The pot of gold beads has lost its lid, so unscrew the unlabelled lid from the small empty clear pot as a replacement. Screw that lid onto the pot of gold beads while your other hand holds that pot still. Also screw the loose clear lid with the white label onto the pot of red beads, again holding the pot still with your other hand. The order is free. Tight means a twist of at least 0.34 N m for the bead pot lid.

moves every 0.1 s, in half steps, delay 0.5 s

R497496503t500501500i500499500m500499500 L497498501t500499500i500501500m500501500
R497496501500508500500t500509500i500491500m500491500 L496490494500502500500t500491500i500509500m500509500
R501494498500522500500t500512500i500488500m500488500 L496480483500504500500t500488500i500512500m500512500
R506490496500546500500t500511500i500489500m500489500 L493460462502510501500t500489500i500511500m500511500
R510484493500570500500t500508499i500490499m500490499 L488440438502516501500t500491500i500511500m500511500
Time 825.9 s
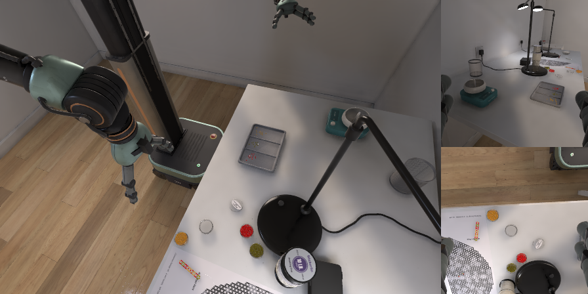C556 R448618315500600500538500592126t500425646i512574647m488574647e380521333 L562631482507507401400502493126t500575645i512426647m488426647e494579536

R513482490498590499500t500507500i500489500m500489500 L486420417500520500500t500493500i500511500m500511500
R515482487498600499500t500506500i500489500m500489500 L486414408499522502500t500494500i500511500m500511500
R517480486500608500500t500506500i500488500m500488500 L485406404499524502500t500494500i500511500m500511500
R519480487500608500500t500507500i500489500m500489500 L485406404497524501500t500494500i500511500m500511500
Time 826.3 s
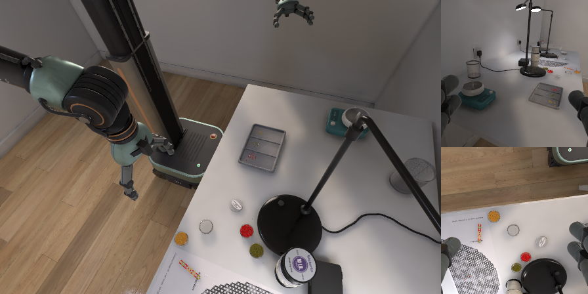C556 R448617314500600500548500587112t500435646i512564647m488564647e379523334 L562629479505507400400502495113t500566646i512436647m488436647e493580537

R518480488500608500500t500508500i500489500m500489500 L485408404495524502500t500493500i500511500m500511500
R516480488500608500500t500508500i500495500m500495500 L485408404495524502500t500492500i500511500m500511500
R516480488500608500500t500509500i500495500m500495500 L486412408493524501500t500491500i500505500m500505500
R518480488498608499500t500509500 L486418417492520503500t500491500i500505500m500505500
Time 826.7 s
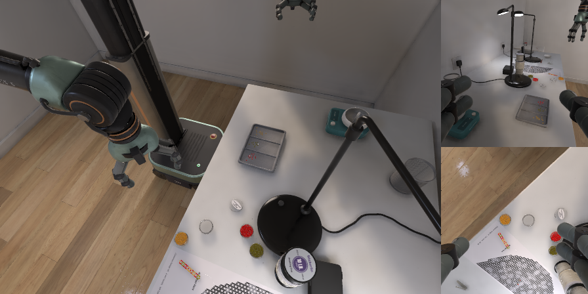C556 R452614311500600500593500537092t500443646i512552647m488552647e379532336 L558612461490508401401501510092t500557646i512448647m488448647e490582534

R518478488498610499500t500498500i500499500m500499500 L487436435492516503500t500491500
R518478488500610500500t500506499i500492499m500492499 L491456457496512500500t500501500i500501500m500501500
R517478490500608500500t500504500i500499500m500499500 L495476481t500494499i500507499m500507499
R517480490500608500500t500509499i500494499m500494499 Lt500496500i500501500m500501500
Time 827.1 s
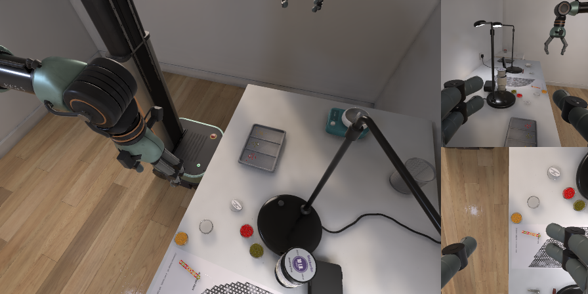C556 R456610308500600501591500459072t500452646i512541647m488541647e382542338 L555592440472505404404500528071t500549646i512461647m488461647e494582521

R517480490500608500500t500502500i500502500m500502500 L498496504497500501500t500491499i500506499m500506499
R518478488497608501500i500502500m500502500 Lt500498500i500498500m500498500
R518478488497610501500
R518480488500608500500
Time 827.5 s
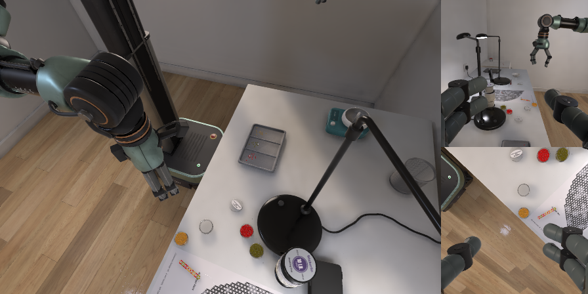C556 R461606305500600501533500406063t500457646i512537646m488537646e387548339 L553581427462501408408500538061t500542646i512463647m488463647e500577508

R516482488500602500500
R516482489498596499500
R511484494498578499500 Lm500499500
R508488497500554500500
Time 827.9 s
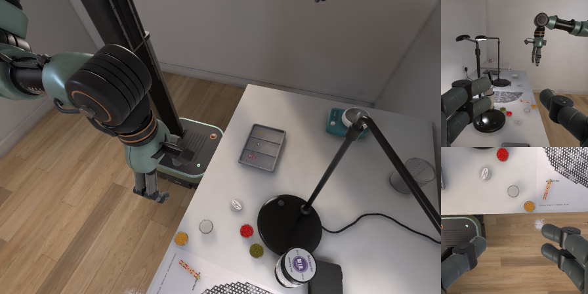C556 R465602302500600500454500411058t500461645i512537646m488537646e394552340 L553580427462500408408500538052t500536645i512467646m488467646e500577507

R503492499500530500500
hold
hold
hold
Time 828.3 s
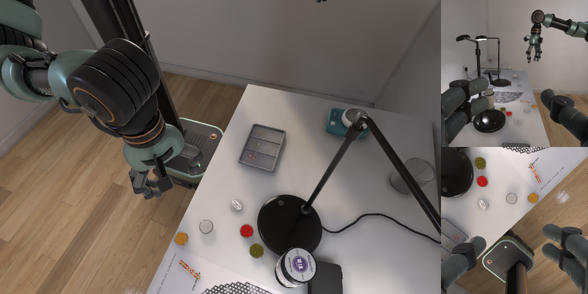C556 R469599298500600500407500464059t500461645i512538646m488538646e401554340 L553580426462500408408500538055t500537646i512465646m488465646e500577507

R498496504
hold
R498494505 L498496505
R497494507 L497496507
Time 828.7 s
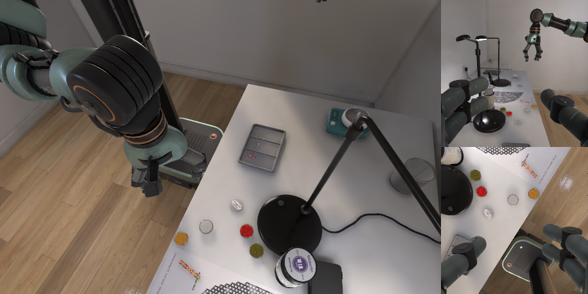C556 R470598298500600500402500482059t500461645i512538646m488538646e403555340 L553580427462500408408500538055t500537646i512465646m488464646e500577507

hold
hold
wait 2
R498500504 L499500502
R498506504e506512501 L498506504e503506499
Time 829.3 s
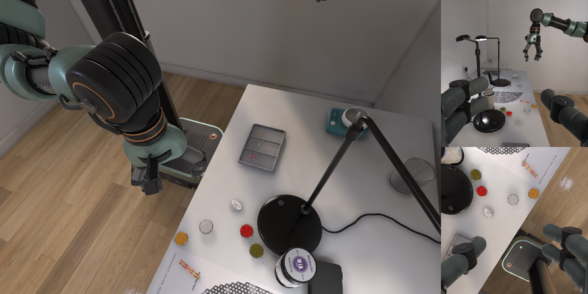C556 R469597298500600500402500482059t500461645i512538646m488538646e403555340 L553580427462500408408500538055t500537646i512465646m488464646e500577508

R498514504e506522501 L497516503e503516499
R498522504e506530501 L497524503e503526499
R498528504e506536501 L499530502e503532499
R498536504e506542501 L499538502e503538499
R499544502e505546502 L498544504e503540499
R497550501e505548504 L498550504e503540497
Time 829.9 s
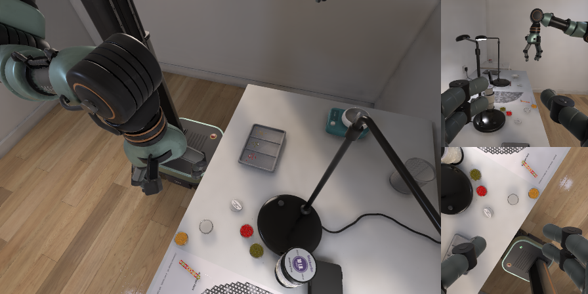C556 R469598298500600500402500482059t500461645i512538646m488538646e403555340 L553581427462500408408500538055t500537646i512465646m488464646e500578508

R497548503e505548504 L498548504e503540497
R498544505e505548502 L498546504e503540497
R498540504e505546502 L498540504e503540499
R498538504e505544502 L498538504e503540499
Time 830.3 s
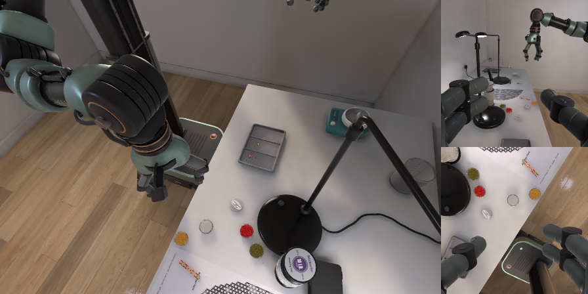C556 R469605298500600500402500482059t500461645i512538646m488538646e403562340 L553588427462500408408500538055t500537646i512465646m488464646e500585508

R498536504e504544500 L498538504e503540499
R498538504e504546500 L498540504e503540499
R497540501e505544502 L499540502e503538497
R497540503e505546502 L499540502e503540497
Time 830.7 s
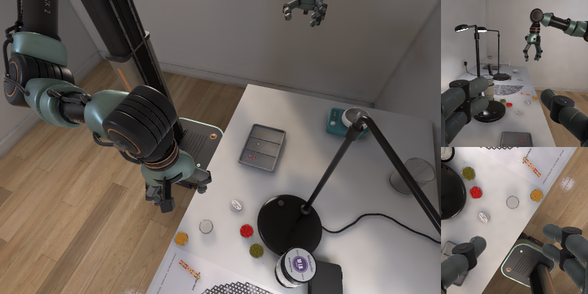C556 R469616298500600500402500482059t500461645i512538646m488538646e403572340 L553599427462500408408500538055t500537646i512465646m488464646e500594508

R498540504e505546502 L497540501e503540499
R498538504e505546502 L497540503e503542499
R498540504e505544502 L498540504e503540499
R498540504e505546502 L498540504e503540499
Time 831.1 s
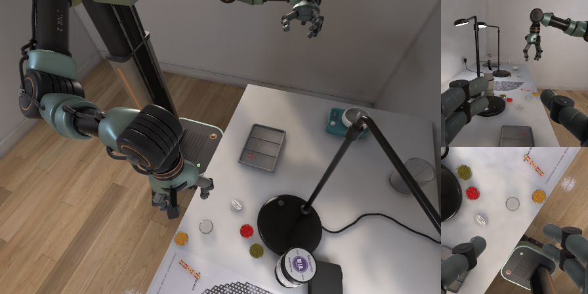C556 R469625298500600500402500482059t500461645i512538646m488538646e403581340 L553607427462500408408500538055t500537646i512465646m488464646e500603508

R498538504e506544501 L498538504e503540499
R499538502e506544501 L499540502e503538499
R497538501e504544500 L499540502e503540499
R499538502e504544502 L499538502e503540499
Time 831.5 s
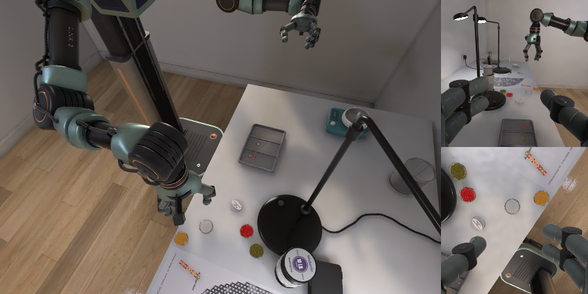C556 R469634298500600500402500482059t500461645i512538646m488538646e403590340 L553617427462500408408500538055t500537646i512465646m488464646e500612508

R498540504e504544502 L498540504e503540499
R498540504e504546502 L498540504e503540499
R498536504e504544500 L498540504e503540499
R499536502e504544500 L498538504e503540499
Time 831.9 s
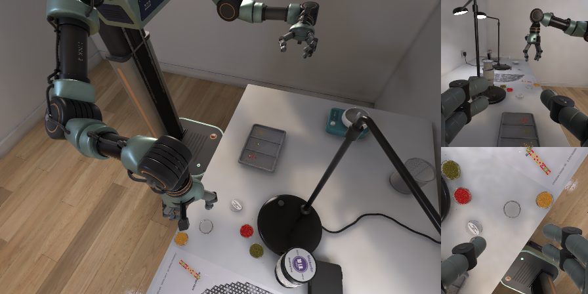C556 R469643298500600500402500482059t500461645i512538646m488538646e403599340 L553626427462500408408500538055t500537646i512465646m488464646e500621508

R499540502e504544502 L498540504e503540499
R497542503e504546502 L499542502e503540499
R497540503e504546502 L499540502e503542499
R499538502e504546502 L497540501e503542499
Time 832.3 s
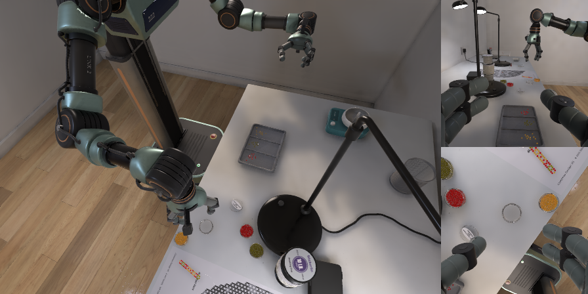C556 R469652298500600500402500482060t500461645i512538646m488538646e403608340 L553635427462500408408500538055t500537646i512465646m488464646e500630508

R499540502e505546502 L497540503e501542498
R498538504e504544502 L498540504e503540499
R498532504e504542500 L499534502e503538499
R498526504e505540498 L499528502e503540499
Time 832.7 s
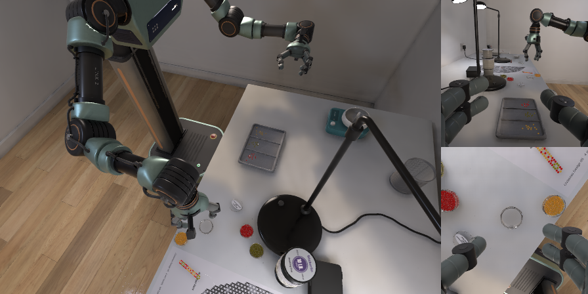C556 R469661298500600500402500482060t500461645i512538646m488538646e403617340 L553644427462500408408500538055t500537646i512465646m488464646e500639508

R499520502e504530500 L499518502e503530499
R499510502e504516500 L498510504e503514499
hold
hold
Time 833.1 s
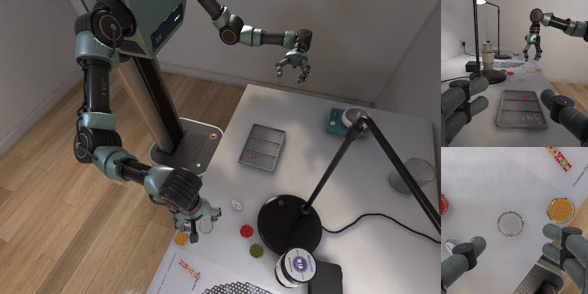C556 R469670298500600500402500482060t500461645i512538646m488538646e403626340 L553653427462500408408500538055t500537646i512465646m488464646e500649508

L499500502
hold
hold
R501512507
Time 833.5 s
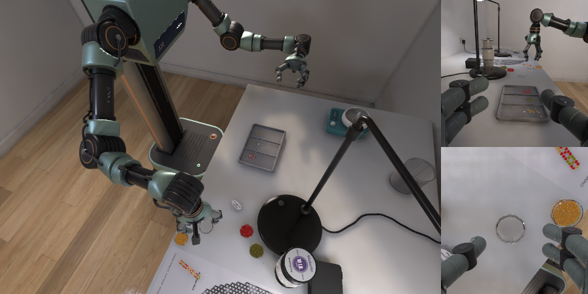C556 R469675298500600500402500482060t500461645i512538646m488538646e403632340 L553657427462500408408500538055t500537646i512465646m488464646e500655508

R504528511
R506544511
R505550509
R503542508
R500522504
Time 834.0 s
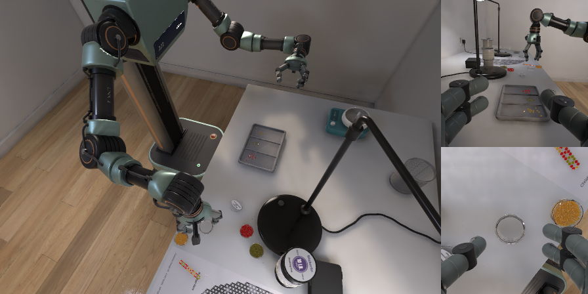C556 R469675298500600500402500482060t500461645i512538646m488538646e403632340 L553657427462500408408500538055t500537646i512465646m488464646e500655508

R498508504
hold
hold
hold
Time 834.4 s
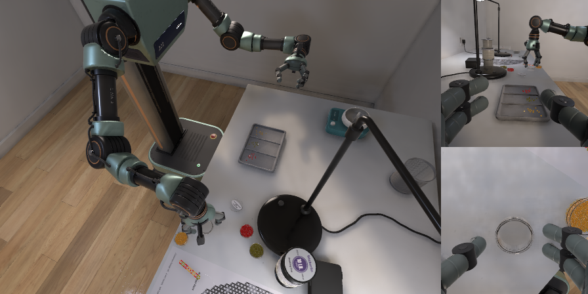C556 R471685300500600500402500482060t500461645i512538646m488538646e404637343 L553658427462500408408500538055t500537646i512465646m488464646e500655508

hold
hold
R498498499
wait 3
R499500502
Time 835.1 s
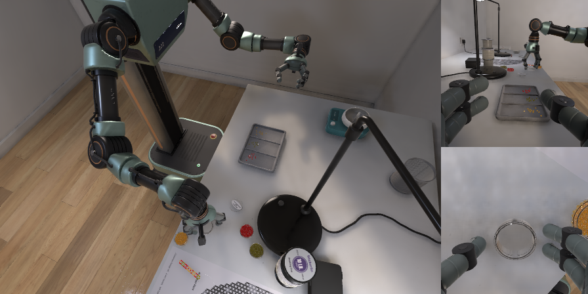C556 R471687300500600500402500482060t500461645i512538646m488538646e405638344 L553658427462500408408500538055t500537646i512465646m488464646e500655508

R499504502
R498508504
R498510504
R498510504
R499510502
R499496502
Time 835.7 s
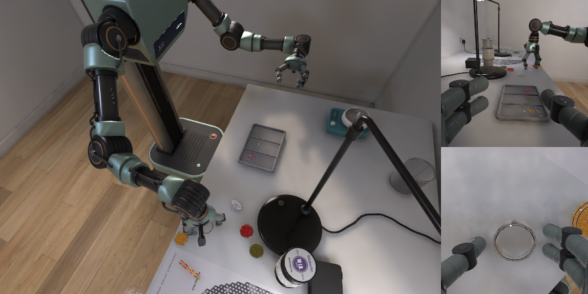C556 R471688300500600500402500482060t500461645i512538646m488538646e405638344 L553658427462500408408500538055t500537646i512465646m488464646e500655508

hold
hold
hold
hold
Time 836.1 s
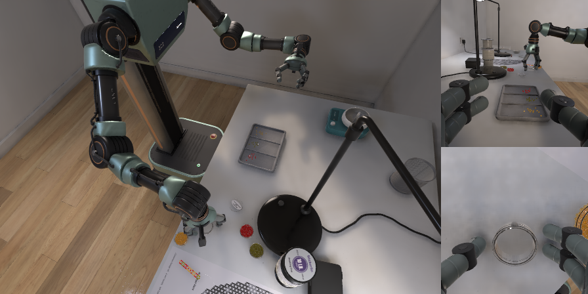C556 R471689300500600500402500482059t500461645i512537646m488537646e405639344 L553657427462500408408500538055t500537646i512465646m488464646e500655508

hold
R498494505t500505500i500495500m500495500
R497490507
R498490505t500505500i500495500m500495500
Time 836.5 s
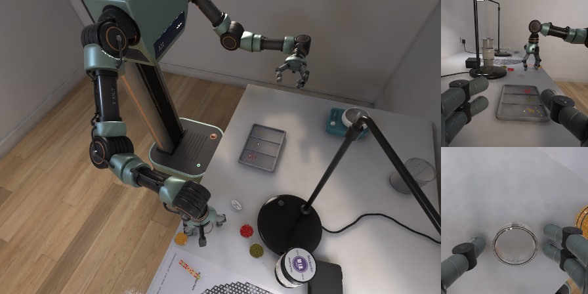C556 R471689300500600500402500482060t500461645i512538646m488538646e405639344 L553658427462500408408500538055t500537646i512465646m488464646e500655508

Rt500505500i500495500m500495500
Rt500505500i500495500m500495500
Rt500505500i500495500m500495500
Rt500505500i500495500m500495500
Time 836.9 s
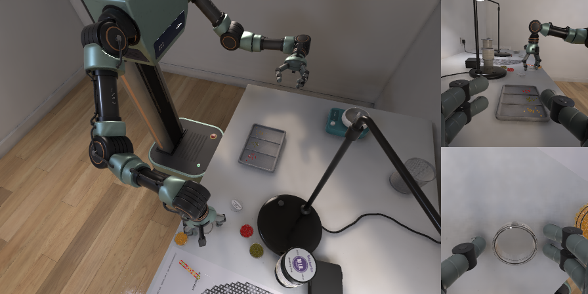C556 R471689300500600500402500482059t500461645i512537646m488537646e405639344 L553658427462500408408500538055t500537646i512465646m488464646e500655508

Rt500505500i500495500m500495500
Rt500499500i500501500m500495500
Rt500503499i500498499m500498499
Rt500509498i500494499m500495499
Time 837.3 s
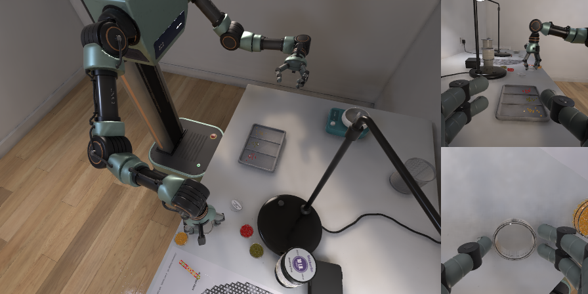C556 R471688301500600500402500482046t500468646i512531647m488531647e404638344 L553658427462500408408500538055t500537646i512465646m488464646e500655508

Rt500515496i500490498m500492498
Ri500490498m500491498
Rt500514496i500489497m500490497
Rm500489497
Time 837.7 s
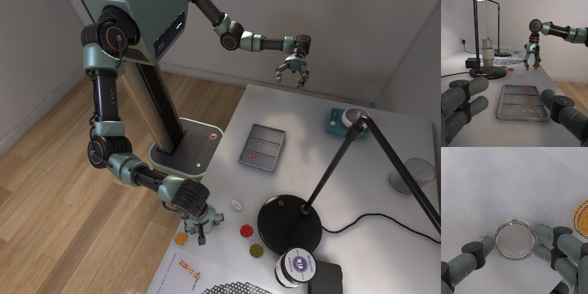C556 R471688301500600500402500482041t500470646i512529647m488527647e404638344 L553658427462500408408500538055t500537646i512465646m488464646e500655508

R498494504
R498488504
R499478502
R501468503498502499500
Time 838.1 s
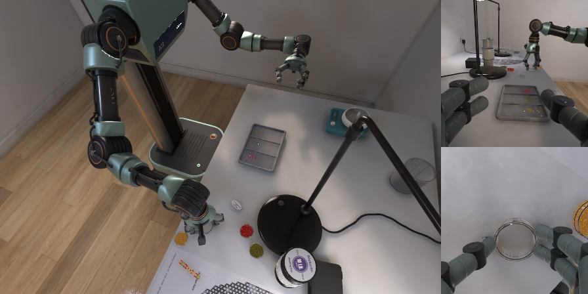C556 R471688301500600500402500482038t500472645i512528647m488527647e404638344 L553658427462500408408500538055t500537646i512465646m488464646e500655508

R504460511495500496500
R510452522491498490500
R525452544479496478500
R539454565469492467500
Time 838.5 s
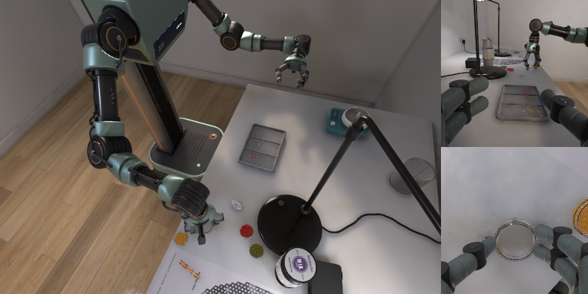C556 R471687301500600500402500482038t500472645i512528646m488527646e404638344 L553658427462500408408500538055t500537646i512465646m488464646e500655508

R550458585459488460500
R559462598455484454500
R560468596458486455500
R553472582470492463500
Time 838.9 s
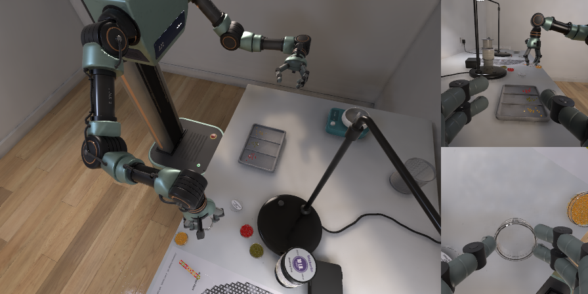C556 R472680303504600496402503481038t500472645i512528646m488527646e401635342 L553658427462500408408500538055t500537646i512465646m488464646e500655508

R548474574477494468500
R547476573483494475500
R552478580489492480500
R558478582496488485500
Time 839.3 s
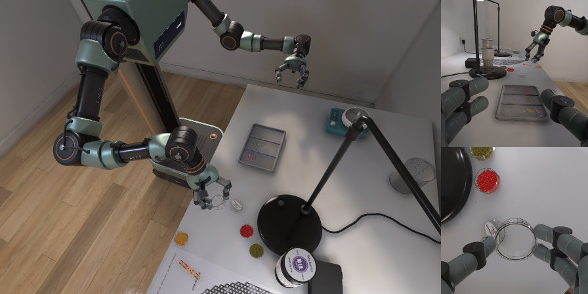C556 R483671318532590470407522470038t500472645i512528646m488527646e386629341 L552657427462500408408500538055t500537646i512465646m488464646e500655508

R563478591503484488500
R567478597508484491500
R569480596518482493500
R568482593530476496500
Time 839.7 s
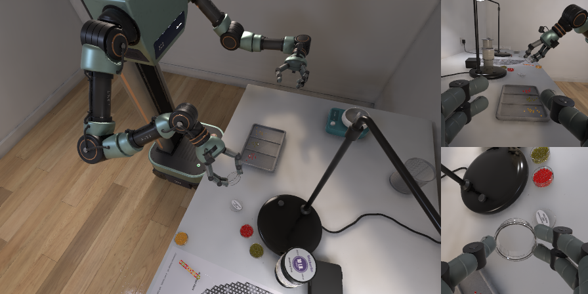C556 R495665335553573457417537459038t500472645i512528646m488527646e389651359 L553658427462500408408500538055t500537646i512465646m488464646e500655508

R562486582546470499500
R553492567560468502500
R543496556567466506500
R537498549570466505500
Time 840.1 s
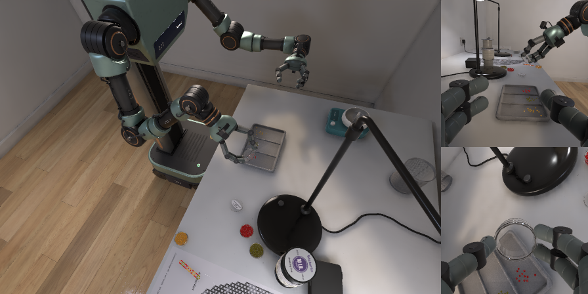C556 R509661354564568464425545452038t500472645i512528646m488527646e409669390 L553658427462500408408500538055t500537646i512465646m488464646e500655508

R534500546573466504500
R536500547576466501500
R538502547580466498500
R540502548578468497500
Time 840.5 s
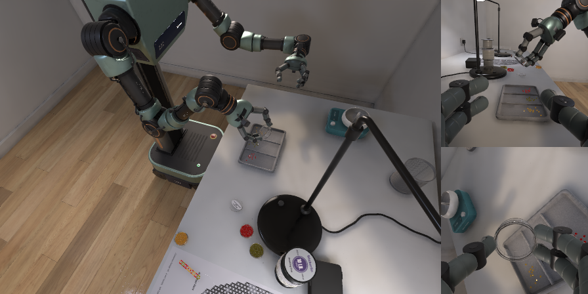C556 R523658372568573499435560454038t500472645i512528646m488527646e425667392 L553658427462500408408500538055t500537646i512465646m488464646e500655508

R539502550574470495500
R539504554567474492500
R540504563554480491500
R538502572542486490500
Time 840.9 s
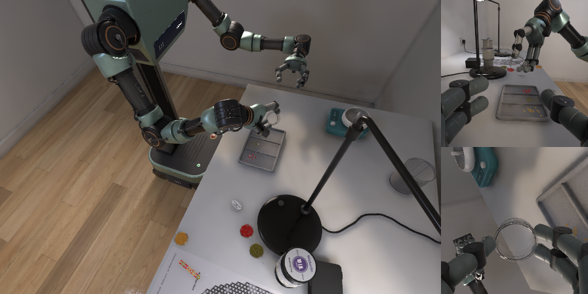C556 R531658384560561552442578475038t500472645i512528646m488527646e431661378 L553658427462500408408500538055t500537646i512465646m488464646e500655508

R530500561523492493500
R516498542508496497500
R506498522
hold
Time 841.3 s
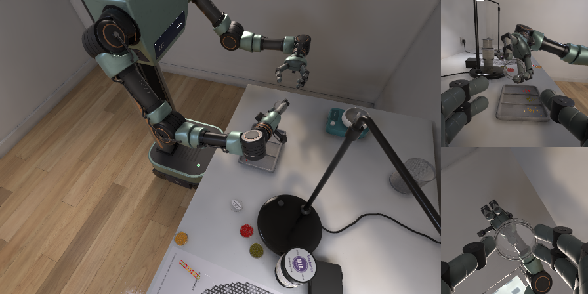C556 R540658396545521587447585507038t500472645i512528646m488527646e442657380 L553658427462500408408500538055t500537646i512465646m488464646e500655508

R498498499498502499500
hold
hold
hold
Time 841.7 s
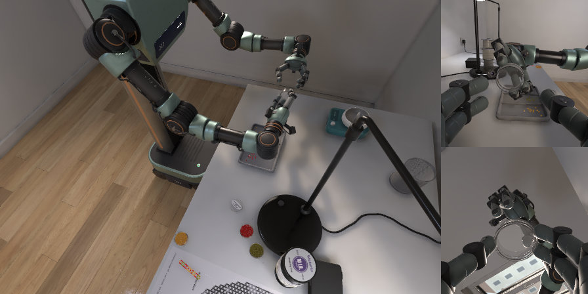C556 R546658409539500592451585521038t500472645i512528646m488527646e451654387 L553658427462500408408500538055t500537646i512465646m488464646e500655508

hold
R498500499
hold
hold
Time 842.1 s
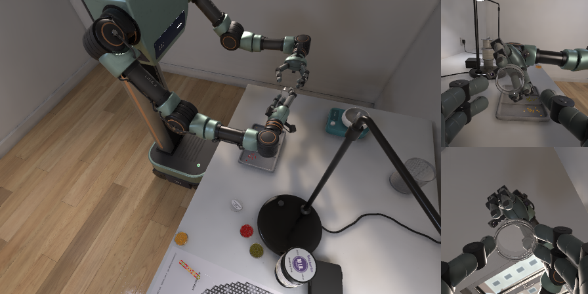C556 R547658409539501592451585520038t500472645i512528646m488527646e451655387 L553658427462500408408500538055t500537646i512465646m488464646e500655508

hold
Rt500520494i500484496m500485496 L494498489
Rt500523492i500481495m500482495 L489500475
Rt500524492 L485502459
Rm500481494 L483504449
Rt500524491 L483504453
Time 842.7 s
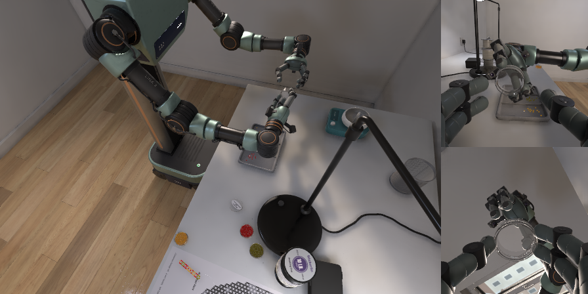C556 R547659409539501592451585520038t500472645i512528646m488527646e451655387 L553658427462500408408500538055t500537646i512465646m488464646e500655508

L488502468
L494500484
hold
R497498501
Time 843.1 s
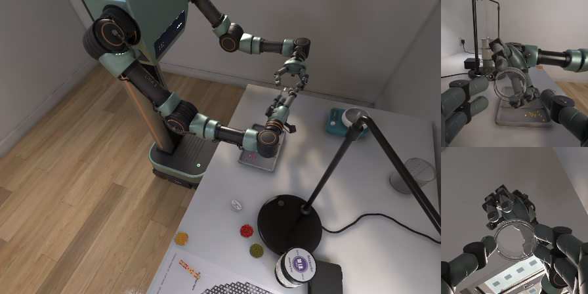C556 R547659409539501592451585520037t500473645i512528646m488527646e451655387 L551658421462499408408500538055t500537646i512465646m488464646e499655504

hold
hold
hold
hold
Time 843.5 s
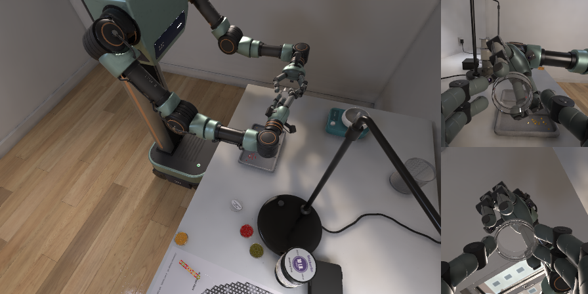C556 R547659409539501592451585520037t500473645i512528646m488527646e451655387 L549659415462500408408500538055t500537646i512465646m488464646e498654499

L498498499
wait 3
Rt500526489i500478493m500479493 L497496501t500495500i500505500m500505500
Rt500527489i500477493m500478493 L498496504502500501500
Lt500495500
Lt500495500i500505500m500505500
Lt500495500i500505500m500505500
Lt500495500i500505500m500505500
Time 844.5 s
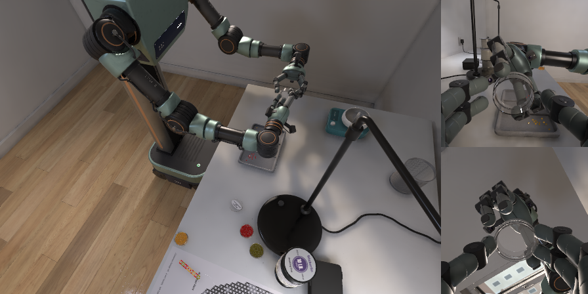C556 R547659409539501592451585520037t500473645i512528646m488527646e451655387 L549659414462500408408500538055t500537646i512465646m488464646e498654499

Lt500495500i500505500m500505500
Lt500499500i500505500m500500501
Lt500494498i500504499m500504499
Lt500483494i500511496m500512496
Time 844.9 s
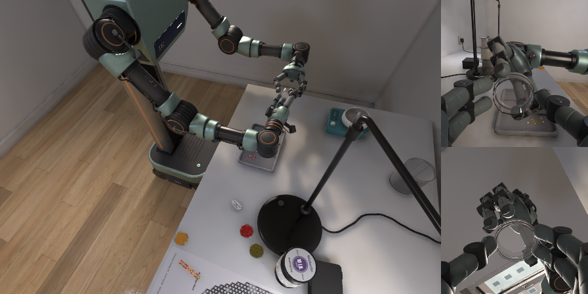C556 R547659409539501592451585520037t500473645i512528646m488527646e451655387 L549659415462500408408499538045t500531646i512470646m488469646e498654500

Lt500479492i500514495m500516495
Lt500480493i500514496
Li500514496m500515496
hold
hold
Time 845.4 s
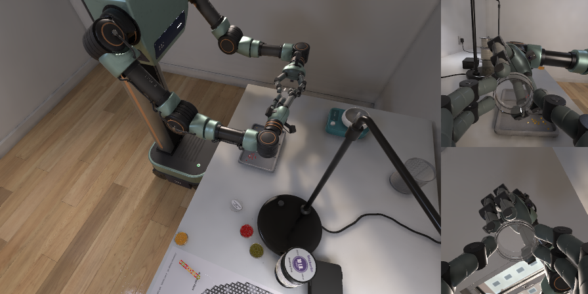C556 R547659409539501592451585520037t500473645i512528646m488527646e451655387 L549659415462500408408499538038t500528646i512474647m488472647e498654500

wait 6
R500496500 L497498501
R501496498499500497500 L495498502
R501496498498500495500 L494500504
R503496499498500495500 L492500503t500479492i500517495m500518494
Lt500477491i500520494m500521493
L494500504500502500500t500475490i500522493m500524493
Lm500524492
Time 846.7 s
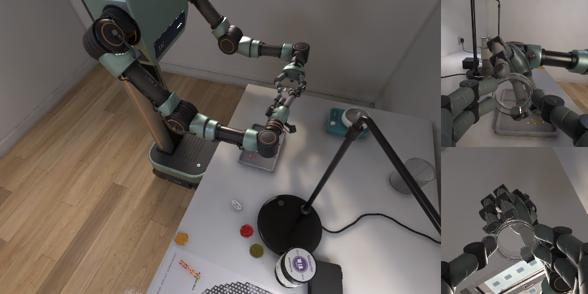C556 R547659409539501592451585520037t500473645i512528646m488527646e451655387 L549659415462500408408499538034t500525645i512475646m488474646e498655499

hold
R501494498
R501494498498500495500
R503494499497500492500 L492502503
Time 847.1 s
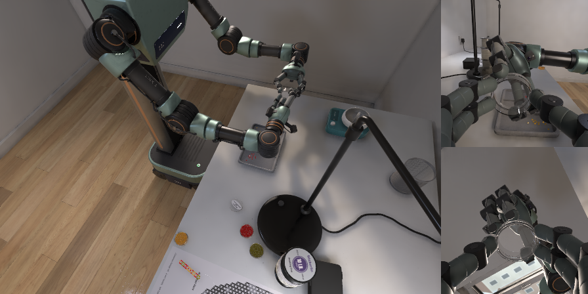C556 R547659409539501592453586519037t500474645i512528646m488527646e451654387 L549659415462500407407500538033t500524645i512474646m488472646e497655500

R503494497496500489500 L492504503
R503492497496502489500
R503490497496502489500 L489504504
R503490497495502487500t500525491i500475492m500476492
R505490498496500485500 L489506504i500524492m500525492
R505490498495500487500 L489508504
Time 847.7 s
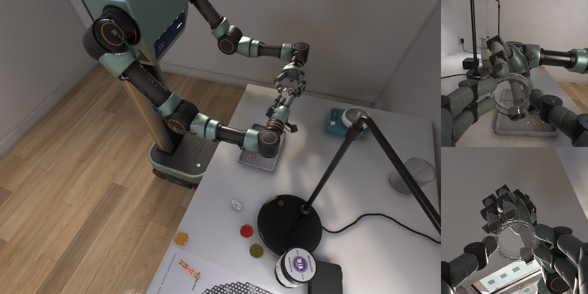C556 R547658409538501592455588518037t500474645i512528646m488527647e452654387 L549659415462500407407500538033t500523645i512474646m488472646e497655500

hold
R505490498499502493500
Rt500523491i500473491m500474491
hold
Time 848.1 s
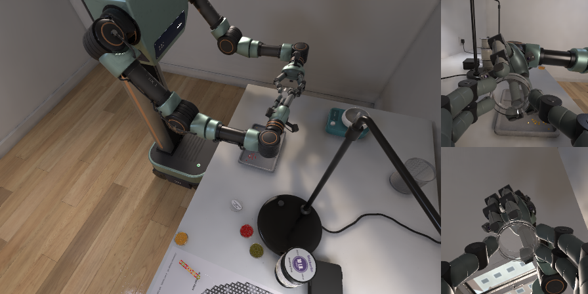C556 R547658409539501592461591515037t500475644i512530647m488528647e452654387 L548659415462500407407501538033t500523644i512473647m488472646e497655500

hold
R505488498499502493500 L489508506t500478491m500526491
R508486497496502489500 L487510505
R508484497497502488500 L487512505
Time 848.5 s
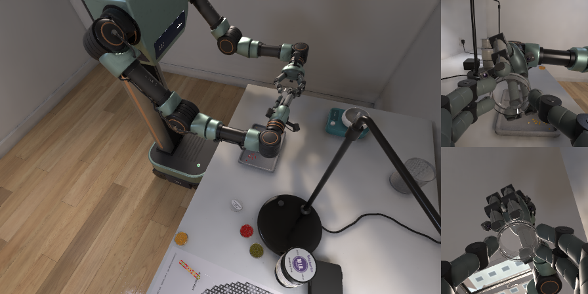C556 R547658409538501593465593513037t500476645i512530647m488529647e452654387 L548659415463500407407501537033t500522644i512473647m488471646e497655500

R509482495497502488500 L487514505
Rt500524490i500475493m500476493 Lt500477490i500524493m500524493
L486512507
hold
hold
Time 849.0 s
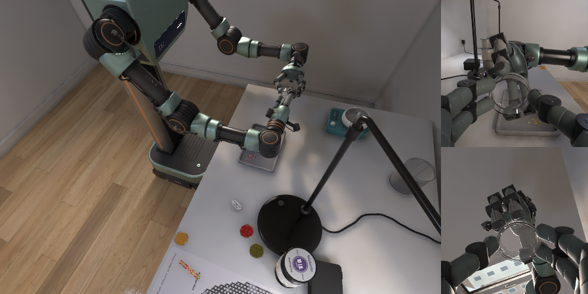C556 R548658409538501592467594512037t500476645i512530647m488529647e452654387 L548659415463500407407502537033t500522644i512472647m488471647e497655500

R508484497498502490500
R508484497497502488500 L487512505
R508484497497502488500
R508482497497502488500
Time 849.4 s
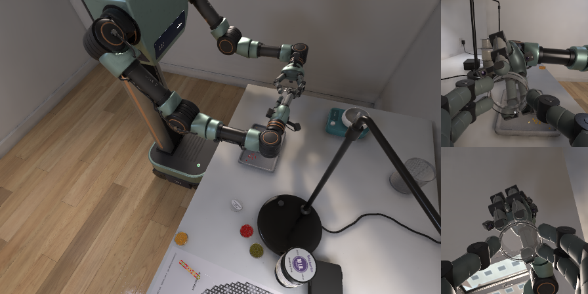C556 R548658409538501592469594512037t500478644i512532647m488531647e452653387 L548660415463500407407502537033t500520644i512470647m488469647e496655500

R508482497497502488500 L486512507
R508482497497502488500
hold
hold
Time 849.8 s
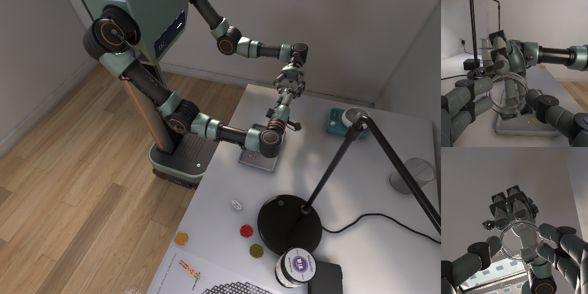C556 R548658409538501593471595511037t500478644i512533647m488532647e453653387 L548660415463500407407502537033t500519644i512469647m488469647e496656500

R508484497499502488500
R508484497498502486500
R509482495496502485500
R509482495496502485500
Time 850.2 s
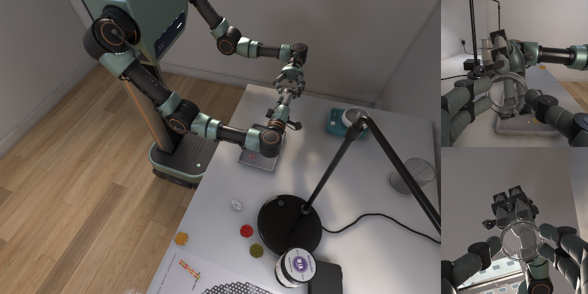C556 R548658409538501593475596509037t500479644i512533647m488532647e453653387 L548660415463500407407502537033t500519644i512469648m488468647e496656500

R508482497496504485500
R508482497496504485500 L486514507
R508482497497502488500
hold
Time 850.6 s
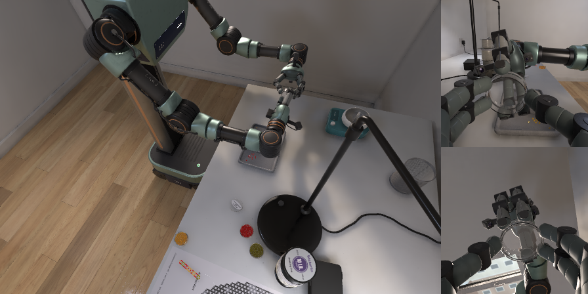C556 R548658409538501593478597508037t500479644i512533647m488532647e453653387 L548660415463500407407503537033t500518644i512468648m488468647e496656500

hold
R509482495499502488500
R509484495496502485500
R508484497496502485500
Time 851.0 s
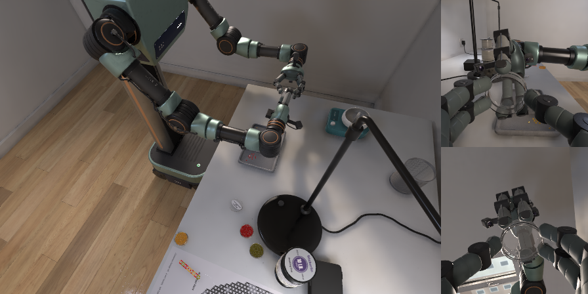C556 R548658409538501592482598506037t500479644i512533647m488532648e452653387 L548660415463500407407503537033t500518644i512468648m488467647e496656500

R508482497496502485500
R508482497496502483500
R509482495496502483500 L487512505
hold
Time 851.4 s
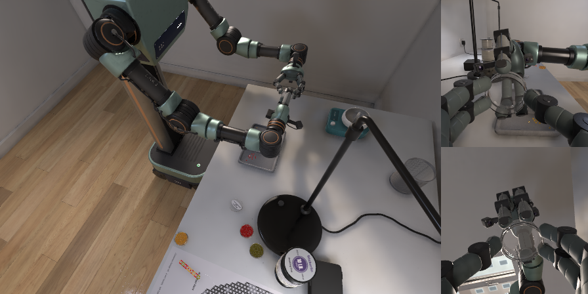C556 R548658409538501593484599505037t500479644i512533647m488532648e453653387 L548660415463500407407503537033t500518643i512468648m488467647e496656500

R509482495498504490500
hold
L486512507
R508482497498502490500
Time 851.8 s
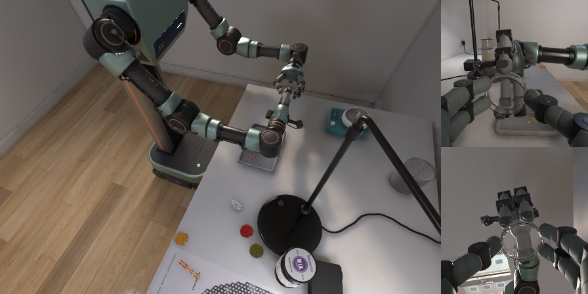C556 R548658409538501593489599503037t500479644i512533647m488532648e453653387 L548660415463500407407503537033t500518643i512468648m488467647e496656500

R508484497497502488500
R508484497496502485500
R508482497496502485500
R508482497496502485500
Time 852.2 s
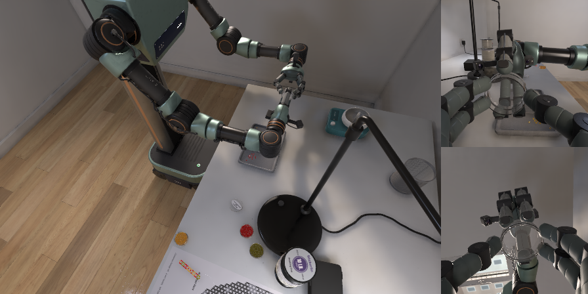C556 R548658409538501592490599503037t500479644i512533647m488532648e452653387 L548660415463500407407503537033t500518643i512468648m488467647e496656500

R508482497496502483500
R508484497496502483500
hold
hold
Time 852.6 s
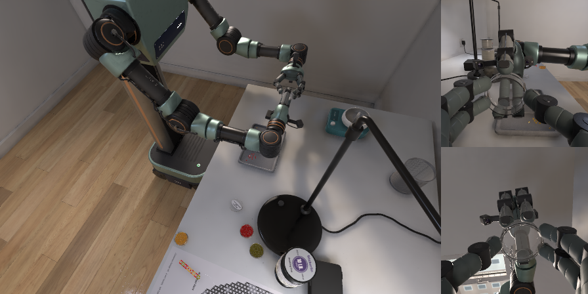C556 R548658409538501592494600501037t500479644i512533647m488532648e452653387 L548660415463500407407503537033t500518643i512468648m488467647e496656500

R508482497497502488500
R508482497496502485500
R508482497496502485500
R511482496496502485500 L489514506
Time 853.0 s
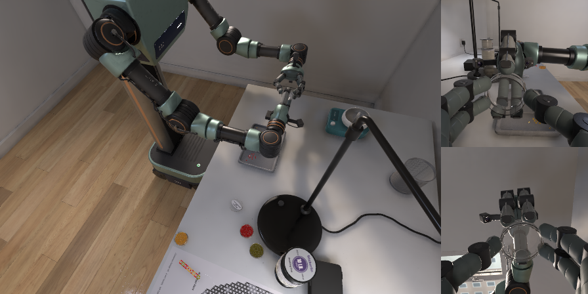C556 R548658409538501593499600499037t500479644i512533647m488532648e452653387 L548660415463500407407503537033t500518643i512468648m488467647e496656500

R511482496496502485500
R508480497496502485500
hold
hold
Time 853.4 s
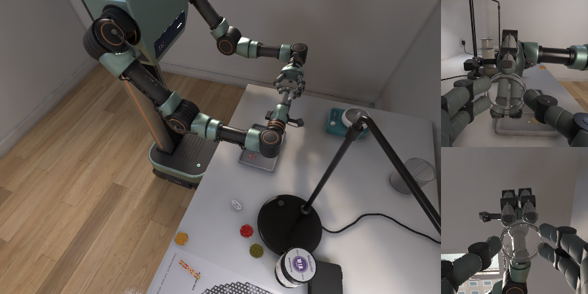C556 R548658409538501593502600498037t500479644i512533647m488532648e453653387 L548660415463500407407503537033t500518643i512468648m488467647e496656500

R508482497500502491500 L486514507
hold
hold
R503486499499502488500 L491508505
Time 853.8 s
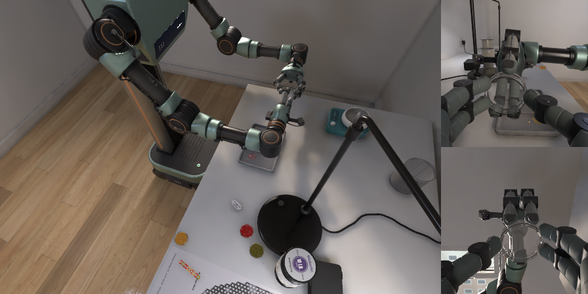C556 R548658409538502593507600495037t500479644i512533647m488532648e453653387 L548660415463499407407502537033t500518643i512468648m488467647e496656500

R498492499496502483500 L497502503
R495498502495502482500 L500498500
R492502503494502484500 L503494499
R492502503496500489500 L502494501
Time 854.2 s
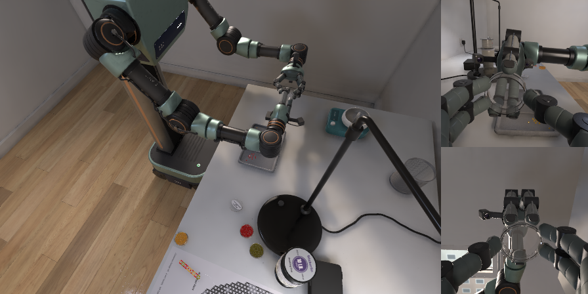C556 R548658409538502593508600495037t500479644i512533647m488532648e453653387 L548660415463500407407502537033t500517643i512467648m488467647e496656500

Li500523492m500523493
Rt500525489i500476493m500477493
Lt500476489i500521493m500521494
Rt500523491i500478494m500479494 Lt500482493i500515496m500515496
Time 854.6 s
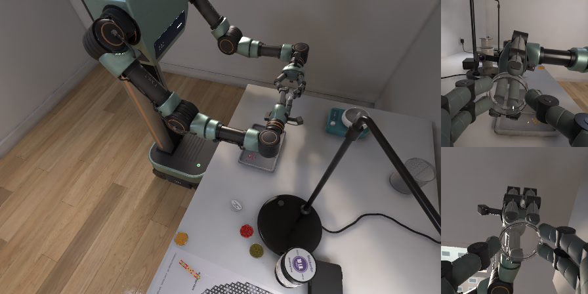C556 R547658409539501592516598492037t500477644i512532647m488531647e452654387 L549659415462500408408500538033t500520644i512470648m488470647e497655500

Rt500520493i500480495m500481495 Lt500493498i500505499m500505499
Rt500518493i500482495m500483495 Lt500501500i500499500m500499500
Rt500516494i500483496m500484496 Lt500502500i500498500m500498500
Ri500484496m500486496 Lt500502500i500496500m500496500
Rt500515495i500486497 Lt500503500i500495500m500495500
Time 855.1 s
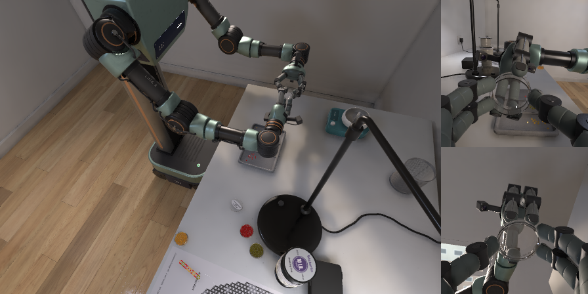C556 R547658409539501592520598491037t500476644i512530647m488529647e451655387 L549659415461500408408500539033t500522644i512473647m488472647e498654499

Rm500487497 Lt500510500i500494500m500493500
Rt500514495m500488497 Lt500512500m500497500
Ri500487497 Lt500509501
Lt500503501
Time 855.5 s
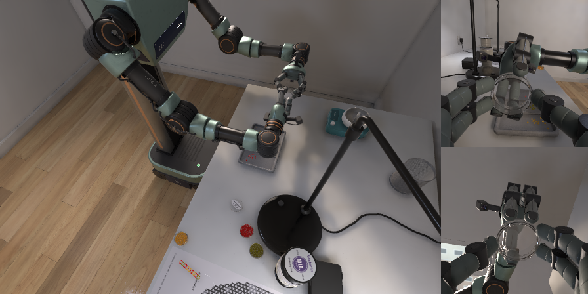C556 R547658409539501592520598491037t500475645i512530647m488529647e451655387 L549659415461500408408500539038t500526645i512471647m488470647e498654499

Rt500515495 Li500500499
hold
L497498501501500498500
R503496499495500502500 L500496500508498497500
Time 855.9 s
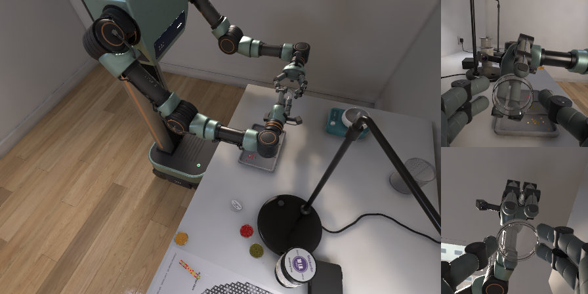C556 R547659409539501592520598491038t500475645i512530647m488529647e451655387 L549659415462500408408500538053t500535645i512465647m488465647e498654499

R505492498490500509500 L505494498517496496500
R511488496482500516500 L511492496528496495500
R515486496473502521500 L514490493540494494500
R519484495467502525500 L517488492548492490500
R521484496466504527500 L518488493552492492500
R524484495466504529500 L521486492554494491500
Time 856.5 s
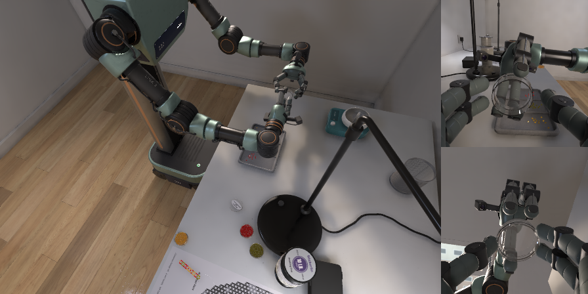C556 R547659409539502592519598490038t500475645i512530647m488529647e451654387 L549659415462503408407500538054t500537646i512465646m488465647e498654499

R523484497466506527500 L521488492554494491500
R522484499467506525500 L519488491553494493500
R518488499471506522500 L516492494546496494500
R513490499477504518500 L512494497535498496500
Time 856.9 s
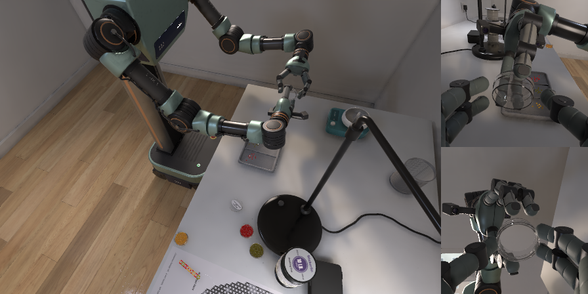C556 R550657408538524590505596473038t500475645i512530647m488529647e455651387 L552658413467529410406494533054t500537646i512465646m488465647e499653497

R508492501484504512500 L508494497524500495500
L503496499514500498500
R499496502497500501500
hold
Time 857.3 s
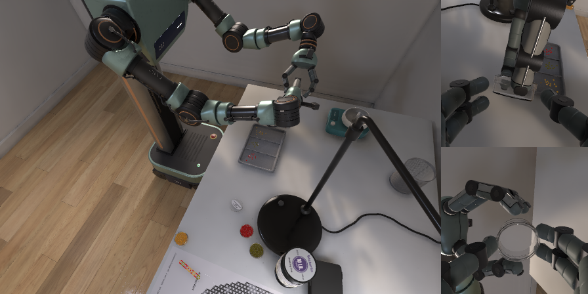C556 R556655407533552579485585450038t500475645i512530647m488529647e464644389 L557657412473563427404488525054t500537646i512465646m488465647e504644487

hold
R497500501
hold
R497500501
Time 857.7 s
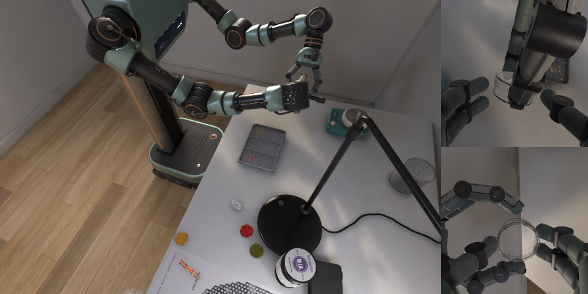C556 R558654406530564571476577441038t500475645i512530647m488529647e468640391 L560656411475577441403486522054t500537646i512465646m488465647e507637481

hold
hold
hold
Ri500488498m500489498 L497500503t500494500i500505501m500505500
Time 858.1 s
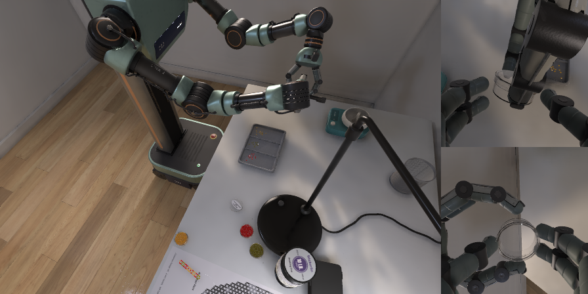C556 R558654406530564571476577441038t500475645i512530647m488529647e469639391 L560657411476577441403486522054t500537646i512465646m488465647e507637481

L495500502498500499500
Li500505500m500505500
L497498501t500494500i500506500m500506500
Lt500494500i500506500m500506500
Lt500494500i500501500m500506500
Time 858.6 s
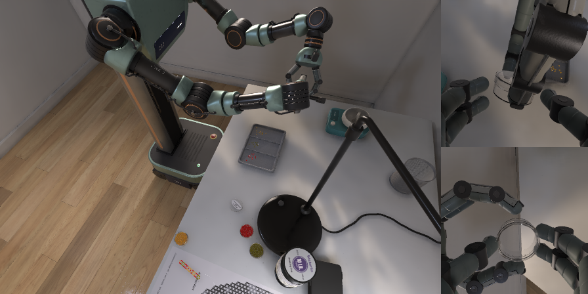C556 R558654406530564571476577441038t500475645i512530647m488529647e469639391 L560657411476577441403486522054t500536646i512465646m488465647e507637481

Lt500494500m500506500
Lt500499499m500506500
Lm500506500
Lm500506500
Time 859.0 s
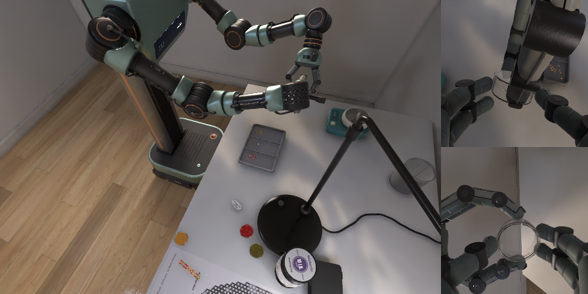C556 R558654406530564571476577441038t500475645i512530647m488529647e469639391 L559657411476576440403486522041t500529646i512470647m488471647e506638481

Lm500506500
Lm500506500
Lm500506500
Lm500506499
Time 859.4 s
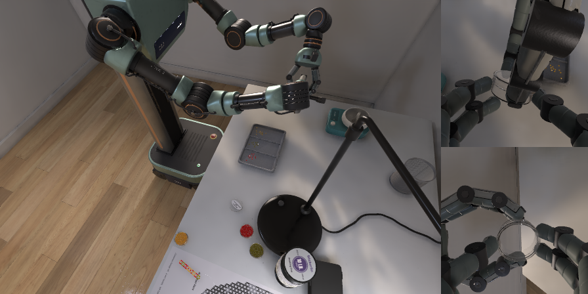C556 R558654406530564571476577441038t500475645i512530647m488529647e469639391 L559657411476576440403486522035t500526646i512469647m488478647e506638481

Lm500506499
Lm500506500
hold
Lm500504500
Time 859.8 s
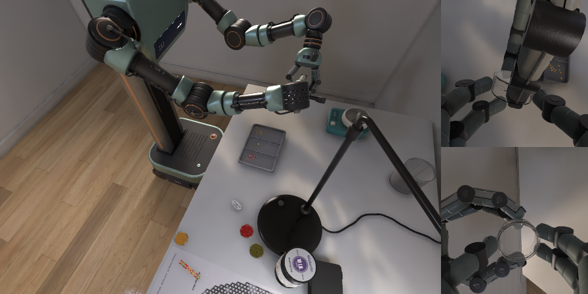C556 R558654406530564571476577441038t500475645i512530647m488529647e469639391 L559657411476577440403486522032t500527645i512470647m488485647e506638481

Lt500496499i500504499m500502499
Lt500489497i500510498m500506497
Rt500516494 Lt500482494i500515496m500511494
Lt500481493i500517495m500511494
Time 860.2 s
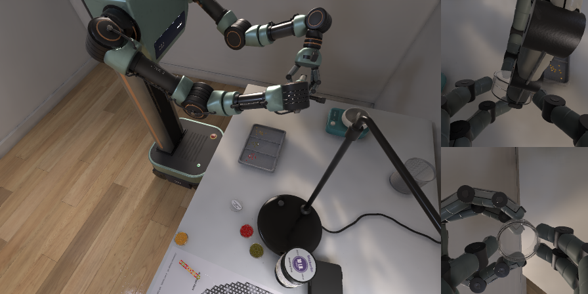C556 R558654406530564571476577441038t500475645i512530647m488529647e469639391 L559657411476577440403486522029t500527645i512470647m488491647e506638481

Li500518495m500509496
Rt500514495i500487497 Lt500483494i500519495m500504498
L499498502500500500500
hold
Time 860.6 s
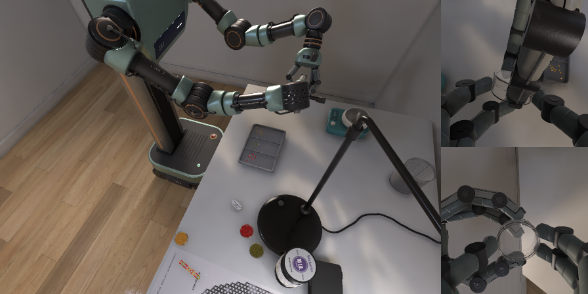C556 R558654406530564571476577441038t500475645i512530647m488529647e469639391 L559657411476576440403486522024t500525645i512471647m488496645e506638481

hold
Rt500508498i500493499m500494499
Rt500501500i500500501m500500501
Rt500499500i500502500m500502500
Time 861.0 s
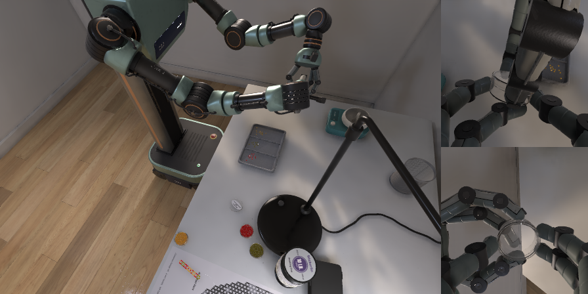C556 R558654406530564571476577441038t500475644i512531648m488530647e469639391 L559657411475576440403486522017t500523644i512470647m488506640e506638481

Rt500497500i500503500m500503500
Rt500496500i500504499m500504499
Rt500491500i500507499m500507499
Rt500485500i500511499m500511499
Ri500508499 Lt500486495i500521494
R499498502
Rt500496501
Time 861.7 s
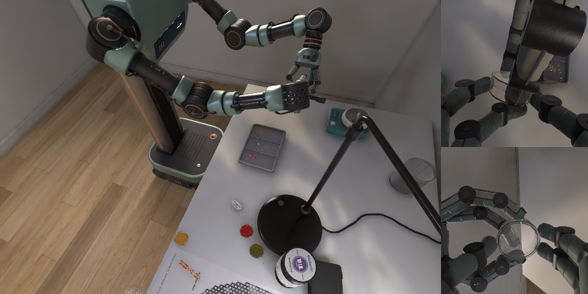C556 R558654406530564571476577441042t500473645i512533648m488532648e469639391 L559657411475576440403486522017t500522644i512470647m488506640e506638481

Rm500501500
hold
hold
hold
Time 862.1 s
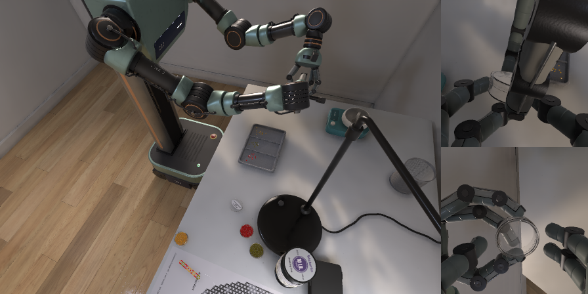C556 R558654406530564571476577441064t500460645i512542647m488541647e469639391 L559657411476576440403486522017t500522644i512469647m488506640e506638481

R495494496
R492486488
R487484475
R480492461
R481498463
R489500480
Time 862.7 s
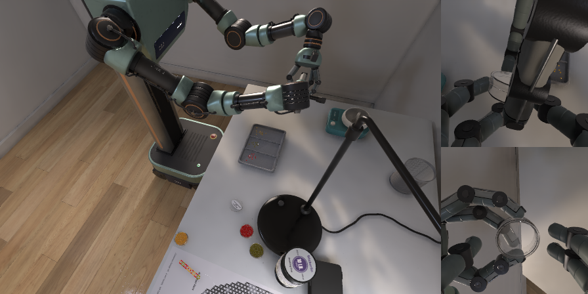C556 R558654406530564571476577441070t500456646i512543647m488543647e469639391 L559657411475576440403486522017t500522644i512469647m488506640e506638481

hold
hold
hold
hold
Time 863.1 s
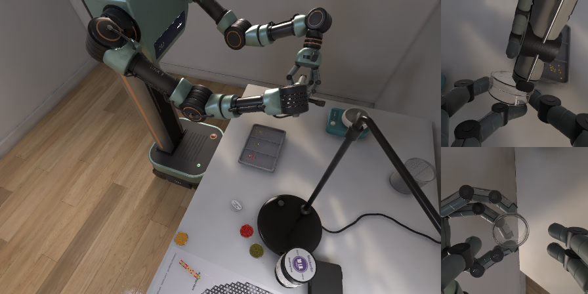C556 R555652400530564571476577441070t500456646i512543647m488543647e468639387 L559657411475576440403486522017t500522644i512469647m488506640e506638481

hold
R499496502
hold
R497496501
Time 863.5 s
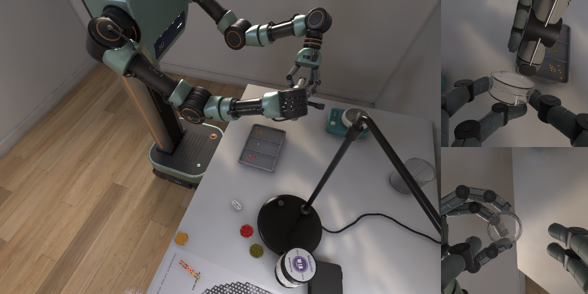C556 R555652399530564571476577441070t500456646i512543647m488543647e467639386 L559657411475576440403486522017t500522644i512469647m488506640e506638481

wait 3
Rt500495501i500504501m500504501
Rt500486502i500514502m500514502
Rt500476501i500520501m500523501 Li500522493
Rt500475499i500526499m500522500
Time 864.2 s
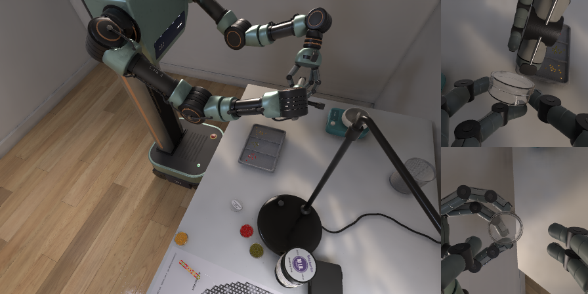C556 R555652399530564571476577441070t500456646i512543647m488543647e467639386 L559657411475576440403486522017t500522644i512469647m488506640e506638481

Rt500484498m500517498
Rt500491498m500511498
Rt500495499
Rt500497499m500503499
Rt500504500i500496500m500496500
Rt500513500i500488500m500488500
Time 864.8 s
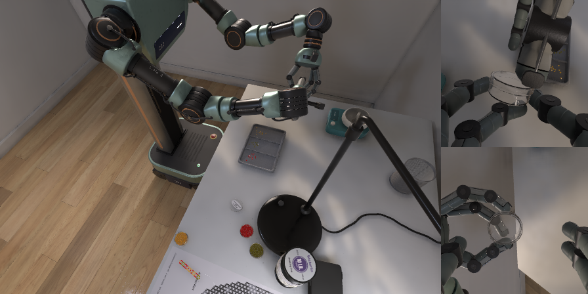C556 R555652399530564571476577441112t500434647i512563648m488563649e467639386 L559657411475576440403486522017t500522644i512469647m488506640e506638481

Rt500512500m500488500
Rt500510499i500490499m500489499
Rt500507500i500490500m500490500
Rt500506500i500489500m500489500
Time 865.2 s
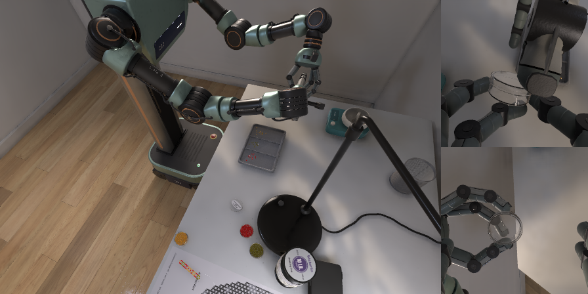C556 R555652399530564571476577441126t500425645i512574647m488574647e467639386 L559657411475576440403486522017t500522644i512469647m488506640e506638481

Rt500505500i500488500m500488500
Rt500506500i500489500m500489500
Rt500507500i500489495m500489494
Rt500508500i500488490m500488489
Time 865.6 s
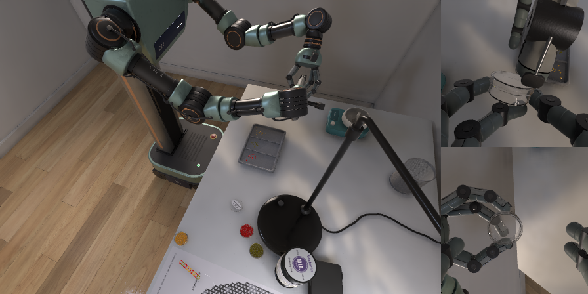C556 R555652399530564571476577441106t500438646i512561647m488561647e467639386 L559657411475576440403486522017t500522644i512469647m488506640e506638481

Rt500509499i500488486m500489486
Rt500509496i500496493m500496493
Rt500509492i500497494m500497495
Rt500509489
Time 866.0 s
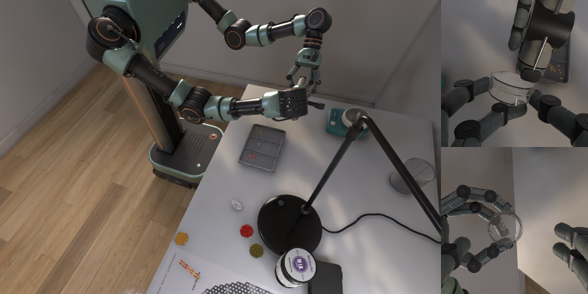C556 R555652399530564571476577441086t500445646i512548647m488548647e467639386 L559657411475576440403486522017t500522644i512469647m488506640e506638481

Rt500505493
Rt500503494
Rt500503496
Rt500502501i500498499m500498499
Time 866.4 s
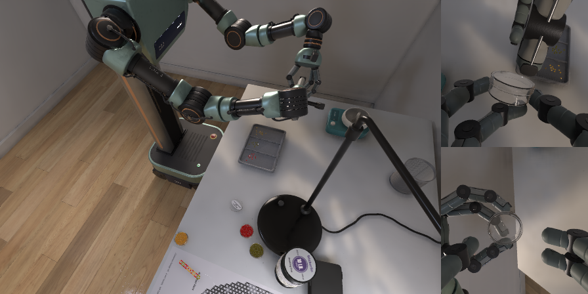C556 R555652399530564571476577441062t500455645i512534635m488534634e467639386 L559657411475576440403486522017t500522644i512469647m488506640e506638481

Rt500499502i500500499m500501500
Rt500501500i500499500m500500499
Rt500501497i500501501m500501500
hold
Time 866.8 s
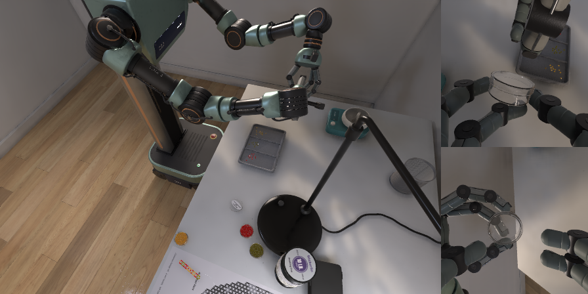C556 R555652399530564571476577441052t500464634i512533632m488533632e467639386 L559657411475576440403486522017t500522644i512469647m488506640e506638481

Ri500501500
Rt500500499
hold
R499498502501502503500
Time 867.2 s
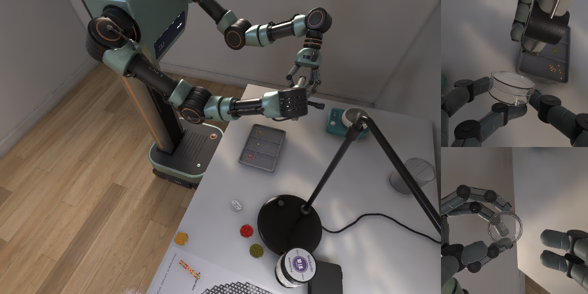C556 R555652399530564571476577441049t500466632i512533632m488532632e467639386 L559657411475576440403486522017t500522644i512469647m488506640e506638481

R498498504502506505500
R500498504504510511500
R500498504506514516500
R501496507510520522500
R501496507512526527500
R502498510512528532500
R502498510514532537500
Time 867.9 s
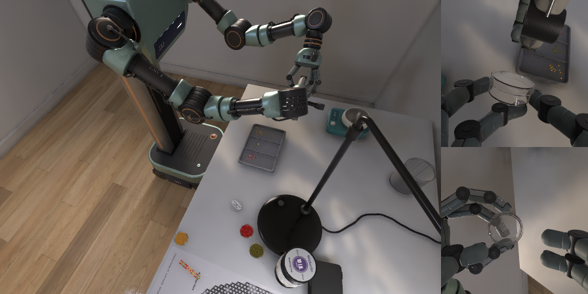C556 R555652399530564571472577442050t500466631i512533632m488533632e467639386 L559657411475576440403486522017t500522644i512469647m488506640e506638481

R504498511516534538500
R505498509516534538500
R503498508513532534500
R501496507511528529500
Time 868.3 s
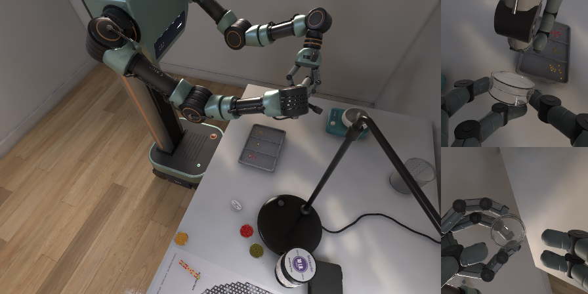C556 R556652400530564571450574454050t500466631i512533632m488533632e467639386 L559657411475576440403486522017t500522644i512469647m488506640e506638481

R501496507509522524500
R499498506509516519500
R500498504505512513500
R499498502503508508500
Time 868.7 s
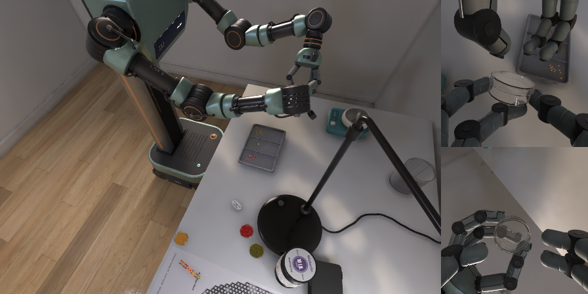C556 R557652402529564571423559478050t500466631i512533632m488533632e468638388 L559657411475576440403486522017t500522644i512469647m488506640e506638481

hold
hold
R500506511
R505514519
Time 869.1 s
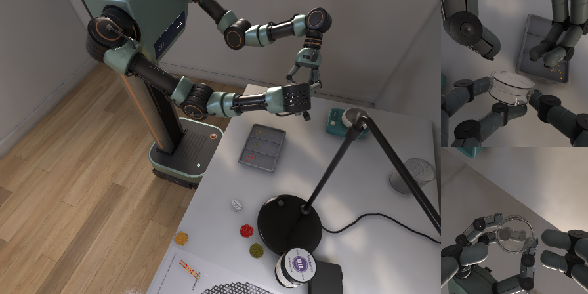C556 R557652403529564571411546495050t500466631i512533632m488533632e469638388 L559657411475576440403486522017t500522644i512469647m488506640e506638481

R507516523
R505514519
R501510513
hold
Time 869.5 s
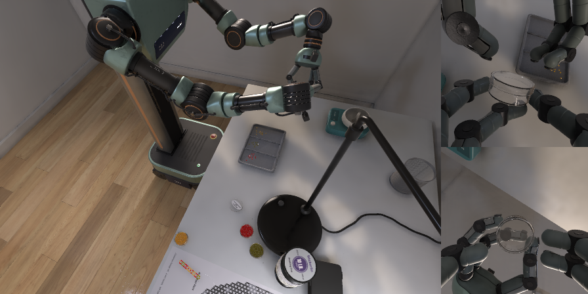C556 R558652403530564571410544497050t500466631i512533632m488533632e469638388 L559657411475576440403486522017t500522644i512469647m488506640e506638481

hold
hold
Rt500505499i500495499m500495499
R498498499
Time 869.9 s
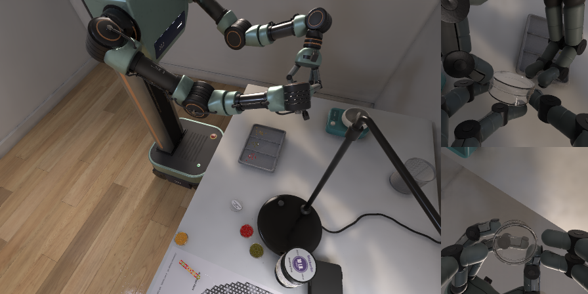C556 R559656407529564571410544497050t500466631i512533632m488533632e469639391 L559657411475576440403486522017t500522644i512469647m488506640e506638481

Ri500495499
Ri500495499m500494499
Rt500502500i500495500m500495500
Ri500495500m500495500
R499498502t500502499i500499500m500499500
Rt500505498i500498499m500498499
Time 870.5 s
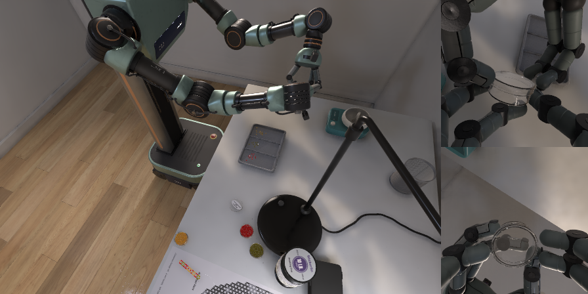C556 R559656407529564571410544497044t500469630i512530631m488530631e469639392 L559657411475576440403486522017t500522644i512469647m488506640e506638481

Rt500508497i500496498m500496498
Ri500494497m500495497
Ri500493497m500493497
Rt500507497
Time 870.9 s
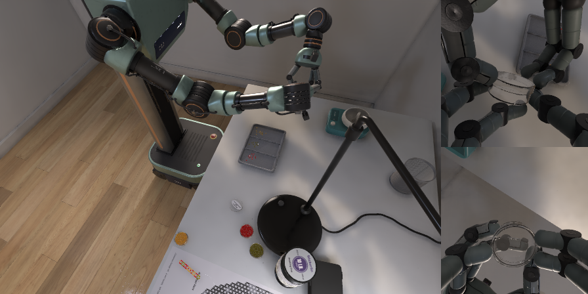C556 R559656407529564571410544497039t500470630i512526631m488526631e469639392 L559657411476577440403486522017t500522644i512469647m488506640e506638481

R497498501499496497500
R497498501494484484500
R497498501487470466500
R497498501477450444500
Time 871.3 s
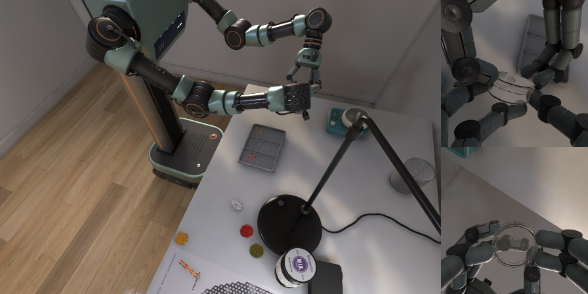C556 R559656407529564571410544497038t500472630i512527631m488527631e469639392 L559657411475577440403486522017t500522644i512469647m488506640e506638481

R497498501470436428500
R499496502467428420500t500507498i500494498m500495498
R499498502467428420500t500505498i500495498
R499498502466426419500
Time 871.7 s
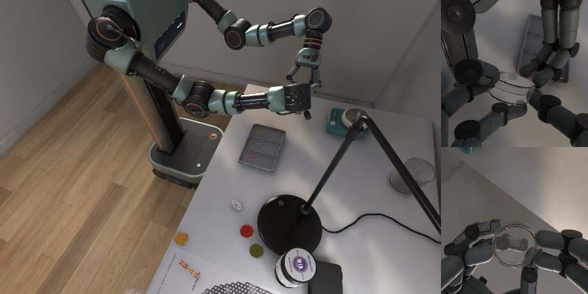C556 R559656407529564571415551489038t500471630i512527631m488526631e469639391 L559657411476576440403486522017t500522644i512469646m488506640e506638481

R497498501466426419500t500506498
R497496501466426417500t500507498i500494498m500494498
R497496501467426420500t500508497
R499496502467428420500
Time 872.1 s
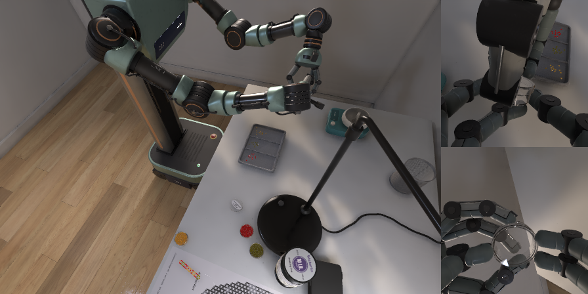C556 R559656407529564571466576445038t500471630i512527631m488526631e469639391 L559657411476576440403486522017t500522644i512469646m488506640e506638481

R499498502466426417500
R499498502467426420500
R497496501467426422500
R497496501467426420500
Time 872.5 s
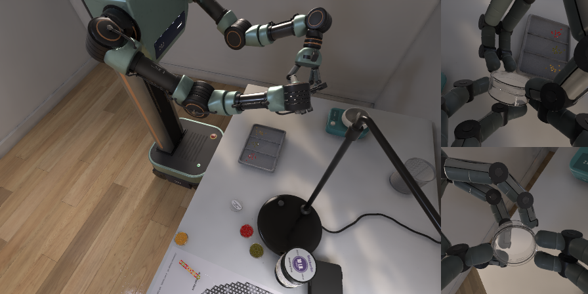C556 R559656407529564571543557430038t500471630i512527630m488526631e469639391 L559657411476576440403486522017t500522644i512469646m488506640e506638481

R498498504467426420500
R498498504467426420500
R497498501466426417500
R497498501466426417500
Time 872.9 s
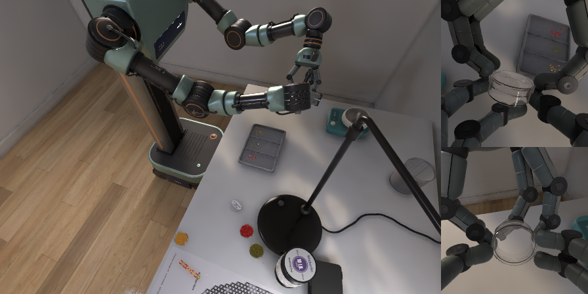C556 R559656407529565571592500462038t500471630i512527630m488526631e469639391 L559657411476577440403486522017t500522644i512469646m488506640e506638481

R497498503467426420500
R497498503467426420500
R497498503466426419500
R497498501466428419500
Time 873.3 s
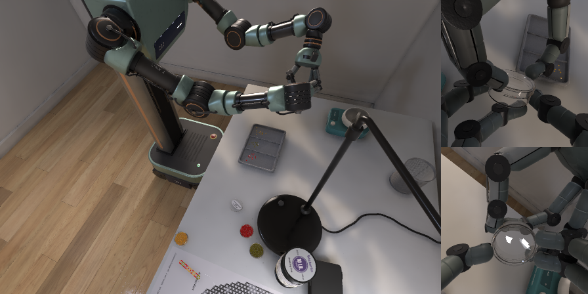C556 R559656407529564571580443519038t500472630i512527630m488526631e469639391 L559657411476576440403486522017t500522644i512469646m488506640e506638481

R497498501467428420500
R497498501467426420500
R497498501467428422500
R497498501473444438500
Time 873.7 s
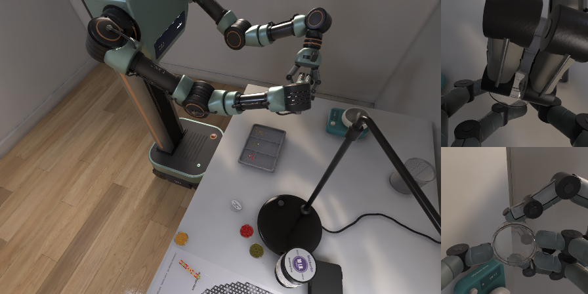C556 R559656407529564571515424563038t500472630i512527630m488526631e469639391 L559657411475576440403486522017t500522645i512470646m488506640e506638481

R497498501483464460500
R497500501492480479500
hold
R499498502
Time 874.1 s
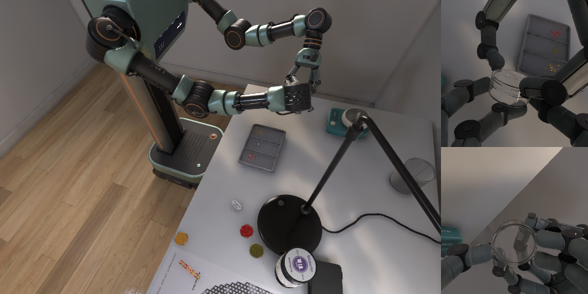C556 R559655407529564571440455566038t500471630i512527630m488526631e469639391 L559657411475576440403486522017t500522645i512470646m488506640e506638481

hold
R497498501
R496496498
R495494496
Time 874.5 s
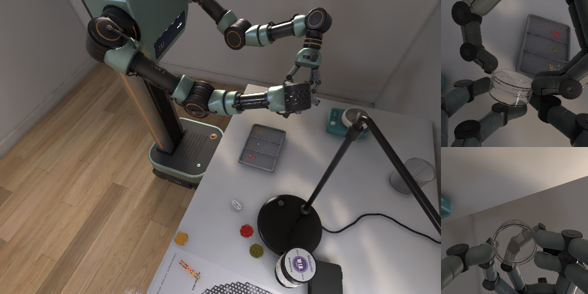C556 R559655407529564571417480552038t500471630i512527631m488526631e469639391 L559657411475577440403486522017t500522645i512470646m488506640e506638481

R496492494
R495492496
R496494498
hold
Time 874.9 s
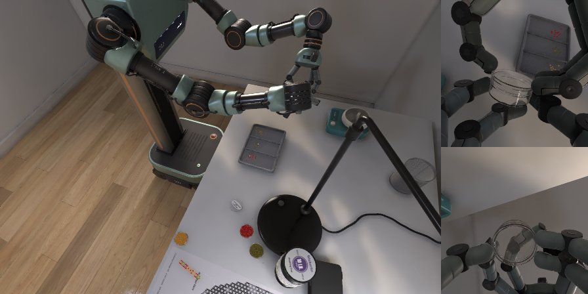C556 R559655407529564571417480552038t500472630i512527631m488526631e469638391 L559657411475576440403486522017t500522645i512470646m488506640e506638481

hold
R497494497
R495490491
R489478480501504503500
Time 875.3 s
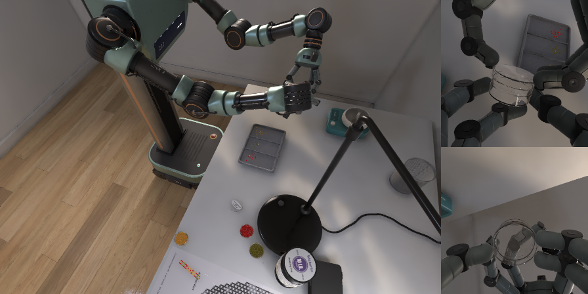C556 R559654406529564571417480552038t500472630i512527631m488526631e469638390 L559657411475576440403486522017t500522645i512470646m488506640e506638481

R484470467503508508500
R478470446504520521500
R472480429503532534500
R472510415496544544500
R472540409490554548500
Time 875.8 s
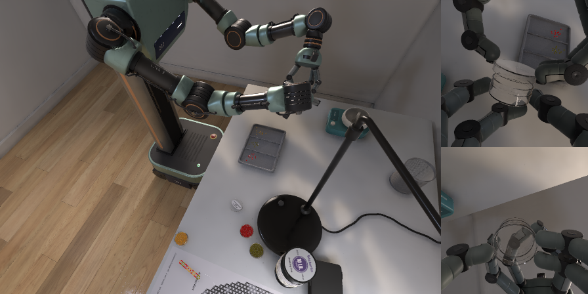C556 R558653404529564571417479552038t500472630i512527631m488526631e469638390 L559657411475576440403486522017t500522645i512470646m488506640e506638481

R469564408485560550500
R466574404482564551500t500506498
R458576401478566549500t500507497
R453572398476570549500
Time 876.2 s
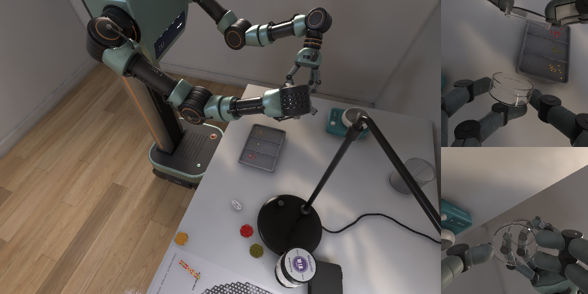C556 R554649391529569566434464566038t500472630i512527631m488526631e468637383 L559657411475576440403486522017t500522645i512470646m488506640e506638481

R444566399474572545500
R439558399473572541500
R436552402471572535500
R439548410471566531500
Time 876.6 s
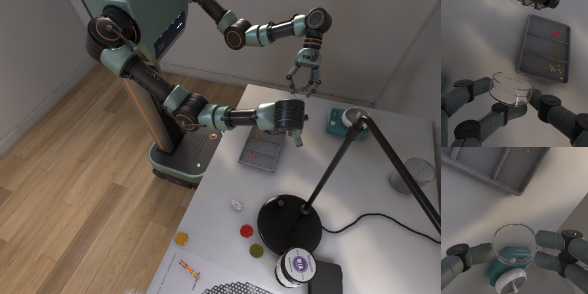C556 R547663370525585545485457589038t500471630i512527631m488526631e464638377 L559657411475576440403486522017t500522645i512470646m488506640e506638481

R450546430477552523500
R466540454483536514500
R481532479490518507500
R492522494495508502500
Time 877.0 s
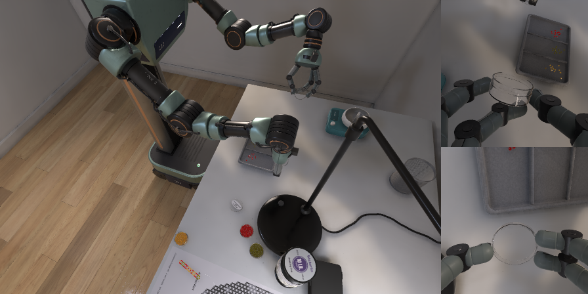C556 R535677347513598518543478587038t500471630i512527631m488526631e459640373 L559657411475576440403486522017t500522645i512470646m488506640e506638481

R497510501
hold
hold
R499496502
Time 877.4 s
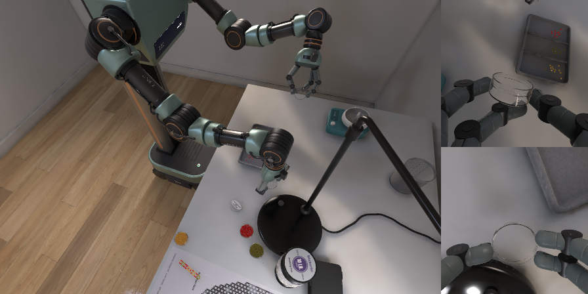C556 R525687333501600501573499569038t500471630i512527631m488526631e456642371 L559657411476577440403486522017t500522645i512470646m488506640e506638481

hold
hold
R499496502
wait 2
R498496504
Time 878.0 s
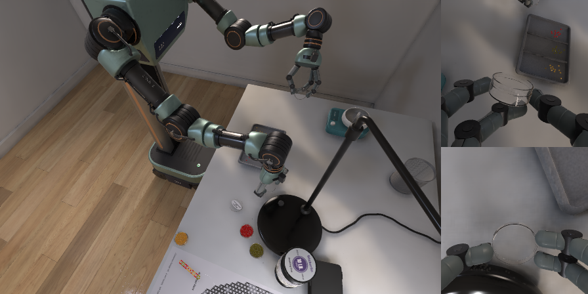C556 R525690333501600500574500567038t500471630i512527631m488526631e455643371 L559657411475577440403486522017t500522645i512470646m488506640e506638481

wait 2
R499504502
R499510502
R497512503501500503500
R497510503
R499504502
hold
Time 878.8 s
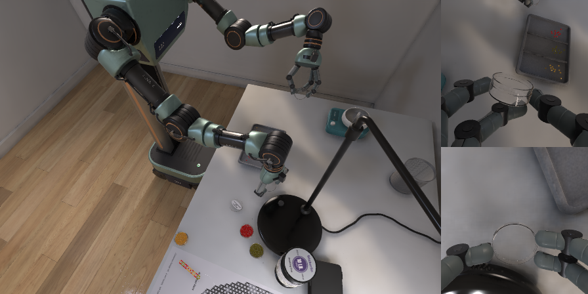C556 R525690333501600500574500567038t500471630i512527631m488526631e455643371 L559657411475577440403486522017t500522645i512470646m488506640e506638481

Rt500506498
Rt500505498i500495499m500496498
Rt500504498i500496499
Rt500501500i500499500m500499500
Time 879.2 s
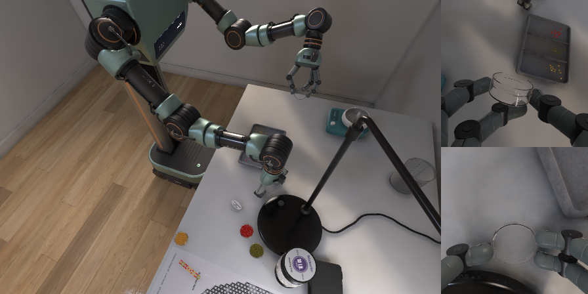C556 R525692333499600500574500567038t500471630i512527630m488526631e456643372 L559657411475577440403486522017t500522645i512470646m488506640e506638481

Rt500499500i500501500m500501500
Rt500498500i500503500m500503500
Rt500496500i500504500m500504500
Rt500495500i500505501m500505500
Rt500496501m500505501
Rt500498501i500503501
hold
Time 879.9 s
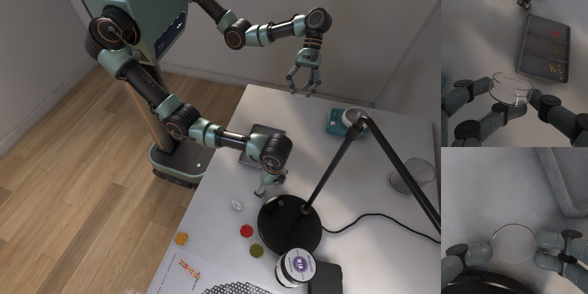C556 R525692333500600500574500567038t500471630i512527630m488526631e456643372 L559657411475576440403486522017t500522645i512470646m488506640e506638481

Ri500501501
hold
R497494501
R497486501
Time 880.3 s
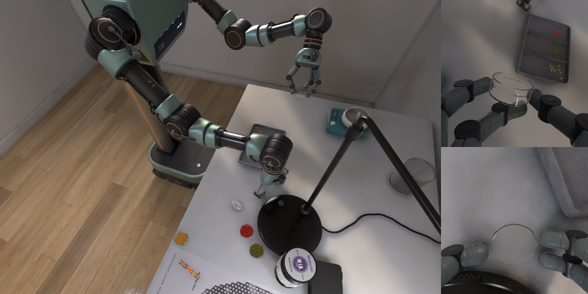C556 R525693333499600500574500567047t500466630i512531631m488531631e456643372 L559657411475577440403486522017t500522645i512470646m488506640e506638481

R499476502
R501466503501502498500
R504458511503510497500
R512454523506524496500
R528456545516548494500
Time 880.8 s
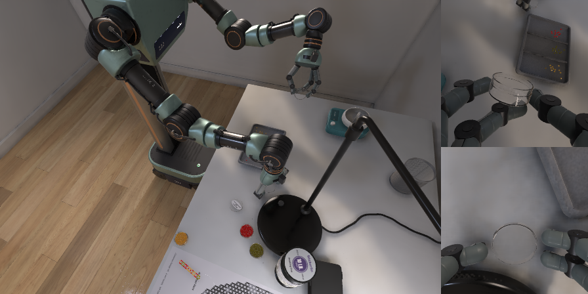C556 R525692333499600500574500567050t500466631i512533632m488533632e456643372 L559657411475577440403486522017t500522645i512470646m488506640e506638481

R541458566526570492500
R550462581534586493500
R550464585538594497500
R547460586542594503500
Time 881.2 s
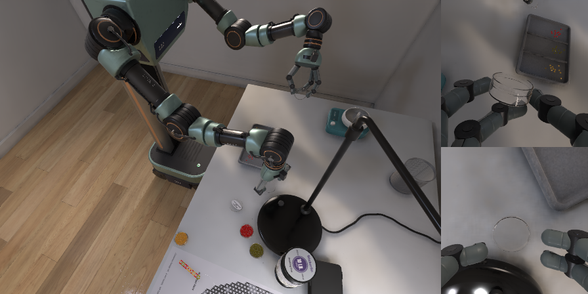C556 R526685334501600502577498563050t500466631i512533632m488533632e456642371 L559657411475577440403486522017t500522645i512470646m488506640e506638481

R544456585546590509500
R541452586549588517500
R536450586551586523500
R533446584555582529500
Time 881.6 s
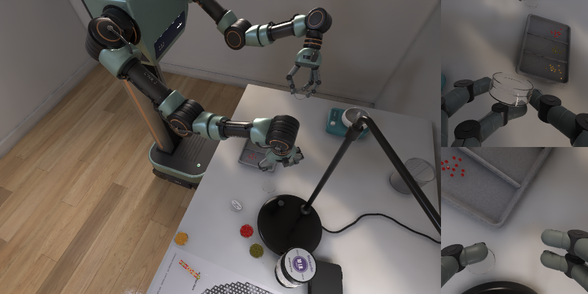C556 R536677349511598518598486513050t500466631i512533632m488533632e460640373 L559657411475577440403486522017t500522645i512470646m488506640e506638481

R527442582557578534500
R525438583558576541500
R521444581556570546500
R519450581555568553500
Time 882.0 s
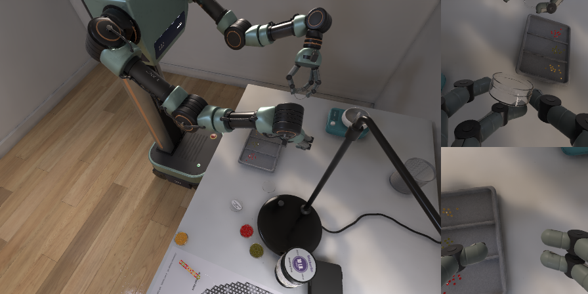C556 R545667368522589539585503447050t500466631i512533632m488533632e463639377 L559657411475577440403486522017t500522645i512470646m488506640e506638481

R518474578549564557500
R520498570541558555500
R515514555529544543500
R510516533516528529500
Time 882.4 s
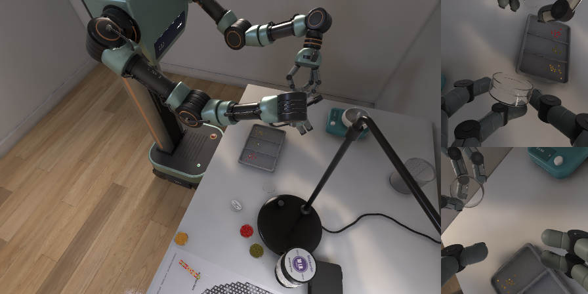C556 R552655386528576559538548421050t500466631i512533632m488533632e466638381 L559657411475577440403486522017t500522645i512470646m488506640e506638481

R504510515507514514500
hold
hold
hold
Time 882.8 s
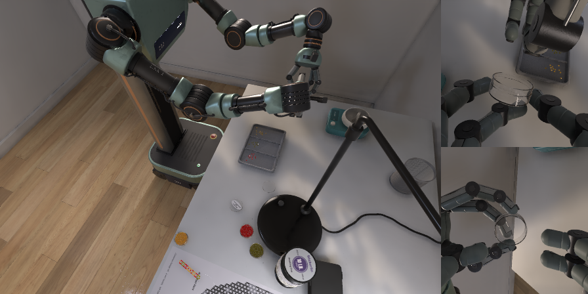C556 R556651402529565570480576438050t500466631i512533632m488533632e468638387 L559657411475576440403486522017t500522645i512470646m488506640e506638481

R497498501
hold
R496500500
hold
hold
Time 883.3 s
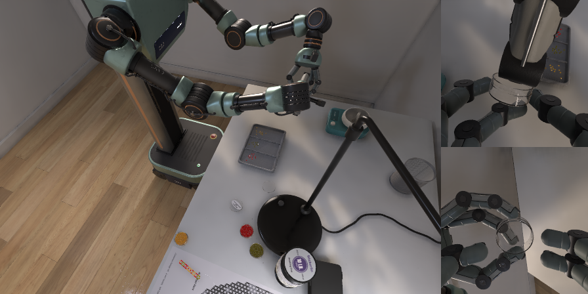C556 R558653404530564571467576444050t500466631i512533632m488533632e469639390 L559657411475576440403486522017t500522645i512470646m488506640e506638481

R499498502
R499502506
R501504512
R505510518
R510514522
R508514521
R504508515
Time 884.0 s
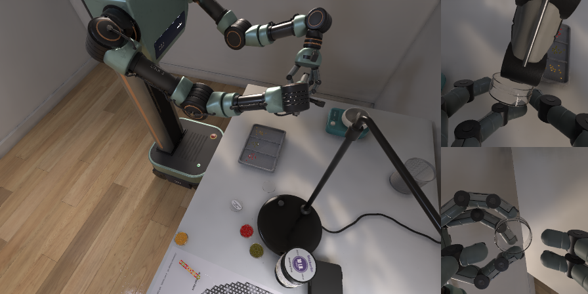C556 R557653404530564571467576444050t500466631i512533632m488533632e468639390 L559657411475576440403486522017t500522645i512470646m488506640e506638481

R499504506
hold
Lt500485494i500521495
hold
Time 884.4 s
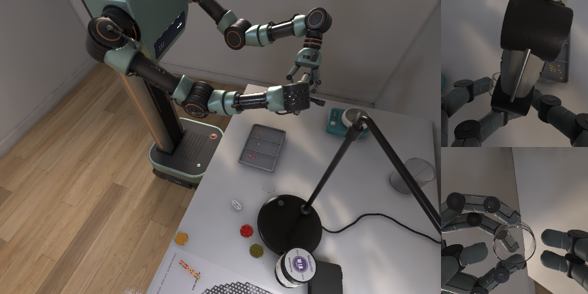C556 R559656408530564571467576444050t500466631i512533632m488533632e469639392 L559657411475576440403486522017t500522645i512470646m488506640e506638481

Rt500504498i500496498m500496499
Rt500505498i500495498m500495499
hold
Ri500495500m500495500
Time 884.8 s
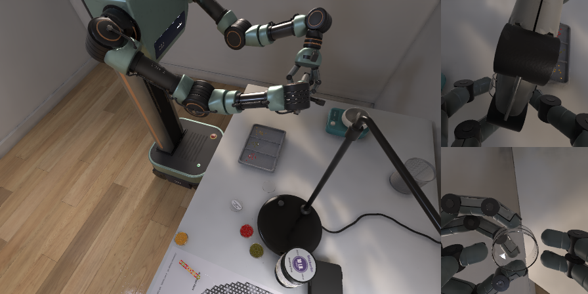C556 R560657409530564571467576444050t500466631i512533632m488533632e469640393 L559657411475576440403486522017t500522645i512470646m488506640e506638481

Rt500507500i500495500m500495500
Ri500495500m500495500
Rt500500501i500501500m500495500
Rt500500499i500498499m500499499
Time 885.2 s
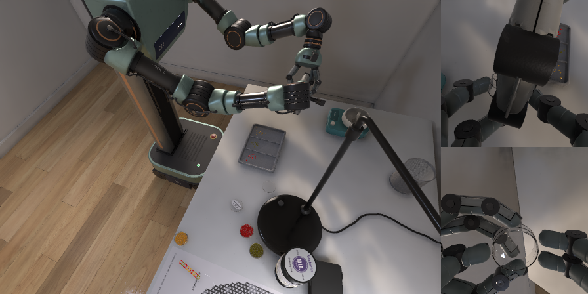C556 R560657409530564571467576444043t500469630i512530631m488529631e469640393 L559657411475576440403486522017t500521644i512469646m488506640e506638481

Rt500503498i500496498m500497498
Rt500505497i500495498m500497498
Rt500504498i500497499
Rt500504498i500496499
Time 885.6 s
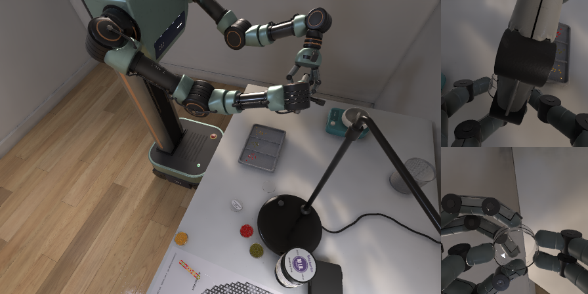C556 R560657409530564571467576444036t500473630i512527631m488525631e469640393 L559657411475576440403486522017t500521644i512469646m488506640e506638481

Rt500504499
hold
hold
Rm500496499
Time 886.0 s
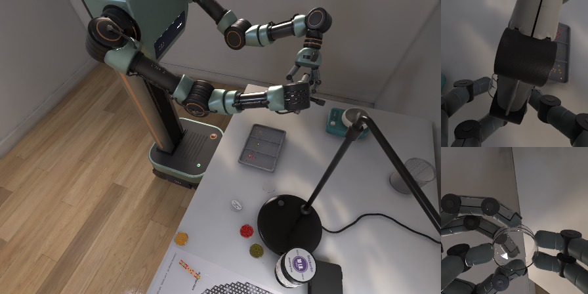C556 R560657409530564571467576444036t500472629i512526630m488525630e469640393 L559657411475576440403486522017t500521644i512469646m488506640e506638481

Rt500505498
hold
hold
Ri500495499 Lt500493498i500511498
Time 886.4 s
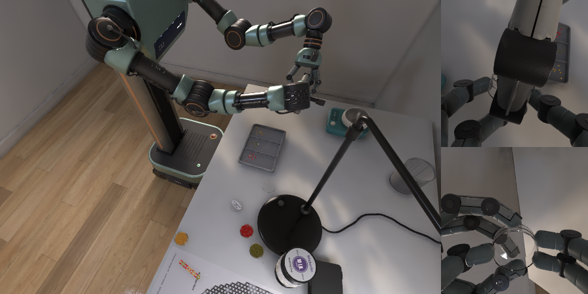C556 R560657409530564571467576444036t500472629i512526630m488525630e469640393 L559657411475576440403486522017t500521644i512469646m488506640e506638481

Lt500499500i500501500
Lt500502500i500499500m500498500
Lt500503500i500497500m500497500
Lt500503500i500497500m500495501
Rt500506498 Lt500508500i500492500m500485503
Lt500512501i500490500m500469506
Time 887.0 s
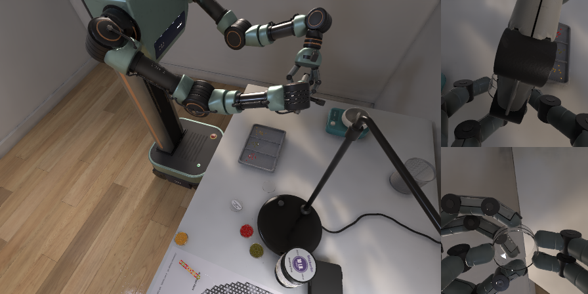C556 R560657409530564571467576444036t500473629i512526630m488525630e469640393 L559657411476576440403486522017t500522644i512469647m488506640e506638481

Lt500509501i500493500
Li500499500m500474504
Lt500502500i500504500m500485501
Li500506500m500491501
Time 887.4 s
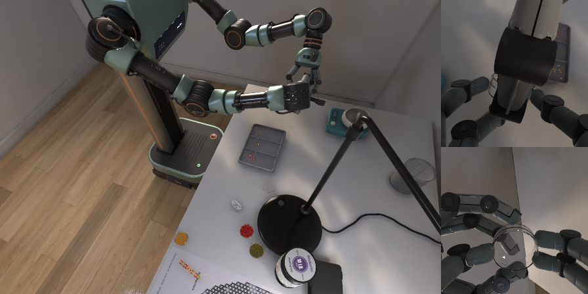C556 R560657409530564571467576444035t500473629i512526630m488524630e469640393 L559657411475576440403486522024t500525645i512466647m488503640e506638481

Li500506500m500495500
hold
hold
hold
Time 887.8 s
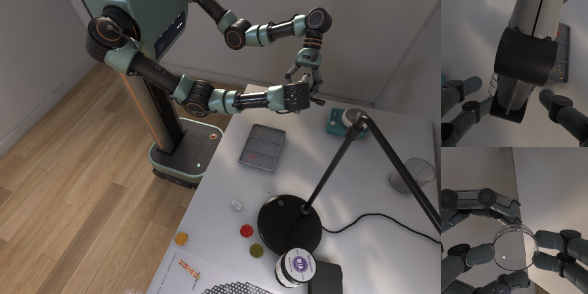C556 R560657409530564571467576444035t500473629i512526631m488525630e469640393 L559657411475576440403486522053t500535646i512458647m488472646e506638481

hold
hold
hold
R497496501
R497494497
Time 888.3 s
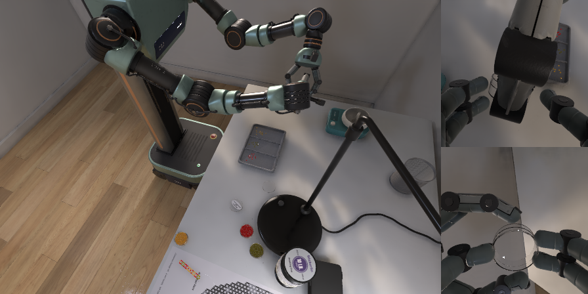C556 R560657409530564571467576444035t500473629i512526631m488525630e469640393 L559657411475576440403486522054t500536645i512465647m488465647e506638481

R495488491
R491482485
R487474475
R481464463
R475456448496502500500 L499496493493498501500
R469456432484508497500 L500494480481494505500
R461464420466516492500 L503494458464490508500
R456482415450524485500 L505492434442486514500
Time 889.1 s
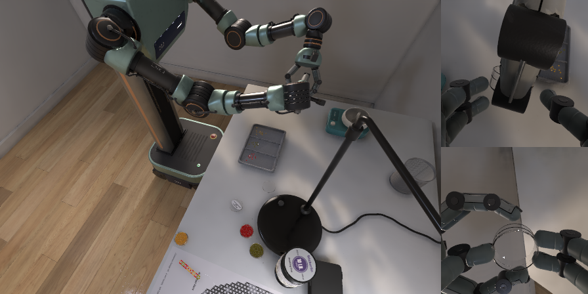C556 R559655407530564571467576444035t500473629i512526631m488525630e469639392 L559657411475576440403486522054t500536645i512465647m488465647e506638481

R456498415437528479500 L507490420428482519500
R459510419431530474500 L508490418428482521500
R458516416425532471500 L509490419428484521500
R453522414430532471500 L507492435443488516500
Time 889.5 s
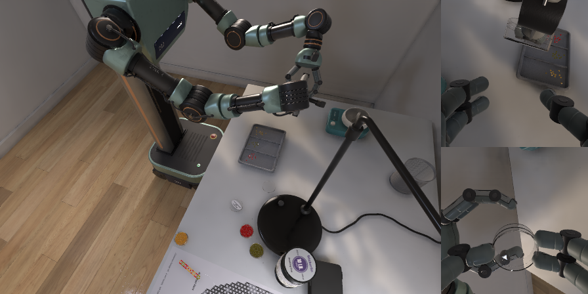C556 R554648396532568566466574441035t500473629i512526631m488525630e467639385 L559656409475572435403486521054t500536645i512465647m488465647e506638482

R445526406435530474500 L505494454460492511500
R432532400448526484500 L502494477478496506500
R424534399464522493500 L499496493
R420538399476520500500
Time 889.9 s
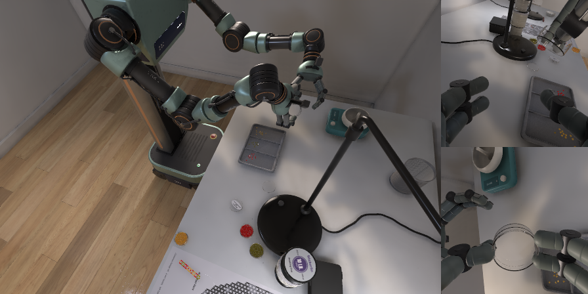C556 R546647377553581525462549422035t500473629i512526631m488525630e458649386 L561654392477532408403482518054t500536645i512465647m488465647e504642484

R420538404485516504500
R416540404490516509500
R413540405496514514500
R410542412509512524500
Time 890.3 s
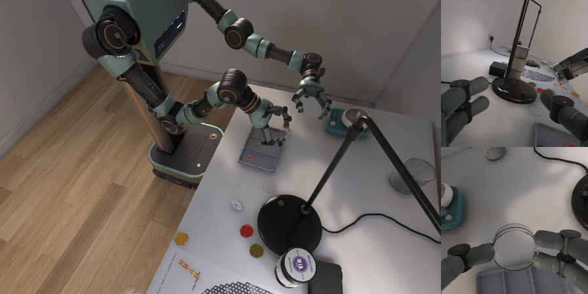C556 R535652356566571477450519415035t500473629i512526631m488525630e440662392 L563652382481501402404479518054t500536645i512465647m488465647e507636480

R406546420524510535500
R403548427535510544500
R401550428544510550500
R403550433545510551500
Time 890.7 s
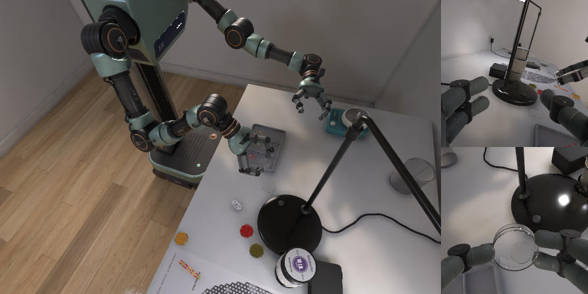C556 R518660334561569460439507421035t500473629i512526631m488525630e416662373 L563652382481500402404479518054t500536645i512465647m488465647e507636480

R409552438543508547500
R430550456533506539500
R450548469523504528500
R473538486511502516500
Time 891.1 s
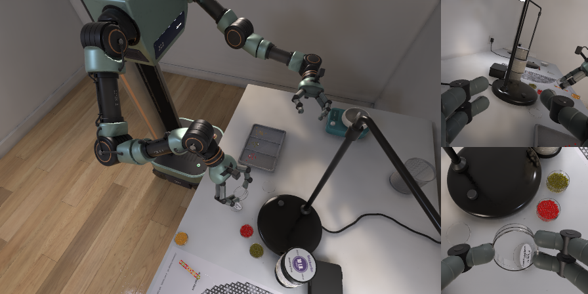C556 R498671317540586467432503426035t500473629i512526631m488525630e401646351 L563652381481500402404479518054t500536645i512465647m488465647e507636480

R488522497
R497510503499500502500
hold
hold
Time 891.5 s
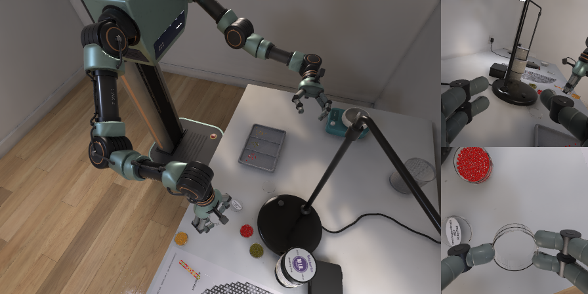C556 R478683304507600495427501432035t500473629i512526631m488525630e405639345 L563652381481501402404479518054t500536645i512465647m488465647e507636480

hold
hold
hold
hold
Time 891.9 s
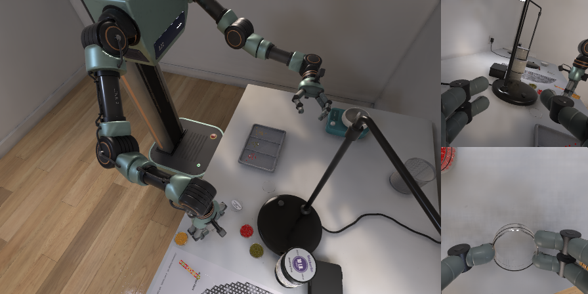C556 R475689302500600500427500432035t500473629i512526631m488525630e409641346 L563652381481500402404479518054t500536645i512465647m488465647e507636480

R501496503 L498494505
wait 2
R498496504
hold
R497500503
R497504503
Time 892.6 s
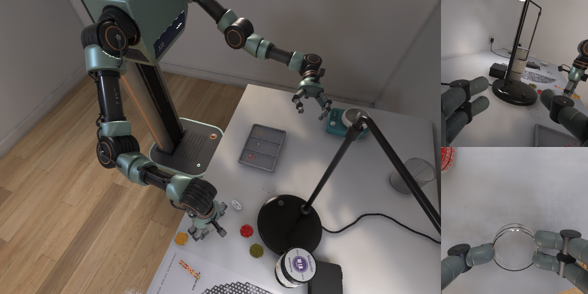C556 R475689302500600500426500432035t500473629i512526631m488525630e409641346 L563652382481500402404479518054t500536645i512465647m488465647e507636480

R497508503
R497512503
R497510503
hold
R498498504
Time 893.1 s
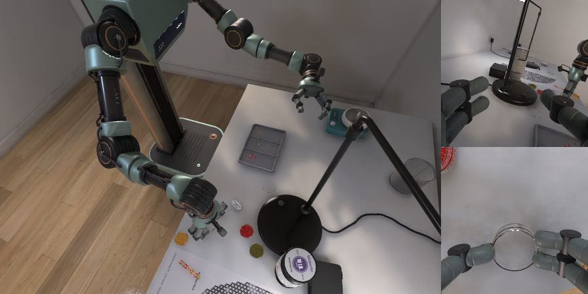C556 R475690302500600500426500432035t500473629i512526631m488525630e409641346 L563652382481500402404479518054t500536645i512465647m488465647e507637480

hold
hold
R499498502
R499500502
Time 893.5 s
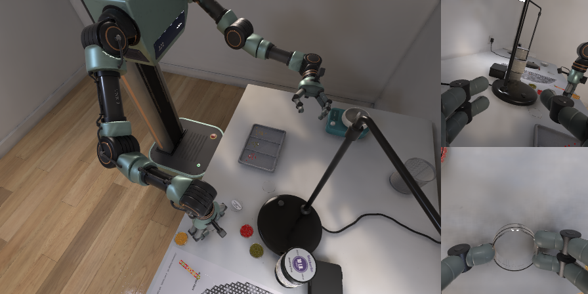C556 R474692302500600500426500432035t500473629i512526631m488525630e409642347 L563652382481500402404479518054t500536645i512465647m488465647e507637480

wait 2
Rt500504499 L497498501
Rt500501500i500498500m500499500
Rt500499500i500501500m500501500
Rt500498500i500502500m500502500
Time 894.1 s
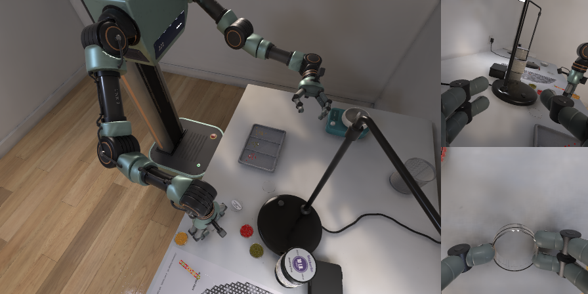C556 R474692302500600500426500432035t500473629i512526631m488525630e409642347 L563652382481500402404479518054t500536645i512465647m488465647e507637480

Rt500497500i500504500m500504500
Rt500496501i500505500m500505500
Rt500495501i500505501m500507501
hold
Rm500503501
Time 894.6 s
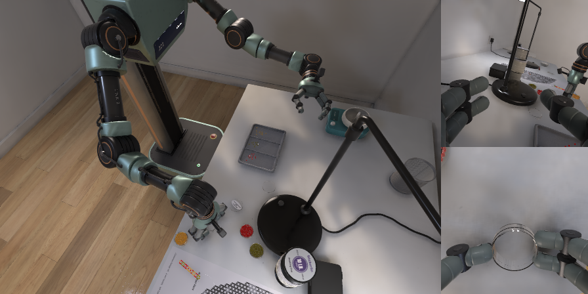C556 R474692302500600500426500432037t500471630i512526631m488525631e409642347 L563652382481500402404479518054t500536645i512465647m488465647e507636480

hold
hold
hold
hold
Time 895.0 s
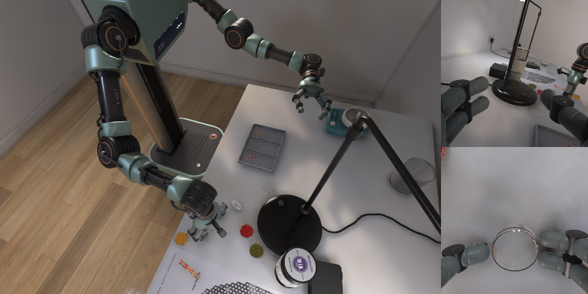C556 R474693302500600500426500432047t500467630i512531631m488531631e409642347 L563652382481500402404479518054t500536645i512465647m488465647e507636480

R498494504
R498488504
R499478502
R497468501
R494462499501498498500
R486460496500494500500
R462468488500482500500
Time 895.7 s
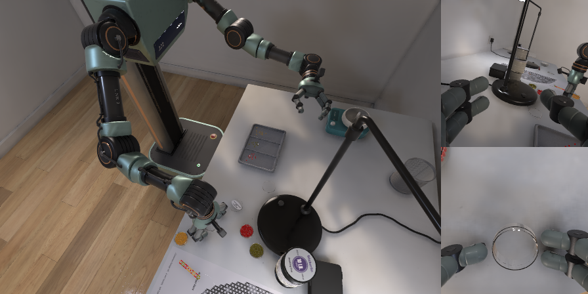C556 R474692302500600500426500432050t500466630i512533632m488533632e409642347 L563652382481500402404479518054t500536645i512465647m488465647e507636480

R437478474500468500500
R417494466503456499500
R407504463503452499500
R425506471500462500500
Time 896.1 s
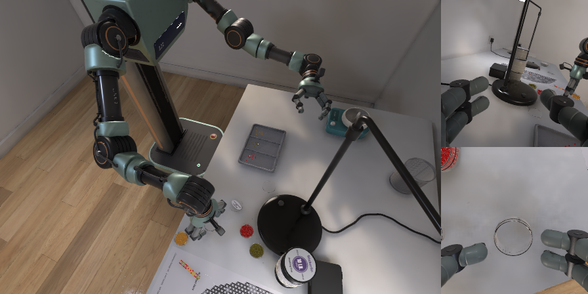C556 R474686302500600500427500431050t500466630i512533632m488533632e407640345 L563652382481500402404479518054t500536645i512465647m488465647e507636480

R452502481498474499500
R477500492500488500500
hold
hold
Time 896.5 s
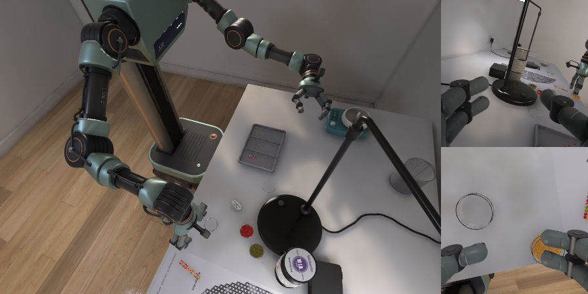C556 R460683296500600501447501415050t500466630i512533632m488533632e395630339 L563652382481500402404479518054t500536645i512465647m488465647e507636480

hold
hold
hold
hold
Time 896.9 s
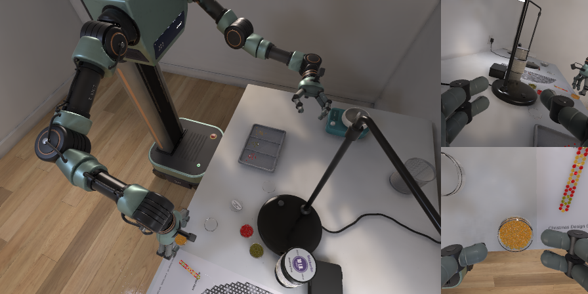C556 R451684292500600501461501408050t500466630i512533632m488533632e385618336 L563652382481500402404479518054t500536645i512465647m488465647e507636480

R496498505
hold
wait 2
R497514501498498499500
R498530499
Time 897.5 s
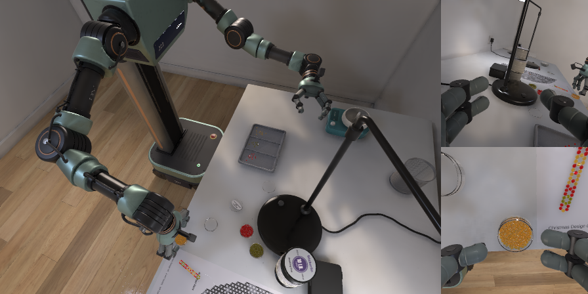C556 R451684292500600501461501408050t500466630i512533632m488533632e385618336 L563652382481500402404479518054t500536645i512465647m488465647e507636480

R498536499
R497528501
R498514504
hold
R499498502
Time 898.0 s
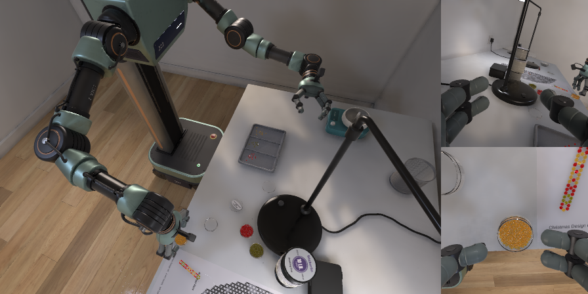C556 R451686292500600500462500408050t500466630i512533632m488533632e385618336 L563652382481500402404479518054t500536645i512465647m488465647e507636480

hold
hold
Rt500505499i500496499m500496499
Rt500506499i500495499m500495499
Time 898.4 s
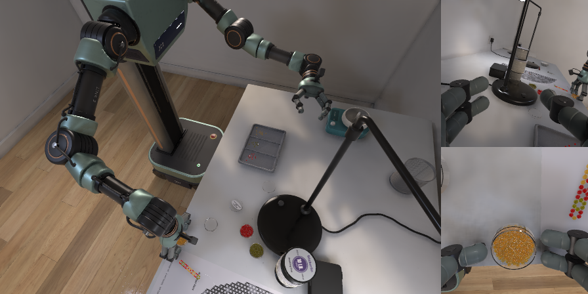C556 R451692292500600500462500408050t500466630i512533632m488533632e386624338 L563652381481501402404479518054t500536645i512465647m488465647e507636480

Rt500505499
Rt500504500i500495500m500495500
Rt500506500i500495500m500495500
Ri500495500m500495500
Rt500500499i500499499m500499499
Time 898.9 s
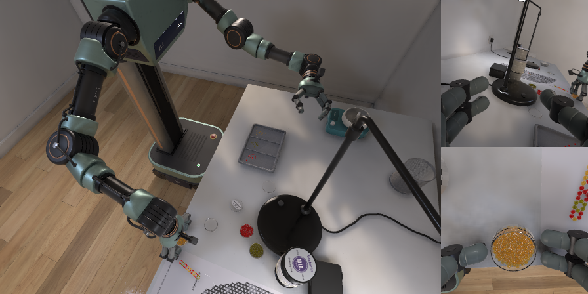C556 R451692292500600500462500408049t500466630i512532631m488532632e386624339 L563652382481500402404479518054t500536645i512465647m488465647e507636480

Rt500501499i500497499m500498499
Rt500504498i500496498m500496498
Rt500506497i500495498
hold
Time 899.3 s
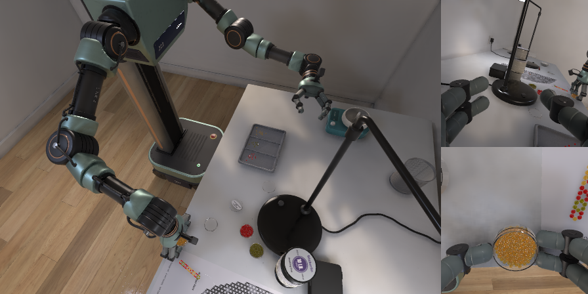C556 R451692292500600500462500408038t500472630i512527631m488527631e386624339 L563652382481500402404479518054t500536645i512465647m488465647e507636480

Rt500506498i500494499m500495499
Ri500494498m500495498
hold
Rt500506498
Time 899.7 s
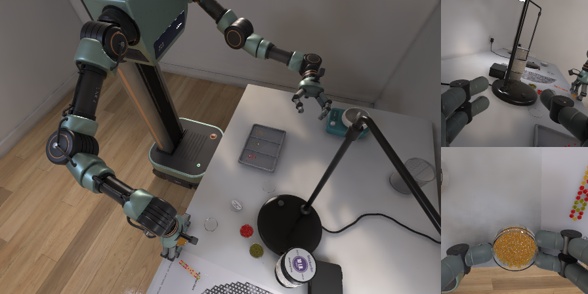C556 R451692292500600500462500408037t500472630i512526631m488526631e386624339 L563652382481500402404479518054t500536645i512465647m488465647e507636480

hold
hold
hold
hold
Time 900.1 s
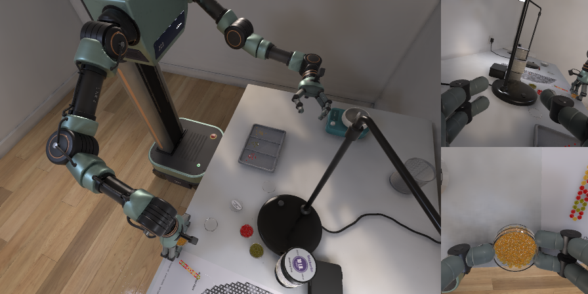C556 R451692292500600500462500408036t500473629i512526631m488525631e386624339 L563652382481500402404479518054t500536645i512465647m488465647e507636480

R497492503
R497486503
R499476502
R501466503
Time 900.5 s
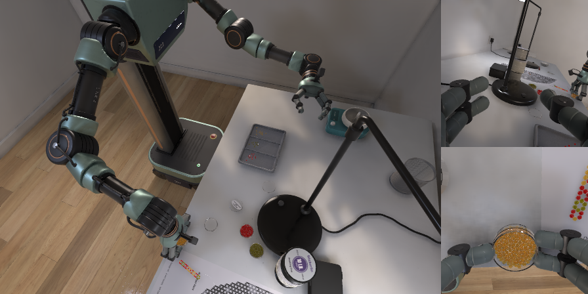C556 R451692292500600500462500408036t500473629i512526631m488525630e386624339 L563652382481500402404479518054t500536645i512465647m488465647e507636480

R510458507
R524454510498500499500
R557454520495498496500
R586458529493496495500
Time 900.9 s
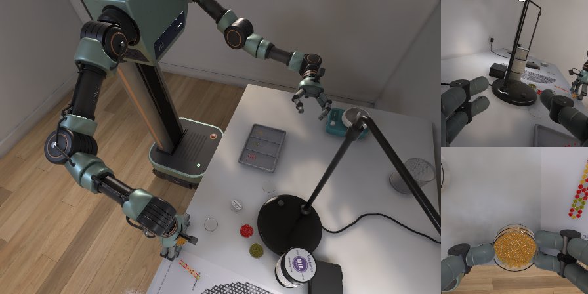C556 R450691292500600500462500408036t500473629i512526631m488525630e386623338 L563652382481500402404479518054t500536645i512465647m488465647e507636480

R610464538492494494500
R624466541490494493500
R629466546491496492500
R626466551492496492500
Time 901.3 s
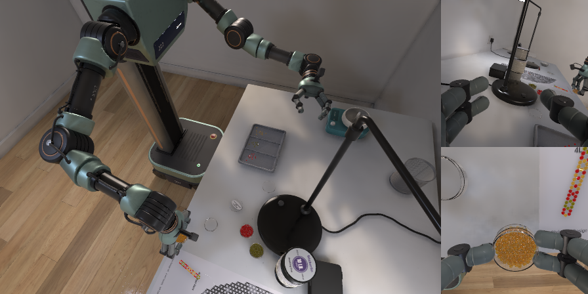C556 R453684292501600499462500407036t500473629i512526631m488525630e386620337 L563652382481500402404479518054t500536645i512465647m488465647e507636480

R621464558493494495500
R618460565495494496500
R613458571499494497500
R609458574501494498500
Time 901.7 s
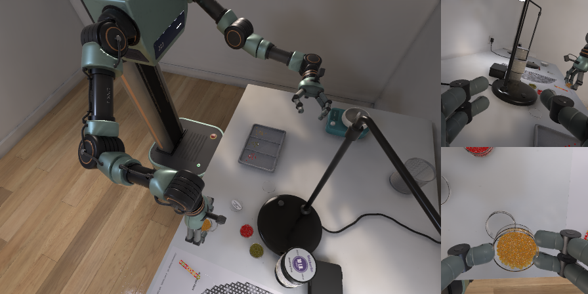C556 R475676299505600494465496406036t500473629i512526631m488525630e405635342 L563652381481501402404479518054t500536645i512465647m488465647e507636480

R608458578501494498500
R609456581501496498500
R601452584501496498500
R596446590502494496500
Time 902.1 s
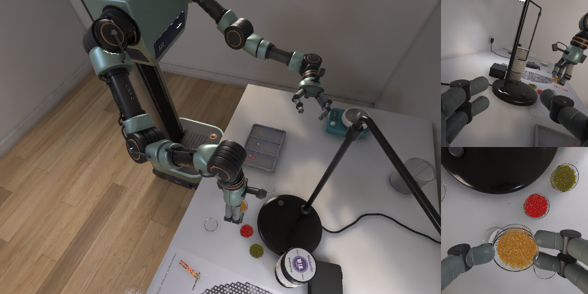C556 R502669311510599490469494405036t500473629i512526631m488525630e433642353 L563652382481500402404479518054t500536645i512465647m488465647e507637480

R588444593502494496500
R582444597503494499500
R578446600502494501500
R574450605504494502500
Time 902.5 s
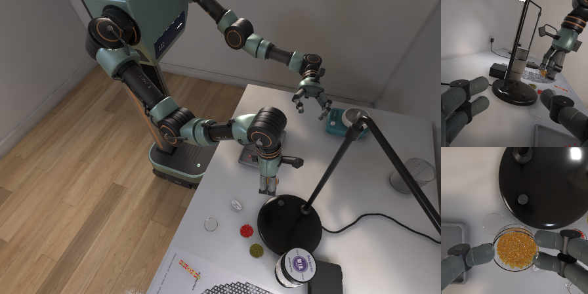C556 R526660326511599492472495404036t500473629i512526631m488525630e456637365 L563652382481500402404479518054t500536645i512465647m488465647e507637480

R561464610504496506500
R549478613504496511500
R533496598505496513500
R521508577504496511500
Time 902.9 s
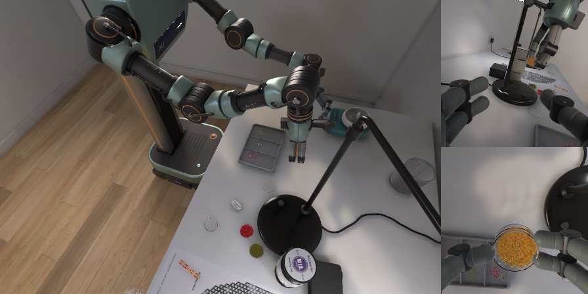C556 R546649346512599494476497403036t500473629i512526631m488525630e473626378 L563652382481500402404479518054t500536645i512465647m488465647e507637480

R507512544504498506500
R501510518
R498504504
hold
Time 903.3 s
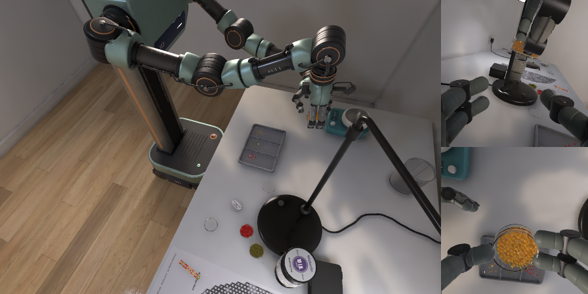C556 R560642369507600497480499402036t500473629i512526631m488525630e483611391 L563652382481500402404479518054t500536645i512465647m488465647e507637480

hold
R495498502
hold
R495502502
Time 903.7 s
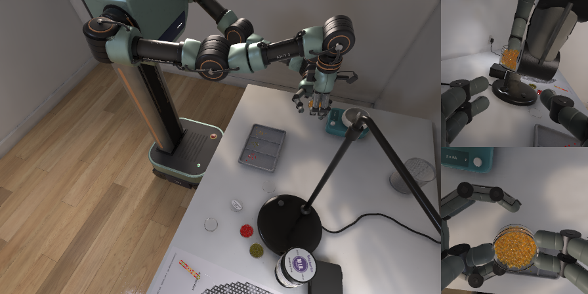C556 R563644380501600500482500402036t500473629i512526631m488525630e486603395 L563652382481500402404479518054t500536645i512465647m488465647e507637480

R496508500
R496516500
R496524500499500502500
R495526502
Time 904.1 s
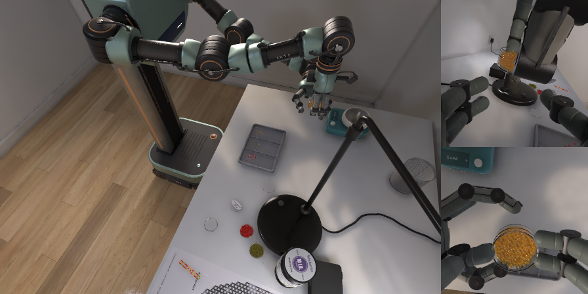C556 R563644380502600500482500402036t500473629i512526631m488525630e486604395 L563652382481500402404479518054t500536645i512465647m488465647e507637480

R495520502
R495510502
R496502500
hold
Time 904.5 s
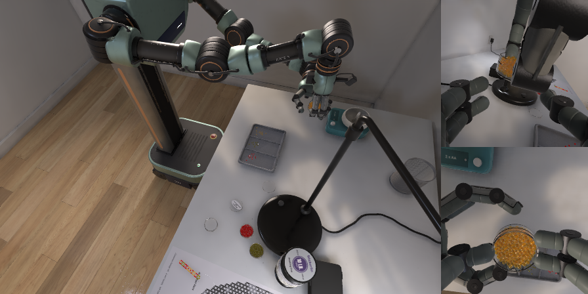C556 R563646380502600500482500402036t500473629i512526631m488525630e485605395 L563652382481500402404479518054t500536645i512465647m488465647e507637480

hold
hold
hold
hold
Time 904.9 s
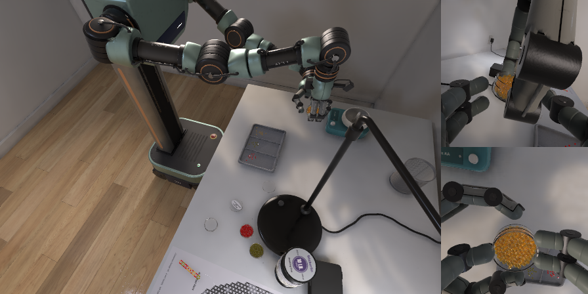C556 R563651380501600500482500402036t500473629i512526631m488525630e485607396 L563652382481500402404479518054t500536645i512465647m488465647e507637480

R494498499
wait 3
L495498502t500495500i500505500m500505500
L493498501499498502500
Lt500495500i500505500m500505500
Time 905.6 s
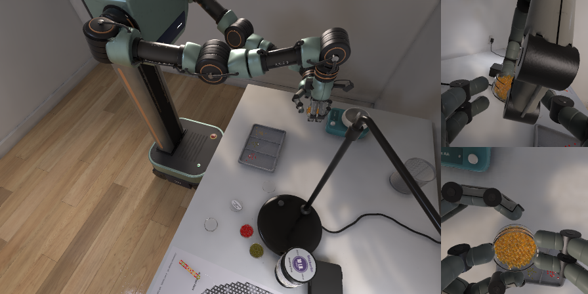C556 R563651380501600500482500402036t500473629i512526631m488525630e485607395 L563652382481500402404479518054t500536645i512465647m488465647e507637480

L496496500t500495500i500506500m500505500
Lt500495500i500506500m500505500
Lt500495500i500502500m500505500
Lt500495500i500500499m500505500
Lt500499500m500505500
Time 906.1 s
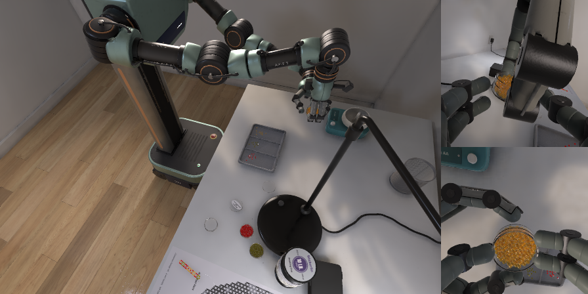C556 R563651380501600500482500402036t500473629i512526631m488525630e485607395 L563652382482500402404479518048t500533646i512468647m488468647e506638480

Lt500501500m500505500
Lm500505500
Li500500501m500505500
Lm500505500
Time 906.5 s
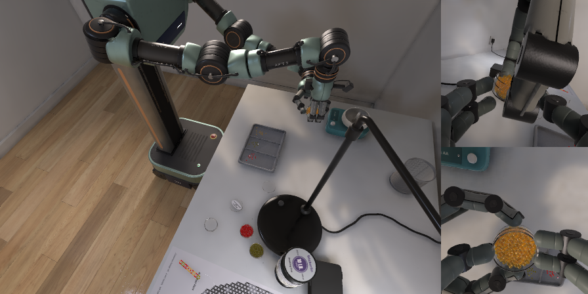C556 R563651380501600500482500402036t500473629i512526631m488525630e485607395 L563652382482500402404478517038t500528646i512471647m488473647e506638480

Lm500505500
Lm500505500
Li500500499m500505500
Lm500505500
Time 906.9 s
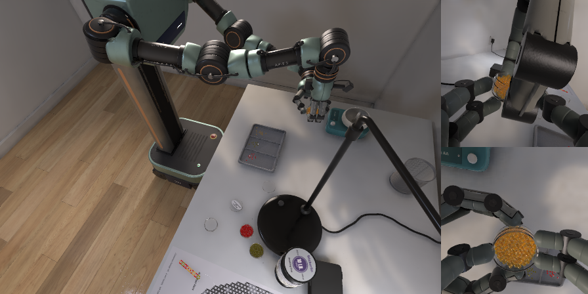C556 R563651380501600500482500402036t500473629i512526631m488525630e485607395 L562652382482500402404478517036t500528646i512470646m488479647e506638480

Lm500505500
Lm500505500
Lm500505500
Lm500505500
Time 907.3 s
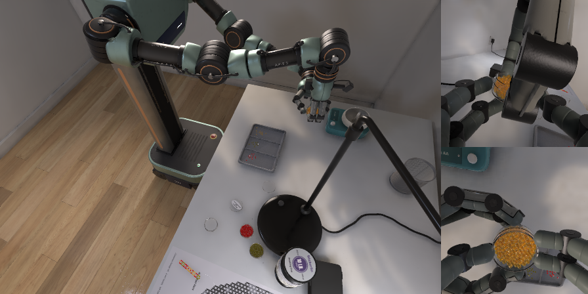C556 R563651380501600500482500402036t500473629i512526631m488525630e485607395 L562652382482500402404478517034t500528646i512469647m488484647e506638480

Lt500496499i500502500m500502499
Lt500488497i500508499m500507497
Lt500495500i500505500m500502500
Lt500496499i500503499m500502499
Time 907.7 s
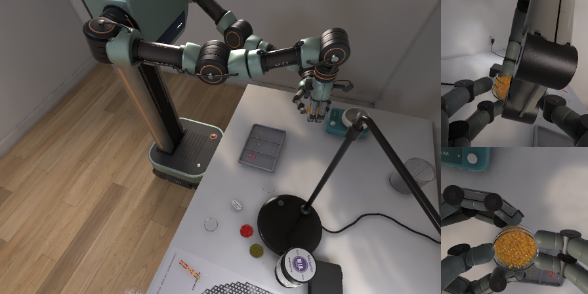C556 R563651380501600500482500402036t500473629i512526631m488525630e485607395 L562652382482500402404478517031t500528646i512469646m488490647e506638480

Lt500489497i500510498m500506498
Lt500481493i500516496m500512494
Lt500480493i500517496m500512495
Lt500481493
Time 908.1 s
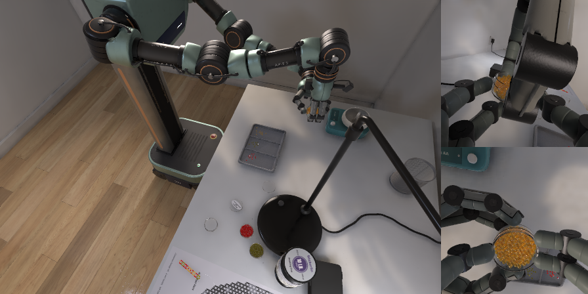C556 R563651380501600500482500402036t500473629i512526631m488525630e485607395 L562652382482500402404478517026t500526645i512470646m488495646e506638480

hold
Li500518496
Lt500482493
hold
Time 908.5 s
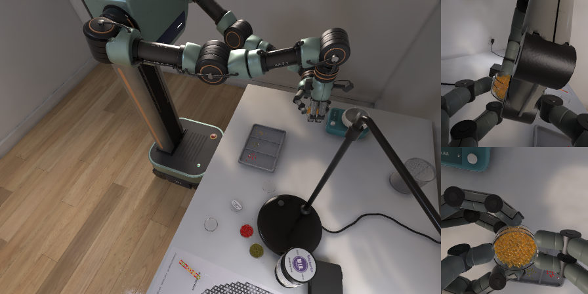C556 R563651380501600500482500402036t500473629i512526631m488525630e485607395 L562652381482500402404478518021t500524645i512470646m488501644e506638480

hold
hold
hold
hold
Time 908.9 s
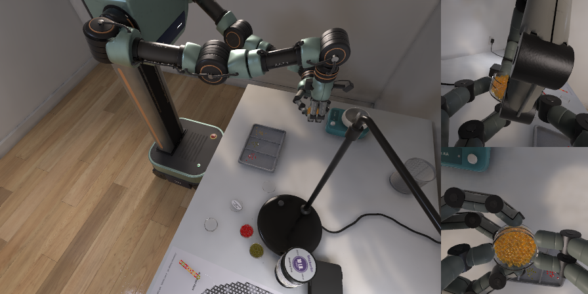C556 R563651380501600500482500402036t500473629i512526631m488525630e485607395 L562652381482500402404479518016t500523645i512470647m488509640e506638480

hold
hold
hold
Rt500503499i500497499m500497499
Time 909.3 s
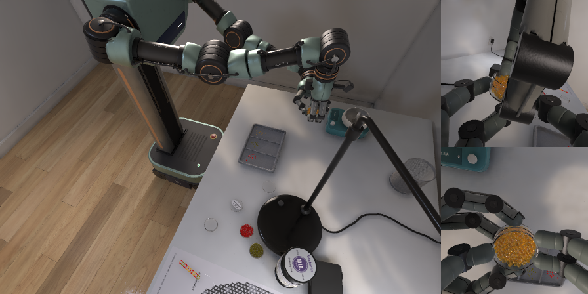C556 R563651380501600500482500402036t500473629i512526631m488525630e485607395 L562652381482500402404479518016t500522645i512469647m488509640e506638480

Rt500500499i500499500m500499500
Rt500498500i500501500m500502500
Rt500497500i500503500m500503500
Rt500496501i500504500m500505500
R497498501t500495502i500506501m500507501
Ri500504501
Rt500498501
Rm500502501
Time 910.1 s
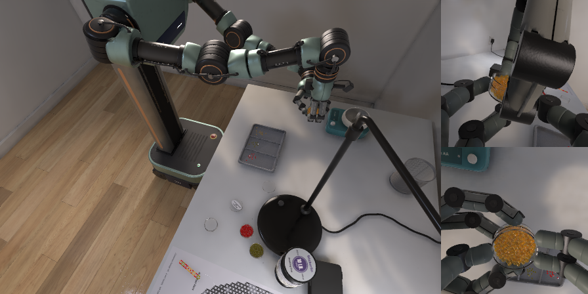C556 R563651380501600500482500402037t500471629i512527631m488525630e485607395 L562652382482500402404478517015t500521644i512468647m488509640e506638480

hold
hold
hold
R495496502
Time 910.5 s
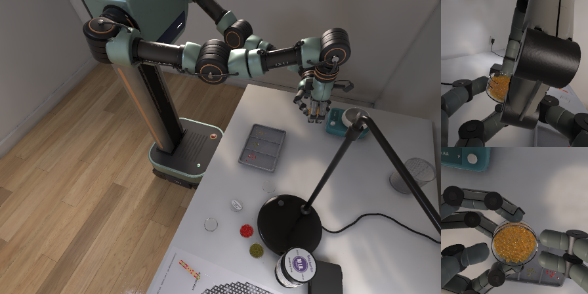C556 R563651380501600500482500402048t500467631i512532632m488531631e485606395 L563652382482500402404478517014t500519644i512467648m488509640e506638480

R495490502
R495482502
R495474502
R494464499501498498500
R492456492499494497500
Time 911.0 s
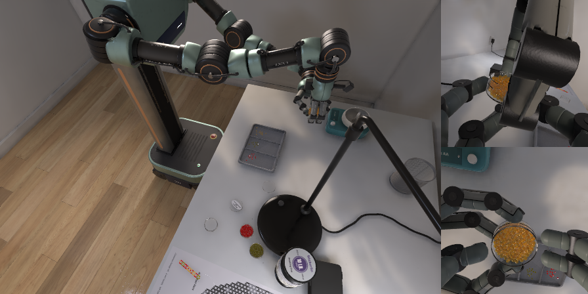C556 R563651380501600500482500402050t500466631i512533632m488533632e485606395 L562652382482500402404478517014t500519644i512467648m488509640e506638480

R488458473496478494500
R481464448493456486500
R476480430487442479500
R475496423479436473500
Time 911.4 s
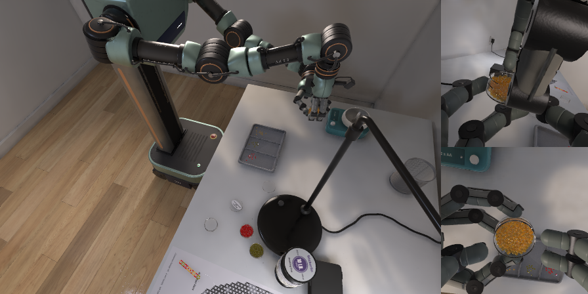C556 R563647380501600500482500402050t500466631i512533632m488533632e485606395 L562652382482500402404478517014t500519644i512467648m488509640e506638480

R478508425472436468500
R484518432464440462500
R488526438456446457500
R486538442448446455500
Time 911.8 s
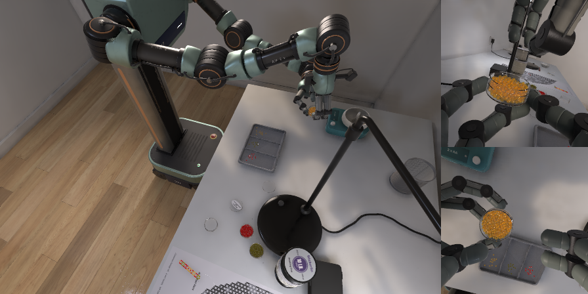C556 R561639372509600497504497400050t500466631i512533632m488533632e484609393 L562652382482500402404478517014t500519644i512467648m488509640e506638480

R477552442435442463500
R466566443430440480500
R451580443428434505500
R439582449436432531500
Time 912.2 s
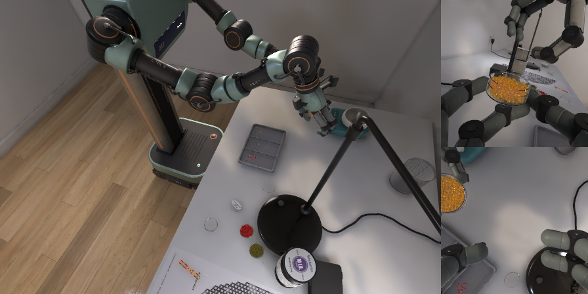C556 R558642356537592485542469415050t500466631i512533632m488533632e475629389 L562652381482500402404478517014t500519644i512467648m488509640e506638480

R433582459450430554500
R434572471468432567500
R435568480485428579500
R438562488502430580500
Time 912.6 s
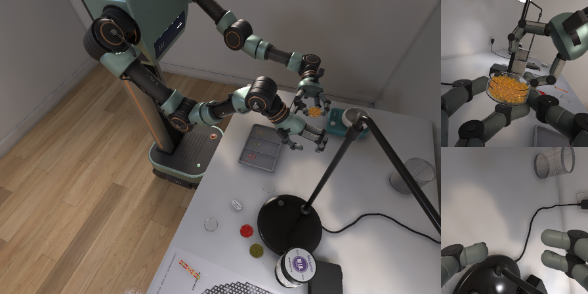C556 R553654343564571471560429463050t500466631i512533632m488533632e455652388 L562652382482500402404478517014t500519644i512467648m488509640e506638480

R441556489511432575500
R449548493515440559500
R463532495513458541500
R477518498509474524500
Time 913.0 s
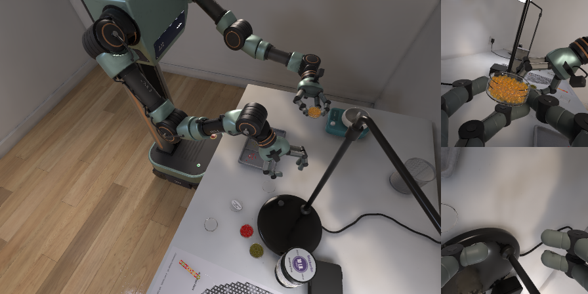C556 R539671335547585476588457522050t500466631i512533632m488533632e444656379 L562652381482500402404478517014t500519644i512467648m488509640e506638480

R490506502504488511500
hold
hold
hold
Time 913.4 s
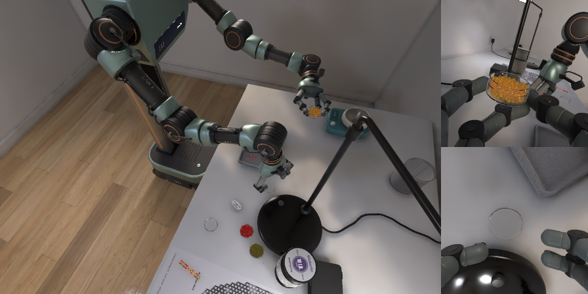C556 R526684333507600497579496561050t500466631i512533632m488533632e453646372 L563652381482500402404478517014t500519644i512467648m488509640e506638480

hold
hold
R501498503
hold
hold
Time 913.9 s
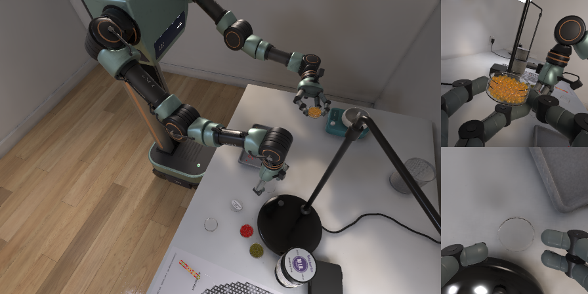C556 R524685333500600500574500567050t500466631i512533632m488533632e456643371 L562652381482500402404478517014t500519644i512467648m488509640e506638480

hold
R500510500501500498500
R501526498502500496500
R499534497
R498530499501500498500
R499518502
R499508502
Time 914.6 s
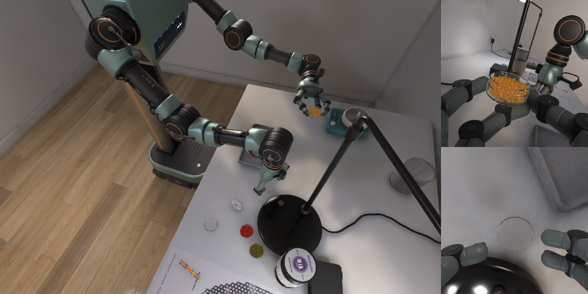C556 R525686333500600500574500567050t500466631i512533632m488533632e456642371 L562652381482500402404478517014t500519644i512467648m488509640e506638480

hold
hold
hold
hold
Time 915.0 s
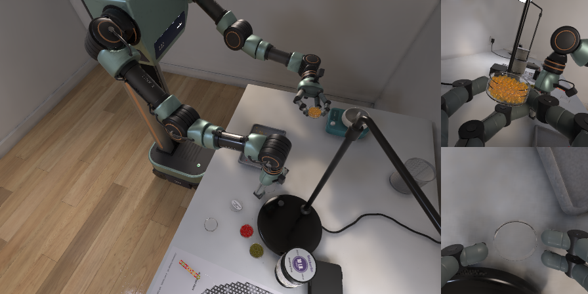C556 R525692333501600501574498567050t500466631i512533632m488533632e455643371 L562652381482500402404478517014t500519644i512467648m488509640e506638480

R499500502t500505499i500495499m500495499
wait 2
Rt500505499i500495499m500496499
Rt500502500i500499500m500494500
hold
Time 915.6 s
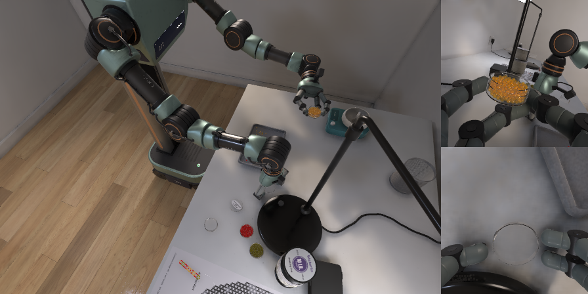C556 R525693333502600501574498567050t500466631i512533632m488533632e455643371 L562652381482500402404478517014t500519644i512467648m488509640e506638480

Rm500500499
R497500501t500503499i500497499m500500499
Rt500505498i500495498m500498498
Rt500506498i500494498m500496499
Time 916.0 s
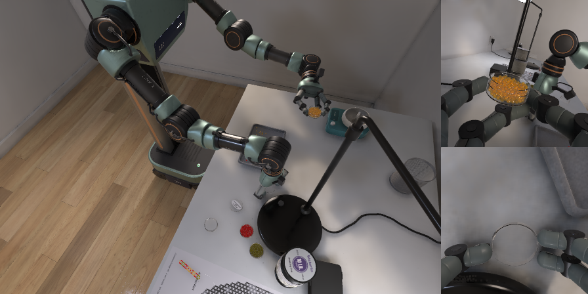C556 R525693333502600501574498567041t500471629i512529631m488529631e455643371 L562652381482500402404478517014t500519644i512467648m488509640e506638480

hold
hold
hold
hold
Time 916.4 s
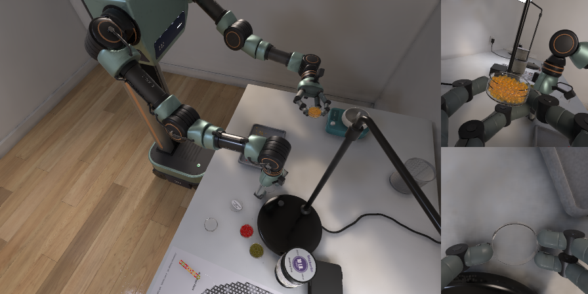C556 R525693333502600501574498567040t500471630i512529631m488527631e455643371 L562652381482500402404478517014t500519644i512467648m488509640e506638480

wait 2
R499494502
R499490502
R499480502499498497500
R501468503498496495500
R511452505491486485500
R527442508482474472500
R543436512468460460500
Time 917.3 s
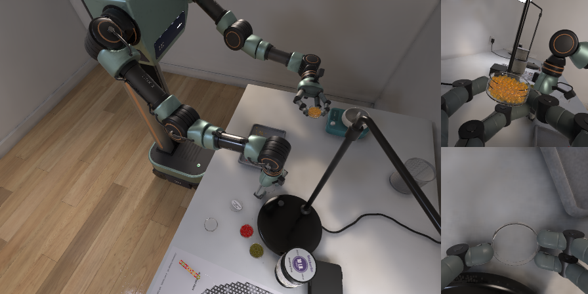C556 R525693333502600501574498567039t500472629i512528631m488526631e455643371 L562652381482500402404478517014t500519644i512467648m488509640e506638480

R554432515455448449500
R562430518445444447500
R566428523438442451500
R568424530440444467500
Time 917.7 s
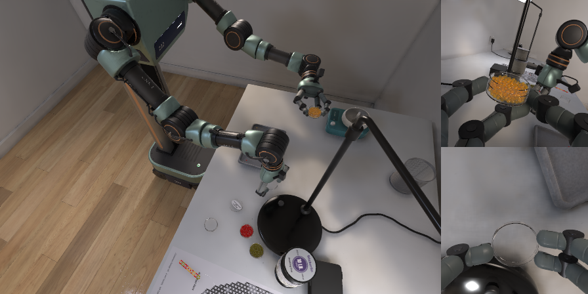C556 R527686333509600497569496573038t500472629i512528631m488526631e454645371 L562652381482500402404478517014t500519644i512467648m488509640e506638480

R566420538444444484500
R562416549454444506500
R551420557467444529500
R540428563482446551500
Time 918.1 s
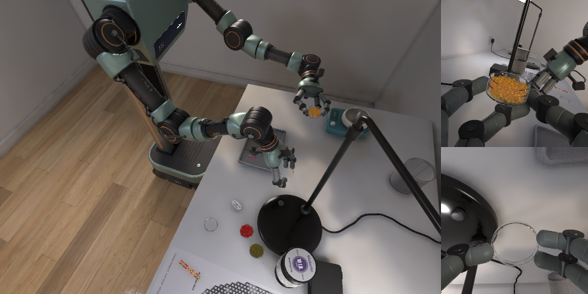C556 R540671335548584476536506593038t500472629i512528631m488526631e446654378 L562652381482500402404478517014t500519644i512467648m488509640e506638480

R525440563495450566500
R514454563502454564500
R508466562504458556500
R507478564504458550500
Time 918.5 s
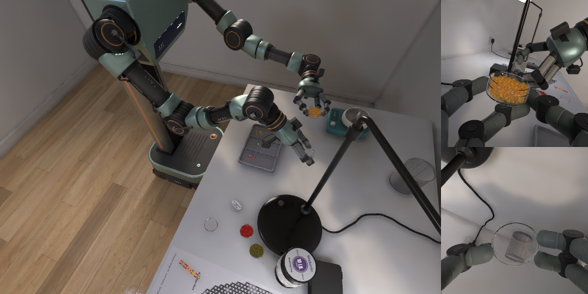C556 R555654344564571472497539592038t500472629i512528631m488526631e451654386 L562652381482500402404478517014t500519644i512467648m488509640e506638480

R512486571504454541500
R515494574505452533500
R515502570504456526500
R513510560503462519500
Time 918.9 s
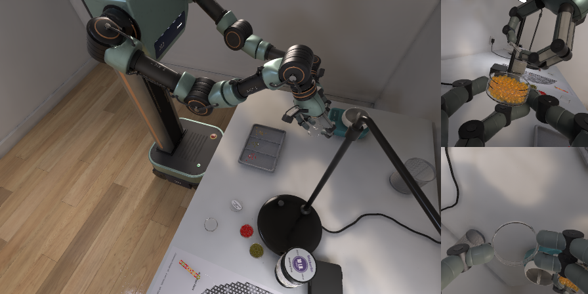C556 R559644358535593488448530580038t500472629i512528631m488526631e473632388 L563652381482500402404478517014t500519644i512467648m488509640e506638480

R507516543501474512500
R502514521502488505500
R497508507
hold
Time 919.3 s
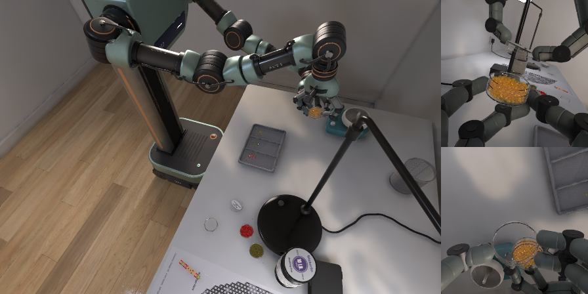C556 R562642372509600498419508558038t500472629i512528631m488526631e483612392 L562652382482500402404478517014t500519644i512467648m488509640e506638480

hold
hold
hold
R496498500
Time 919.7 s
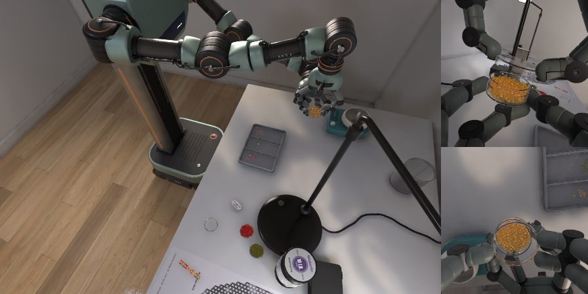C556 R564645380501600500410501544038t500472629i512528631m488526631e486600395 L562652382482500402404478517014t500519644i512467648m488509640e506638480

R496500500
R497504501
R497508501
R499508502
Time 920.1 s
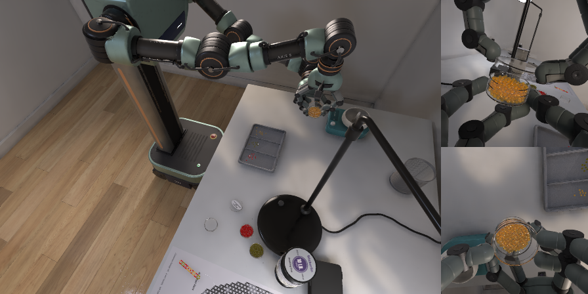C556 R564645380501600500410501544038t500472630i512528631m488526631e486601395 L562652382482500402404478517014t500519644i512467648m488509640e506638480

R499510502
R497508503
R495506502
R495506502500512500500
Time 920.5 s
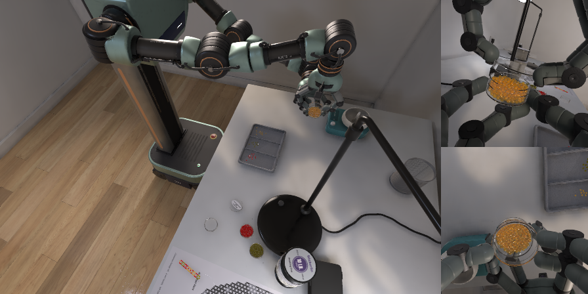C556 R564646380501600500410501544038t500472630i512528631m488526631e486601395 L562652382482500402404478517014t500519644i512467648m488509640e506638480

R496504500500524500500
R494500499501532498500
R494500499501538498500
R495502502500540500500
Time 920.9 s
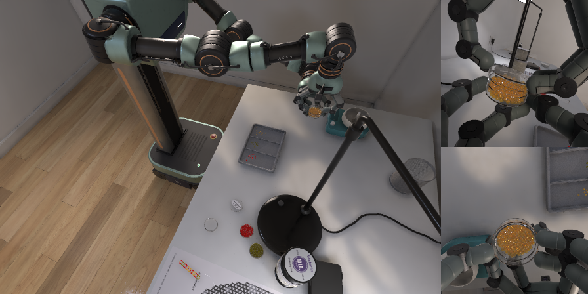C556 R565648380501600500410501544038t500472630i512528631m488526631e486599395 L562653382482500402404478517014t500519644i512466648m488509640e506638480

R495500502500538500500
R495500502500524500500
R493500501500510500500
hold
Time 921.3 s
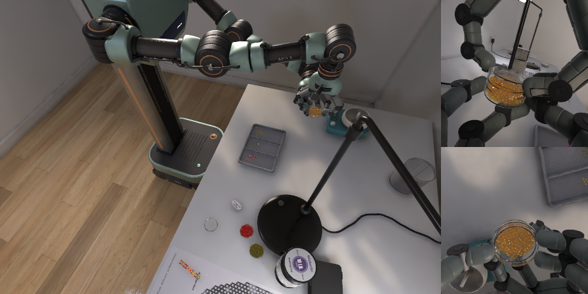C556 R565649380501600500420501559038t500472630i512528630m488526631e486599395 L562653382482500402404478517013t500517643i512465648m488509640e506638480

hold
hold
hold
Rt500506497i500496499m500495498
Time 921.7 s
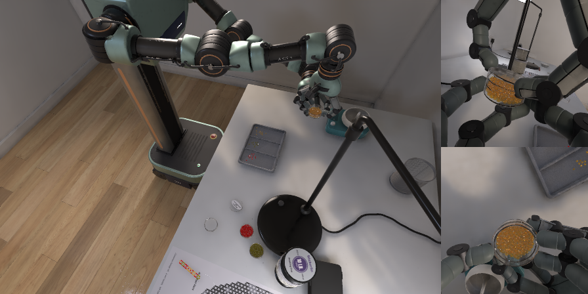C556 R565649380501600500434501575038t500472630i512528631m488526631e486599394 L562652382482500402404478518013t500517643i512465648m488509640e506638480

R495500502500508500500
R496500500500546500500
R494500499500588500500
R495500498501610498500
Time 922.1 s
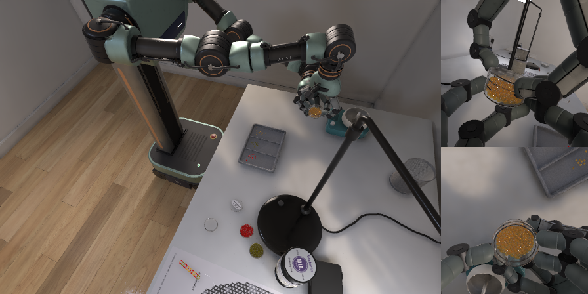C556 R565649380501600500435501576038t500472630i512528631m488526631e486599394 L562652381482500402404478518013t500517643i512465648m488509640e506638480

R495500498503616499500
R493500497502614501500
R490500498502614501500
R491498500500614500500
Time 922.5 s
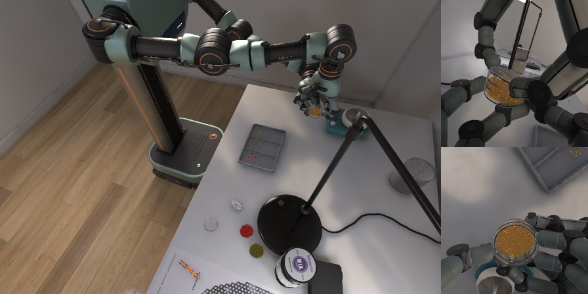C556 R565649380501600500453500588038t500472629i512528630m488526631e486598394 L562652382482500402404478517013t500517643i512465648m488509640e506638480

R491498500500614500500
R491498500501614498500
R491498500501614498500
R491498500502614501500
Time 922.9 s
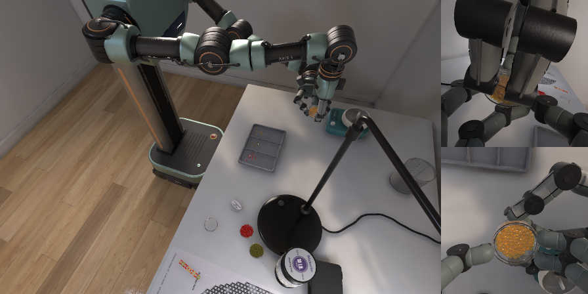C556 R565649379501600500534500594038t500472629i512528630m488526631e486597394 L562652381482500402404478518013t500517643i512465648m488509640e506638480

R491498500502614501500
R490498502501612498500
R492498503501614498500
R492498503502614501500
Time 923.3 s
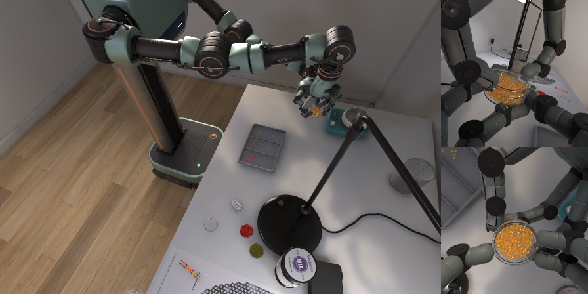C556 R565649379502600500593499538038t500472629i512528631m488526631e486600394 L562652382482500402404478518013t500517643i512465648m488509640e506638480

R494498504502614501500
R494498504502614501500
R494498504502614501500
R494498504500612500500
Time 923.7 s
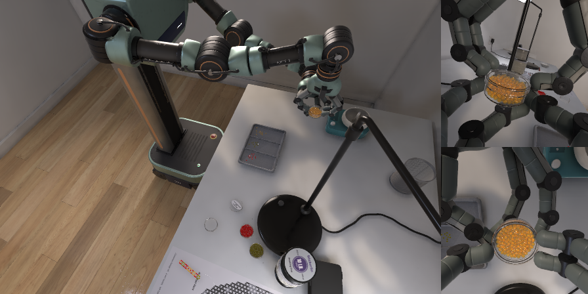C556 R564649379502600500590498457038t500472629i512528630m488526630e486603394 L562652381482500402404478518013t500517643i512465648m488509640e506638480

R496498505501614498500
R497498503501614498500
R497498503502616501500
R497498503502616501500
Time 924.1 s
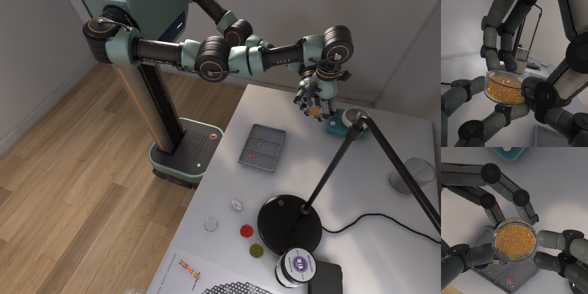C556 R564649379501600500528500404037t500472629i512528630m488526630e486604395 L562652381482500402404478517013t500517643i512465648m488509640e506638480

R497498501500612500500
R497498501500598500500
R497498501500580500500
R495498502501546498500
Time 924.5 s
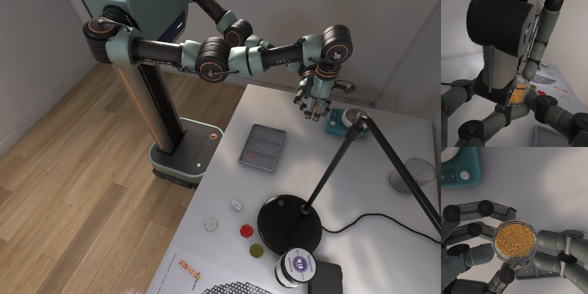C556 R564649380501600500447501415037t500472629i512528631m488525630e485605395 L562652381482500402404478518013t500517643i512465648m488509640e506638480

hold
hold
hold
hold
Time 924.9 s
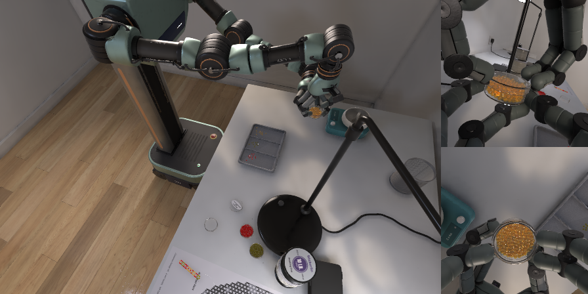C556 R564649380501600500403501474038t500472629i512528631m488525630e486602395 L562652381482500402404478518013t500517643i512465648m488509640e506638480

hold
hold
Rt500503499i500498499m500498499
Rt500501500i500499500m500499500
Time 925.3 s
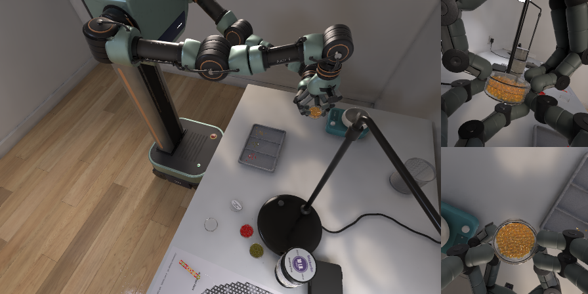C556 R564649380502600500401502487038t500472629i512528631m488525630e486603395 L562652381482500402404478518013t500517643i512465648m488509640e506637480

Rt500498500i500502500m500502500
Rt500497500i500504500m500504500
Rt500496500m500505500
R496498500
Rt500498500
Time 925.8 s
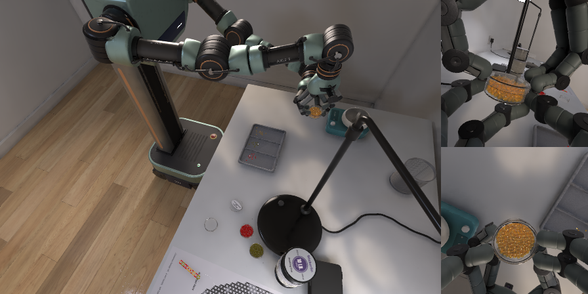C556 R564649380502600500401502487038t500472629i512528631m488525630e486603395 L562652381482500402404478518013t500517643i512465648m488509640e506637480

hold
hold
hold
hold
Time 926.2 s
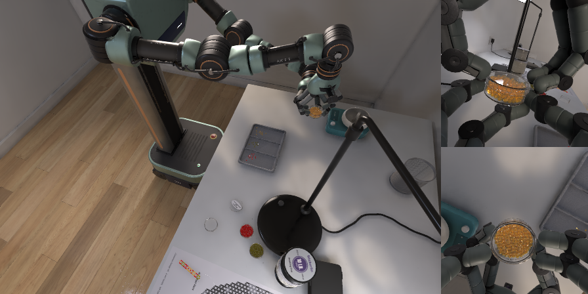C556 R564649380502600500401502487043t500469629i512531631m488528630e486603395 L563652382482500402404478517013t500517643i512465648m488509640e506638480

hold
R495498502500486500500m500501500
R496498500499458502500
R496498500499428502500
R494498499500404500500
R494498499498392499500m500501501
R494498499498388499500
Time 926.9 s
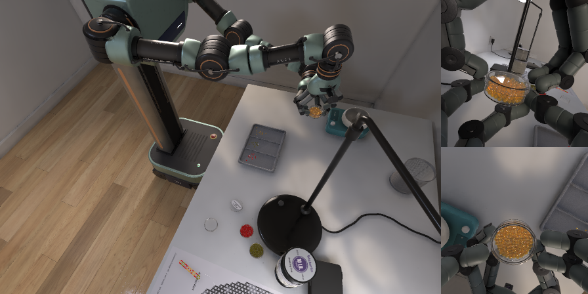C556 R564649380502600500401502487046t500467629i512532631m488530630e486603395 L562652382482500402404478517013t500517643i512465648m488509640e506638480

R496498500500388500500
R496498500500390500500
R496498500498396499500
R494502499498408499500
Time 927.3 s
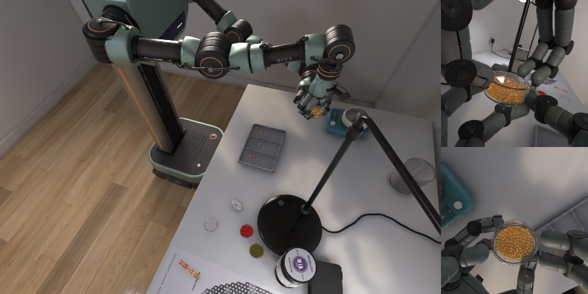C556 R564649380501600500424501435047t500467629i512532631m488530630e486601395 L562652382482500402404478517013t500517643i512465648m488509640e506638480

R494504499500434500500
R494506499500468500500
R495506502500492500500
hold
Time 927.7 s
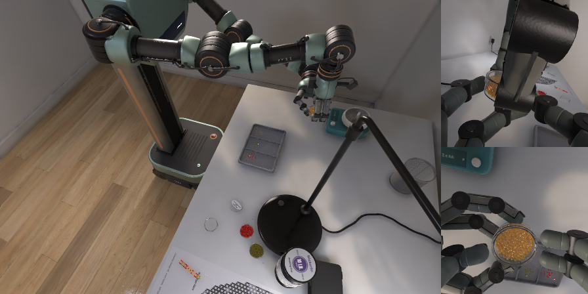C556 R565649379501600500494500400047t500467629i512532631m488531631e486600394 L562652382482500402404478517013t500517643i512465648m488509640e506638480

hold
hold
hold
hold
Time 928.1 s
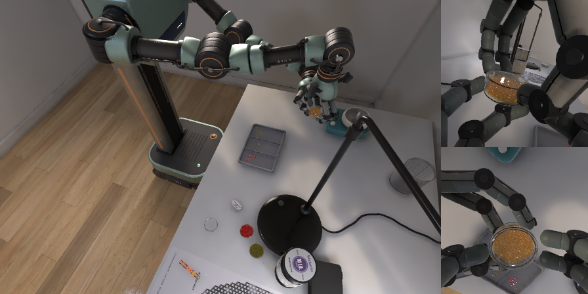C556 R565651379501600500533500406047t500467629i512532631m488531631e486601394 L562652381482500402404478517013t500517643i512465648m488509640e506638480

Rt500504501i500495500m500495500 Lt500481492i500529492m500505497
R493496501498498499500 Lt500480490i500530491m500506496
Rt500507501i500495500m500495500
Rt500501500i500498500m500495500
Rt500507497i500495498m500495498
Rt500513494i500490496m500490496
Rt500518491i500485493m500486493
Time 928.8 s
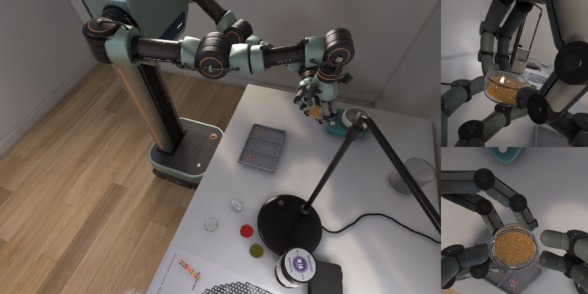C556 R565651379501600500533500405046t500468629i512531631m488531631e486600394 L562652382482500402404478517013t500517643i512465648m488509640e506638480

R494498499t500517492i500486494
Rt500517493i500485494m500486494
Ri500486495
hold
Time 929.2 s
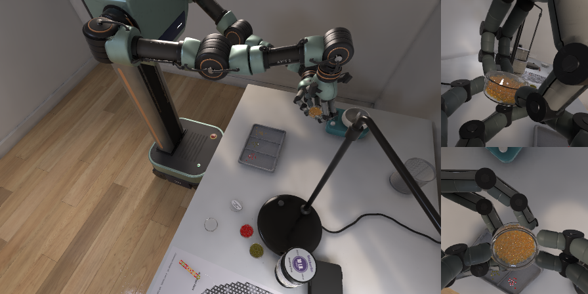C556 R564651379501600499534499406040t500470630i512528631m488527631e486602395 L562652381482500402404478517012t500516643i512465648m488510639e506638480

hold
hold
R495498502501508498500
R495498502501516498500
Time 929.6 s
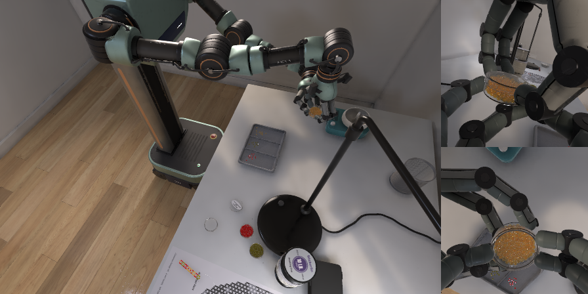C556 R564651379501600499534499406037t500472629i512527630m488526630e486602395 L562652381482500402404478518012t500516643i512465648m488510639e506638480

R494498499500518500500
R494496499500520500500
R494496499500520500500
R494498499500520500500
R496498500500520500500
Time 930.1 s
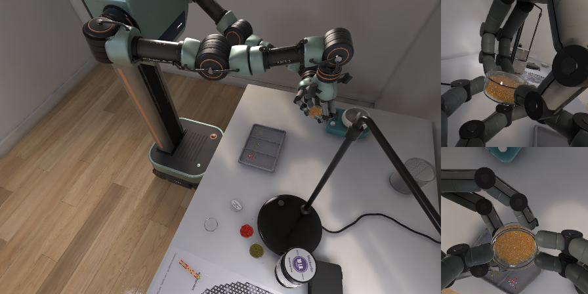C556 R564651379501600500532499405037t500472629i512527630m488526630e486603395 L562652381482500402404478518012t500516643i512465648m488510639e506638480

R496498500500520500500
R494496499501516498500 Lt500482492i500532490
R493498501501510498500
R494498499500508500500
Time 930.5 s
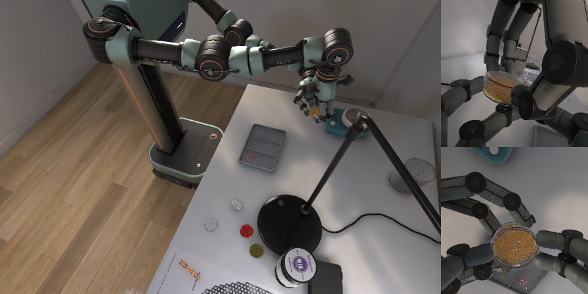C556 R564651379501600500519500402037t500472629i512527630m488525630e486603395 L562652381482500402404478518011t500516642i512464648m488510639e506637480

R496498500500508500500
R496496500498508499500
R494498499498510499500
R493498501500510500500
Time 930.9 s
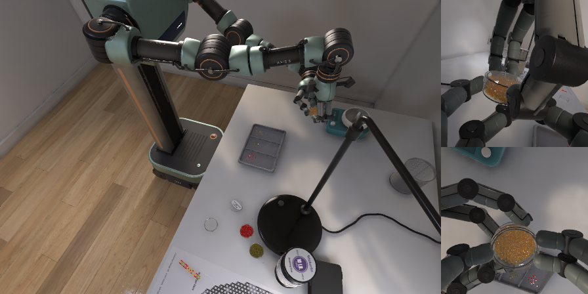C556 R564651379501600500507500400037t500472629i512527630m488525630e486603394 L562652381481500402404478518011t500515642i512464648m488510639e506637480

R493498501500508500500
R496498500500508500500
R496498500500508500500
R495496502500508500500t500517492m500488496
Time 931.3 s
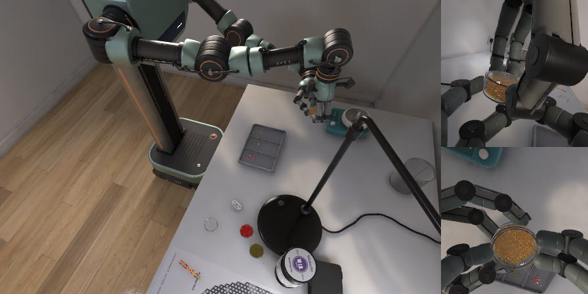C556 R564651379501600500502500400037t500472629i512527630m488525630e486603395 L562652381481500402404478518011t500515642i512464648m488510639e506637480

R493498501500508500500
R493498501500510500500
R496498500500510500500 Lt500483493
R496498500500508500500
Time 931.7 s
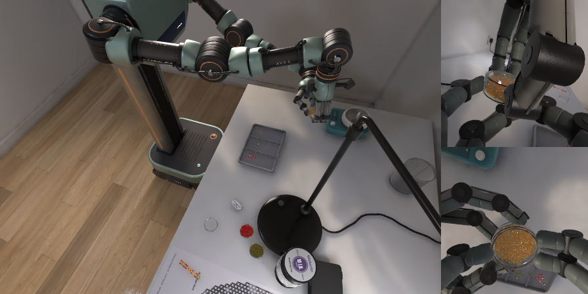C556 R564651379501600500497500400037t500472629i512527630m488525630e486603395 L562652381481500402404478519011t500515642i512464648m488510639e506637480

R493498501501508498500
R493498501501510498500
R496498500500510500500
R496498500500508500500
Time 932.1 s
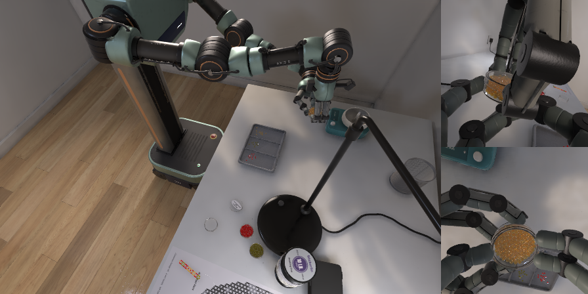C556 R564651379501600500493500400037t500472629i512527630m488525630e486603395 L562652382481500402404478519011t500515642i512464648m488510639e506637480

R495498502500508500500
R493498501500508500500
R494498504500508500500
R494498504500508500500
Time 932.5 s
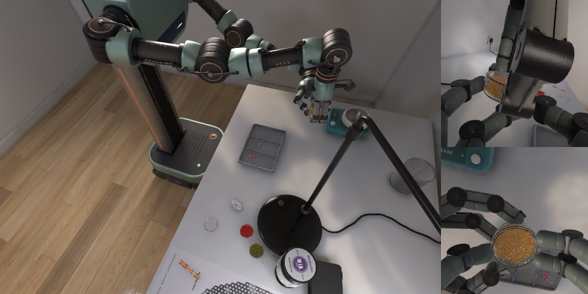C556 R564651379501600500488500401037t500472629i512527630m488525630e485605395 L562652382481500402404478519011t500515642i512464648m488510639e506637480

R496496505500508500500
R496496505500514500500
R494498504500516500500i500484494
R494498504500514500500
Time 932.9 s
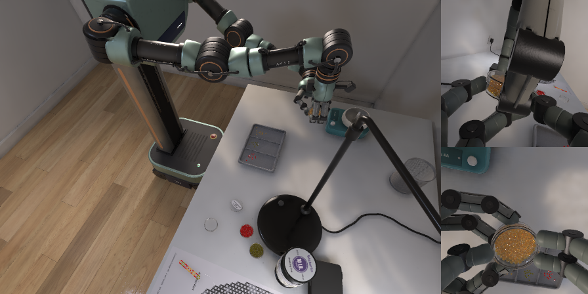C556 R564651379501600500483500401037t500473629i512528631m488525630e485604394 L562652382481500402404478518011t500516642i512465648m488510639e506637480

R496498505501510498500
R496496505501508498500
R496498505500508500500
R496496505500508500500
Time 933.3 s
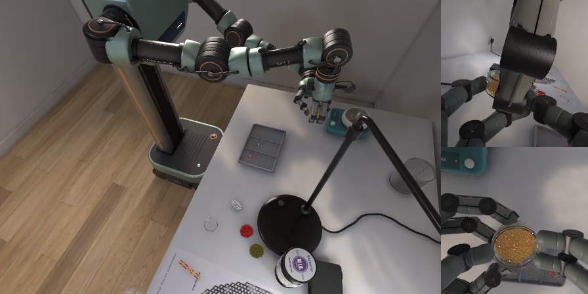C556 R564651379501600500477500403037t500473629i512528631m488526630e485604395 L562652382482500402404478518011t500516642i512466648m488510639e506638480

R496496505500508500500
R494498504500508500500
R495498507501508498500
R495498507501508498500
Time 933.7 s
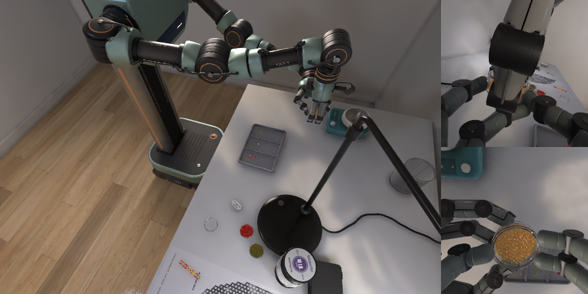C556 R564651379501600500470500405037t500473629i512528631m488526630e485605395 L562652382481500402404478518010t500515642i512466648m488510639e506638481

R497496507502506501500
R497496507502506501500
R497496507500508500500
R495498507500512500500
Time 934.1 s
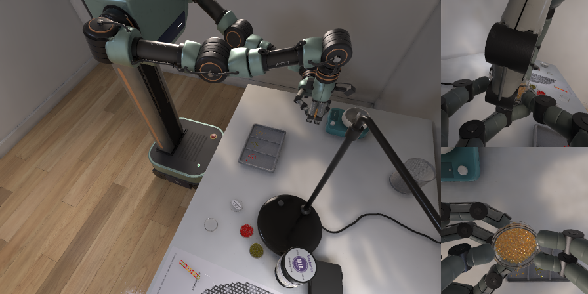C556 R563651378501600499465499406037t500473629i512528631m488526630e485605395 L563652382482500402404478518009t500515642i512468647m488510639e506638481

R495498507501516498500
R495498507501518498500
R496498509500518500500
R496496509500512500500
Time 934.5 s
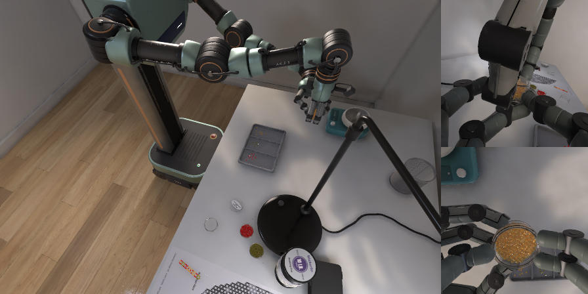C556 R563651378501600500461500408037t500473629i512528631m488526630e485604394 L563652382482500402404479518009t500515642i512468647m488510639e506638481

Rt500514494i500482493m500487495 Li500522494m500504498
hold
hold
Lt500492497i500511498m500502499
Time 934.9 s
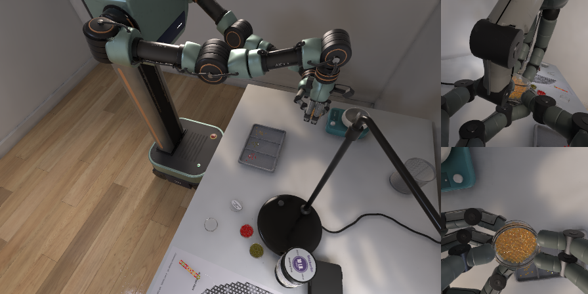C556 R563651378501600499451500413037t500473629i512529631m488526630e485606395 L563652382482500402404479518008t500515642i512469647m488510639e506638481

Lt500501500i500501500m500500499
Lt500502500i500499500m500499500
Lt500503500i500497500m500497500
Lt500503501i500497500m500496501
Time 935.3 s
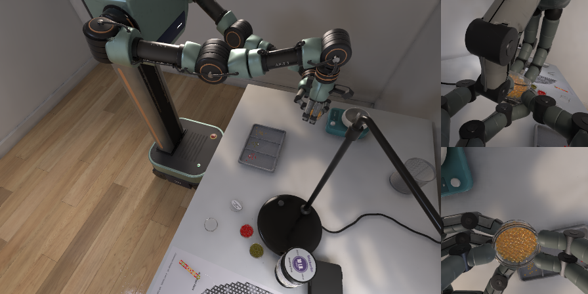C556 R563651378501600499446499416036t500474629i512529631m488526631e485605395 L563652382482500402404479517008t500515642i512471647m488510640e506638481

R497498507 Lt500509502i500492500m500485503
Lt500522503i500483500m500471506
Lt500525502i500483499m500465506
Rt500512495i500486493m500490496 Lt500516501i500492500
Rt500510496i500487494m500492497 Lt500502500i500502500m500479502
Lt500496500i500507500
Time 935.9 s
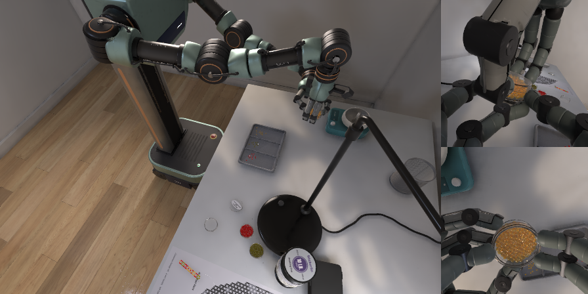C556 R563651379501600499446500416036t500474629i512529631m488526630e485605395 L563652382482500402404479517015t500519643i512467647m488507640e506638481

Li500508500
Li500508500
Li500506500m500498500
R496498500500492500500
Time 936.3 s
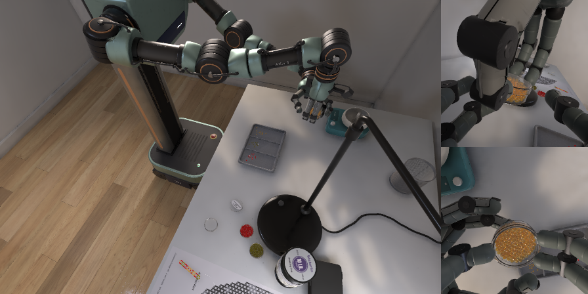C556 R563651379501600499447500415037t500473629i512528631m488525630e485606395 L563652381482500402404478517061t500542645i512452646m488474646e506638480

R496498500500476500500
R496496500500464500500 L497498501
R494496499500460500500 L498498499
R494498499500460500500 L499496497
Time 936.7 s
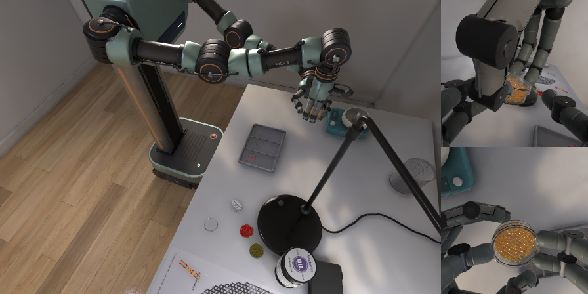C556 R563651379501600499447500415037t500472629i512528630m488525630e485606395 L562652381482500402404478517057t500538645i512461647m488465647e506638480

R493500501500460500500 L497496497
R495498502500460500500 L497498497
R496496500500460500500 L499498497
R496496500500470500500 L499498497
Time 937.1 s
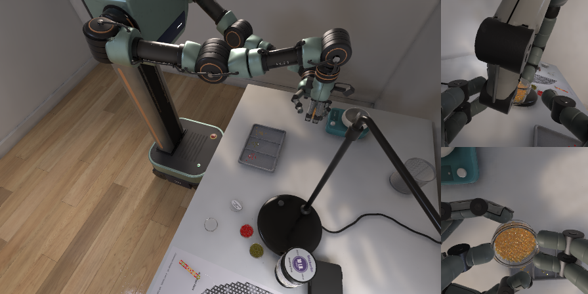C556 R563651379501600500464500407037t500472629i512528630m488525630e485605395 L563653381482500402404478517057t500538645i512463646m488464646e506638480

R496498500500486500500
hold
hold
hold
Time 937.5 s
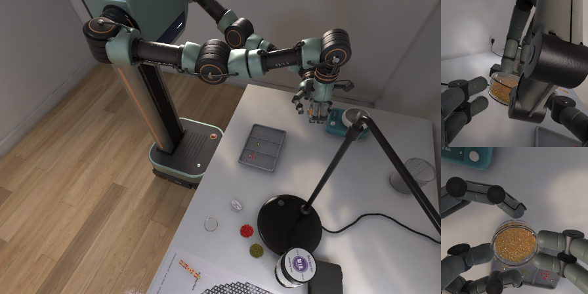C556 R563651379501600500493500400037t500472629i512528630m488525630e485606395 L563653380482500402404478517057t500538645i512464646m488464646e507636480

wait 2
R491498500
hold
R493498501 L495496502
hold
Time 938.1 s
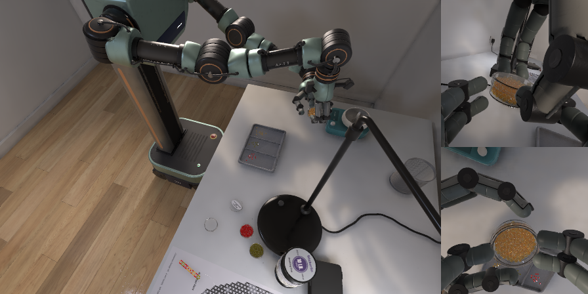C556 R563651379501600500503500400037t500472629i512528630m488525630e485605394 L563653380482500402404478517057t500538645i512464646m488464646e508635479

hold
L493498501502500495500t500496500i500504500m500504500
L491498500504500491500t500495500i500505500m500505500
L490496502505500489500t500495500i500505500
L492496503507500490500t500495500i500505500m500505500
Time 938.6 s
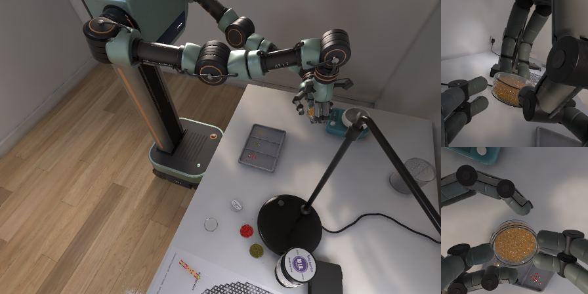C556 R563651379501600500503500400037t500472629i512528630m488525630e485607395 L563653380482500402404478517057t500538645i512464646m488464646e507635479

Lt500495500i500501500m500505500
Lt500495500i500501500m500505500
Lt500495500m500505500
Lt500495500i500501500m500505500
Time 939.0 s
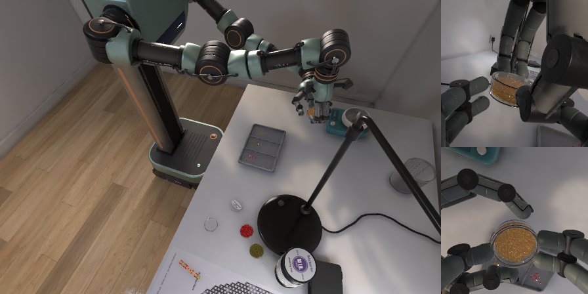C556 R562651379501600500503500400037t500472629i512528630m488525630e485607395 L562653380482502402403481517052t500535645i512466647m488467647e506636479

Lt500495500i500501500m500505500
Lt500495500m500505500
Lt500495500m500505500
Lt500495500m500505500
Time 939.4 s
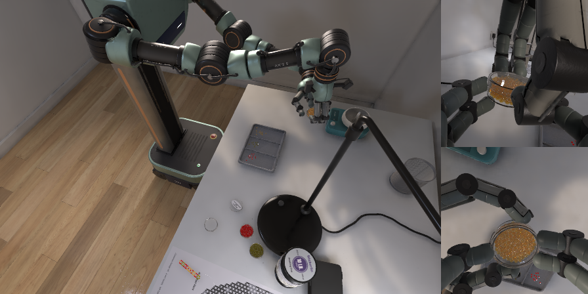C556 R562651379501600500503500400037t500472629i512528630m488525630e485607395 L562653380482506402403485517043t500529645i512467647m488472647e505638479

Lt500501500i500501500m500505500
Lt500501500m500505500
Lm500505500
Lm500505500
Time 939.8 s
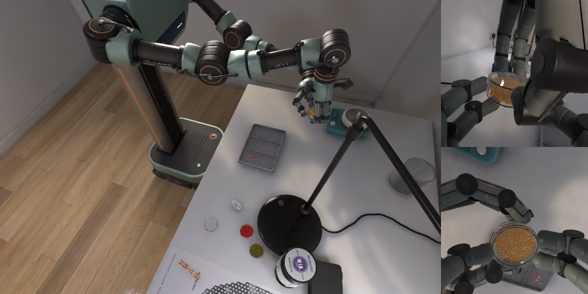C556 R562651379501600500503500400037t500472629i512528630m488525630e485607395 L562653380482506402403485517034t500524645i512466647m488478647e505638479

Lm500505500
Lm500505500
Lm500505500
Lm500505500
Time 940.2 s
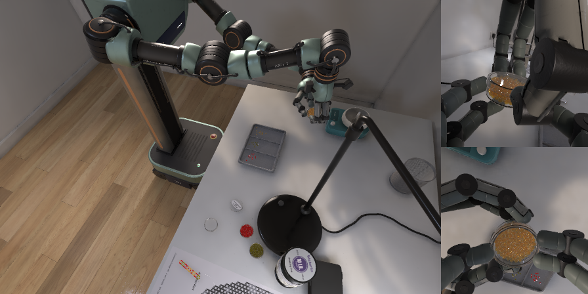C556 R562651379501600500503500400037t500472629i512528630m488525630e485607395 L562653380482506402403485517031t500523646i512466647m488483647e505638479

Lm500505500
Lt500495499i500504499m500503499
Lt500485494i500513497m500509495
Rt500512495i500488496m500493498 Lt500475489i500520495m500515491
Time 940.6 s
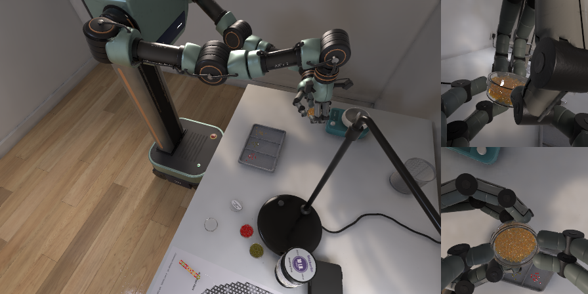C556 R562651379501600500503500400037t500472629i512528630m488525630e485607395 L562653380482506402403485517028t500523646i512466647m488489647e505638479

Lt500474488i500523494m500516491
L497498503501500498500i500525494
Rt500513494i500486495m500491497 Li500526493m500505498
Rt500515493i500485494m500490496 Lt500478490i500527493
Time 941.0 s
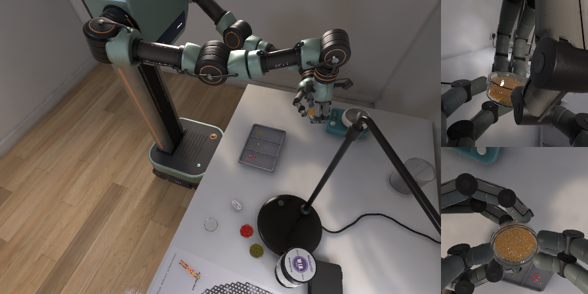C556 R562651379501600500503500400037t500472629i512528630m488525630e485607395 L562653380482506402403485517025t500522646i512466647m488494647e505638479

Rt500516492i500484493m500489495
hold
Rt500512495i500487496m500491497
Rt500504499i500495499m500497499
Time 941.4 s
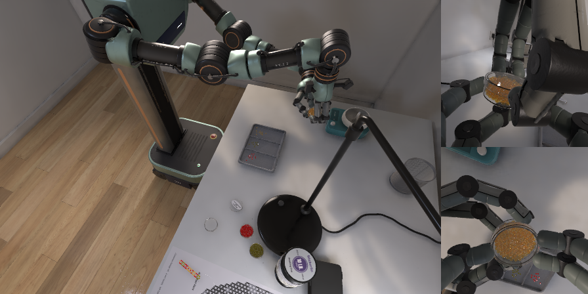C556 R563651379501600500502500400037t500473629i512528630m488525631e485607395 L562653380482506402402486517013t500517644i512465647m488508638e505638479

Rt500499500i500501500m500501500
Rt500498500i500502500m500502500
Rt500497500i500503500m500503500
Rt500497500i500503501m500504500
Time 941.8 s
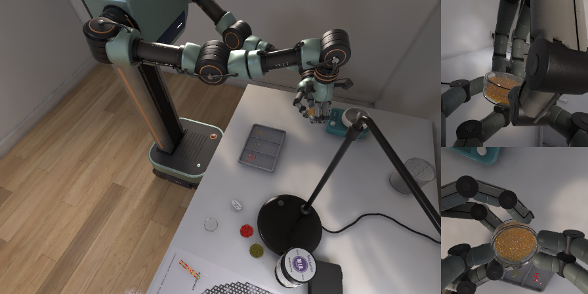C556 R563651379501600500502500400036t500473629i512528630m488525631e485607395 L562653380482506402402486517013t500517644i512465647m488509639e505638479

Rt500497500 Li500529492m500503499
Ri500500499m500504500
Ri500499499
hold
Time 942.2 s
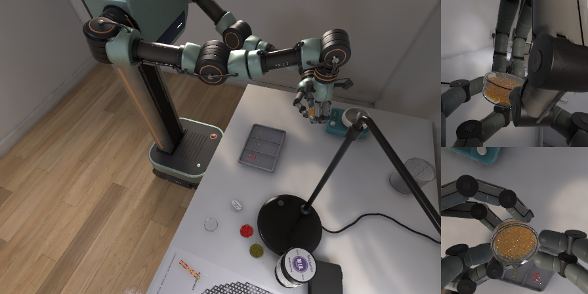C556 R563651379501600500502500400041t500471629i512531631m488526631e485607395 L562653380482506402402486517012t500516644i512465647m488509639e505638479

hold
hold
R495498502501498498500
R497498501502488495500
R498500499504478491500
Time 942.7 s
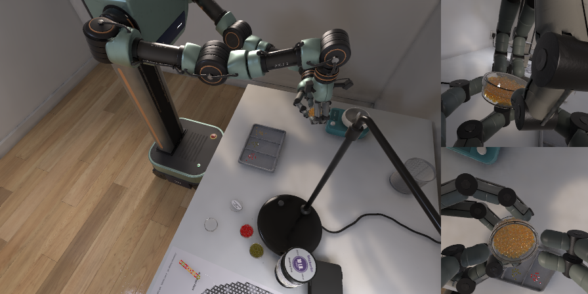C556 R562651379501600500503500400047t500468629i512532631m488531631e485607395 L562653380482506402402486517012t500516644i512465647m488509639e505638479

R499500497507474490500
R498500499507476490500
R498498499505486493500
hold
hold
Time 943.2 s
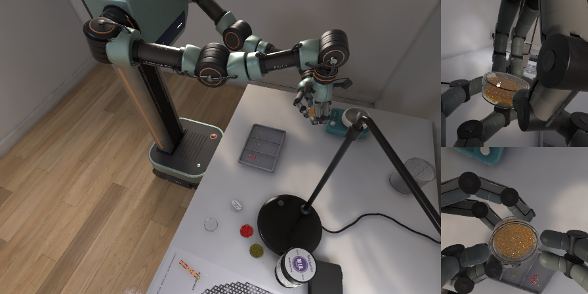C556 R563651379503600501509501400047t500468629i512532631m488532631e485609395 L562653380482506402402486517012t500516644i512465647m488509639e505638479

hold
hold
R501498503502498501500t500503500i500496500m500497499 Lt500480491i500530491m500504498
R503500503t500504500i500495500m500496499
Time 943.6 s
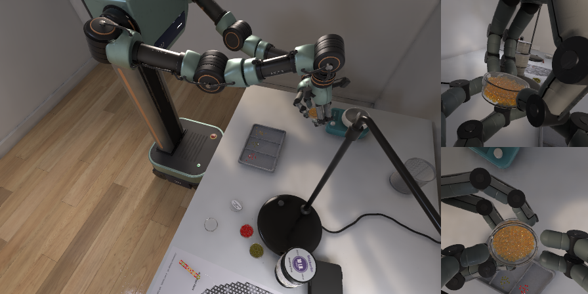C556 R563651378508599506522504403047t500468629i512532631m488532631e483613393 L562653380482506402402486517012t500516644i512465647m488509639e505638479

R501498503501500503500t500506500i500495500m500495500
Rt500501500i500495500m500495500
Ri500500499m500495500
Rt500501500i500499500m500499500
Rt500508497i500495498m500496498
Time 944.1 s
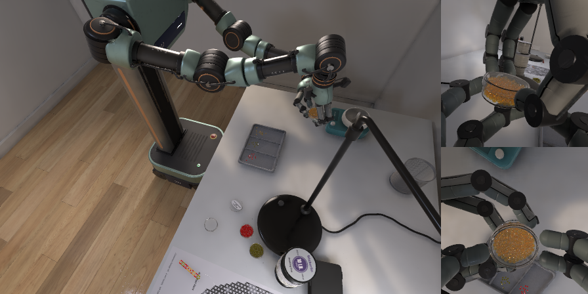C556 R564651378508599507523505403045t500469629i512530631m488531631e483612393 L562653380482506402402486517012t500516644i512465647m488509639e505638479

Rt500515494i500489496m500492496
hold
Rt500513495m500491497
R496498500
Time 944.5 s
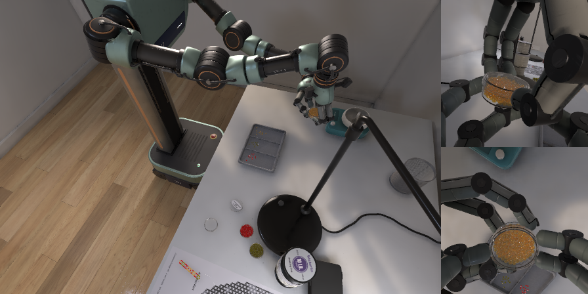C556 R564651379506600507522506403041t500469630i512528631m488526631e484610393 L562653380482506402402486517012t500516644i512465647m488509639e505638479

hold
hold
R497498501500508500500
R497498501502516501500
R497498501502518501500t500513495i500489496m500490496
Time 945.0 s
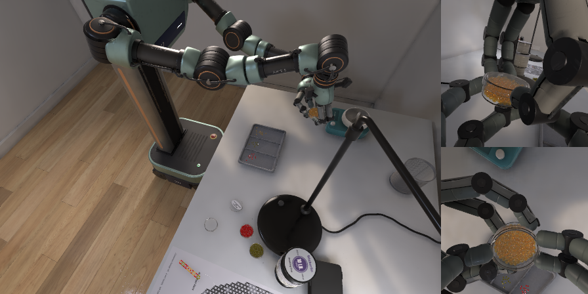C556 R564652379506600507522506403038t500472629i512527630m488526630e484610393 L562653380482506402402486517012t500516644i512465647m488509639e505638479

R496496500502518501500t500514494i500487496m500489496
R495498502500512500500t500516493i500486495m500487495
Rt500517493
hold
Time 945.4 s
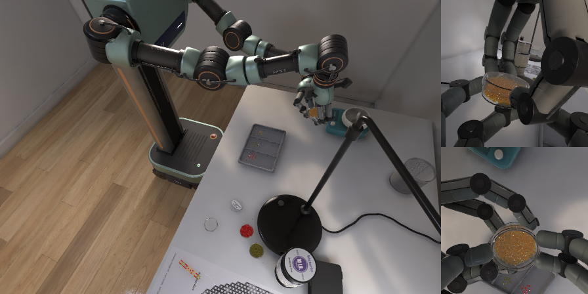C556 R564652379507600507519506402038t500472629i512527630m488526630e484610393 L562653380482506402402486517012t500516644i512464647m488509639e505638479

R497496501
hold
Lt500481492i500531490
R496498500500502500500
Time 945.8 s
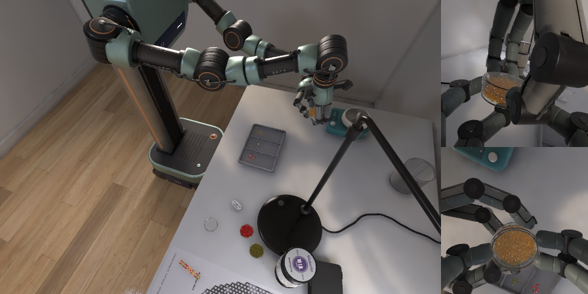C556 R564652379507599507509507401037t500472629i512527630m488525630e484610393 L562653380482506402403486517011t500515644i512464647m488509639e505638479

R496498500500508500500
R496498500502514501500
R496498500502516501500
R496498498501514503500
R496498500499510502500
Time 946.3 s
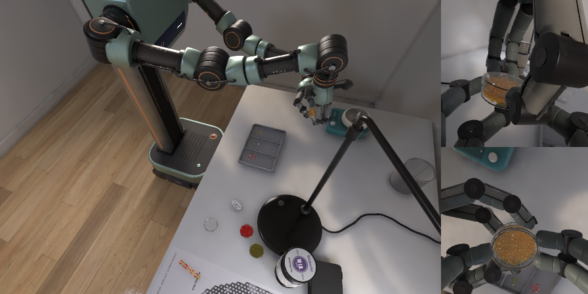C556 R564652379507599507509507401037t500472629i512527630m488525630e484610393 L562653380482506402403486517011t500515644i512464647m488509639e505637479

hold
hold
hold
R496498498500508500500
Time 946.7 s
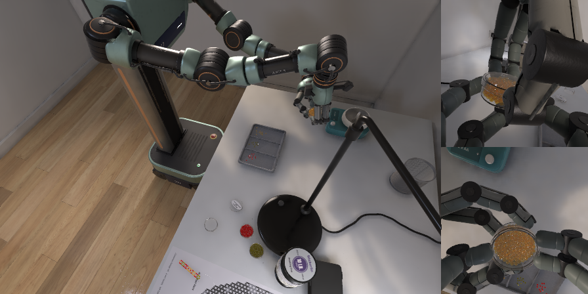C556 R564652379507599508502508400037t500472629i512527630m488525630e484611393 L562653380481506402403486518011t500515644i512464647m488509640e505637479

R496498498502514501500
R496498498502516501500
R497498497500516500500
hold
R495498496500506500500 Lt500483492i500532489
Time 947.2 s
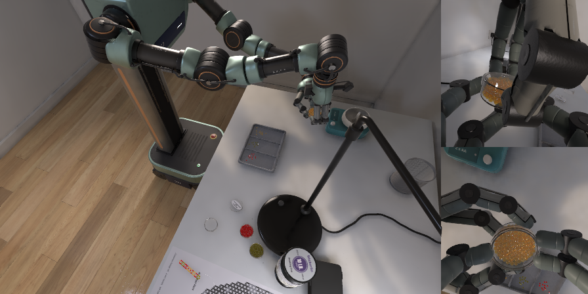C556 R564652379507600507499507400037t500472629i512527630m488525630e484610393 L561653380481506402403485518011t500515644i512465647m488509640e505637479

hold
R495498496
L497496503500500500500
hold
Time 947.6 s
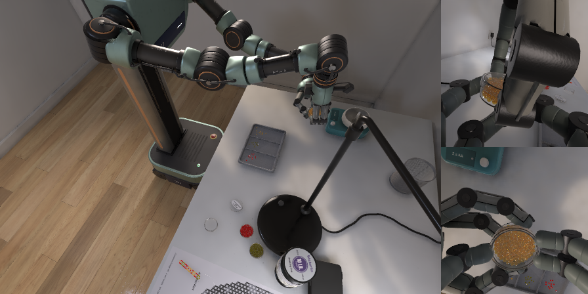C556 R564652379507599508490508401037t500472629i512526630m488525630e484610393 L561653379481506402403485518011t500514644i512464647m488509640e505637479

hold
hold
Lt500485494i500526493
Lt500494498i500512498m500502499
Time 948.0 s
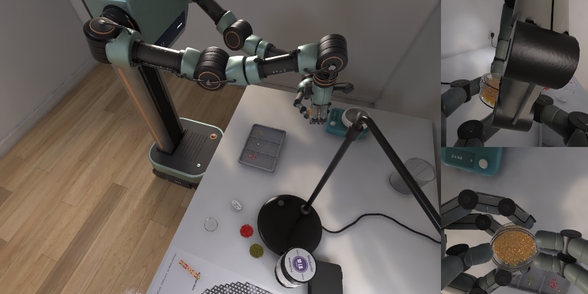C556 R564651379507599508488508401037t500471629i512526630m488525630e484610393 L561653379481506402403485518010t500514644i512466647m488508640e505637479

Lt500501500i500499500m500499500
Lt500502500i500498500m500498500
Lt500503499i500498499m500497500
R496498498 L498498504t500504500i500498500m500495501
Lt500512500i500491499m500478504
Lt500518501i500483499m500463506
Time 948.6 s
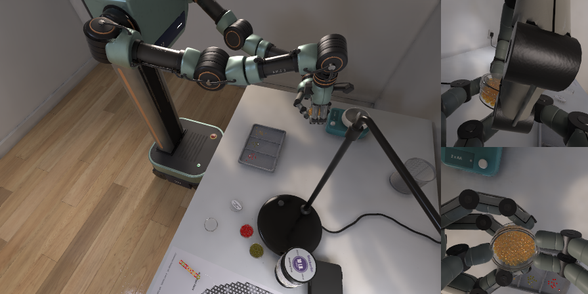C556 R564651379507599508488508401037t500471629i512526630m488525630e484610393 L561653379481506402403485518010t500514644i512465647m488508640e506636479

Lt500516501i500486499
Li500495500m500475503
Li500504500m500487501
Lt500502500i500507500m500493501
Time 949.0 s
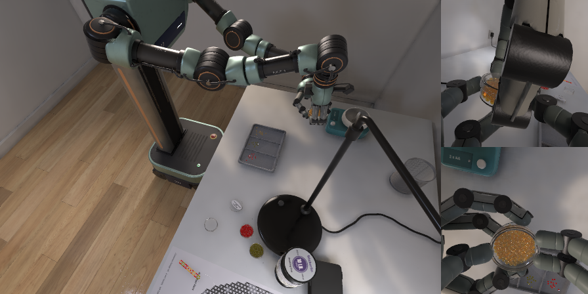C556 R564652378507599507488508401037t500472629i512526630m488525630e484610393 L561653379481506402403485518017t500518644i512461647m488506640e506637479

Li500508500
Li500507500m500498500
Li500507500
R495498502500492500500 L498496504i500507500
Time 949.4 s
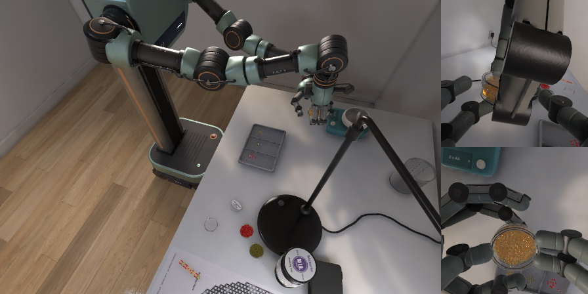C556 R564652378507599507488508401037t500472629i512526630m488525630e484610392 L561653379481506402403485518058t500535645i512447646m488472646e505637479

R495498502498482499500 L503496508498498499500i500507500
R497498501498478499500 L505498509
R497498501499478497500 L504498506
R496496500499484497500
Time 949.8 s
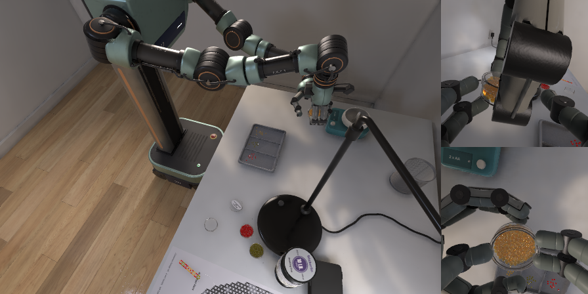C556 R564652378507599507488508401037t500472629i512526630m488525630e484610393 L561653379481506402403485518059t500537645i512456646m488465647e505637479

L499498502
hold
hold
L495496502t500498500i500502500m500502500
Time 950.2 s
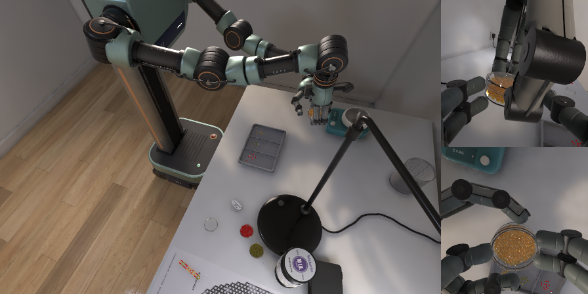C556 R564652378506600507498508400037t500472629i512526630m488525630e484610393 L562653380482506402402486517056t500537645i512463646m488464646e506637479

L493496501t500495500i500505500m500505500
Rt500517491 L491496500
L491496500t500495500i500505500m500505500
Lt500495500i500499500m500505500
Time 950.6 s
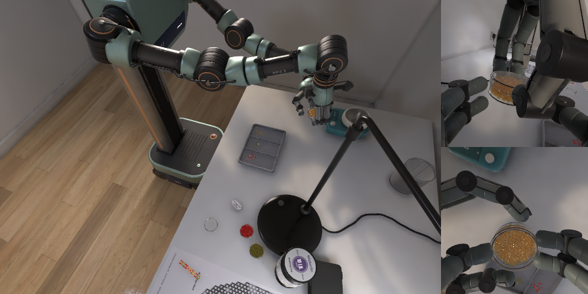C556 R564652378507599507505507400037t500472629i512526630m488525630e484610392 L563653380482506402402486517055t500537645i512464646m488464646e507636479

Lt500495500m500505500
Lt500495500m500505500
Lt500495500m500505500
Lt500495500m500505500
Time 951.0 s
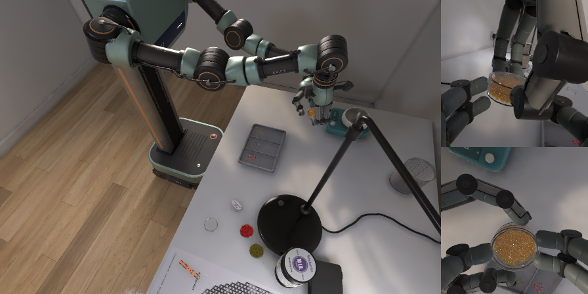C556 R564652378507599507505507400037t500472629i512526630m488525630e484610392 L563653380482506402402486517049t500533645i512466647m488468646e506637480

Lt500495500i500501500m500505500
Lt500495500m500505500
Lt500496500m500505500
Lt500496500m500505500
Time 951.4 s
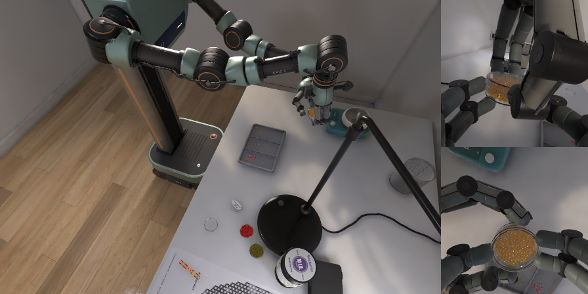C556 R564652378507599507505507400037t500472629i512527631m488526630e484610392 L562653380482505402402486517042t500528645i512464647m488473646e505637479

Lt500495500m500505500
Lt500501500m500505500
Li500501500m500505500
Lm500505500
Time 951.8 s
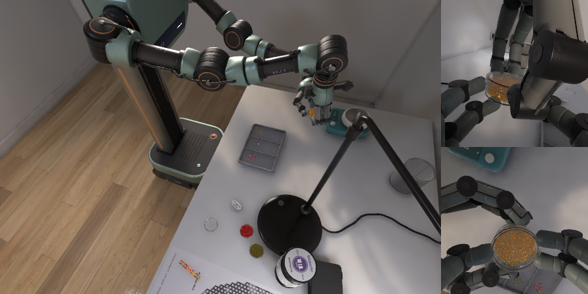C556 R564651378507599507505507400037t500472629i512527631m488526630e484610392 L562653380482505402402486517034t500522645i512464647m488478646e505637479

Lm500505500
Lm500505500
Lm500505500
Lm500505500
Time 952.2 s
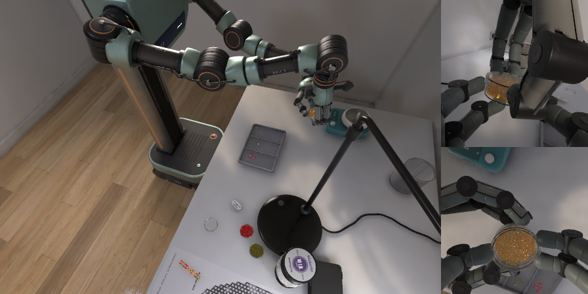C556 R564651378507599507505507400037t500472628i512527631m488526630e484610392 L562653380482505402402486517028t500519646i512463647m488484646e505637479

Lm500505500
Rt500516493i500485494 Lt500490497i500508499m500506497
Lt500480492i500516497m500512493
Lt500473487i500523495m500517490
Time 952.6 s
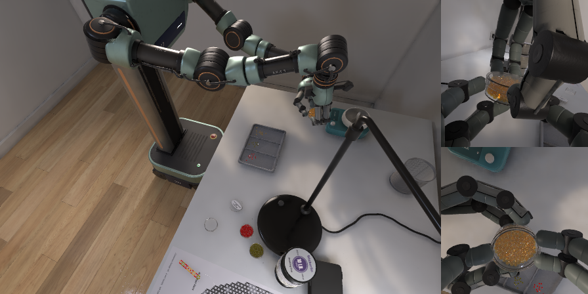C556 R564651378507599507505507400037t500472628i512527631m488526630e484610392 L562653380482505402402486517027t500521645i512463647m488490647e505637479

L497498503t500476488i500524494m500513492
Li500526494m500508496
Lt500478489
hold
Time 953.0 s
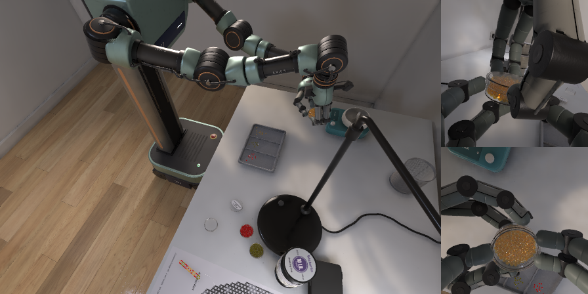C556 R564651378507599507505507400037t500472629i512527631m488526630e484610392 L562653380482505402402486517023t500520645i512464647m488495646e505637479

hold
R497498501500508500500
R497498501501518503500
R497498501501522503500
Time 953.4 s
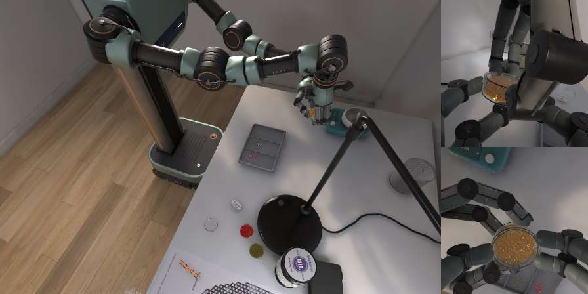C556 R564651378507599507505507400037t500472629i512527631m488525630e484610392 L562653380482505402402486517013t500515644i512463647m488508639e505638479

R497498501502524501500 Lt500479490i500528493
R497498501502522501500
R497496501502518501500
R496496500500512500500
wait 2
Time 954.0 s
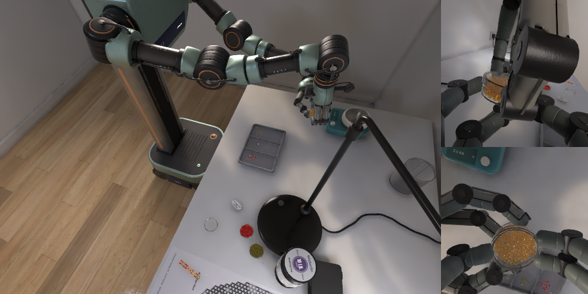C556 R564652378506600507494508400037t500472629i512527631m488526630e484609392 L562653380482505402402486517012t500514643i512463647m488508639e505638479

Lt500482492i500530492
hold
R497498501502508501500
R497498501502514501500
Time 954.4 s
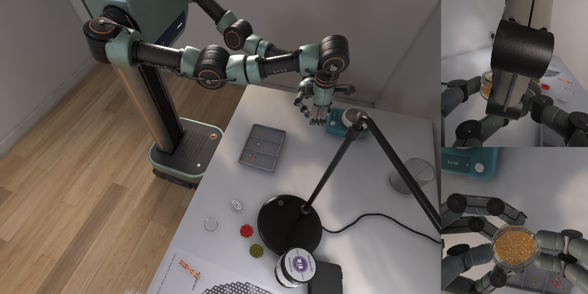C556 R565652378507599508482509402037t500472629i512527631m488526630e484609392 L562653380481506402403486518011t500513643i512462647m488508639e506637479

R497496501501516503500
R497496501499516502500
R497496501500510500500
hold
hold
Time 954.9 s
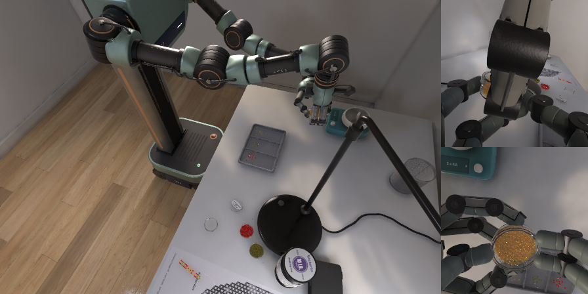C556 R565652378507599508479509403037t500472629i512527631m488526630e484609392 L562653380481506402403486518011t500513643i512462647m488508639e506637479

R495498502500508500500
R495498502500512500500
Lt500484493i500531491
hold
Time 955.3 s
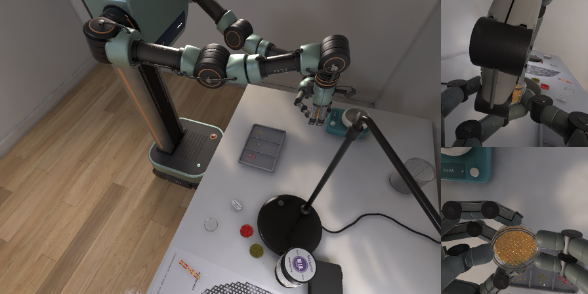C556 R565652378507600507472509404037t500472629i512527631m488526630e484608392 L562653380481506402403486518011t500513643i512461648m488507639e506637479

R497496503502504501500
hold
hold
R496498500500508500500
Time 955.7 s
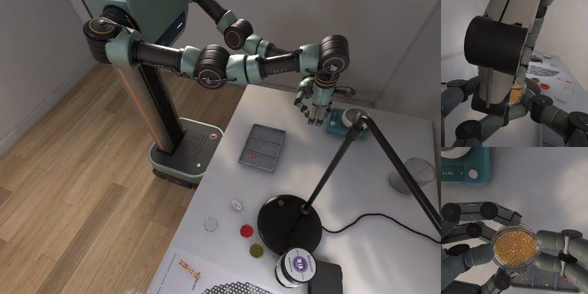C556 R565652378507600507468509406037t500472629i512527631m488526630e484608392 L562653380481506402403486518011t500513643i512461648m488507639e506637479

R496498500500512500500
hold
hold
R495496502498488499500t500515495i500486494 Lt500488495i500524494m500503498
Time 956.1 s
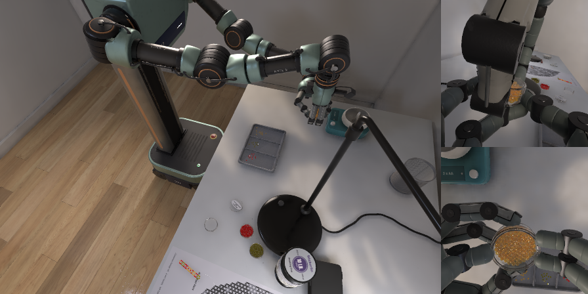C556 R565652378507599508468509406037t500472629i512527631m488526630e484608392 L562653380481506402403486518011t500513643i512461648m488507639e506637479

R495496502498476499500t500513496i500488495m500489495 Lt500496499i500508499m500501500
R495498502498482499500t500512496i500489495m500490496 Lt500501500i500499500m500499500
Rt500511496i500490496m500491496 Lt500502500i500498500m500498500
Rt500511496m500492497 L500498500t500503500i500497500m500496500
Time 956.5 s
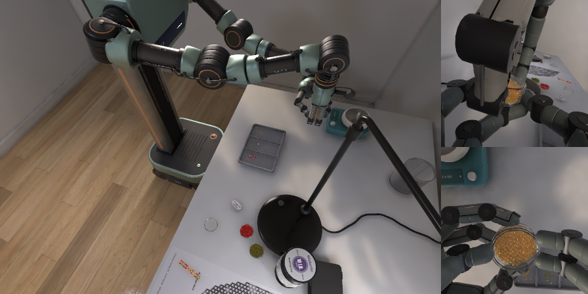C556 R565652378507599507464509407037t500472629i512527631m488526630e484608392 L562653380481506402403486518011t500513643i512461648m488507639e506637479

Rt500510496i500491496 L503496499t500503500i500496500m500495501
L504496500t500517501i500488499m500477505
Ri500491497 L504498502t500524501i500488499m500469506
Rm500493497 Lt500524500i500493499m500472505
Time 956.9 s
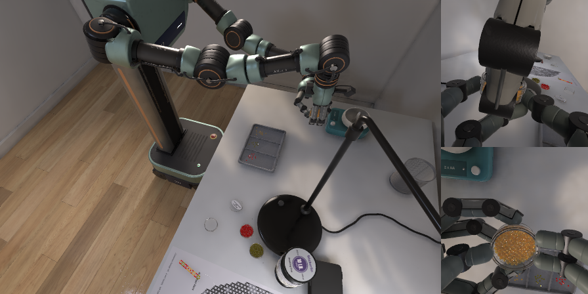C556 R565652378507600507476508403037t500472630i512527630m488525630e484608392 L562653380481506402403486518014t500515644i512460648m488507640e506637480

Lt500510501i500500499m500476503
L497496501t500500501i500505500
Rt500509497 Lt500496501i500506500m500490501
Li500507500
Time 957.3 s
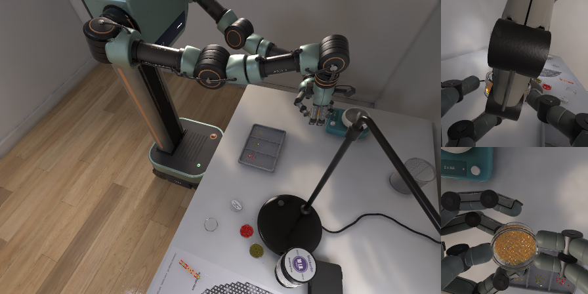C556 R565652378507600507476508403038t500472630i512527630m488526630e484608392 L563653380482505402402486517033t500524644i512453647m488495642e507636479

Li500507500
R497496501 Li500508500
R496492500 Li500507500
R496486500 Li500506500
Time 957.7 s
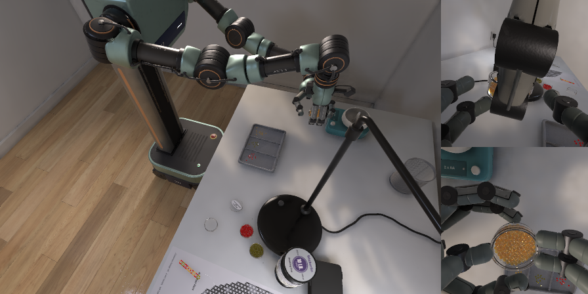C556 R565652378507600507475508403038t500472630i512527630m488526630e484608392 L564653380482505402402486517063t500539645i512451647m488468646e507635479

R494478499
R493468497
R490462487499498497500
R485460469495498496500
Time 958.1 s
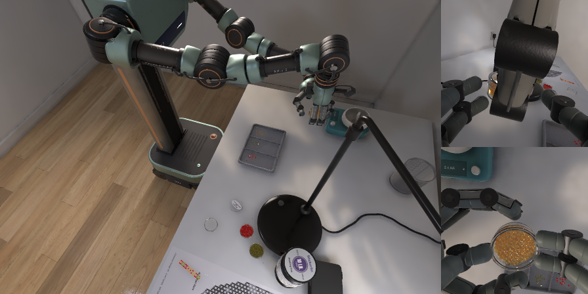C556 R565652378507600507476508403038t500471630i512527630m488526630e484608392 L564653380482505402402486517058t500537646i512459647m488464647e507635479

R475470439490496493500 L493494506498500504500
R463484410486494492500 L490492509496500509500
R450506395486492492500 L489494510493500510500
R438524392487492494500 L491494511494500508500
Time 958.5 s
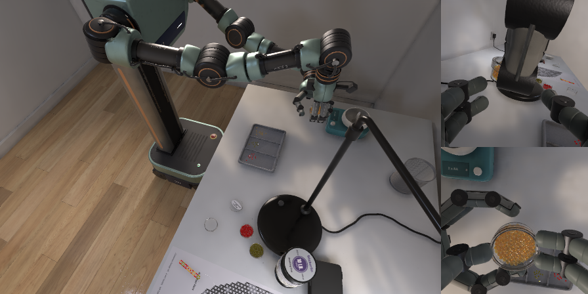C556 R564647378507600507476508403038t500471630i512527630m488526630e484607392 L564653380482505402402486517056t500537646i512463647m488464647e507635479

R426544395490490498500
R419554401491490500500 L494496504499502502500
R411558404493492501500
R410554410495492502500
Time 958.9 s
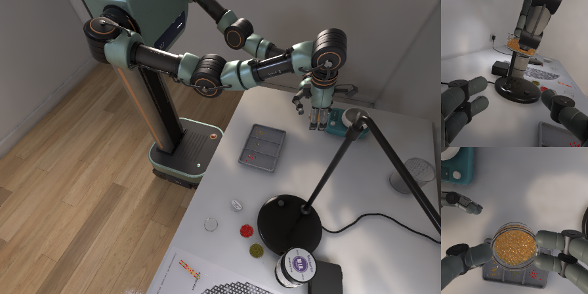C556 R559642362512599500479502402038t500471630i512527630m488526630e482612387 L563653381482503402403482517056t500537646i512464647m488464647e506636480

R404552416496490505500
R395548421496490505500
R392542427496492505500
R386542426496492505500
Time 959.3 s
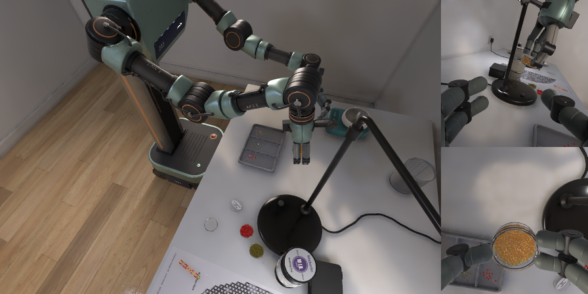C556 R543652340514599493486495401038t500471630i512527630m488526630e471627376 L562652382481500402404479518056t500537646i512464647m488464647e506638481

R386538430497490503500
R385538434498490504500t500510496i500492497m500494498
R381536439499490506500 L498496504
R375534447503492508500
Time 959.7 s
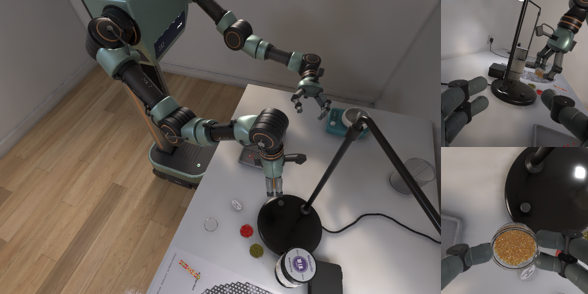C556 R522663321512599491493492401038t500471630i512527630m488526630e454638364 L562652382481500402404479518056t500537646i512464647m488464647e506638480

R373532455508492508500
R371530461509490508500
R371530465509490508500
R380530469509492508500
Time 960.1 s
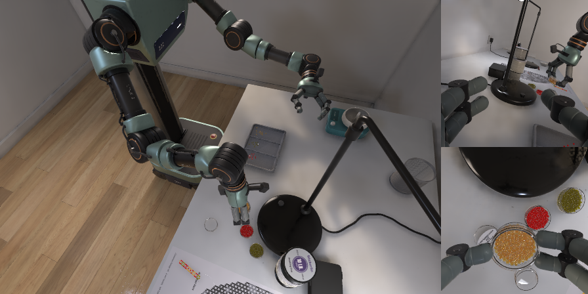C556 R497672306510599490501490401038t500471630i512527630m488526630e430642351 L562652382481500402404479518056t500537646i512464647m488464647e506638480

R404534475508494508500
R433536484507494505500
R464532493
R486522498
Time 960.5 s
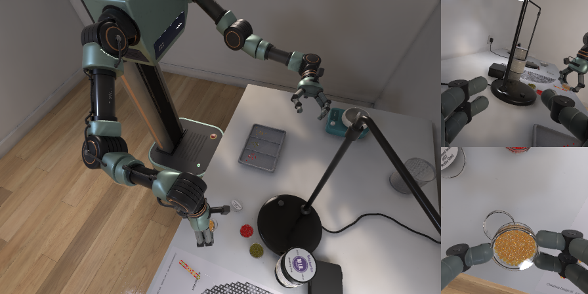C556 R470680296504600495508495400038t500471630i512527630m488526630e403635341 L562652382481500402404479518056t500537646i512464647m488464647e506638481

R497510503
hold
hold
hold
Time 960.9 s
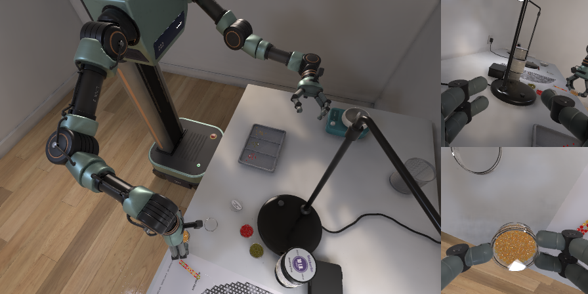C556 R452688292500600501513501401038t500471630i512527630m488526630e388623338 L562652382481500402404479518056t500537646i512464647m488464647e506637481

hold
R501496503
L501498503
R500496504
hold
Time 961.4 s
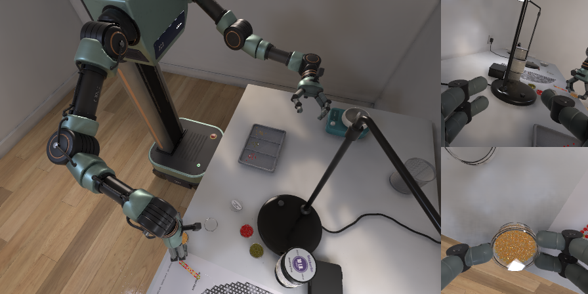C556 R451690291500600501513501401038t500471630i512527630m488526630e387624338 L562652382481500402404479518056t500537646i512464647m488464647e506637481

hold
hold
R497502501
R497506501498500499500
R497508503
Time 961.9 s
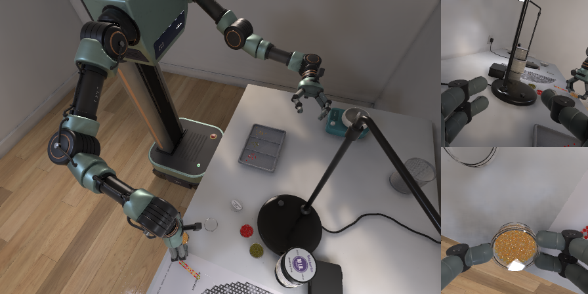C556 R452690291500600501513501401038t500471630i512527630m488526630e388624338 L562652382481500402404479518056t500537646i512464647m488464647e507637480

R495506502
hold
hold
hold
hold
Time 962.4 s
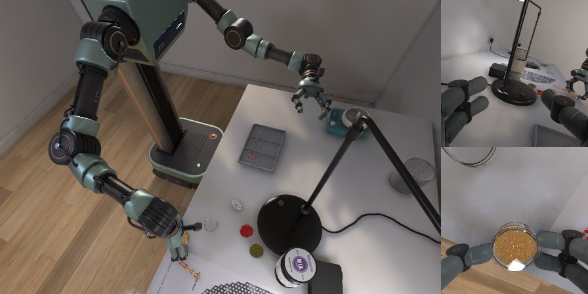C556 R452691291500600501513501401038t500471630i512527630m488526630e388625339 L562652382481500402404479518056t500537646i512464647m488464647e507637480

Rt500508497i500494499m500495499
Rt500503499i500498500m500498500
Rt500499500i500501500m500501500
Rt500498500i500502500m500502500
Rt500497500i500503500m500503500
Rt500496501i500504501m500504500
Rt500496502i500504502m500505502
Rt500498501i500503501
hold
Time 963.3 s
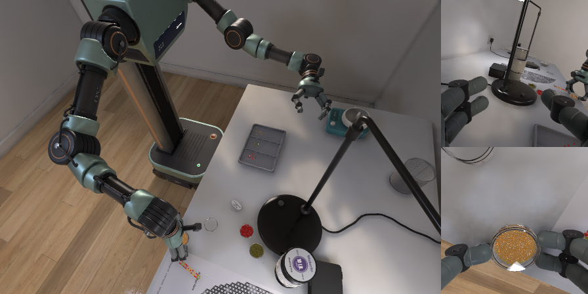C556 R451692291500600500513500401041t500470630i512529631m488527630e387625339 L562652382481500402404479518056t500537646i512464647m488464647e507637480

hold
hold
hold
hold
R498492504
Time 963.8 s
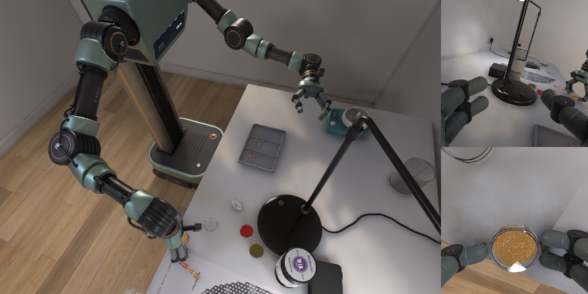C556 R451692291500600500513500401050t500466631i512533632m488532632e387625339 L562652382481500402404479518056t500537646i512464647m488464647e507637480

R498486504
R498478504
R499470502498502499500
R503460499496502498500
R511454496491504496500
R531454479473510486500
R553458464457516474500
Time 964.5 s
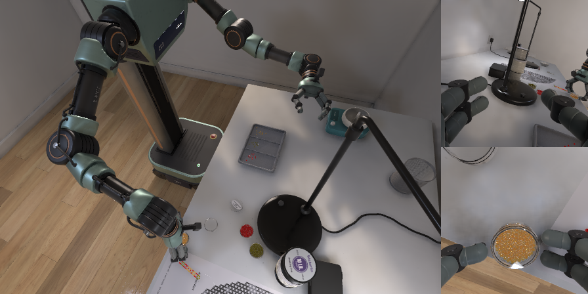C556 R451691291500600500513500401050t500466631i512533632m488533632e387624338 L562652382481500402404479518056t500537646i512464647m488464647e507637480

R567468457449518467500
R575478454445520461500
R586484453447520457500
R604486458454522451500
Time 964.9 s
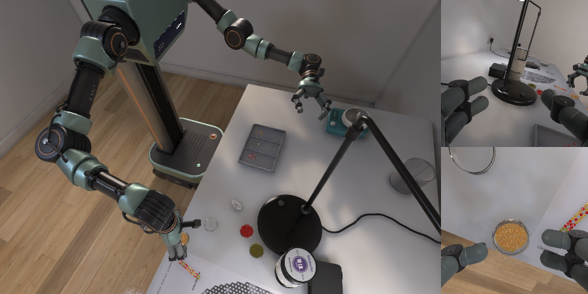C556 R453683290503600494511494401050t500466631i512533632m488533632e385618336 L562652382481500402404479518056t500537646i512464647m488464647e507637480

R617490473468522453500
R614496500495520467500
R603504528524520484500
R579516554552520505500
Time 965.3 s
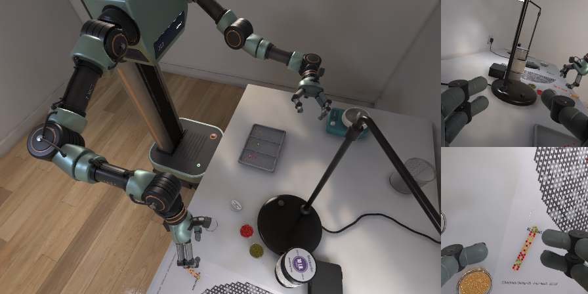C556 R469677279523587457491458410050t500466631i512533632m488533632e383615336 L562652382481500402404479518056t500537646i512464647m488464647e507637480

R553522569566520523500
R530522570565518531500
R516520562559514535500
R510518552550510531500
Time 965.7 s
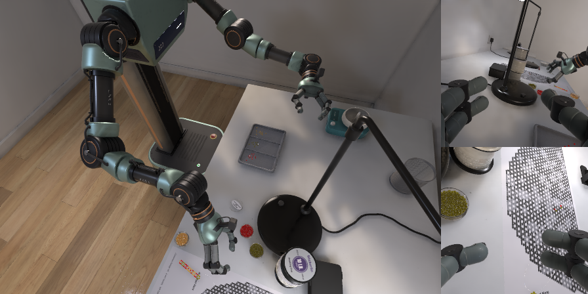C556 R492675275536573442465453419050t500466631i512533632m488533632e398640346 L562652381481501402404479518056t500537646i512464647m488464647e507637480

R506512540536508522500
R502506525521506516500
R501500513
hold
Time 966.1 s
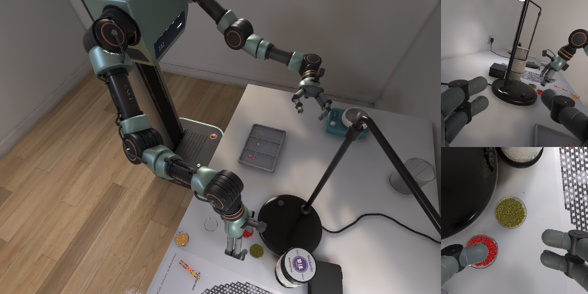C556 R502681288516596477457485411050t500466631i512533632m488533632e427641350 L563652382481500402404479518056t500537646i512464647m488464647e506637480

hold
R497500501
R497514503501496498500
R494530504501494498500
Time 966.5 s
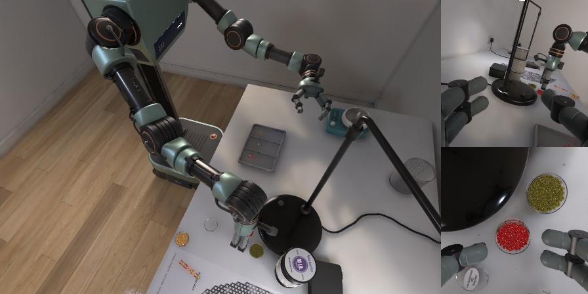C556 R503684296500600500454500411050t500466631i512533632m488533632e445632351 L562652382481500402404479518056t500537646i512464647m488464647e506637480

R494534504
R497528503498498499500
R498516504
hold
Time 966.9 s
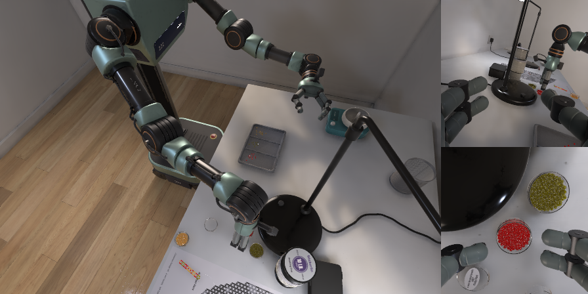C556 R503685296500600500454500411050t500466631i512533632m488533632e445632351 L562652382481500402404479518056t500537646i512464647m488464647e506637480

hold
hold
Rt500505499i500494499m500495499
hold
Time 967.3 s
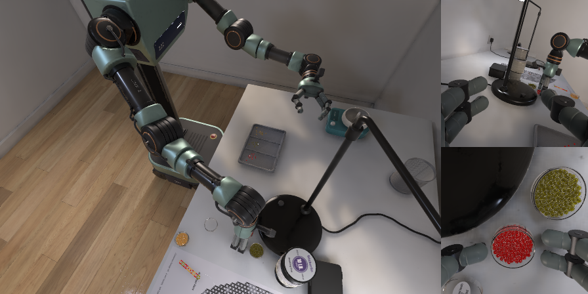C556 R503692296500600500456500410050t500466631i512533632m488533632e445633351 L562652382481500402404479518056t500537646i512464647m488464647e506637480

Ri500495499
Rt500504499i500494499m500495499
Rt500507500i500495500m500494500
Rt500506500i500495500
Rt500499500i500499500m500499500
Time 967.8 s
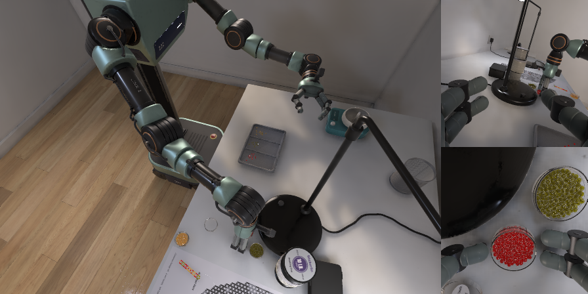C556 R503692296501600500457500410046t500468630i512531631m488531632e445634352 L562652382481500402404479518056t500537646i512464647m488464647e506637480

Rt500501498i500497498m500498498
Rt500504497i500496497m500496497
Rt500507497i500495498m500495498
Rt500506498m500496499
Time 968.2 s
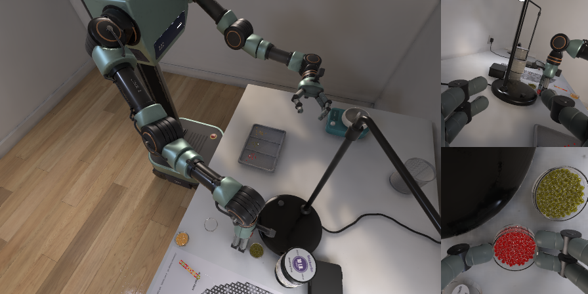C556 R503692296501600500456500410036t500473630i512526631m488526631e444634352 L562652382481500402404479518056t500537646i512464647m488464647e506637480

Rt500506498i500495499m500496499
Rm500495498
Rt500506498
hold
hold
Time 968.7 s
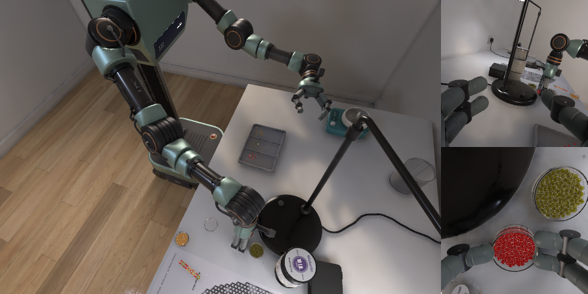C556 R503692296500600500456500410035t500473629i512525630m488525630e444634352 L562652382481500402404479518056t500537646i512464647m488464647e506637480

hold
hold
hold
R499492502
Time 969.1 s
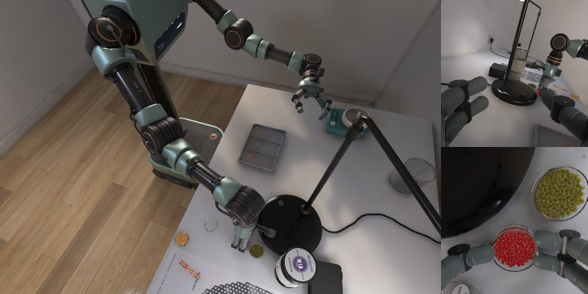C556 R503692296501600500456500410035t500473629i512525630m488525630e445634352 L562652382481500402404479518056t500537646i512464647m488464647e506637480

R499486502
R498478504
R498470504
R500460511
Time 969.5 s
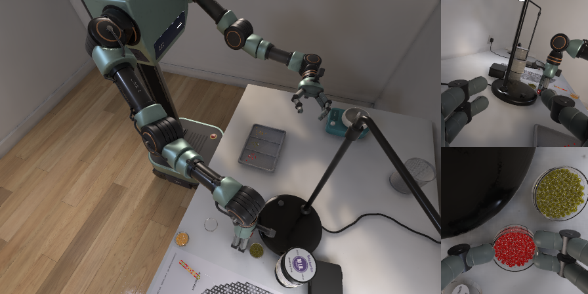C556 R503692296501600500456500410035t500473629i512525630m488525630e445634352 L562652382481500402404479518056t500537646i512464647m488464647e506637480

R505452524499498497500
R513446549496496494500
R522442575494494493500
R533444598493492490500
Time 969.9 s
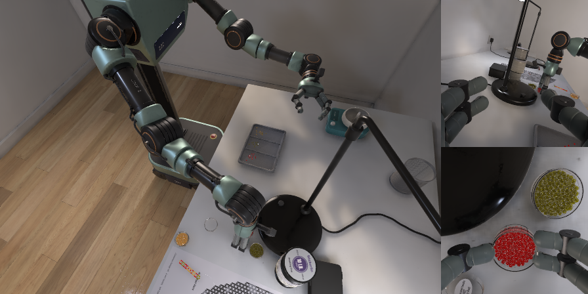C556 R503689296501600499457500410035t500473629i512525630m488525630e444633351 L562652382481500402404479518056t500537646i512464647m488464647e506637480

R545446607493492490500
R562448597494492493500
R579446583496490494500
R596446564500490496500
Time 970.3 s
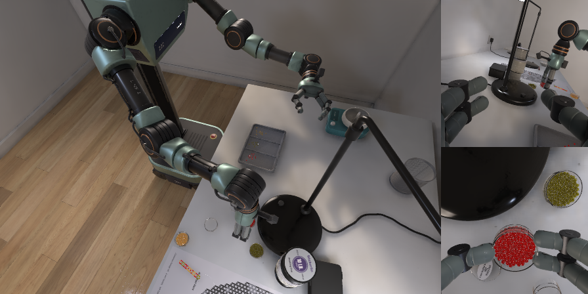C556 R505679303504600497458499409035t500473629i512525630m488525630e442636352 L562652381481500402404479518056t500537646i512464647m488464647e506637480

R606448553501490498500
R607444554501490498500
R602442562501490498500
R586438577501492498500 L496496505
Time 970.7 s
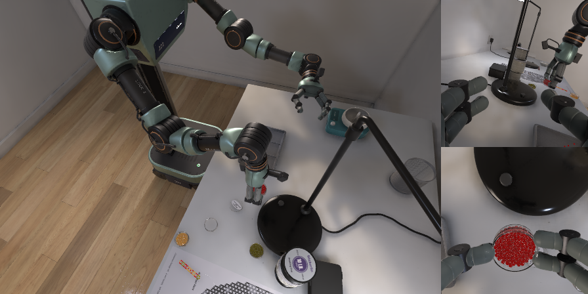C556 R517668323510599492464497407035t500473629i512525630m488525630e445643361 L562652382481500402404479518056t500537646i512464647m488464647e507637480

R572436590501492498500
R559440600502490501500
R549450607501490503500
R542464613503492508500
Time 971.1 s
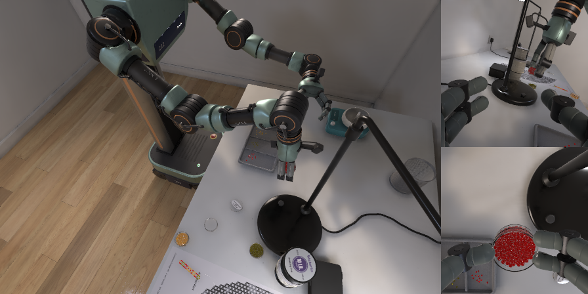C556 R539657335512599494471498404035t500473629i512525630m488525630e465633371 L563652382481500402404479518056t500537646i512464647m488464647e506637480

R536480612503492512500
R527498593503494512500
R518508573504494511500
R506512540
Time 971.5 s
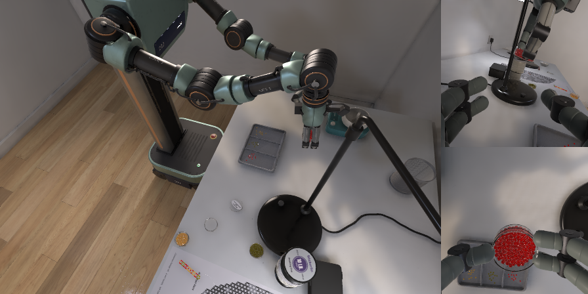C556 R555645355512599496478499403035t500473629i512525630m488525630e478619382 L562652382481500402404479518056t500537646i512464647m488464647e506637480

R500510515
R498506505502500501500
hold
R496496500
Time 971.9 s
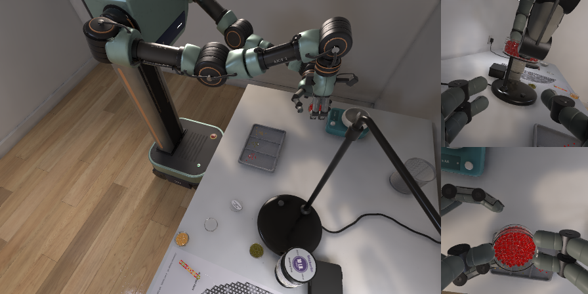C556 R562642376503600499483499402035t500473629i512525630m488525630e485607393 L562652382481500402404479518056t500537646i512464647m488464647e506637480

hold
hold
hold
hold
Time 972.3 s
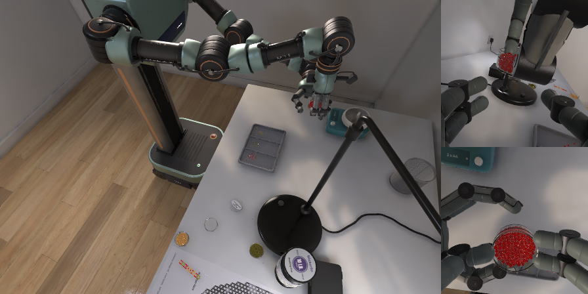C556 R563644380501600500484500401035t500473629i512525630m488525630e486603395 L562652382481500402404479518056t500537646i512464647m488464647e506637480

R496504500
R496512500
R496520500
R496524500
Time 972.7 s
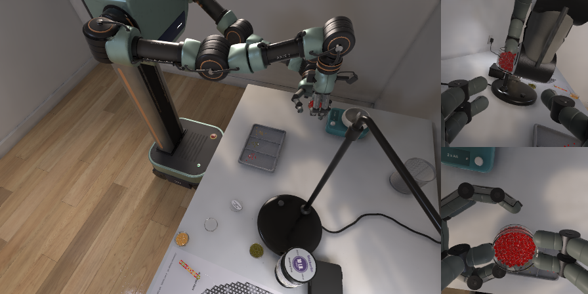C556 R563644380501600500484500401035t500473629i512525630m488525630e486603395 L562652382481500402404479518056t500537646i512464647m488464647e506637480

R496522500
R496516500
R496506500
hold
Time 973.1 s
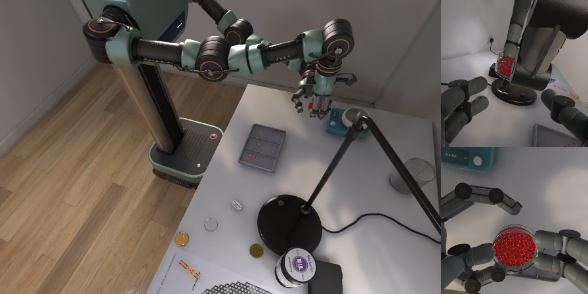C556 R563646380501600500484500401035t500473629i512525630m488525630e486604395 L562652382481500402404479518056t500537646i512464647m488464647e506637480

hold
hold
hold
R493498501
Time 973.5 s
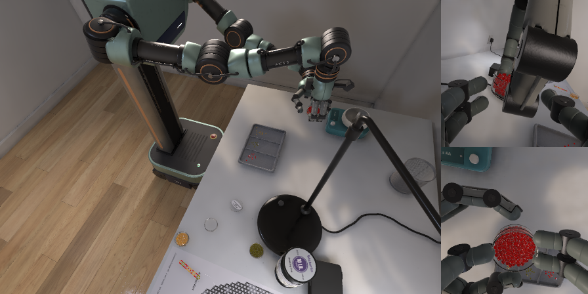C556 R563651380501600500484500401035t500473629i512525630m488525630e485606395 L562652382481500402404479518056t500537646i512464647m488464647e506637480

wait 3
L493496501t500495500i500505500m500505500
L489494500
L487494499t500495500i500505500m500505500
L489496500t500495500i500505500m500505500
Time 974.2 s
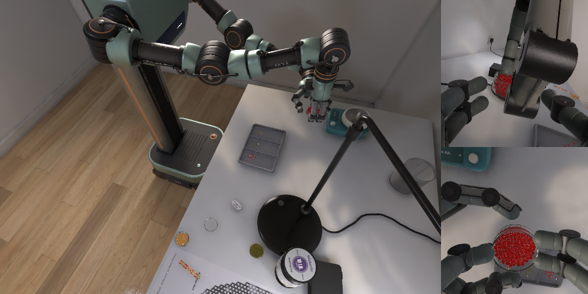C556 R563651379501600500484500401035t500473629i512525630m488525630e485607395 L562652382481500402404479518056t500537646i512464647m488464647e506637480

L492498499t500495500i500501500m500505500
Lt500495500m500505500
Lt500494500m500505500
Lt500494500i500501500m500505500
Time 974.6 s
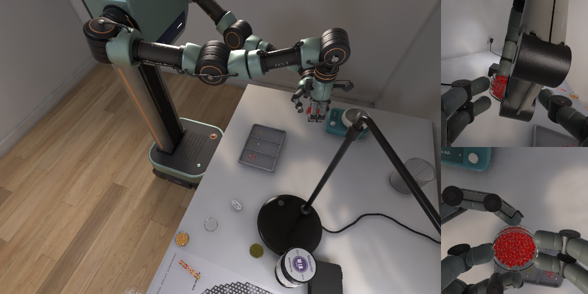C556 R563651380501600500484500401035t500473629i512525630m488525630e485607395 L562652382481500402404479518049t500533646i512467647m488468647e505638480

Lt500494500m500505500
Lt500494500i500501500m500505500
Lt500494500m500505500
Lt500494500m500505500
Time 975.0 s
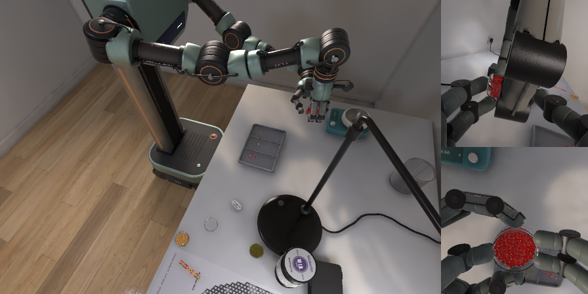C556 R563651379501600500484500401035t500473629i512525631m488525630e485607395 L561652381481500402404479518041t500528646i512466647m488473647e504639480

Lt500500499i500501500m500505500
Lm500505500
Li500501500m500505500
Lm500506500
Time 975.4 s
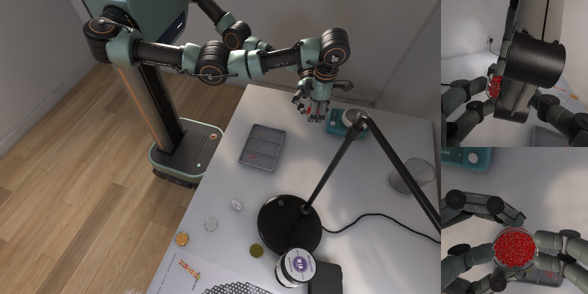C556 R563651379501600500484500401035t500473629i512525631m488525630e485607395 L561652381481500402404479518032t500521646i512465647m488479647e504639480

Lm500506500
Lt500501501m500506500
Lm500506500
L497496503m500506499
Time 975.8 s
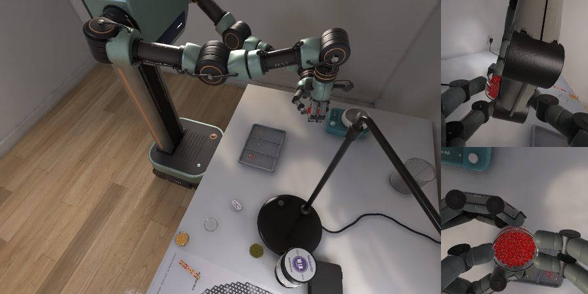C556 R563651379501600500484500401035t500473629i512525631m488525630e485607395 L561652381481500402404479518029t500521645i512464647m488484647e504639480

Lt500495498i500504499m500503498
Lt500488495i500510498m500507496
Lt500482492i500516496m500510494
R496498500 Lt500484494i500515497m500509496
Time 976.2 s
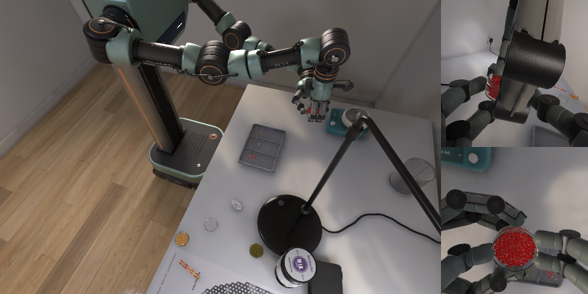C556 R563651380501600500484500401035t500473629i512525631m488525630e485607395 L561652381481500402404479518027t500521646i512464647m488491647e504639480

hold
Li500516497
Lt500484493i500518496m500502499
Lm500502499
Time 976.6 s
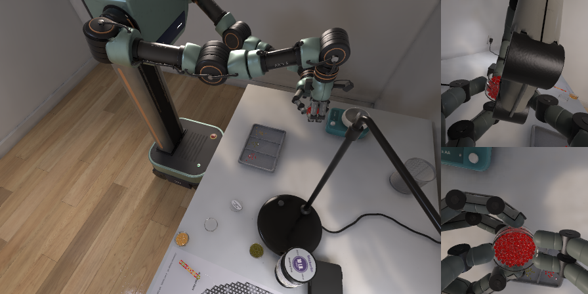C556 R563651380501600500484500401035t500473629i512525631m488525630e485607395 L561652381481500402404479518020t500518644i512465647m488497644e504639480

hold
hold
hold
Ri500494498
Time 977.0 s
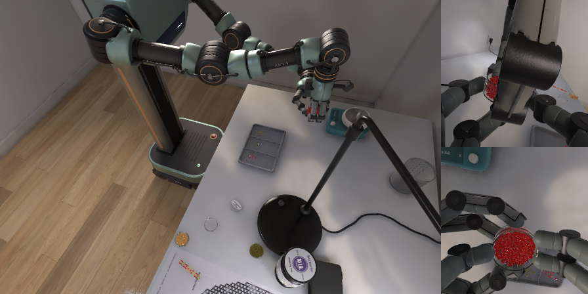C556 R563651380501600500484500401035t500473629i512525631m488525630e485607395 L561652381481500402404479518015t500517644i512464647m488505641e504639480

Rt500505499i500496499m500496499
Rt500499500i500501500m500501500
Rt500495501i500506501m500507501
Rt500494501i500507501m500508501
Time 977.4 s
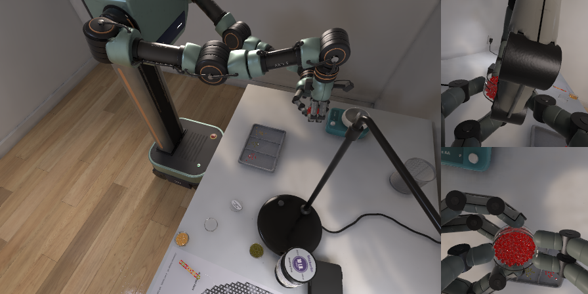C556 R563651380501600500484500401035t500473629i512525631m488525630e485607395 L561652381481500402404479518014t500517644i512464647m488506641e504639480

Rt500494501i500507501m500508501
Ri500504501m500504501
Rt500499501
hold
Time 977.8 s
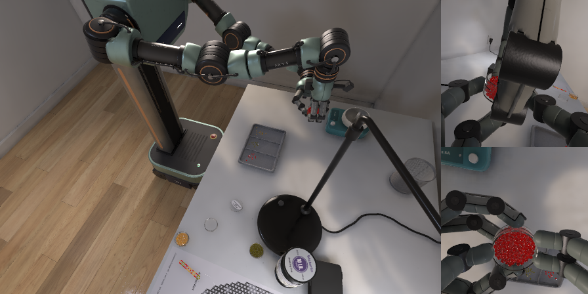C556 R563651379501600500484500401037t500472630i512526631m488525631e485607395 L561652381481500402404479518014t500516644i512464647m488506641e504639480

hold
hold
hold
hold
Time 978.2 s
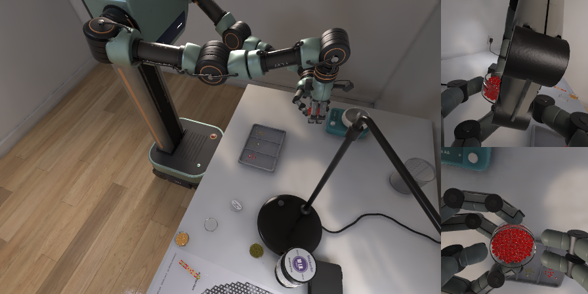C556 R563651379501600500484500401050t500466631i512533632m488533632e485607395 L561652381481500402404479518014t500515644i512463646m488506641e504639480

R495494502
R495490502
R497482501
R497474501
R495464498499498497500
R491456492499494497500
R485458469495476491500
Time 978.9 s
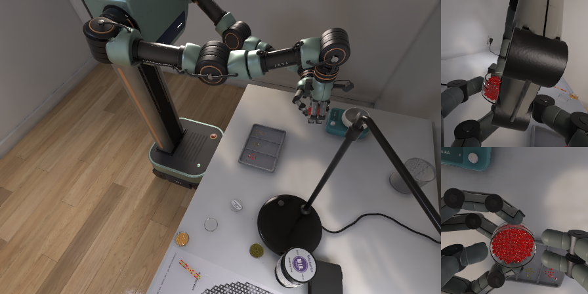C556 R563651379501600500484500401050t500466631i512533632m488533632e485607395 L561652381481500402404479518014t500515644i512463646m488506641e504639480

R479466443491454485500
R471482426485442480500
R469496421476438474500
R468508423471436472500
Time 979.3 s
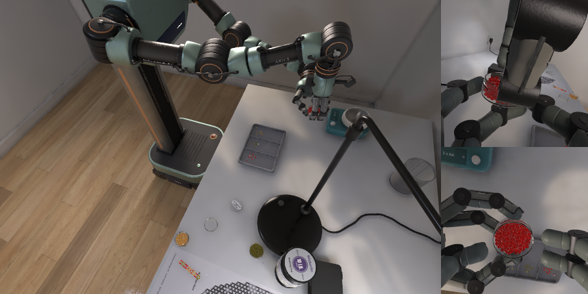C556 R563646379502600500484500401050t500466631i512533632m488533632e485606395 L561652381481500402404479518014t500515644i512463646m488506641e504639480

R468516429464440469500
R465524435454444465500
R459532434445444465500
R448542429434440471500
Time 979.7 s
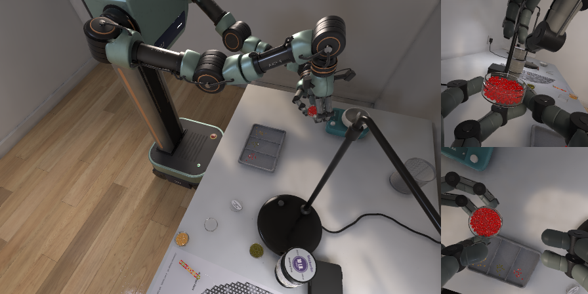C556 R559639368513599495513494401050t500466631i512533632m488533632e482614391 L561652381481500402404479518014t500515644i512463646m488506641e504639480

R436550426425436482500
R425556428421434505500
R411566428418432527500
R407566437428432545500
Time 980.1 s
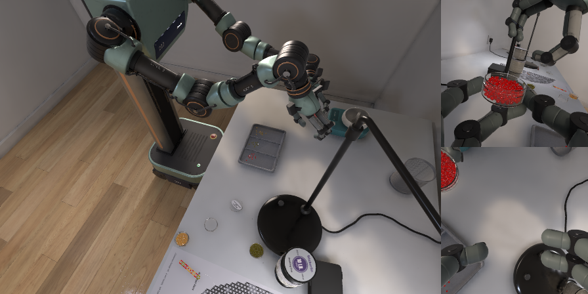C556 R553642352541590482548462421050t500466631i512533632m488533632e470636387 L561652381481500402404479518014t500515644i512463646m488506641e504639480

R404568445442432557500
R408564455461430568500
R414560467480430574500
R414558473496426579500
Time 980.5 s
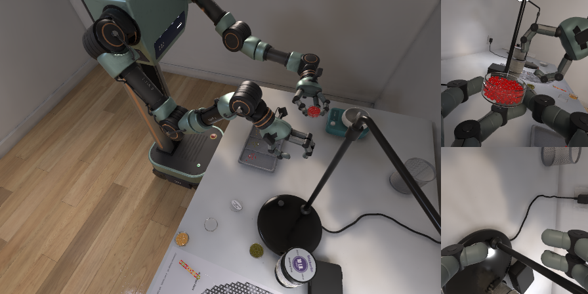C556 R541652336563569465567429480050t500466631i512533632m488533632e443657381 L561652381481500402404479518014t500515644i512463646m488506641e504639480

R416556478508424576500
R421552481516424568500
R435546484520434555500
R452532490518452539500
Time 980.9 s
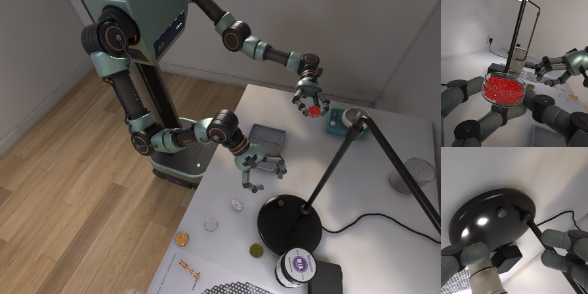C556 R521667324553577464582464545050t500466631i512533632m488533632e422658367 L561652381481500402404479518014t500515644i512463646m488506641e504639480

R471518496512470523500
R487506501
R495500502501496503500
hold
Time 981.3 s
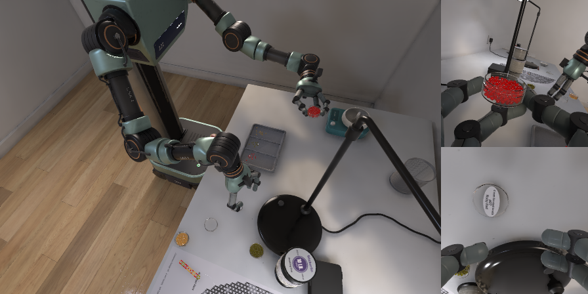C556 R503680319519597488554500584050t500466631i512533632m488533632e423650358 L561652381481500402404479518014t500515644i512463646m488506641e504639480

hold
hold
hold
R503496503
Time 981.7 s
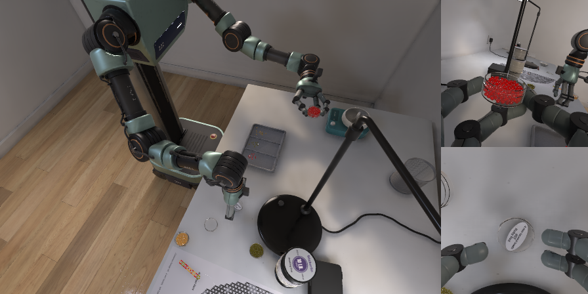C556 R495686318501600500531500595050t500466631i512533632m488533632e428648356 L561652381481500402404479518014t500515644i512463646m488506641e504639480

hold
R501498503
hold
hold
R500510500
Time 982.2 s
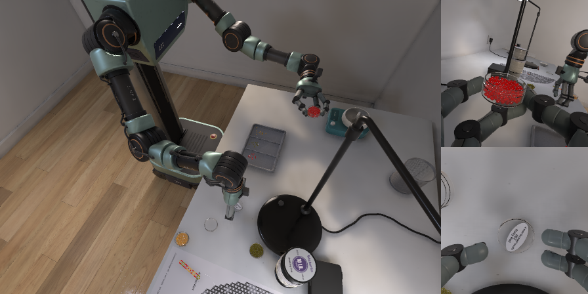C556 R495686318501600500530500595050t500466631i512533632m488533632e428648356 L561652381481500402404479518014t500515644i512463646m488506641e504639480

R500524500503500499500
R497530501
R498528499502500501500
R497520501
R499508502
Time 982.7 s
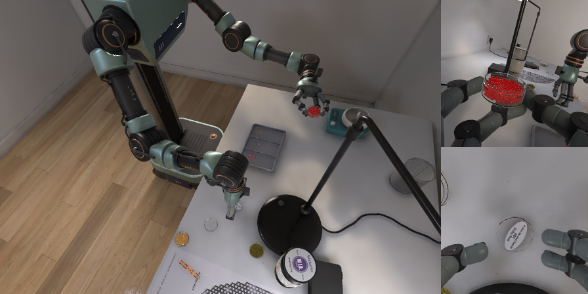C556 R496686318501600500530500595050t500466631i512533632m488533632e428648356 L561652381481500402404479518014t500515644i512463646m488506641e504639480

hold
hold
Rt500499500
hold
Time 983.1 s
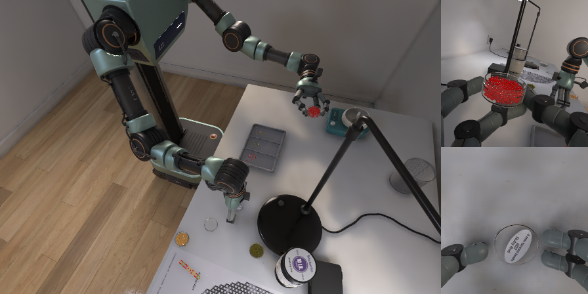C556 R496693317500600502530498595050t500466631i512533632m488533632e428649357 L561652381481500402404479518014t500515644i512463646m488506641e504639480

Rt500504499i500496499m500495499
Ri500495499
hold
Ri500497499m500495499
Rt500507500i500494500m500494500
Rt500502500
Ri500499499m500499499
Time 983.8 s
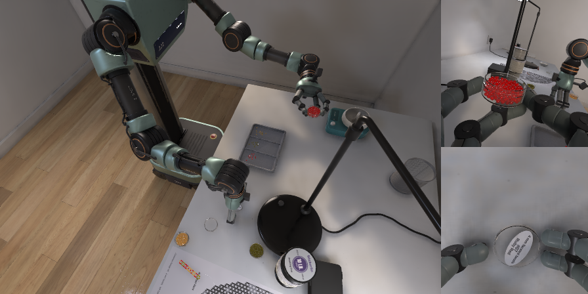C556 R496693317500600502530498595047t500468630i512532632m488531632e429649358 L561652381481500402404479518014t500515644i512463646m488506641e504639480

R499500502t500503498i500499498m500498498
R499500502t500506498i500497498m500497498
Ri500496498m500495498
hold
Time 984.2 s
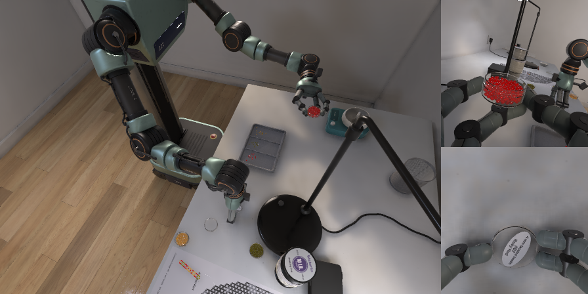C556 R496693317500600502530498595039t500471630i512528631m488527631e429649358 L561652381481500402404479518014t500515644i512463646m488506641e504639480

hold
Rt500505498
R498500504i500496499
hold
hold
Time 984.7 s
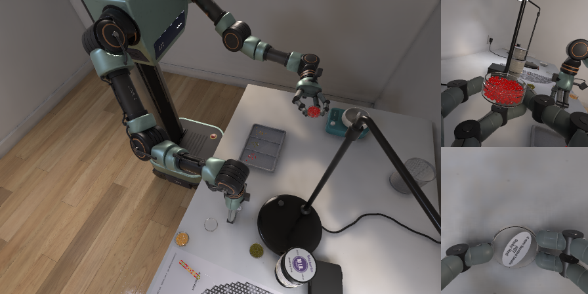C556 R496693317500600502530498595039t500472629i512528630m488527630e429649358 L561652381481500402404479518014t500515644i512463646m488506641e504639480

hold
R499494502
R499488502
R502476501499500497500
R507462503494496493500
R525448509484488482500
R546438516474478469500
R571430522458466455500
R591424527443460446500
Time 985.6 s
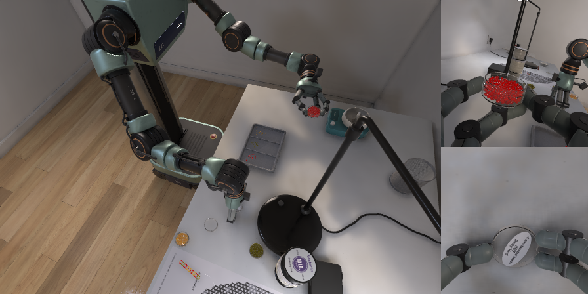C556 R496693317500600502530498595039t500472629i512528630m488527630e429649358 L561652381481500402404479518014t500515644i512463646m488506641e504639480

R598426535439458449500
R600426540440458458500
R600428546451460472500
R598428556462462488500
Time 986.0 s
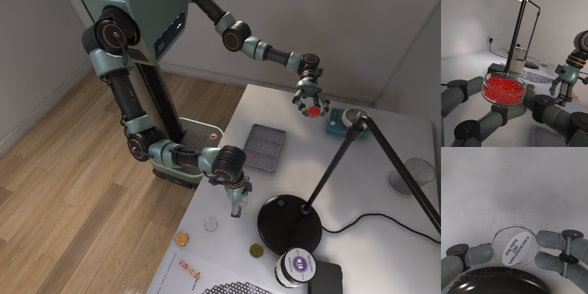C556 R501683319513599492522505597038t500472629i512528630m488527630e426650358 L561652381481500402404479518014t500515644i512463646m488506641e504639480

R596428566474460504500
R590432573485460520500
R581436579498462539500
R570440585506462555500
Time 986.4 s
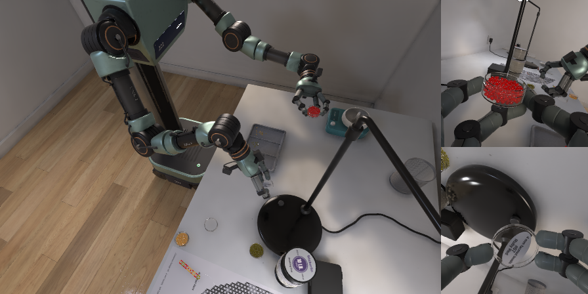C556 R523667324552577464500542591038t500472629i512527630m488527630e425658369 L561652381481500402404479518014t500515644i512463646m488506641e504639480

R553450582510464557500
R536466573511470551500
R528474565512474547500
R524480565510476542500
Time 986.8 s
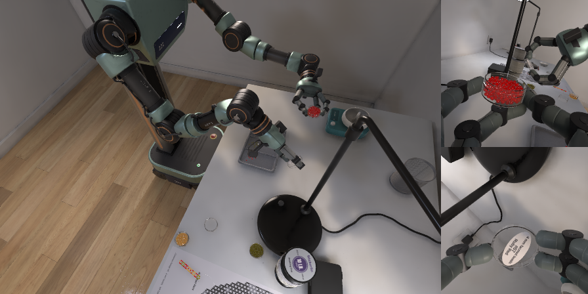C556 R544652337562571466475559577038t500472629i512527630m488527630e446655381 L561652381481500402404479518014t500515644i512463646m488506641e504639480

R523490567510476533500
R523496571509474530500
R520500570507474525500
R514508563505476519500
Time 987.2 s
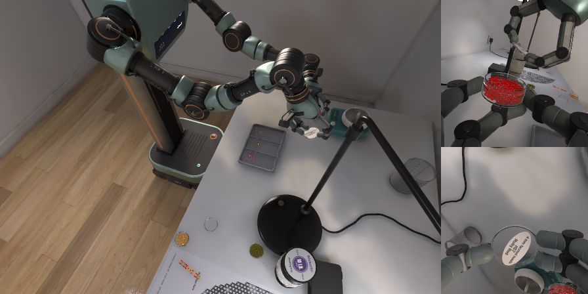C556 R556643354537592484437537568038t500472629i512527630m488527630e472633387 L561652381481500402404479518014t500515644i512463646m488506641e504639480

R510514548503482512500
R504514526502492505500
R499510508502498501500
hold
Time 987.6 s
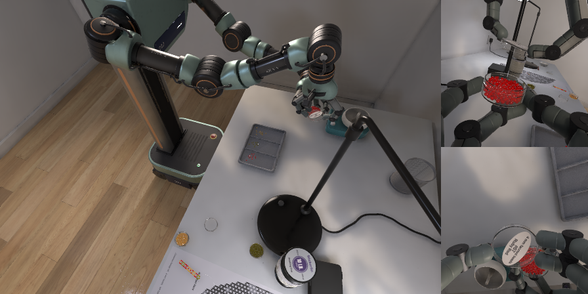C556 R561641369512599496418512556038t500472629i512527630m488527630e483613391 L561652381481500402404479518014t500515644i512463646m488506641e504639480

hold
hold
hold
hold
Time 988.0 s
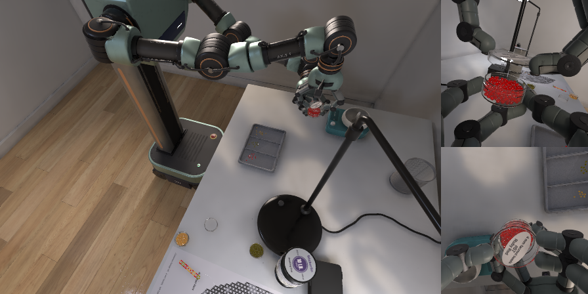C556 R564644379501600499411501545038t500472629i512527630m488527630e486601395 L561652381481500402404479518014t500515644i512463646m488506641e504639480

R493500501
R491500500
hold
hold
hold
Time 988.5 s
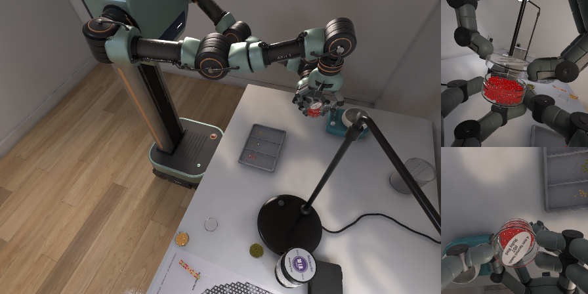C556 R564645379501600500411501545038t500472629i512527630m488527630e486601394 L561652381481500402404479518014t500515644i512463646m488506641e504639480

R495498502
R497502503
R498508505
R498510505
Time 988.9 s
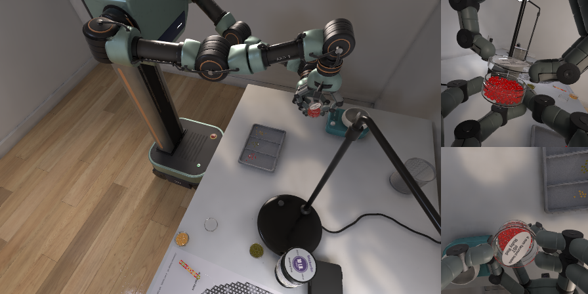C556 R563645379501600500411501545038t500472629i512527630m488527630e486603395 L561652381481500402404479518014t500515644i512463646m488506641e504639480

R498510505
R498506504
R497504503500502500500
R496504500500514500500
R496506500500526500500
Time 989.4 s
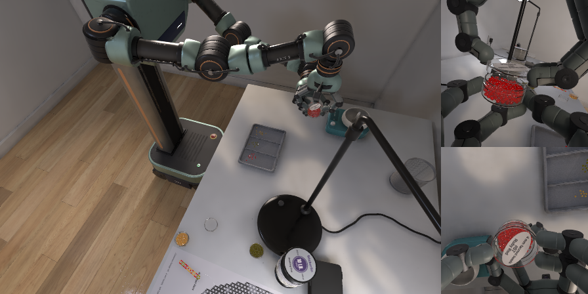C556 R563646379501600500411501545038t500472629i512527630m488527630e486603395 L561652381481500402404479518014t500515644i512463646m488506641e504639480

R496504500500534500500
R496500500501538498500
R496500500501538498500
R496500500500534500500
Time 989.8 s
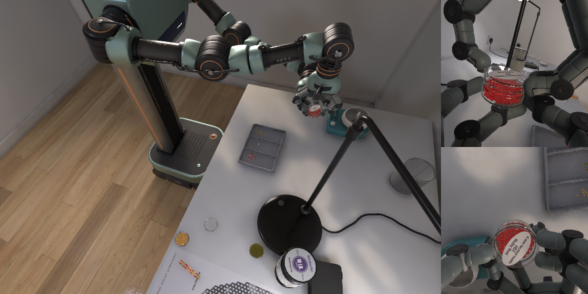C556 R564648380501600500412501547038t500472629i512527630m488527630e486603395 L561652381481500402404479518014t500515644i512463646m488506641e504639480

R496498500500520500500
hold
R495500502
hold
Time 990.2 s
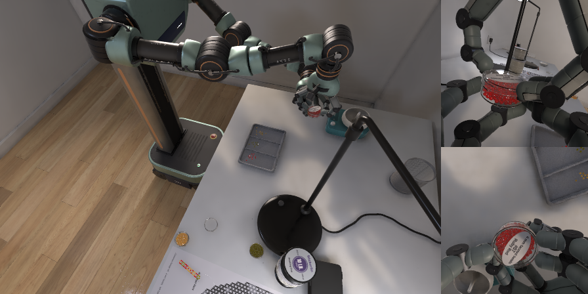C556 R564649380502600500426501567038t500472629i512527630m488527630e486604395 L561652381481500402404479518013t500514643i512462647m488505641e504639480

hold
hold
R496500500500548500500
R496500500500594500500
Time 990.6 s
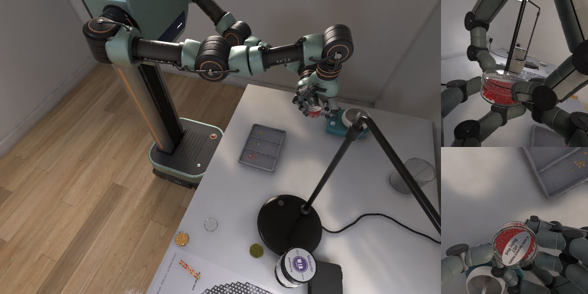C556 R564649379501600500435501576038t500472629i512527630m488527630e486603395 L561652381481500402404479518013t500514643i512462647m488505641e504639480

R496498500501612498500
R496498500503614499500
R494500499503616499500
R494500499503616499500
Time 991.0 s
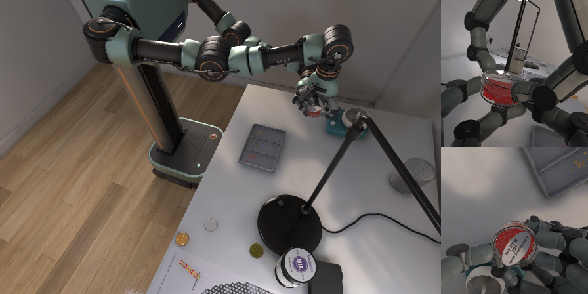C556 R564649380501600500438501578038t500471629i512527630m488527630e486604395 L561652381481500402404479518013t500514643i512462647m488505641e504639480

R494500499500612500500
R494498499500614500500
R494498499503614499500
R494498499503614499500
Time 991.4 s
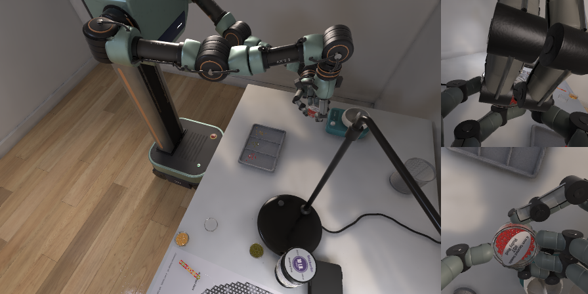C556 R564649379501600500515500599038t500472629i512527630m488527630e486603395 L561652381481500402404479518013t500514643i512462647m488505641e504639480

R494498499502616501500
R495498502500614500500
R495498502501616498500
R494498504501616498500
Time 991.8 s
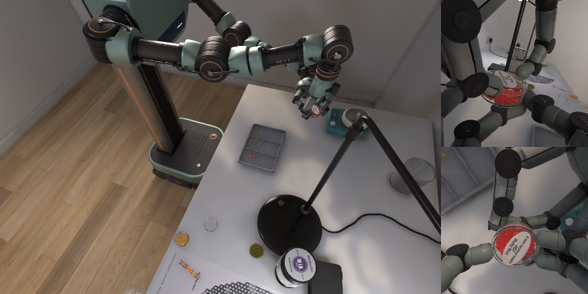C556 R564649379501600499583499556038t500472629i512527630m488527630e486604395 L561652381481500402404479519013t500514643i512462647m488505641e504639480

R493500501503612499500
R495500502503614499500
R495500502502616501500
R495498502500614500500
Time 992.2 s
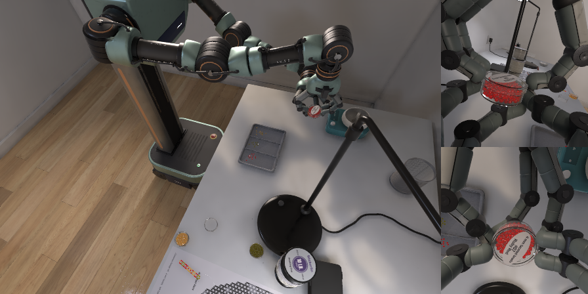C556 R563649379501600499597499475038t500472629i512527630m488527630e485604395 L561652381481500402404479518013t500514643i512462647m488505641e504639480

R495498502501614498500
R497500503501612498500 L497496503500498500500
R497498503502598501500
R495498502500582500500
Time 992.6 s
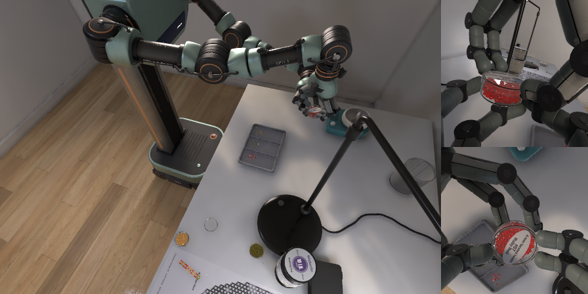C556 R563649379501600500547499412038t500472629i512527630m488526630e485605395 L561652381481500402404479519013t500514643i512462647m488505641e504639480

R496500500501570498500
R497500501501562498500 L499498502
R497500501500558500500
R496498500500554500500 Lt500488496i500523496
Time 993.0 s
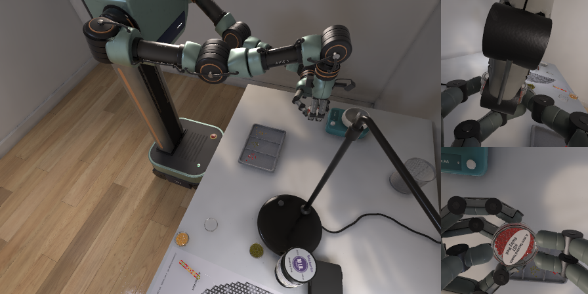C556 R563649380501600500467500406038t500471629i512527630m488526630e485606395 L561652381482500402404479518013t500514643i512462647m488505641e504640480

R495498502500500500500t500506498m500498500 L497496503500500500500
R496498500
hold
hold
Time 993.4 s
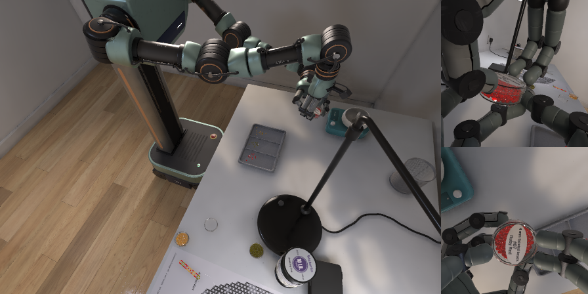C556 R563649380502600500426501433038t500471629i512528630m488525630e485606395 L561652381481500402404479518013t500513642i512461647m488505641e504639480

hold
hold
Rt500502499i500497499m500499500 Lt500482491i500529493m500507497
Rt500499500i500501500m500501500 Lt500481490i500530493m500508496
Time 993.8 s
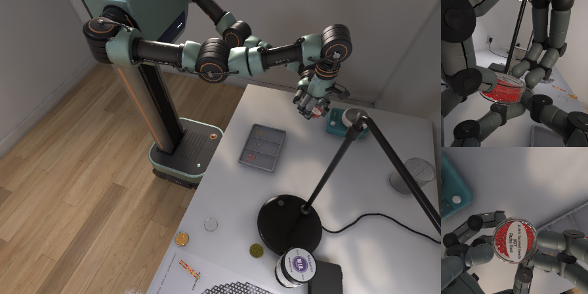C556 R563649380501600500422501437038t500472629i512529631m488525630e485605395 L561652381481501402404479518013t500513644i512461647m488505641e505639480

Rt500498500i500502500m500502500 Li500530492
Rt500497500i500503500m500503500 Lt500481489i500531492
Rt500495501i500505502m500504500 L497498501
Ri500503501m500504500
Rm500505501
Ri500500499
hold
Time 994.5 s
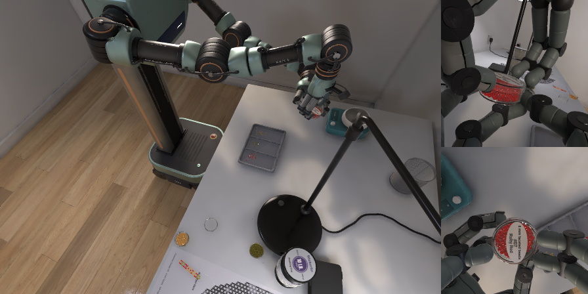C556 R563649380501600500422501437039t500471629i512529631m488525630e485605395 L561652381481500402404479518012t500512643i512461647m488506641e504639480

hold
R497498501500486500500
R499496497500464500500
R499494493500438500500
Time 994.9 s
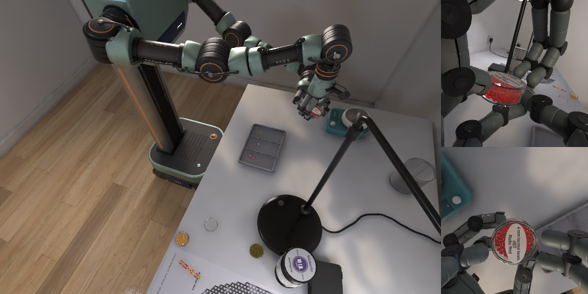C556 R563649380501600500422501437047t500467630i512533632m488530630e485605395 L561652381481500402404479518011t500512643i512461647m488507640e504639480

R498496495498416499500
R496496498498402499500
R495498502498396499500
R495498502498402499500
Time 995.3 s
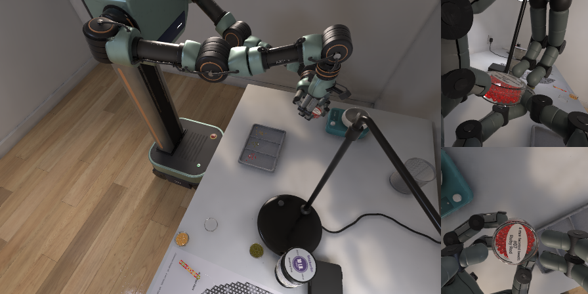C556 R564649380501600500427501431049t500466630i512533631m488532631e485605395 L561652381481500402404479518011t500512643i512461647m488507640e504639480

R495504502500416500500
R495506502500446500500
R494506499498476499500
R495506502
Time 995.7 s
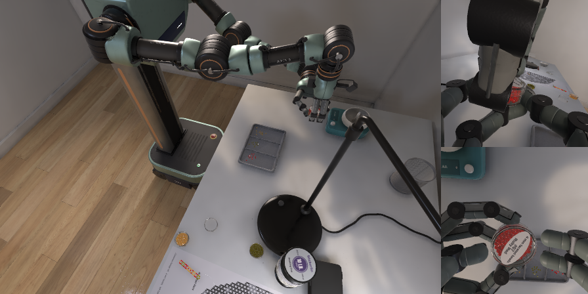C556 R564648379501600500482500402049t500466630i512533631m488532631e486602394 L561652381481500402404479518011t500512643i512461647m488507640e504639480

R495500502500500500500
R495498502
hold
hold
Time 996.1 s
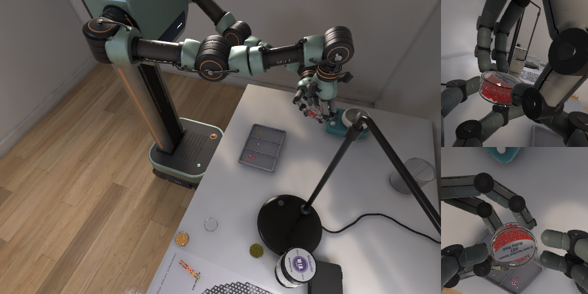C556 R564650379502600500533500405049t500466630i512533631m488532631e486603394 L561652381481500402404479518011t500512643i512461647m488507640e504639480

hold
hold
hold
L495496502
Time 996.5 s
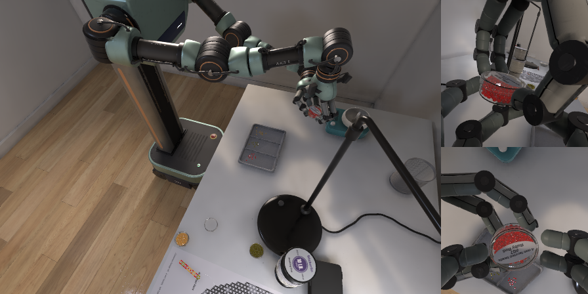C556 R564650379501600500534499406049t500466630i512533631m488532631e485604394 L561652381481500402404479518011t500512643i512461647m488507640e504639480

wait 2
Rt500501500i500499500
R493500501t500505499i500495499m500495499 L497498501
R491502500
R491502500t500504500
Rt500497501i500495500m500495500
R493498501499500502500t500504499i500498499m500498499
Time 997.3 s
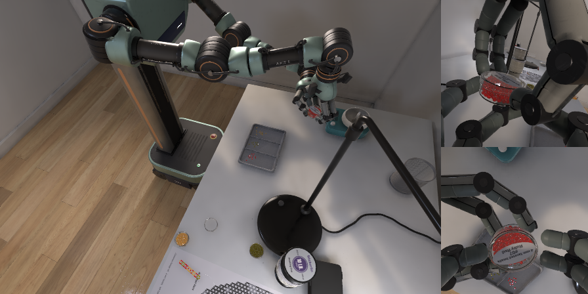C556 R564650379501600500533499406049t500466630i512533631m488532631e485604394 L561652381481501402404479518011t500512643i512461647m488507640e504639480

Rt500511496i500493498m500493498
Rt500519493i500489496m500490496
Rt500518492i500487495m500488495
Rt500517493i500485495m500487495
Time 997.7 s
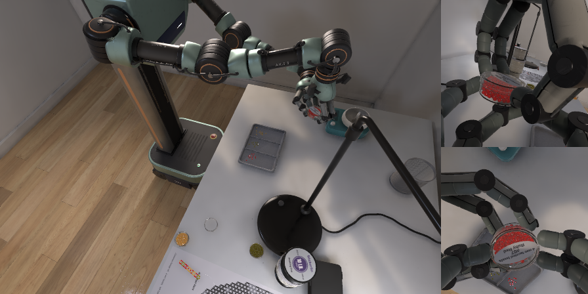C556 R564651379502600500533499406042t500470630i512529630m488528630e485605395 L561652381481501402404479518011t500513643i512461647m488507640e504639480

Rt500515494i500486495m500488496 Lt500481490
Rt500511496i500489496m500491497
Rm500492497
hold
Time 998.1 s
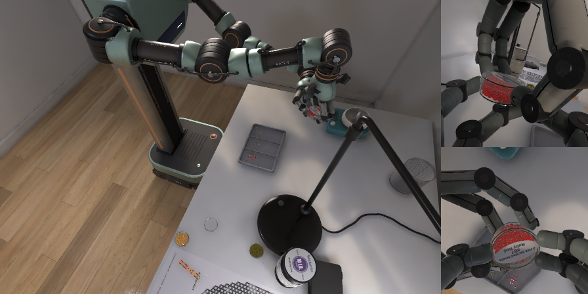C556 R563651379501600500533499406038t500472629i512528630m488526630e485605395 L561652381481500402404479518011t500513643i512461647m488507640e504639480

Rt500512495
hold
hold
R497498501501510498500
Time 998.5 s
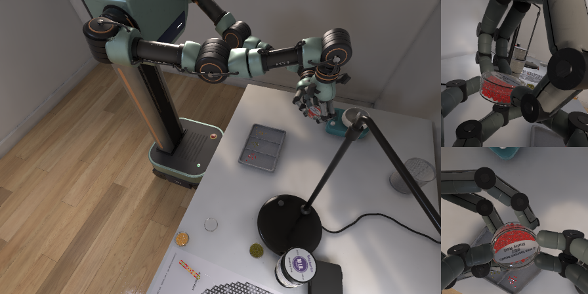C556 R563651379501600500533499406038t500472629i512528630m488526630e485605395 L561652381481501402404479518011t500513643i512461647m488507640e504639480

R497498501501520498500
R497498503500524500500t500513494m500491497
R497498503500524500500t500515493i500487495m500490496
R497498503500522500500t500516493i500486495m500488496 Lt500482492
R497498503500518500500t500517492i500485494
R497498503500512500500
hold
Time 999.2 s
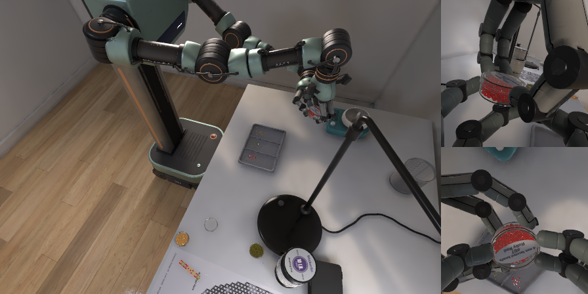C556 R563651379501600500527500404038t500472629i512528630m488526630e485605395 L561652381481501402404479518011t500512643i512461647m488507640e504639480

hold
hold
hold
hold
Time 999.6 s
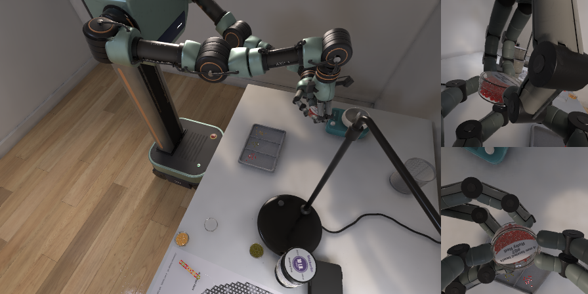C556 R564651379501600500512500401037t500472629i512528630m488526630e485604395 L561652381481501402404479519011t500512643i512460648m488507640e505639480

R495498502500508500500
R495498502500514500500
R493498501500516500500
R493498501500516500500
hold
R495498502
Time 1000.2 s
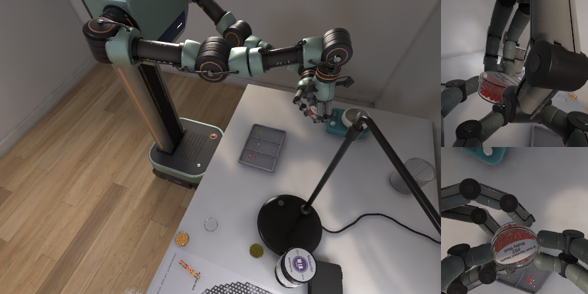C556 R564651379501600500510500401037t500473629i512528630m488526630e485604395 L561652381480501402404479519011t500511643i512460648m488507640e505638480

hold
hold
R495498502500506500500 Lt500484492i500532491
R495498502500510500500
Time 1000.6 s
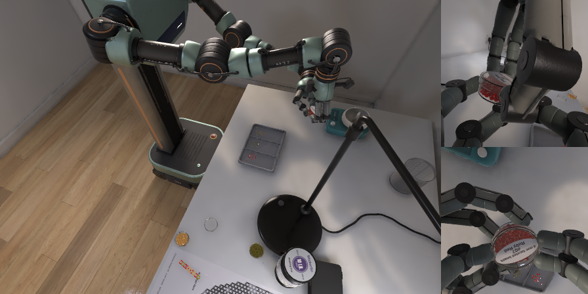C556 R563651379501600500501500400037t500473629i512528630m488526630e485605395 L560652381480501402404479519011t500512643i512460648m488507640e505638480

R495498502501512498500
R495498502501512498500
hold
hold
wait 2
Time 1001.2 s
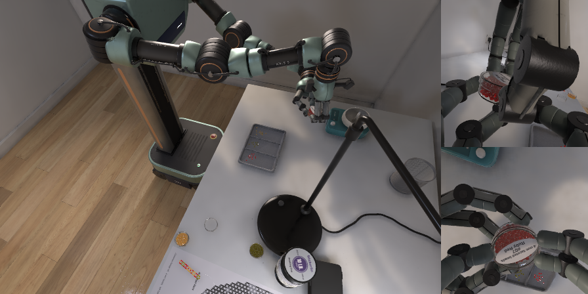C556 R563651379501600500498500400037t500473629i512528630m488526630e485605395 L560652381480500402404479519011t500512643i512460648m488507640e505638480

R497498501500508500500
R497498501500514500500
R497498501500518500500
R497498501500516500500
R496498500500510500500
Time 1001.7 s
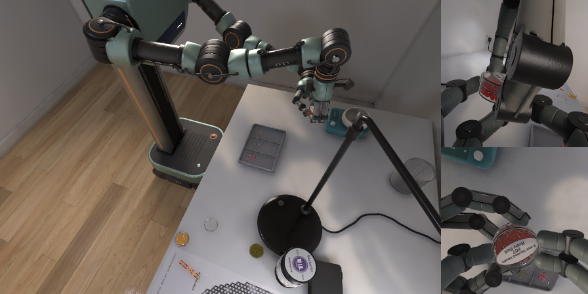C556 R563651379501600500494500400037t500473629i512528630m488526630e485606395 L560652381480501402404479519011t500512643i512461648m488507640e505639480

hold
hold
hold
hold
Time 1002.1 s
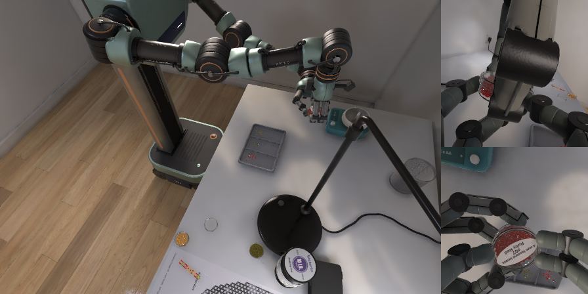C556 R564651379501600500485500401037t500473629i512527630m488527630e485605395 L560652381480501402404479519011t500512643i512460648m488507640e505639480

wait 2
R495498502500508500500i500486495m500487495
R495498502500512500500 Lt500484493
R497498503500512500500
R497498501500510500500
R496498500500508500500
hold
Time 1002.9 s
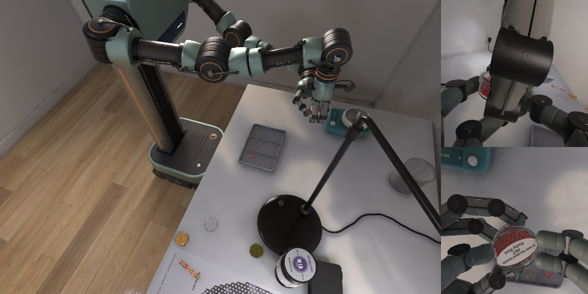C556 R564651379501600500483500401037t500473629i512527630m488527630e485604395 L560652381480501402404479519011t500512643i512460648m488507640e505638480

hold
hold
hold
hold
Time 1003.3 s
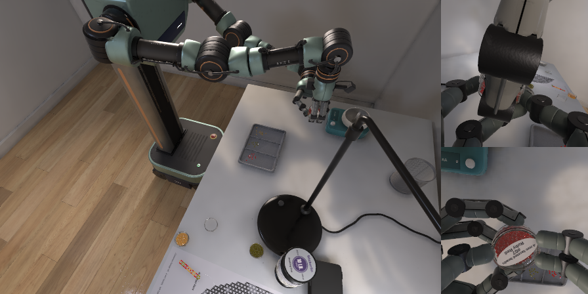C556 R564651379501600500477500403037t500473629i512527630m488527630e486603395 L561652381480501402404479519011t500512643i512460648m488507640e505638480

R495498502500506500500
R495498502500510500500
R495498502500512500500
R495498502501512498500
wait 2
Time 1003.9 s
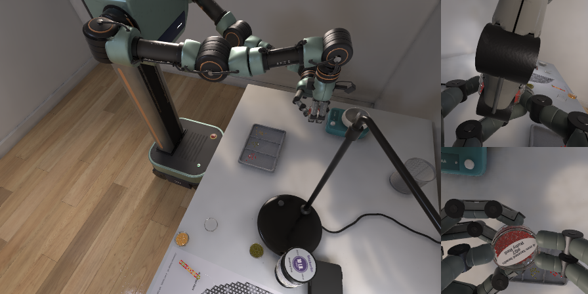C556 R564651379501600500476500403037t500473629i512527630m488526630e486603395 L561652381480501402404479519011t500512643i512460648m488507640e505638480

hold
hold
Lt500485494
hold
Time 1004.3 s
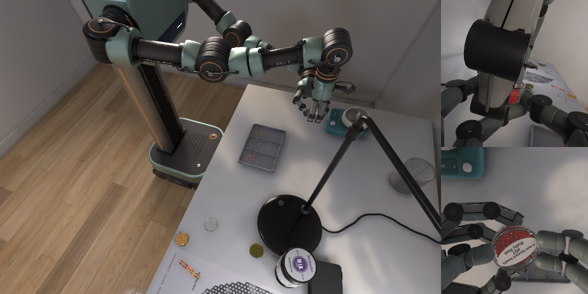C556 R564651379501600500470501405037t500473629i512527630m488527630e485604395 L560652381480500402404479519011t500512643i512460648m488507640e505638480

R496498500500504500500
R496498500500508500500
R493498501500512500500
hold
R495500498
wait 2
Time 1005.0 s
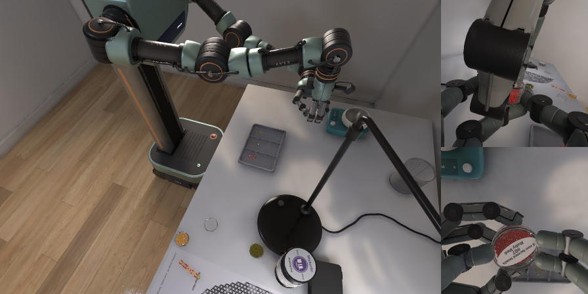C556 R564651379501600500469501405037t500473629i512527630m488526630e485604395 L560652381480501402404479519011t500512643i512460648m488507640e505638480

L497496503500500500500
hold
hold
hold
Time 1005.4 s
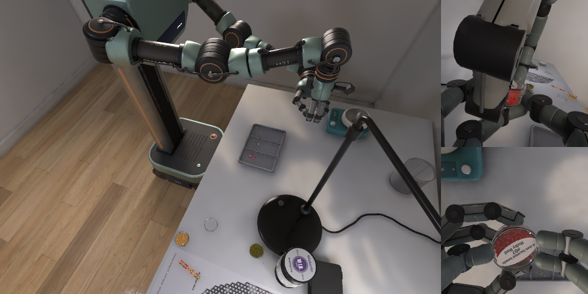C556 R564651380501600500465501406037t500473629i512527630m488526630e485605395 L560652381480501402404479519011t500512644i512461647m488507640e505638480

R496498500498494499500t500515494i500488495 Lt500488495i500523495m500505498
R496498500498488499500t500513495i500489496m500489495 Lt500496498i500508499m500502499
Rt500512496i500490497m500490496 Lt500501500i500499500m500499500
R496500498500498500500t500511496m500491496 Lt500502500i500498500m500498500
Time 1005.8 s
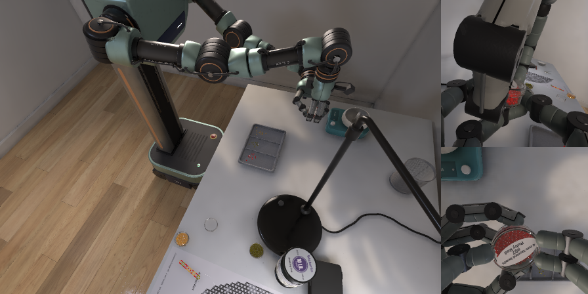C556 R564651379501600500465501406037t500473629i512527630m488526630e485605395 L560652381480501402404478520011t500512643i512461647m488507640e505638480

Rt500510496i500491497m500492497 L501498503t500503500i500497500m500496500
Rt500510496 L505498502498496499500t500504500i500497500m500495500
R495498502 L510500502t500516501i500489499m500477504
Ri500492497m500493497 L506500501t500522501i500488499m500470505
L502496501t500523500i500492499m500467505
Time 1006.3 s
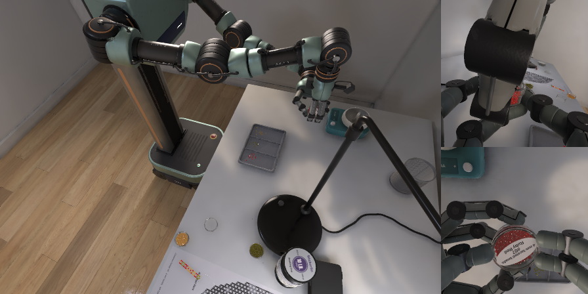C556 R564651379501600500470500404037t500473629i512527630m488526630e485605395 L560652381480501402404478520013t500513644i512460647m488507641e505638480

Rt500509497 Lt500511501i500499500m500476503
Lt500502500i500504500
Li500506500m500493500
Rm500493498 Lt500498500i500507500
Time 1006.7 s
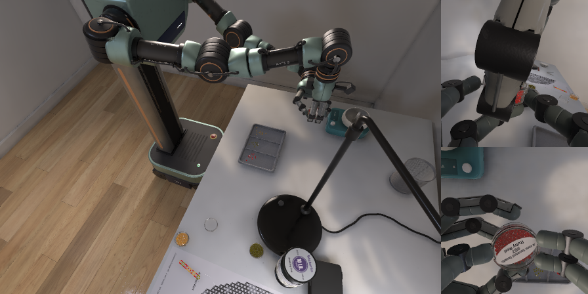C556 R564651379501600500470500404038t500472629i512528630m488526630e485605395 L562652381482500402404479518026t500520644i512455647m488500641e506637480

Li500508500
Li500508500m500499500
Li500508500
Li500507500
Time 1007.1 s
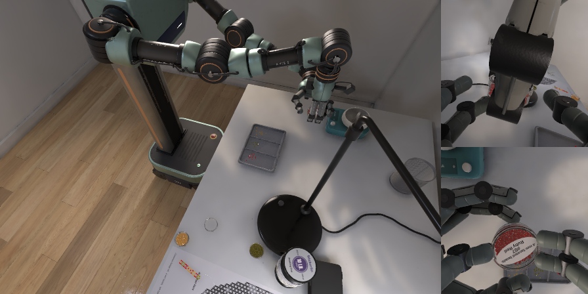C556 R564651379501600500470500404038t500472629i512528630m488526630e485605395 L563652381482500402404479518064t500539645i512448647m488467647e507636480

hold
hold
hold
hold
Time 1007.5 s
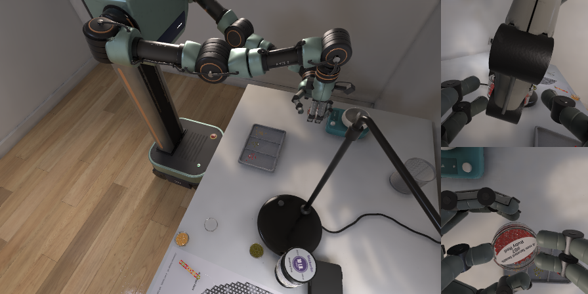C556 R564651379501600500470500404038t500472629i512528630m488526630e485605395 L563652381482500402404479518059t500537645i512457647m488465646e507636480

hold
hold
hold
hold
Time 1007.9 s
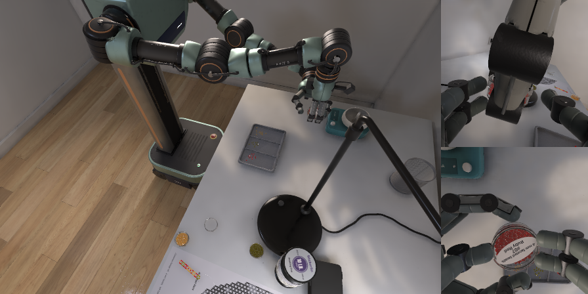C556 R564651379501600500470500404038t500472629i512528630m488526630e485605395 L563652380482500402404479518056t500537645i512463647m488464646e507636480

hold
hold
hold
hold
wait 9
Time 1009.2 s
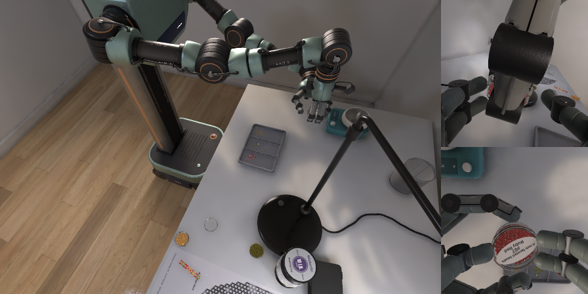C556 R564651379501600500470500404038t500472629i512528630m488526630e485605395 L563652380482500402404479518056t500537645i512464647m488464646e507636480

hold
hold
hold
hold
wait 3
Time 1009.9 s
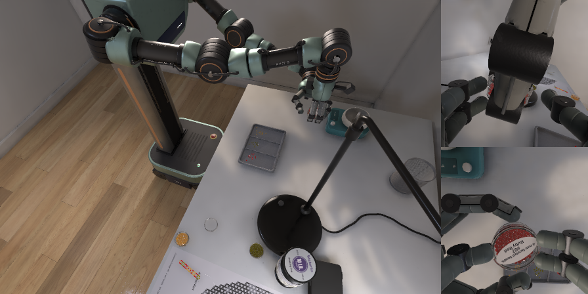C556 R564651379501600500470500404038t500472629i512528630m488526630e485605395 L563652380482500402404479518056t500537645i512464647m488464646e507636480

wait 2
R495494502
R495488502
R495480502
R494470499
R492464492
R489460480499500497500 L496498505
R482464453496500489500 L492498518
R471478426496502485500 L487498536
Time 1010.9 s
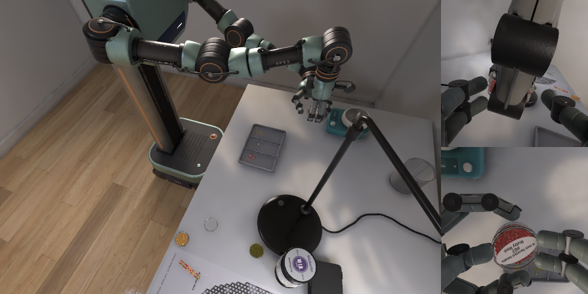C556 R564650379501600500470500404038t500472629i512528630m488526630e485605395 L563652380482500402404479518056t500537645i512464647m488464646e507636480

R460500412495502487500 L478496560
R453516409494502489500 L471496581
R442536409495504491500 L465498598
R431552413 L463496604500502500500
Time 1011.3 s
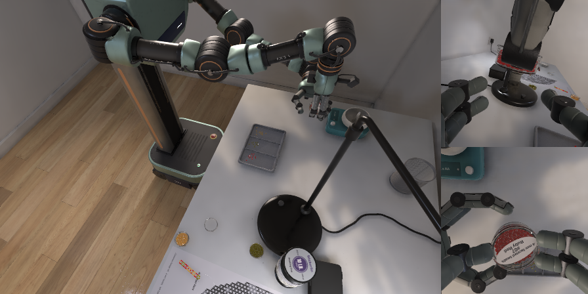C556 R563642376503600499471500404038t500472629i512528630m488526630e485603394 L562652381482500402404479518056t500537645i512464647m488464646e507636480

R425562417498502499500 L469496585
R421568417496504500500 L479498558
R421566417497504503500 L489498530
R418566414497504503500
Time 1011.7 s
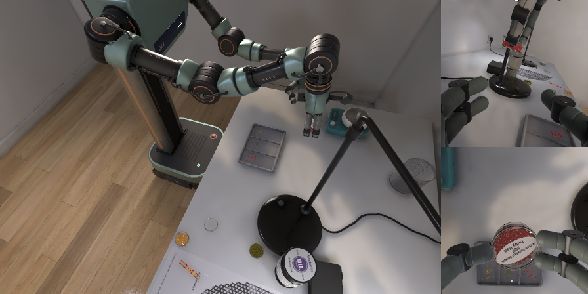C556 R555643357513599495469500405038t500472629i512528630m488526630e480617386 L558652395482500402404479517056t500537645i512464647m488464646e498649487

R418560414497504503500
R413558414498504504500 L497498501
R414554412502502505500t500510496m500494499
R418550414505502509500
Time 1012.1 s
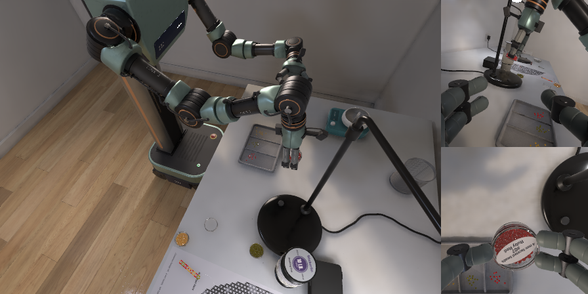C556 R539657339514599493467498406038t500472629i512528630m488526630e468632376 L552652411482501402404479518056t500537645i512464647m488464646e490659499

R418550414508504512500
R424546420510504513500
R437544435509502510500
R457542455506502507500
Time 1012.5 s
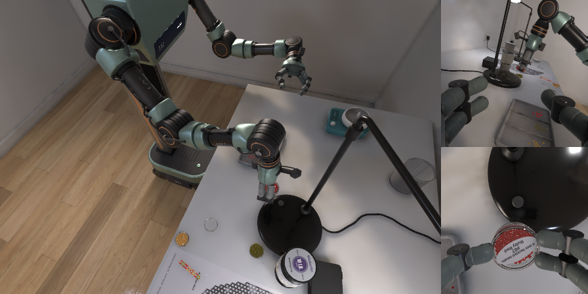C556 R521670320511599491464496407038t500472629i512528630m488526630e452640364 L552652411481501402404479518056t500537645i512464647m488464646e490659500

R476534476503500503500
R490522493
R497512501499500502500
hold
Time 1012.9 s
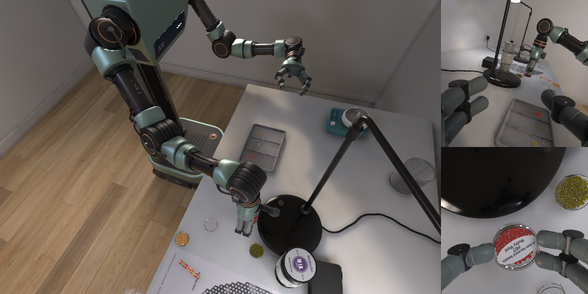C556 R504682302502600498462499407038t500473629i512528630m488527631e442638353 L552652411481501402404479518056t500537645i512464647m488464646e490659500

hold
R498496504
hold
hold
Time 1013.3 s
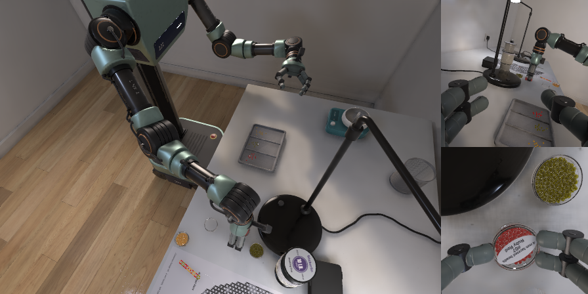C556 R500689297500600500462500407038t500473629i512528630m488527631e441635351 L552652411481501402404479518056t500537645i512464647m488464646e490659500

hold
Rm500493497
R501496503 L501498503
hold
R501496503 L501498503
hold
L498498504
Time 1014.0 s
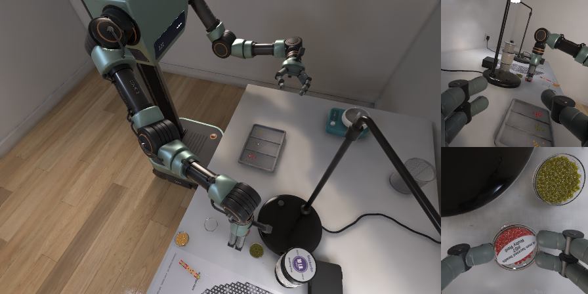C556 R500689297499600500462500407038t500473629i512528630m488527631e441635351 L552652411481501402404479518056t500537645i512464647m488464646e490659500

hold
R498502504
R498508504499500497500
R496512505
R496508505
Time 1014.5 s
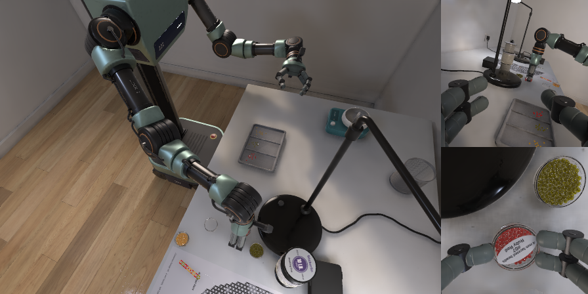C556 R500689297499600500462500407038t500473629i512528630m488527631e442635351 L553652411481501402404479518056t500537645i512464647m488464646e491659500

R497506503500502500500
hold
hold
hold
hold
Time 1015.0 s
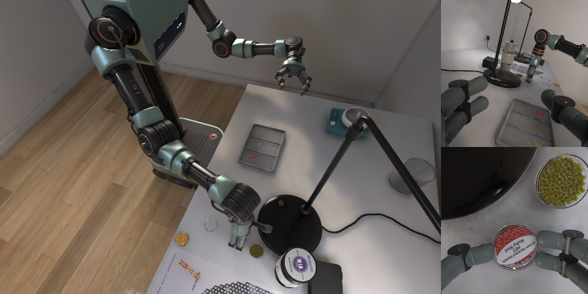C556 R500691297500600500462500407038t500473629i512528630m488527631e441636351 L553652412481501402404479518056t500537645i512464647m488464646e490659500

hold
hold
hold
hold
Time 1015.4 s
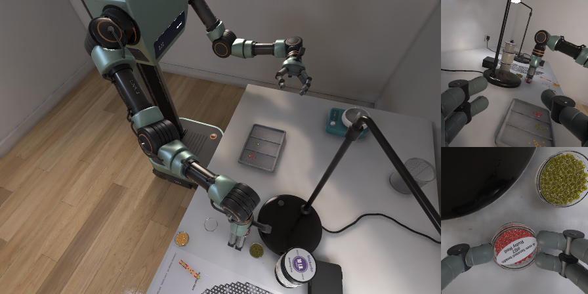C556 R500691298500600499461500408038t500472629i512528630m488526630e441636352 L553652412481501402404479518056t500537645i512464647m488464646e491659500

hold
hold
Ri500492499
hold
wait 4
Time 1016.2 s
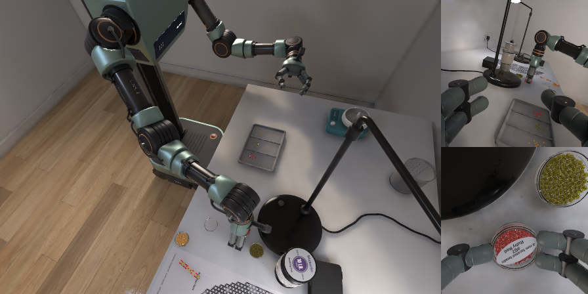C556 R500691298500600499461500408038t500472629i512528630m488526630e441636352 L553652412481501402404479518056t500537645i512464647m488464646e491659500

hold
hold
R499498502
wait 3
R499498502
hold
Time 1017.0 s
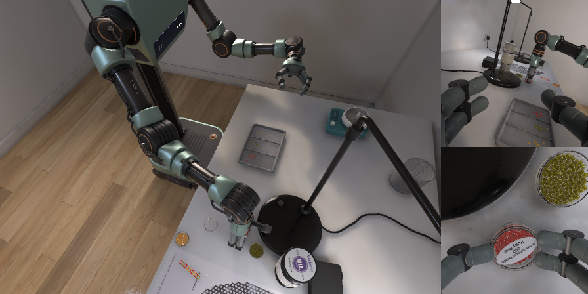C556 R500691298500600499461500408038t500472629i512528630m488526630e441636352 L553652412481501402404479518056t500537645i512464647m488464646e491659500

hold
hold
hold
Rt500505498i500496499m500496499
Rt500499500i500499500m500499500
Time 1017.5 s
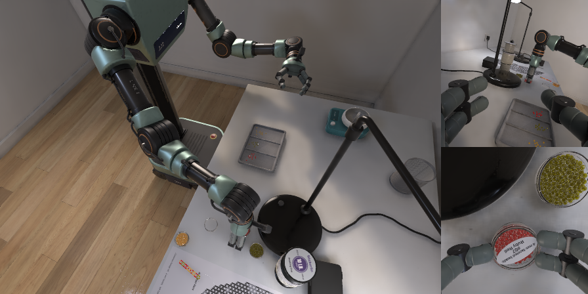C556 R500691298500600500461500408038t500472629i512528630m488526630e441636352 L553652412481501402404479518056t500537645i512464647m488464646e491659500

Rt500498500i500501500m500501500
Rt500497500i500503500m500503500
Rt500497500i500504501m500504500
Rt500495503i500506504m500507503
Ri500504503m500505503
Ri500502501
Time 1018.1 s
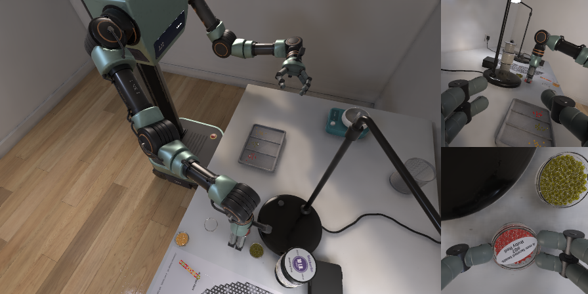C556 R500691298500600500461500408040t500471629i512529631m488527631e441636352 L553652412481501402404479518056t500537645i512464647m488464646e491659500

hold
hold
hold
hold
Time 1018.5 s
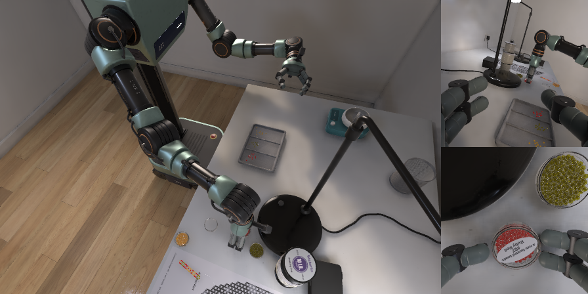C556 R500691298500600500461500408049t500467631i512534633m488532632e441636352 L553652412481501402404479518056t500537645i512464647m488464646e490659500

R497494503
hold
R497486501
R499476502
R499460502497500497500
R498446504492500492500
R497438503484500486500
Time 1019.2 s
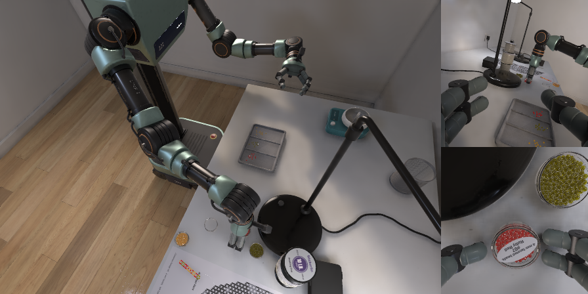C556 R500691298500600500461500408052t500465632i512534633m488534633e441636352 L553652412481501402404479518056t500537645i512464647m488464646e490659500

R495436502473500477500
R496436505466500472500
R496434505460500467500
R497432503454500460500
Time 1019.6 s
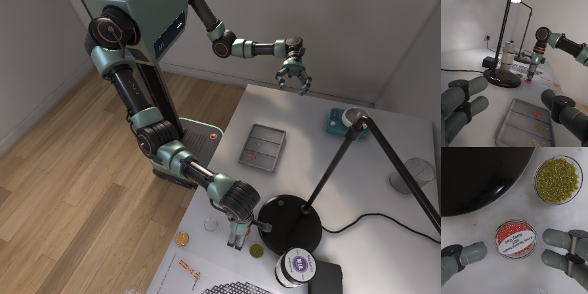C556 R500686297501600499461500408052t500465632i512534633m488534633e440636351 L553652411481501402404479518056t500537645i512464647m488464646e490659500

R496430505449500456500
R497440507457500464500
R499458506470498474500 L499498502
R503478503485498485500
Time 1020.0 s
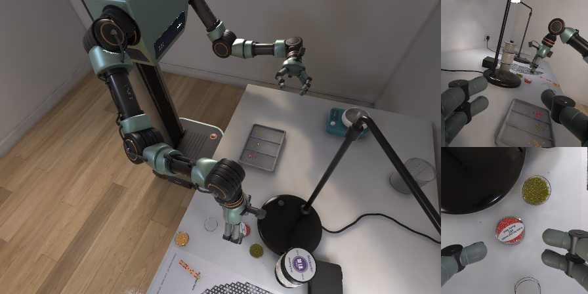C556 R500673297516597481460488409052t500465632i512534633m488534633e426641349 L553652411481501402404479518056t500537645i512464647m488464646e491659500

hold
hold
hold
hold
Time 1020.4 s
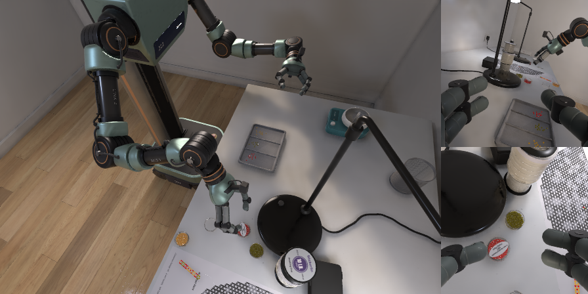C556 R500659297540577451454470416052t500465632i512534633m488534633e404641346 L552652412481501402404479518056t500537645i512464647m488464646e491659500

hold
hold
R497498503
hold
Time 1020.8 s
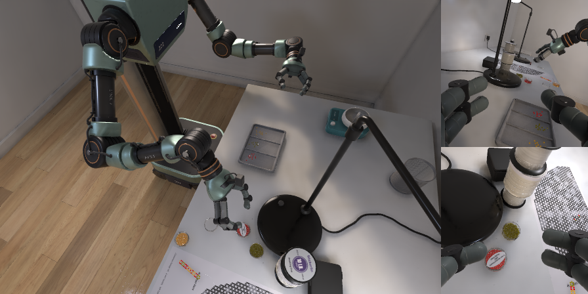C556 R500657297546571446453468418052t500465632i512534633m488534633e400640346 L553652411481501402404479518056t500537645i512464647m488464646e491659500

hold
R499496502
hold
hold
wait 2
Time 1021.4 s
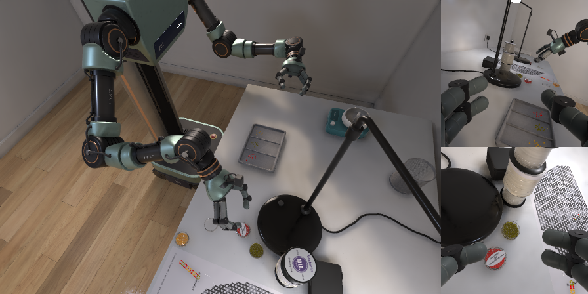C556 R500657297546571446453468418052t500465632i512534633m488534633e399640345 L553652411481501402404479518056t500537645i512464647m488464646e491659500

hold
hold
hold
hold
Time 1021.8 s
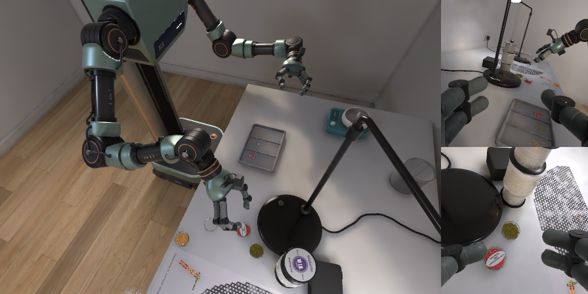C556 R500657297546571446453468418052t500465632i512534633m488534633e399640345 L553652411481501402404479518056t500537645i512464647m488464646e491659500

hold
hold
hold
hold
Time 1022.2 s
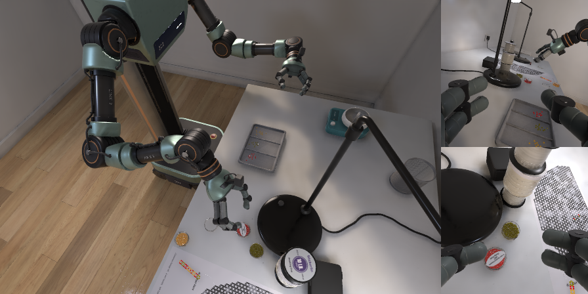C556 R500657297546571446453468418052t500465632i512534633m488534633e399640345 L553652411481501402404479518056t500537645i512464647m488464646e491659500

done
